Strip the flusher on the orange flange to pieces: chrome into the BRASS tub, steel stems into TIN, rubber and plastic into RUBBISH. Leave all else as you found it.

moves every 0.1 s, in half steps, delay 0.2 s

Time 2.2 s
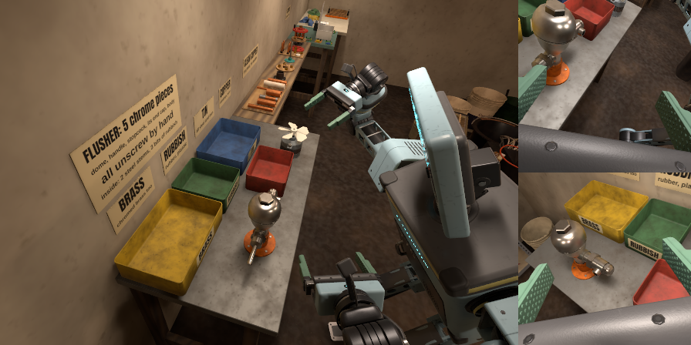C542 R550614436423548459452497587110e613651499 L544632325499542591600491505110e574675247

hold
R500496500 L500496500
R502484501e498486499 L500484500e505476489
R503468500e498474499 L502468501e510456483
R503456500e498460499 L503454500e512444484
R503448500499500502500e502450501 L501448498499500502500e508440489
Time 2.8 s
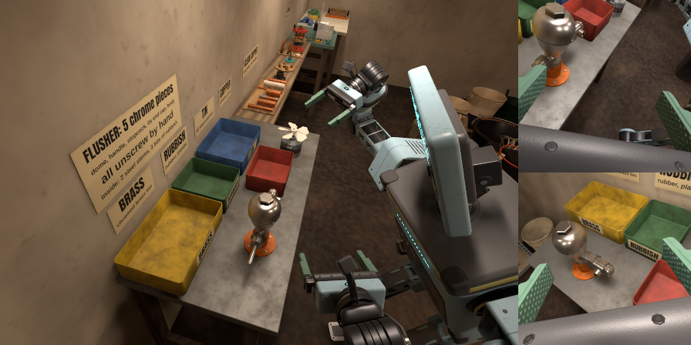C542 R550612437423548459452497587110e613649499 L544629325499542591600491505110e575673246

R500444500e504446501 L500444500e506438492
R500450500e504448501 L502450501e507444493
R502454501e504454501 L500454500e509450494
R502458501e503458500 L500458500e511452495
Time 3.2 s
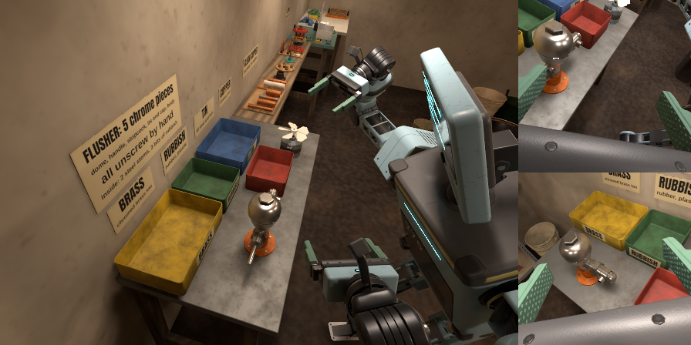C542 R551600436422547458452497587110e613639499 L545618325499542591600492505110e576660244

R500458500502500501500e504456501 L500458500e512450494
R500458500e504456501 L500458500e512450494
R500460500e506458499 L501460498e512454497
R500460500e507458500 L500460500e514454498
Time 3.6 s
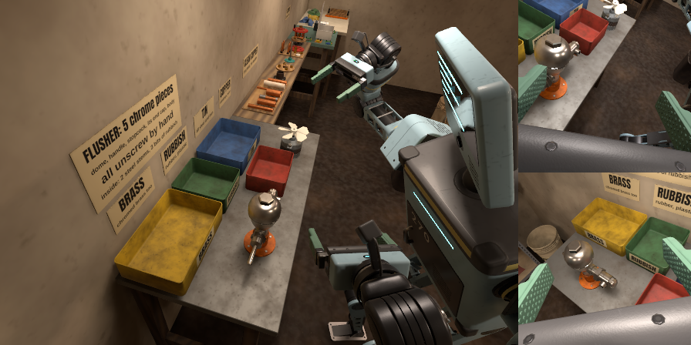C542 R551591436422547459452497587110e614629499 L545608325499542591600492505110e578649243

R498466499e506460499 L497466500e518454496
R496478499500500497500e501472498 L497478500e523460495
R494492501 L496496499501500498500e519480494
R496502499
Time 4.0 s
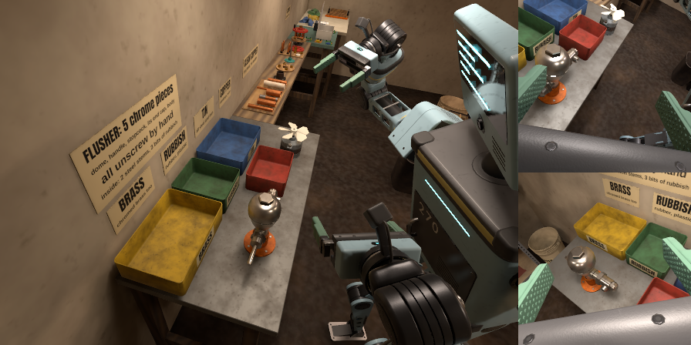C542 R551583436422547459452497587110e616620499 L545600325499542591600492505110e581638242

hold
hold
hold
hold
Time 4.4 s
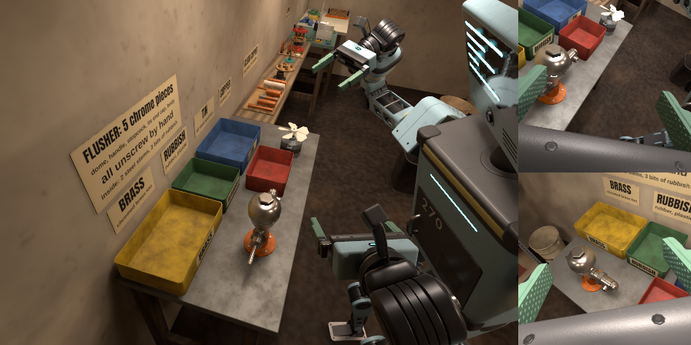C542 R550583436423548458451497587110e615619499 L544601325499541591600491505110e583636241

B504499496
B515495485
B528491472
B540486460
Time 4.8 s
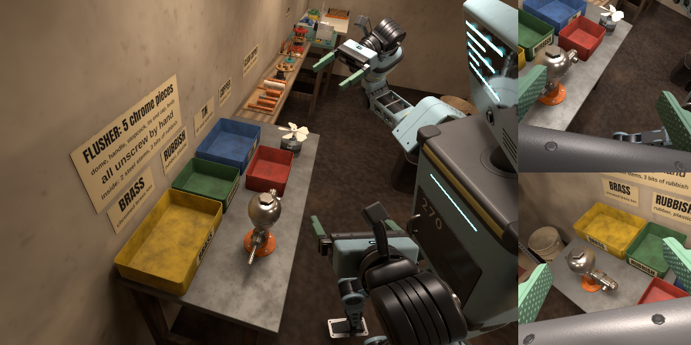C542 R550582437422547459452497588110e616618499 L544600326500541591600492504110e582636242

B549482451
B556480444
B558479441
B558479441
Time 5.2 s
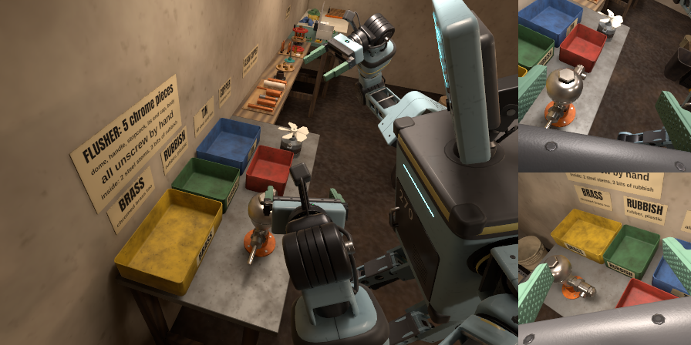C542 R542583454418548469464497593110e616619506 L522600345511541590599492491110e554636254

L500500500 B554480445
B547483452
B537487462
B525491474
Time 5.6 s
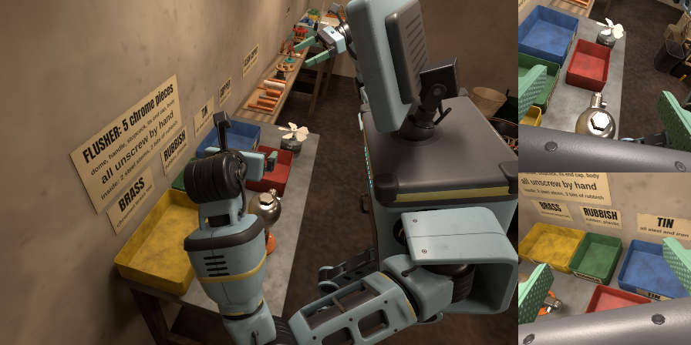C542 R535583479414548484480497598110e617619517 L496601375527541587596491474110e513636280

B512496487
hold
hold
hold
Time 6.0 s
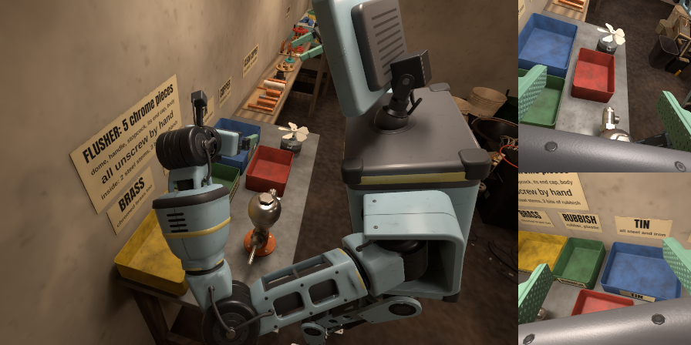C542 R534583489413548490487498599110e618618523 L488601388533542585594491468110e494636295

hold
hold
hold
hold
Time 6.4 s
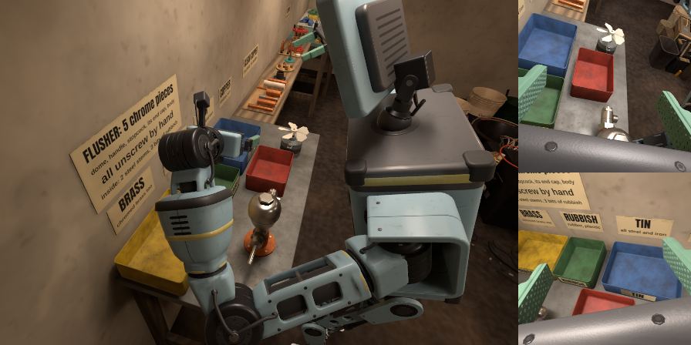C542 R535583488413548490487497599110e619618523 L489600386532541585594492468110e495636294

L506506499499504512460
L509516501499512526460
L514526500495524548460
L520534500492534566470
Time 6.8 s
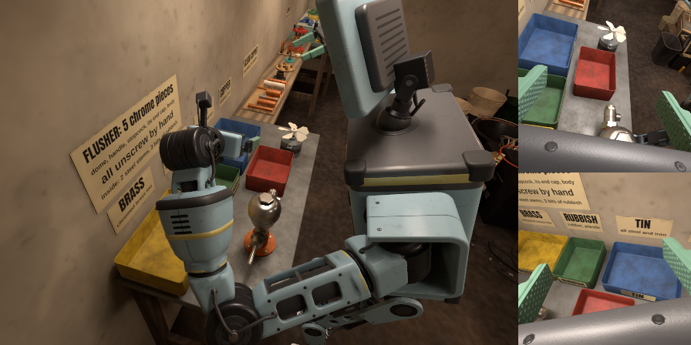C542 R535583488413548490487497599110e619618523 L489601386532544584594497466101e495636294

L521536498490544576500
L521534498489550578500
L520532497487556577500
L520532497485560573500
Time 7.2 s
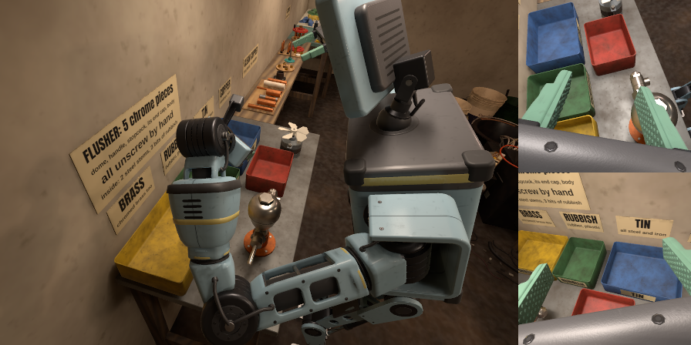C542 R535583488413548490487497599110e618618523 L493609386527563573573537442064e493633297

L518530496483566569500e490450507
L518528496481570565500e490428493
L515528493478572558500e492424494
L516530494476576551500e494430505
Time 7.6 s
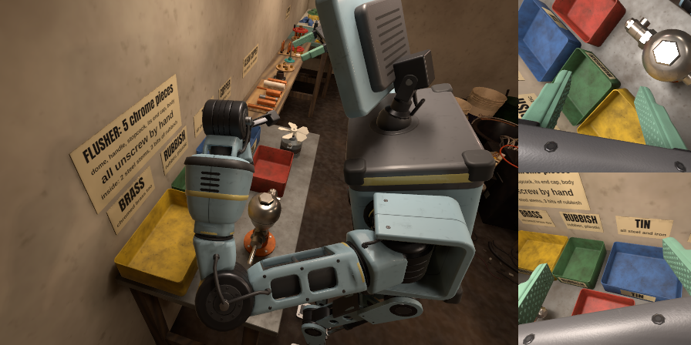C542 R535582488413548490487497599110e618618523 L497615386517582554513552416064e491626301

L518526496474580547500e497426510
L519526494473582542500e501422513
L520528492470584535500e502428518
L522532493469586530500e503434527
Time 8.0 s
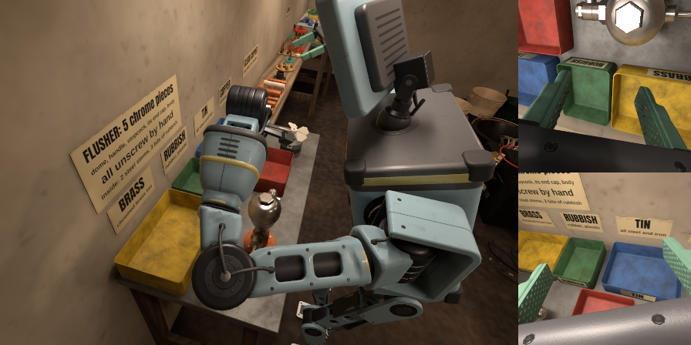C542 R535582488413547490487497599110e619618523 L501622385507595530447529420064e490610302

L529536494469582520500e502452536
L535546496472572512500e502464538
L538558498482544504500e499490529
L539562501494516498500e495516514
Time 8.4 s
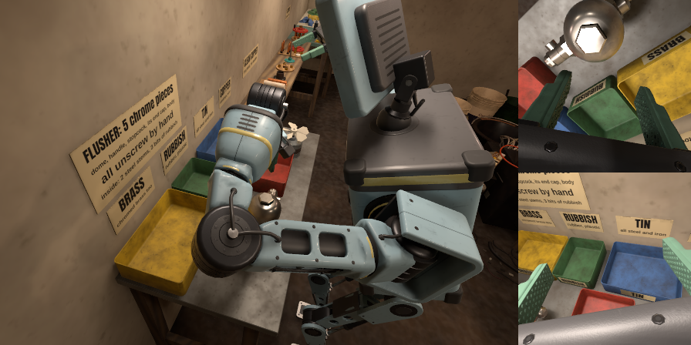C542 R535583488413548490487497599110e618618523 L507629383500600505407501463064e490596307

L526550501
L513532499
L504514501
hold
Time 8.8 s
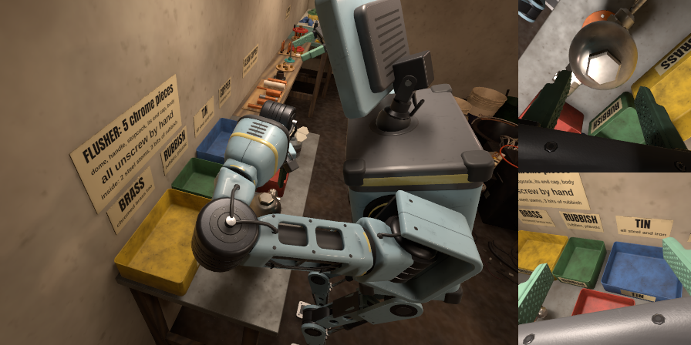C542 R535583488413548490487497599110e618618523 L513641383500600500403500476064e489597311

L500500500
hold
L500502500
L500512500
L500526500
L500540500
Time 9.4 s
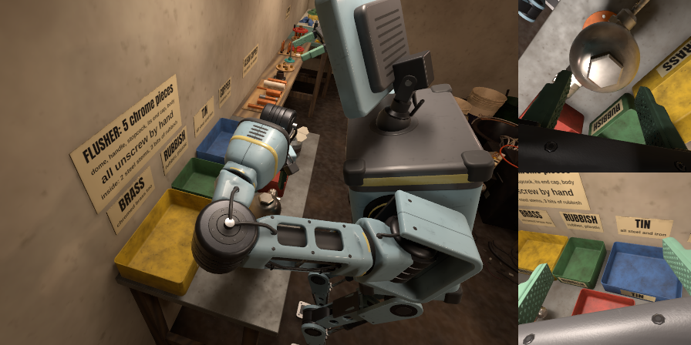C542 R535582488413548490487497599110e619618523 L513642383500600500403500476064e489598311

L500546503
L500538503
L500524500
L501512498
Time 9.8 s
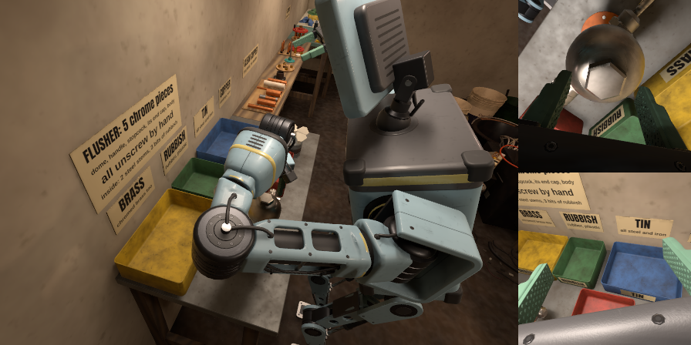C542 R535583488413548490487497599110e619618523 L513650383500600500403500476064e489603311

L500504500
hold
L500500500500500500460
L500500500500500500460
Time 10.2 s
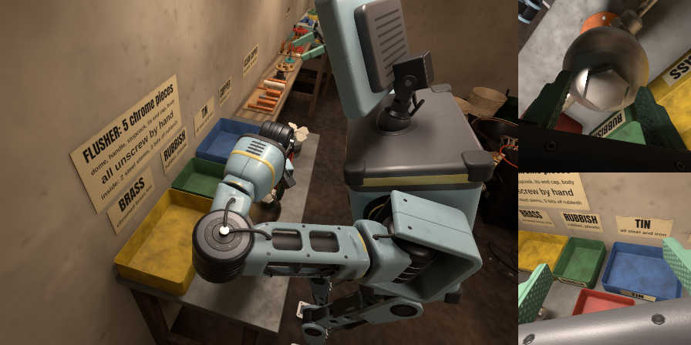C542 R535582488413548490487497599110e619618523 L513653383500600500403500476064e488605311

L500500500500500500460
L500500500500500500460
L502500501500500500490
L502500501500500500490
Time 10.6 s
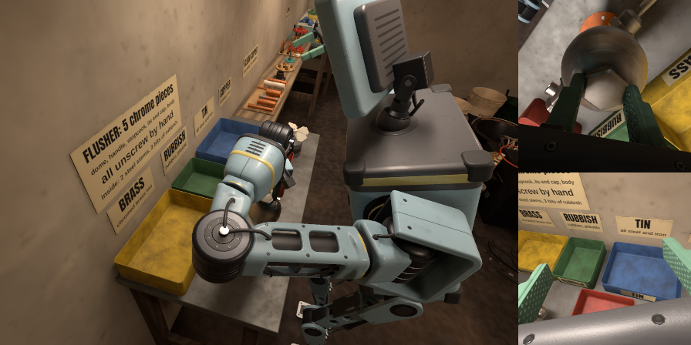C542 R534582488413548490487497599110e618618523 L513653383499600500403499476039e488605311

L502500501501500498490
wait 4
L502500501501456498500e503488500
L502500501501412498500
L502500501501394498500
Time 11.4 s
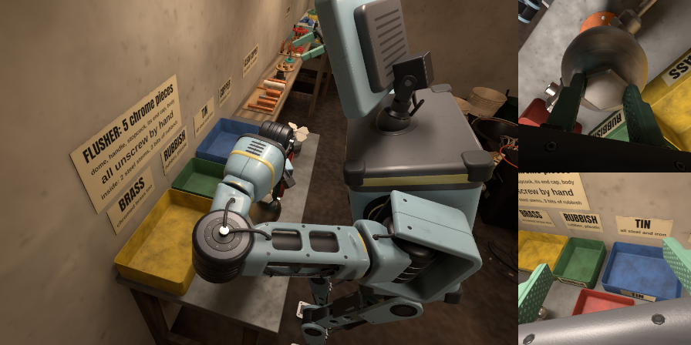C542 R535583488413548490487497599110e619618523 L513653383500600500403500476039e488605311

L502500501501392498500
L502500501501392498500e502486497
L502500501501394498500
L502500501503394500500
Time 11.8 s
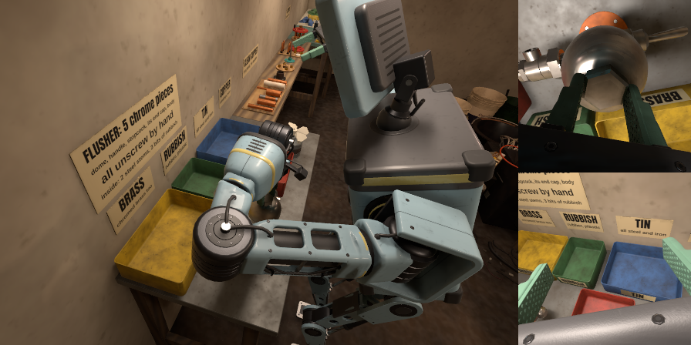C542 R534583488413548490487497599110e618618523 L513653383500600500442500419039e489603311

L502500501503392500500
L502500501502392501500e502482497
L502500501502394501500
L502500501502394501500
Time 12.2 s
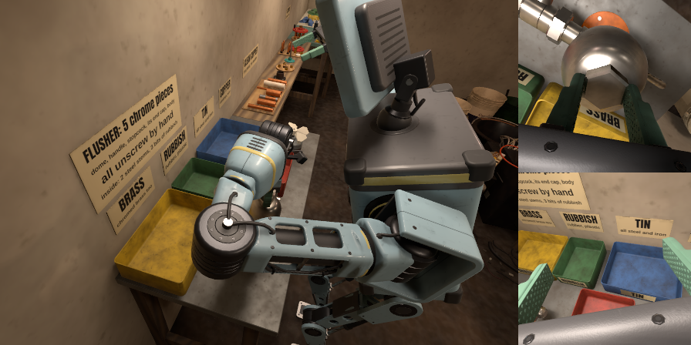C542 R534583488413548490487497599110e618618523 L513653383500600500516500401039e489600310

L502500501502392501500e504480498
L502500501502392501500
L502500501502394501500
L500500503502394501500
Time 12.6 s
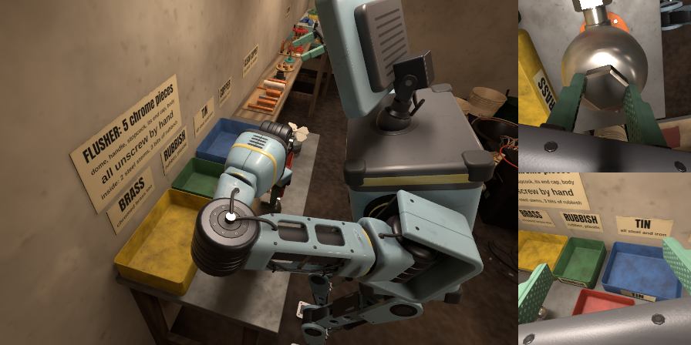C542 R534582488413548490487497599110e618618523 L513653383500600500581500442039e490596310

L500500503502394501500e504482501
L500500503502394501500
L500500503502394501500
L500500503502394501500e506478499
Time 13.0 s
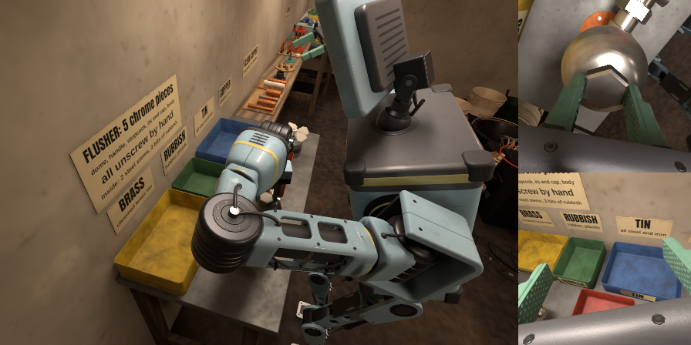C542 R535582488413548490487497599110e618618523 L513653383500600500599500516039e490593310

L500500503500394500500
L499500502500394500500
L499500502500394500500
L499500502500392500500e506476502
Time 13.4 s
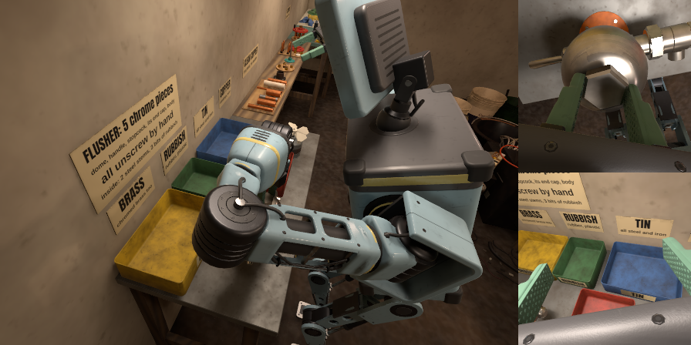C542 R535583488413548490487497599110e618618523 L513653383500600500558500581039e491589310

L499500502500400500500
L499500502500438500500
L499500502500478500515
hold
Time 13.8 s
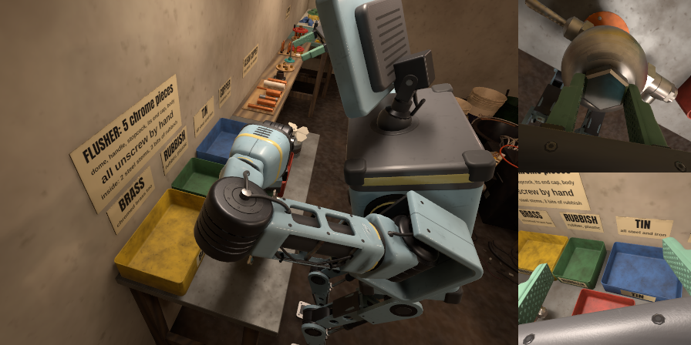C542 R535582488413547490487497599110e619618523 L513653383500600500485500599039e493585310

L500500500
hold
L501500498500508500500
L500500500500542500500
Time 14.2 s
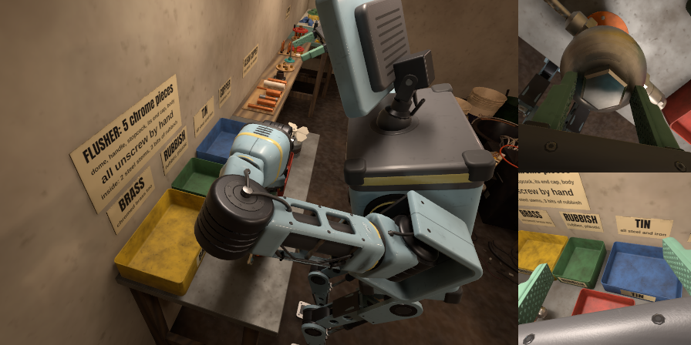C542 R535583488413548490487497599110e618618523 L513653383500600500475500597054e493584310

L500500500500580500500
L500500500499598502500e494516501
L500500500499602502500
L500500500500602500500
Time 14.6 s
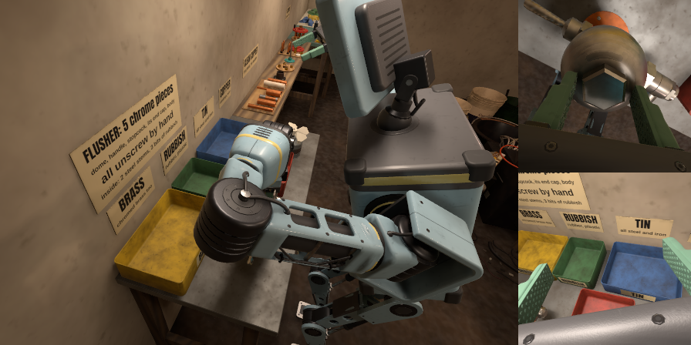C542 R535582488413548490487497599110e618618523 L513653383500600500506500600054e492586310

L500500500500602500500e495516497
L500500500500602500500
L500500500500604500500
L500500500500602500500e497514500
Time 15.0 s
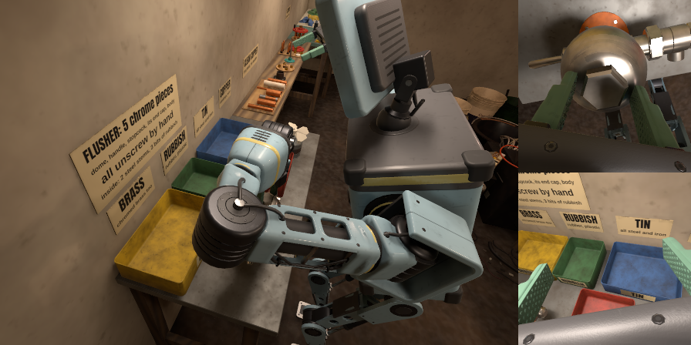C542 R535582488413548490487497599110e619618523 L513653383500600500573500569054e491590310

L500500500500602500500
L500500500500602500500
L500502500500602500500
L500500500500602500500e497512500
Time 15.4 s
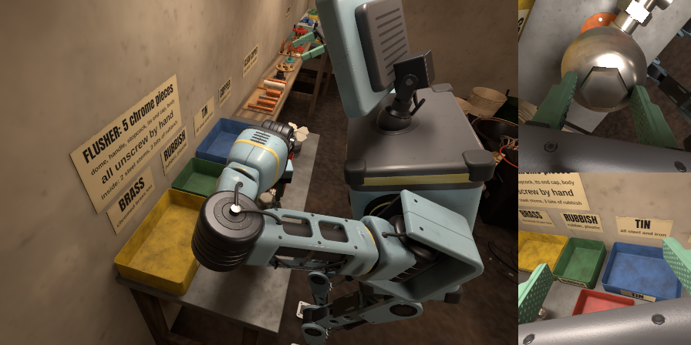C542 R535582488413547490487497599110e618618523 L514652383500600500600500500054e490593310

R500500500 L500500500500604500500
L500498500500604500500
L500500500500602500500
L500502500500602500500e499510502
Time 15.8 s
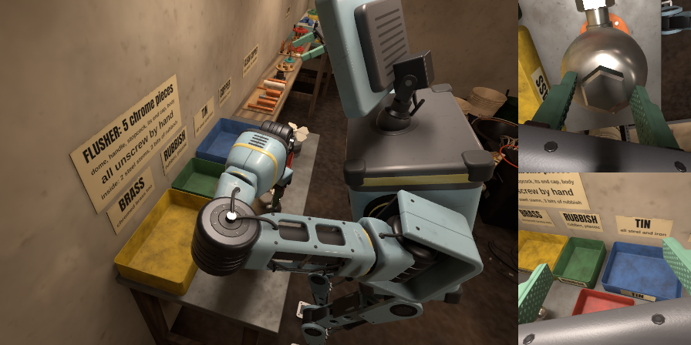C542 R535583488413548490487497599110e618618523 L513653383500600500572500431054e490597310

L500500500500602500500
L500500500499602502500
L500502500499602502500
L500500500500604500500
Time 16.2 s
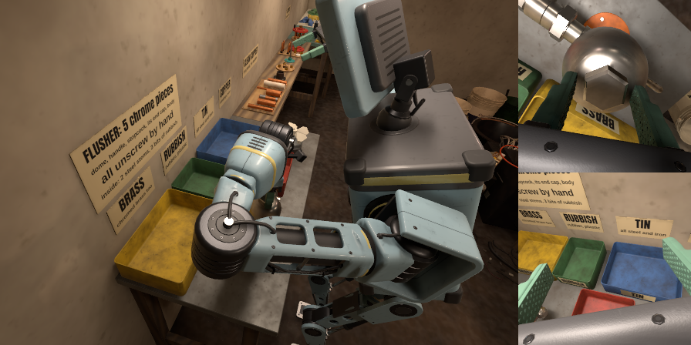C542 R535582488413547490487497599110e618618523 L513652383500600500504500400054e489600310

L500500500500596500500e498508499
L500500500500560500500
L500500500500522500500
hold
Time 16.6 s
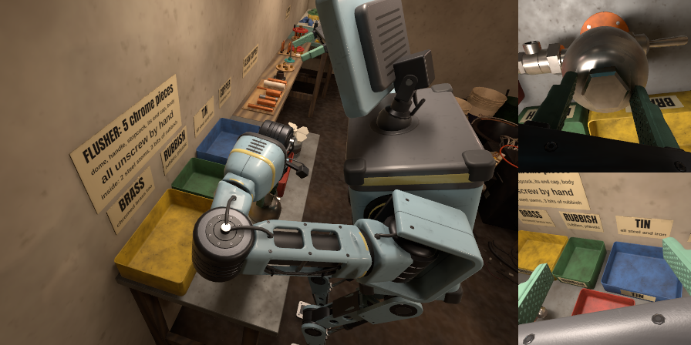C542 R535583488413548490487497599110e618618523 L513653383500600500435500424054e489603311

L500500500500500500460
L500500500500498500460
L500500500500498500460
L502500501500500500460
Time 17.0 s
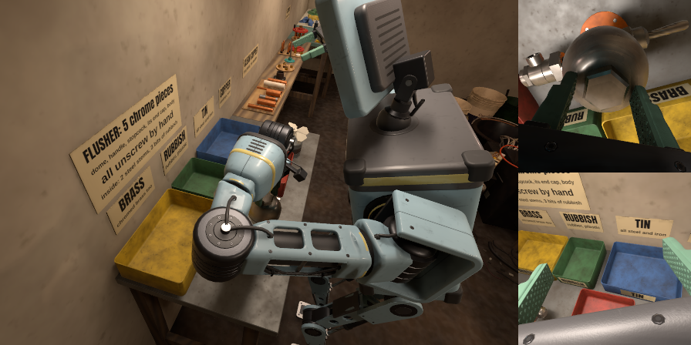C542 R535583488413548490487497599110e618618523 L513653383500600500428500431053e489603311

hold
hold
L502500501500454500500
L502500501500408500500
L502500501500388500500e501486498
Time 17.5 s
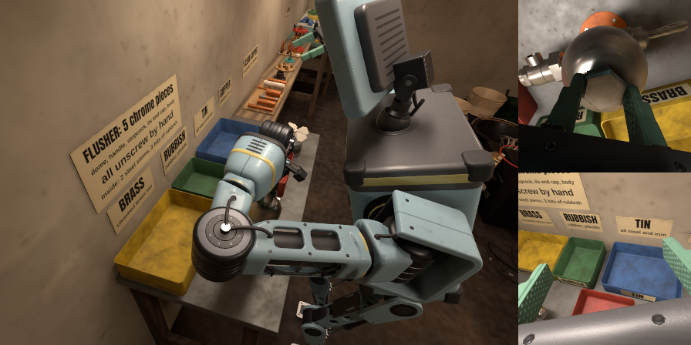C542 R534583488413548490487497599110e618618523 L513653383500600500428500430039e489603311

L502500501501388498500
L502500501501386498500e504480498
L502500501501386498500
L502500501501388498500
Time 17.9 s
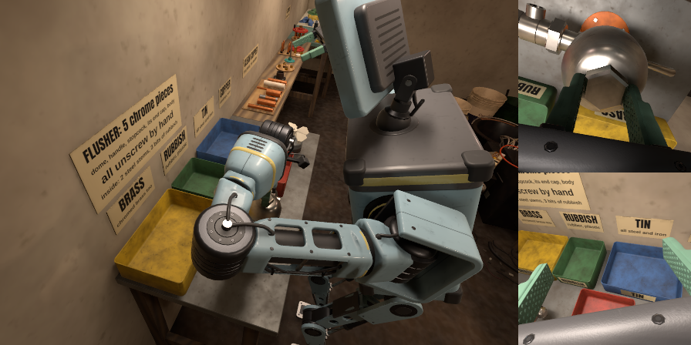C542 R534583488413548490487497599110e618618523 L513653383500600500494500400039e489601310

L502500501501388498500
L502500501502388501500e502484497
L502500501502388501500
L502500501502388501500e504482498
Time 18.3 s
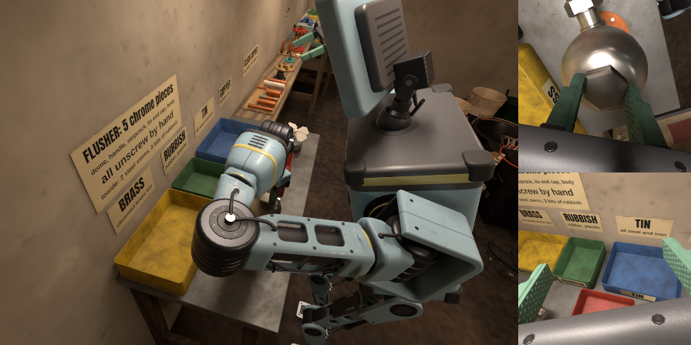C542 R534583488413548490487497599110e618618523 L513653383500600500571500429039e489597310

L502500501502388501500
L502500501502388501500e506478499
L502500501502388501500
L502500501502388501500
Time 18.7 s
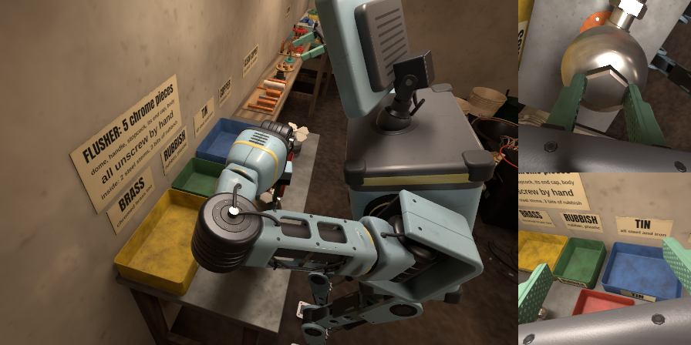C542 R534582488413547490487497599110e618618523 L513653383500600500600500505039e490594310

L502500501502388501500e505478496
L502500501502388501500
L502500501502388501500
L500500500502388501500e507476500
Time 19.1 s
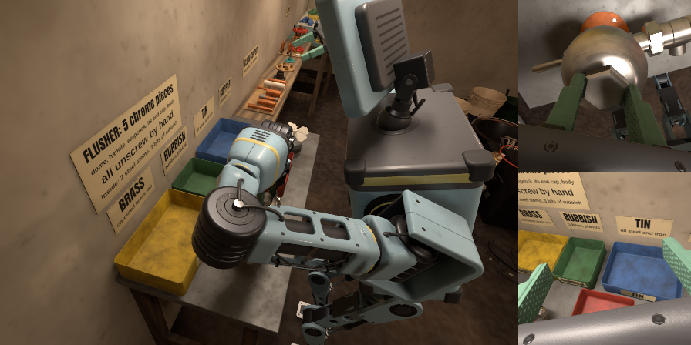C542 R534583488413548490487497599110e618619523 L513652383500600500564500577039e491589310

L500500500500394500500
L500500500500432500500
L500500500500472500515
hold
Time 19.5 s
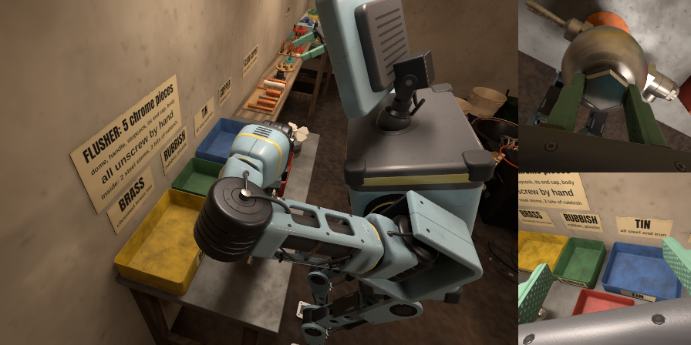C542 R535582488413547490487497599110e618618523 L513652383500600500487500599039e493585310

hold
hold
L500500500500508500500
L500500500500544500500
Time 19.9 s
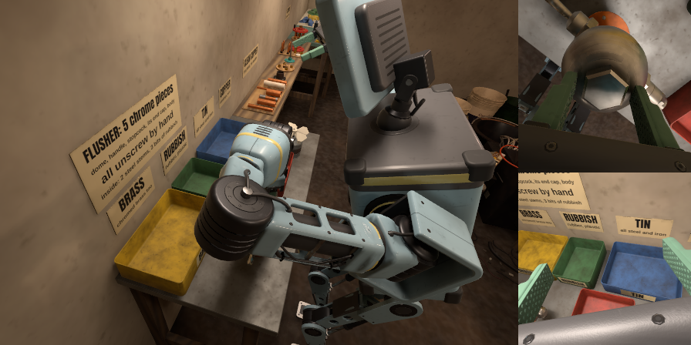C542 R535583488413548490487497599110e618618523 L513652383500600500475500597054e493584310

L500500500500582500500
L499500502500602503500e496512499
L500500500502606501500
L502498501500606500500
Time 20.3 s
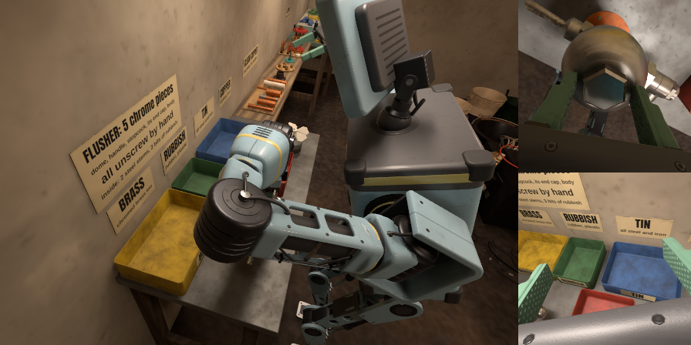C542 R535583488413548490487497599110e618618523 L513652383500600500506500600054e492587310

L500500500500604500500
L500502500500606500500
L500500500499606502500e496514502
L500500500499606502500
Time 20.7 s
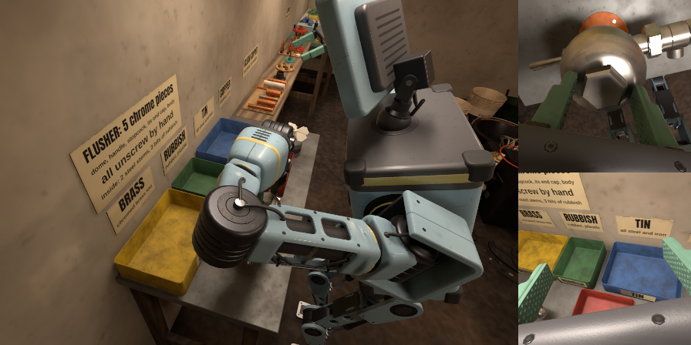C542 R535583488413548490487497599110e618618523 L514652383500600501575500566054e491590310

L500500500500606500500
L500502500500606500500e497514498
L500500500500606500500
L500500500500606500500
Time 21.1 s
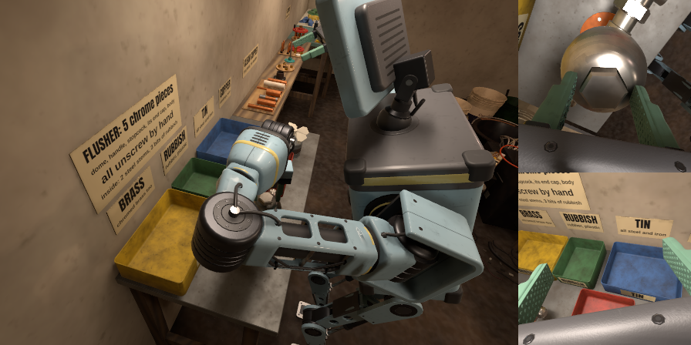C542 R535583488413548490487497599110e618618523 L514652383500600500600500494054e490594310

L500500500500606500500
L500500500500604500500
L500500500500598500500e499508502
L500500500500562500500
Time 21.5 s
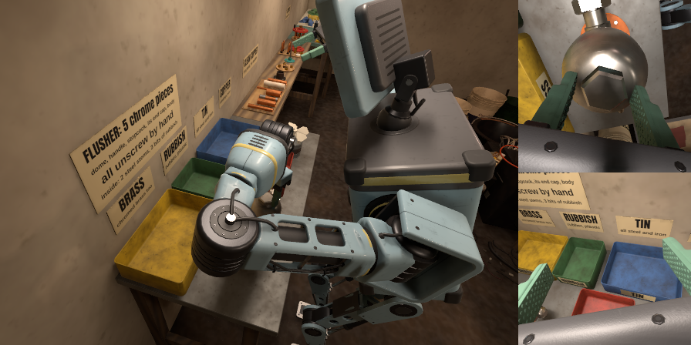C542 R535583488413548490487497599110e618618523 L513652383500600501566501425054e489598310

hold
L500500500500504500500
L500500500500500500460
L500500500500500500460
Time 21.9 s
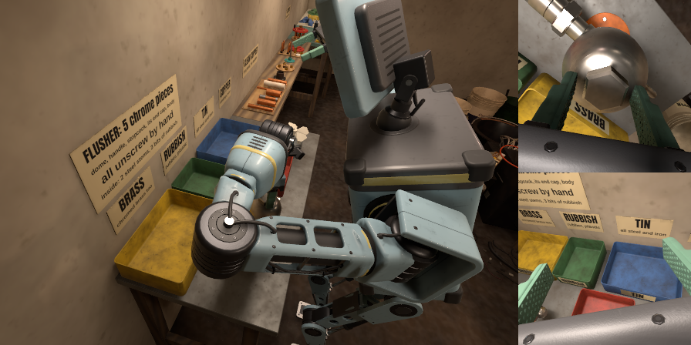C542 R535583488413548490487497599110e618618523 L513652383500600501525501403054e489599310

L500500500500500500460
L499500502500500500490
L499500502500492500490
L500500500500456500490
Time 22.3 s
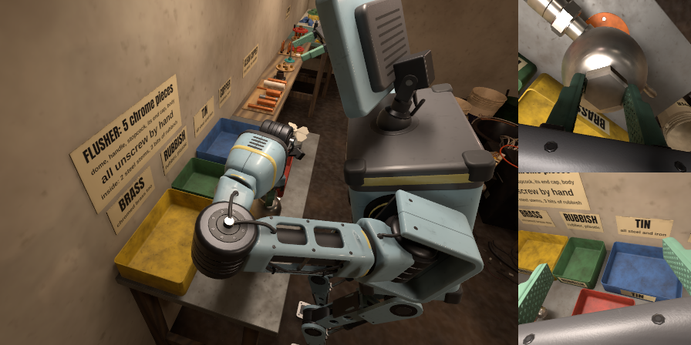C542 R535583488413548490487497599110e618618523 L513652383500600500524500403039e489599310

L500500500500416500500
L500500500500398500500e503484500
L500500500500396500500
L500500500500394500500
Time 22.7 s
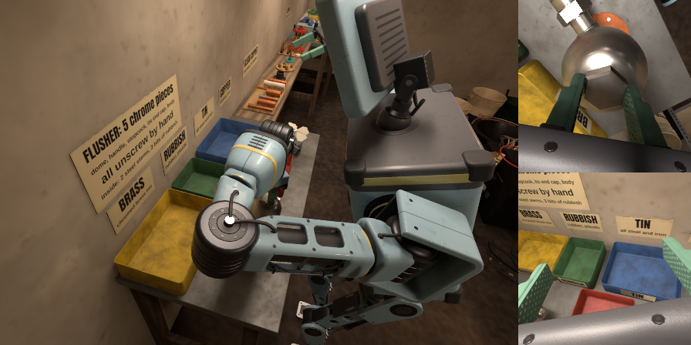C542 R535583488413548490487497599110e618618523 L513652383500600500553500415039e489598310

L500500500500394500500e504480501
L500500500500394500500
L500500500500394500500
L500500500500396500500
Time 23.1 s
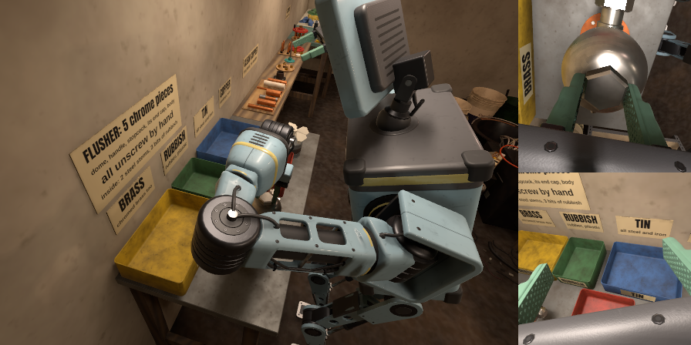C542 R535582488413548490487497599110e618618523 L513652383500600500597500478039e490595310

L500500500500396500500e504482501
L500500500501394498500
L503500500501394498500e507476497
L502500501501394498500
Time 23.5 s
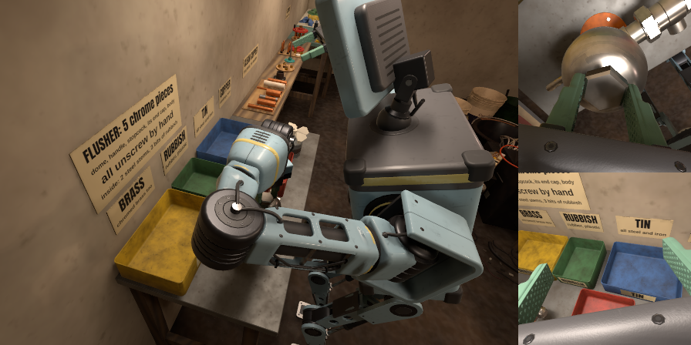C542 R535583488413548490487497599110e618618523 L513652383500600500585500553039e491591310

L502500501501394498500
L502500501503394500500
L502500501502402501500
L502500501502438501500
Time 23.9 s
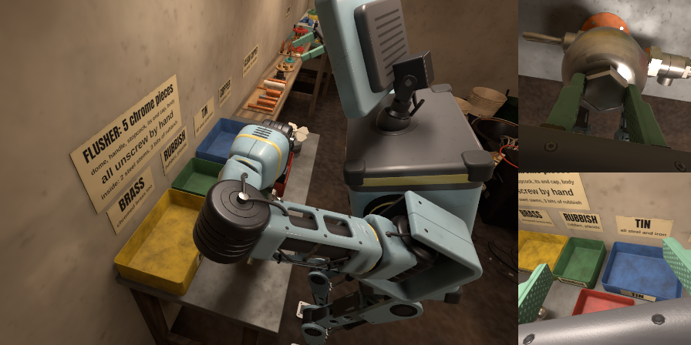C542 R534583488413548490487497599110e618618523 L513652383500600500522500597039e492587310

Le503492500
hold
L502500501502500501500
hold
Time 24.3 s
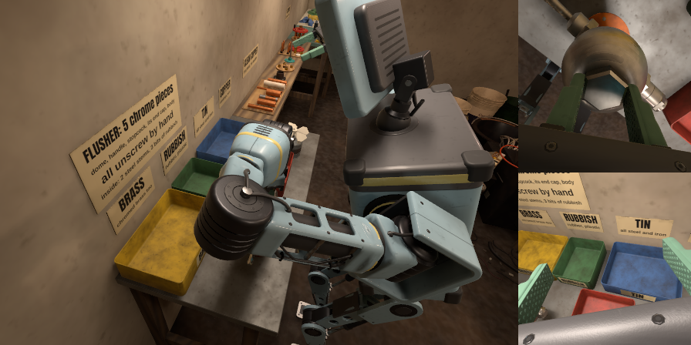C542 R534583488413548490487497599110e618618523 L513652383500600500475500597039e493584310

hold
L502500501502502501515
hold
hold
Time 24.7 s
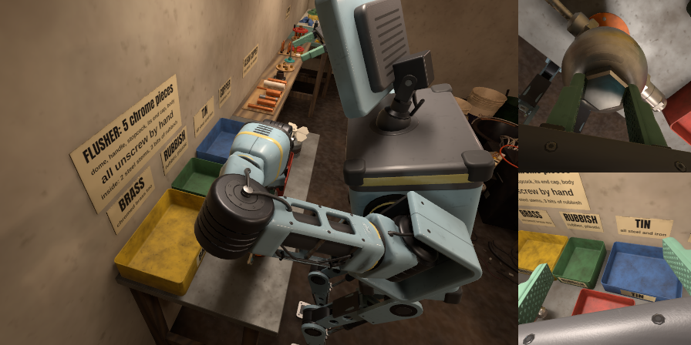C542 R534583488413548490487497599110e618618523 L513652383500600500475500597040e493584310

hold
L500500500500522500500
L500500500500562500500
L500500500500592500500
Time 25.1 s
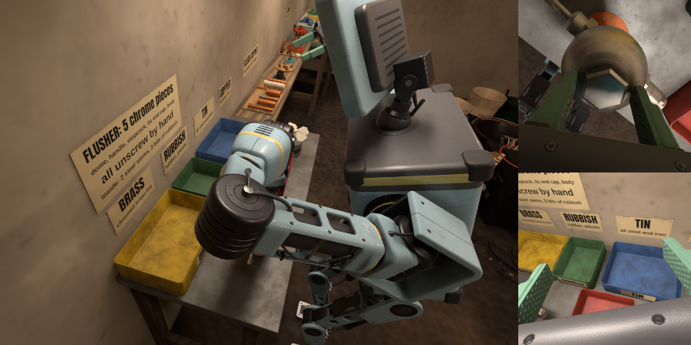C542 R535583488413548490487497599110e618618523 L513652383499600500477500597054e493584310

L500500500500602500500e496514499
L500500500500602500500
L500500500500602500500
L500500500500602500500
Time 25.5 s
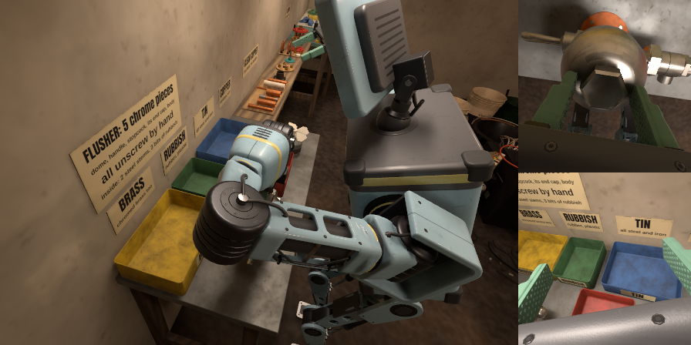C542 R534583488413548490487497599110e618618523 L514652383500600500542500591054e492587310

L500500500500604500500
L500500500500604500500e497512500
L500500500500602500500
L500500500500602500500
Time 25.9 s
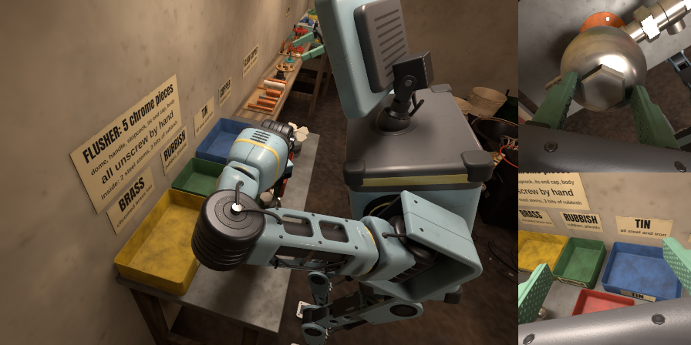C542 R535583488413548490487497599110e619618523 L514652383500600500593500536054e491592310

L500502500500602500500
L499500502500602500500e497510500
L500500500500602500500
L500500500500602500500
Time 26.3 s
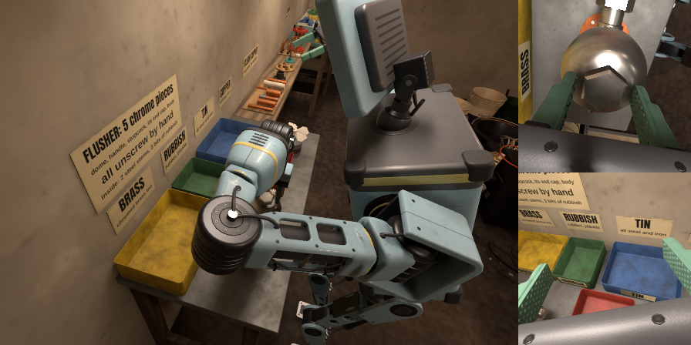C542 R535583488413548490487497599110e618619523 L513652383500600500593500462054e490595310

L500502500500602500500
L500500500500604500500
L500500500502604501500e499512502
L500500500500602500500
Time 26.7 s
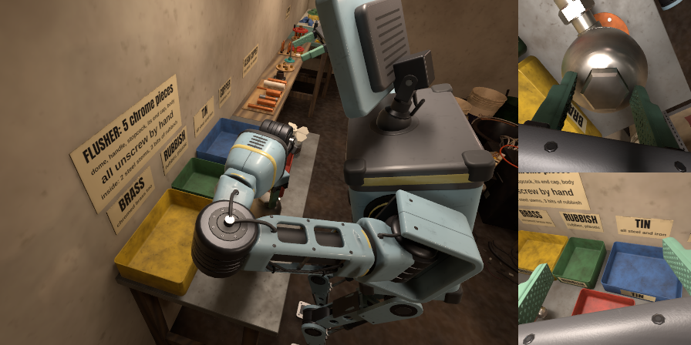C542 R535583488413548490487497599110e618618523 L513652383500600500541500409054e489599310

L500500500500602500500
L500500500500602500500e499510502
L500500500499602502500
L500500500500580500500
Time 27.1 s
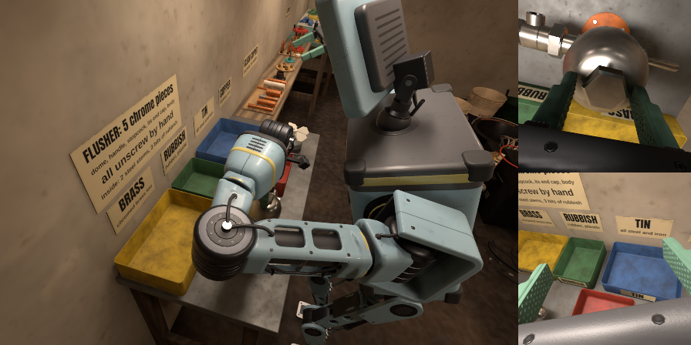C542 R535583488413548490487497599110e618618523 L513652383500600500467500406054e489602310

L500500500500540500500
L500500500
hold
L500502500500500500460
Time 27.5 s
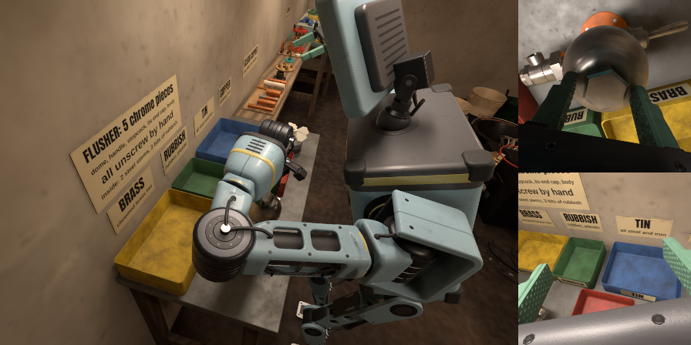C542 R535583488413548490487497599110e618618523 L513652383500600500428500430054e489604311

L500500500500500500460
L500500500500500500460
L502500501500500500490
L502500501500474500490
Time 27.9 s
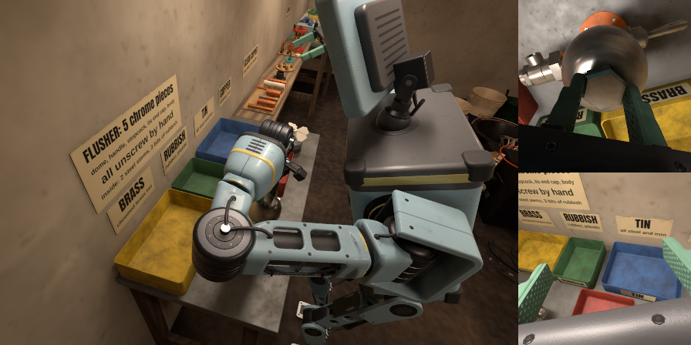C542 R534583488413548490487497599110e618618523 L513652383500600500428500430039e489603311

L502500501501430498490e502488497
L502500501501398498500
L502500501501388498500
L502500501501388498500
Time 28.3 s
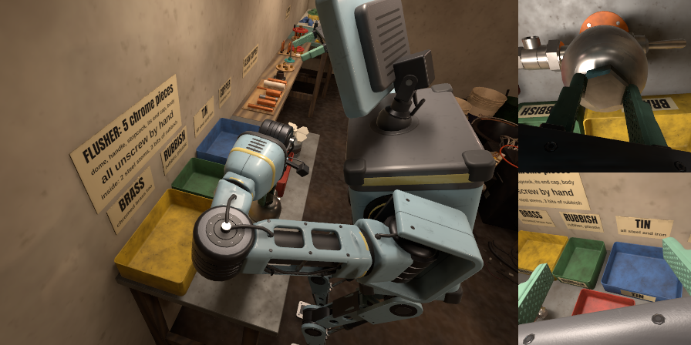C542 R535582488413547490487497599110e618618523 L513652383500600500455500411039e489602311

L502500501501388498500e502484497
L502500501503388500500
L502500501502388501500
L502500501502388501500e504480498
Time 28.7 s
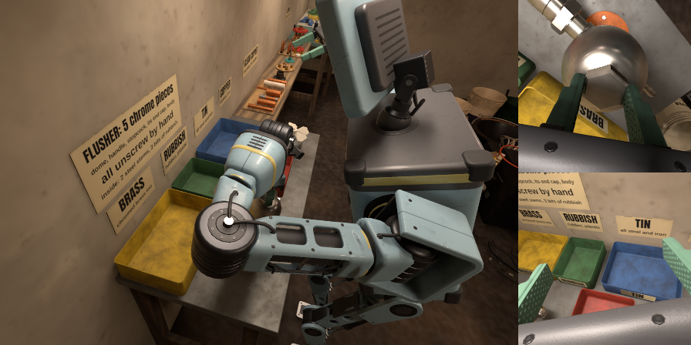C542 R534583488413548490487497599110e618619523 L513652383500600500536500407039e489599310

L502500501502388501500
L502500501502388501500
L500500503502388501500
L500500503502388501500e504480498
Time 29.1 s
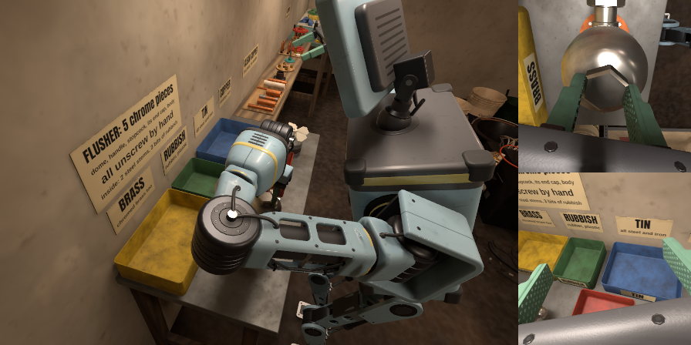C542 R535583488413548490487497599110e618618523 L513652383500600500593500464039e490596310

L500500503502388501500
L500500503502388501500
L500500503502388501500e507474500
L500500503502388501500
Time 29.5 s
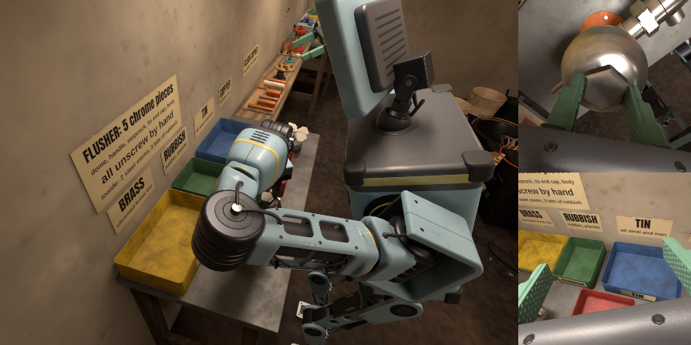C542 R535583488413548490487497599110e618618523 L513652383500600500589500545039e491592310

L499500502502388501500
L499500502500388500500
L499500502500388500500e506478502
L500496500500412500500
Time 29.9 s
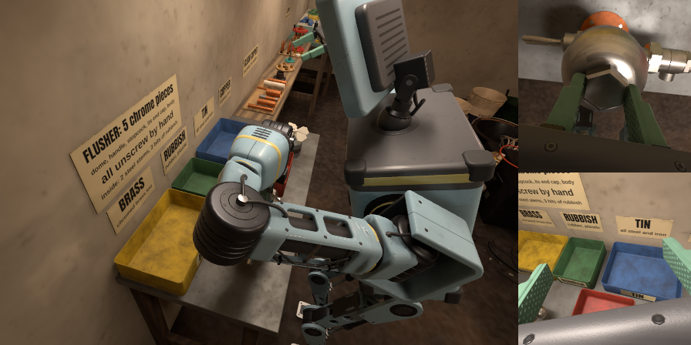C542 R535583488413548490487497599110e618618523 L513652383500600500527500596039e492588310

L500488500500454500500
L500484500500484500500
hold
L500494500
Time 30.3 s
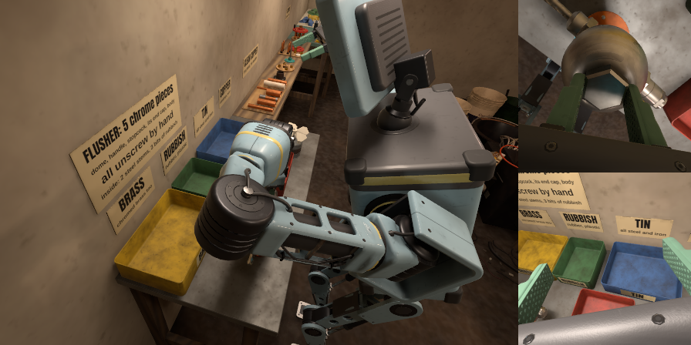C542 R534583488413548490487497599110e618619523 L513651383500600500476500597039e493584310

hold
hold
L500490500
L500480500
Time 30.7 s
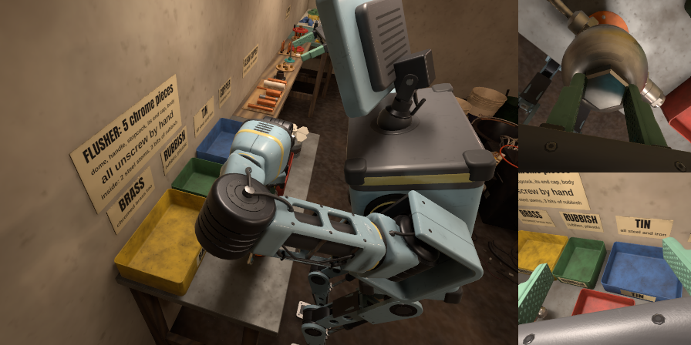C542 R535583488413548490487497599110e618618523 L513650383500600500475500597039e493583310

L500466500
L500456500
L499446502
L496444502500504503500
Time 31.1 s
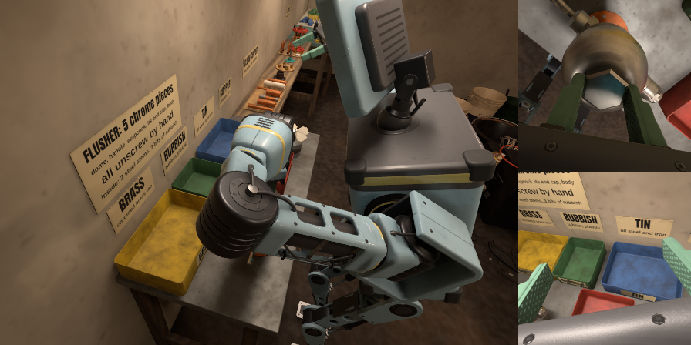C542 R535583488413548490487497599110e618618523 L513645383500600500475500597039e494582309

L477442505502512504500
L452446512505520506500
L417466524510530514500e500502493
L390494530512538521500e493518493
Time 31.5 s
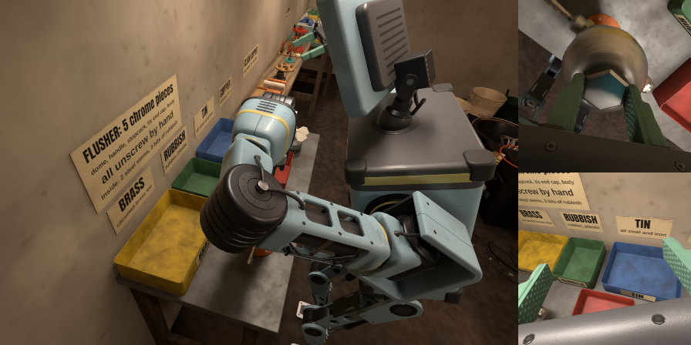C542 R535583488413548490487497599110e618618523 L510633384498600501481498598039e496577308

L382518531509544521500e486534500
L386536529506548519500e482542504
L397558527500550514500e480546515
L408572525495550511500e481548526
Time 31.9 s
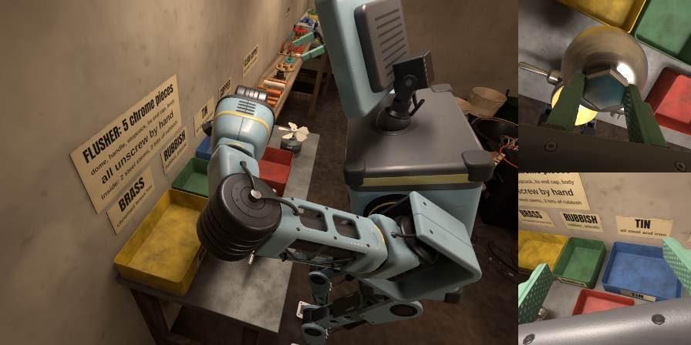C542 R535583488413548490487497599110e618618523 L487633390487599511511491599039e495581307

L423590519489548505500
L435594515488544499500
L453598511490536497500
L469584510493528500500
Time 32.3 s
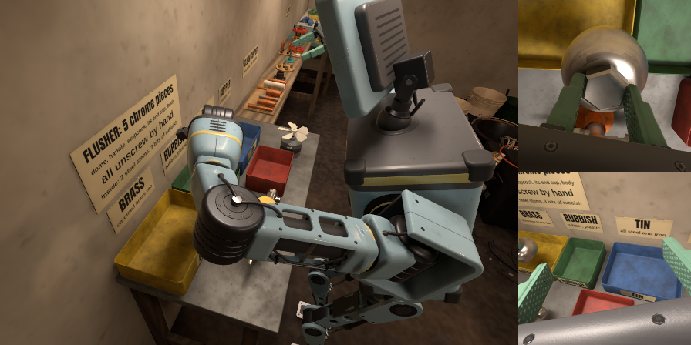C542 R535582488413548490487497599110e618618523 L469649395486598511546496589039e491591312

L484560506496518499500
L493538503497510500500
L498516499
L503506500502502501500
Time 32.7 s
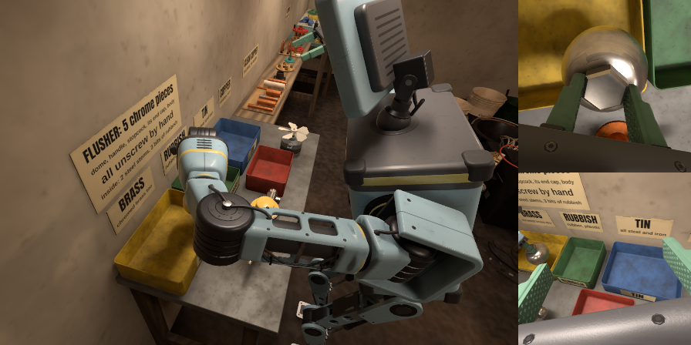C542 R534583488413548490487497599110e618618523 L462665397490599508561500579039e488602318

L502498501
hold
hold
hold
L501516498
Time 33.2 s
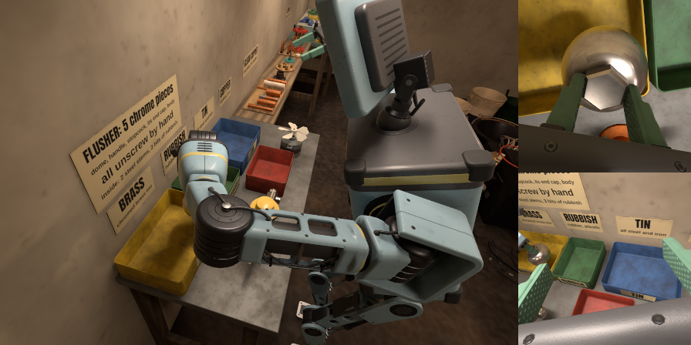C542 R535583488413548490487497599110e618618523 L462667397489599509562500578039e488603318

L501538498
L501568498
L502584501
L503586500e498540513
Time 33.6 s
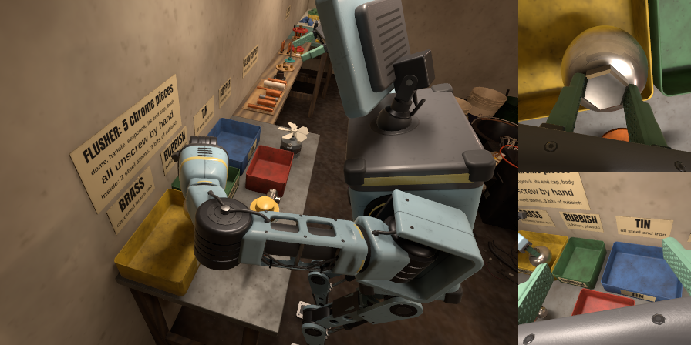C542 R535583488413548490487497599110e618618523 L462673396489599509562500579039e488605318

L503570500e499532512
L500546500e500522507
L500528500500500500514
hold
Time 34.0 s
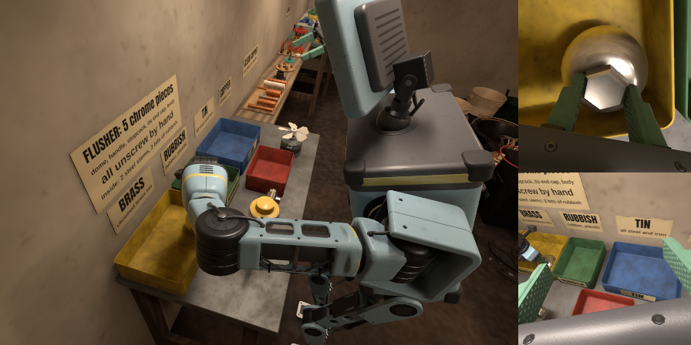C542 R534583488413548490487497599110e618618523 L462690397489599509562500579039e488614320

hold
hold
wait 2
L501490498
L501474498
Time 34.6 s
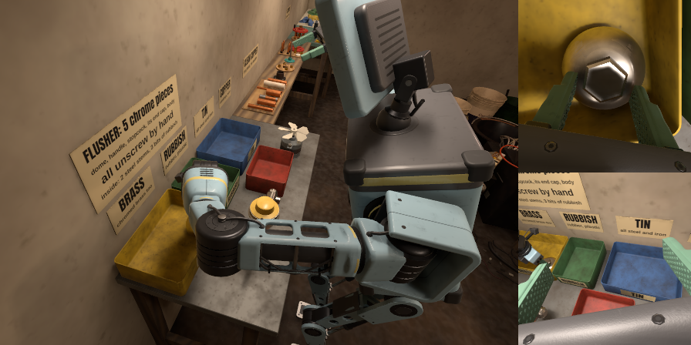C542 R535583488413548490487497599110e618618523 L462692397489599509562500579053e488616321

L500448497
L495430489
L479426460502500504500
L461434431504498508500
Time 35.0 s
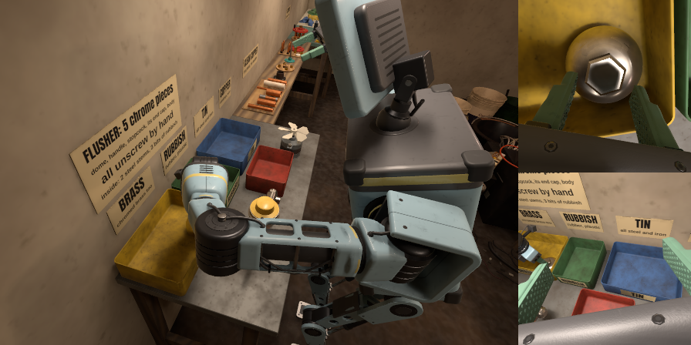C542 R535583488413548490487497599110e618618523 L463686396489599509562500579053e488613319

L442454412509490519500
L434472406511480533500e520478404
L433484405514472542500
L433484408518468547500
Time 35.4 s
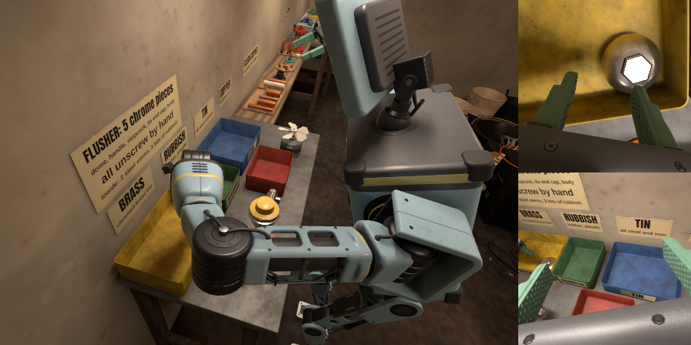C542 R535583488413548489487497599110e618619523 L455673383481597512559502580053e489606305

L433488408521464547500
L433486408522466545500
L440486413520472541500
L449484424517478534500e531518446
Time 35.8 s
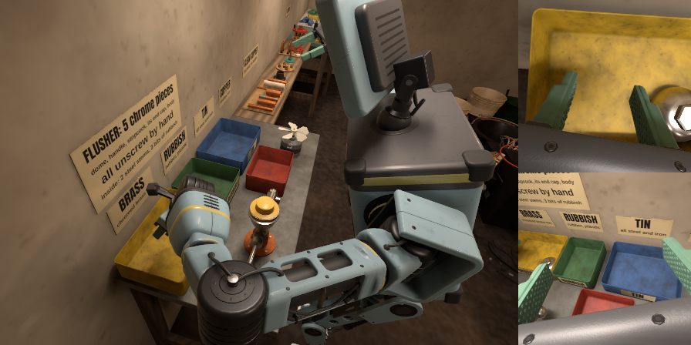C542 R535583488413548489487497599110e618619523 L440669363447584515537507593053e495606285

L464486447514486522500
L477490467508492513500
L489496485
hold
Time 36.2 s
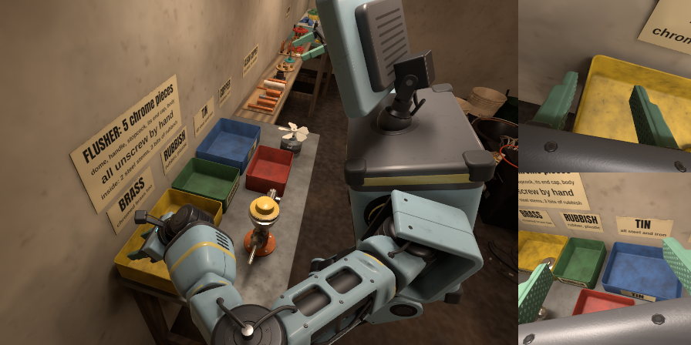C542 R535582488413547490487497599110e618618523 L429666347427566514520501598053e502610272

hold
L500500500
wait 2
R496504499
R491510499498498499500
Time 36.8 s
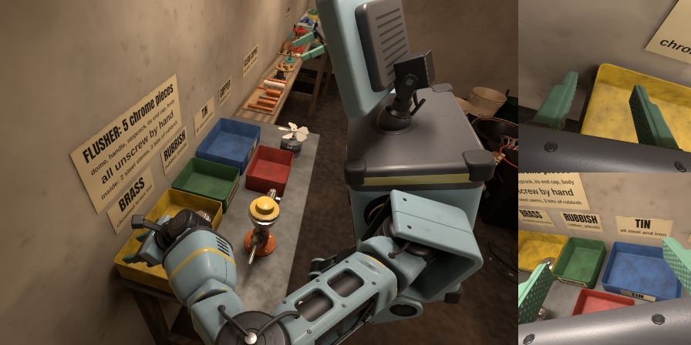C542 R535583488413548490487497599110e618619523 L428665345425564514518500598053e503611271

R490514497497496498500
R486518495497494498500e487516501
R480522493495492497500e482520502
R475526490495492497500e479524502
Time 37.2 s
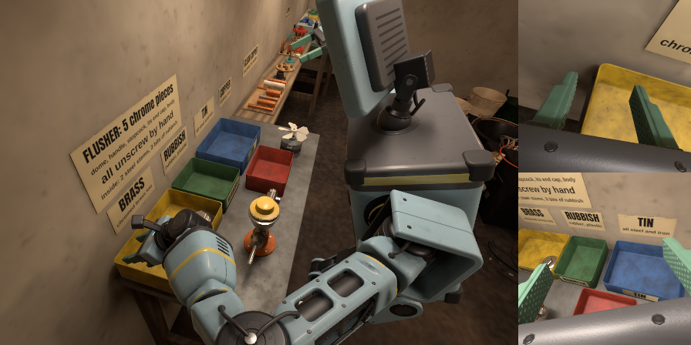C542 R533585488413548487485499599110e618619523 L428666345425564514518500598053e503611271

R473530486495490497500e480524500
R470534481495488497500e476528500
R467538477495486497500e470530498
R463540469493484495500e465530497
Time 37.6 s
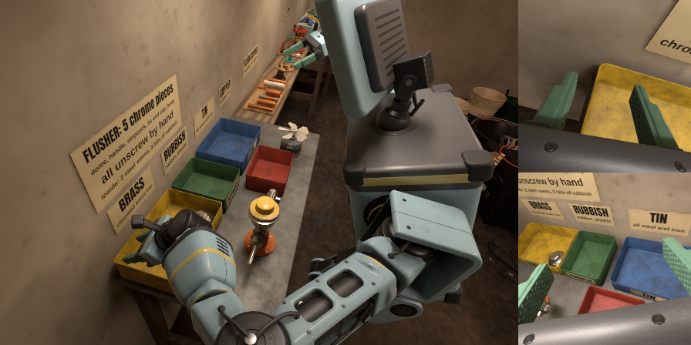C542 R527591485416550479478503597110e614624523 L428665345425564514518500598053e503611271

R461542462493482495500e459530495
R461542455495480497500e456530493
R461544445496478495500e451528492
R461544438498476496500e450524491
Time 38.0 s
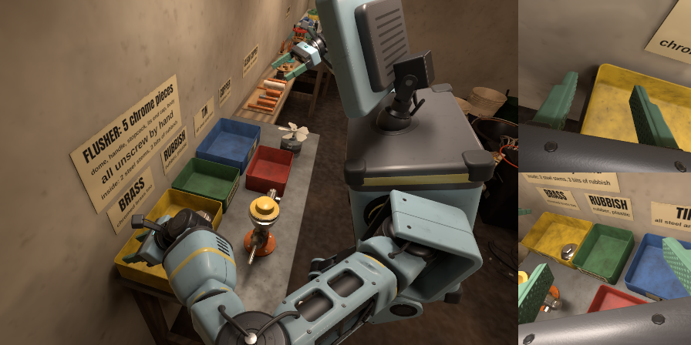C542 R519600478421551467466508594110e606630522 L428665345425564514518500598053e503611271

R462544429498474496500
R465544421498474496500
R467540415500472497500e442516485
R473540410502470497500e440510484
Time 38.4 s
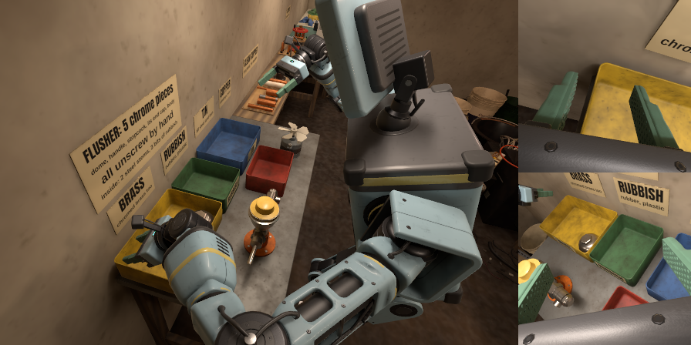C542 R511609464430553452450511586110e595636520 L428666345425565514518500598053e503611271

R479540406504470498500e440508481
R485540404504470498500e441506480
R491540403507470497500e442500478
R497540404508470499500e440496477
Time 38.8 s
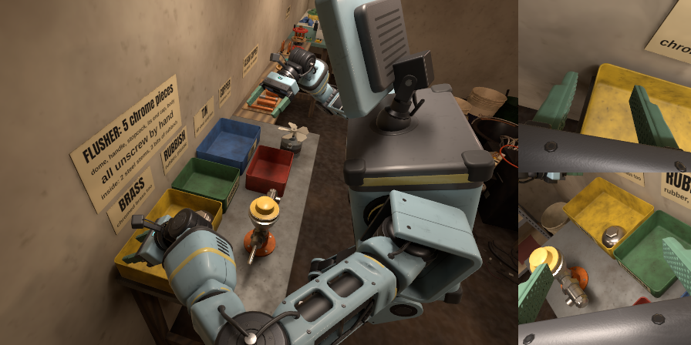C542 R506618444443555439432511573110e582638517 L428665345425564514518500598053e503611271

R503540406508470499500e443494477
R509542411508472499500e445494473
R515536417510472500500e450488477
R517538424512474501500e455486477
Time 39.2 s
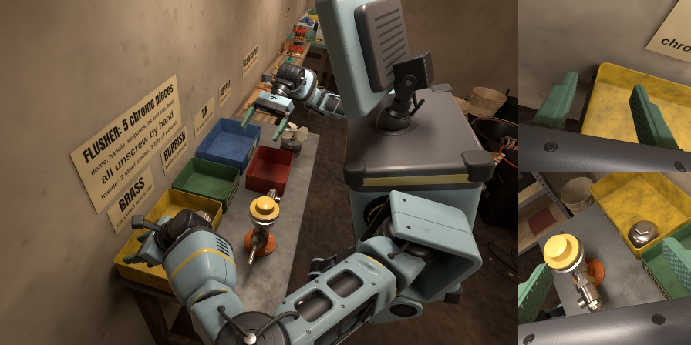C542 R506627423459560432418508557110e569638512 L428666345425565514518500598053e503611271

R519538432512476501500e457486477
R521536439510478500500e462484478
R520536448510480500500e466486478
R520532455510482500500e470484481
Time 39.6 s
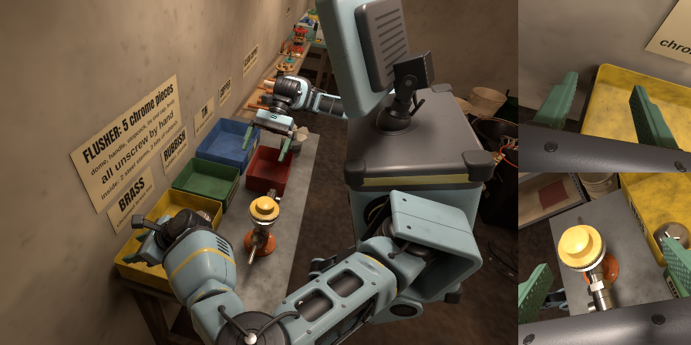C542 R510635408472566430409504540110e559635506 L428666345425564514518500598053e503611271

R520528462510484500500e473486483
R516526470507486500500e479488485
R513520478507488500500e484490488
R510516485506492499500e487492491
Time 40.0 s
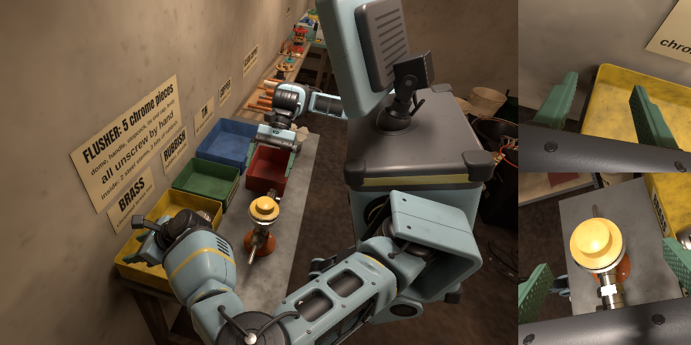C542 R514642398481571432404501528110e552632502 L428666345425564514518500598053e503611271

R508512489504494501500e492494494
R505506493
hold
hold
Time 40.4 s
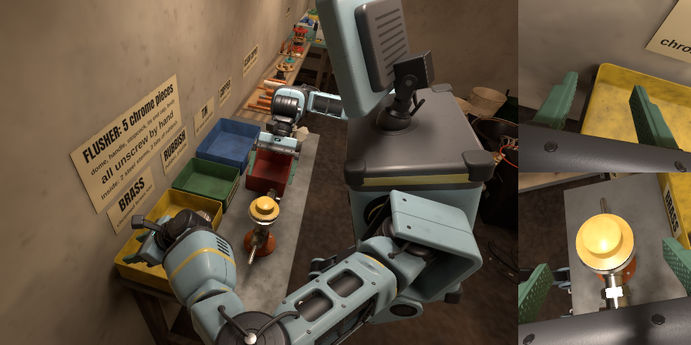C542 R516645395485574434403500523110e549630500 L428665345425564514518500598053e503611271

R500500500
hold
R500502497500500500468
R500508493
R498518486
R497528476
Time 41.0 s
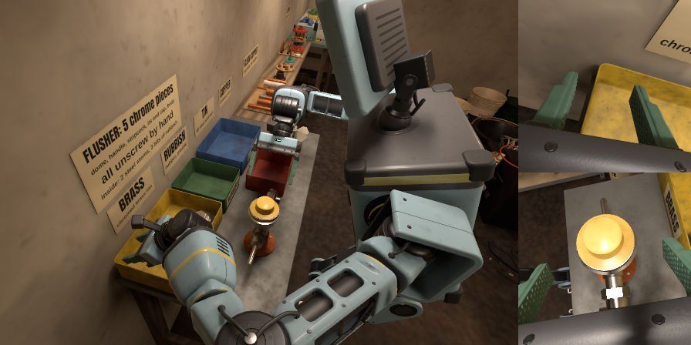C542 R516645395484574434403500523104e549630500 L428666345425564514518500598053e503611271

R496536468
R494540467
R493540465
R493538468500500497500
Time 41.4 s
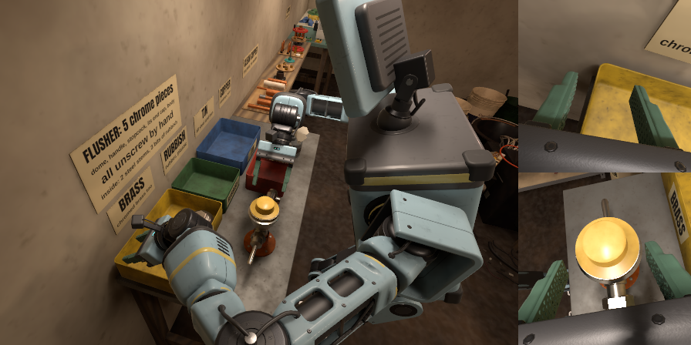C542 R515651390485574434403500522078e546634496 L428665345425564514518500598053e503611271

R494532471
R495524479500500500500
R498514489
R499506494
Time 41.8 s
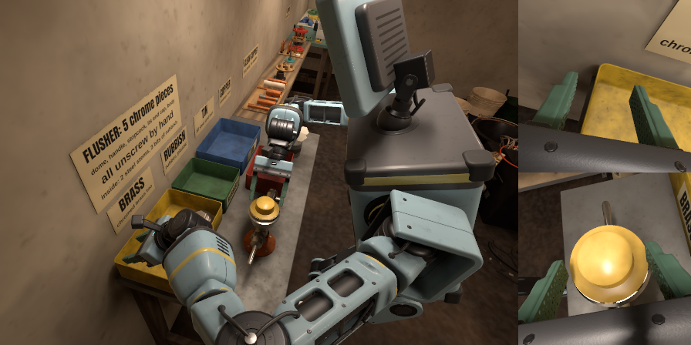C542 R514659383486574434403501522078e543639491 L428665345425564514518500598053e503611271

hold
hold
R499500502500500500460
R499500502500500500460
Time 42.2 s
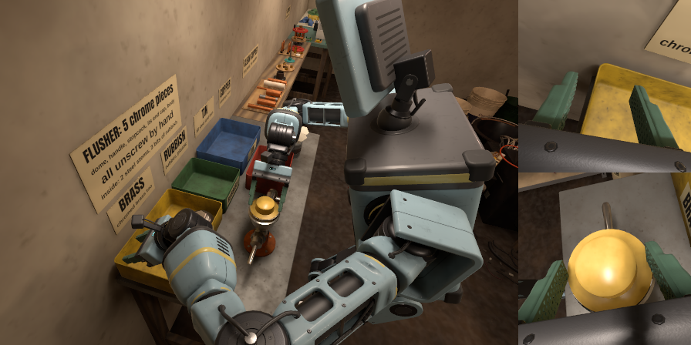C542 R514661381485574434403501522078e543640489 L428665345425564514518500598053e503611271

R500498500500500500460
hold
R500500500500500500460
R500500500500500500460
R500500500500500500490
R500500500500500500490
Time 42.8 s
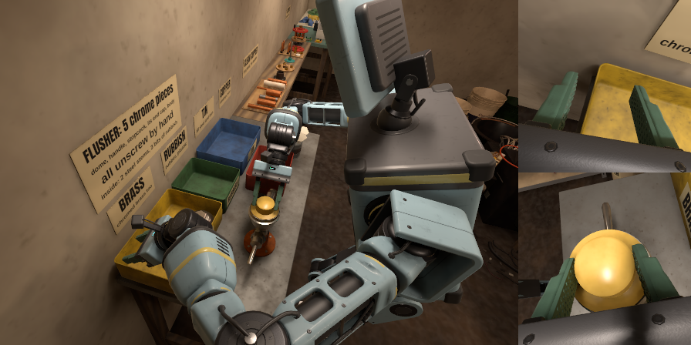C542 R514660381485574434403501522053e543640489 L428665345425564514518500598053e503611271

R500500500500500500490
R500500500500500500490
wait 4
R500494500
R500484500
R500466500
R499454502500502500500
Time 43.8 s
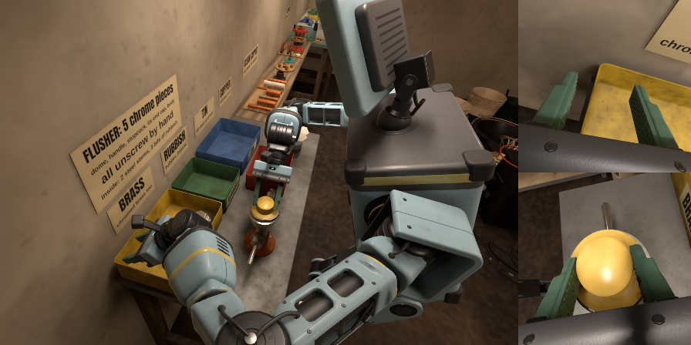C542 R514660381485574434403501522050e543640489 L428666345425564514518500598053e503611271

R493442507506514495500
R482438519511528491500e475436494
R457456543518548488500
R432482567521568488500
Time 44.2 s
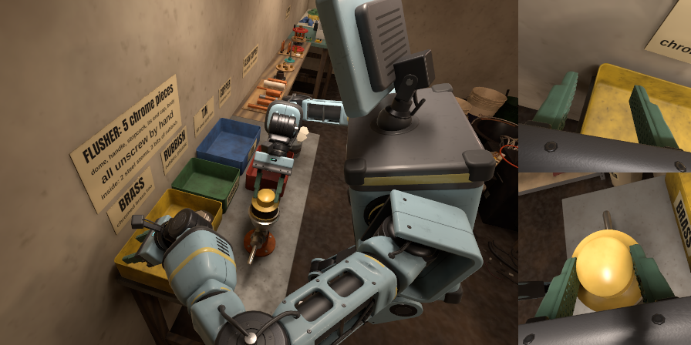C542 R513651382484575436404502526050e540634488 L428666345425564514518500598053e503611271

R424504576519578494500
R427518575516582502500
R428526574511584508500
R428530574506586512500
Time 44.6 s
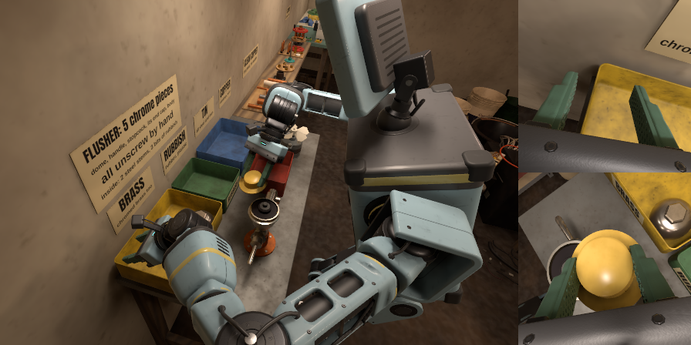C542 R501646394465584458425502566050e537622489 L428665345425564514518500598053e503611271

R428536577501586516500
R426540580496586519500
R424546583492578519500e500528493
R422552582492564514500
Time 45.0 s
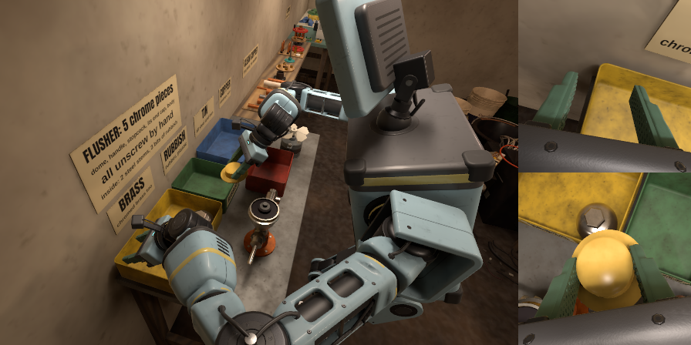C542 R485652410443582492479495598050e536623487 L428665345425564514518500598053e503611271

R425560581493540503500
R431566573496516492500
R441570561497504490500
R455568546499500492500
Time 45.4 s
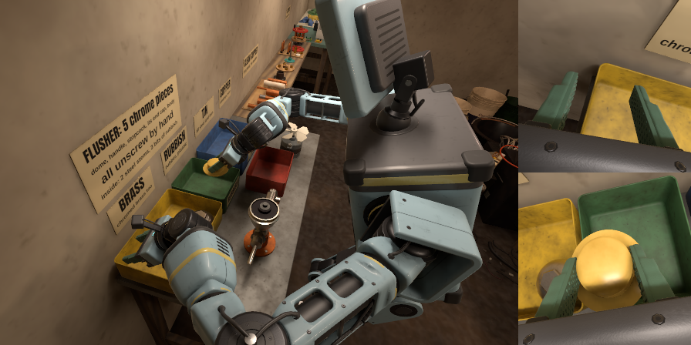C542 R468662428439577516526500597050e537629487 L428665345425564514518500598053e503611271

R473556527
R487538511
R498520503
R500506500
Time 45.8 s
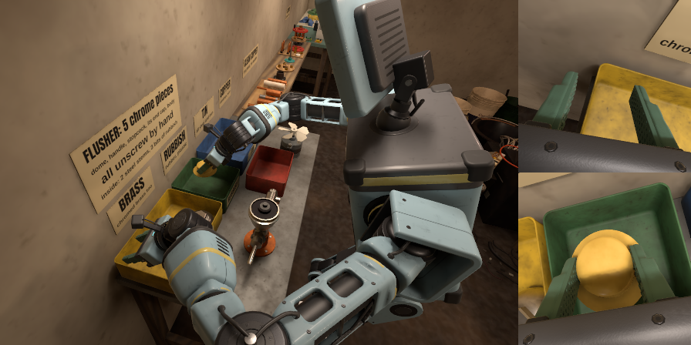C542 R458676438444581516528500596050e539634488 L428665345425564514518500598053e503611271

hold
hold
hold
R498518499
R498540499
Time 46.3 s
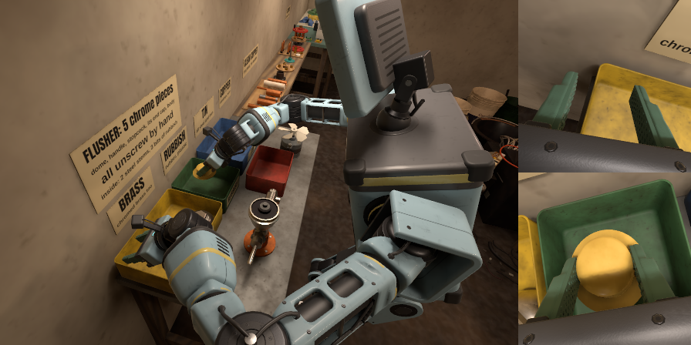C542 R458678439443581516527500596050e540635488 L428665345425564514518500598053e503611271

R500570497
R498588499e508534489
R500590500
R500572500
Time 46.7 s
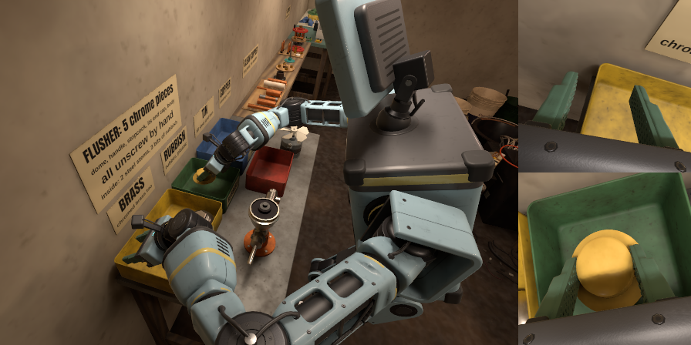C542 R458686438444581516527500596050e540639487 L428666345425564514518500598053e503611271

R501550498
R500526500500500500516
R500510500
hold
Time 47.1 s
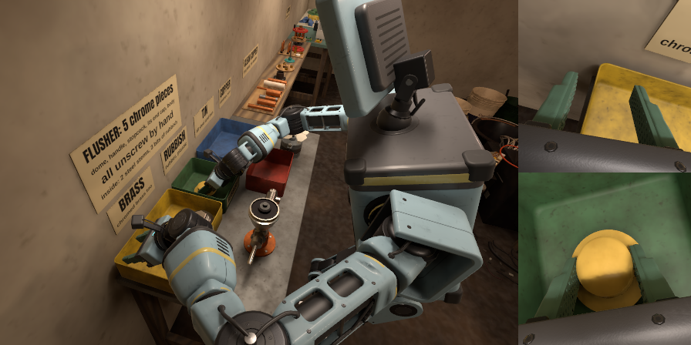C542 R458702438443581516527500596050e542646484 L428666345425565514518500598053e503611271

hold
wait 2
R503488500
R506474499
R508450499
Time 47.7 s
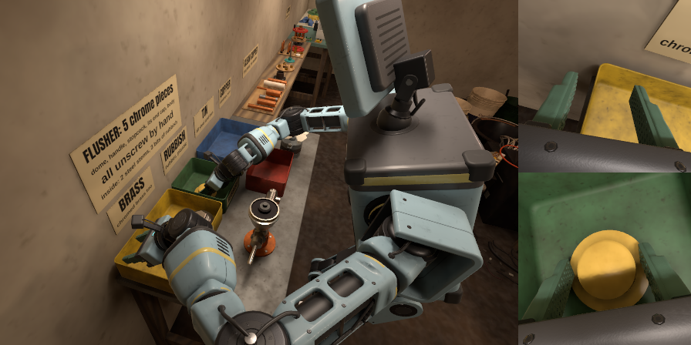C542 R458704438444581516527500596066e542646484 L428665345425564514518500598053e503611271

R511432495498498499474
R515418493500494497500
R521414491501488496500e497454525
R536408477502468494500e504446535
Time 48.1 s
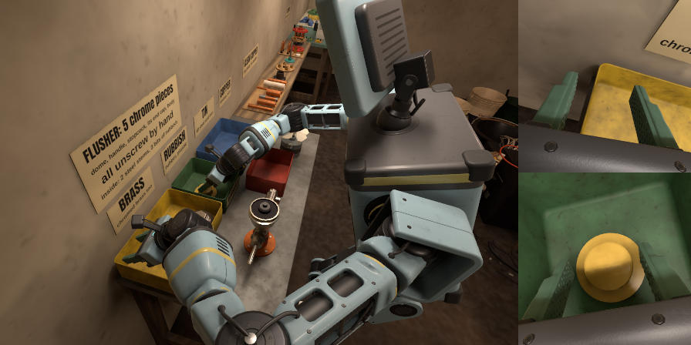C542 R459694438443581516527500596060e542642486 L428665345425564514518500598053e503611271

R558408460503448492500
R574416447503434495500
R584428437502424497500
R590440432500420500500
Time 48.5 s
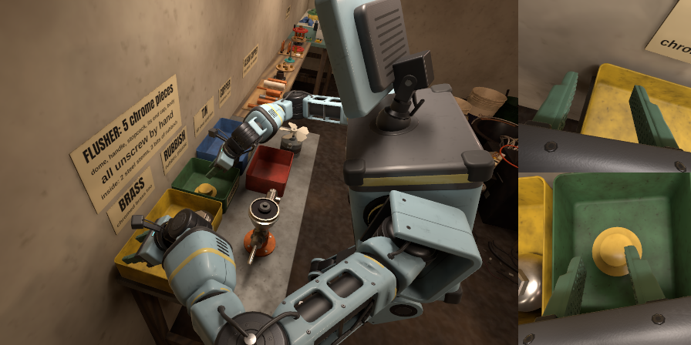C542 R467674433444583504504498600040e543632493 L428665345425564514518500598053e503611271

R593446429496418502500e530474534
R594454427489418502500e530482531
R592456426483420503500e526492526
R592462426478424507500e522506518
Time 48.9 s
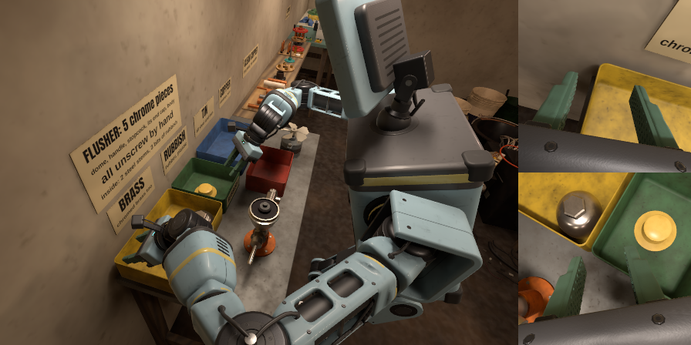C542 R486661419451583474450497586040e549625501 L428666345425564514518500598053e503611271

R589462423474430509500
R580476422476440510500
R565488423479452512500
R539502439483470510500
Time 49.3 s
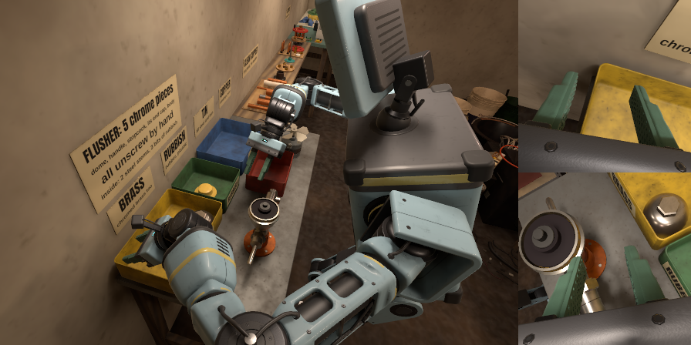C542 R506652403471575440412503547040e553625505 L428666345425564514518500598053e503611271

R516508460490484507500
R503508482
R499502494497498500500
hold
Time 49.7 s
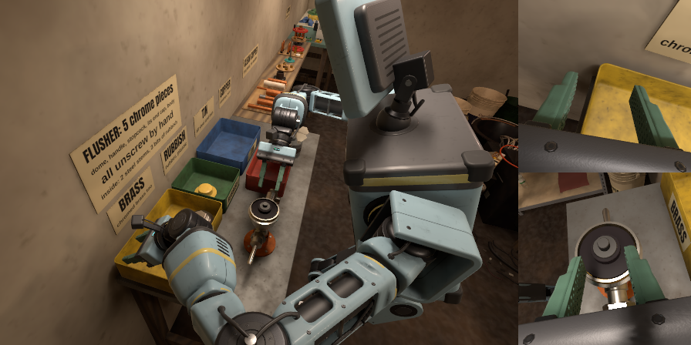C542 R516651391483565426403500523040e551631502 L428666345425564514518500598053e503611271

hold
R499508492
R497518480
R493528468
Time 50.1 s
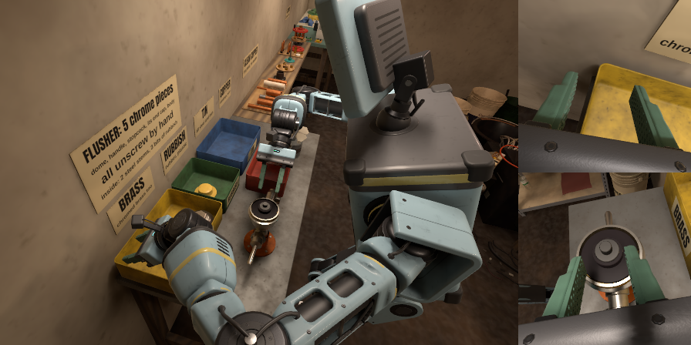C542 R516651390483564425402500522040e551632502 L428665345425564514518500598053e503611271

R492530463
R492524470
R496516482e489502485
R499508492
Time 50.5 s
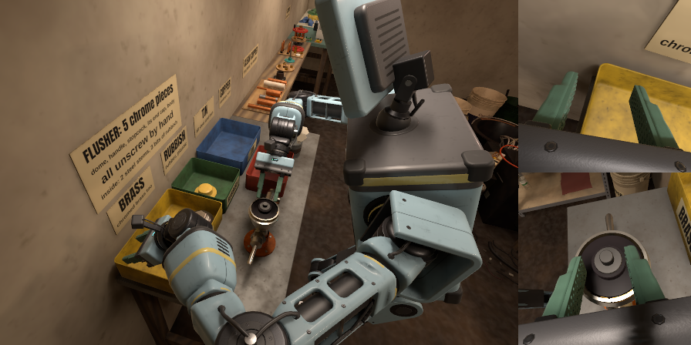C542 R514656384483564425402500522040e547636497 L428666345425564514518500598053e503611271

hold
R500502500501500498500
R499500502501500498460
R500500500500500500500
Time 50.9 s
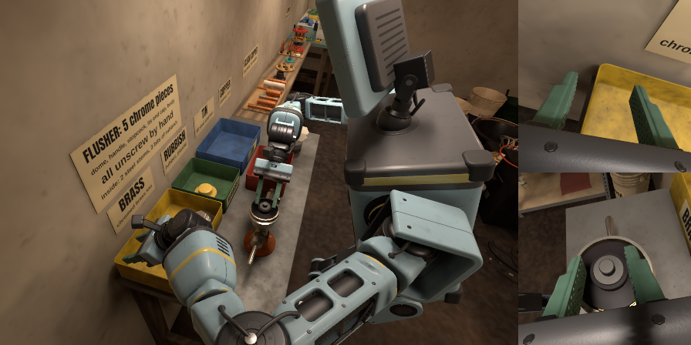C542 R514659381483564425402500522040e546636495 L428666345425564514518500598053e503611271

hold
hold
hold
hold
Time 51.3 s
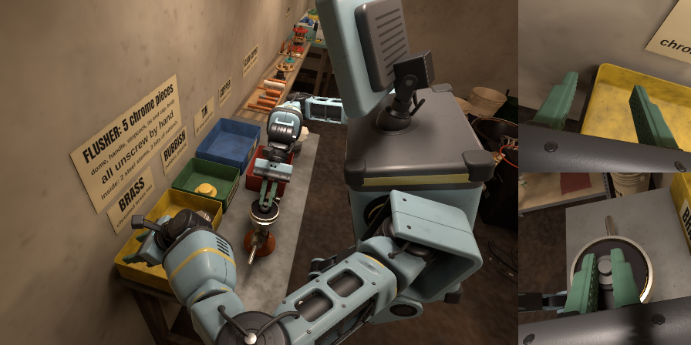C542 R514659381484565426402501522014e546636495 L428666345425564514518500598053e503611271

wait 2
R500492500
R500482500
R500466500
R500456500
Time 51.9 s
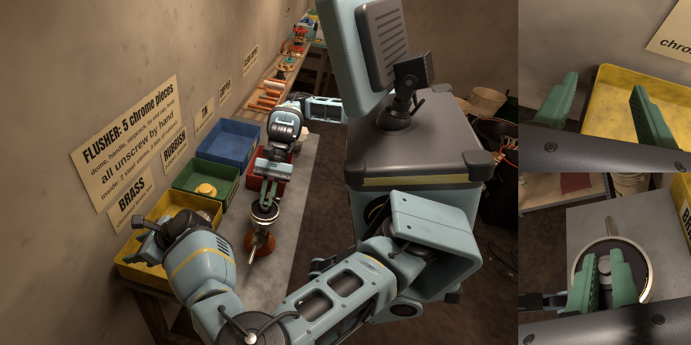C542 R514658381484565426402501522013e546636495 L428666345425564514518500598053e503611271

R500446500
R500444500
R500444500
R500444500
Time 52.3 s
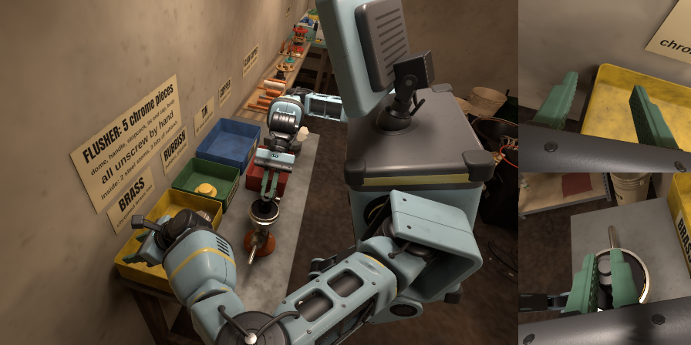C542 R514648382484565426402501522013e544631495 L428665345425564514518500598053e503611271

R499442502
R495440507
R488442531502502504500e508458516
R480446559506504509500
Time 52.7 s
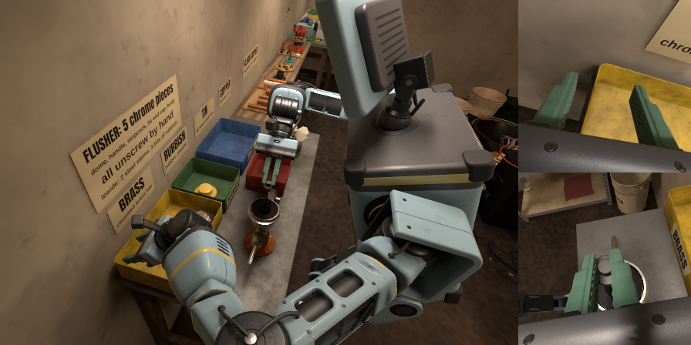C542 R514635382484565426402501522013e542624494 L428665345425564514518500598053e503611271

R471468592511508515500
R461494613516512519500
R457512622518518520500
R457522622520526517500
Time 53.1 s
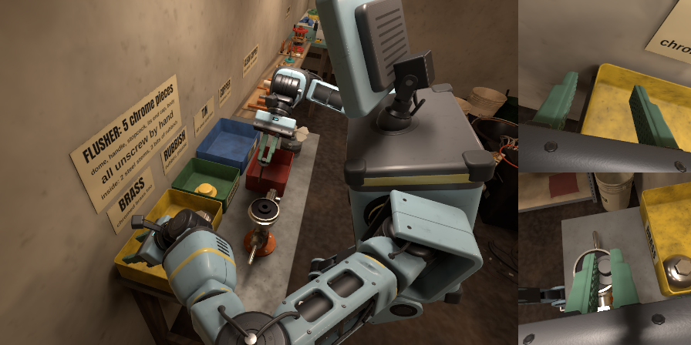C542 R508627397475567431404491526013e547617501 L428666345425564514518500598053e503611271

R460528621521540508500
R461532620520554497500e551482532
R461534620514564488500
R463536621506570482500
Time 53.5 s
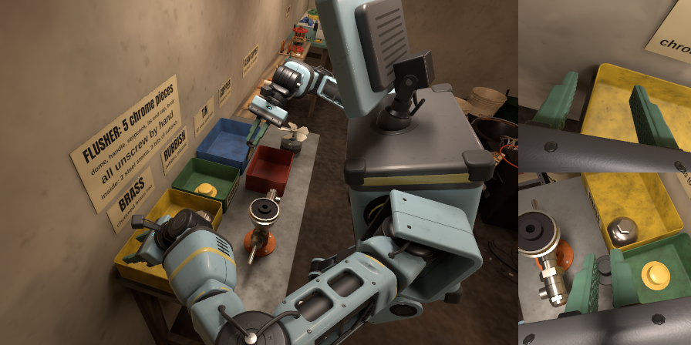C542 R499632423454573450414478546013e562616512 L428665345425564514518500598053e503611271

R466540620499574477500 L500500500
R468544620494576474500
R471544617490576473500
R472546615489576475500e508502503
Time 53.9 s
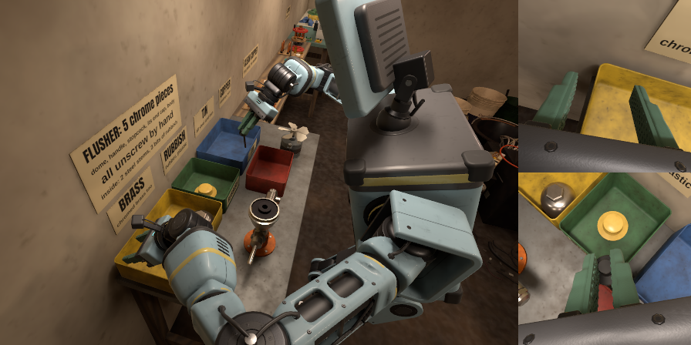C542 R492640449447582478446487583013e570615516 L428665345425564514518500598053e503611271

R473550613489574477500e504502501
R474554609491570481500
R478558593497558488500
R482558573501546496500
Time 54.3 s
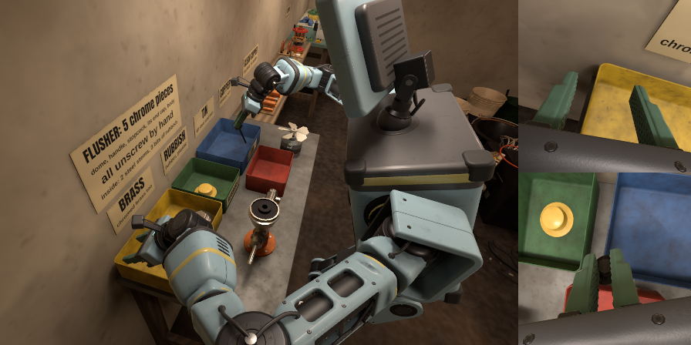C542 R486650474457590498497500600013e572616517 L428665345425564514518500598053e503611271

R487546545503530500500
R495534521502516501500
R499516504502506501500
R500504500502502501500
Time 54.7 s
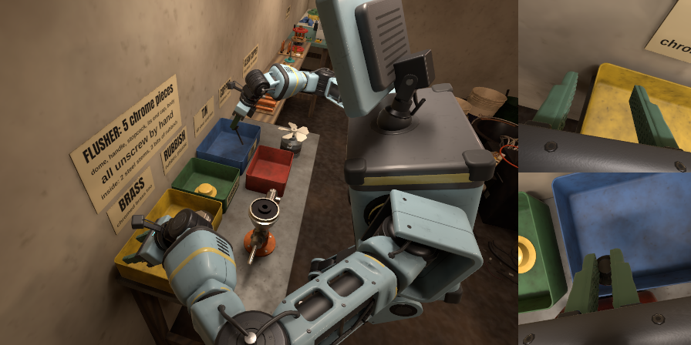C542 R482661488462592510527500596013e572619517 L428666345425564514518500598053e503611271

hold
hold
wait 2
R498514499
R497532500
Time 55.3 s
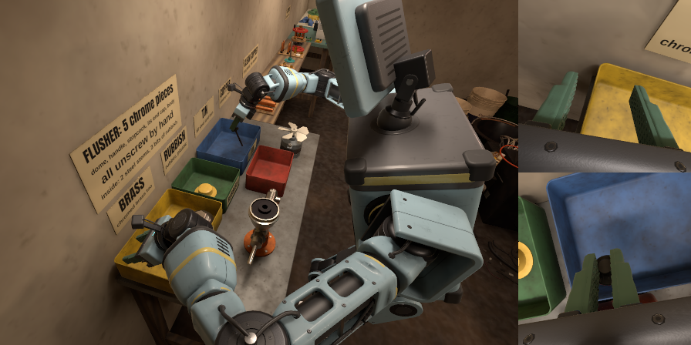C542 R482662488461591512529500596013e572620517 L428666345425564514518500598053e503611271

R496558502
R494576501
R497582500
R499576502e500524497
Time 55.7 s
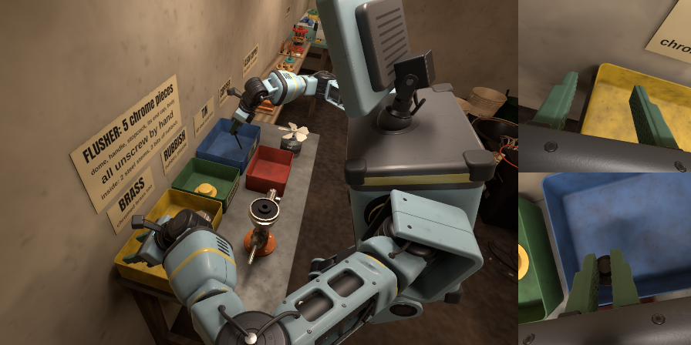C542 R482669488461591512529500596013e571623516 L428666345425564514518500598053e503611271

R497562500e498516496
R493546503
R477532508
R466534510
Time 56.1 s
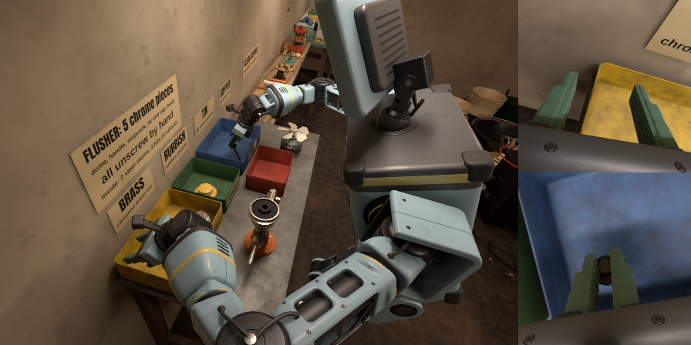C542 R481686488462592512529500596013e571629515 L428666345425565514518500598053e503611271

R462540512
R465542512
R471544509
R478544507
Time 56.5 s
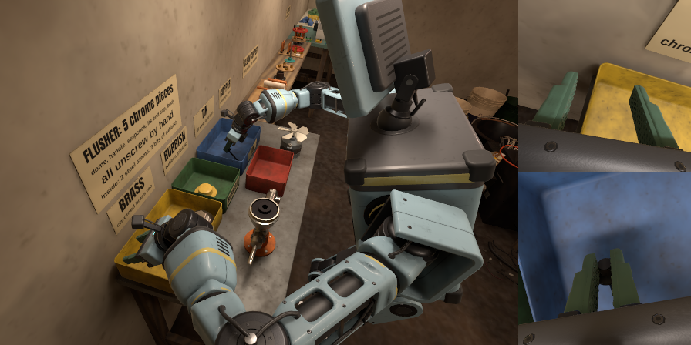C542 R475693490462592511529500596014e567632512 L428666345425565514518500598053e503611271

R485536504
R490524503500500500514
hold
R497506500500500503500
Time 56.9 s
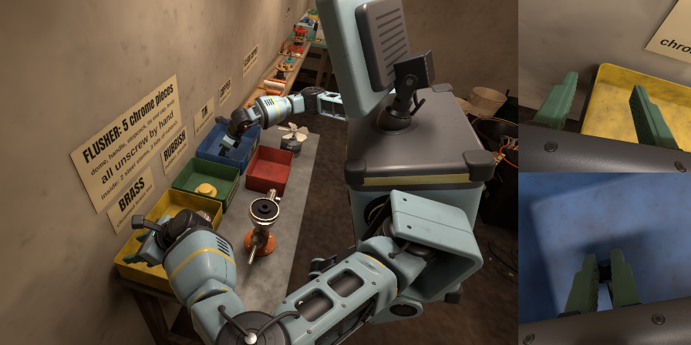C542 R470701491462592511529500596014e562636508 L428666345425564514518500598053e503611271

hold
hold
hold
hold
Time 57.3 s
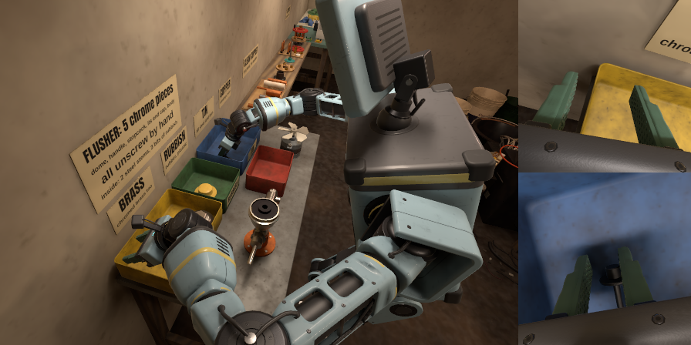C542 R469703492462592511529500596028e562637508 L428666345425564514518500598053e503611271

R502490501
R503476500
R504454498
R508436499500500500526
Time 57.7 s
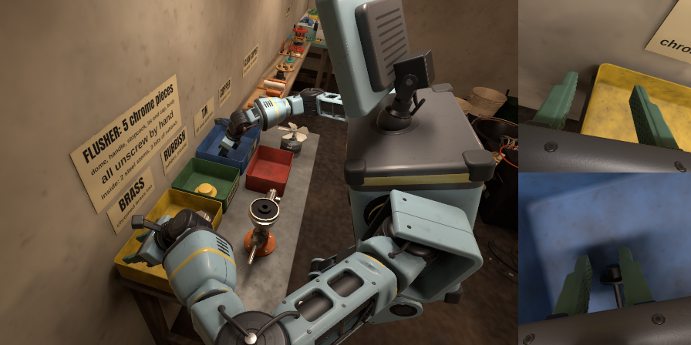C542 R469702492462592511529500596028e562636508 L428666345425564514518500598053e503611271

R510422497500494500500
R512416487498486499500
R522414466500470500500e516458519
R530414440505452503500
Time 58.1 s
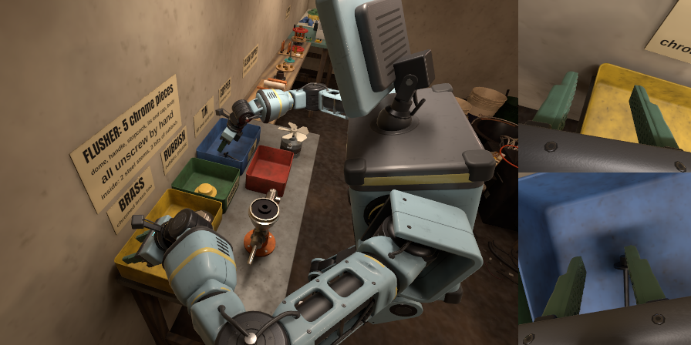C542 R471690491461591511527500596048e564631511 L428666345425564514518500598053e503611271

R540426420510440510500
R542438407511432515500
R544450401515428520500
R543456398517428522500
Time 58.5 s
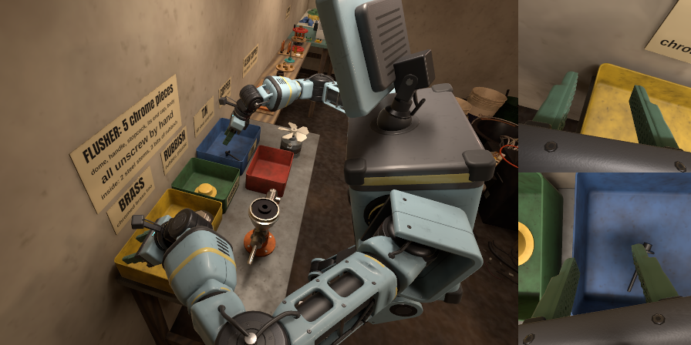C542 R477672479456590501496497600054e569624515 L428666345425564514518500598053e503611271

R545462392517426522500
R546464390513426519500e504488505
R549468390507428515500e494488498
R550472388500430510500e486494495
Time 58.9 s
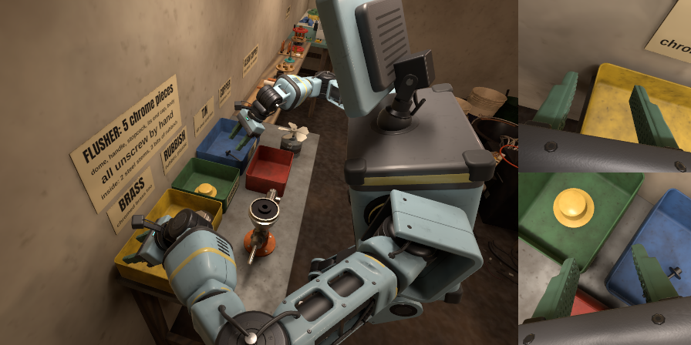C542 R487662458446583485447481582054e573622517 L428666345425564514518500598053e503611271

R551472387494436505500e477498491
R554478386487442498500e468502487
R554476386481456489500
R554480386480472480500
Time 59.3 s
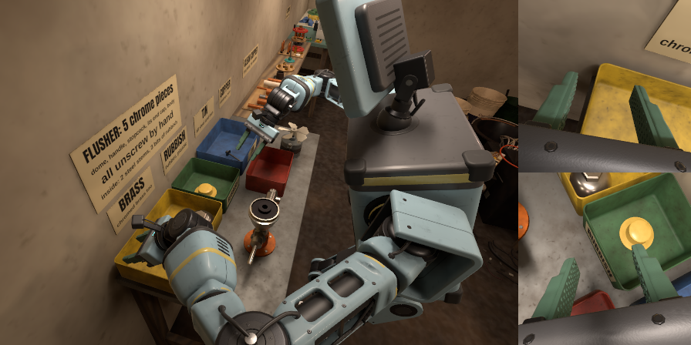C542 R498655434454579460415473546054e571620516 L428666345425565514518500598053e503611271

R552484385480482476500
R549490387483486476500
R538500399488492482500e437508450
R528508417491496489500e448508453
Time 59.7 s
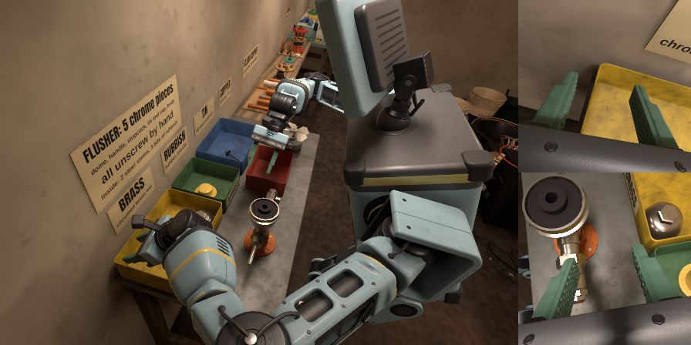C542 R509651409475576440404489526054e559622510 L428665345425564514518500598053e503611271

R515514442
R506518467
R499508487
hold
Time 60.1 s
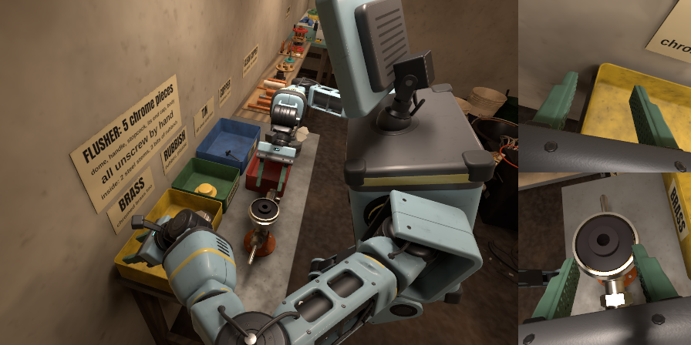C542 R516652391485574434403500522054e547624500 L428666345425565514518500598053e503611271

R500500500
R500500500
R498502499
R497510490
R496522482501500498500
R493532473
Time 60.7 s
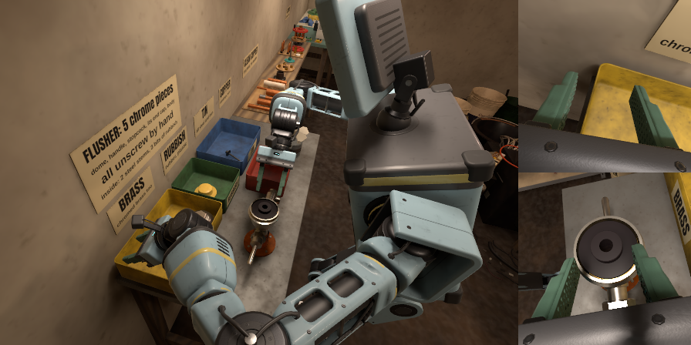C542 R516653389485573434403500522054e546625499 L428666345425564514518500598053e503611271

R492538467
R494532471
R497522480
R499510492
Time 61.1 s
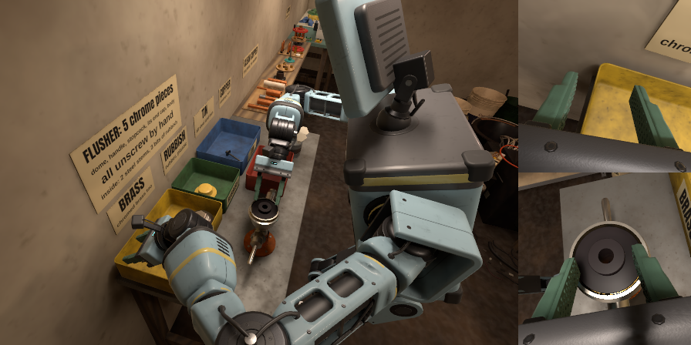C542 R514660384485574434403501522054e543629494 L428666345425564514518500598053e503611271

hold
hold
R500500500500500500460
R500500500500500500460
R500500500500500500460
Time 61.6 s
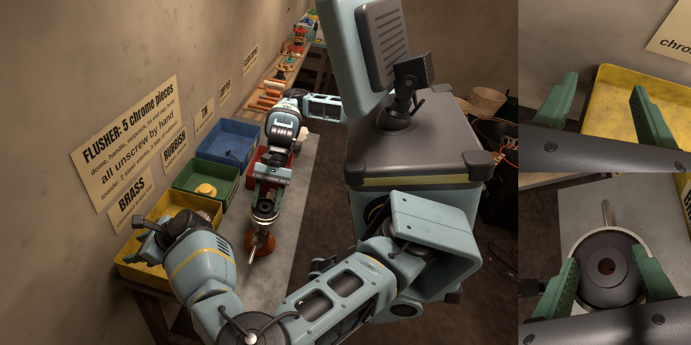C542 R514662381485574434403500522054e541631492 L428666345425564514518500598053e503611271

R500500500500500500460
hold
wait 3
R500492500
R500482500
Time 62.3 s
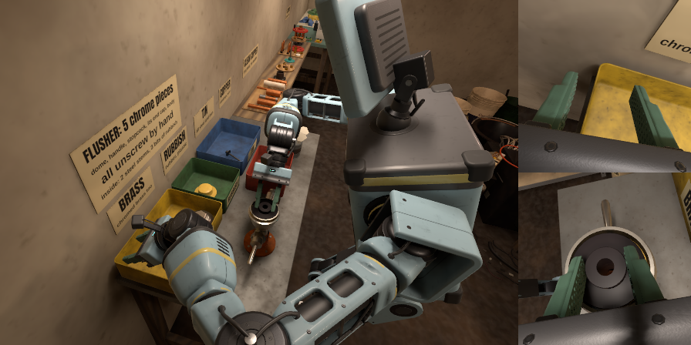C542 R514662381485574434403500522039e541631492 L428666345425564514518500598053e503611271

R500466500
R500454500
R500446500e493464500
R500444500e493462500
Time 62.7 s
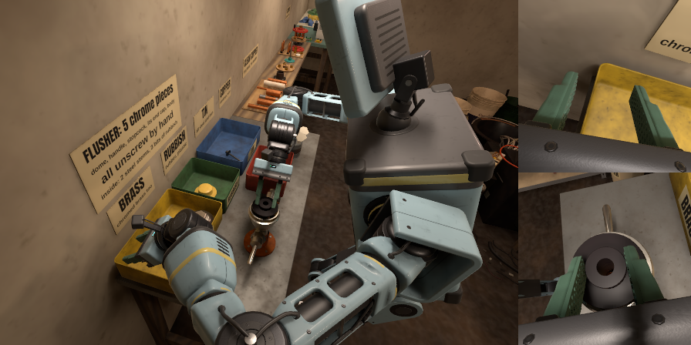C542 R514657381485574434403500522039e541629492 L428666345425564514518500598053e503611271

R500442500e493462500
R495442504
R477444518500500503500
R455452539501502508500
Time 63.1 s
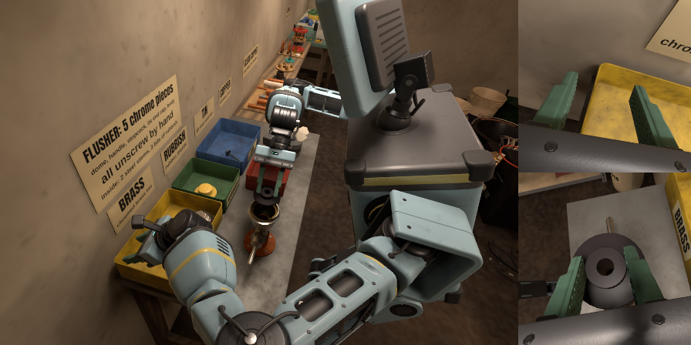C542 R514645382485574434403500522039e539621491 L428666345425565514518500598053e503611271

R432482564503508512500
R416516580509514511500
R408540587517528500500
R411550587526542487500e498480499
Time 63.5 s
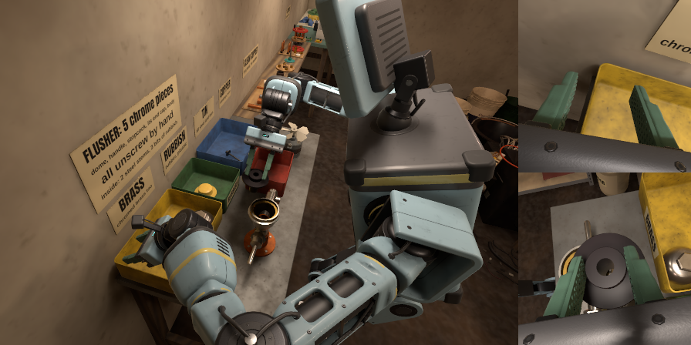C542 R502639392478574437404494526039e542616495 L428666345425564514518500598053e503611271

R420556585531550470500e484472484
R426558583532554462500
R430562580532558459500
R435564577532558459500
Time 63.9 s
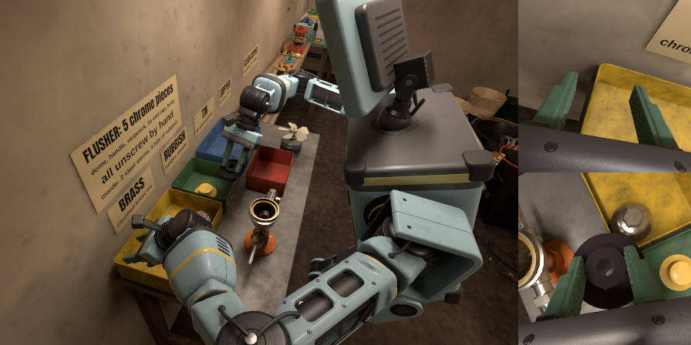C542 R484650410474588460415499553039e542614496 L428665345425564514518500598053e503611271

R445566567529550467500
R456564555525540476500
R473552535519528487500
R487536515511516495500
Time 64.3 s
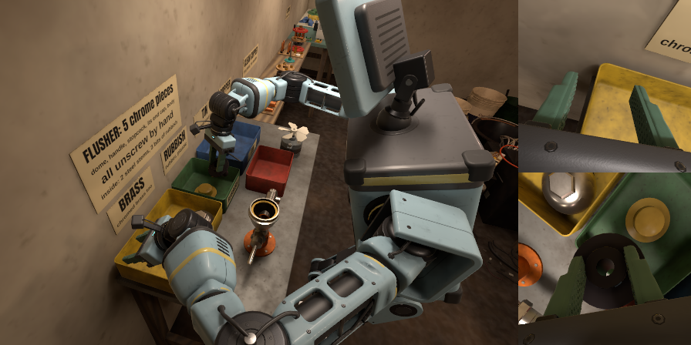C542 R471663426489599487442504581039e535612486 L428666345425565514518500598053e503611271

R498518503506506499500
R500506500
hold
hold
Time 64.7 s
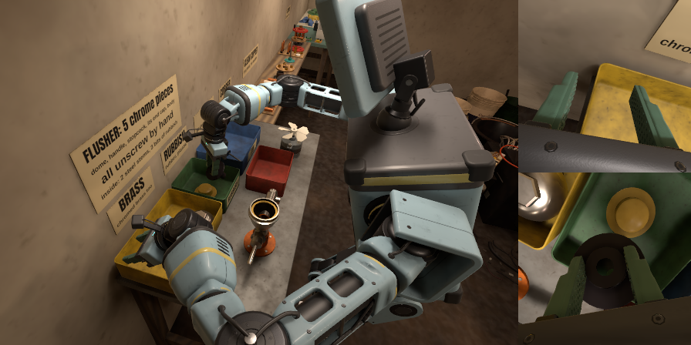C542 R468670429493600496451500587039e532614481 L428666345425564514518500598053e503611271

R501518498
R501540498
R501570498
R500586500
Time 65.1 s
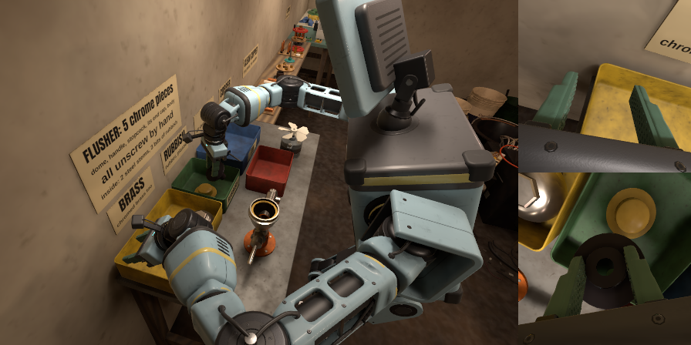C542 R468672429493600496451500587039e532615481 L428665345425564514518500598053e503611271

R500588500
R501572498
R501548498
R500526500500502500514
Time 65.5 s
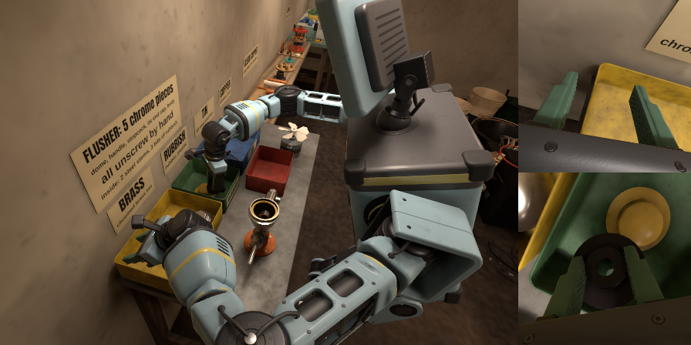C542 R468690429493600496451500587039e532623479 L428666345425564514518500598053e503611271

R500510500
R500504500500500500500
hold
hold
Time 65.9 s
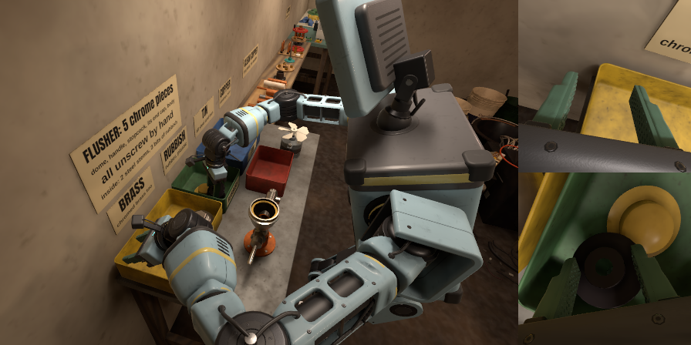C542 R469695428493600496451500587053e532627478 L428665345425564514518500598053e503611271

hold
hold
hold
hold
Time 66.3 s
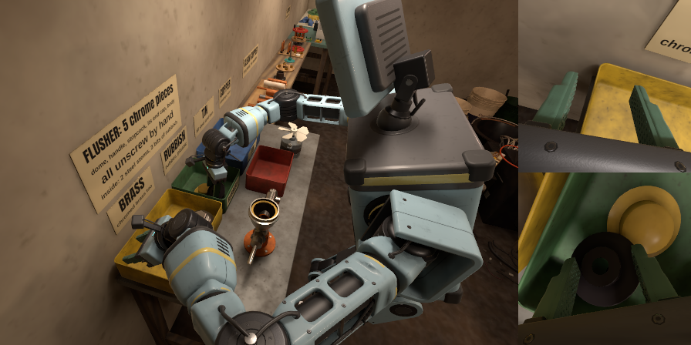C542 R468695429493600496451500587053e532627478 L428666345425564514518500598053e503611271

hold
hold
hold
hold
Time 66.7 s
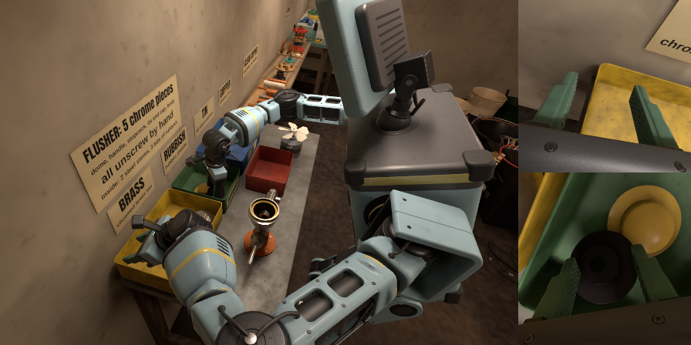C542 R468695429493600496451500587053e532627478 L428666345425564514518500598053e503611271

hold
hold
hold
hold
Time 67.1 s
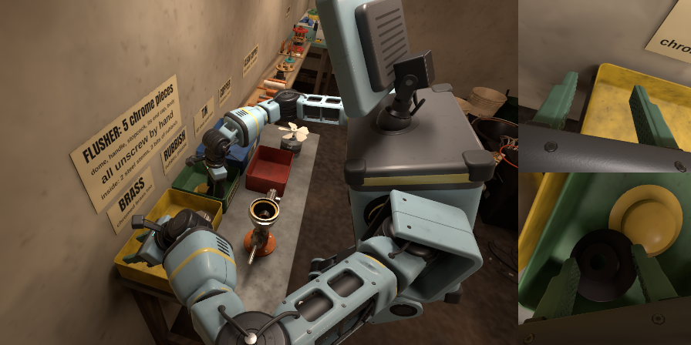C542 R468695429493600496451500587053e532627478 L428666345425564514518500598053e503611271

hold
hold
hold
hold
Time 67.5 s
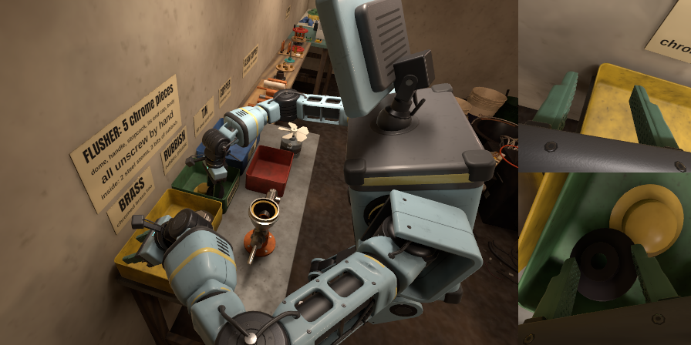C542 R468695429493600496451500587053e532627478 L428666345425564514518500598053e503611271

hold
hold
hold
hold
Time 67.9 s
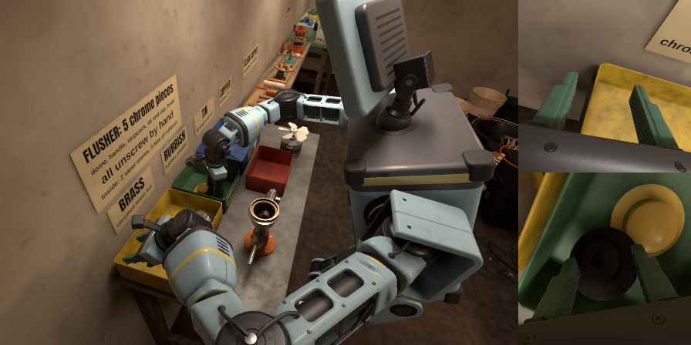C542 R468695429493600496451500587053e532627478 L428666345425564514518500598053e503611271

hold
hold
hold
hold
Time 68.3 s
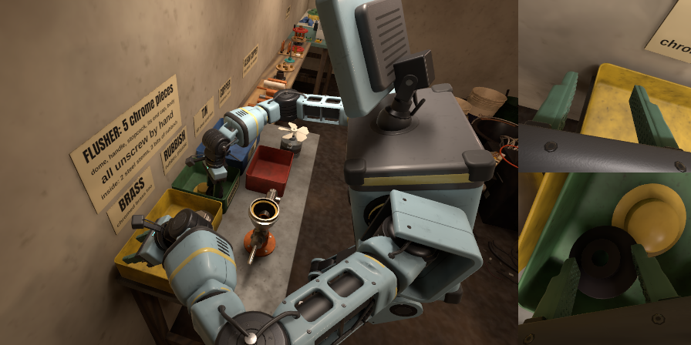C542 R468695429493600496451500587053e532627478 L428666345425564514518500598053e503611271

hold
R502492501 L512504501498508496507
R502478501 L526510501496520492500
R500456500500502503500 L543518501494538488500
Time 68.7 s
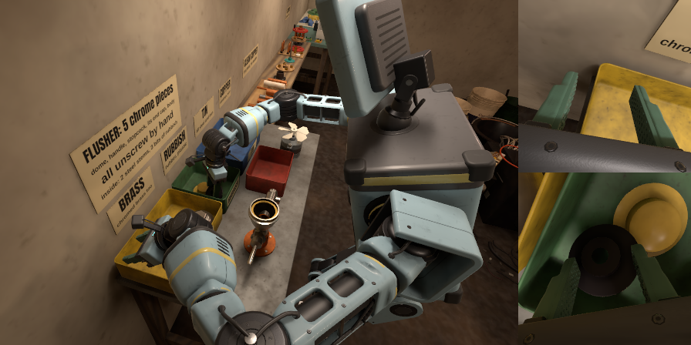C542 R469695429493600496451500587053e532627478 L428666345425565514519500598054e503611271

R500442503500506507500 L556526503492554484500
R503438512499516519500e517462539 L558524502495560487500e532484462
R508444523501526530500 L554520504497560490500e529478469
R511454530501528533500 L547514504501556496500e525482476
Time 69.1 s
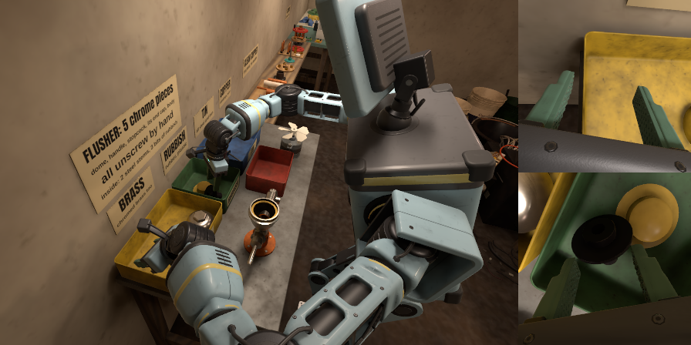C542 R469685429489599496454498589053e532623481 L438670346439572532548502588060e508610265

R512468531498526530500 L538512502504548498500
R514484532496524527500 L533514499506544499500
R514484532496522527500 L532510500506542502500
R516486533495520528500 L533510502507540505500e517528483
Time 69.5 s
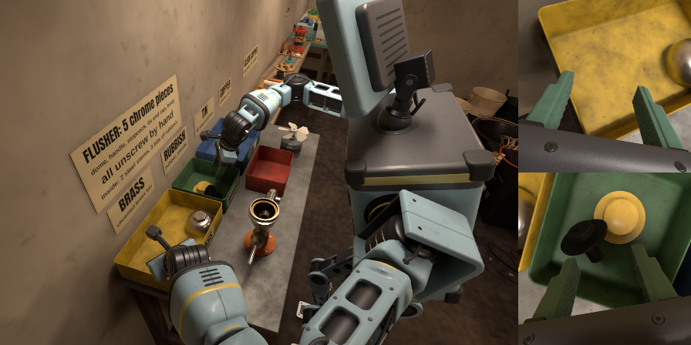C542 R471676435465594500474491596053e539617492 L447673346458573553578499563060e513607259

R517486534495520528500 L532508503510540507500e521544481
R517486534493522527500 L532508500513542507500e519546484
R517482532492520529500 L534508500514542508500e520546485
R518484533491518526500 L538512502518544513500e522552486
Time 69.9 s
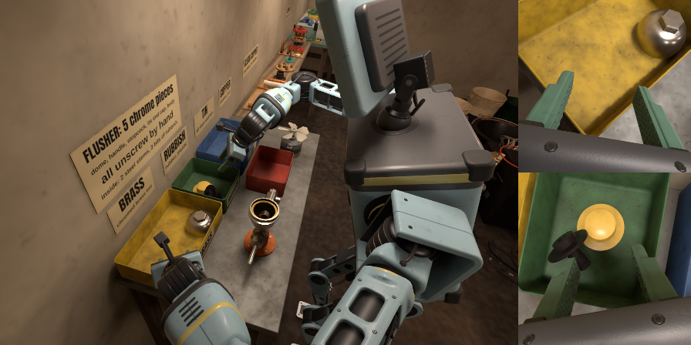C542 R475673443447585503492491599053e548619502 L454675347473568568593499537060e517612255

R516476533491516526500 L539506501523546516500e519548491
R515480528493512520500 L542508500528546520500
R512486521495508514500 L544508500533546523500
R507488515496506509500 L547508496536544526500
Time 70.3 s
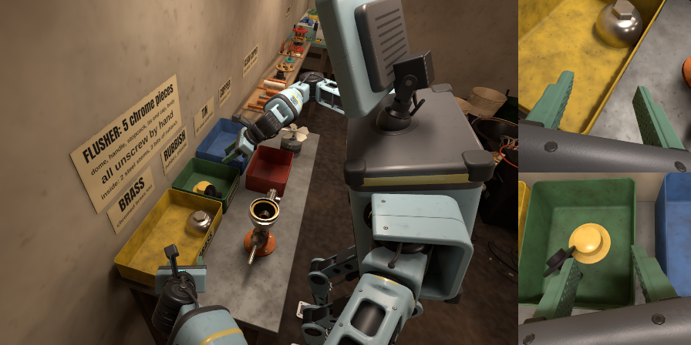C542 R479669450432573506506498600053e558621509 L462677347492556583600506506060e521622253

R504494508 L551508497542542530500
L557510496547540534500
L563512494553536536500
L570514491555530537500
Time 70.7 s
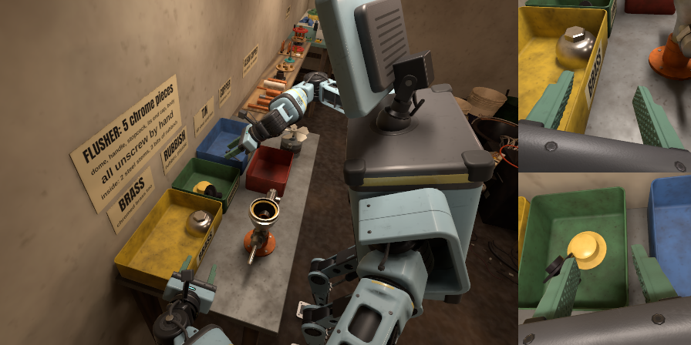C542 R480667452429570506509500600053e563622512 L473678346512530595594528479060e524630253

L585524492542518527500
L597532495526510516500
L601534513
L594530537503502502500e519504491
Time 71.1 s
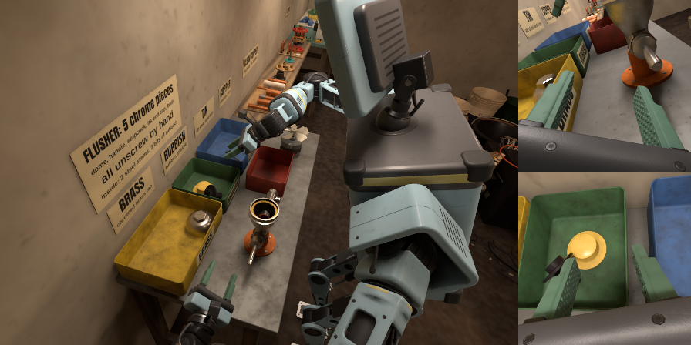C542 R480667452429570507509500600053e563622512 L489683344525502597580555478060e527640254

L566518559
L536506570
L518502557
L509500536
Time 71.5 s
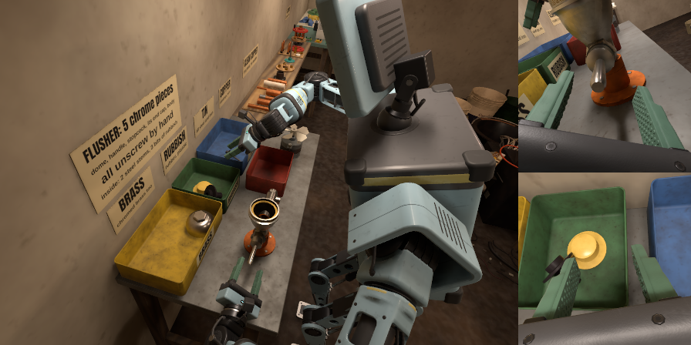C542 R480667452429570507509500600053e563622512 L506688353527499596579558479060e531642252

L503500517
L501500506
hold
hold
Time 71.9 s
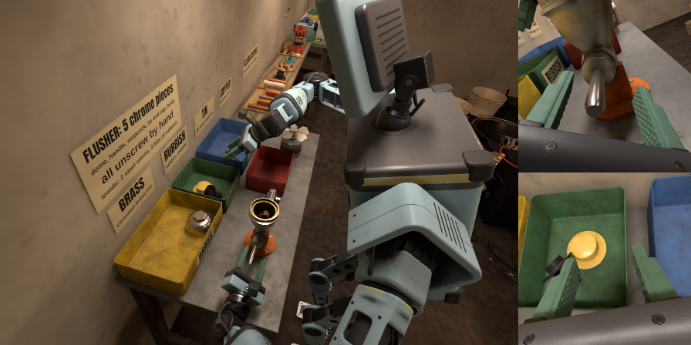C542 R480667452429570507509500600053e563622512 L508688360527500596579557478060e530646255

L500498510
L498494523
L502492538
L506494543
L506496536
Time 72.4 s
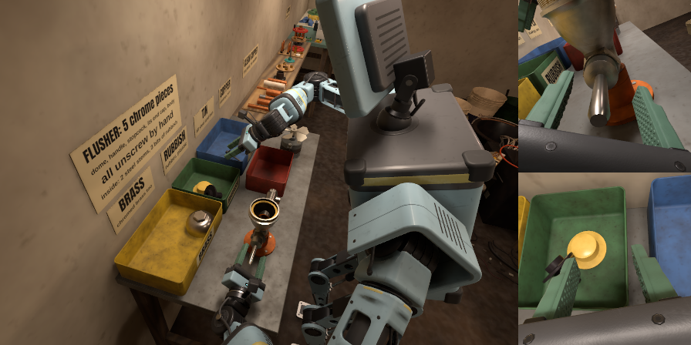C542 R480667452429570507509500600053e563622512 L507687363527500596579557478060e529647255

L504498522
L503500510
hold
hold
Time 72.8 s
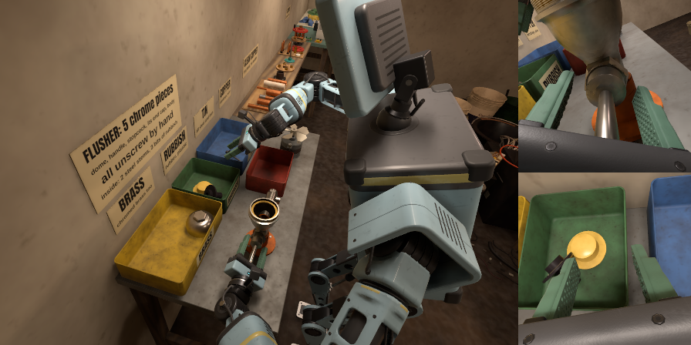C542 R480667452429570507509500600053e563622512 L509686370527500596579557478060e528650258

L500500500501500498460
L500500500501500498460
L500500500500500500460
L500500500500500500460
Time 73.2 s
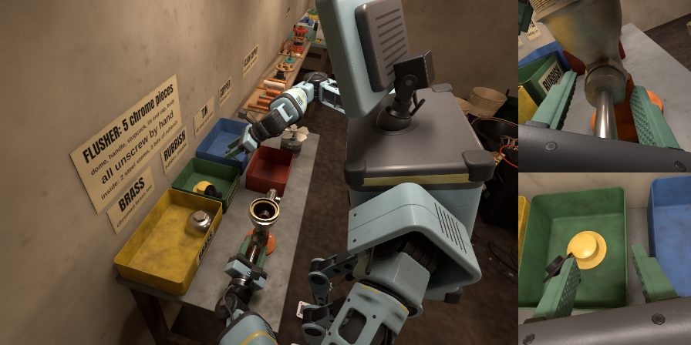C542 R480667452429570507509500600053e563622512 L509686370527499596579557478047e528650259

hold
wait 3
L500500500489500460500
L500500500478500420500
L500500500473500404500
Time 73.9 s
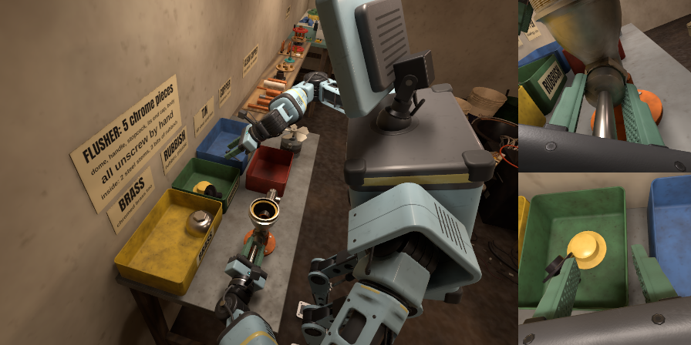C542 R480667452429570507509500600053e563622512 L509686370527499596581555478036e528650259

L499500502474502403500
L497500500474502403500
L497500500474500403500
L497500500471502403500e480480503
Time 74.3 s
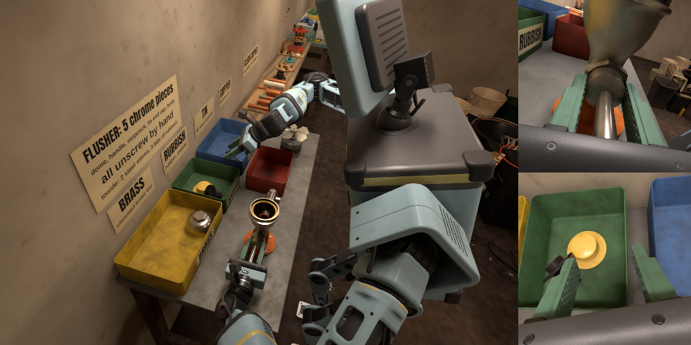C542 R480667452429570507509500600053e563622512 L509686370527499596595485473036e525648259

L497500500471502403500
L497500500474500403500
L497500500474500403500e483482507
L497500500473500404500
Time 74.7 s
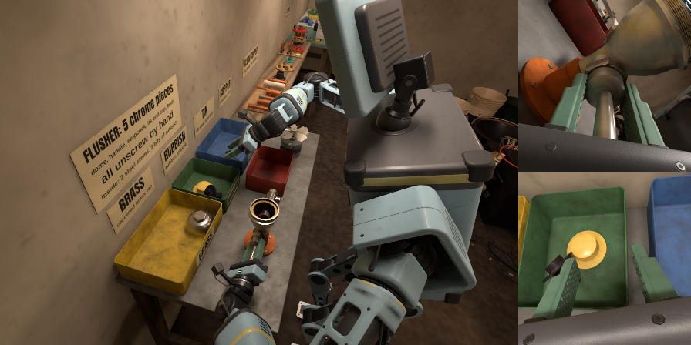C542 R480667452429570507509500600053e563622512 L509686370527499596560422483036e522644259

L497500500473502404500
L497500500474500403500
L497502500475500408500e481484509
L497502500485500442500
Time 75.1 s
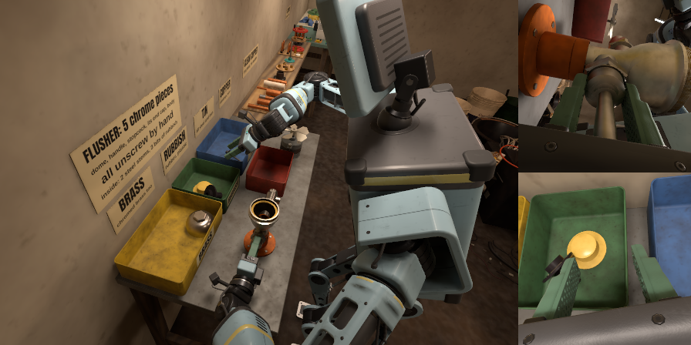C542 R480667452429570507509500600053e563622512 L509686370527499596492400501036e519641261

L497502500495500479510
L497502500500500497509
hold
hold
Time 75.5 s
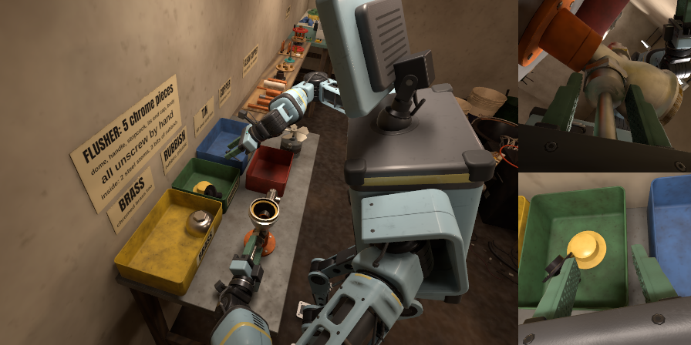C542 R480667452429570507509500600053e563622512 L509686370527499596459410511046e516638262

L500500500503500507500
L500500500511500540500
L500500500521500577500
L500500500526500595500
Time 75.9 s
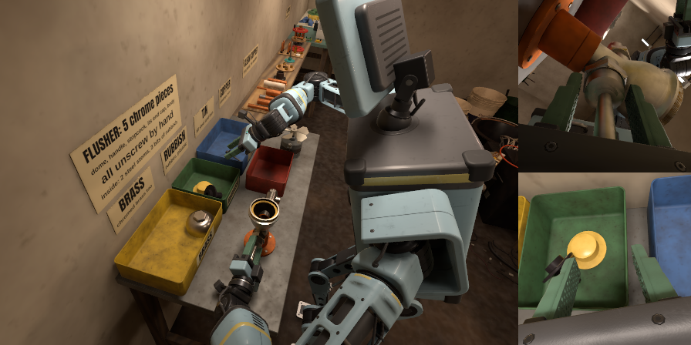C542 R480667452429570507509500600053e563622512 L509686370527499596464407509045e516638262

L500500500527498596500e515514493
L500500500527498596500
L500500500527500596500
L500500500527500596500
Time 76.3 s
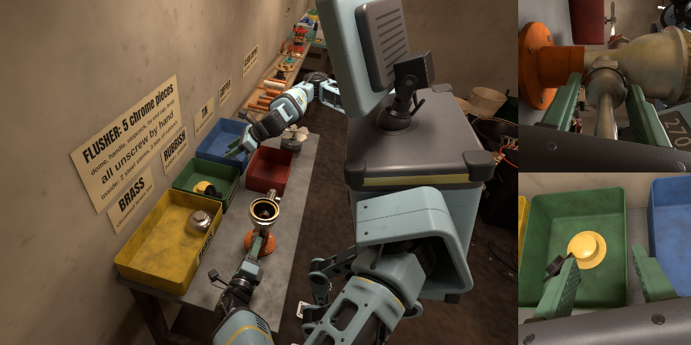C542 R480667452429570507509500600053e563622512 L509686370527499596531405490045e519642260

L500500500527500596500e512514497
L500500500526500597500
L500500500528500599500
L500500500527500596500
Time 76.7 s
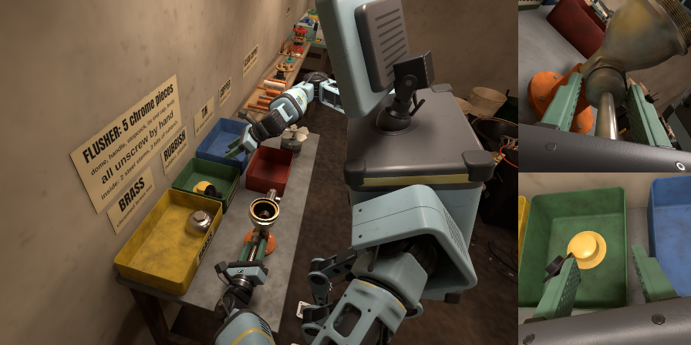C542 R480667452429570507509500600053e563622512 L509686370527499596584452476045e523645259

L500500500527498596500e514514498
L500500500527498596500
L500500500527500590500
L500500500517500556500
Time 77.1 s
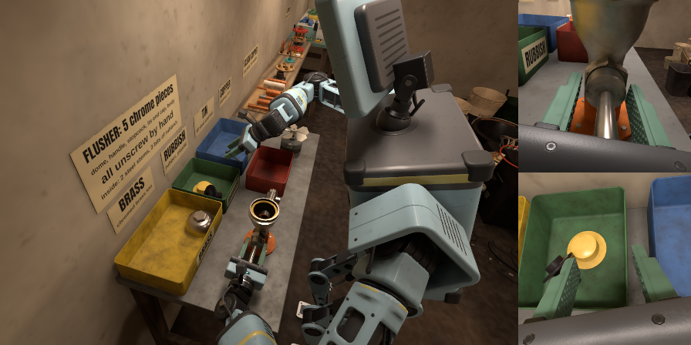C542 R480667452429570507509500600053e563622512 L509686370527499596593525474045e526649259

L500500500505500521500
hold
L500500500500500500460
L500500500501500498460
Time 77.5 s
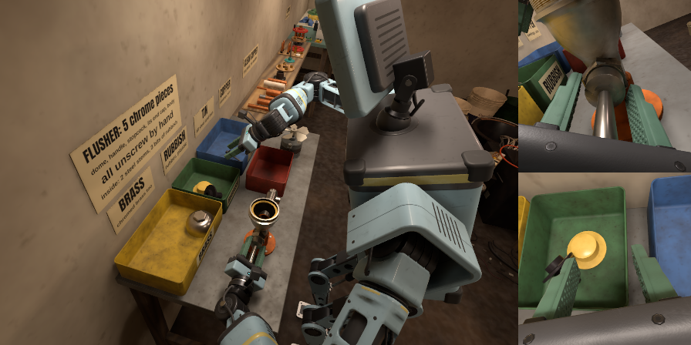C542 R480667452429570507509500600053e563622512 L509686370527499596579558478045e529651258

L500500500501500498462
hold
L500500500497500493500
L500500500489500460500
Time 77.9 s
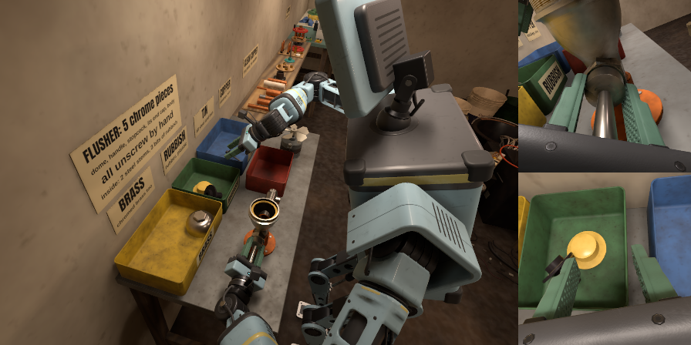C542 R480667452429570507509500600053e563622512 L509687370527499596579557478036e529651258

L500500500479500423500e483484503
L500498500474500405500
L499498502473500404500
L499498502473500404500
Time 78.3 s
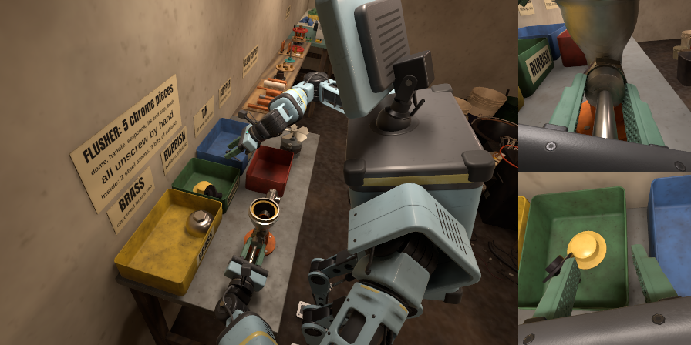C542 R480667452429570507509500600053e563622512 L509687370527499596594522474036e527649259

L497498500474500403500e481482506
L497498500474500403500
L497498500474502403500
L497500500474502403500
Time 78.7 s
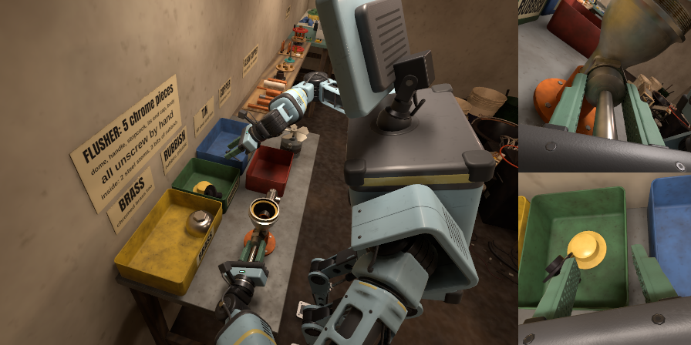C542 R480667452429570507509500600053e563622512 L509687370527499596583449477036e524646259

L497500500474500403500e480484508
L497500500474500405500
L497500500474500405500
L496500502474500403500
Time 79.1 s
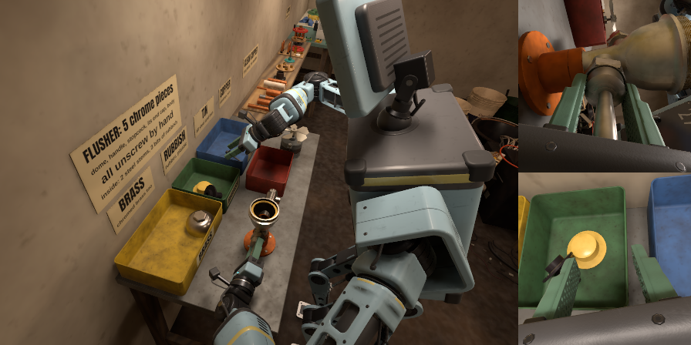C542 R480667452429570507509500600053e563622512 L509686370527499596528404492036e520642260

L496502502475500408500e480482510
L496502502485500442500
L497502500495500479510
L497502500500500497509
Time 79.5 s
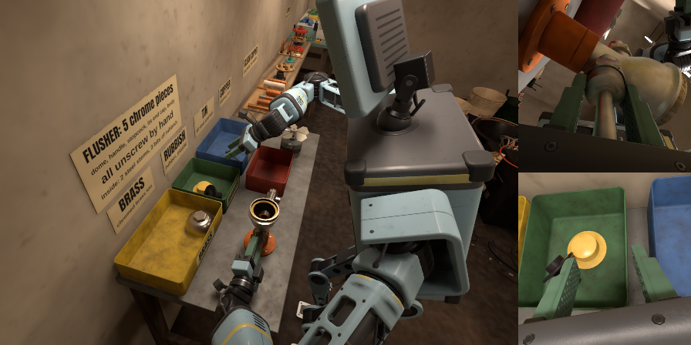C542 R480667452429570507509500600053e563622512 L509686370527499596463408510036e517639261

hold
hold
hold
hold
L499500502503500507500
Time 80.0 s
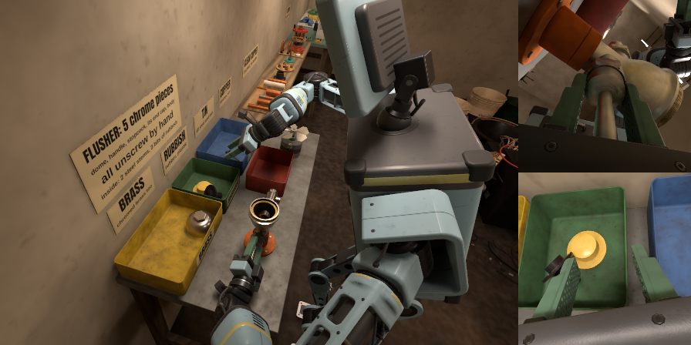C542 R480667452429570507509500600053e563622512 L509686370527499596459410511037e516638262

L500500500511500540500
L500500500521500577500
L500500500527500593500
L500500500527500596500
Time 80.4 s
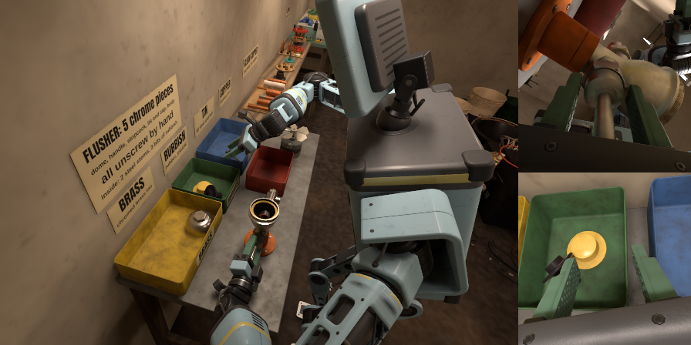C542 R480667452429570507509500600053e563622512 L509686370527499596470405508045e517639262

L500500500527498596500e515514493
L500500500529498597500
L500500500528500599500
L500500500526500597500
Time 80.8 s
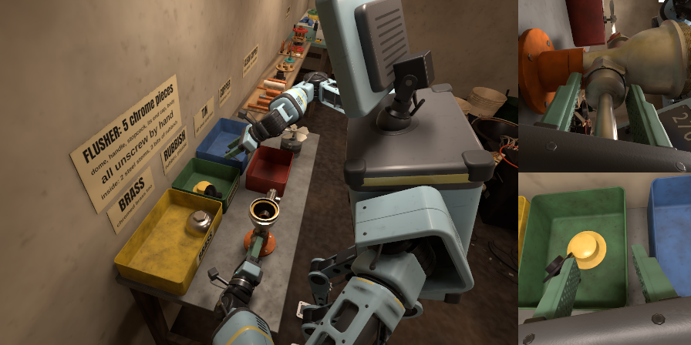C542 R480667452429570507509500600053e563622512 L509686370527499596539409488045e520643260

L500500500527500596500e514512498
L500500500527500596500
L500500500527498596500
L501502498527498596500e515516496
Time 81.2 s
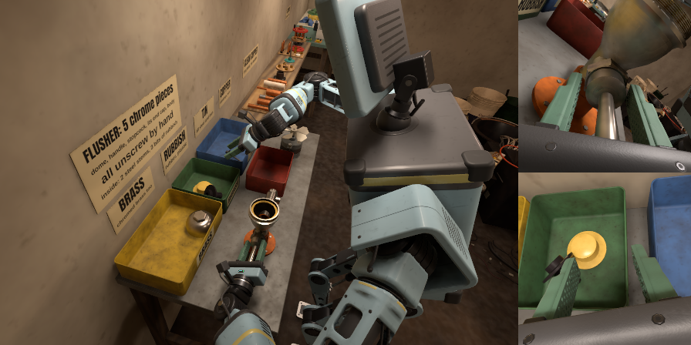C542 R480667452429570507509500600053e563622512 L509686370527499596589461475045e524646259

L500500500527500596500
L500500500525500592500
L500500500515500558500
hold
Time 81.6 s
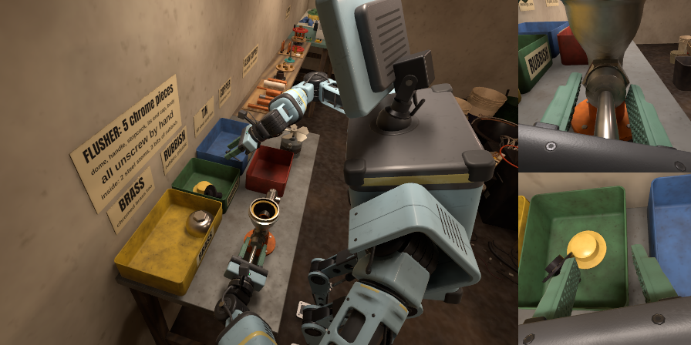C542 R480667452429570507509500600053e563622512 L509686370527499596591534475045e527649259

hold
L499500502501500498460
L500500500500500500460
L500500500500500500463
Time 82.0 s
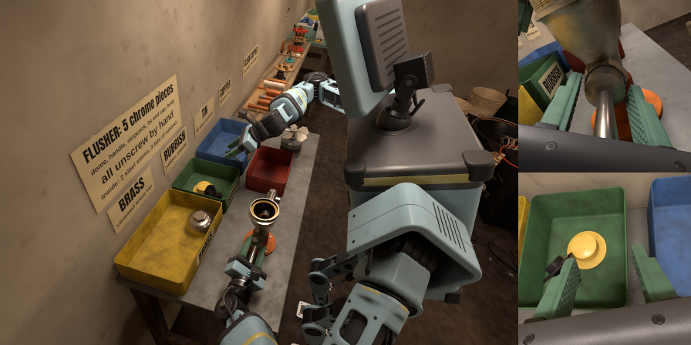C542 R480667452429570507509500600053e563622512 L509686370527499596579557478045e529651258

hold
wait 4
L500498500489500460500
L500498500478500420500e484482501
L500498500473500404500
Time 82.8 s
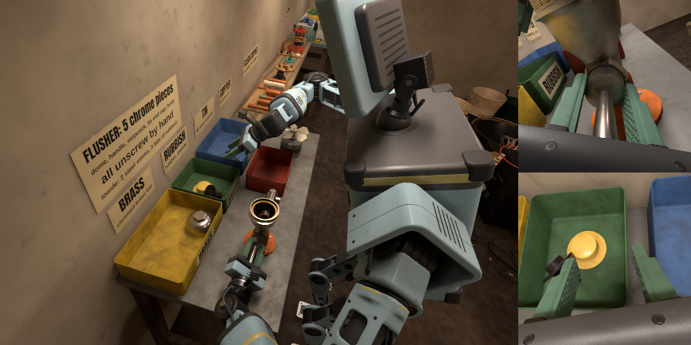C542 R480667452429570507509500600053e563622512 L509687370527499596579557478035e529651258

L500498500474500403500
L499498502474500403500
L497498500473500404500e480482503
L497498500474500403500
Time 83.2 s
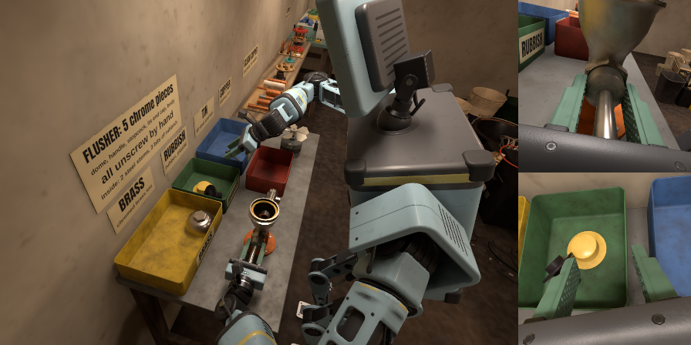C542 R480667452429570507509500600053e563622512 L509687370527499596596494473035e526648259

L497498500474500403500
L497498500474502403500e481482506
L497500500474502403500
L497500500474500403500
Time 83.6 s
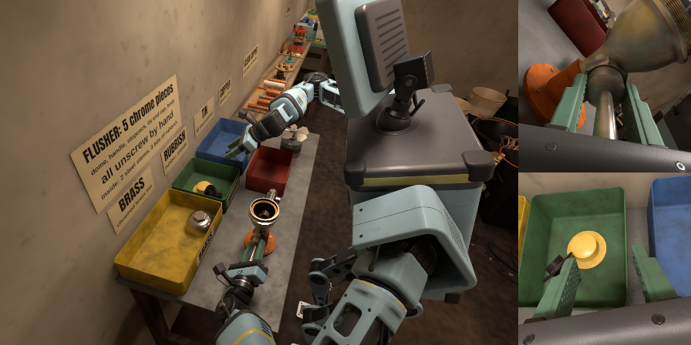C542 R480667452429570507509500600053e563622512 L509687370527499596566428481035e522644259

L496500502474500403500
L496500502474500403500e480482510
L494502501476500409500
L494502501486500444500
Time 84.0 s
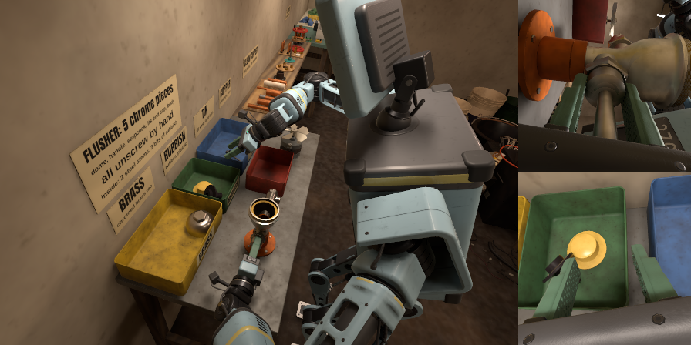C542 R480667452429570507509500600053e563622512 L509686370527499596501400499035e519641260

L496502502495500479510
hold
hold
hold
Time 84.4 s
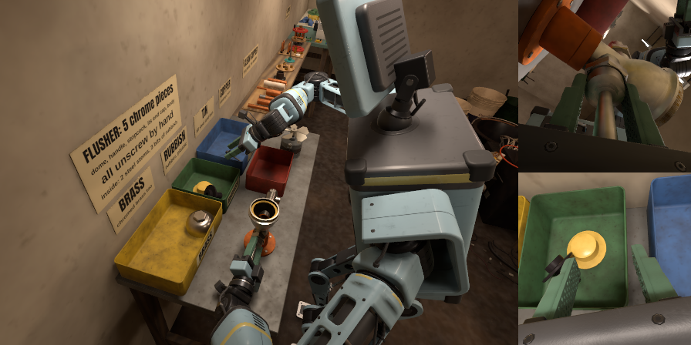C542 R480667452429570507509500600053e563622512 L509686370527499596459409511042e517638262

L501500498503500507500
L501500498511500540500
L500500500521500577500
L500500500527498593500e515514493
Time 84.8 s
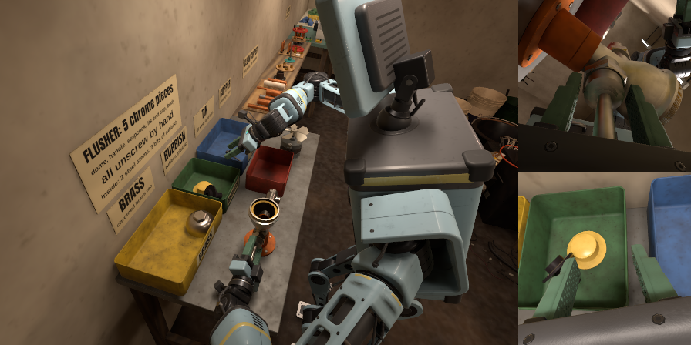C542 R480667452429570507509500600053e563622512 L509686370527499596461409510045e517639262

L500500500527498596500
L500500500526500597500
L500500500526500597500
L500500500527500596500e513514495
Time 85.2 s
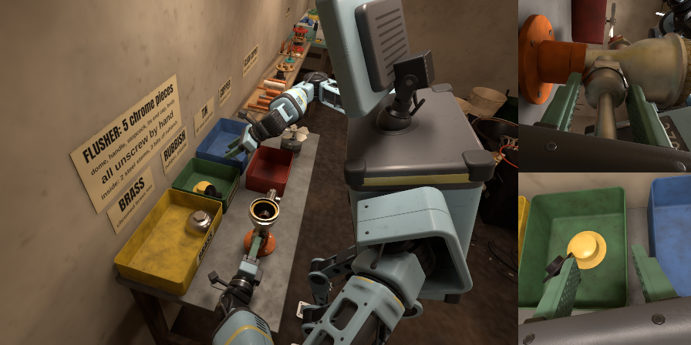C542 R480667452429570507509500600053e563622512 L509686370527499596522403493045e520641260

L500500500527500596500
L500500500529500597500
L500500500529500597500
L500500500527500596500e514512498
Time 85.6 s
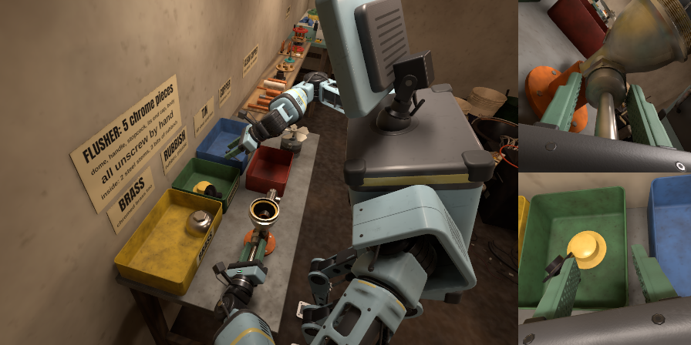C542 R480667452429570507509500600053e563622512 L509686370527499596580444477045e523645259

L500500500527498596500
L500500500527498596500
L500502500525500589500e514514498
L500500500515500558500
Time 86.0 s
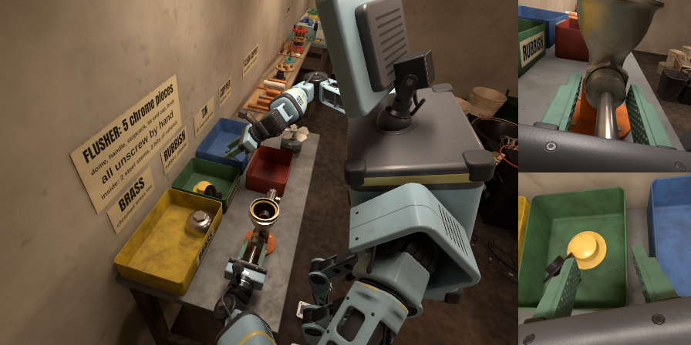C542 R480667452429570507509500600053e563621512 L509686370527499596595516473045e526648259

hold
L500500500500500503500
L500500500500500500460
L500500500500500500460
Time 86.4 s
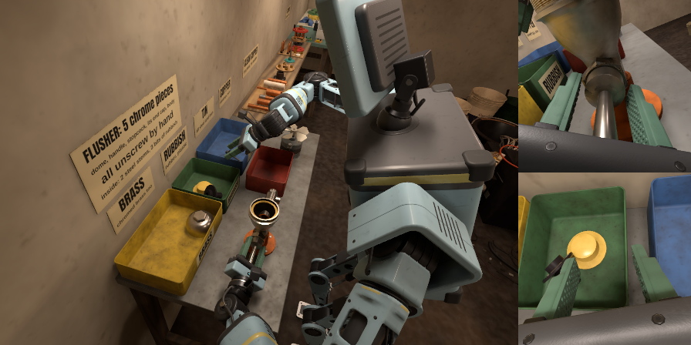C542 R480667452429570507509500600053e563622512 L509687370527499596579557478045e529651258

L500500500500500500461
hold
L500500500499500492500
L500500500489500460500
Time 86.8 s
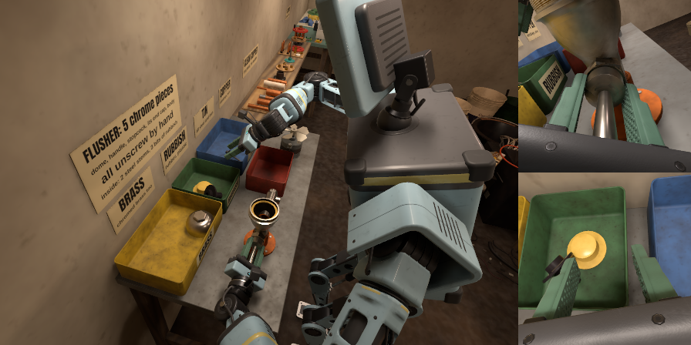C542 R480667452429570507509500600053e563622512 L509687370527499596579558478036e529651258

L500500500479500423500
L500500500474500405500e482482502
L499498502473500404500
L499498502473500404500
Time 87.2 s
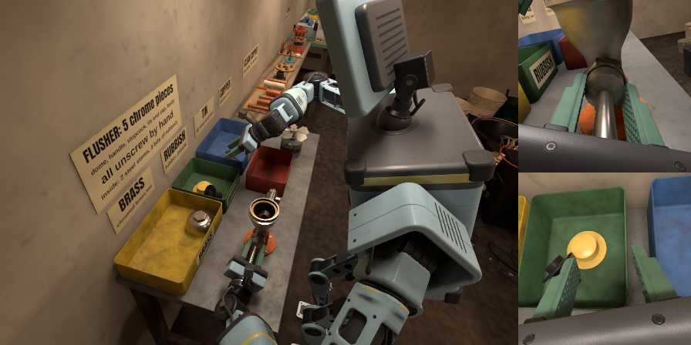C542 R480667452429570507509500600053e563622512 L509687370527499596592531475036e527649259

R500500500 L497498500474500403500
L497498500474500403500e481482506
L497500500474502403500
L497500500473502404500
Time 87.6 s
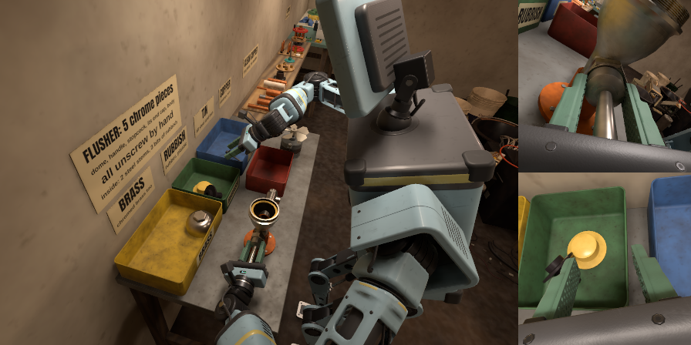C542 R480667452429570507509500600053e563622512 L509687369527499596587458475036e524646259

L497500500473500404500
L497500500474500403500
L497500500474500403500e480482508
L497500500474500403500
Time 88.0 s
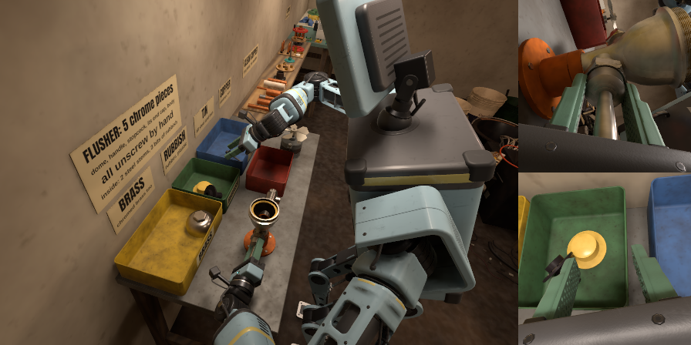C542 R480667452429570507509500600053e563622512 L509686369527499596536408489036e521642260

L497502500475500411500
L497502500485500442500
L497502500493500478510
L497502500500500497509
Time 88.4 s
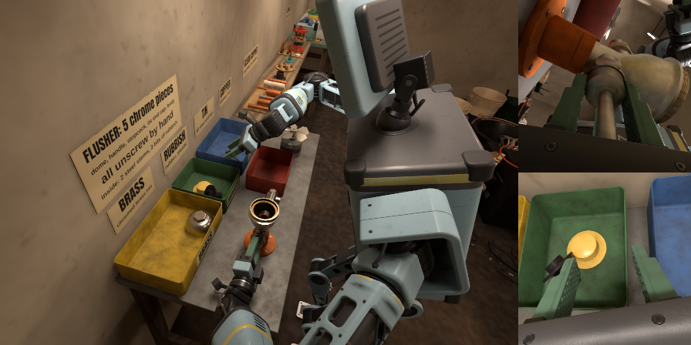C542 R480667452429570507509500600053e563622512 L509686369527499596468406508036e517639261

hold
L500500500
L500500500503500507500
L500500500511500540500
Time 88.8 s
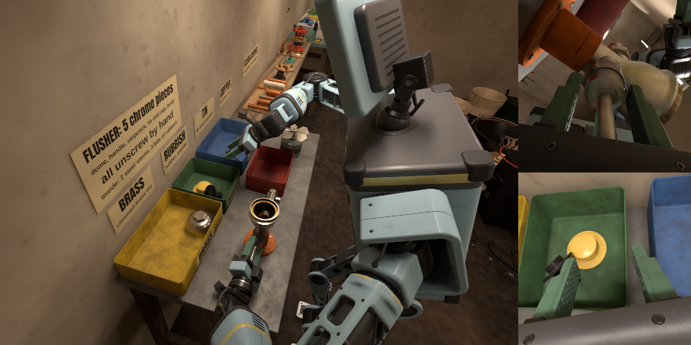C542 R480667452429570507509500600053e563622512 L509686369527499596459409511046e517638261

L500500500521500577500
L500500500527500593500e513512495
L500500500527500596500
L500500500527500596500
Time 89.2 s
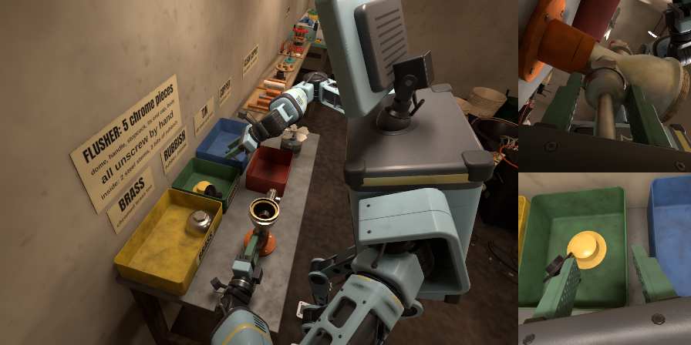C542 R480667452429570507509500600053e563622512 L509686370527499596487401503045e518640261

L500502500527498596500e513516495
L500500500527498596500
L500498500526500597500
L500498500528500599500
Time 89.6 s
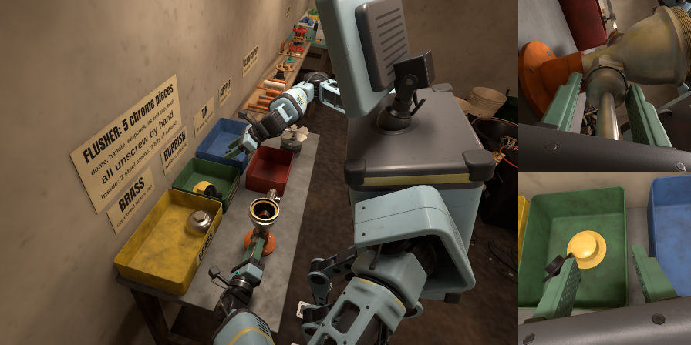C542 R480667452429570507509500600053e563622512 L509687369527499596555418484045e521643260

L500500500529500597500e514516498
L500502500527500596500
L499500502527500596500
L502500501527500596500
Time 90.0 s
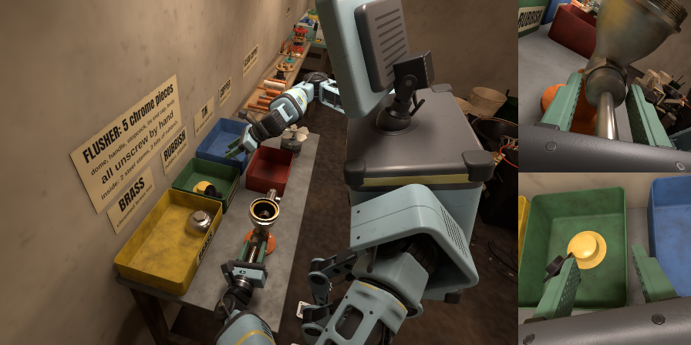C542 R480667452429570507509500600053e563622512 L509686369527499596594479473045e525647259

L500500500525498589500e514512498
L500500500517498556500
L500500500507500522500
hold
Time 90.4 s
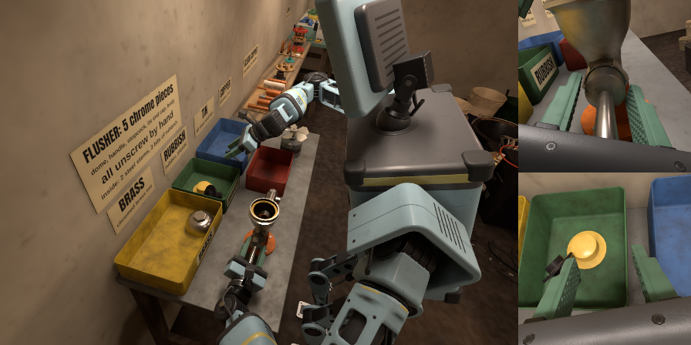C542 R480667452429570507509500600053e563622512 L509686369527499596584549477045e528650258

L500500500498500499460
L500500500498500499460
L500500500500500500462
hold
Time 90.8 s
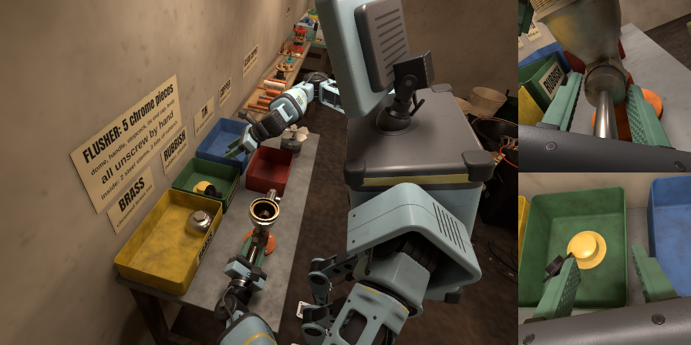C542 R480667452429570507509500600053e563622512 L509686370527499596579558478038e528650258

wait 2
L500500500489500460500
L500500500478500420500
L500498500474500403500
L498498499474500403500e480480503
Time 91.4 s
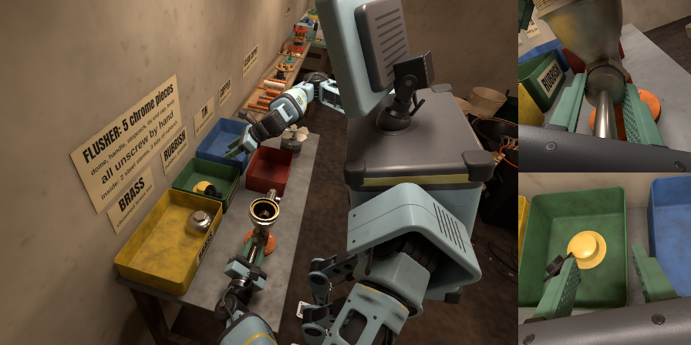C542 R480667452429570507509500600053e563622512 L509687369527499596585548477036e528650258

L498498499474500403500
L497498500474500403500
L497498500474500403500
L497498500474500403500e481484506
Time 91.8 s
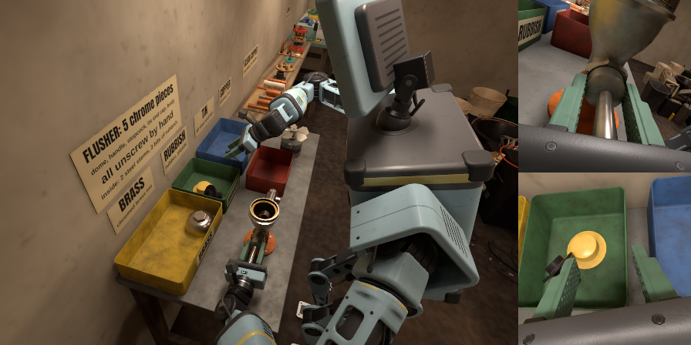C542 R480667452429570507509500600053e563622512 L509687369527499596593475474036e525646259

L497500500474500403500
L497500500474500403500
L497500500474500403500
L496500499475500404500e480484510
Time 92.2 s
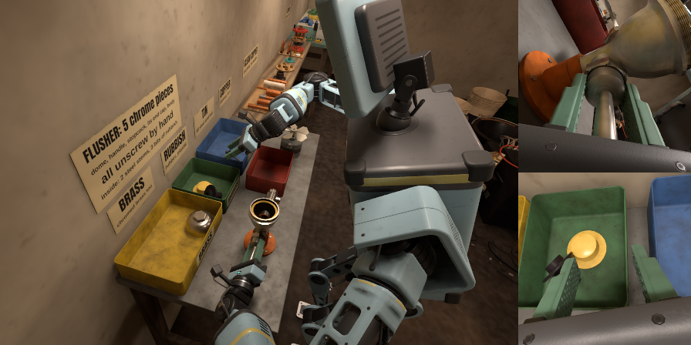C542 R480667452429570507509500600053e562622512 L509686369527500596552416485036e521643259

L496500499475500404500
L496500499476500409500
L495502494483500444500
L494502488492500480500
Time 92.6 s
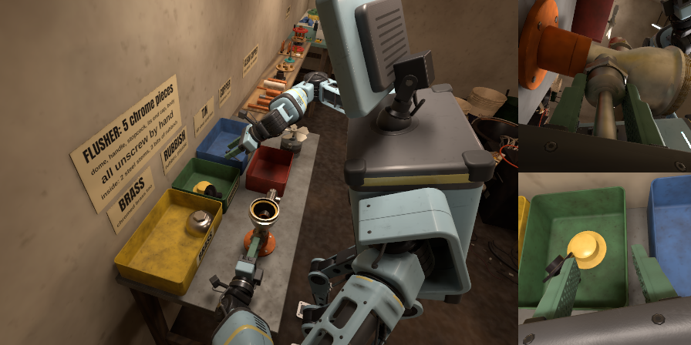C542 R480667452429570507509500600053e563622512 L509686369527499596483401503036e518639261

L494502488
hold
hold
hold
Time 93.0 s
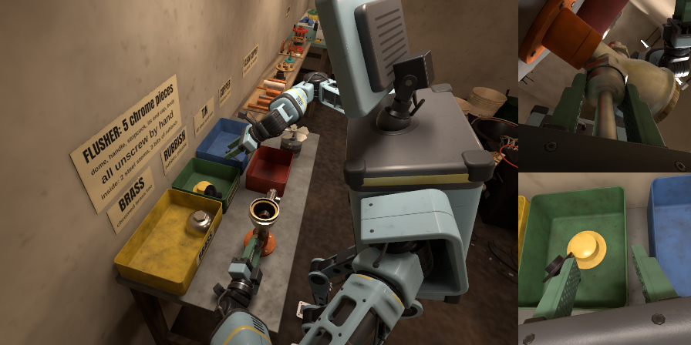C542 R480667452429570507509500600053e563622512 L508687367527499596459410511036e517638260

hold
L499500494
L496500485
L490500469
L485498455500500503500
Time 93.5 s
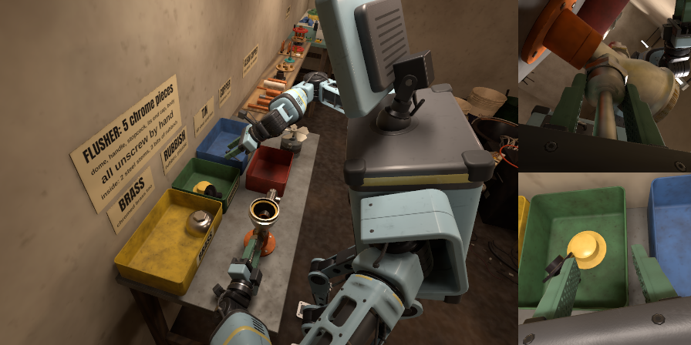C542 R480667452429570507509500600053e563622512 L508687367527499596459409511036e518638260

L478494445497500515500
L469488444491498530500
L452472451481500550500
L435458464474502567500
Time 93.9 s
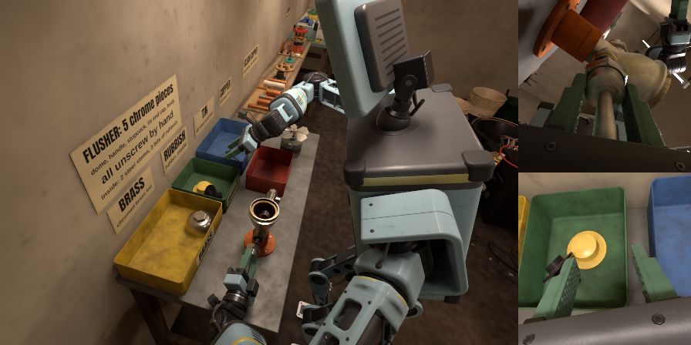C542 R480667452429570507509500600053e563622512 L505686358527502596463408512036e521634256

L426452479470506577500
L425452491469512578500e501450491
L426456497466518579500e489454502
L424460500464522578500
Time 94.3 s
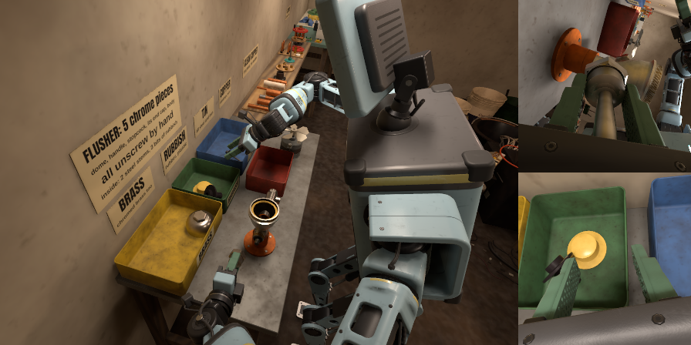C542 R480667452429570507509500600053e563622512 L492679350521530593508405529036e526623250

L423464504461528578500
L420468505458532576500
L419472504456536572500
L418476505452540567500
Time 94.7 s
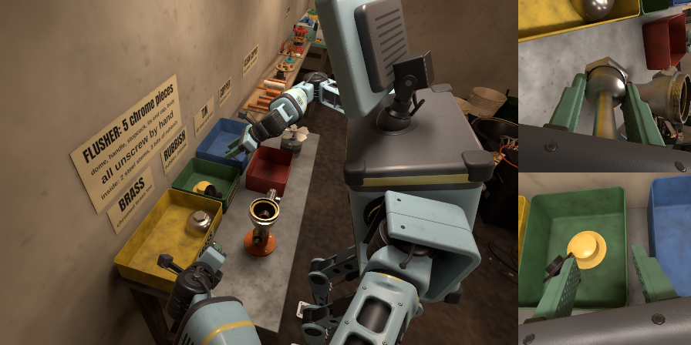C542 R480667452429570507509500600053e563622512 L477670350508562578563436544036e522614252

L414482507447544563500e443452560
L410486509445548559500
L404496510443550553500
L404512510442548547500
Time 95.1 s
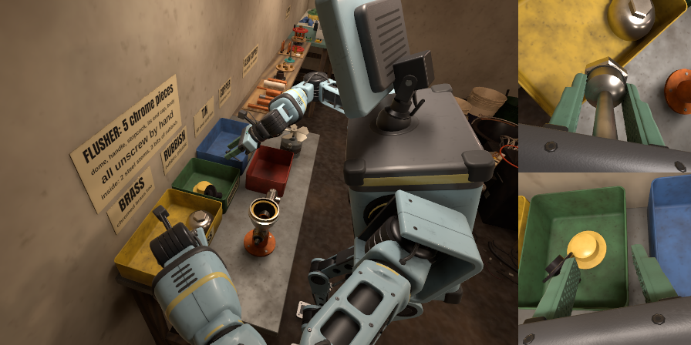C542 R480667452429570507509500600053e563622512 L459665351489585552594492533036e511606262

L414528510445544539500
L430542509452538530500e459492579
L458542504467526518500e472498556
L481532499481514509500
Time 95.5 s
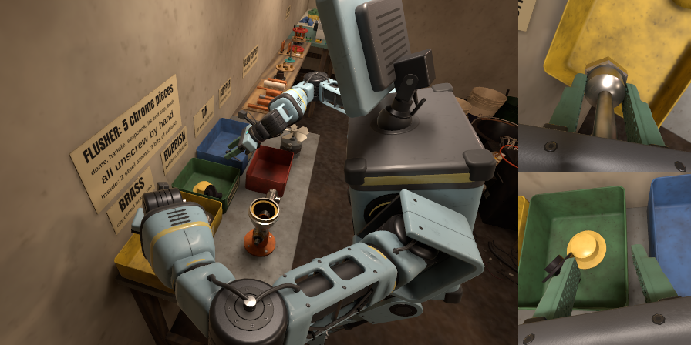C542 R480667452429570507509500600053e563622512 L439666353470593522595532493036e499600280

L495516497492506504500
hold
hold
L502502501
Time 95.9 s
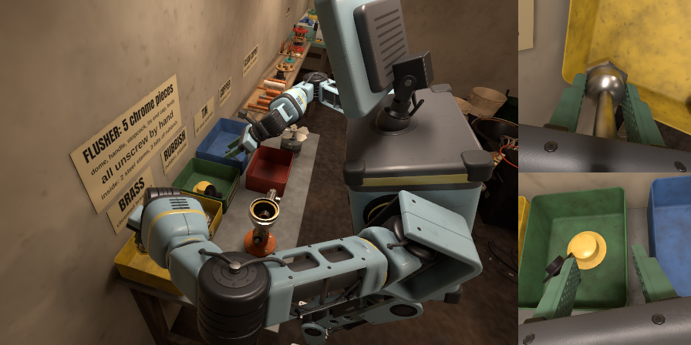C542 R480667452429570507509500600053e562622512 L432673354464593510589538475036e495600288

hold
hold
hold
L503500500
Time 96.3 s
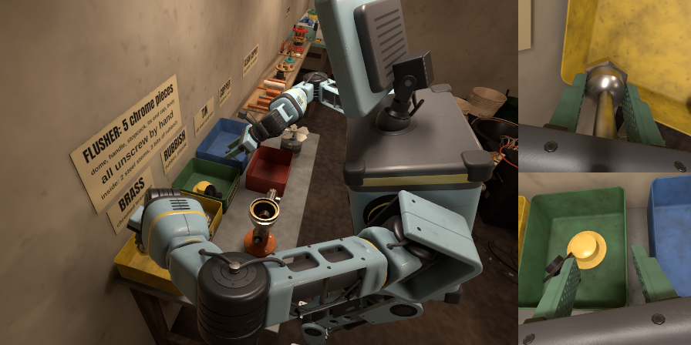C542 R480667452429570507509500600053e563622512 L433674354464593511589538475036e495600288

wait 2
L500500500
hold
L500508500
L501526498
L503552500
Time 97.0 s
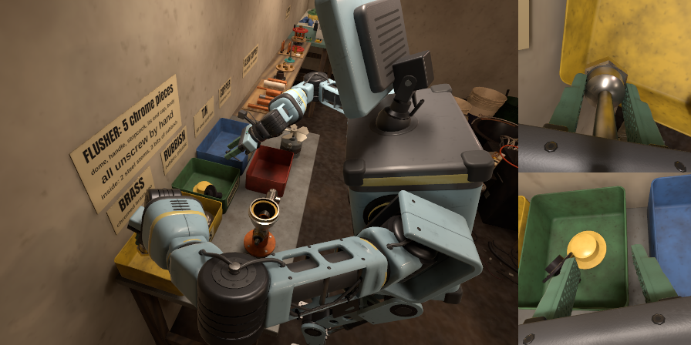C542 R480667452429570507509500600053e563622512 L433674354464593511589538475036e495601288

L503578500
L503590500
L503582500
L500558500e494526515
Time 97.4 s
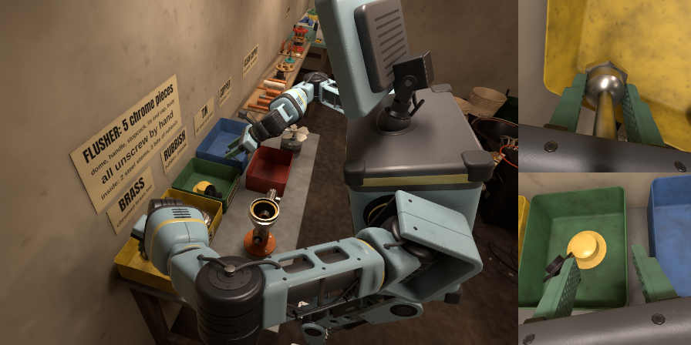C542 R480667452429570507509500600053e563622512 L433684354464593510589538475036e494606289

L500536500e496512512
L500516500500502500514
L501506498
hold
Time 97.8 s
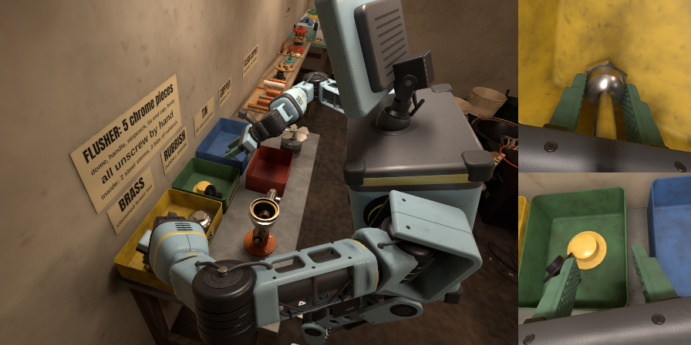C542 R480667452429570507509500600053e563622512 L433698354464593510589538476036e492612292

hold
hold
hold
L503490500
L503476500
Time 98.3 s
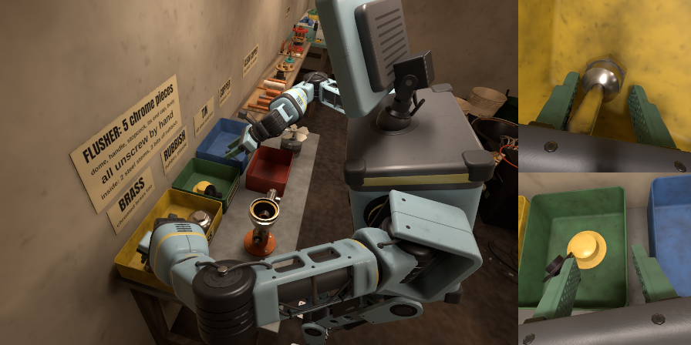C542 R480667452429570507509500600053e563622512 L433699354464593511589538475050e492613292

L503454500
L508434499500498500540
L514418500500500503540
L524410505502500504540
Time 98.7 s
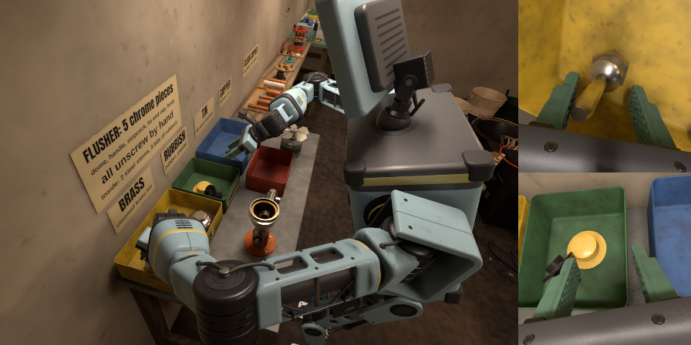C542 R480667452429570507509500600053e563622512 L434692353464593511589538475050e493610290

L544410517506500509540e519452470
L565416529508502516528
L580430535510504520500
L590440542510506520500
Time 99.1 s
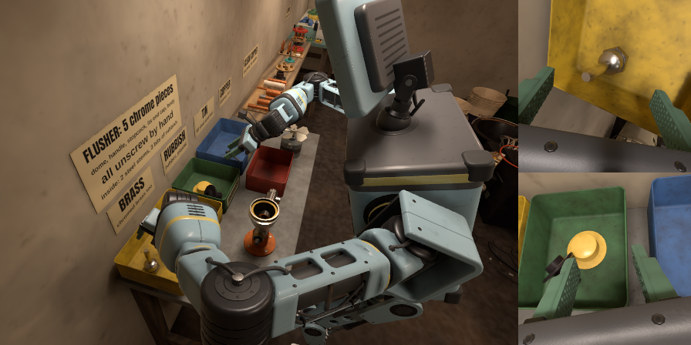C542 R480667452429570506509500600053e563622512 L441673356459590513587543476103e496601284

L596452544503512512500
L601458548495518504500e498468516
L607466547486524492500e490456537
Re500500500 L611472545480526480500e489450553
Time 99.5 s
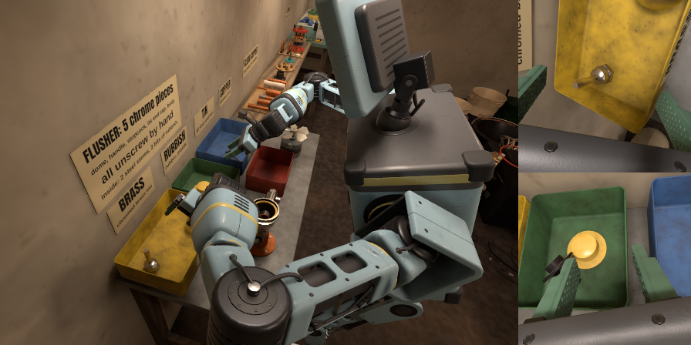C542 R480667452429570507509500600053e563622512 L461661364450584521579554473110e500595279

L613476544473528469500
L615480542471530462500
L615484542473530459500
L615492542476528458500
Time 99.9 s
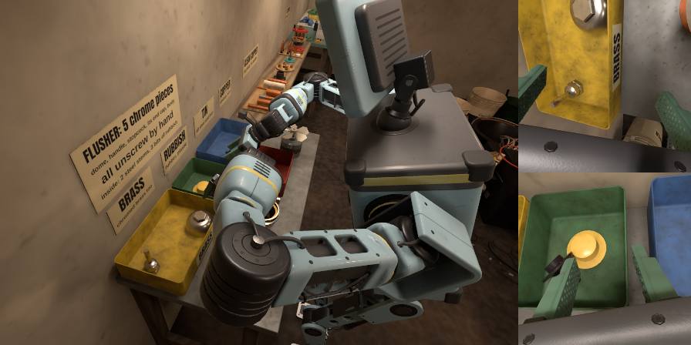C542 R480667452429570507509500600053e563622512 L485654374467593515579536450110e498586289

L603504539481522464500e486494578
L584518533487518474500e488500565
L552524520493512483500
L523524509499508492500
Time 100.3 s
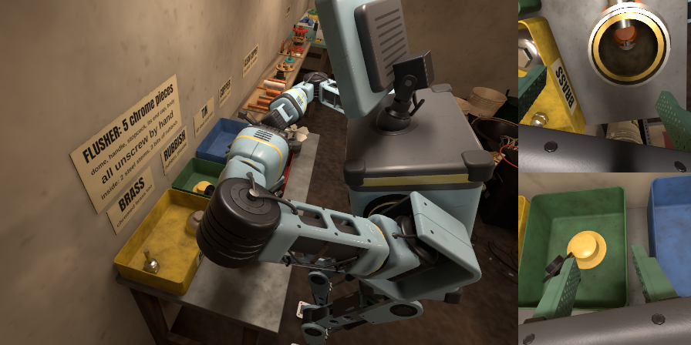C542 R480667452429570507509500600053e562622512 L508654382494600502573506432110e495582306

L508516503
L502506501
hold
hold
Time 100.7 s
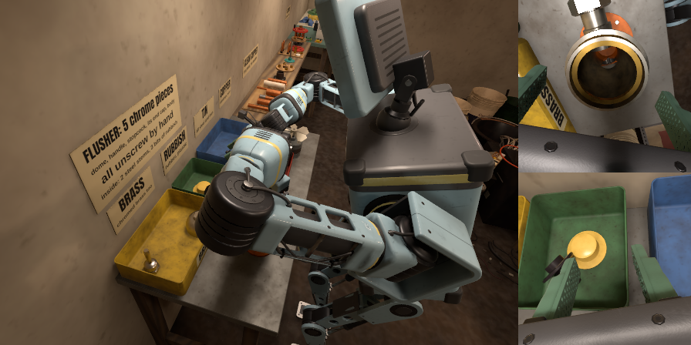C542 R480667452429570507509500600053e562622512 L513658384500600501570501428110e493584312

hold
hold
L498498499
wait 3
L500514500498500499500
L501530498
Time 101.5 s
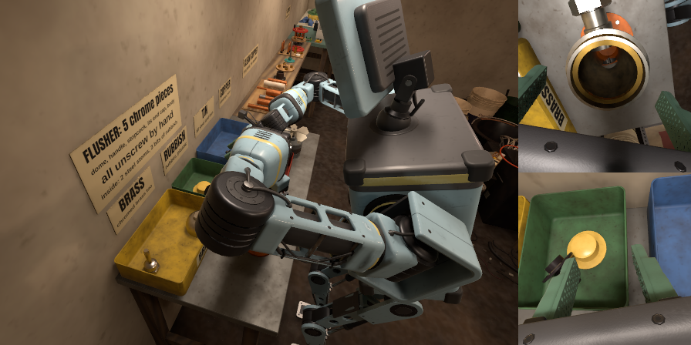C542 R480667452429570507509500600053e563622512 L513658384500600501570501428110e493584312

L502544497
L502550497
L503542500
L501528498
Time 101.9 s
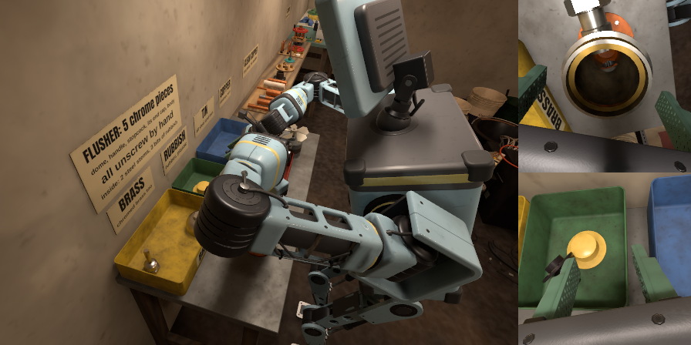C542 R480667452429570507509500600053e563622512 L513663383500600500570500428110e492587313

L500512500
L500504500
hold
L500500500500500500460
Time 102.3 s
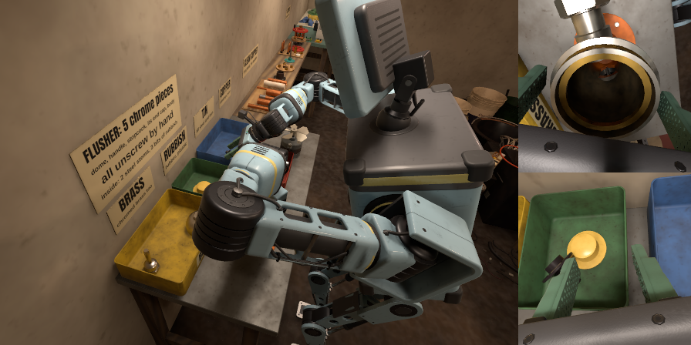C542 R480667452429570507509500600053e563622512 L513670383500600500570500428110e491591314

L500500500500500500460
L500500500500500500460
L500500500500500500460
L500500500500500500490
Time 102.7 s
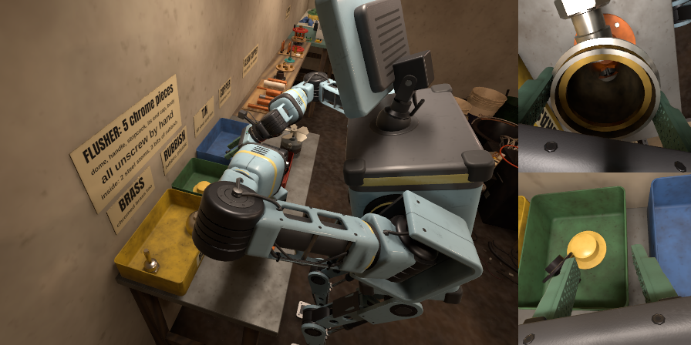C542 R480667452429570507509500600053e563622512 L513670383500600500570500428088e491591314

L500500500500500500490
L500500500500500500490
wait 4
L500500500500456500500e502492501
L500500500500412500500
L500500500500394500500e505482503
L499500502500394500500
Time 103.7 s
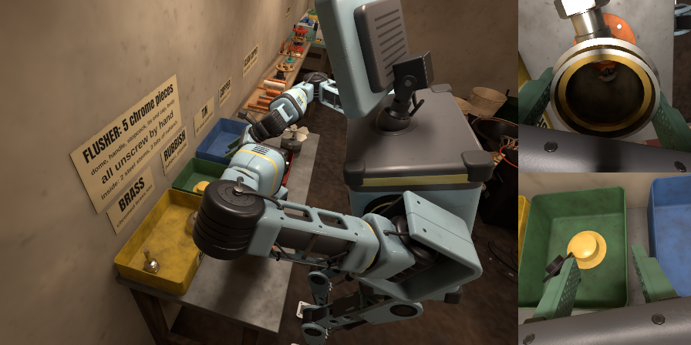C542 R480667452429570507509500600053e563622512 L513670383500600500583500445088e491590314

L499500502500396500500
L497500500500396500500
L497500500500396500500e503488502
L497500500500396500500
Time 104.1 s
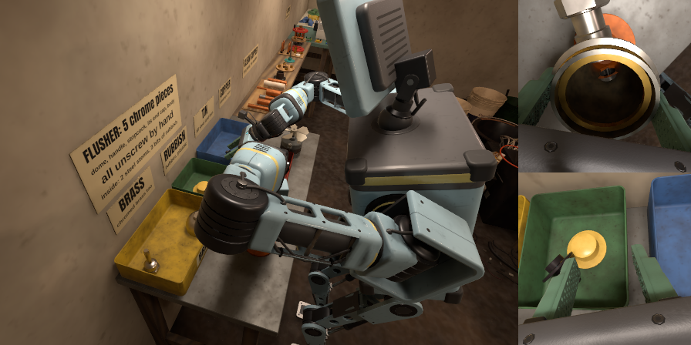C542 R480667452429570507509500600053e563622512 L513670383500600500598500521088e492587315

L497500500500398500500e504486505
L497500500500398500500
L496500499500398500500e507482505
L496500499500396500500
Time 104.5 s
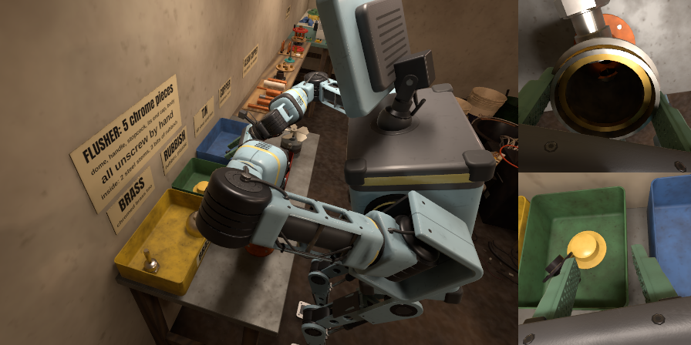C542 R480667452429570507509500600053e563622512 L514670383500600500554500584088e492585315

L496500499500396500500
L496500499500398500500e505486503
L496500499500398500500
L497500498500404500500e508480506
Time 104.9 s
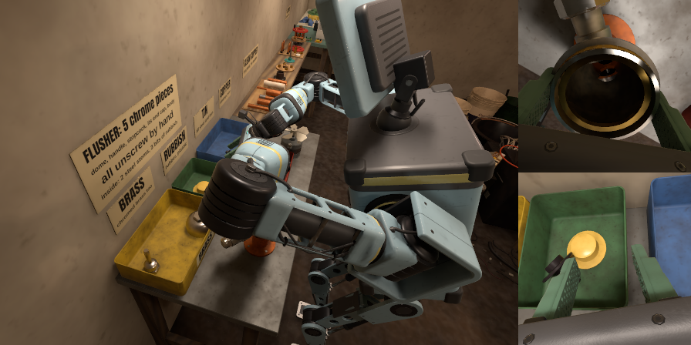C542 R480667452429570507509500600053e563622512 L514670383500600500479500598088e494581317

L495500497500440500500
L495500497500478500513
hold
hold
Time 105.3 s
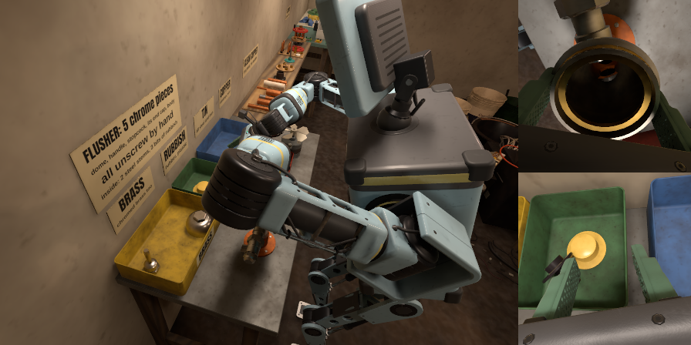C542 R480667452429570507509500600053e563622512 L513670383500600500430500571091e495578319

hold
hold
L502500501
hold
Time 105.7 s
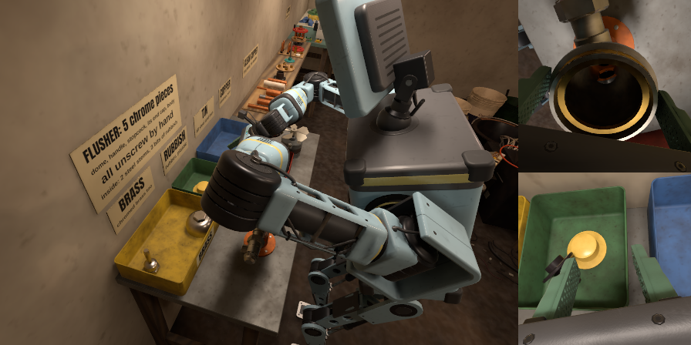C542 R480667452429570507509500600053e563622512 L513670383500600500430500571101e495578318

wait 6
R509506487502492497487 L503488500
R525512469503482492500 L503472500
R546518442507462487500 L500450500
R561522421509442484500e500488503 L498432496
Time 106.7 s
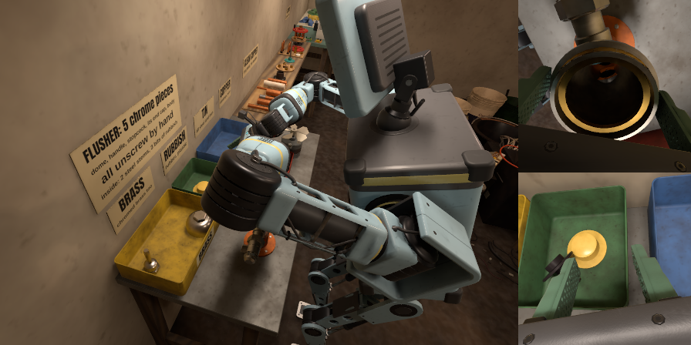C542 R481667451429570505507500600047e562622512 L513669383500600500430500571101e495577318

R569522414508428486500e505484503 L493418473502500501500
R573522415504422488500e510486507 L485418442504500505500
R572520419497420493500e516490509 L469434416509500509500
R572518423491422496500e516494509 L453460400511502513500
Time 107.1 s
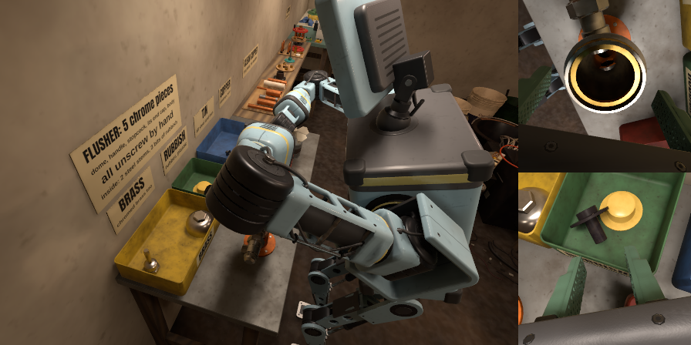C542 R493672436439577484469495595040e563620512 L513655381499600500430499571101e499571311

R569516427484426501500e516498509 L434478399510508520500e538546357
R569518431478430507500e511504505 L420488406509516529500e540566369
R561522435476440510500 L404494417507526539500e545564389
R550522440477450511500 L391498429501536547500e546554412
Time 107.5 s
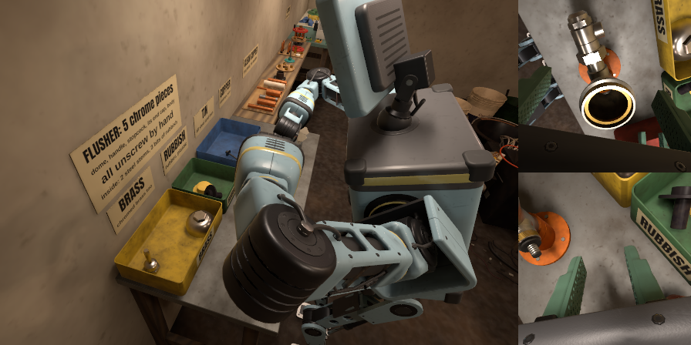C542 R509675419460577450422501563040e566619514 L503645361489599508432487573101e507574282

R531520453484466508500 L379500446493542551500
R512518469491482506500 L372502463484544550500e510552465
R502510484495492504500 L366502478477544550500
R501504496499498502500 L364504491471542548500
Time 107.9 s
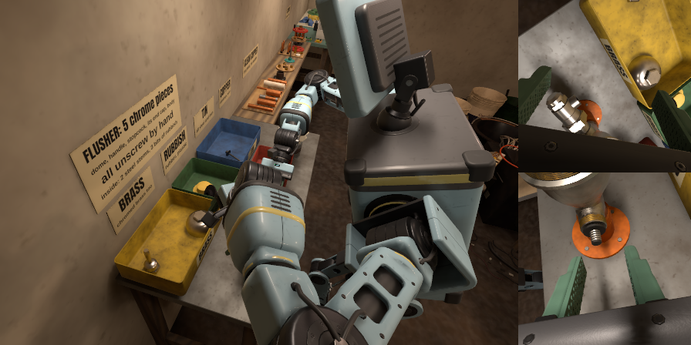C542 R519680407478565427405501530040e564622513 L481644346462591516460468586101e516586262

L366502505466540544500e467498536
L367498514467536540500e461494544
L378496516470528535500e462494547
L395496516476522530500e467494543
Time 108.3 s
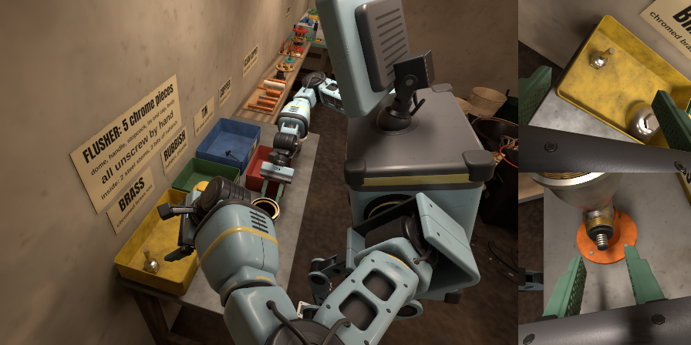C542 R520681405479563425404500527040e563623512 L453644343438577515498479598101e513591263

L427500509483514520500e476502530
L454492502493508513500e490500515
L479498502498504506500e494500508
R500500500 Le498500503
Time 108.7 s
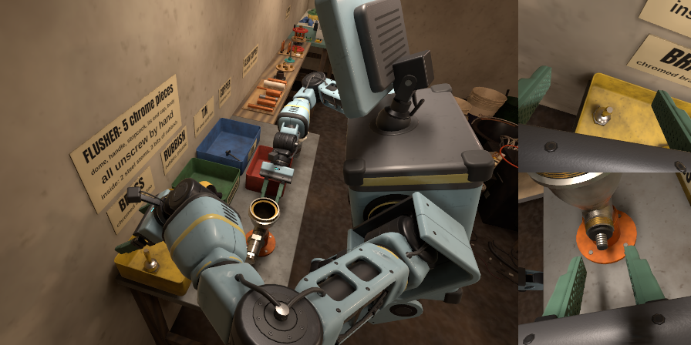C542 R519681405479563425404500527040e563623512 L431643345426566513516498599101e506591271

L499500502
hold
R500500497
R500508490
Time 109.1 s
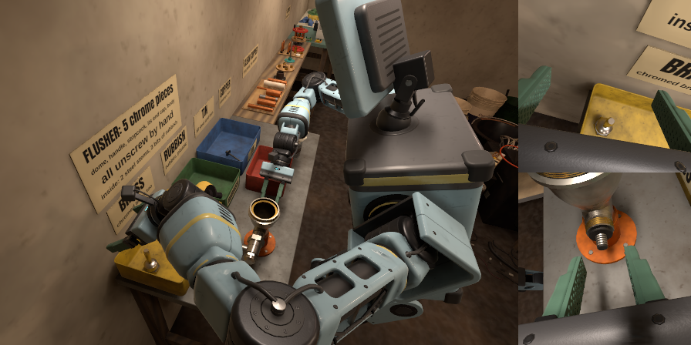C542 R520681405479563425404500527040e563623512 L428643345425564514518500598101e506591272

R500518480
R495528469500500497500
R494532464
R495528469
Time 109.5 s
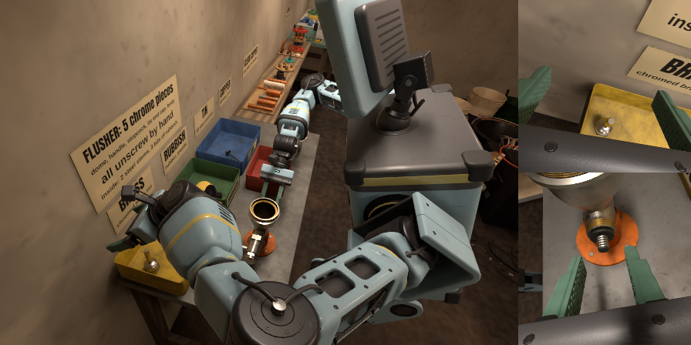C542 R520683403479563425404500527040e561625511 L428643345424564514518500598101e506591272

R494518481
R496508492
hold
hold
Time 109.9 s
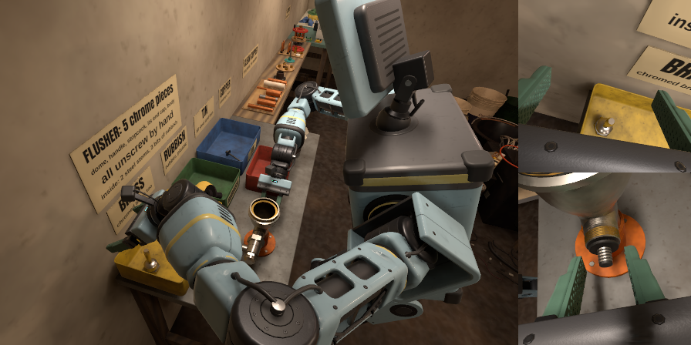C542 R518689396480563425404501527040e557631506 L428643345425564514518500598101e506591272

R500500500500502500460
hold
hold
hold
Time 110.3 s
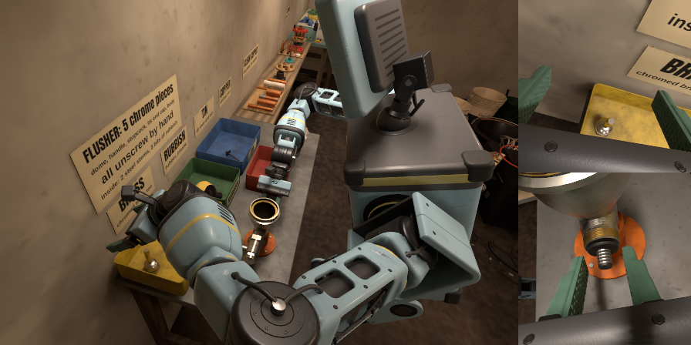C542 R518689396479563425404501528028e557632506 L428643345424564514518500598101e506591272

hold
hold
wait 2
R503500507
R506500516
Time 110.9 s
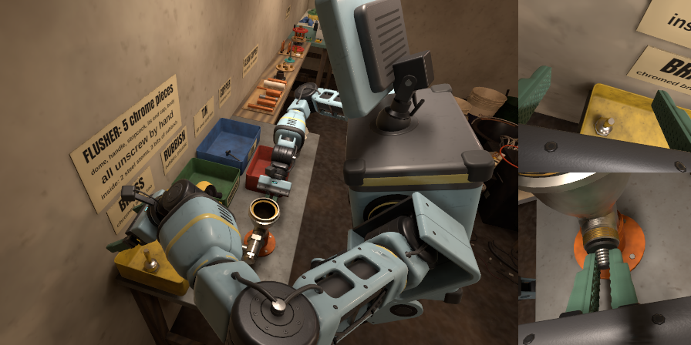C542 R518689396479563426404501528011e557632506 L428643345424564514518500598101e506591272

R510500531e519476518
R513498544
R513496554501502498500
R506494561505506493500
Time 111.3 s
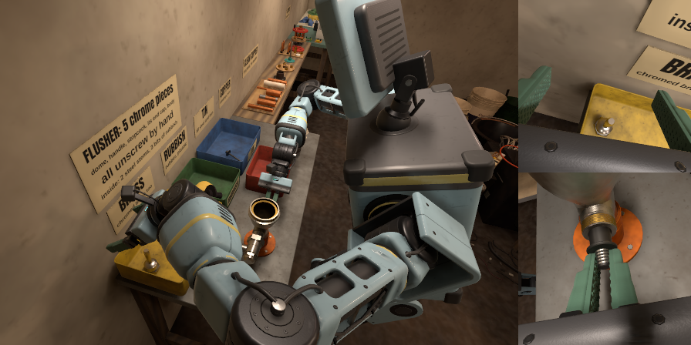C542 R519689401479563426404501528011e559630508 L428643345424564514518499598101e506591272

R482480570511518488500
R459466579518530486500e526452519
R436458580525542486500e510450510 L500500500
R421456576530552489500e493456500
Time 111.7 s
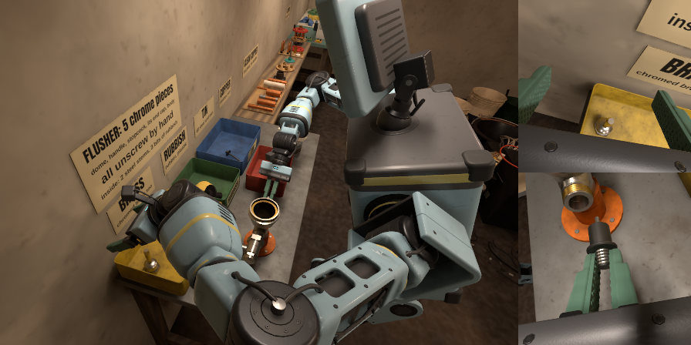C542 R518686415476569431407505537011e567623514 L428643345424564514518500598101e506590272

R415458574529558494500e481464492
R415460574527562500500e475470487
R414462579523566502500e473476486
R417464586518570503500e471482482
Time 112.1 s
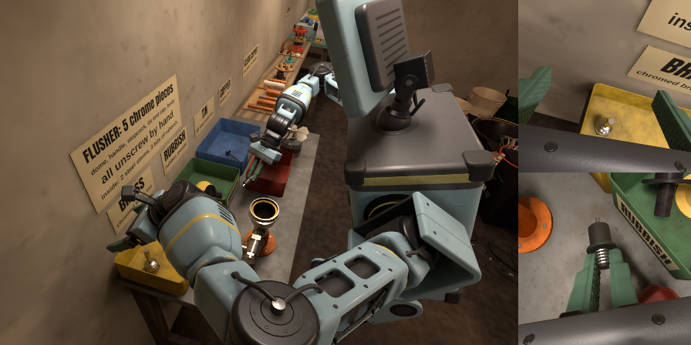C542 R502677432461582459429500570011e567613515 L428643345424564514518500598101e506590272

R421468596512572501500e479484488
R428474604504570498500e484488488
R443484611497570493500e493492495
R458490617491568489500e502494501
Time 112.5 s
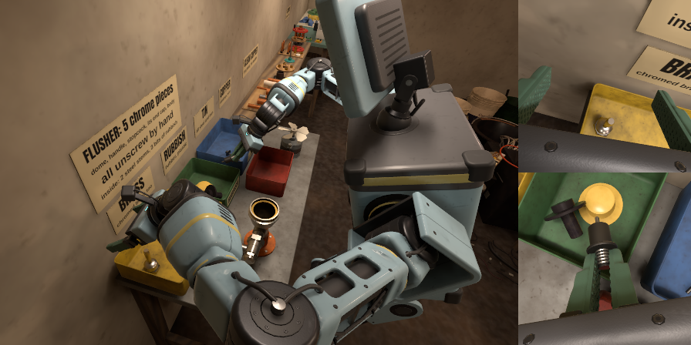C542 R484670451448585493472491596011e562609512 L428643345424564514518500598101e506590272

R477500621486566485500e510500507
R495504624484562484500e517502510
R515510624487558483500e525502513
R530516617490554486500e528504515
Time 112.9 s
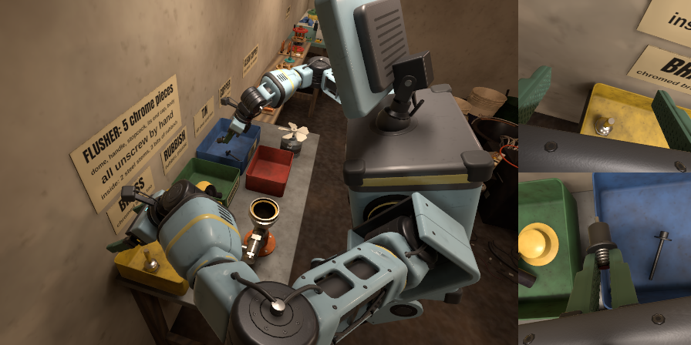C542 R477669476458590511521498598011e563608513 L428643345425564514518500598101e506591272

R538526601495546489500e530512516
R537528583499538494500e531510515
R524528552501524498500
R514526525502514501500
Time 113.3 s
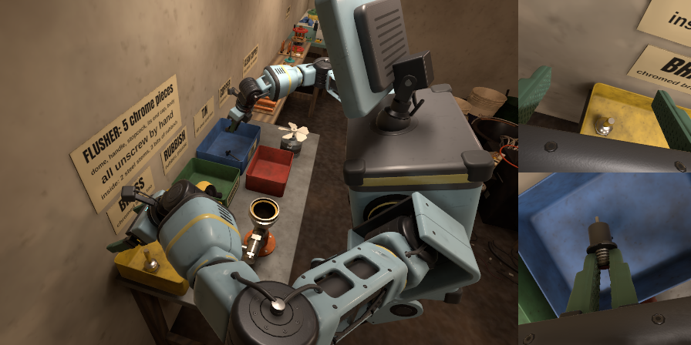C542 R483673500472594518556501583011e569609516 L428643345425564514518500598101e506591272

R505518506
hold
hold
R500498500
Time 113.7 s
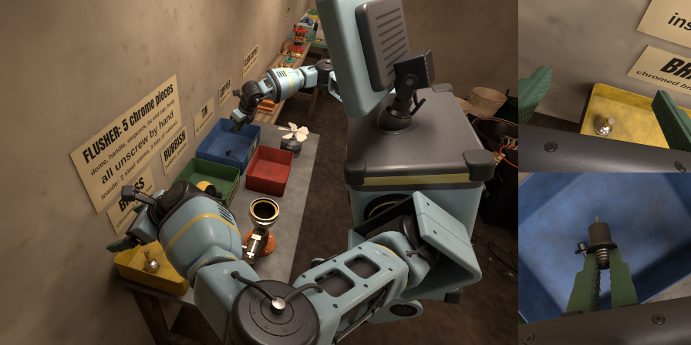C542 R486677505474594521563500577011e572611517 L428643345425564514518500598101e506590272

R500502500
R499516502
R496538502
R496568502
R495588504
R496588502
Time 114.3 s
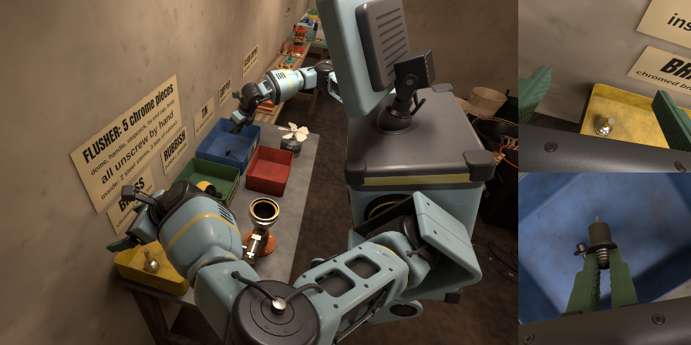C542 R485681505474594521563500577011e571612517 L428643345424564514518499598101e506590272

R497574500502500501500e484526491
R500548500
R501526498500500500514
R500508500
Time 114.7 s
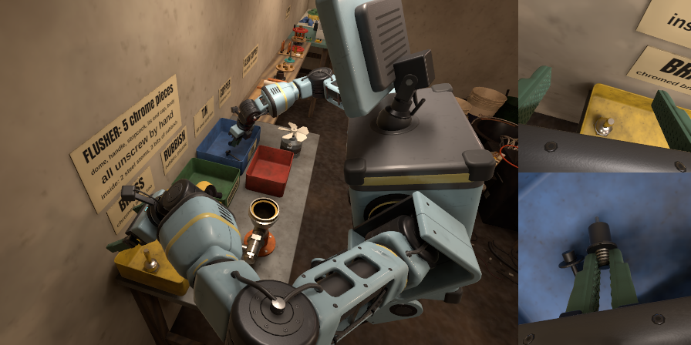C542 R484699506474594521563500577011e568619515 L428643345424564514518500598101e506590272

hold
hold
R500500500
hold
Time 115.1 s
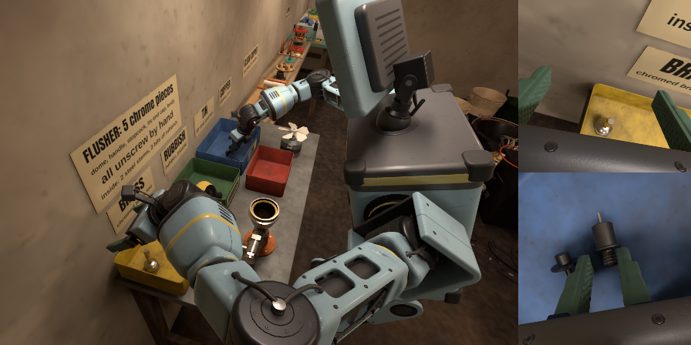C542 R485702506474594521563500577025e567621515 L428643345424564514518500598101e506590272

hold
R501488498 L512508501498510496460
R501472498 L527516500496522492460
R504448498 L544528497492538487460
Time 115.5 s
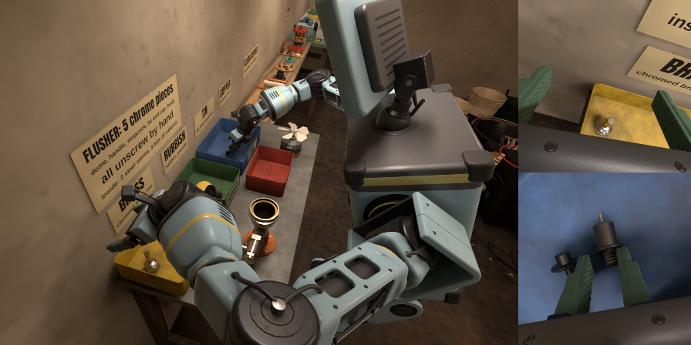C542 R485702506474594521563500577025e567621515 L428643345425564514519500598101e506591272

R508432496 L556536498493554483474e533530450
R512428504502500504500 L556534498496560485500
R518432513503500507500 L551530497500560490500
R526438519503500510500 L547526499502558494500
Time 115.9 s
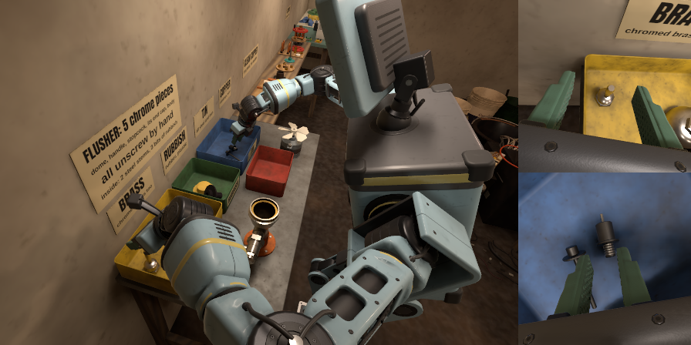C542 R486690505473594521563500578025e570617516 L438650345439572533548501588058e511594265

R534438517506500516500 L543522499506554499500
R542438513506498519500 L540522499507552500500
R536440498507498517500e563484515 L541520497510552503500e520548475
R518448471507500517500e531484508 L541518497515552506500e525560476
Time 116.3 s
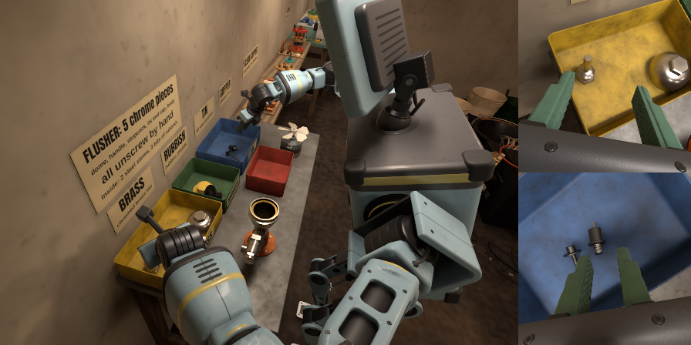C542 R492677509464590525563504578025e581612520 L448655345460573556579497561058e517600256

R505456452506500516500 L541522495517552510500e521558481
R501466457505500511500 L540520496522552513500e517550487
R500476473503500507500 L543516499526552516500e517552490
R499486484 L545516495529550518500e515546493
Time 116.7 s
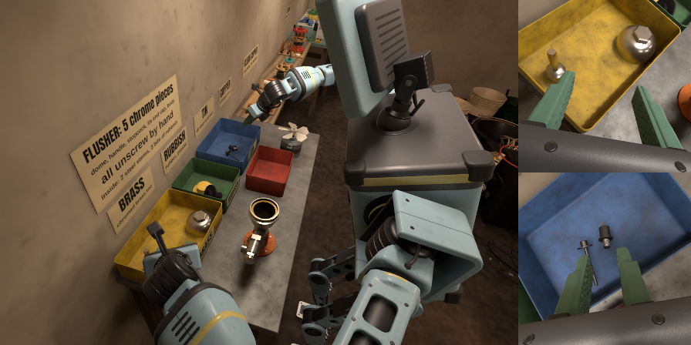C542 R496666502453584528561508578025e589610523 L457659344481564575596497526058e522611251

R500494493 L548520495535550523500
L546520494539546525500
L550518492543542529500
R500500500 L556520491548540532500
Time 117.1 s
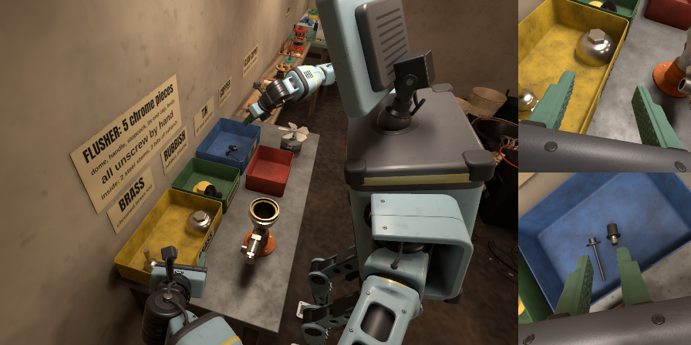C542 R496663499451582529561509578025e589609522 L466663342504544590599510491058e525620250

L563524488554534534500
L568528484557528533500
L580540484541518525500
L592554485521508512500
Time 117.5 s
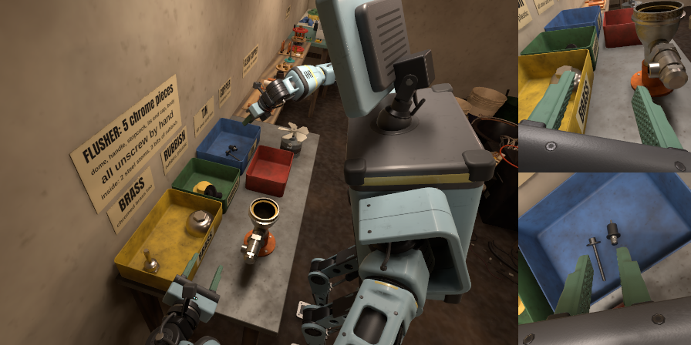C542 R496663499451582529561509578025e589609522 L478668340523512597589539475058e526628251

L593554497507502505500
L580544513
L553528523e505500496
L527514524
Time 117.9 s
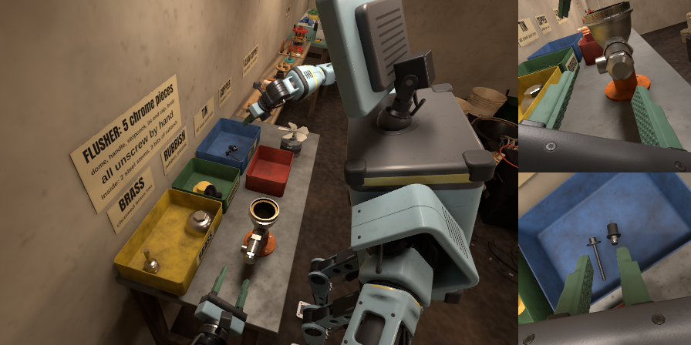C542 R496663499451582529561509578025e588609522 L497678338527500596583550477058e531633249

L510504517
hold
hold
hold
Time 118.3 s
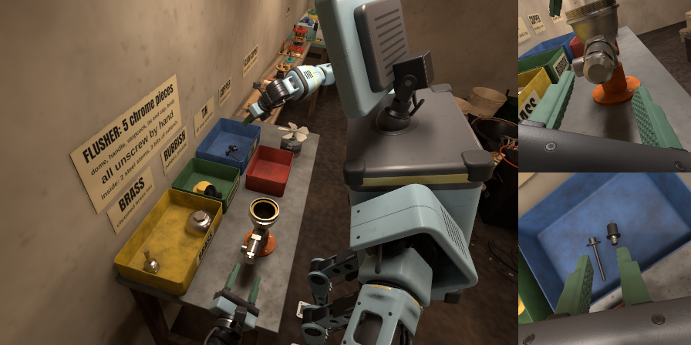C542 R496663499451582529561509578025e588609522 L503681342527500596583550477058e532633248

L499496512
L500492524
L503492537
L507494545
L508496537503502500500
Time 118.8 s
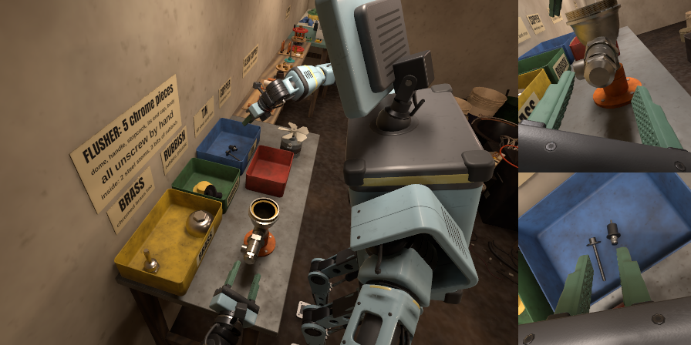C542 R496663499451582529561509578025e589609522 L503680345527500596583550476058e531634249

L505498523
L502500511500500500500
hold
hold
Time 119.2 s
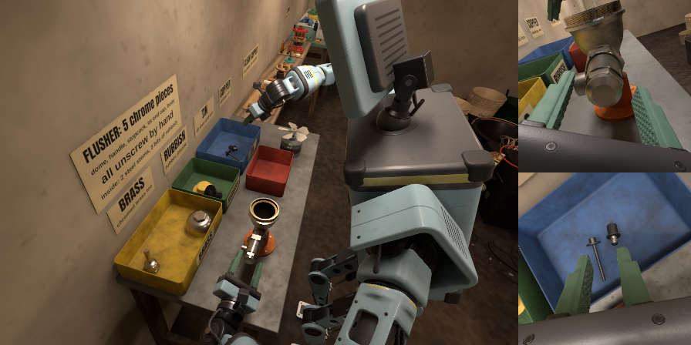C542 R496663499452583529561509578025e588609522 L504679352528499596583550476058e529637251

L500500500500500500460
L500500500500500500460
L500500500500500500460
L500500500500500500464
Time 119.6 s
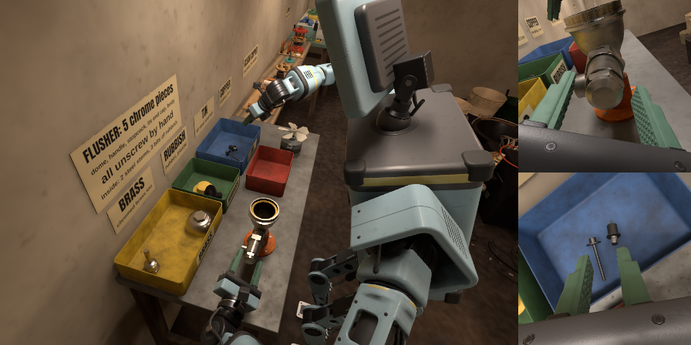C542 R496663499451582529561509578025e588609522 L504679353528499596583550476050e529637251

hold
hold
L500502500487500456500
L500502500476500414500
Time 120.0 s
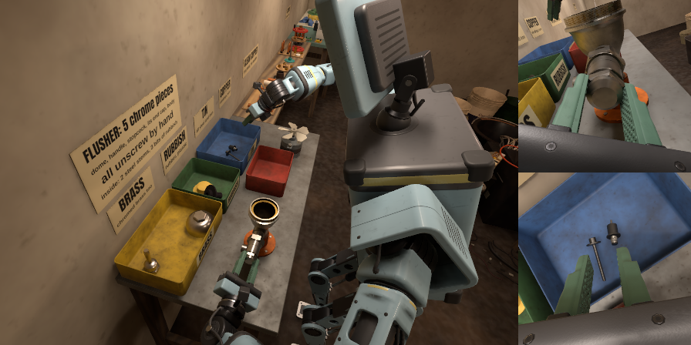C542 R496663499451582529561509578025e588609522 L504679353528499596583550476033e529637251

L500502500468500396500e489486502
L500502500468500394500
L498502499469500395500
L500502500468500396500
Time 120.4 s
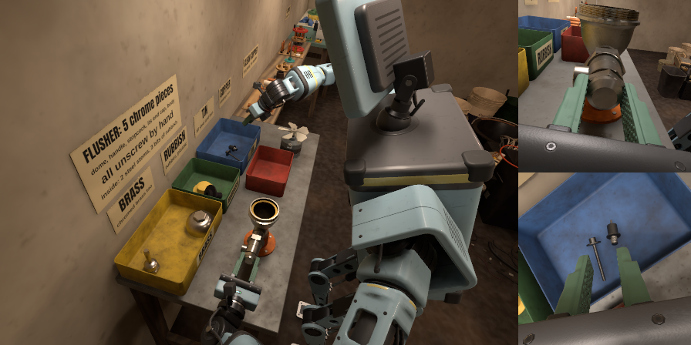C542 R496663499451582529561509578025e588609522 L504679353528499596596501472033e528635251

L501502498468500396500
R500500500 L501502498469500395500e489488505
L498502499468502396500
L498502499470502397500
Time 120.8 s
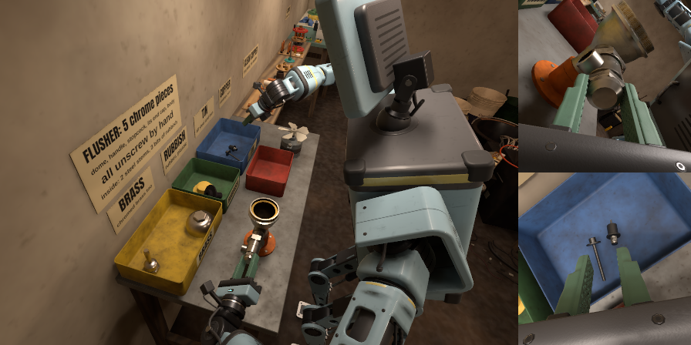C542 R496663499451582529561509578025e588609522 L504679353527499596567428480033e527634251

L501502498470500397500
L501500498469500395500
L501502498469500395500e487486505
L500502497469502395500
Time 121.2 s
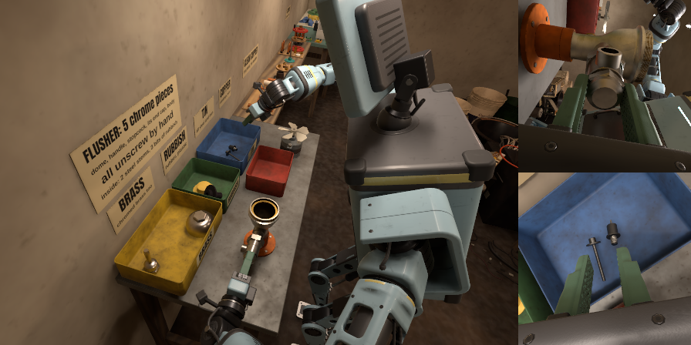C542 R496663499451582529561509578025e589609522 L504679353528499596497400500033e525631252

L500502497469502395500
L500502497471500396500
L501502498471500396500
L500502497471500396500e487488508
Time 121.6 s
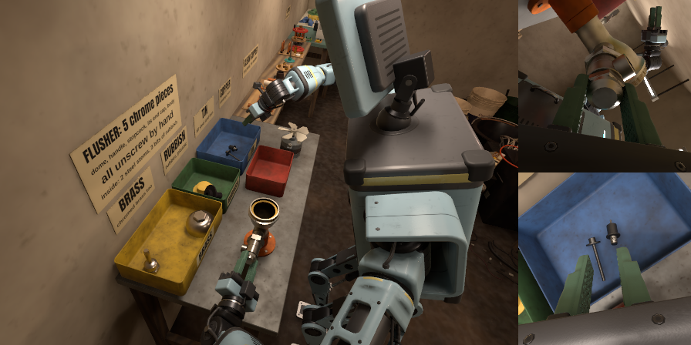C542 R496663499451583529561509578025e589609522 L504679353528499596428434520033e523629253

L500502497471502396500
L498502499471502396500
L500502497469500395500
L500502497469500395500e488488506
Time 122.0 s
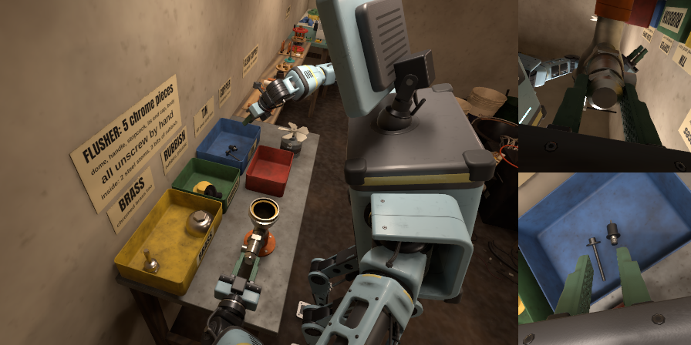C542 R496663499451582529561509578025e589609522 L504679353528499596404507528033e521626254

L500502497471500396500
L500500497470500397500e482482512
L500500497470500397500e486486510
L500502497473500404500e495496504
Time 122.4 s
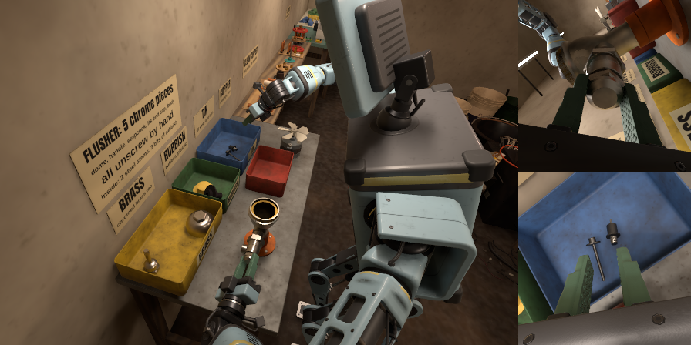C542 R496663499452583529561509578025e589609522 L504679353528499596439577518033e518624255

L500502497483500438500
L500500497493500475514
hold
hold
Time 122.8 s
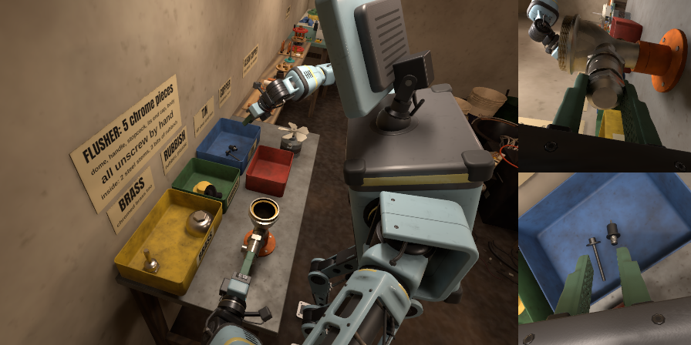C542 R496663499451582529561509578025e589609522 L504679353528499596498600502033e516622257

L500500500
L499500502501500506500
L500500503511500540500e517520490
L502500501523500578500
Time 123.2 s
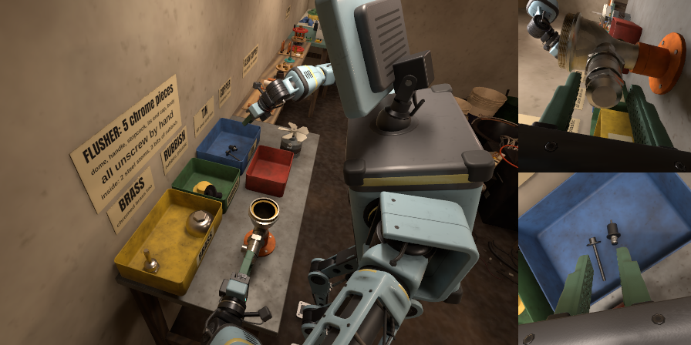C542 R496663499451582529561509578025e589609522 L504679352527499596500600501047e517622257

L500502497528500599500
L498500499531500605500
L500500500531500605500
L500500500530500603500
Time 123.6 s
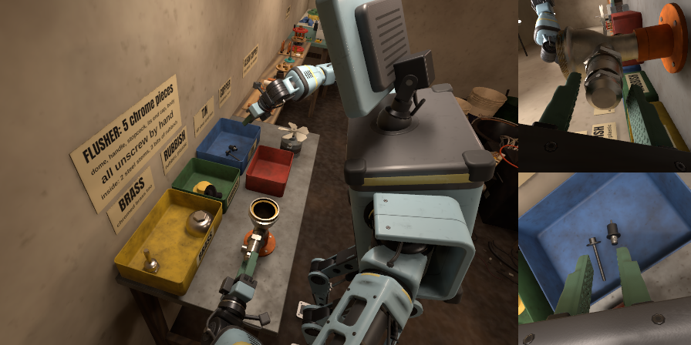C542 R496663499451582529561509578025e589609522 L504679352528499596454588514047e520626254

L500500500530500603500
L500500500531500605500
L500500500531500605500
L500500500530500603500
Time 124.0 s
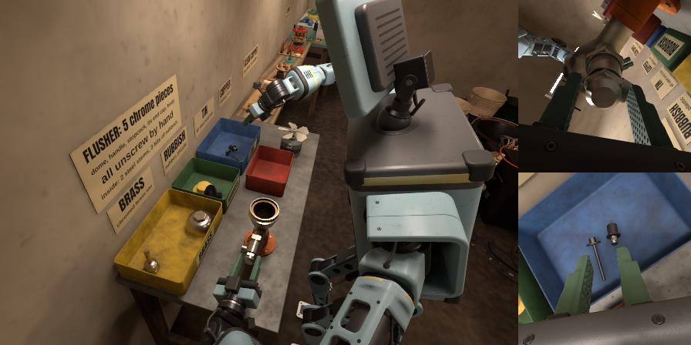C542 R496663499451582529561509578025e589609522 L504679352528499596407526527047e523629253

L500500500530500603500e507506497
L500500500532500604500
L500500500531500605500
L502502501529498604500
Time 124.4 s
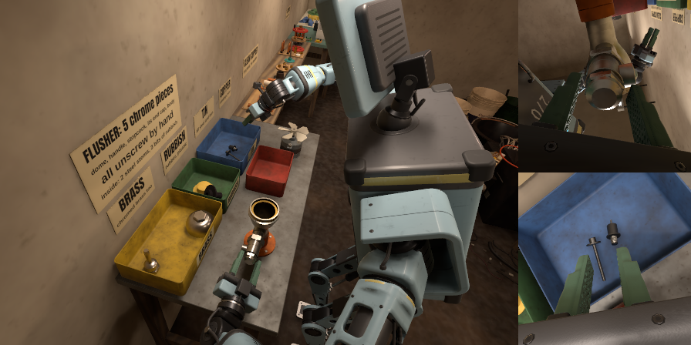C542 R496663499451582529561509578025e589609522 L504679352528499596418449524047e525631252

L500498500532498604500e504504498
L500500500532500604500
L499500502529500604500
L500500500529500604500
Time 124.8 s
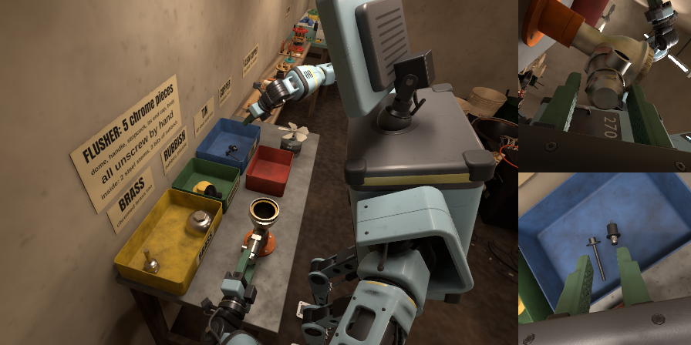C542 R496663499451582529561509578025e589609522 L504679352528499596479402505047e527633252

L500500500532500604500
L500500500532500604500
L500500500530500603500
L500500500529500604500e504502498
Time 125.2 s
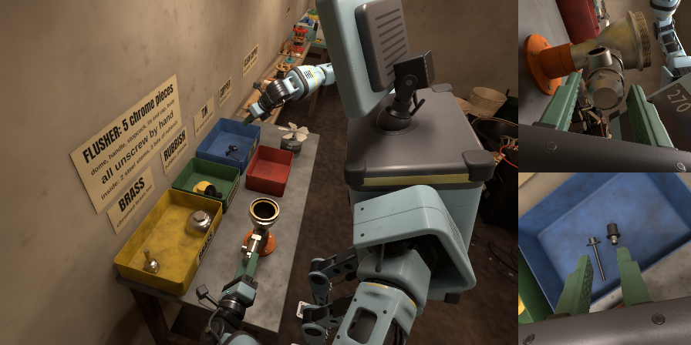C542 R496663499451582529561509578025e589609522 L504679352528499596553417484047e528635251

L500500500531500605500
L500500500531500605500
L500502500530500603500
L500500500531500598500
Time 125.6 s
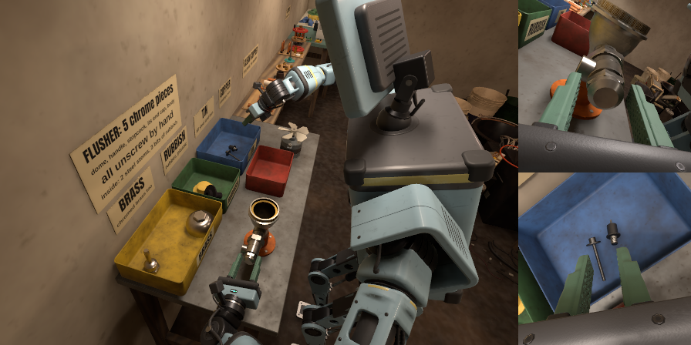C542 R496663499452583529561509578025e589609522 L504679352528499596594482472047e530637251

L500500500520500566500
hold
hold
L500500500500500500460
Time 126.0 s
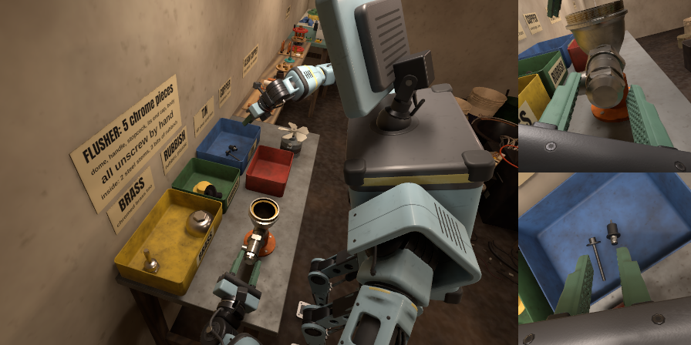C542 R496663499451582529561509578025e589609522 L504679352528499596584548476047e532640251

L500500500500500500460
L500500500500500500462
hold
hold
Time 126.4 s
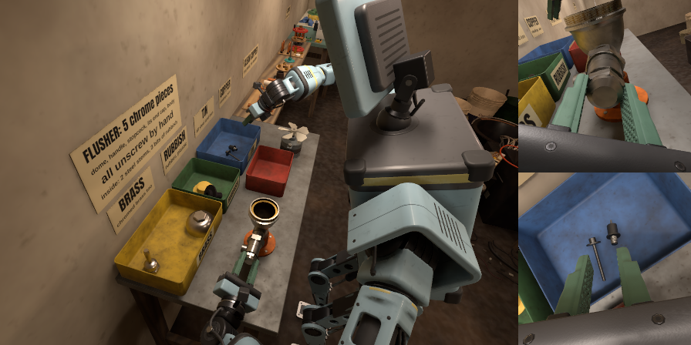C542 R496663499451582529561509578025e589609522 L504679352528499596583550476033e532639251

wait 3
L500500500489500457500
L500500500476500417500e490486500
L500500500470500400500
L500500500472500399500
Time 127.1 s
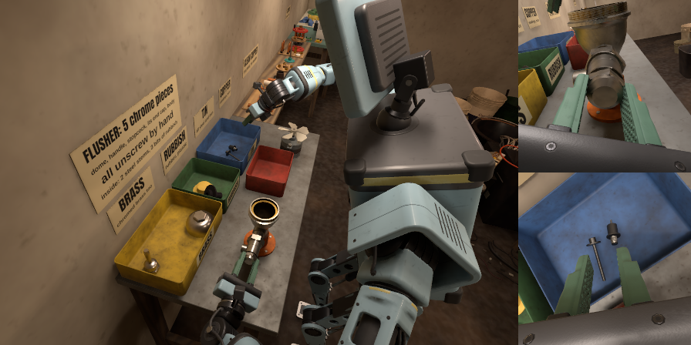C542 R496663499451582529561509578025e589609522 L504679352528499596592530473033e532639251

L500500500470500397500
L500500500469500399500
L500500500472500399500
L500500500472500399500e489486502
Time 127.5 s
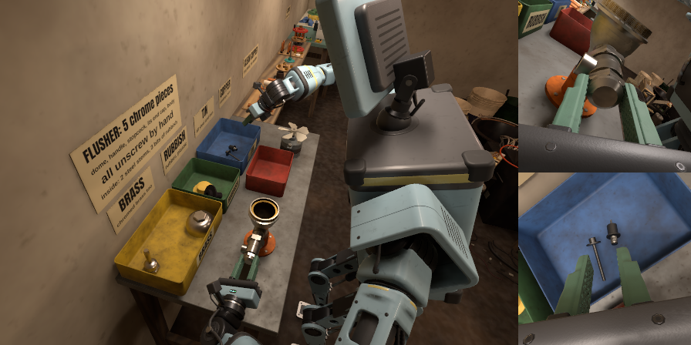C542 R496663499451582529561509578025e589609522 L504679352528499596585454475033e530637251

L500500500469500399500
L500500500470500397500
L500500500472500399500
L500500500470500400500
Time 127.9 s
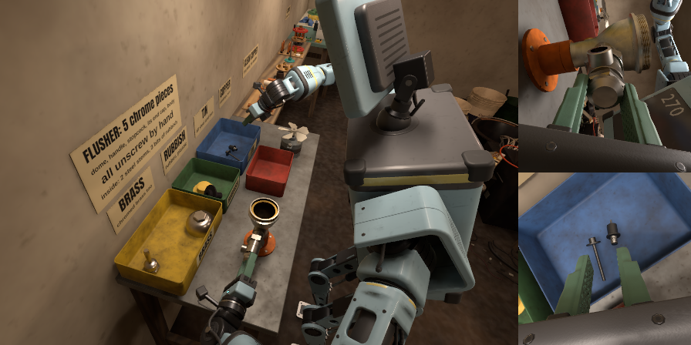C542 R496663499452582529561509578025e589609522 L504679352528499596529405491033e528634251

L500502500470500397500
L500502500470500397500e489488505
L500502500470500397500
L498502499472500399500
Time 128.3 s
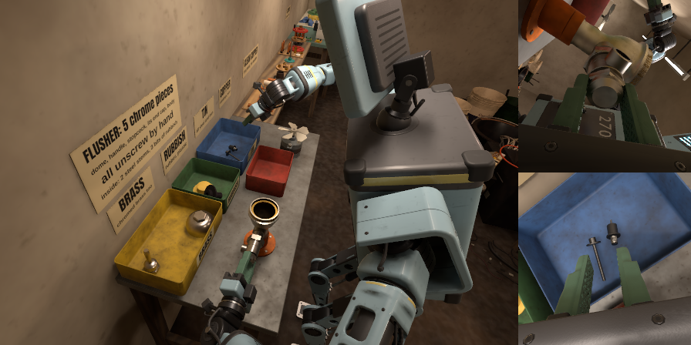C542 R496663499451582529561509578025e589609522 L504679352528499596456411512033e527633251

L500502500472500399500
L500502500470500397500
L500502500470500397500
L500502500472500399500e485488507
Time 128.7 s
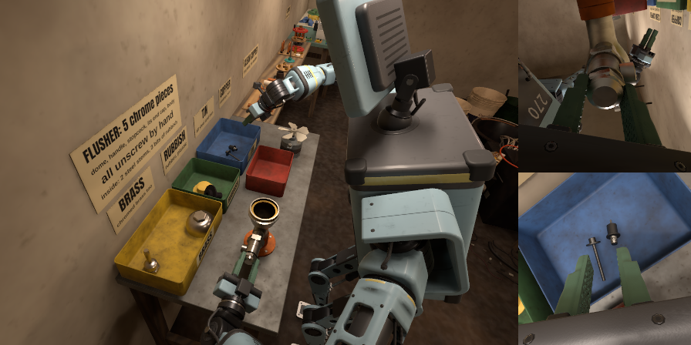C542 R496663499451582529561509578025e589609522 L504679352527499596408469526033e525631252

L500502500472500399500
L500502500472502399500
L501502498472502399500
L500502497473500404500
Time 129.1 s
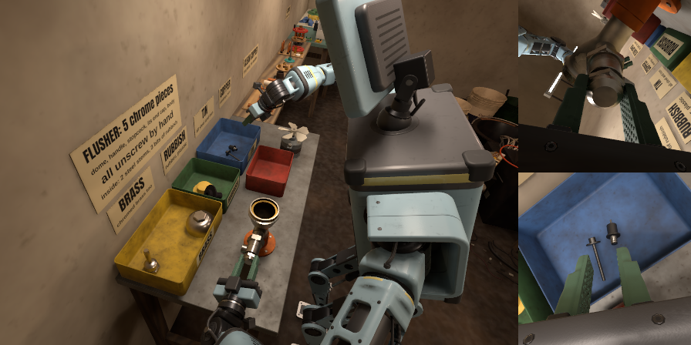C542 R496663499452583529561509578025e589609522 L504679352527499596414546525033e523628253

L497502493481500440500
L497502488493500478500
L497500488
hold
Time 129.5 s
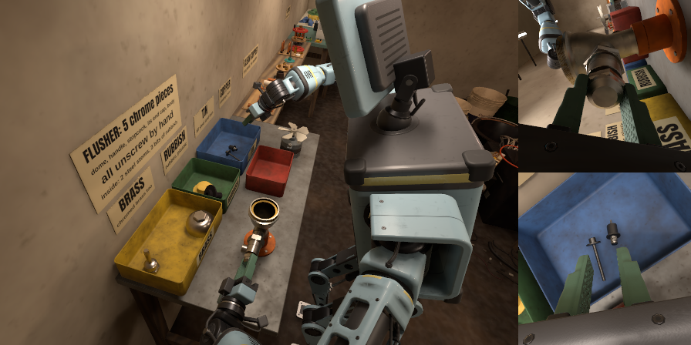C542 R496663499451582529561509578025e589609522 L504679351528499596452586515033e521627254

hold
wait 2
L497500493
L494500484499500502500
L487500466498500506500
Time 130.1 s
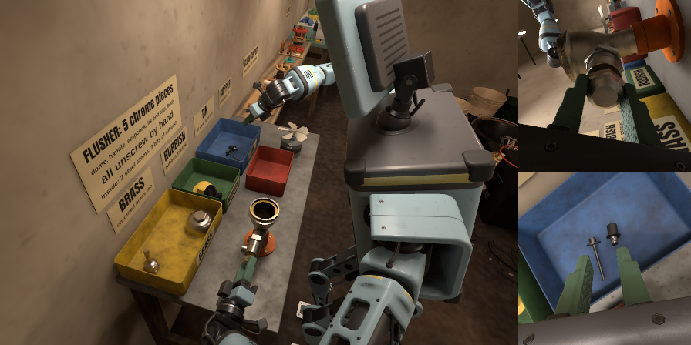C542 R496663499451582529561509578025e589609522 L503679350528499596452587514033e522627253

L477496449494500515500
L453484442488500533500
L429470444484502550500
L411462459477506563500
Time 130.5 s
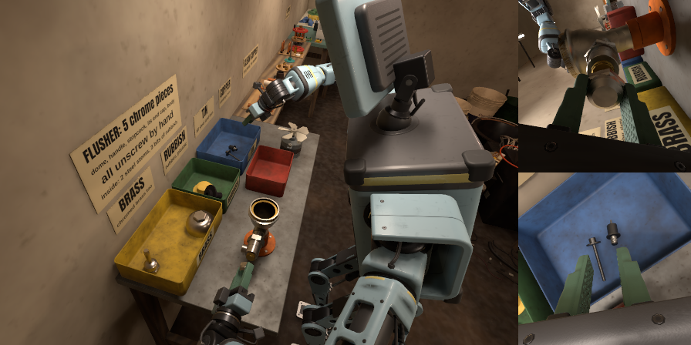C542 R496663499451582529561509578025e589609522 L500679343528503596447584513033e525625251

L403462477473508569500e492464501
L398466498472514573500
L398472516469520574500
L402478531467526574500
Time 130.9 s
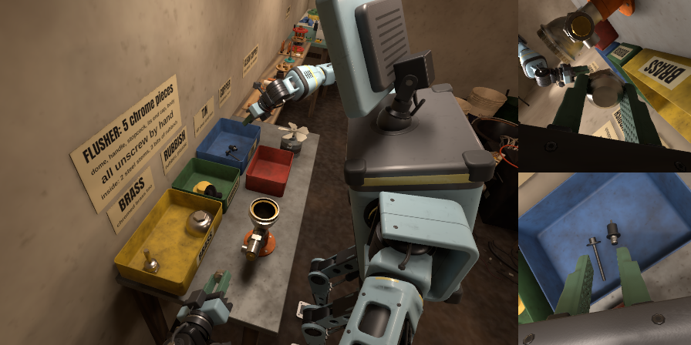C542 R496663499451582529561509578025e589609522 L483672334524529593417555504033e527618248

L407484541465530573500
L416492553463534569500
L424498561462540567500
L434504568460544563500e435456581
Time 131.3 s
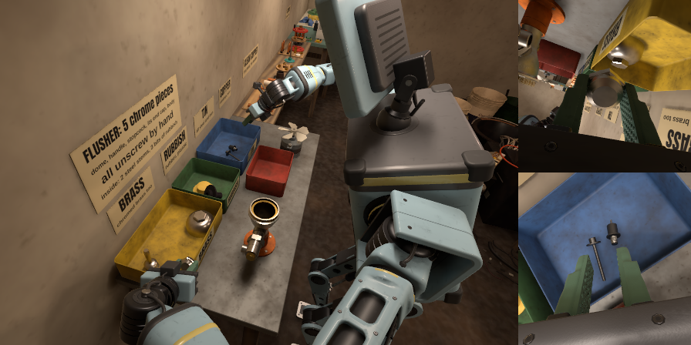C542 R496663499452582529561508578025e589609522 L462667340515561578401505515033e516612257

L442508574457546557500
L451510578456548552500
L459512581455550546500
L467516584454550541500
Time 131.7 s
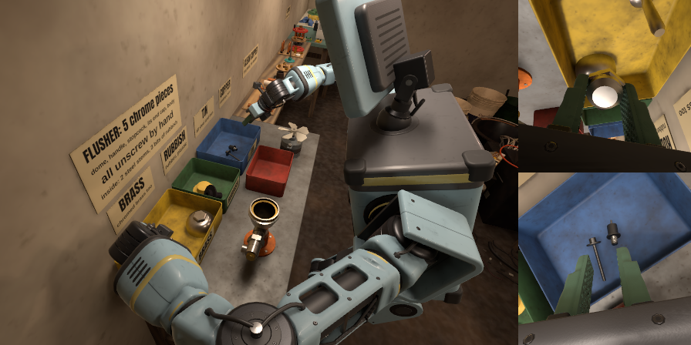C542 R496663499451582529561508578025e589609522 L447667354501585553418470549033e501603274

L473516586454548536500
L482520590455548529500
L488522590455546525500
L495526583462540519500
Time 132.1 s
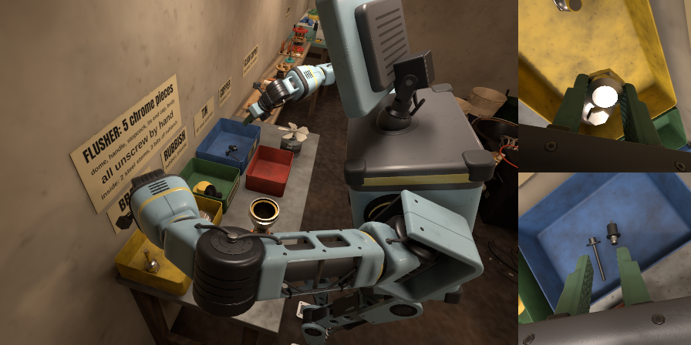C542 R496663499452582529561508578025e588609522 L439670372487596525452472583033e491596300

L502530570468532514500e502508614
L502528546479520509500
L503522524487512505500
L501514506
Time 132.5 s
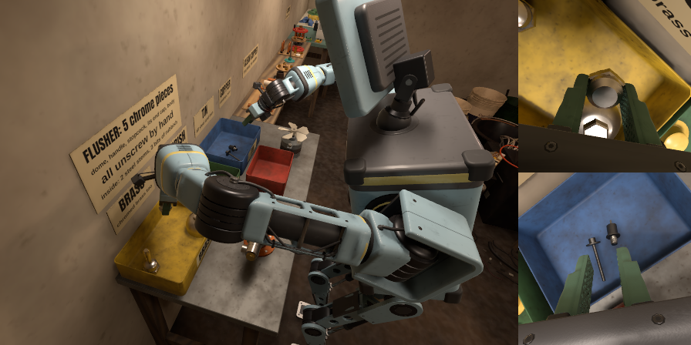C542 R496663499452583529561508578025e588609522 L438675390477597502483494598033e490597328

hold
hold
hold
L500518500
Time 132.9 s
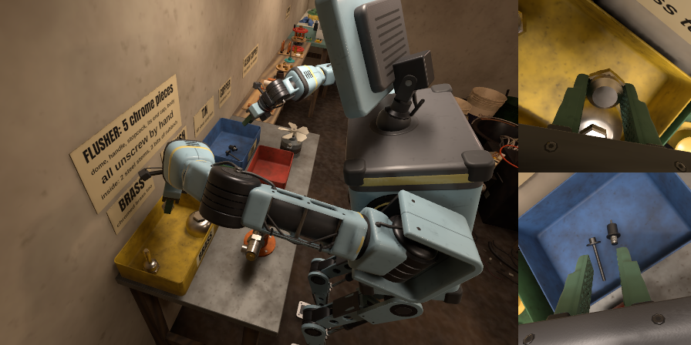C542 R496663499451582529561509578025e589609522 L438678393474597497488500599033e490598333

L501540498
L502570497
L501588498
L503588500
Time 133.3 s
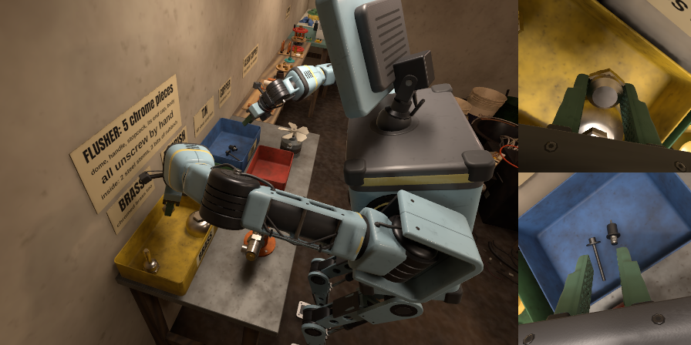C542 R496663499451582529561509578025e589609522 L438683393474597497488500599033e490601334

L502572501e501558506
L500548500e502542501
L500528497500500500514e502524501
L500510500e500508500
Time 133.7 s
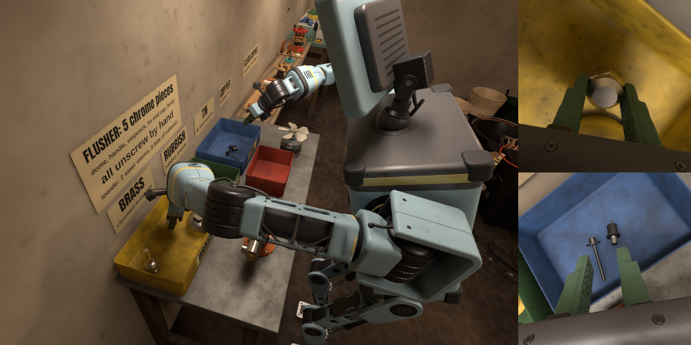C542 R496663499451582529561509578025e589609522 L438700392475597497488500599033e489613336

hold
hold
hold
hold
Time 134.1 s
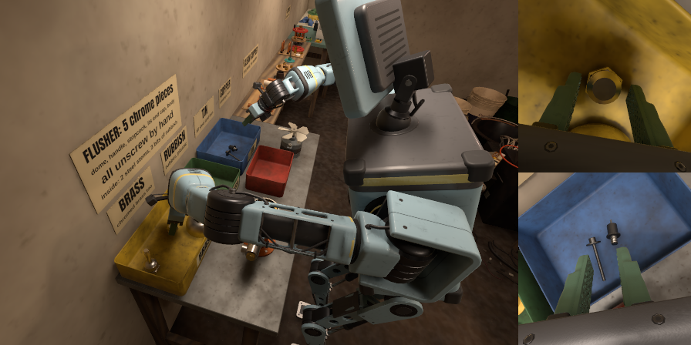C542 R496663499452583529561508578025e588609522 L438704392475597497488500599047e490616336

hold
L500490500
L503474500
L503450500
L504432501500500500527
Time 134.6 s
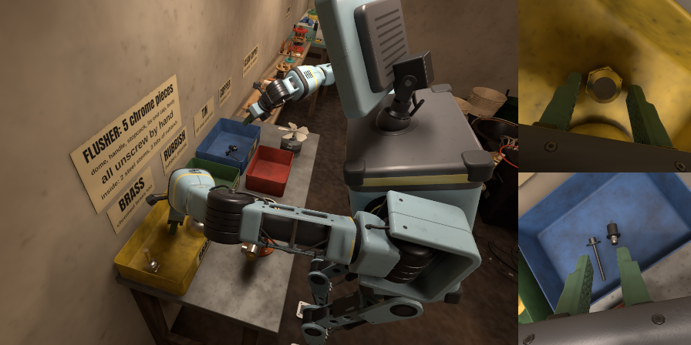C542 R496663499451582529561509578025e589609522 L438703392475597497488500599047e489615336

L506420502503502500500
L510418500507504497500
L521422491520514490500
L536430481534524483500
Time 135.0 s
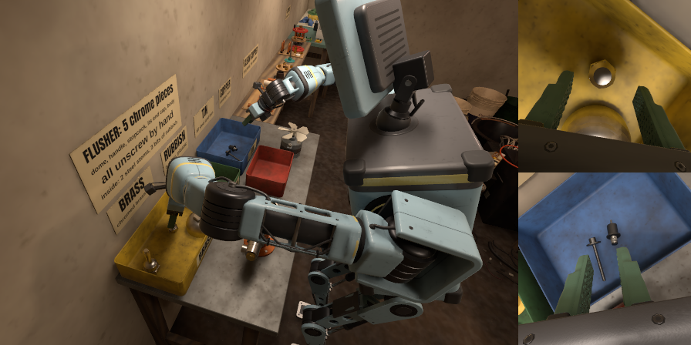C542 R496663499451582529561509578025e589609522 L439690393474597498489499599068e489606332

L545444468546530481500
L550460464550530482500
L553472464550530484500
L553478464551530487500
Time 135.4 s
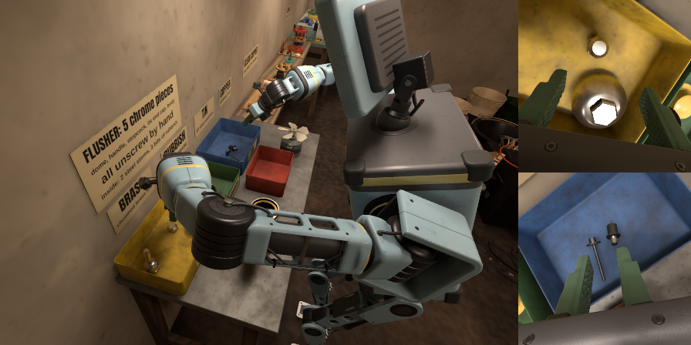C542 R496663499451582529561509578025e589609522 L446674389485596523503477597074e489600311

L553480464553530488500
L551482463553528491500
L550484462556526493500
L549484459557524496500
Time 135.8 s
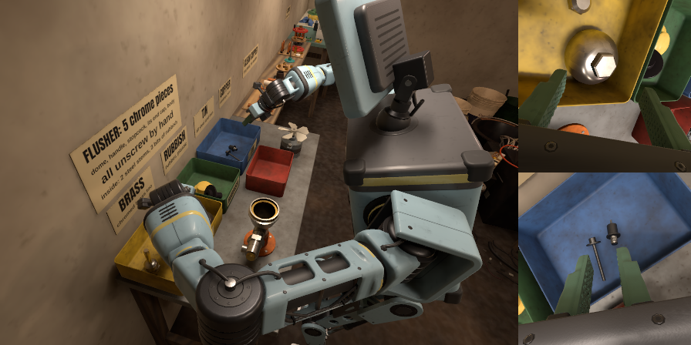C542 R496663499451582529561509578025e589609522 L457669381503581558519443580074e495610285

L550486457558520497500
L551488456557518499500
L554492452559516500500e556550452
L557494447559514503500
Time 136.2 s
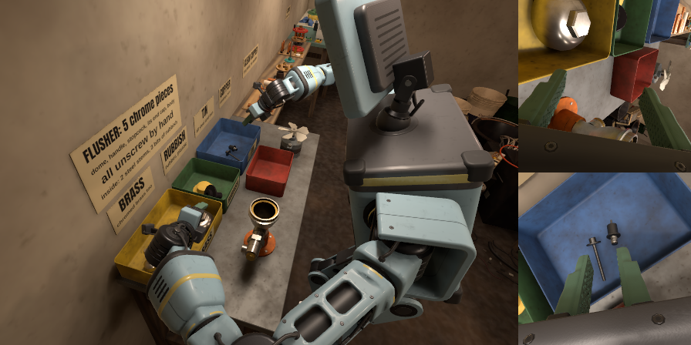C542 R496663499451582529561509578025e589609522 L468665372517551584528416545074e507625267

L563502439556510503500
L570512432550508502500
L579532431532506500500
L582550433
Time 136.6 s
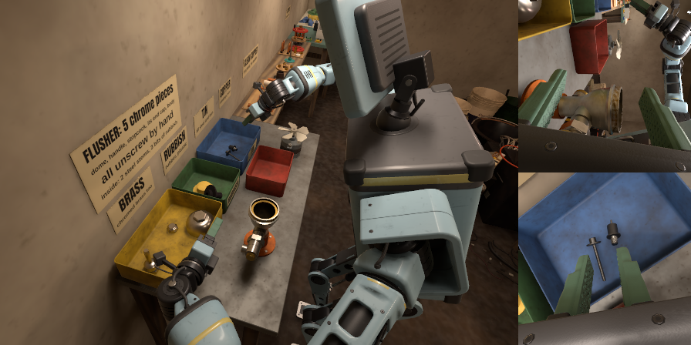C542 R496663499451582529561509578025e589609522 L480663361526513596533406504074e519634257

L575560450
L563560474
L543546499
L523526512
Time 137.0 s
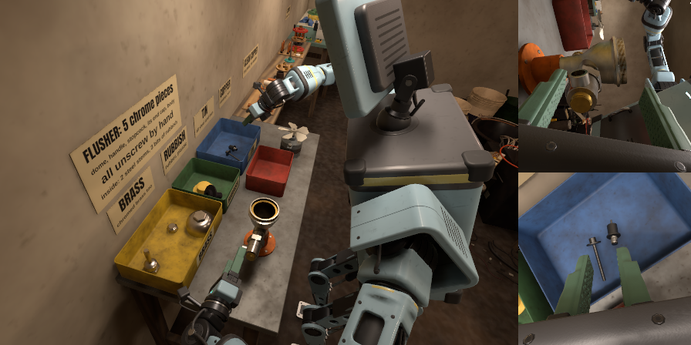C542 R496663499451582529561509578025e589609522 L496672347527500596533406490074e531635249

L511510513
hold
L500500500
hold
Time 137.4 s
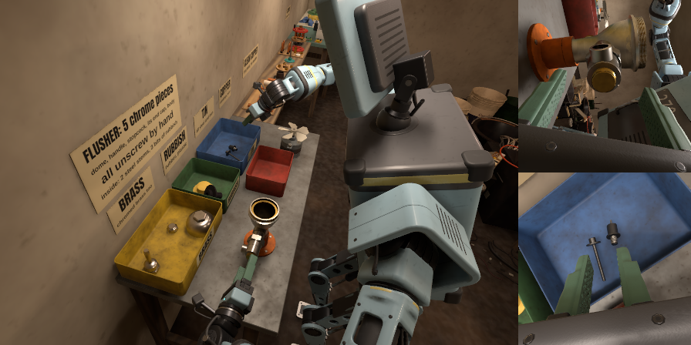C542 R496663499451582529561509578025e589609522 L503679348528500596533406490074e532637249

L500500500
L503500510
L507500517500498500500
L512500531
L514500542501498498500
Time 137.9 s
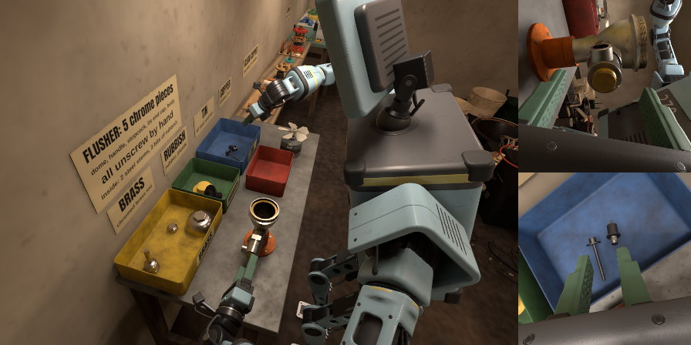C542 R496663499451582529561509578025e589609522 L503679349528500596533406490074e532637249

L515500545e486512512
L513500541
L508500530
L504500518
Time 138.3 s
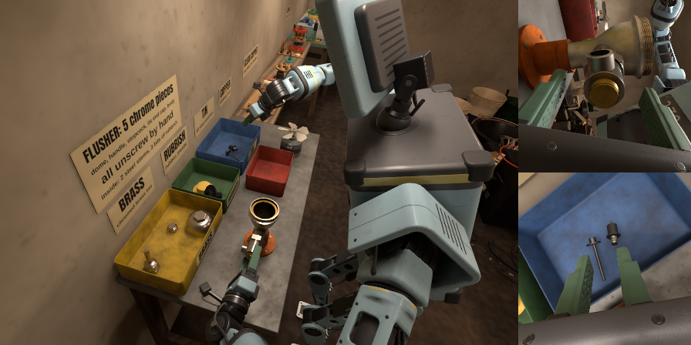C542 R496663499452582529561508578025e589609522 L506679357527499596532406490074e531639251

L503500507
hold
L500500500
L498500499500500500460
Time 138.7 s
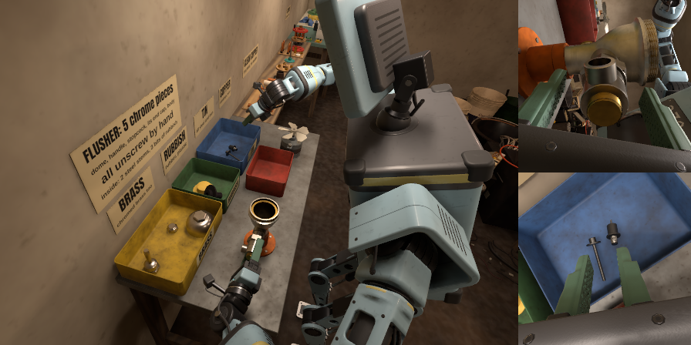C542 R496663499451582529561509578025e589609522 L507679361527499596532406490074e529641253

L500500500500500500460
L500500500500500500460
L500500500500500500460
L500500500500500500460
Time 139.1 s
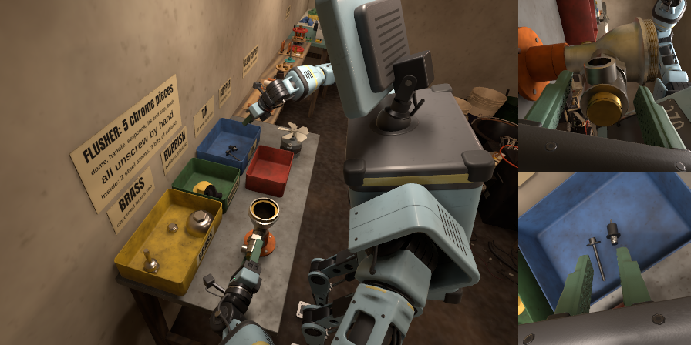C542 R496663499451582529561509578025e589609522 L507679361527499596532406490055e529641253

hold
hold
hold
L500500500487500456500
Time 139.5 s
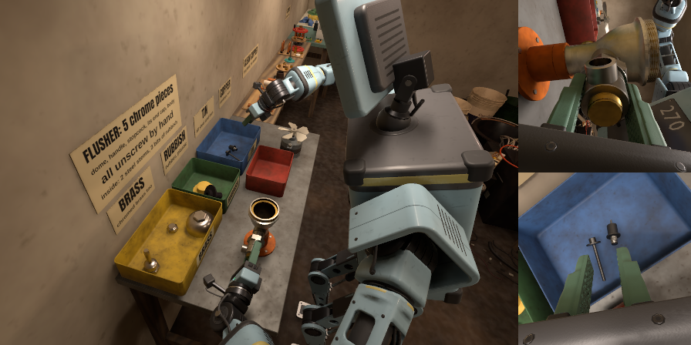C542 R496663499451582529561509578025e589609522 L507679361527499596532406490038e529641253

L500500500475500411500
L500500500470500390500
L500500500470500390500
L500500500470500390500
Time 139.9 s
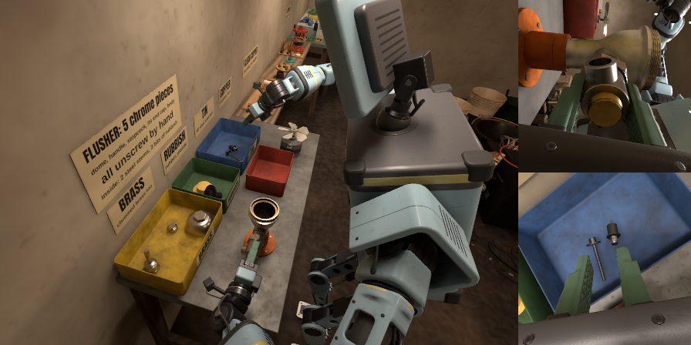C542 R496663499451582529561509578025e589609522 L507679361527499596502400499038e528640253

L500500500470500390500e485484504
L500502500472500391500
L500502500472500391500
L500502500470502390500
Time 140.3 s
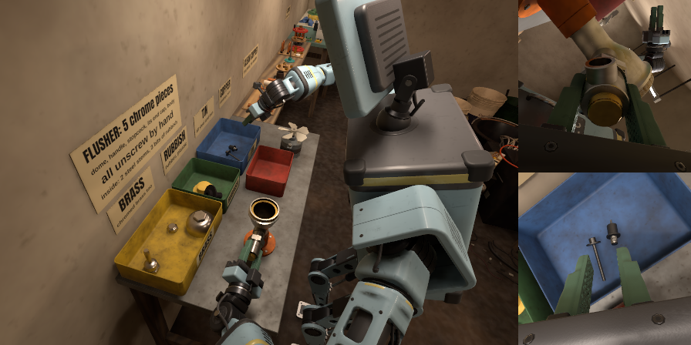C542 R496663499451582529561509578025e589609522 L507679361526500596430432519038e526637253

L501502498470502390500
L501502498472500391500e485486507
L503502500472500391500
L501502498472502391500
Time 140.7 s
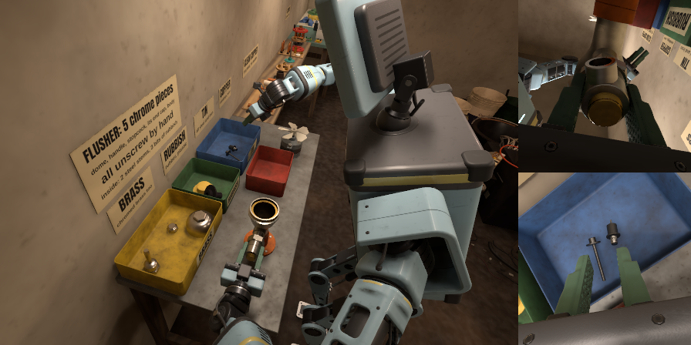C542 R496663499452583529561509578025e589609522 L507679361526500596404508526038e524635254

L501502498472502391500
L501502498472502391500
L503502500472502391500
L503502500472502391500e483484510
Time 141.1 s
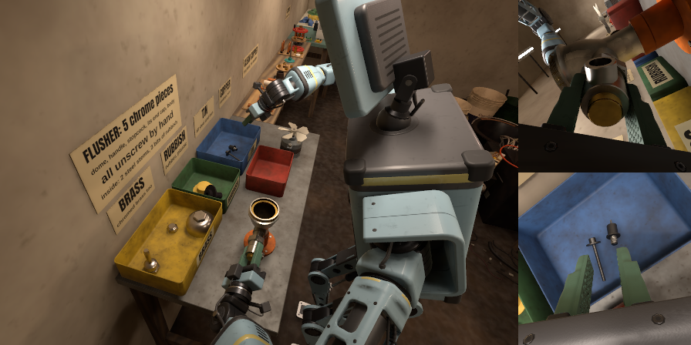C542 R496663499451582529561509578025e589609522 L507679361526500597441579516038e521632255

L503500500472502391500
L501500498472504391500
L501500498472504399500
L501498498482502436500
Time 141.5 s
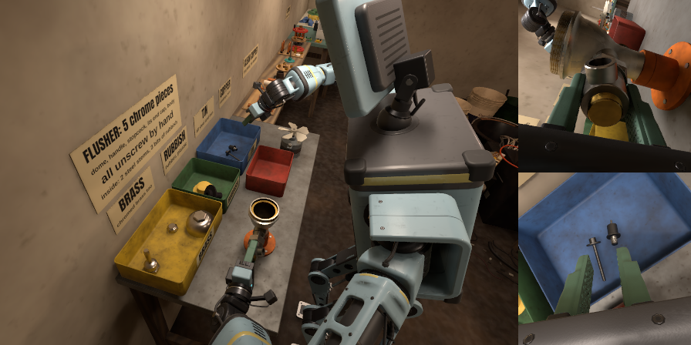C542 R496663499451582529561509578025e589609522 L507679361525499597517598496038e518628256

L503498500493502473539
hold
hold
hold
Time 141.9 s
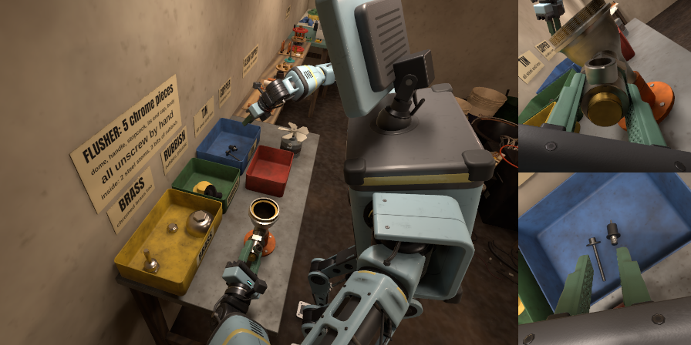C542 R496663499452583529561509578025e589609522 L507679361526499597562577484041e517627258

hold
hold
L500500500501500508500
L500500500511500543500
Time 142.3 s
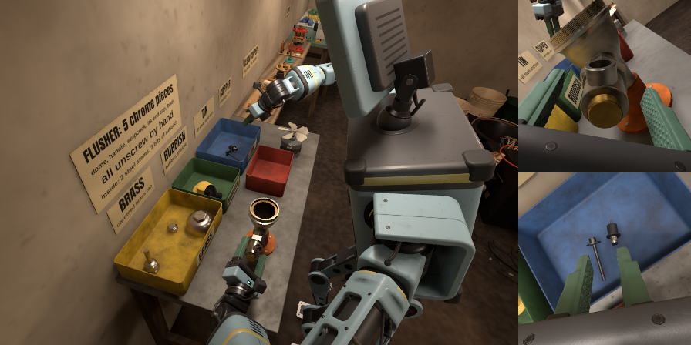C542 R496663499451582529561509578025e589609522 L507679361527499596562576483077e516627258

L500500500524500581500
L500502500528500599500e510512493
L498502499527500603500
L500500500529500604500
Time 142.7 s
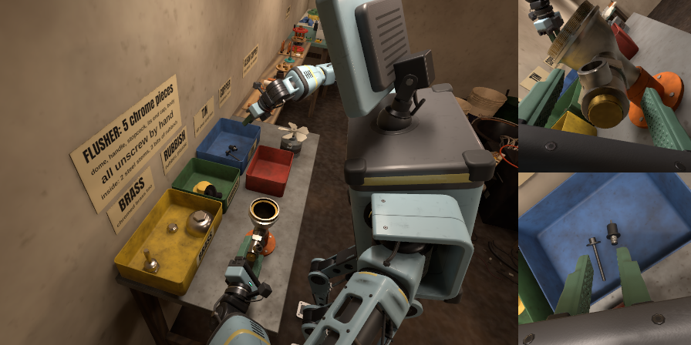C542 R496663499451582529561509578025e589609522 L507679361527499596536593491077e518628257

L500498500530500603500
L500500500530500603500
L500500500529500604500e511508495
L500500500527498603500
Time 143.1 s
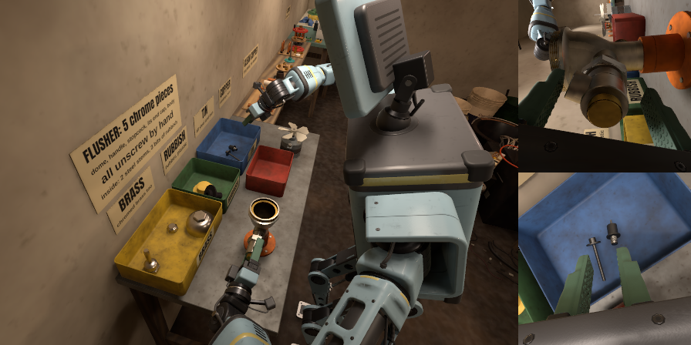C542 R496663499451582529561509578025e589609522 L507679361527499596461592512077e520631255

L500500500530498603500
L501502498530500603500
L500500500527500603500
L500500500527500603500e507506497
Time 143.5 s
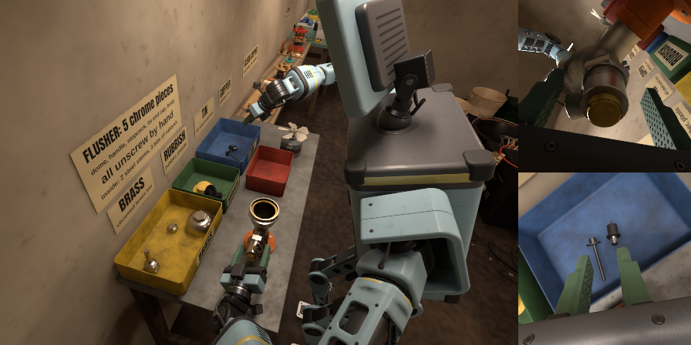C542 R496663499451582529561509578025e589609522 L507679361526499596410535525077e523634254

L500500500529500604500
L499500502529500604500
L500500500528500601500
L500500500528500601500
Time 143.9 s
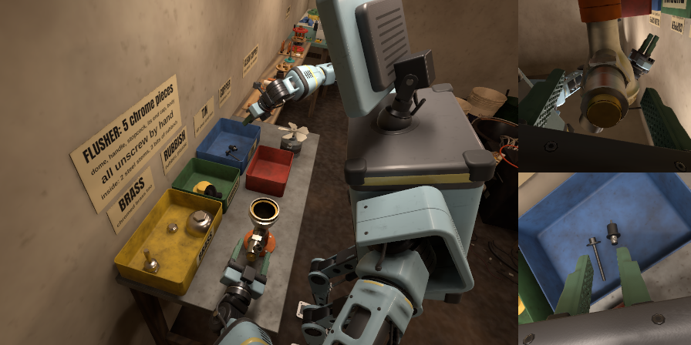C542 R496663499451582529561509578025e589609522 L507679361527499596413457524077e525636254

L500500500529498604500
L500500500529500604500e507508497
L500500500530500603500
L500500500530500603500
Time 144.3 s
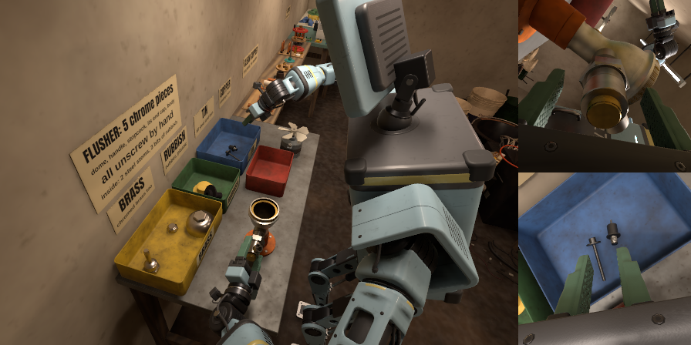C542 R496663499451582529561509578025e589609522 L507679361527500596468406508077e528639253

L500500500529500604500
L500500500529500604500
L500500500530500603500e507510500
L500500500528498601500
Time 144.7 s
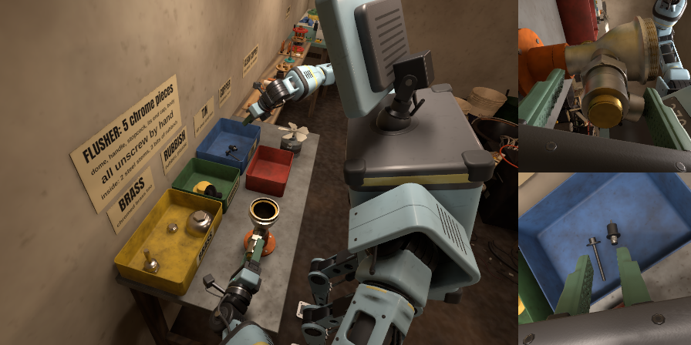C542 R496663499451582529561509578025e589609522 L507679361527499596543411487077e530642253

L500500500527498603500
L502500501529500604500
L500500500527500596500
L500500500516500560500
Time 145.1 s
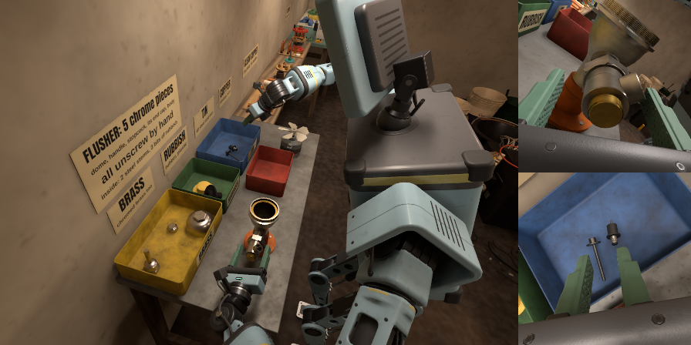C542 R496663499451582529561509578025e589609522 L507679361526500596592469475077e532644252

L500500500507500522500
hold
L500500500500500500460
L500500500500500500460
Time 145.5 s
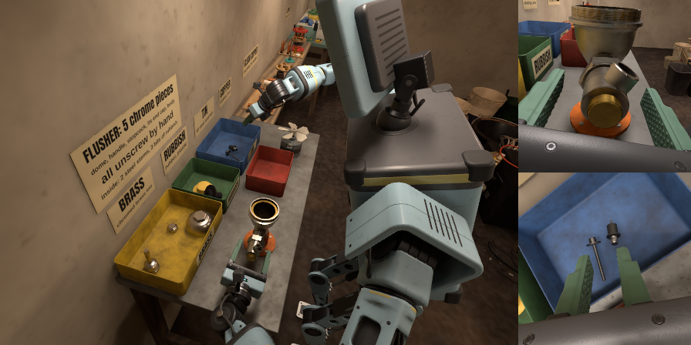C542 R496663499451582529561509578025e589609522 L507679361527499596595517474077e535647252

L500500500500500500460
L500500500498500499460
L500500500498500499460
L500500500500500500490
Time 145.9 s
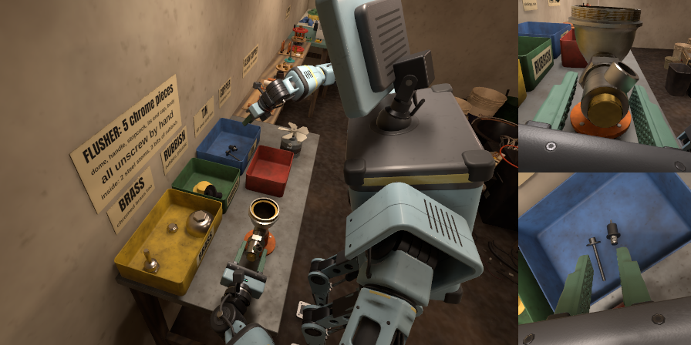C542 R496663499451582529561509578025e589609522 L507679361527499596595518474046e535647253

L500500500500500500490
L500500500500500500490
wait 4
L500500500489500457500
L500500500477500415500e484482501
L500500500473500397500
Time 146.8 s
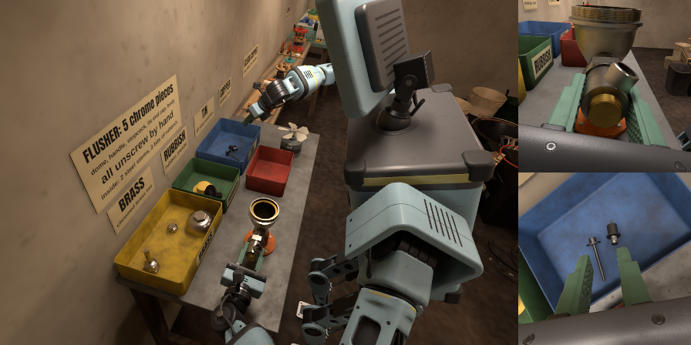C542 R496663499451582529561509578025e589609522 L507679361527500596595517474038e535647252

L500500500471500396500
L500500500471500396500
L500500500470502397500
L500500500470502397500
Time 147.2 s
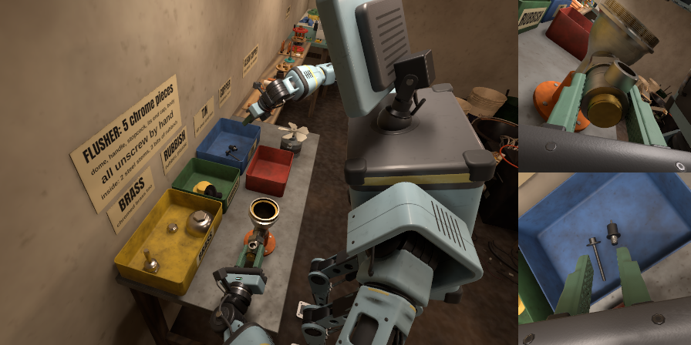C542 R496663499451582529561509578025e589609522 L507679361526499596582448477038e532644253

L500500500470502397500
L500500500470500397500e484482501
L500500500470502397500
L501500498470502397500
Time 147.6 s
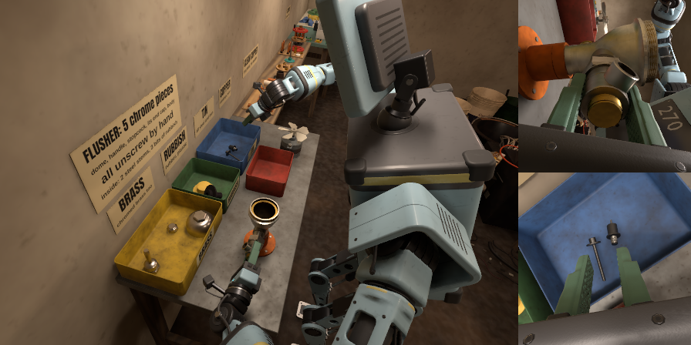C542 R496663499451582529561508578025e589609522 L507679361527499596522403493038e530641253

L501500498470502397500
L503500500471502396500
L503500500471502396500
L503500500471502396500e485484504
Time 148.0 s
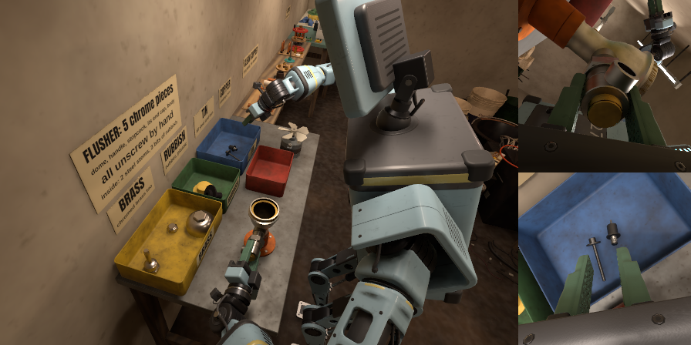C542 R496663499451582529561509578025e589609522 L507679361526499597448415513038e527638253

L503500500471502396500
L501500498471504396500
L503500500473504397500
L503500500473502397500
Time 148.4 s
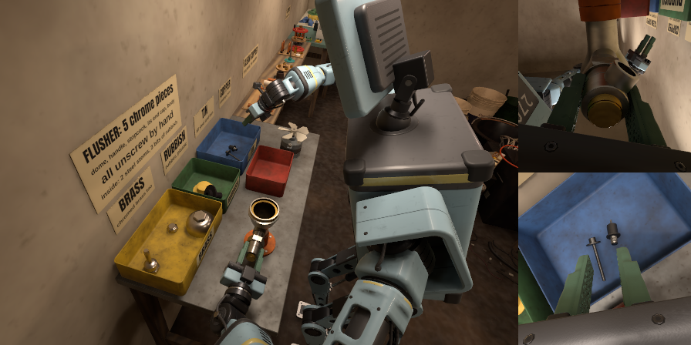C542 R496663499452583529561508578025e589609522 L507679361525499597405480525038e525635254

L503500500473502397500
L503500500474502395500e484486508
L501500498474502395500
L501500498474502395500
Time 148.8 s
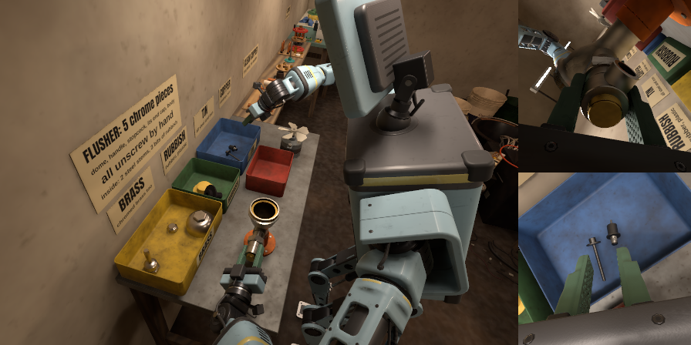C542 R496663499451582529561509578025e589609522 L507679361526500597420556521038e523633254

L501500498474502395500
L501500498474502395500
L501500498474502395500
L501500498474502395500e482484512
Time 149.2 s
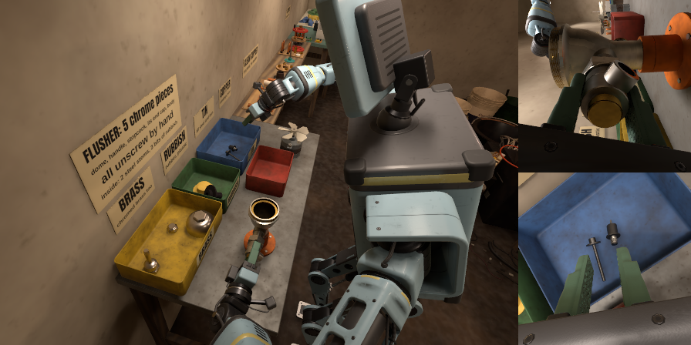C542 R496663499451582529561509578025e589609522 L507679361526500597483598504038e520630255

L501500498475502404500
L501500498484502440500
L501500498495500477539
hold
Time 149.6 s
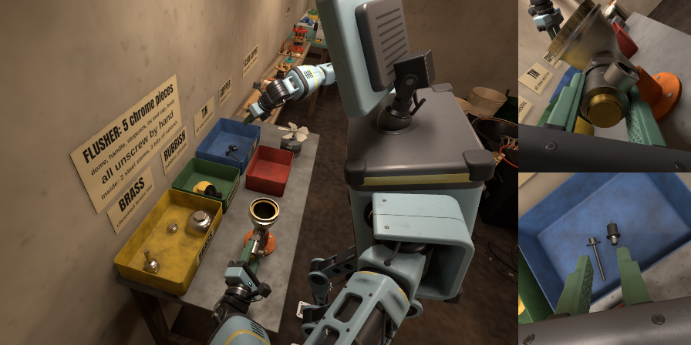C542 R496663499451582529561509578025e589608522 L507679361526500596554583486038e517627257

hold
hold
L499500502
hold
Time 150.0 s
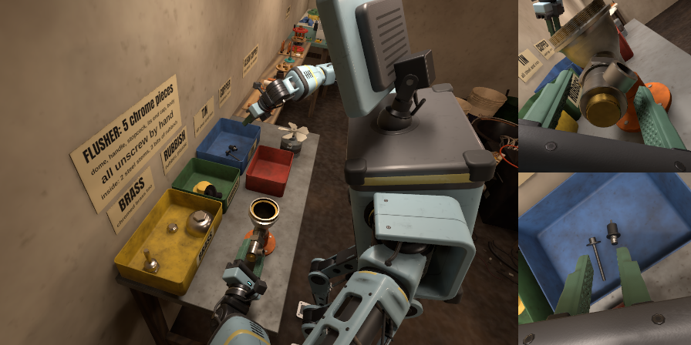C542 R496663499451582529561509578025e589609522 L507679360526499597563576484070e517626257

L500500500501502508500
L500500500512500545500
L500500500524500583500
L500500500530500603500
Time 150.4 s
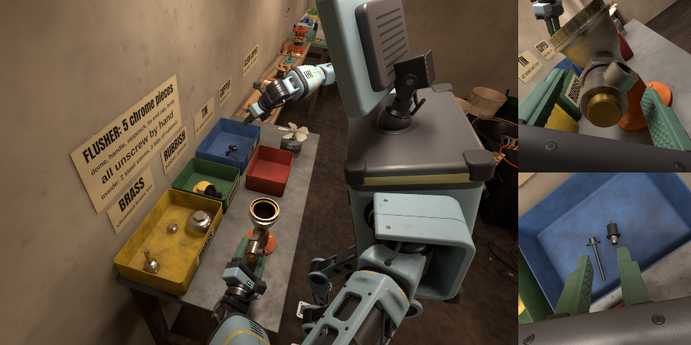C542 R496663499451582529561509578025e589609522 L507679361527499596561578484077e517627258

L500500500529500607500e510512493
L500500500529500607500
L500498500531500608500
L500498500531500608500
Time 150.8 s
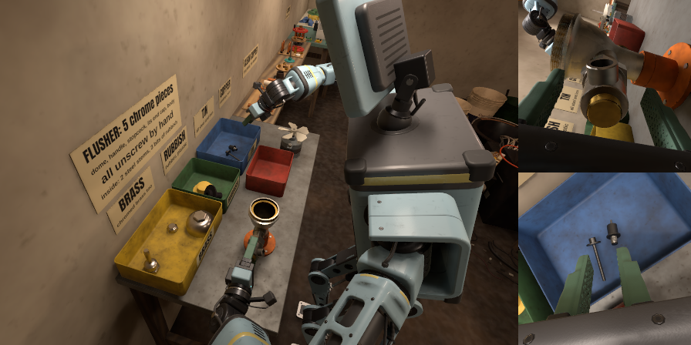C542 R496663499451582529561509578025e589609522 L507679361527499596496600502077e519630256

L500500500529498607500
L500502500529498607500e510508497
L500500500529500607500
L500500500529500607500
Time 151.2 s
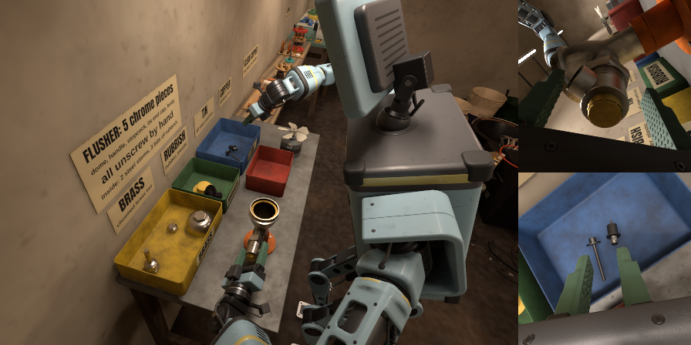C542 R496663499451582529561509578025e589609522 L507679361527499596426564521077e522633254

L500502500529500607500
L500500500529500607500
L500500500529500607500
L500500500531500608500e510512497
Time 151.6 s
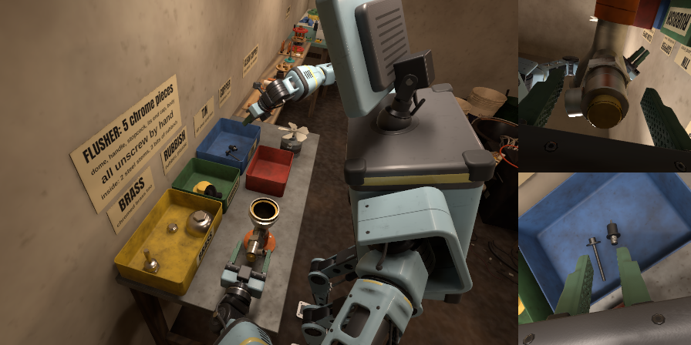C542 R496663499451583529561509578025e589609522 L507679361527499596404487526077e524635254

L500500500528500601500
L500500500517500562500
L500498500507500522500
L500500500
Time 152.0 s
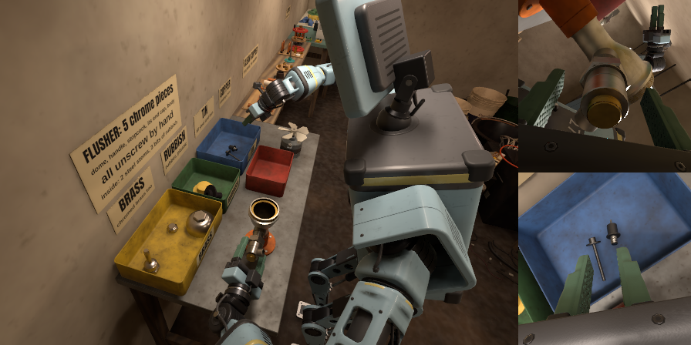C542 R496663499452583529561508578025e589609522 L507679361527499596443419515077e527638253

L500500500500500500460
L500500500500500500460
L500500500500500500460
L500500500500498500460
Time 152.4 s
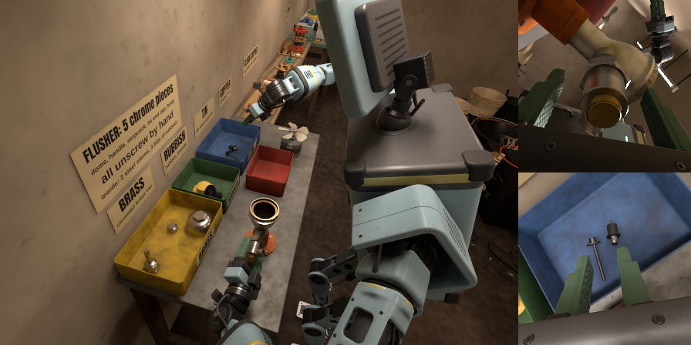C542 R496663499451582529561509578025e589609522 L507679361527499596452413513072e527638253

L500500500500498500460
L500500500500500500490
L498500499499500492490
L500500500488500455490
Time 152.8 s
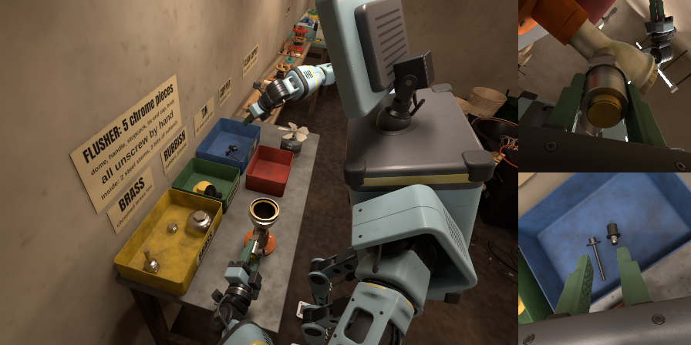C542 R496663499451582529561509578025e589609522 L507679361526499596452413513038e527638253

L500500500477500415500
L500500500471500396500e485484504
L500500500471500393500
L500500500469502392500
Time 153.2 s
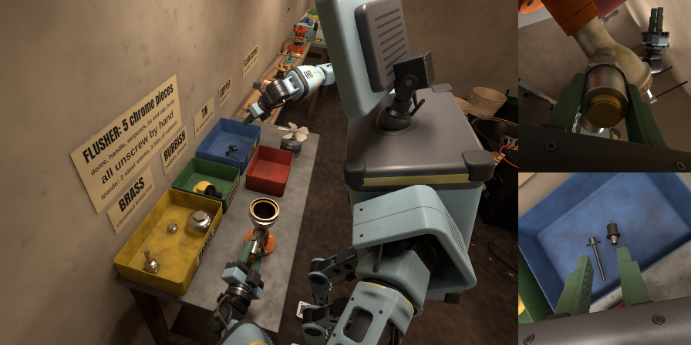C542 R496663499451582529561509578025e589609522 L507679361527499596427435519038e526637253

L500500500468502394500
L500500500468502394500
L501500498468502394500
L501500498468502394500e485482507
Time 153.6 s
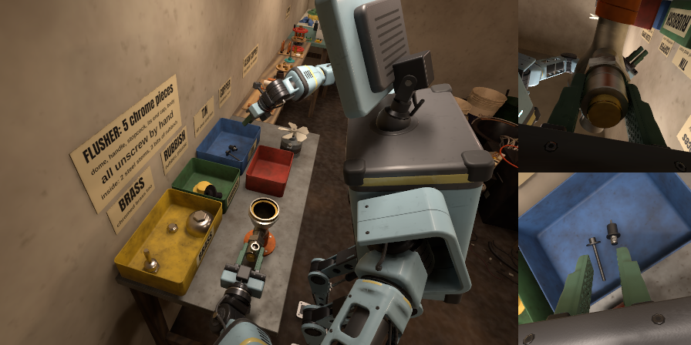C542 R496663499452583529561508578025e589609522 L507679361526498596404511526038e524635254

L501500498469502392500
L501500498469502392500
L501500498471502393500
L501500498471502393500
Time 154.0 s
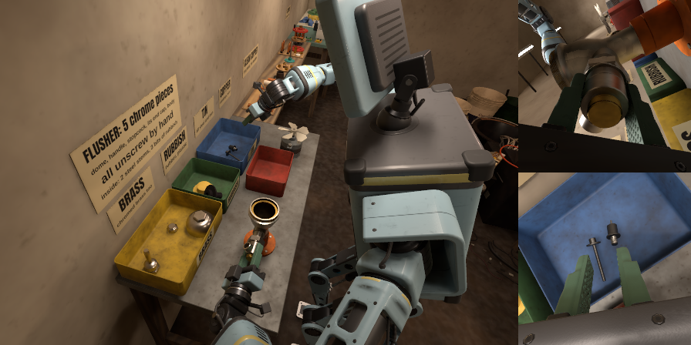C542 R496663499451582529561509578025e589609522 L507679361526499597444581516038e521632255

L501500498471502393500e480480510
L501500498471502393500
L501500498473502400500
L499500492482502436500
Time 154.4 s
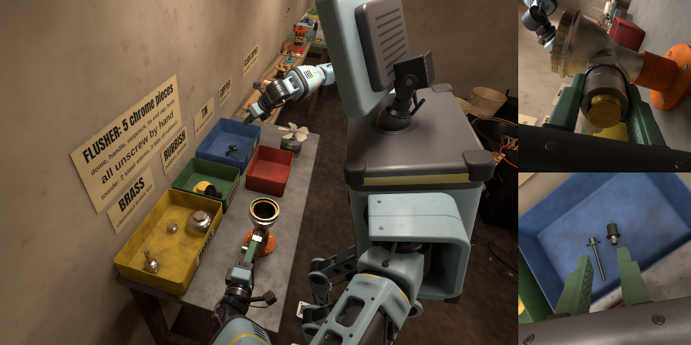C542 R496663499452582529561509578025e589609522 L507679361526499597519598496038e519628256

L498500486
L497498490
hold
hold
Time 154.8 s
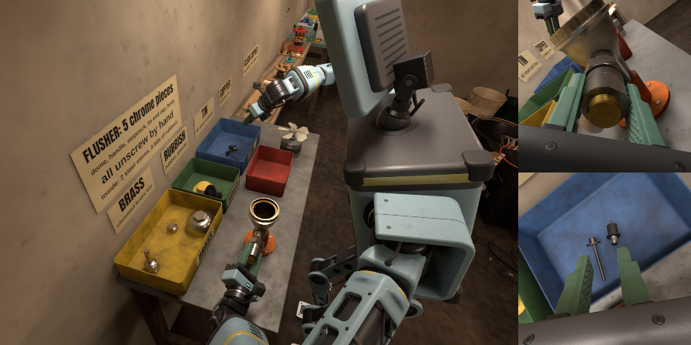C542 R496663499451582529561509578025e589609522 L506679359527499596563576483038e517626257

hold
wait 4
L500498493
L497498483
L492498470
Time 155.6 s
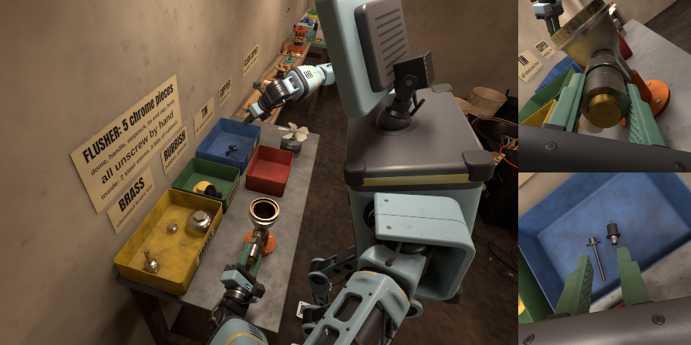C542 R496663499451582529561509578025e589609522 L506679359527499596562577483038e517626257

L486498458500500503500
L478494448498498516500
L467490442496498534500
L447476447495502558500
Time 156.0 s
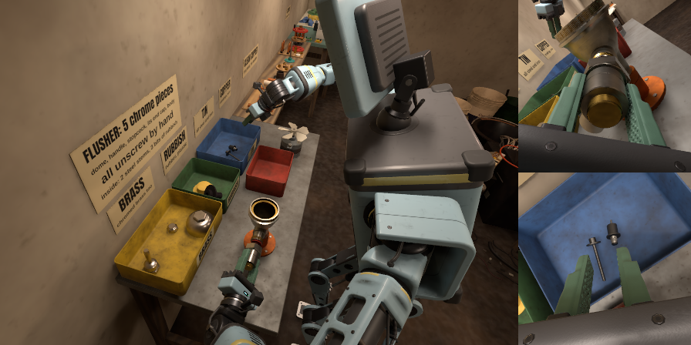C542 R496663499451582529561509578025e589609522 L505679353527500596561577483038e520625255

L425464457493504576500
L415458474491508589500
L413460487490512593500
L416464504487518594500
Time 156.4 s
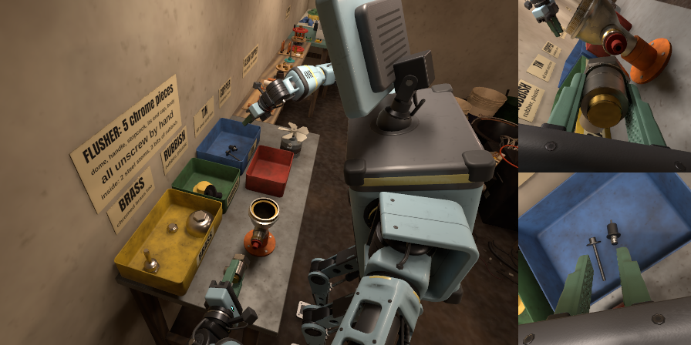C542 R496663499451582529561509578025e589609522 L494675341525514596527594479038e526619249

L418470515484522594500e473474517
L423474526483528593500e461472527
L425476533482534590500
L431482539479538588500
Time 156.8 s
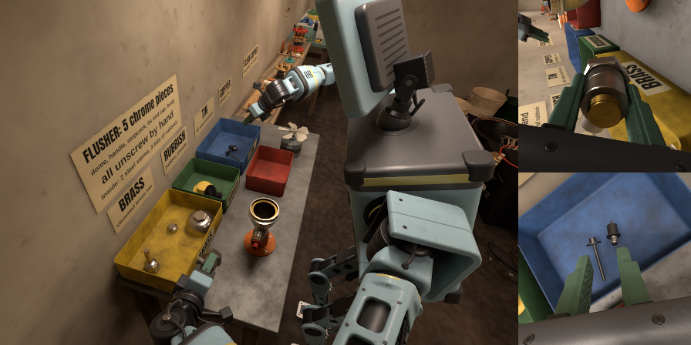C542 R496663499451582529561508578025e589609522 L476667341518539590457586471038e523615251

L435484542478542585500
L441488549475546583500
L444492554474550582500
L449494557470554577500
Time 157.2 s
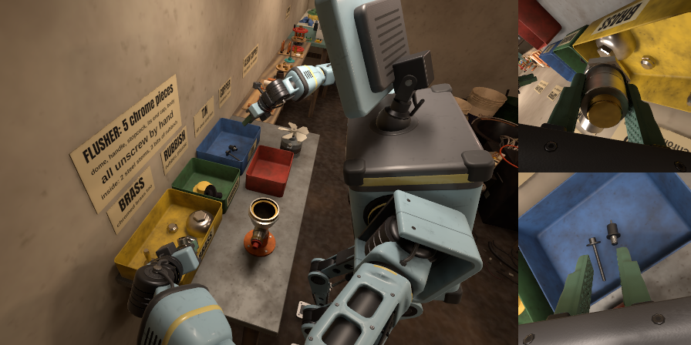C542 R496663499452582529561508578025e589609522 L461664349508561579408535482038e514609259

L454496561468558573500e449466572
L459498564466562569500e451464578
L465502566462564564500e456462586
L467502570460564560500
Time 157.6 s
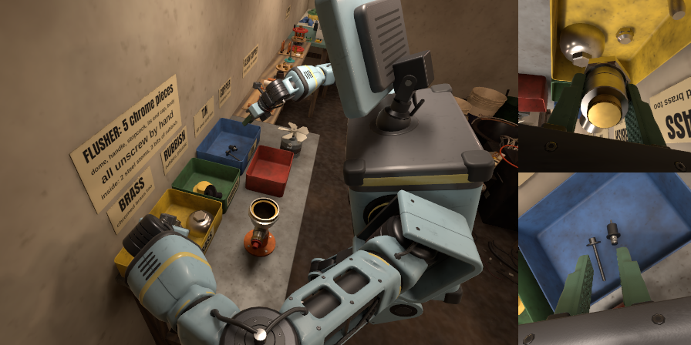C542 R496663499452582529561508578025e588609522 L449663361496578562405478521038e503603272

L472504573458566556500
L478508575455568549500
L482506580453568545500
L488510582451568541500
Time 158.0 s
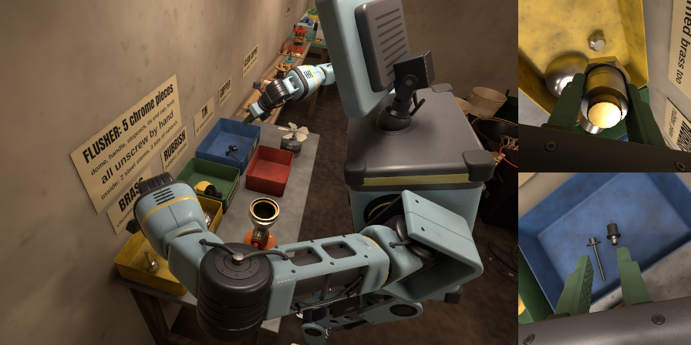C542 R496663499452582529561508578025e589609522 L442664376483589542444456570038e494596292

L494514584452566537500
L500520579457556529500
L504526567463546520500
L503526541474532513500e506506571
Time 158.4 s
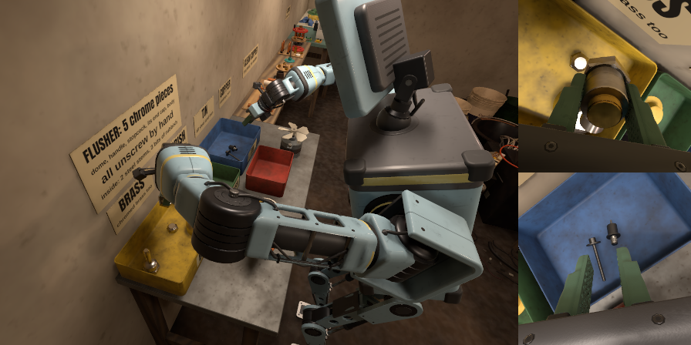C542 R496663499452583529561508578025e589609522 L439666394470593521500478597038e490593317

L503520520485518507500
L501510506493508503500
hold
hold
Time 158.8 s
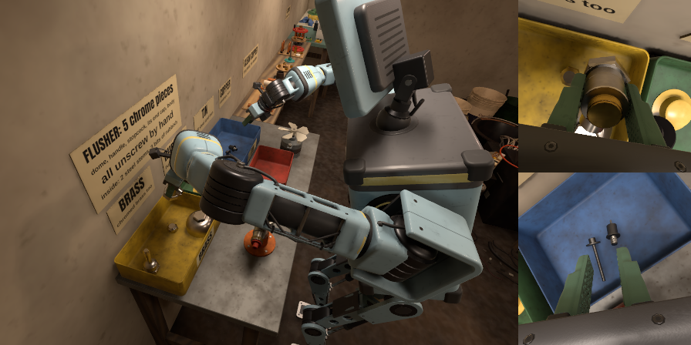C542 R496663499452583529561508578025e588609522 L439671404464593511526499596038e491595333

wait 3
L501500498
hold
hold
L500498500
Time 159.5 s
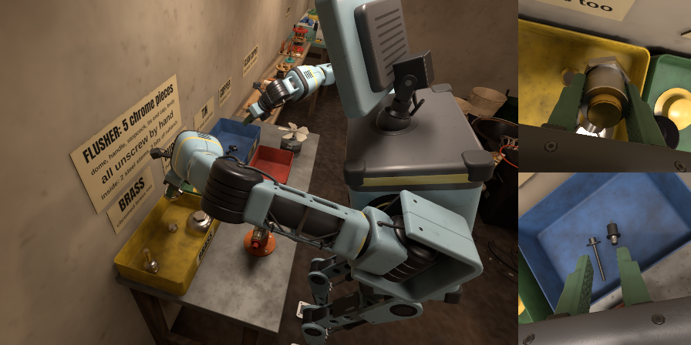C542 R496663499451582529561509578025e589609522 L439672404464593510527500596038e491595334

hold
L500500500
L500516500
L501536498
L501566498
L500586500
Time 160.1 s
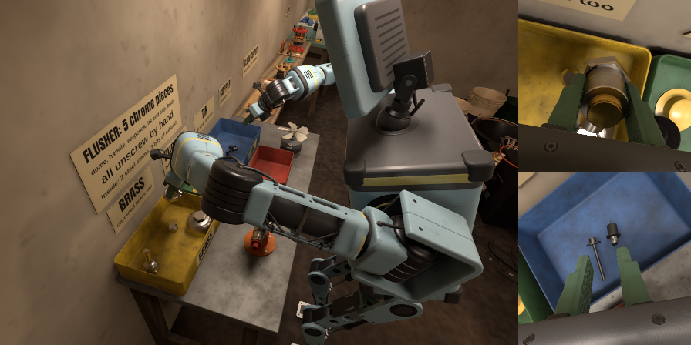C542 R496663499451582529561509578025e589609522 L439674404464593510527500596038e491596334

L500588500
L500570500
L503544500502500501500
L501524498502500501514
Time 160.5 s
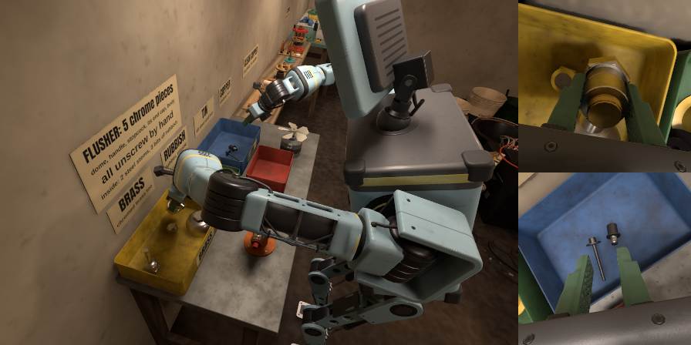C542 R496663499452583529561508578025e589609522 L439690404464593510527500596038e490606337

L500508500
hold
hold
hold
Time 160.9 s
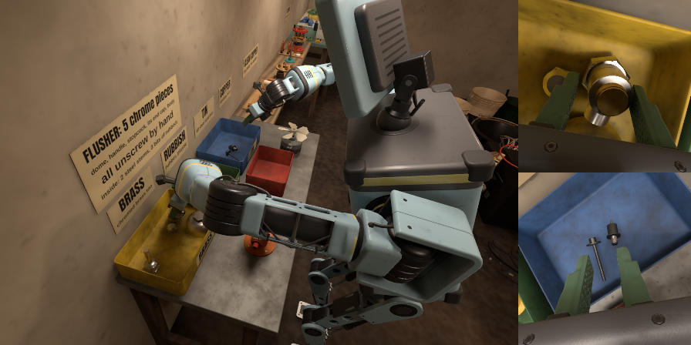C542 R496663499451582529561509578025e589609522 L439697404464593511527499596052e490611338

hold
L501490498
L503476500
L504454498
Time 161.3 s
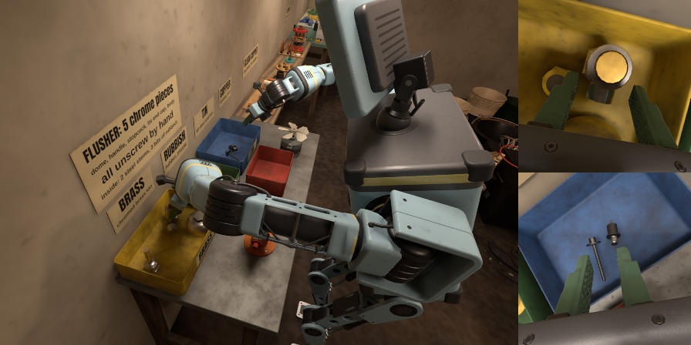C542 R496663499451582529561509578025e589609522 L439697404464593511527500596052e490611338

L507434497500502500488e500450486
L516420492501516498500
L527416483502536497500
L544424465502556501500
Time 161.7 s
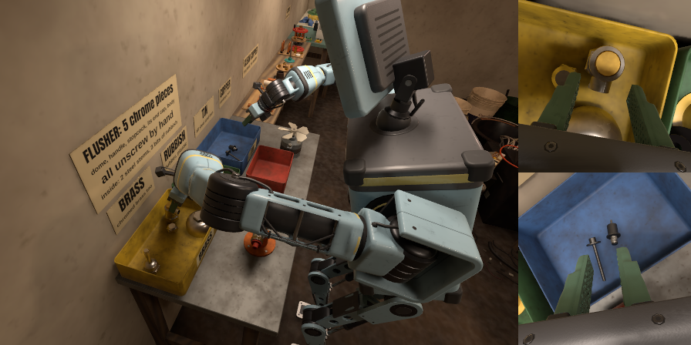C542 R496663499451582529561509578025e589609522 L441686404464593511529500596041e490604335

L560440447504570508500
L570458437507578515500
L574472435509582519500e524484363
L574482435510584520500
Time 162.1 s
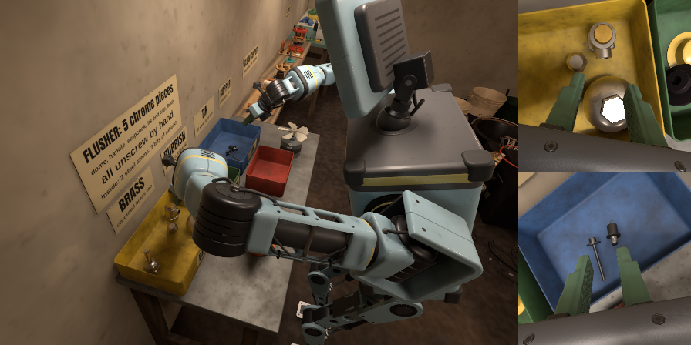C542 R496663499451582529561509578025e589609522 L451671395469591528567499574040e490592316

L574488435512580521500
L570494440514572518500
L566496446518562513500e546554390
L566498446517556507500e552578397
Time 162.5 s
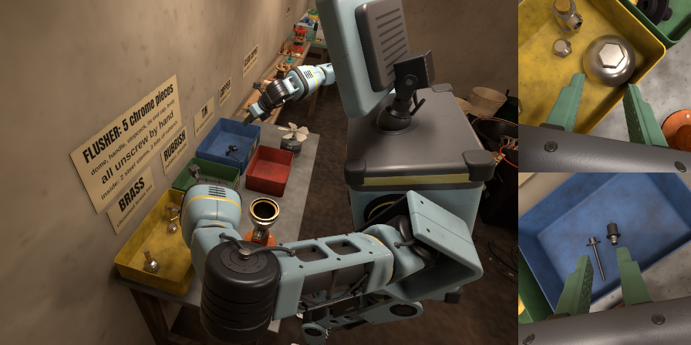C542 R496663499451583529561509578025e589609522 L467667381479583551597509525040e497592287

L576500434519554501500e566586397
L586498424519548494500e577568405
L592508419513532485500e580544419
L591510427507518480500e574522437
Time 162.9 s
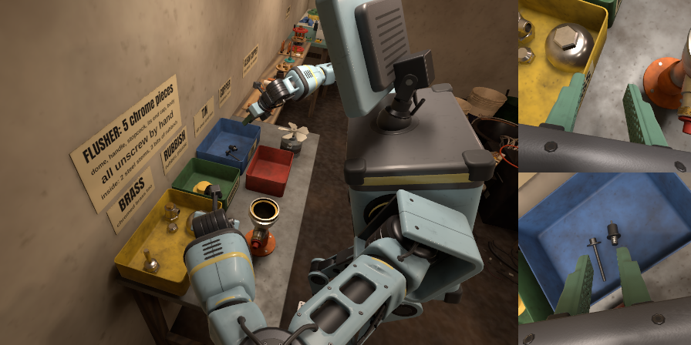C542 R496663499451582529561509578025e589609522 L482666368500574567598513486040e508606264

L584520444503508482500
L568526463501504488500
L544528487500504493500
L521520505
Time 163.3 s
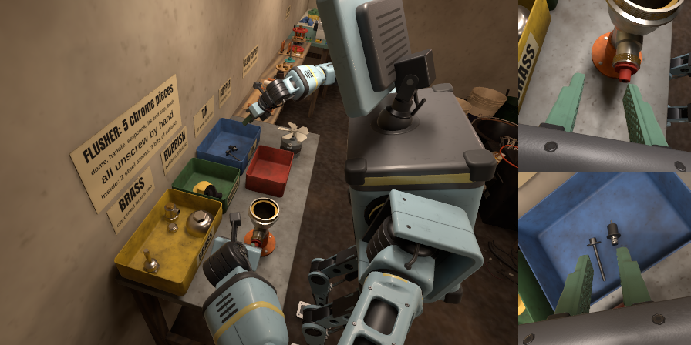C542 R496663499451582529561509578025e589608522 L501669354517570570597503474040e524613250

L507512507
hold
hold
L504510508501496498500
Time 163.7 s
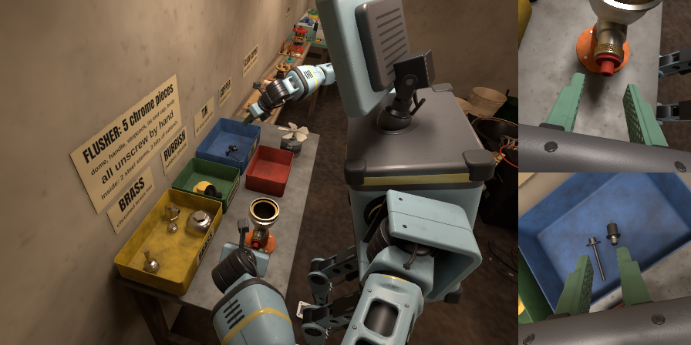C542 R496663499452583529561509578025e589609522 L505673354519569570596501473040e527614249

L508522516501494498500
L511532525
L512536531501496498500
L510530527
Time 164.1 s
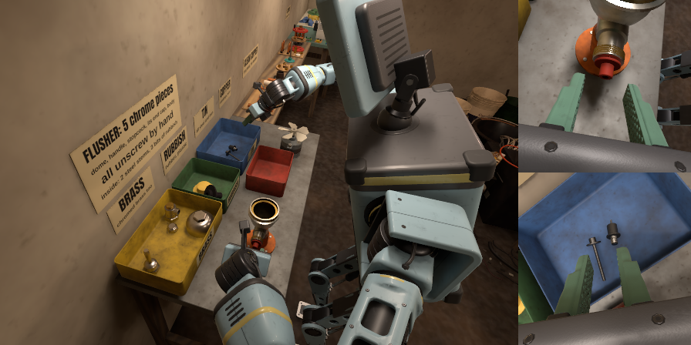C542 R496663499451582529561509578025e589609522 L506676356518569570597500475040e525615249

L506520519
hold
hold
hold
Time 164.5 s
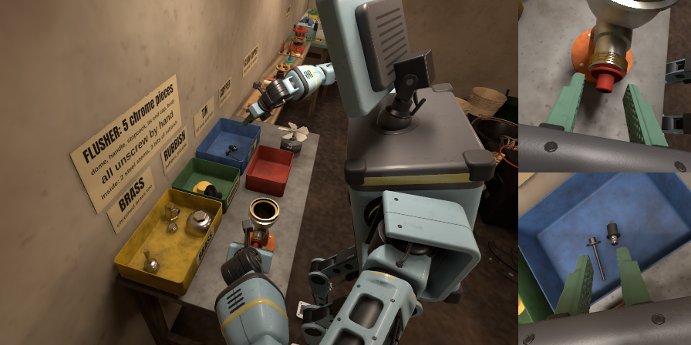C542 R496663499451582529561509578025e589609522 L508681361517568571597499477040e520617253

L500500500500500500460
hold
hold
hold
hold
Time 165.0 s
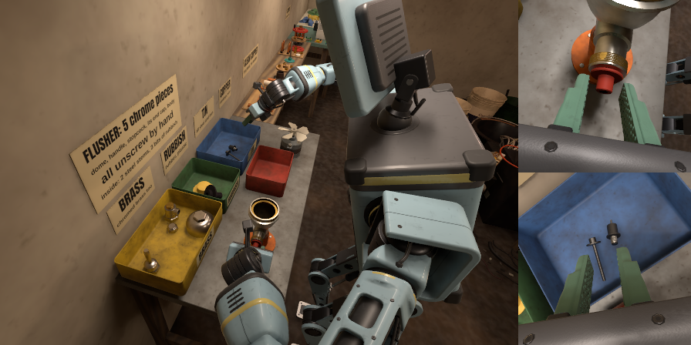C542 R496663499451582529561509578025e589609522 L508681361517568571597499477024e520618253

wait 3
L499500492
L497500483
L492500470
L487500459
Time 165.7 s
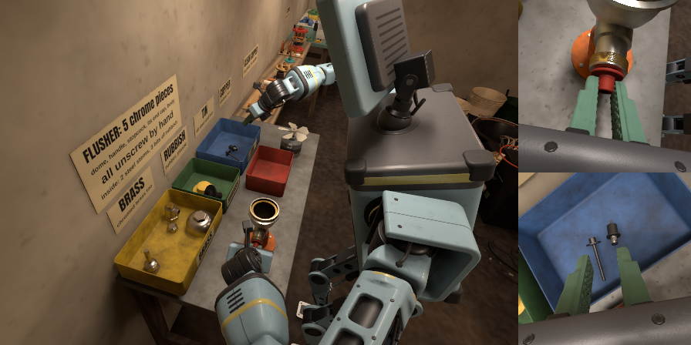C542 R496663499451582529561509578025e589609522 L508681361517568571597499477014e521617253

L476500448494494498500
L459500451487486493500
L429494479481472492500e484482508
L406488514477460494500
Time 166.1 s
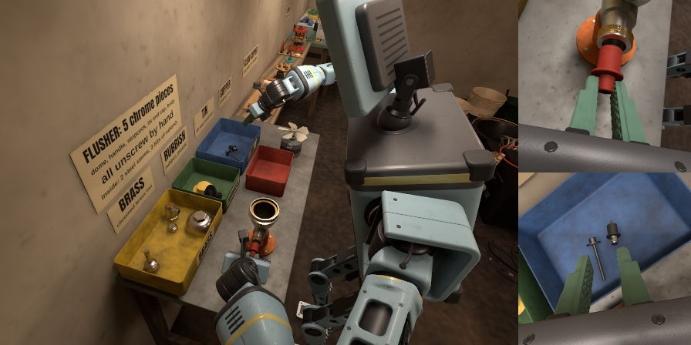C542 R496663499451582529561509578025e589609522 L505681352516569570598499479014e527617248

L409486541477456498500
L423486553478454499500
L435486560483452500500
L445486564488450503500
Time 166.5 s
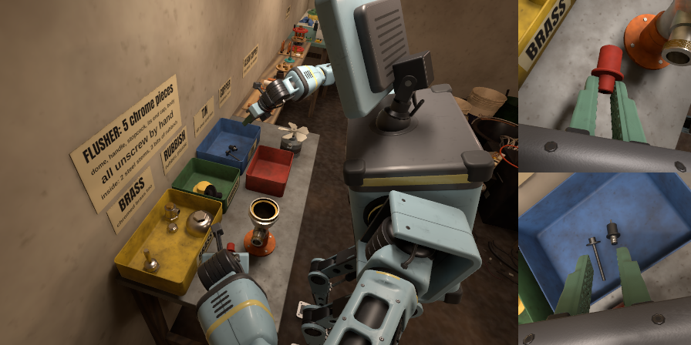C542 R496663499452583529561508578025e589609522 L488679353503579562600492505014e519613254

L454488565489452505500e444502565
L458486573490446503500e442520574
L457482585492438504500e435518601
L461480595493436503500e433504624
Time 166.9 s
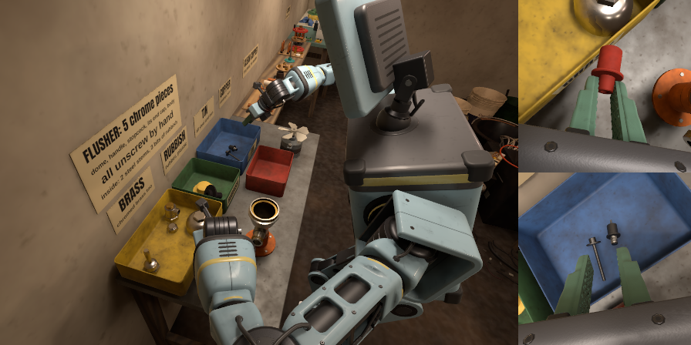C542 R496663499451582529561508578025e589609522 L476676367482585550592496539014e505610268

L471480600496438499500e441496637
L481484599495440497500e454494644
L488484600495444494500e469492647
L498486599494452488500e484492646
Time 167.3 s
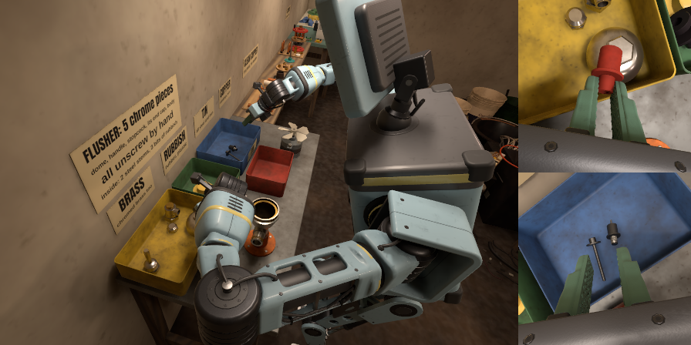C542 R496663499452583529561508578025e588609522 L468673386463587532565500576014e492612293

L508488602492458484500e498496641
L519490607492472480500e510500637
L528494609493486475500e520502630
L534496610493494475500
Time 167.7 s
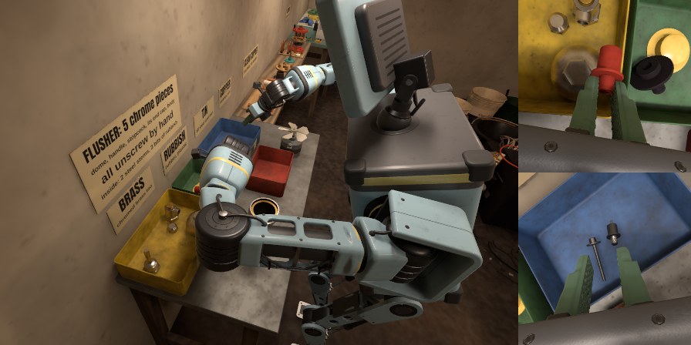C542 R496663499451582529561508578025e589609522 L466670407462591513533501594014e488611324

L543500609495498477500
L546506601498500482500
L543516585498502489500
L531522556499500494500
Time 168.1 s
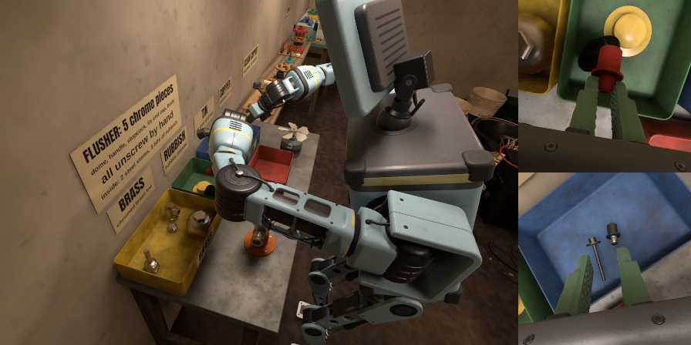C542 R496663499452582529561508578025e589609522 L474669431479598505527501596014e495612352

L518524530
L506518512
L500508503
hold
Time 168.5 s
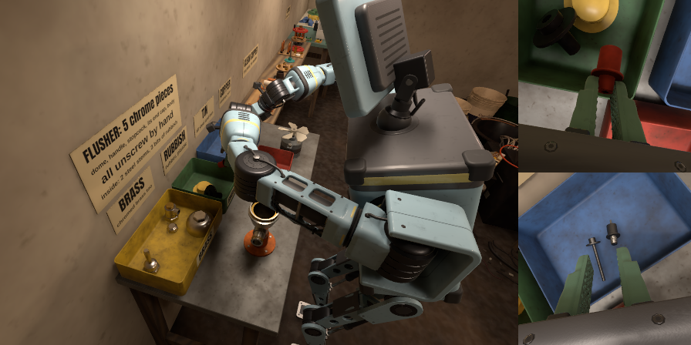C542 R496663499451582529561509578025e589609522 L481673444485599504527500596014e503615366

hold
L500502500
L500518500
L502538501
L503568502
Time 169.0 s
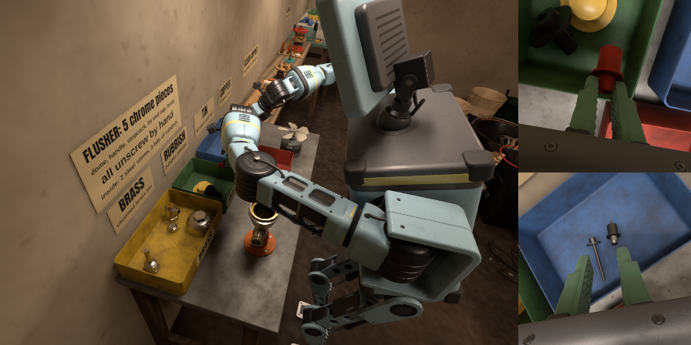C542 R496663499451582529561509578025e589609522 L481674445485599504527500596014e503616367

L503588502
L503588500
L500572500
L500550500500502500500
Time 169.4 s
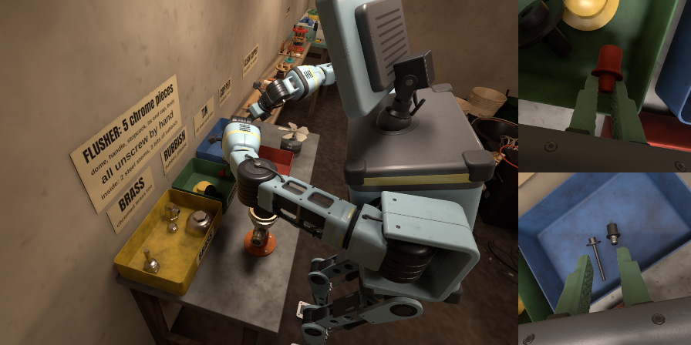C542 R496663499452583529561509578025e589609522 L482688445485599504527500596014e505623368

L500528500500502500514
L500510500500500500500
hold
hold
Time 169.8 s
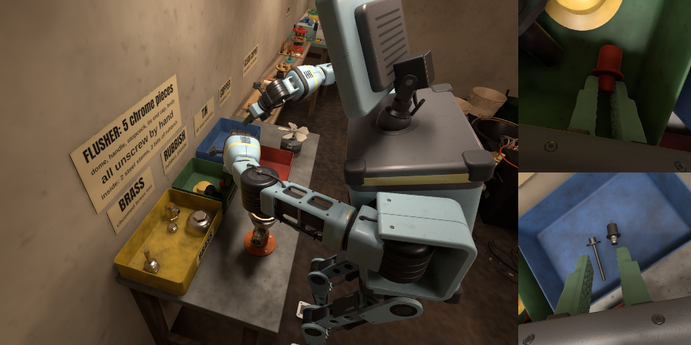C542 R496663499451582529561509578025e589609522 L482699445485599504527500596017e507629369

hold
hold
L500498500
L500488500
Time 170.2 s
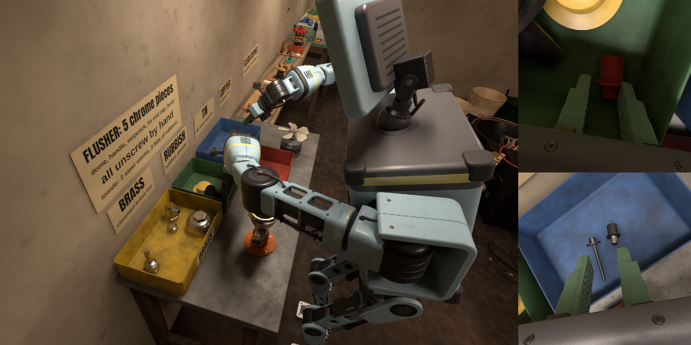C542 R496663499451582529561509578025e589609522 L482699445485599504527500596028e507629369

L501474498
L501452498
L501430498500504500540
L505416496497528500540
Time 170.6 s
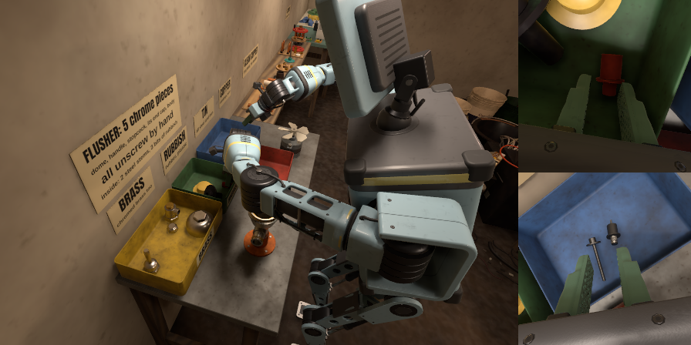C542 R496663499451582529561509578025e589609522 L482697445485599504527500596028e506628369

L508410489495556504540
L511412481494580508540
L514418473493596513540
L516428467494602515530
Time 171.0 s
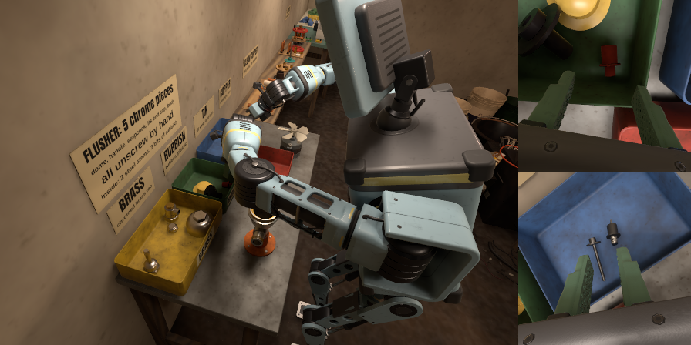C542 R496663499451582529561509578025e589609522 L483680444484599506547502588065e502618365

L518436464493602517500
L519444460490602520500
L521452456489602522500
L523460455485602521500
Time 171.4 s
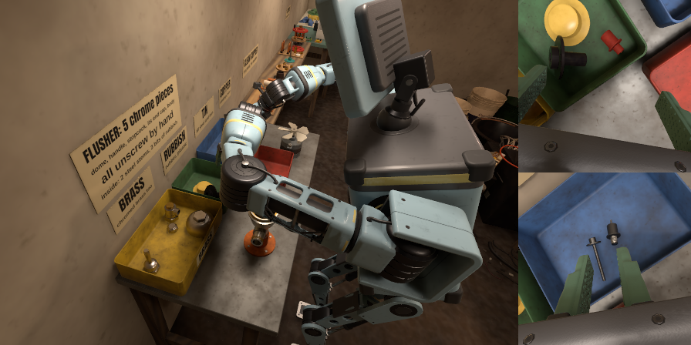C542 R496663499451582529561509578025e589609522 L487664437481597515593514534110e495608352

L525464451483602520500
L526470447480602520500
L527476445479600519500
L528482444476600517500
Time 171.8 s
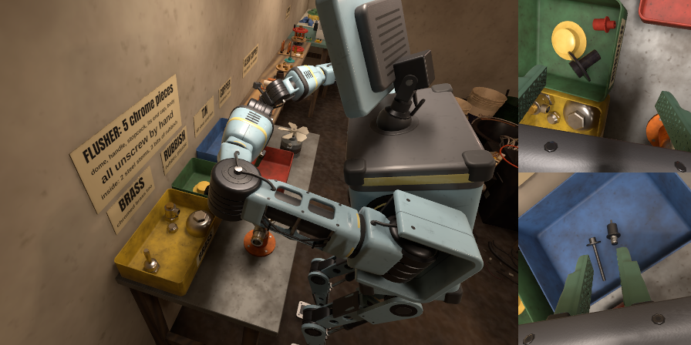C542 R496663499451582529561509578025e589609522 L492654427479595521587529459110e491601340

L529488442474602513500
L530492438471602509500
L531496436471602506500
L532500434472600505500e498494462
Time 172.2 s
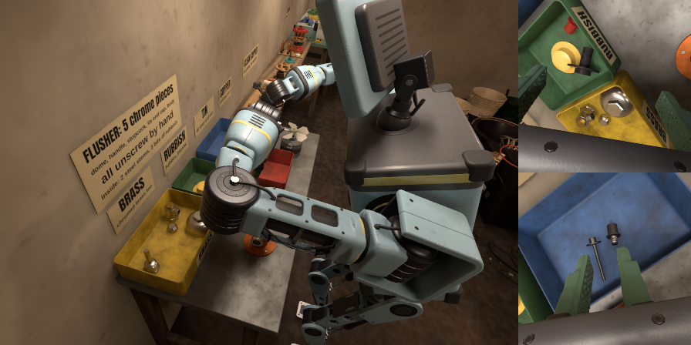C542 R496663499451582529561509578025e589609522 L498650415482596520530525408110e490597329

L534504431473602500500e500494463
L537510428475602497500
L536514425477600494500
L534524428483592493500
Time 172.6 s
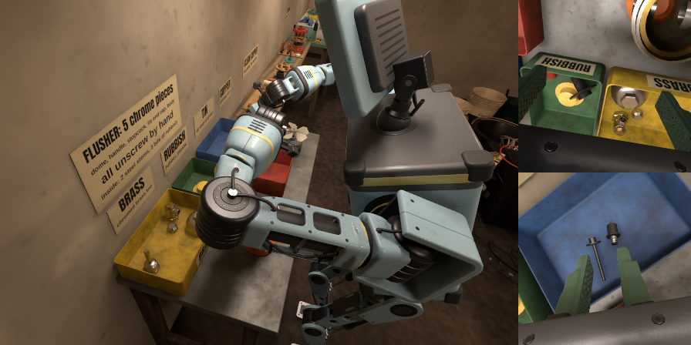C542 R496663499452583529561509578025e589609522 L505650401490599511457506410110e489596321

L530528440487580493500
L521530461493556495500
L510526483497534498500
L503516495498516499500
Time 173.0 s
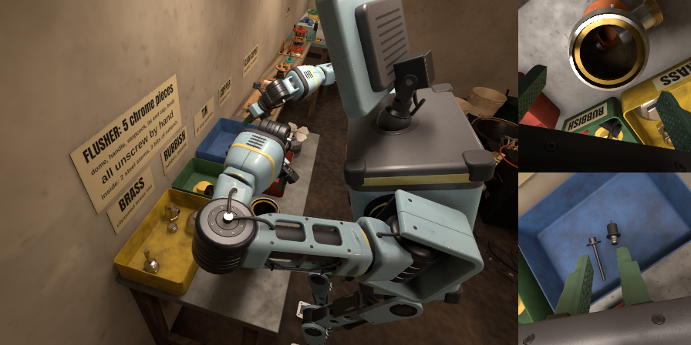C542 R496663499451582529561509578025e589609522 L512654386499600502410500457110e489601312

hold
hold
L500512500
L500528500e498508499
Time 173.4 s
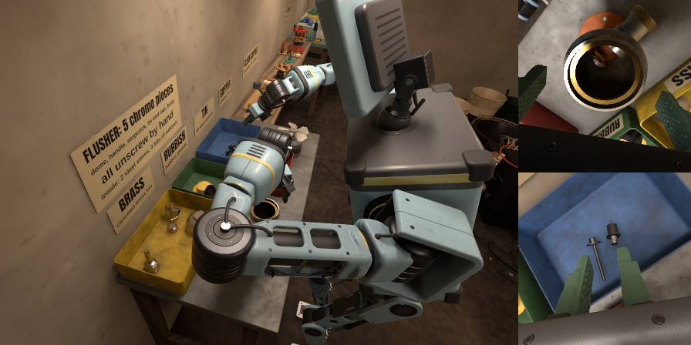C542 R496663499451582529561509578025e589609522 L513658383500600500404500472110e489603310

L500542500500498500500
L500548500
L500542500
L500526500
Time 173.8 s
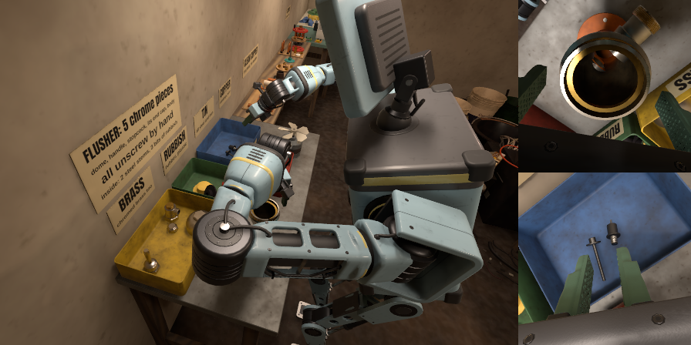C542 R496663499452583529561509578025e589609522 L513663383500600500404500471110e488605311

L500512500
hold
hold
L500500500500500500460
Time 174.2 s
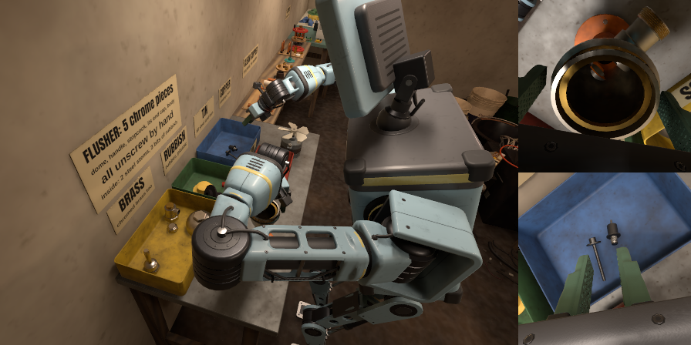C542 R496663499451582529561509578025e589609522 L513670383500600500404500471110e488609311

L500500500500500500460
L500500500500500500460
L500500500500500500460
L502498501500500500490
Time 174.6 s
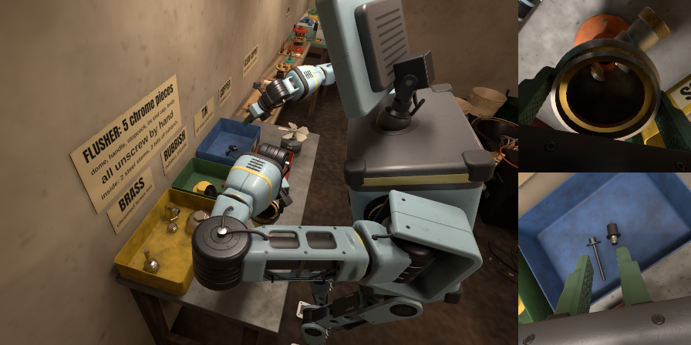C542 R496663499451582529561509578025e589609522 L513670383500600500404500471089e488609311

L502498501500500500490
L502498501500500500490
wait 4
L502498501500454500500
L502498501501408498500
L502498501501390498500e500496500
L502498501501390498500
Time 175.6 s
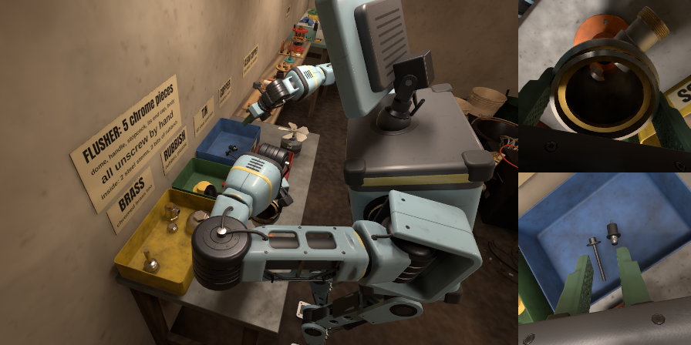C542 R496663499451582529561509578025e589609522 L513670383500600500409500459088e488609311

L502498501501390498500
L502498501503388500500
L502498501503388500500e501498498
L502498501503390500500
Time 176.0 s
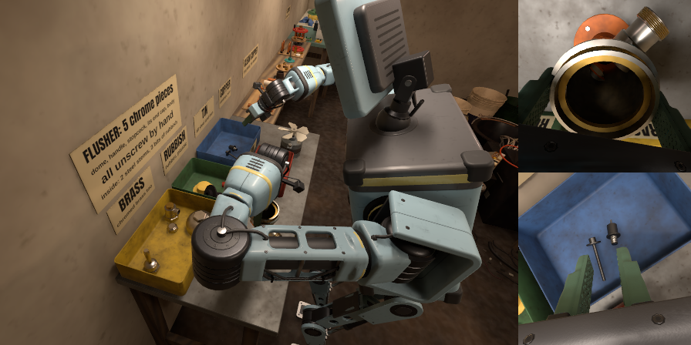C542 R496663499452583529561508578025e589609522 L513670383500600500468500405088e488609311

L502498501503390500500
L502498501503388500500
L502498501503388500500e501496498
L502498501502390501500
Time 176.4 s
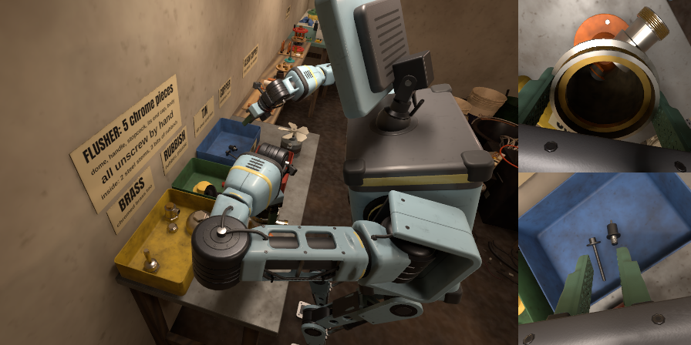C542 R496663499451582529561509578025e589609522 L513670383500600500548500412088e488609311

L502498501502390501500
L502498501502390501500
L502498501502390501500e502496501
L502498501500390500500
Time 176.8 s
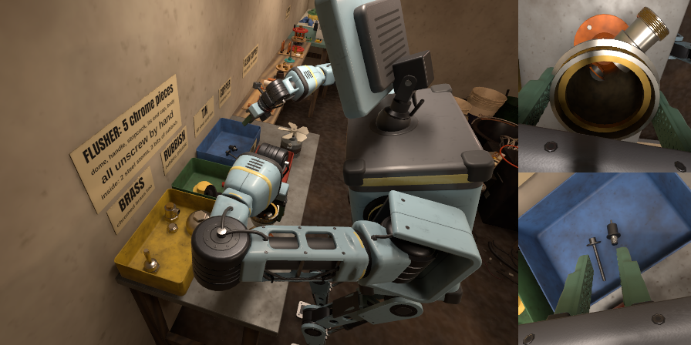C542 R496663499451582529561509578025e589609522 L513670383500600500597500477088e488609311

L502498501500388500500
L502498501500388500500
L502498501500390500500e499496502
L502500501500390500500
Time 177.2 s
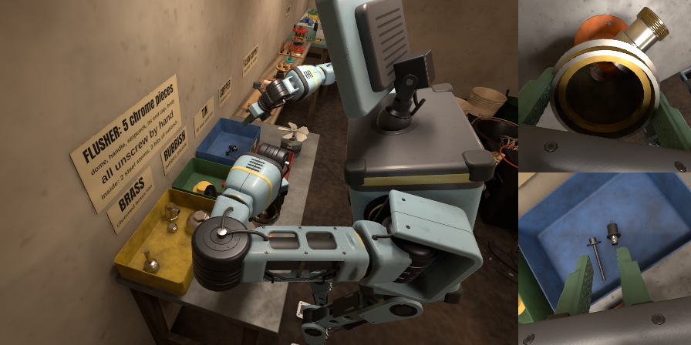C542 R496663499451582529561509578025e589609522 L513669383500600500583500556088e488609311

L502500501500390500500
L502500501501388498500e502498501
L502500501501388498500
L502500501501396498500
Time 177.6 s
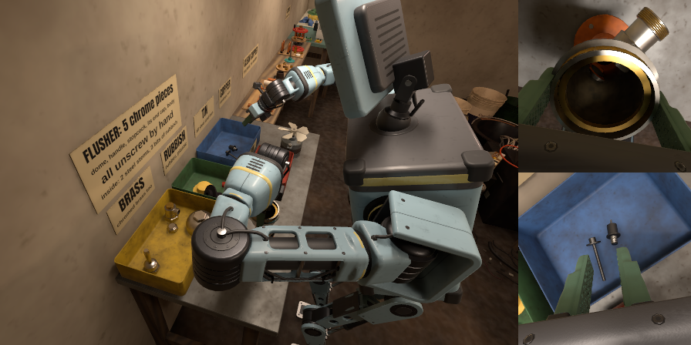C542 R496663499452583529561508578025e589609522 L513669383500600500515500599088e488609311

L502500501500436500500
L502500501500476500513
hold
hold
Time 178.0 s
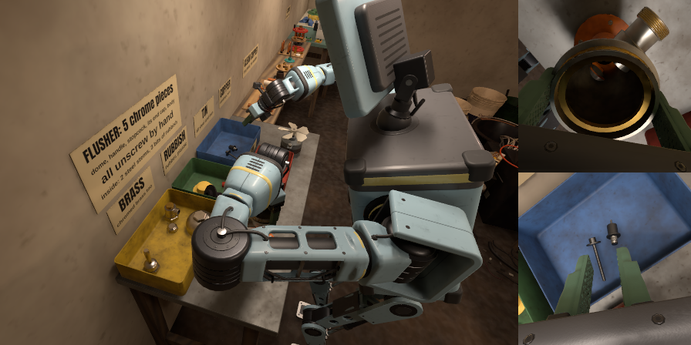C542 R496663499452583529561508578025e589609522 L513669383500600500449500586088e488609311

hold
L498500499500510500500
L498500499500548500500
L500500500500586500500e500496500
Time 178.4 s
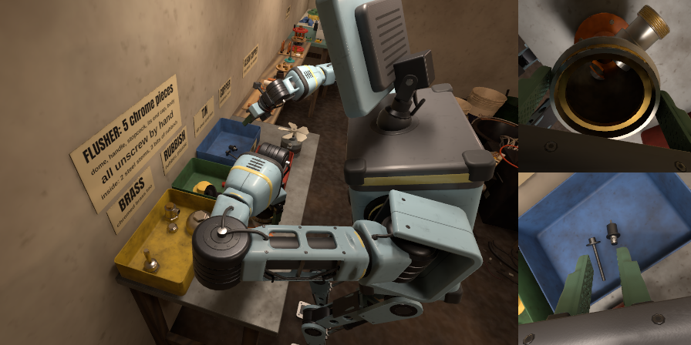C542 R496663499451582529561509578025e589609522 L514669383500600500447500585101e488609311

L500500500502606501500
L500500500502612501500
L500500500500612500500
L500500500499612502500e500494503
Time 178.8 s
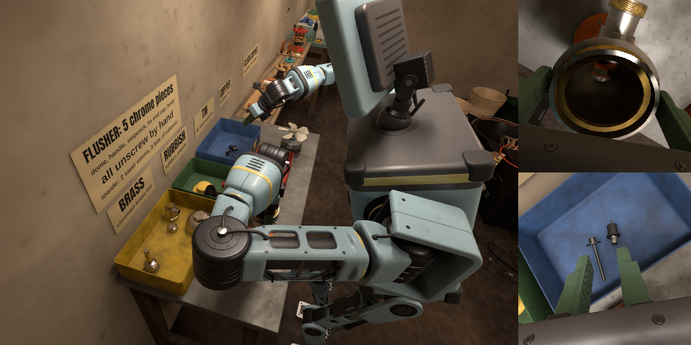C542 R496663499451582529561509578025e589609522 L513669383500600501498499600101e488609311

L500500500499612502500
L500498500500612500500
L500500500500612500500
L500500500500610500500
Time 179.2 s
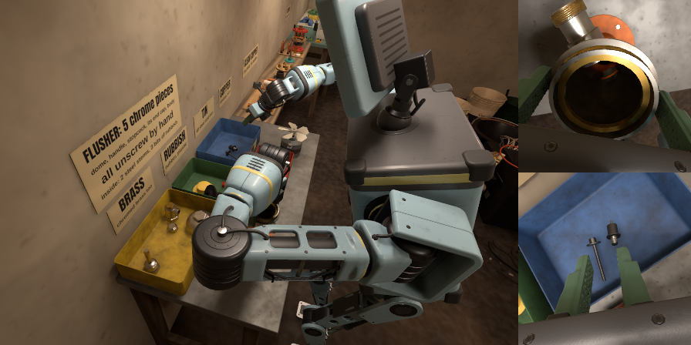C542 R496663499451582529561509578025e589608522 L513669383499600500573500569101e488609311

L500500500500610500500e500496500
L500500500500612500500
L500500500500612500500
L500500500500612500500
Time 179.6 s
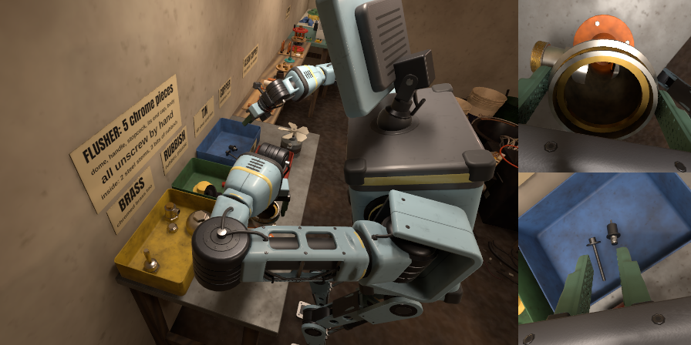C542 R496663499452582529561509578025e589609522 L513669383500600500600500494101e488609311

L500500500502612501500e500496500
L500500500502612501500
L500500500499612502500
L500498500499612502500
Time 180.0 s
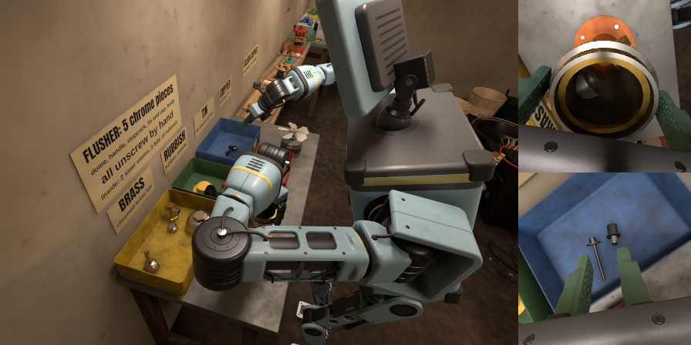C542 R496663499451582529561509578025e589609522 L513669383500600501562501422101e488609311

L500500500500610500500
L498500499500610500500e501496498
L498500499500612500500
L500500500499612502500
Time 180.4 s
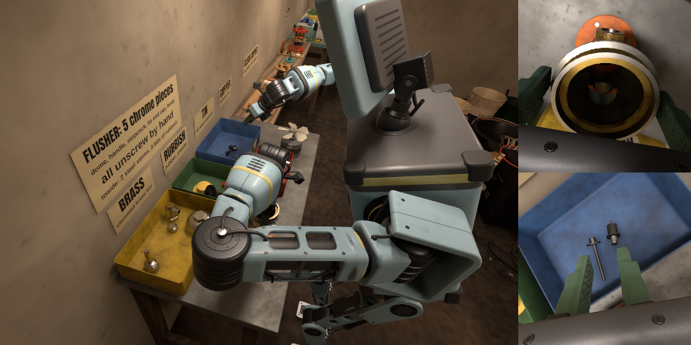C542 R496663499451582529561509578025e589609522 L514669383500600501485501401101e488610311

L502502501499612502500
L500500503500604500500e500496503
L500500500500566500500
L498500499500524500500
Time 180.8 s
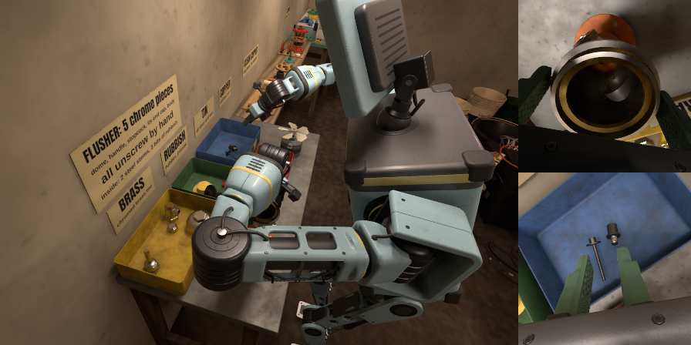C542 R496663499451582529561509578025e589609522 L513669383500600500417500445101e488610311

hold
L500500500500500500460
L500500500500500500460
L500500500500500500460
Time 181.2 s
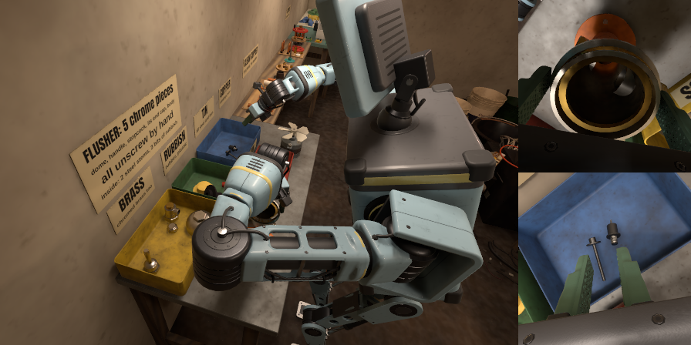C542 R496663499451582529561509578025e589609522 L513669383500600501404500471101e488609311

L500500500500498500460
L502500501500498500490
L502500501500500500490
L502500501500500500490
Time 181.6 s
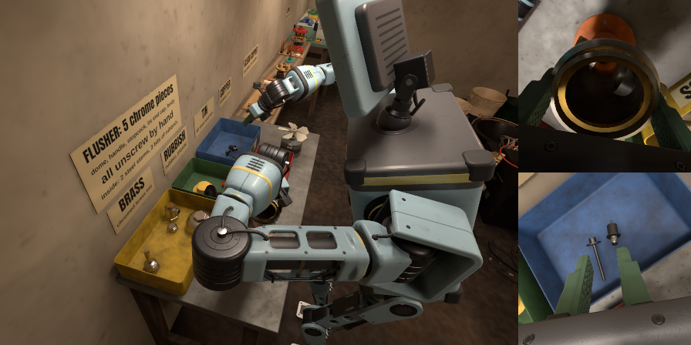C542 R496663499451582529561509578025e589609522 L513669383500600500404500471085e488609311

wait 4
L502500501500454500500
L502498501500408500500
L502498501500390500500
L502498501501388498500e500496500
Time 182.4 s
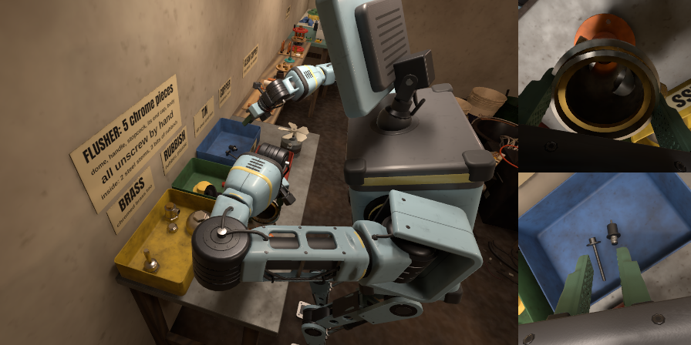C542 R496663499451582529561509578025e589609522 L513669383500600500413500450085e488609311

L502498501501388498500
L502498501501390498500
L502498501501390498500
L502498501501388498500e500498500
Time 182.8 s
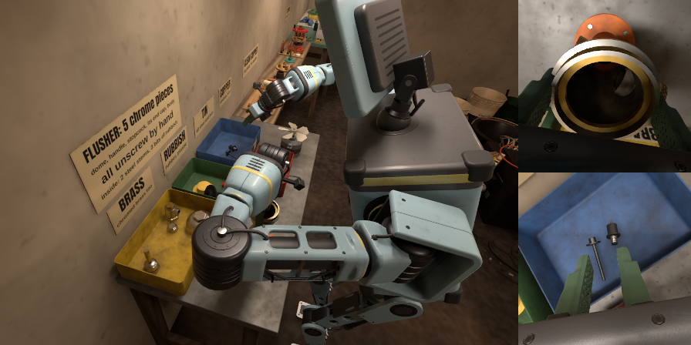C542 R496663499452583529561508578025e589609522 L513669383499600500478500402085e488609311

L502500501501388498500
L502500501503390500500
L502500501503390500500e501498498
L502500501503388500500
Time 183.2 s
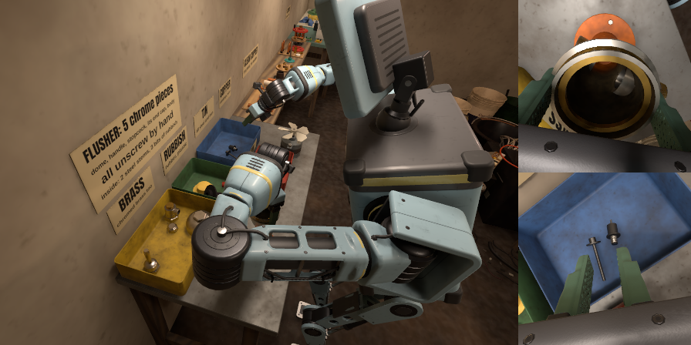C542 R496663499452583529561508578025e589609522 L513669383500600500557500418085e488609311

L502500501503388500500
L502500501503390500500
L502500501503390500500e501498498
L500500503502390501500
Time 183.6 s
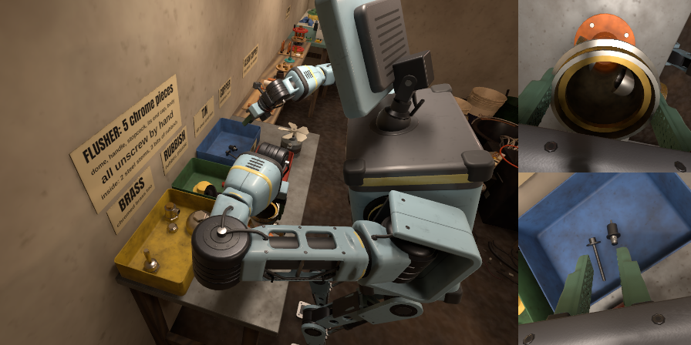C542 R496663499451582529561509578025e589609522 L513669383500600500599500487085e488609311

L502500501502390501500
L502500501502388501500
L502500501502388501500e501496498
L502500501502390501500
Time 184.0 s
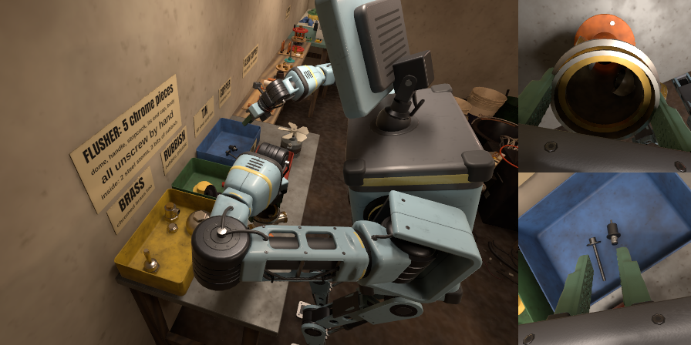C542 R496663499451582529561508578025e589609522 L513669383500600500577500564085e488609311

L502500501502390501500
L502500501502390501500e498498499
L502500501502390501500
L502498501500396500500
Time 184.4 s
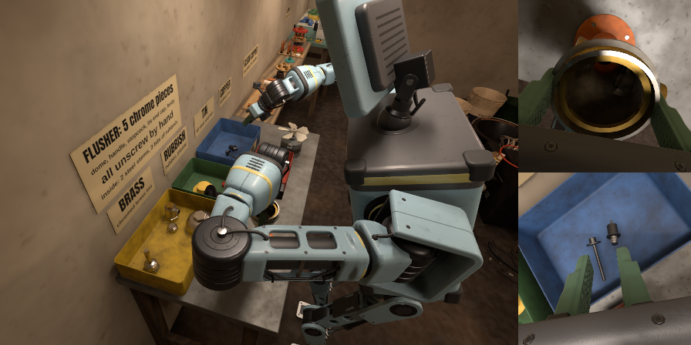C542 R496663499452583529561508578025e589608522 L513669383500600500505500600085e488609311

L499492502501434498500
L500486500503476500500
L500484500
hold
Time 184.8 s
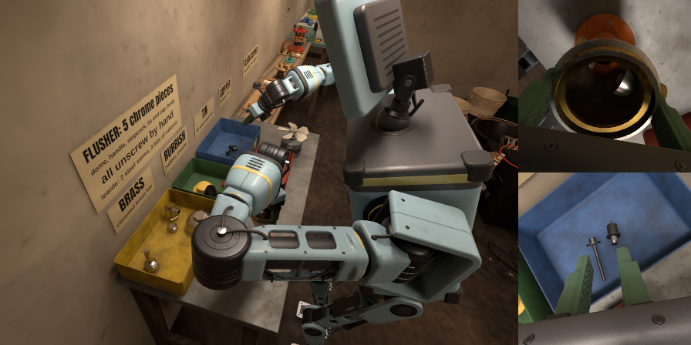C542 R496663499452583529561508578025e589609522 L513669383500600500448500585085e488609311

hold
hold
L500484500
L502476501
L502462501
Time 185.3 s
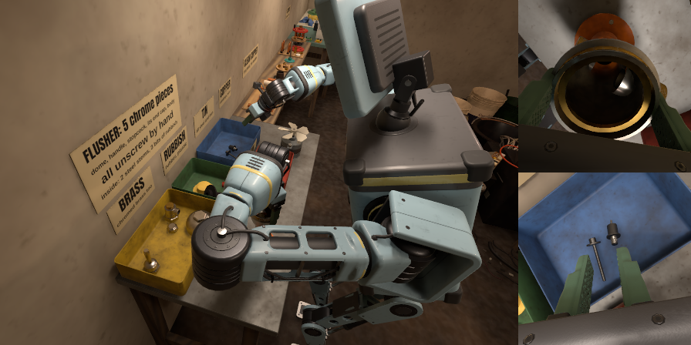C542 R496663499451582529561509578025e589609522 L513668383500600501447500585085e488609310

L499444502
L490428500502508504500e506456492
L477422498506516509500e509454484
L444426497510526520500e510464465
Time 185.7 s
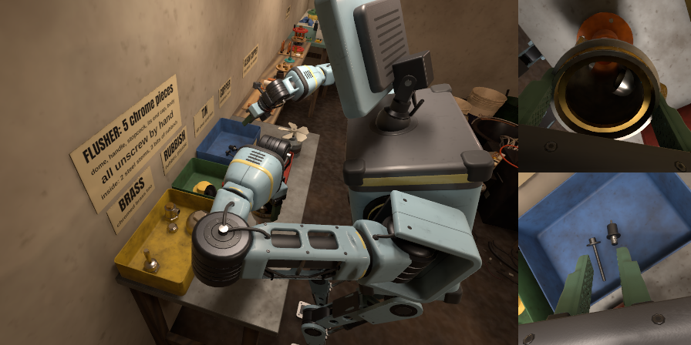C542 R496663499451582529561509578025e589609522 L513661383500600500447500585085e488605310

L411436493513534526500e512476452
L388450491513540534500e513486443
L381466491512544538500e515496442
L379478490509546539500e514508446
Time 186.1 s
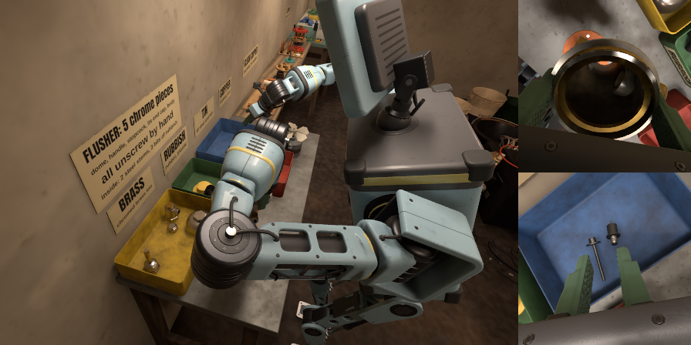C542 R496663499451582529561509578025e589609522 L502647383488599507465489593085e490598304

L379482490504548535500e512516452
L382488490497548528500e509514467
L383492488490546520500e504508483
L386498488486544512500e499506502
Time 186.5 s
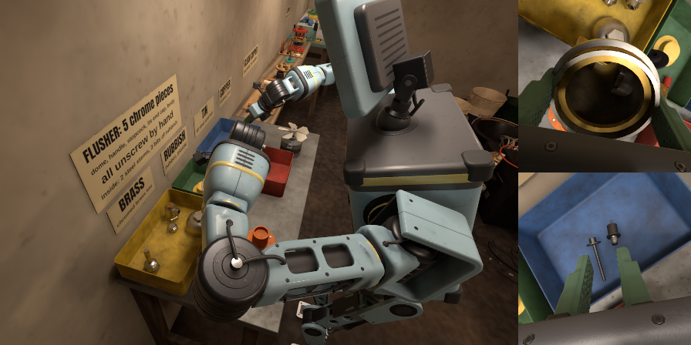C542 R496663499451582529561509578025e589609522 L476643381468592521503479598085e493600293

L389502487484544506500e494506515
L393508488483542503500e488504533
L395514489484538501500e487512540
L411522491489532502500e487516540
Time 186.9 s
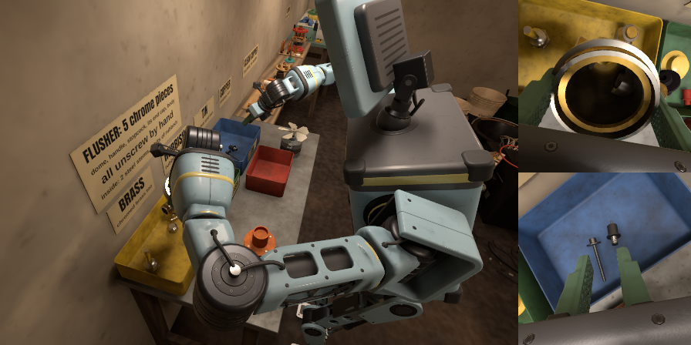C542 R496663499451582529561509578025e589609522 L451644378468592522537490592085e493602293

L433532494493524503500e490518532
L461526499498516503500e496516517
L484518501500510503500e498512506
L499508502e500504500
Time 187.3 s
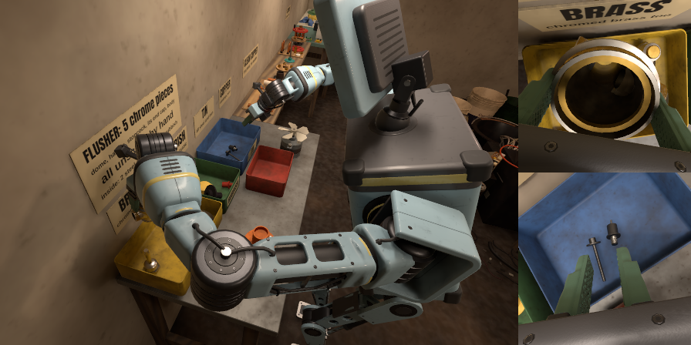C542 R496663499452583529561508578025e589609522 L432650375473594520558499581085e490605301

Le500498500
hold
hold
hold
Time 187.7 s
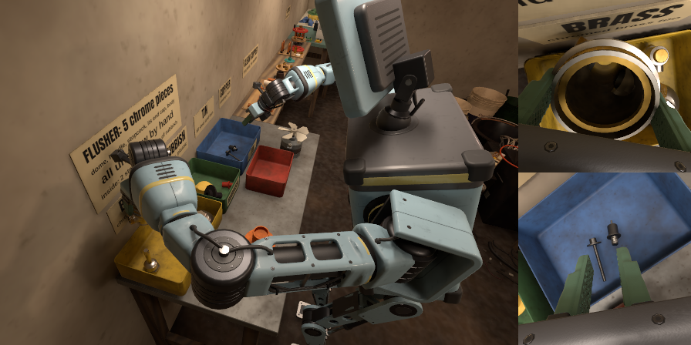C542 R496663499451582529561509578025e589609522 L429654375474594521562500579085e490607302

L502490501503500502500
L502498501
L503514500
L504540498
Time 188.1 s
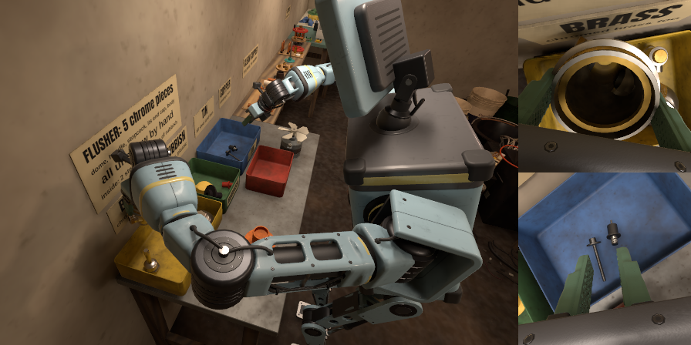C542 R496663499452583529561508578025e589609522 L429654375473594521562500579085e490607302

L502564497
L502576497
L501582496
L498600489
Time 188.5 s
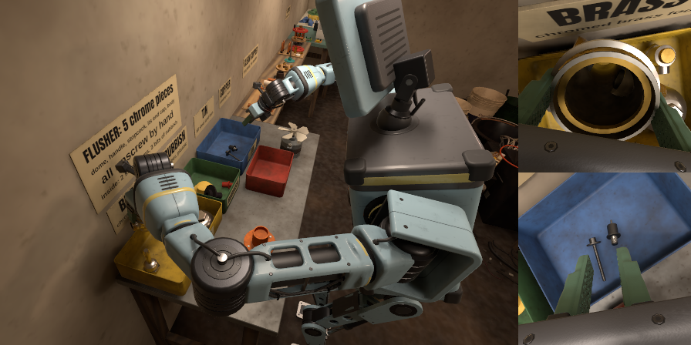C542 R496663499451582529561509578025e589609522 L430663376472593523562500578086e490611301

L496594482
L505570479e501522491
L517558473e506512477
L526550467
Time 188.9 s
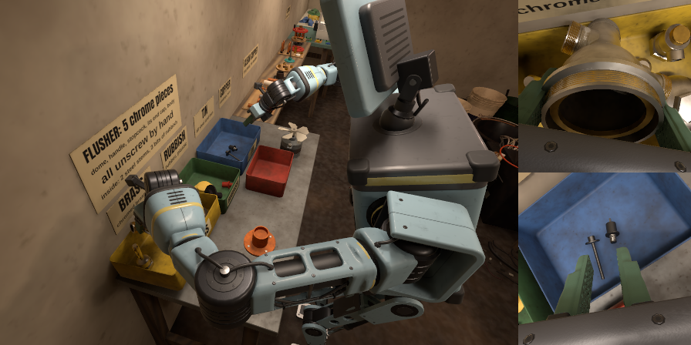C542 R497663499451582529561509579025e588609522 L433674374470593523562500578085e491617298

L531528463496498495500
L537510465
L544508470
L541522473
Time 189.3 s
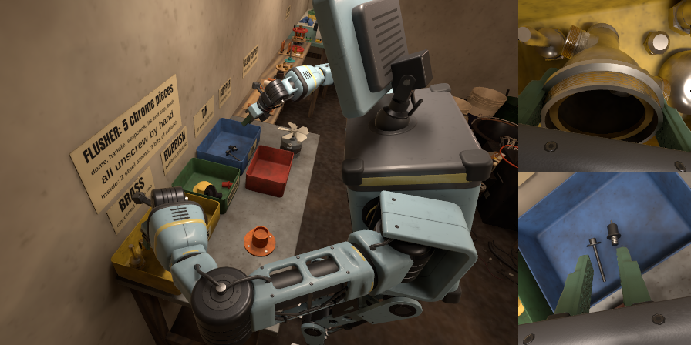C542 R495663499452583529561508578025e588609522 L438683367474594520562500579085e492619292

L533534477
L528552478
L524570480
L517580487
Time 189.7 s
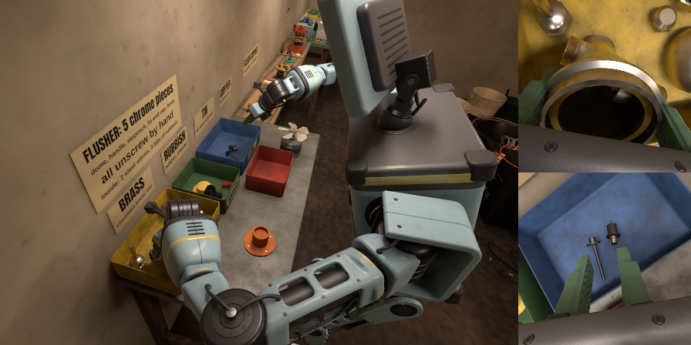C542 R496663499451582529561509578025e589608522 L446685362470593522562501579085e496620283

L506574495
L507568497496500492521
hold
hold
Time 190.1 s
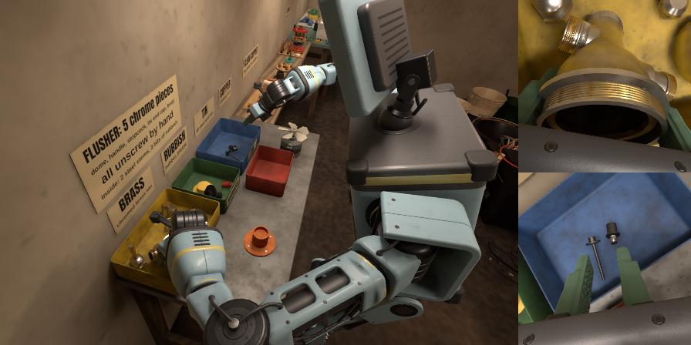C542 R496663499451582529561509578025e588608522 L448691360468592524562501579086e498623281

hold
hold
hold
hold
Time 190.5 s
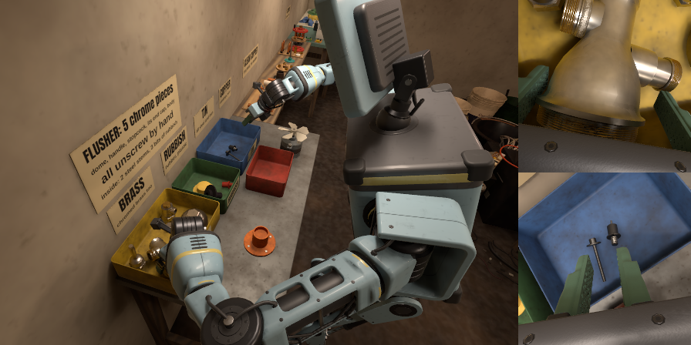C542 R496663499451582529561509578025e589609522 L449698360473594521562500579106e497626282

L498502499
hold
L501496498
L503486500
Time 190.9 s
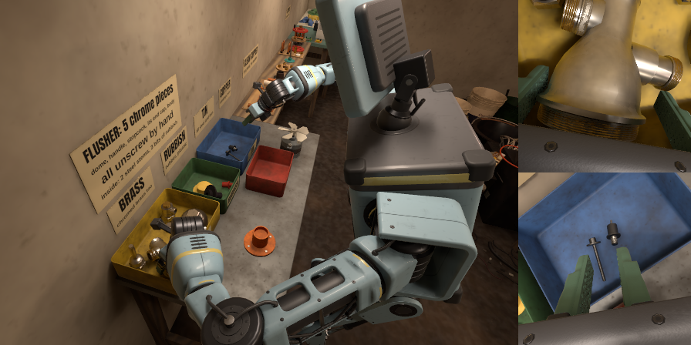C542 R496663499451582529561509578025e589609522 L449698360473594521562500579106e497626282

L501468498
L502448497e501470488
L507432500504498505500e504466481
L511424508508492516500e509472477
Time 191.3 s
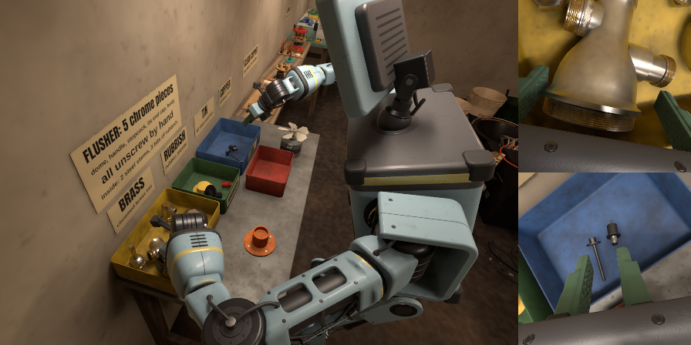C542 R496663499451582529561509578025e589609522 L449693359473594521562500579106e498624282

L517424522514484525500e511482478
L524430539520478534500
L528444550523478536500
L527450549524482535500
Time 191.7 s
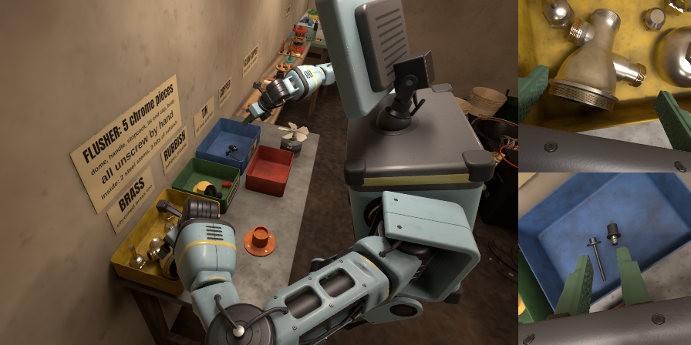C542 R496663499451582529561509578025e589609522 L452677362458587525555502584106e499618277

L522458538519488526500
L516470526511492515500
L510484514506496509500
L504494505
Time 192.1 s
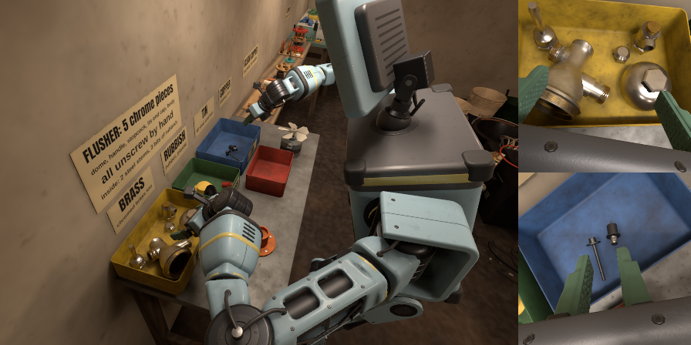C542 R496663499451582529561509578025e589609522 L457667371437571531544500590106e499620278

hold
hold
hold
hold
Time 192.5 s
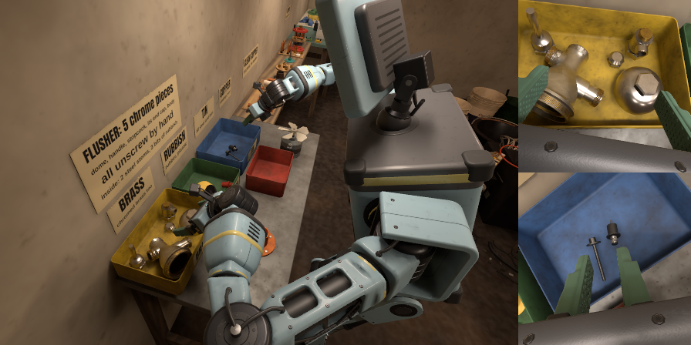C542 R496663499451582529561509578025e589609522 L458666373435569531543500590106e498621279

hold
hold
hold
hold
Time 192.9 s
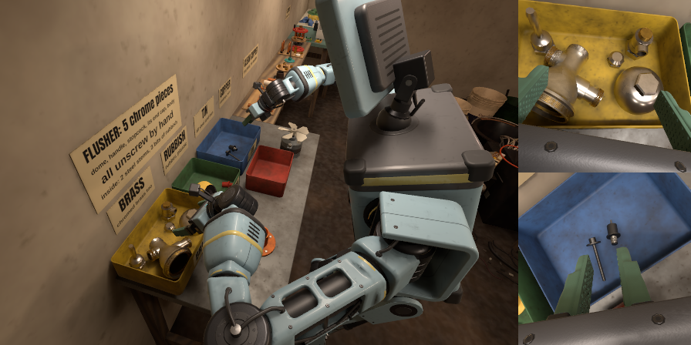C542 R496663499451582529561509578025e589609522 L458666373435569531543500590106e498621279

hold
hold
hold
hold
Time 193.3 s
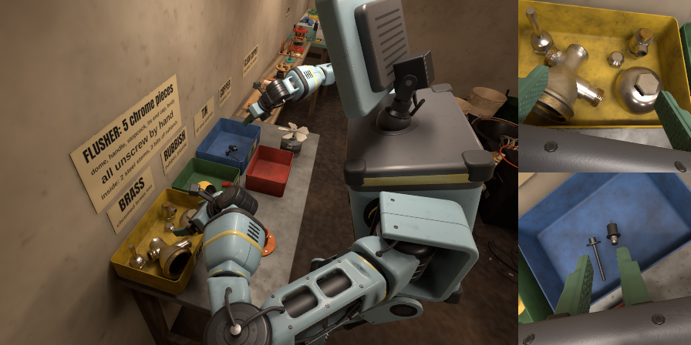C542 R496663499451582529561509578025e589609522 L458666373435569531543500590106e498621279

done
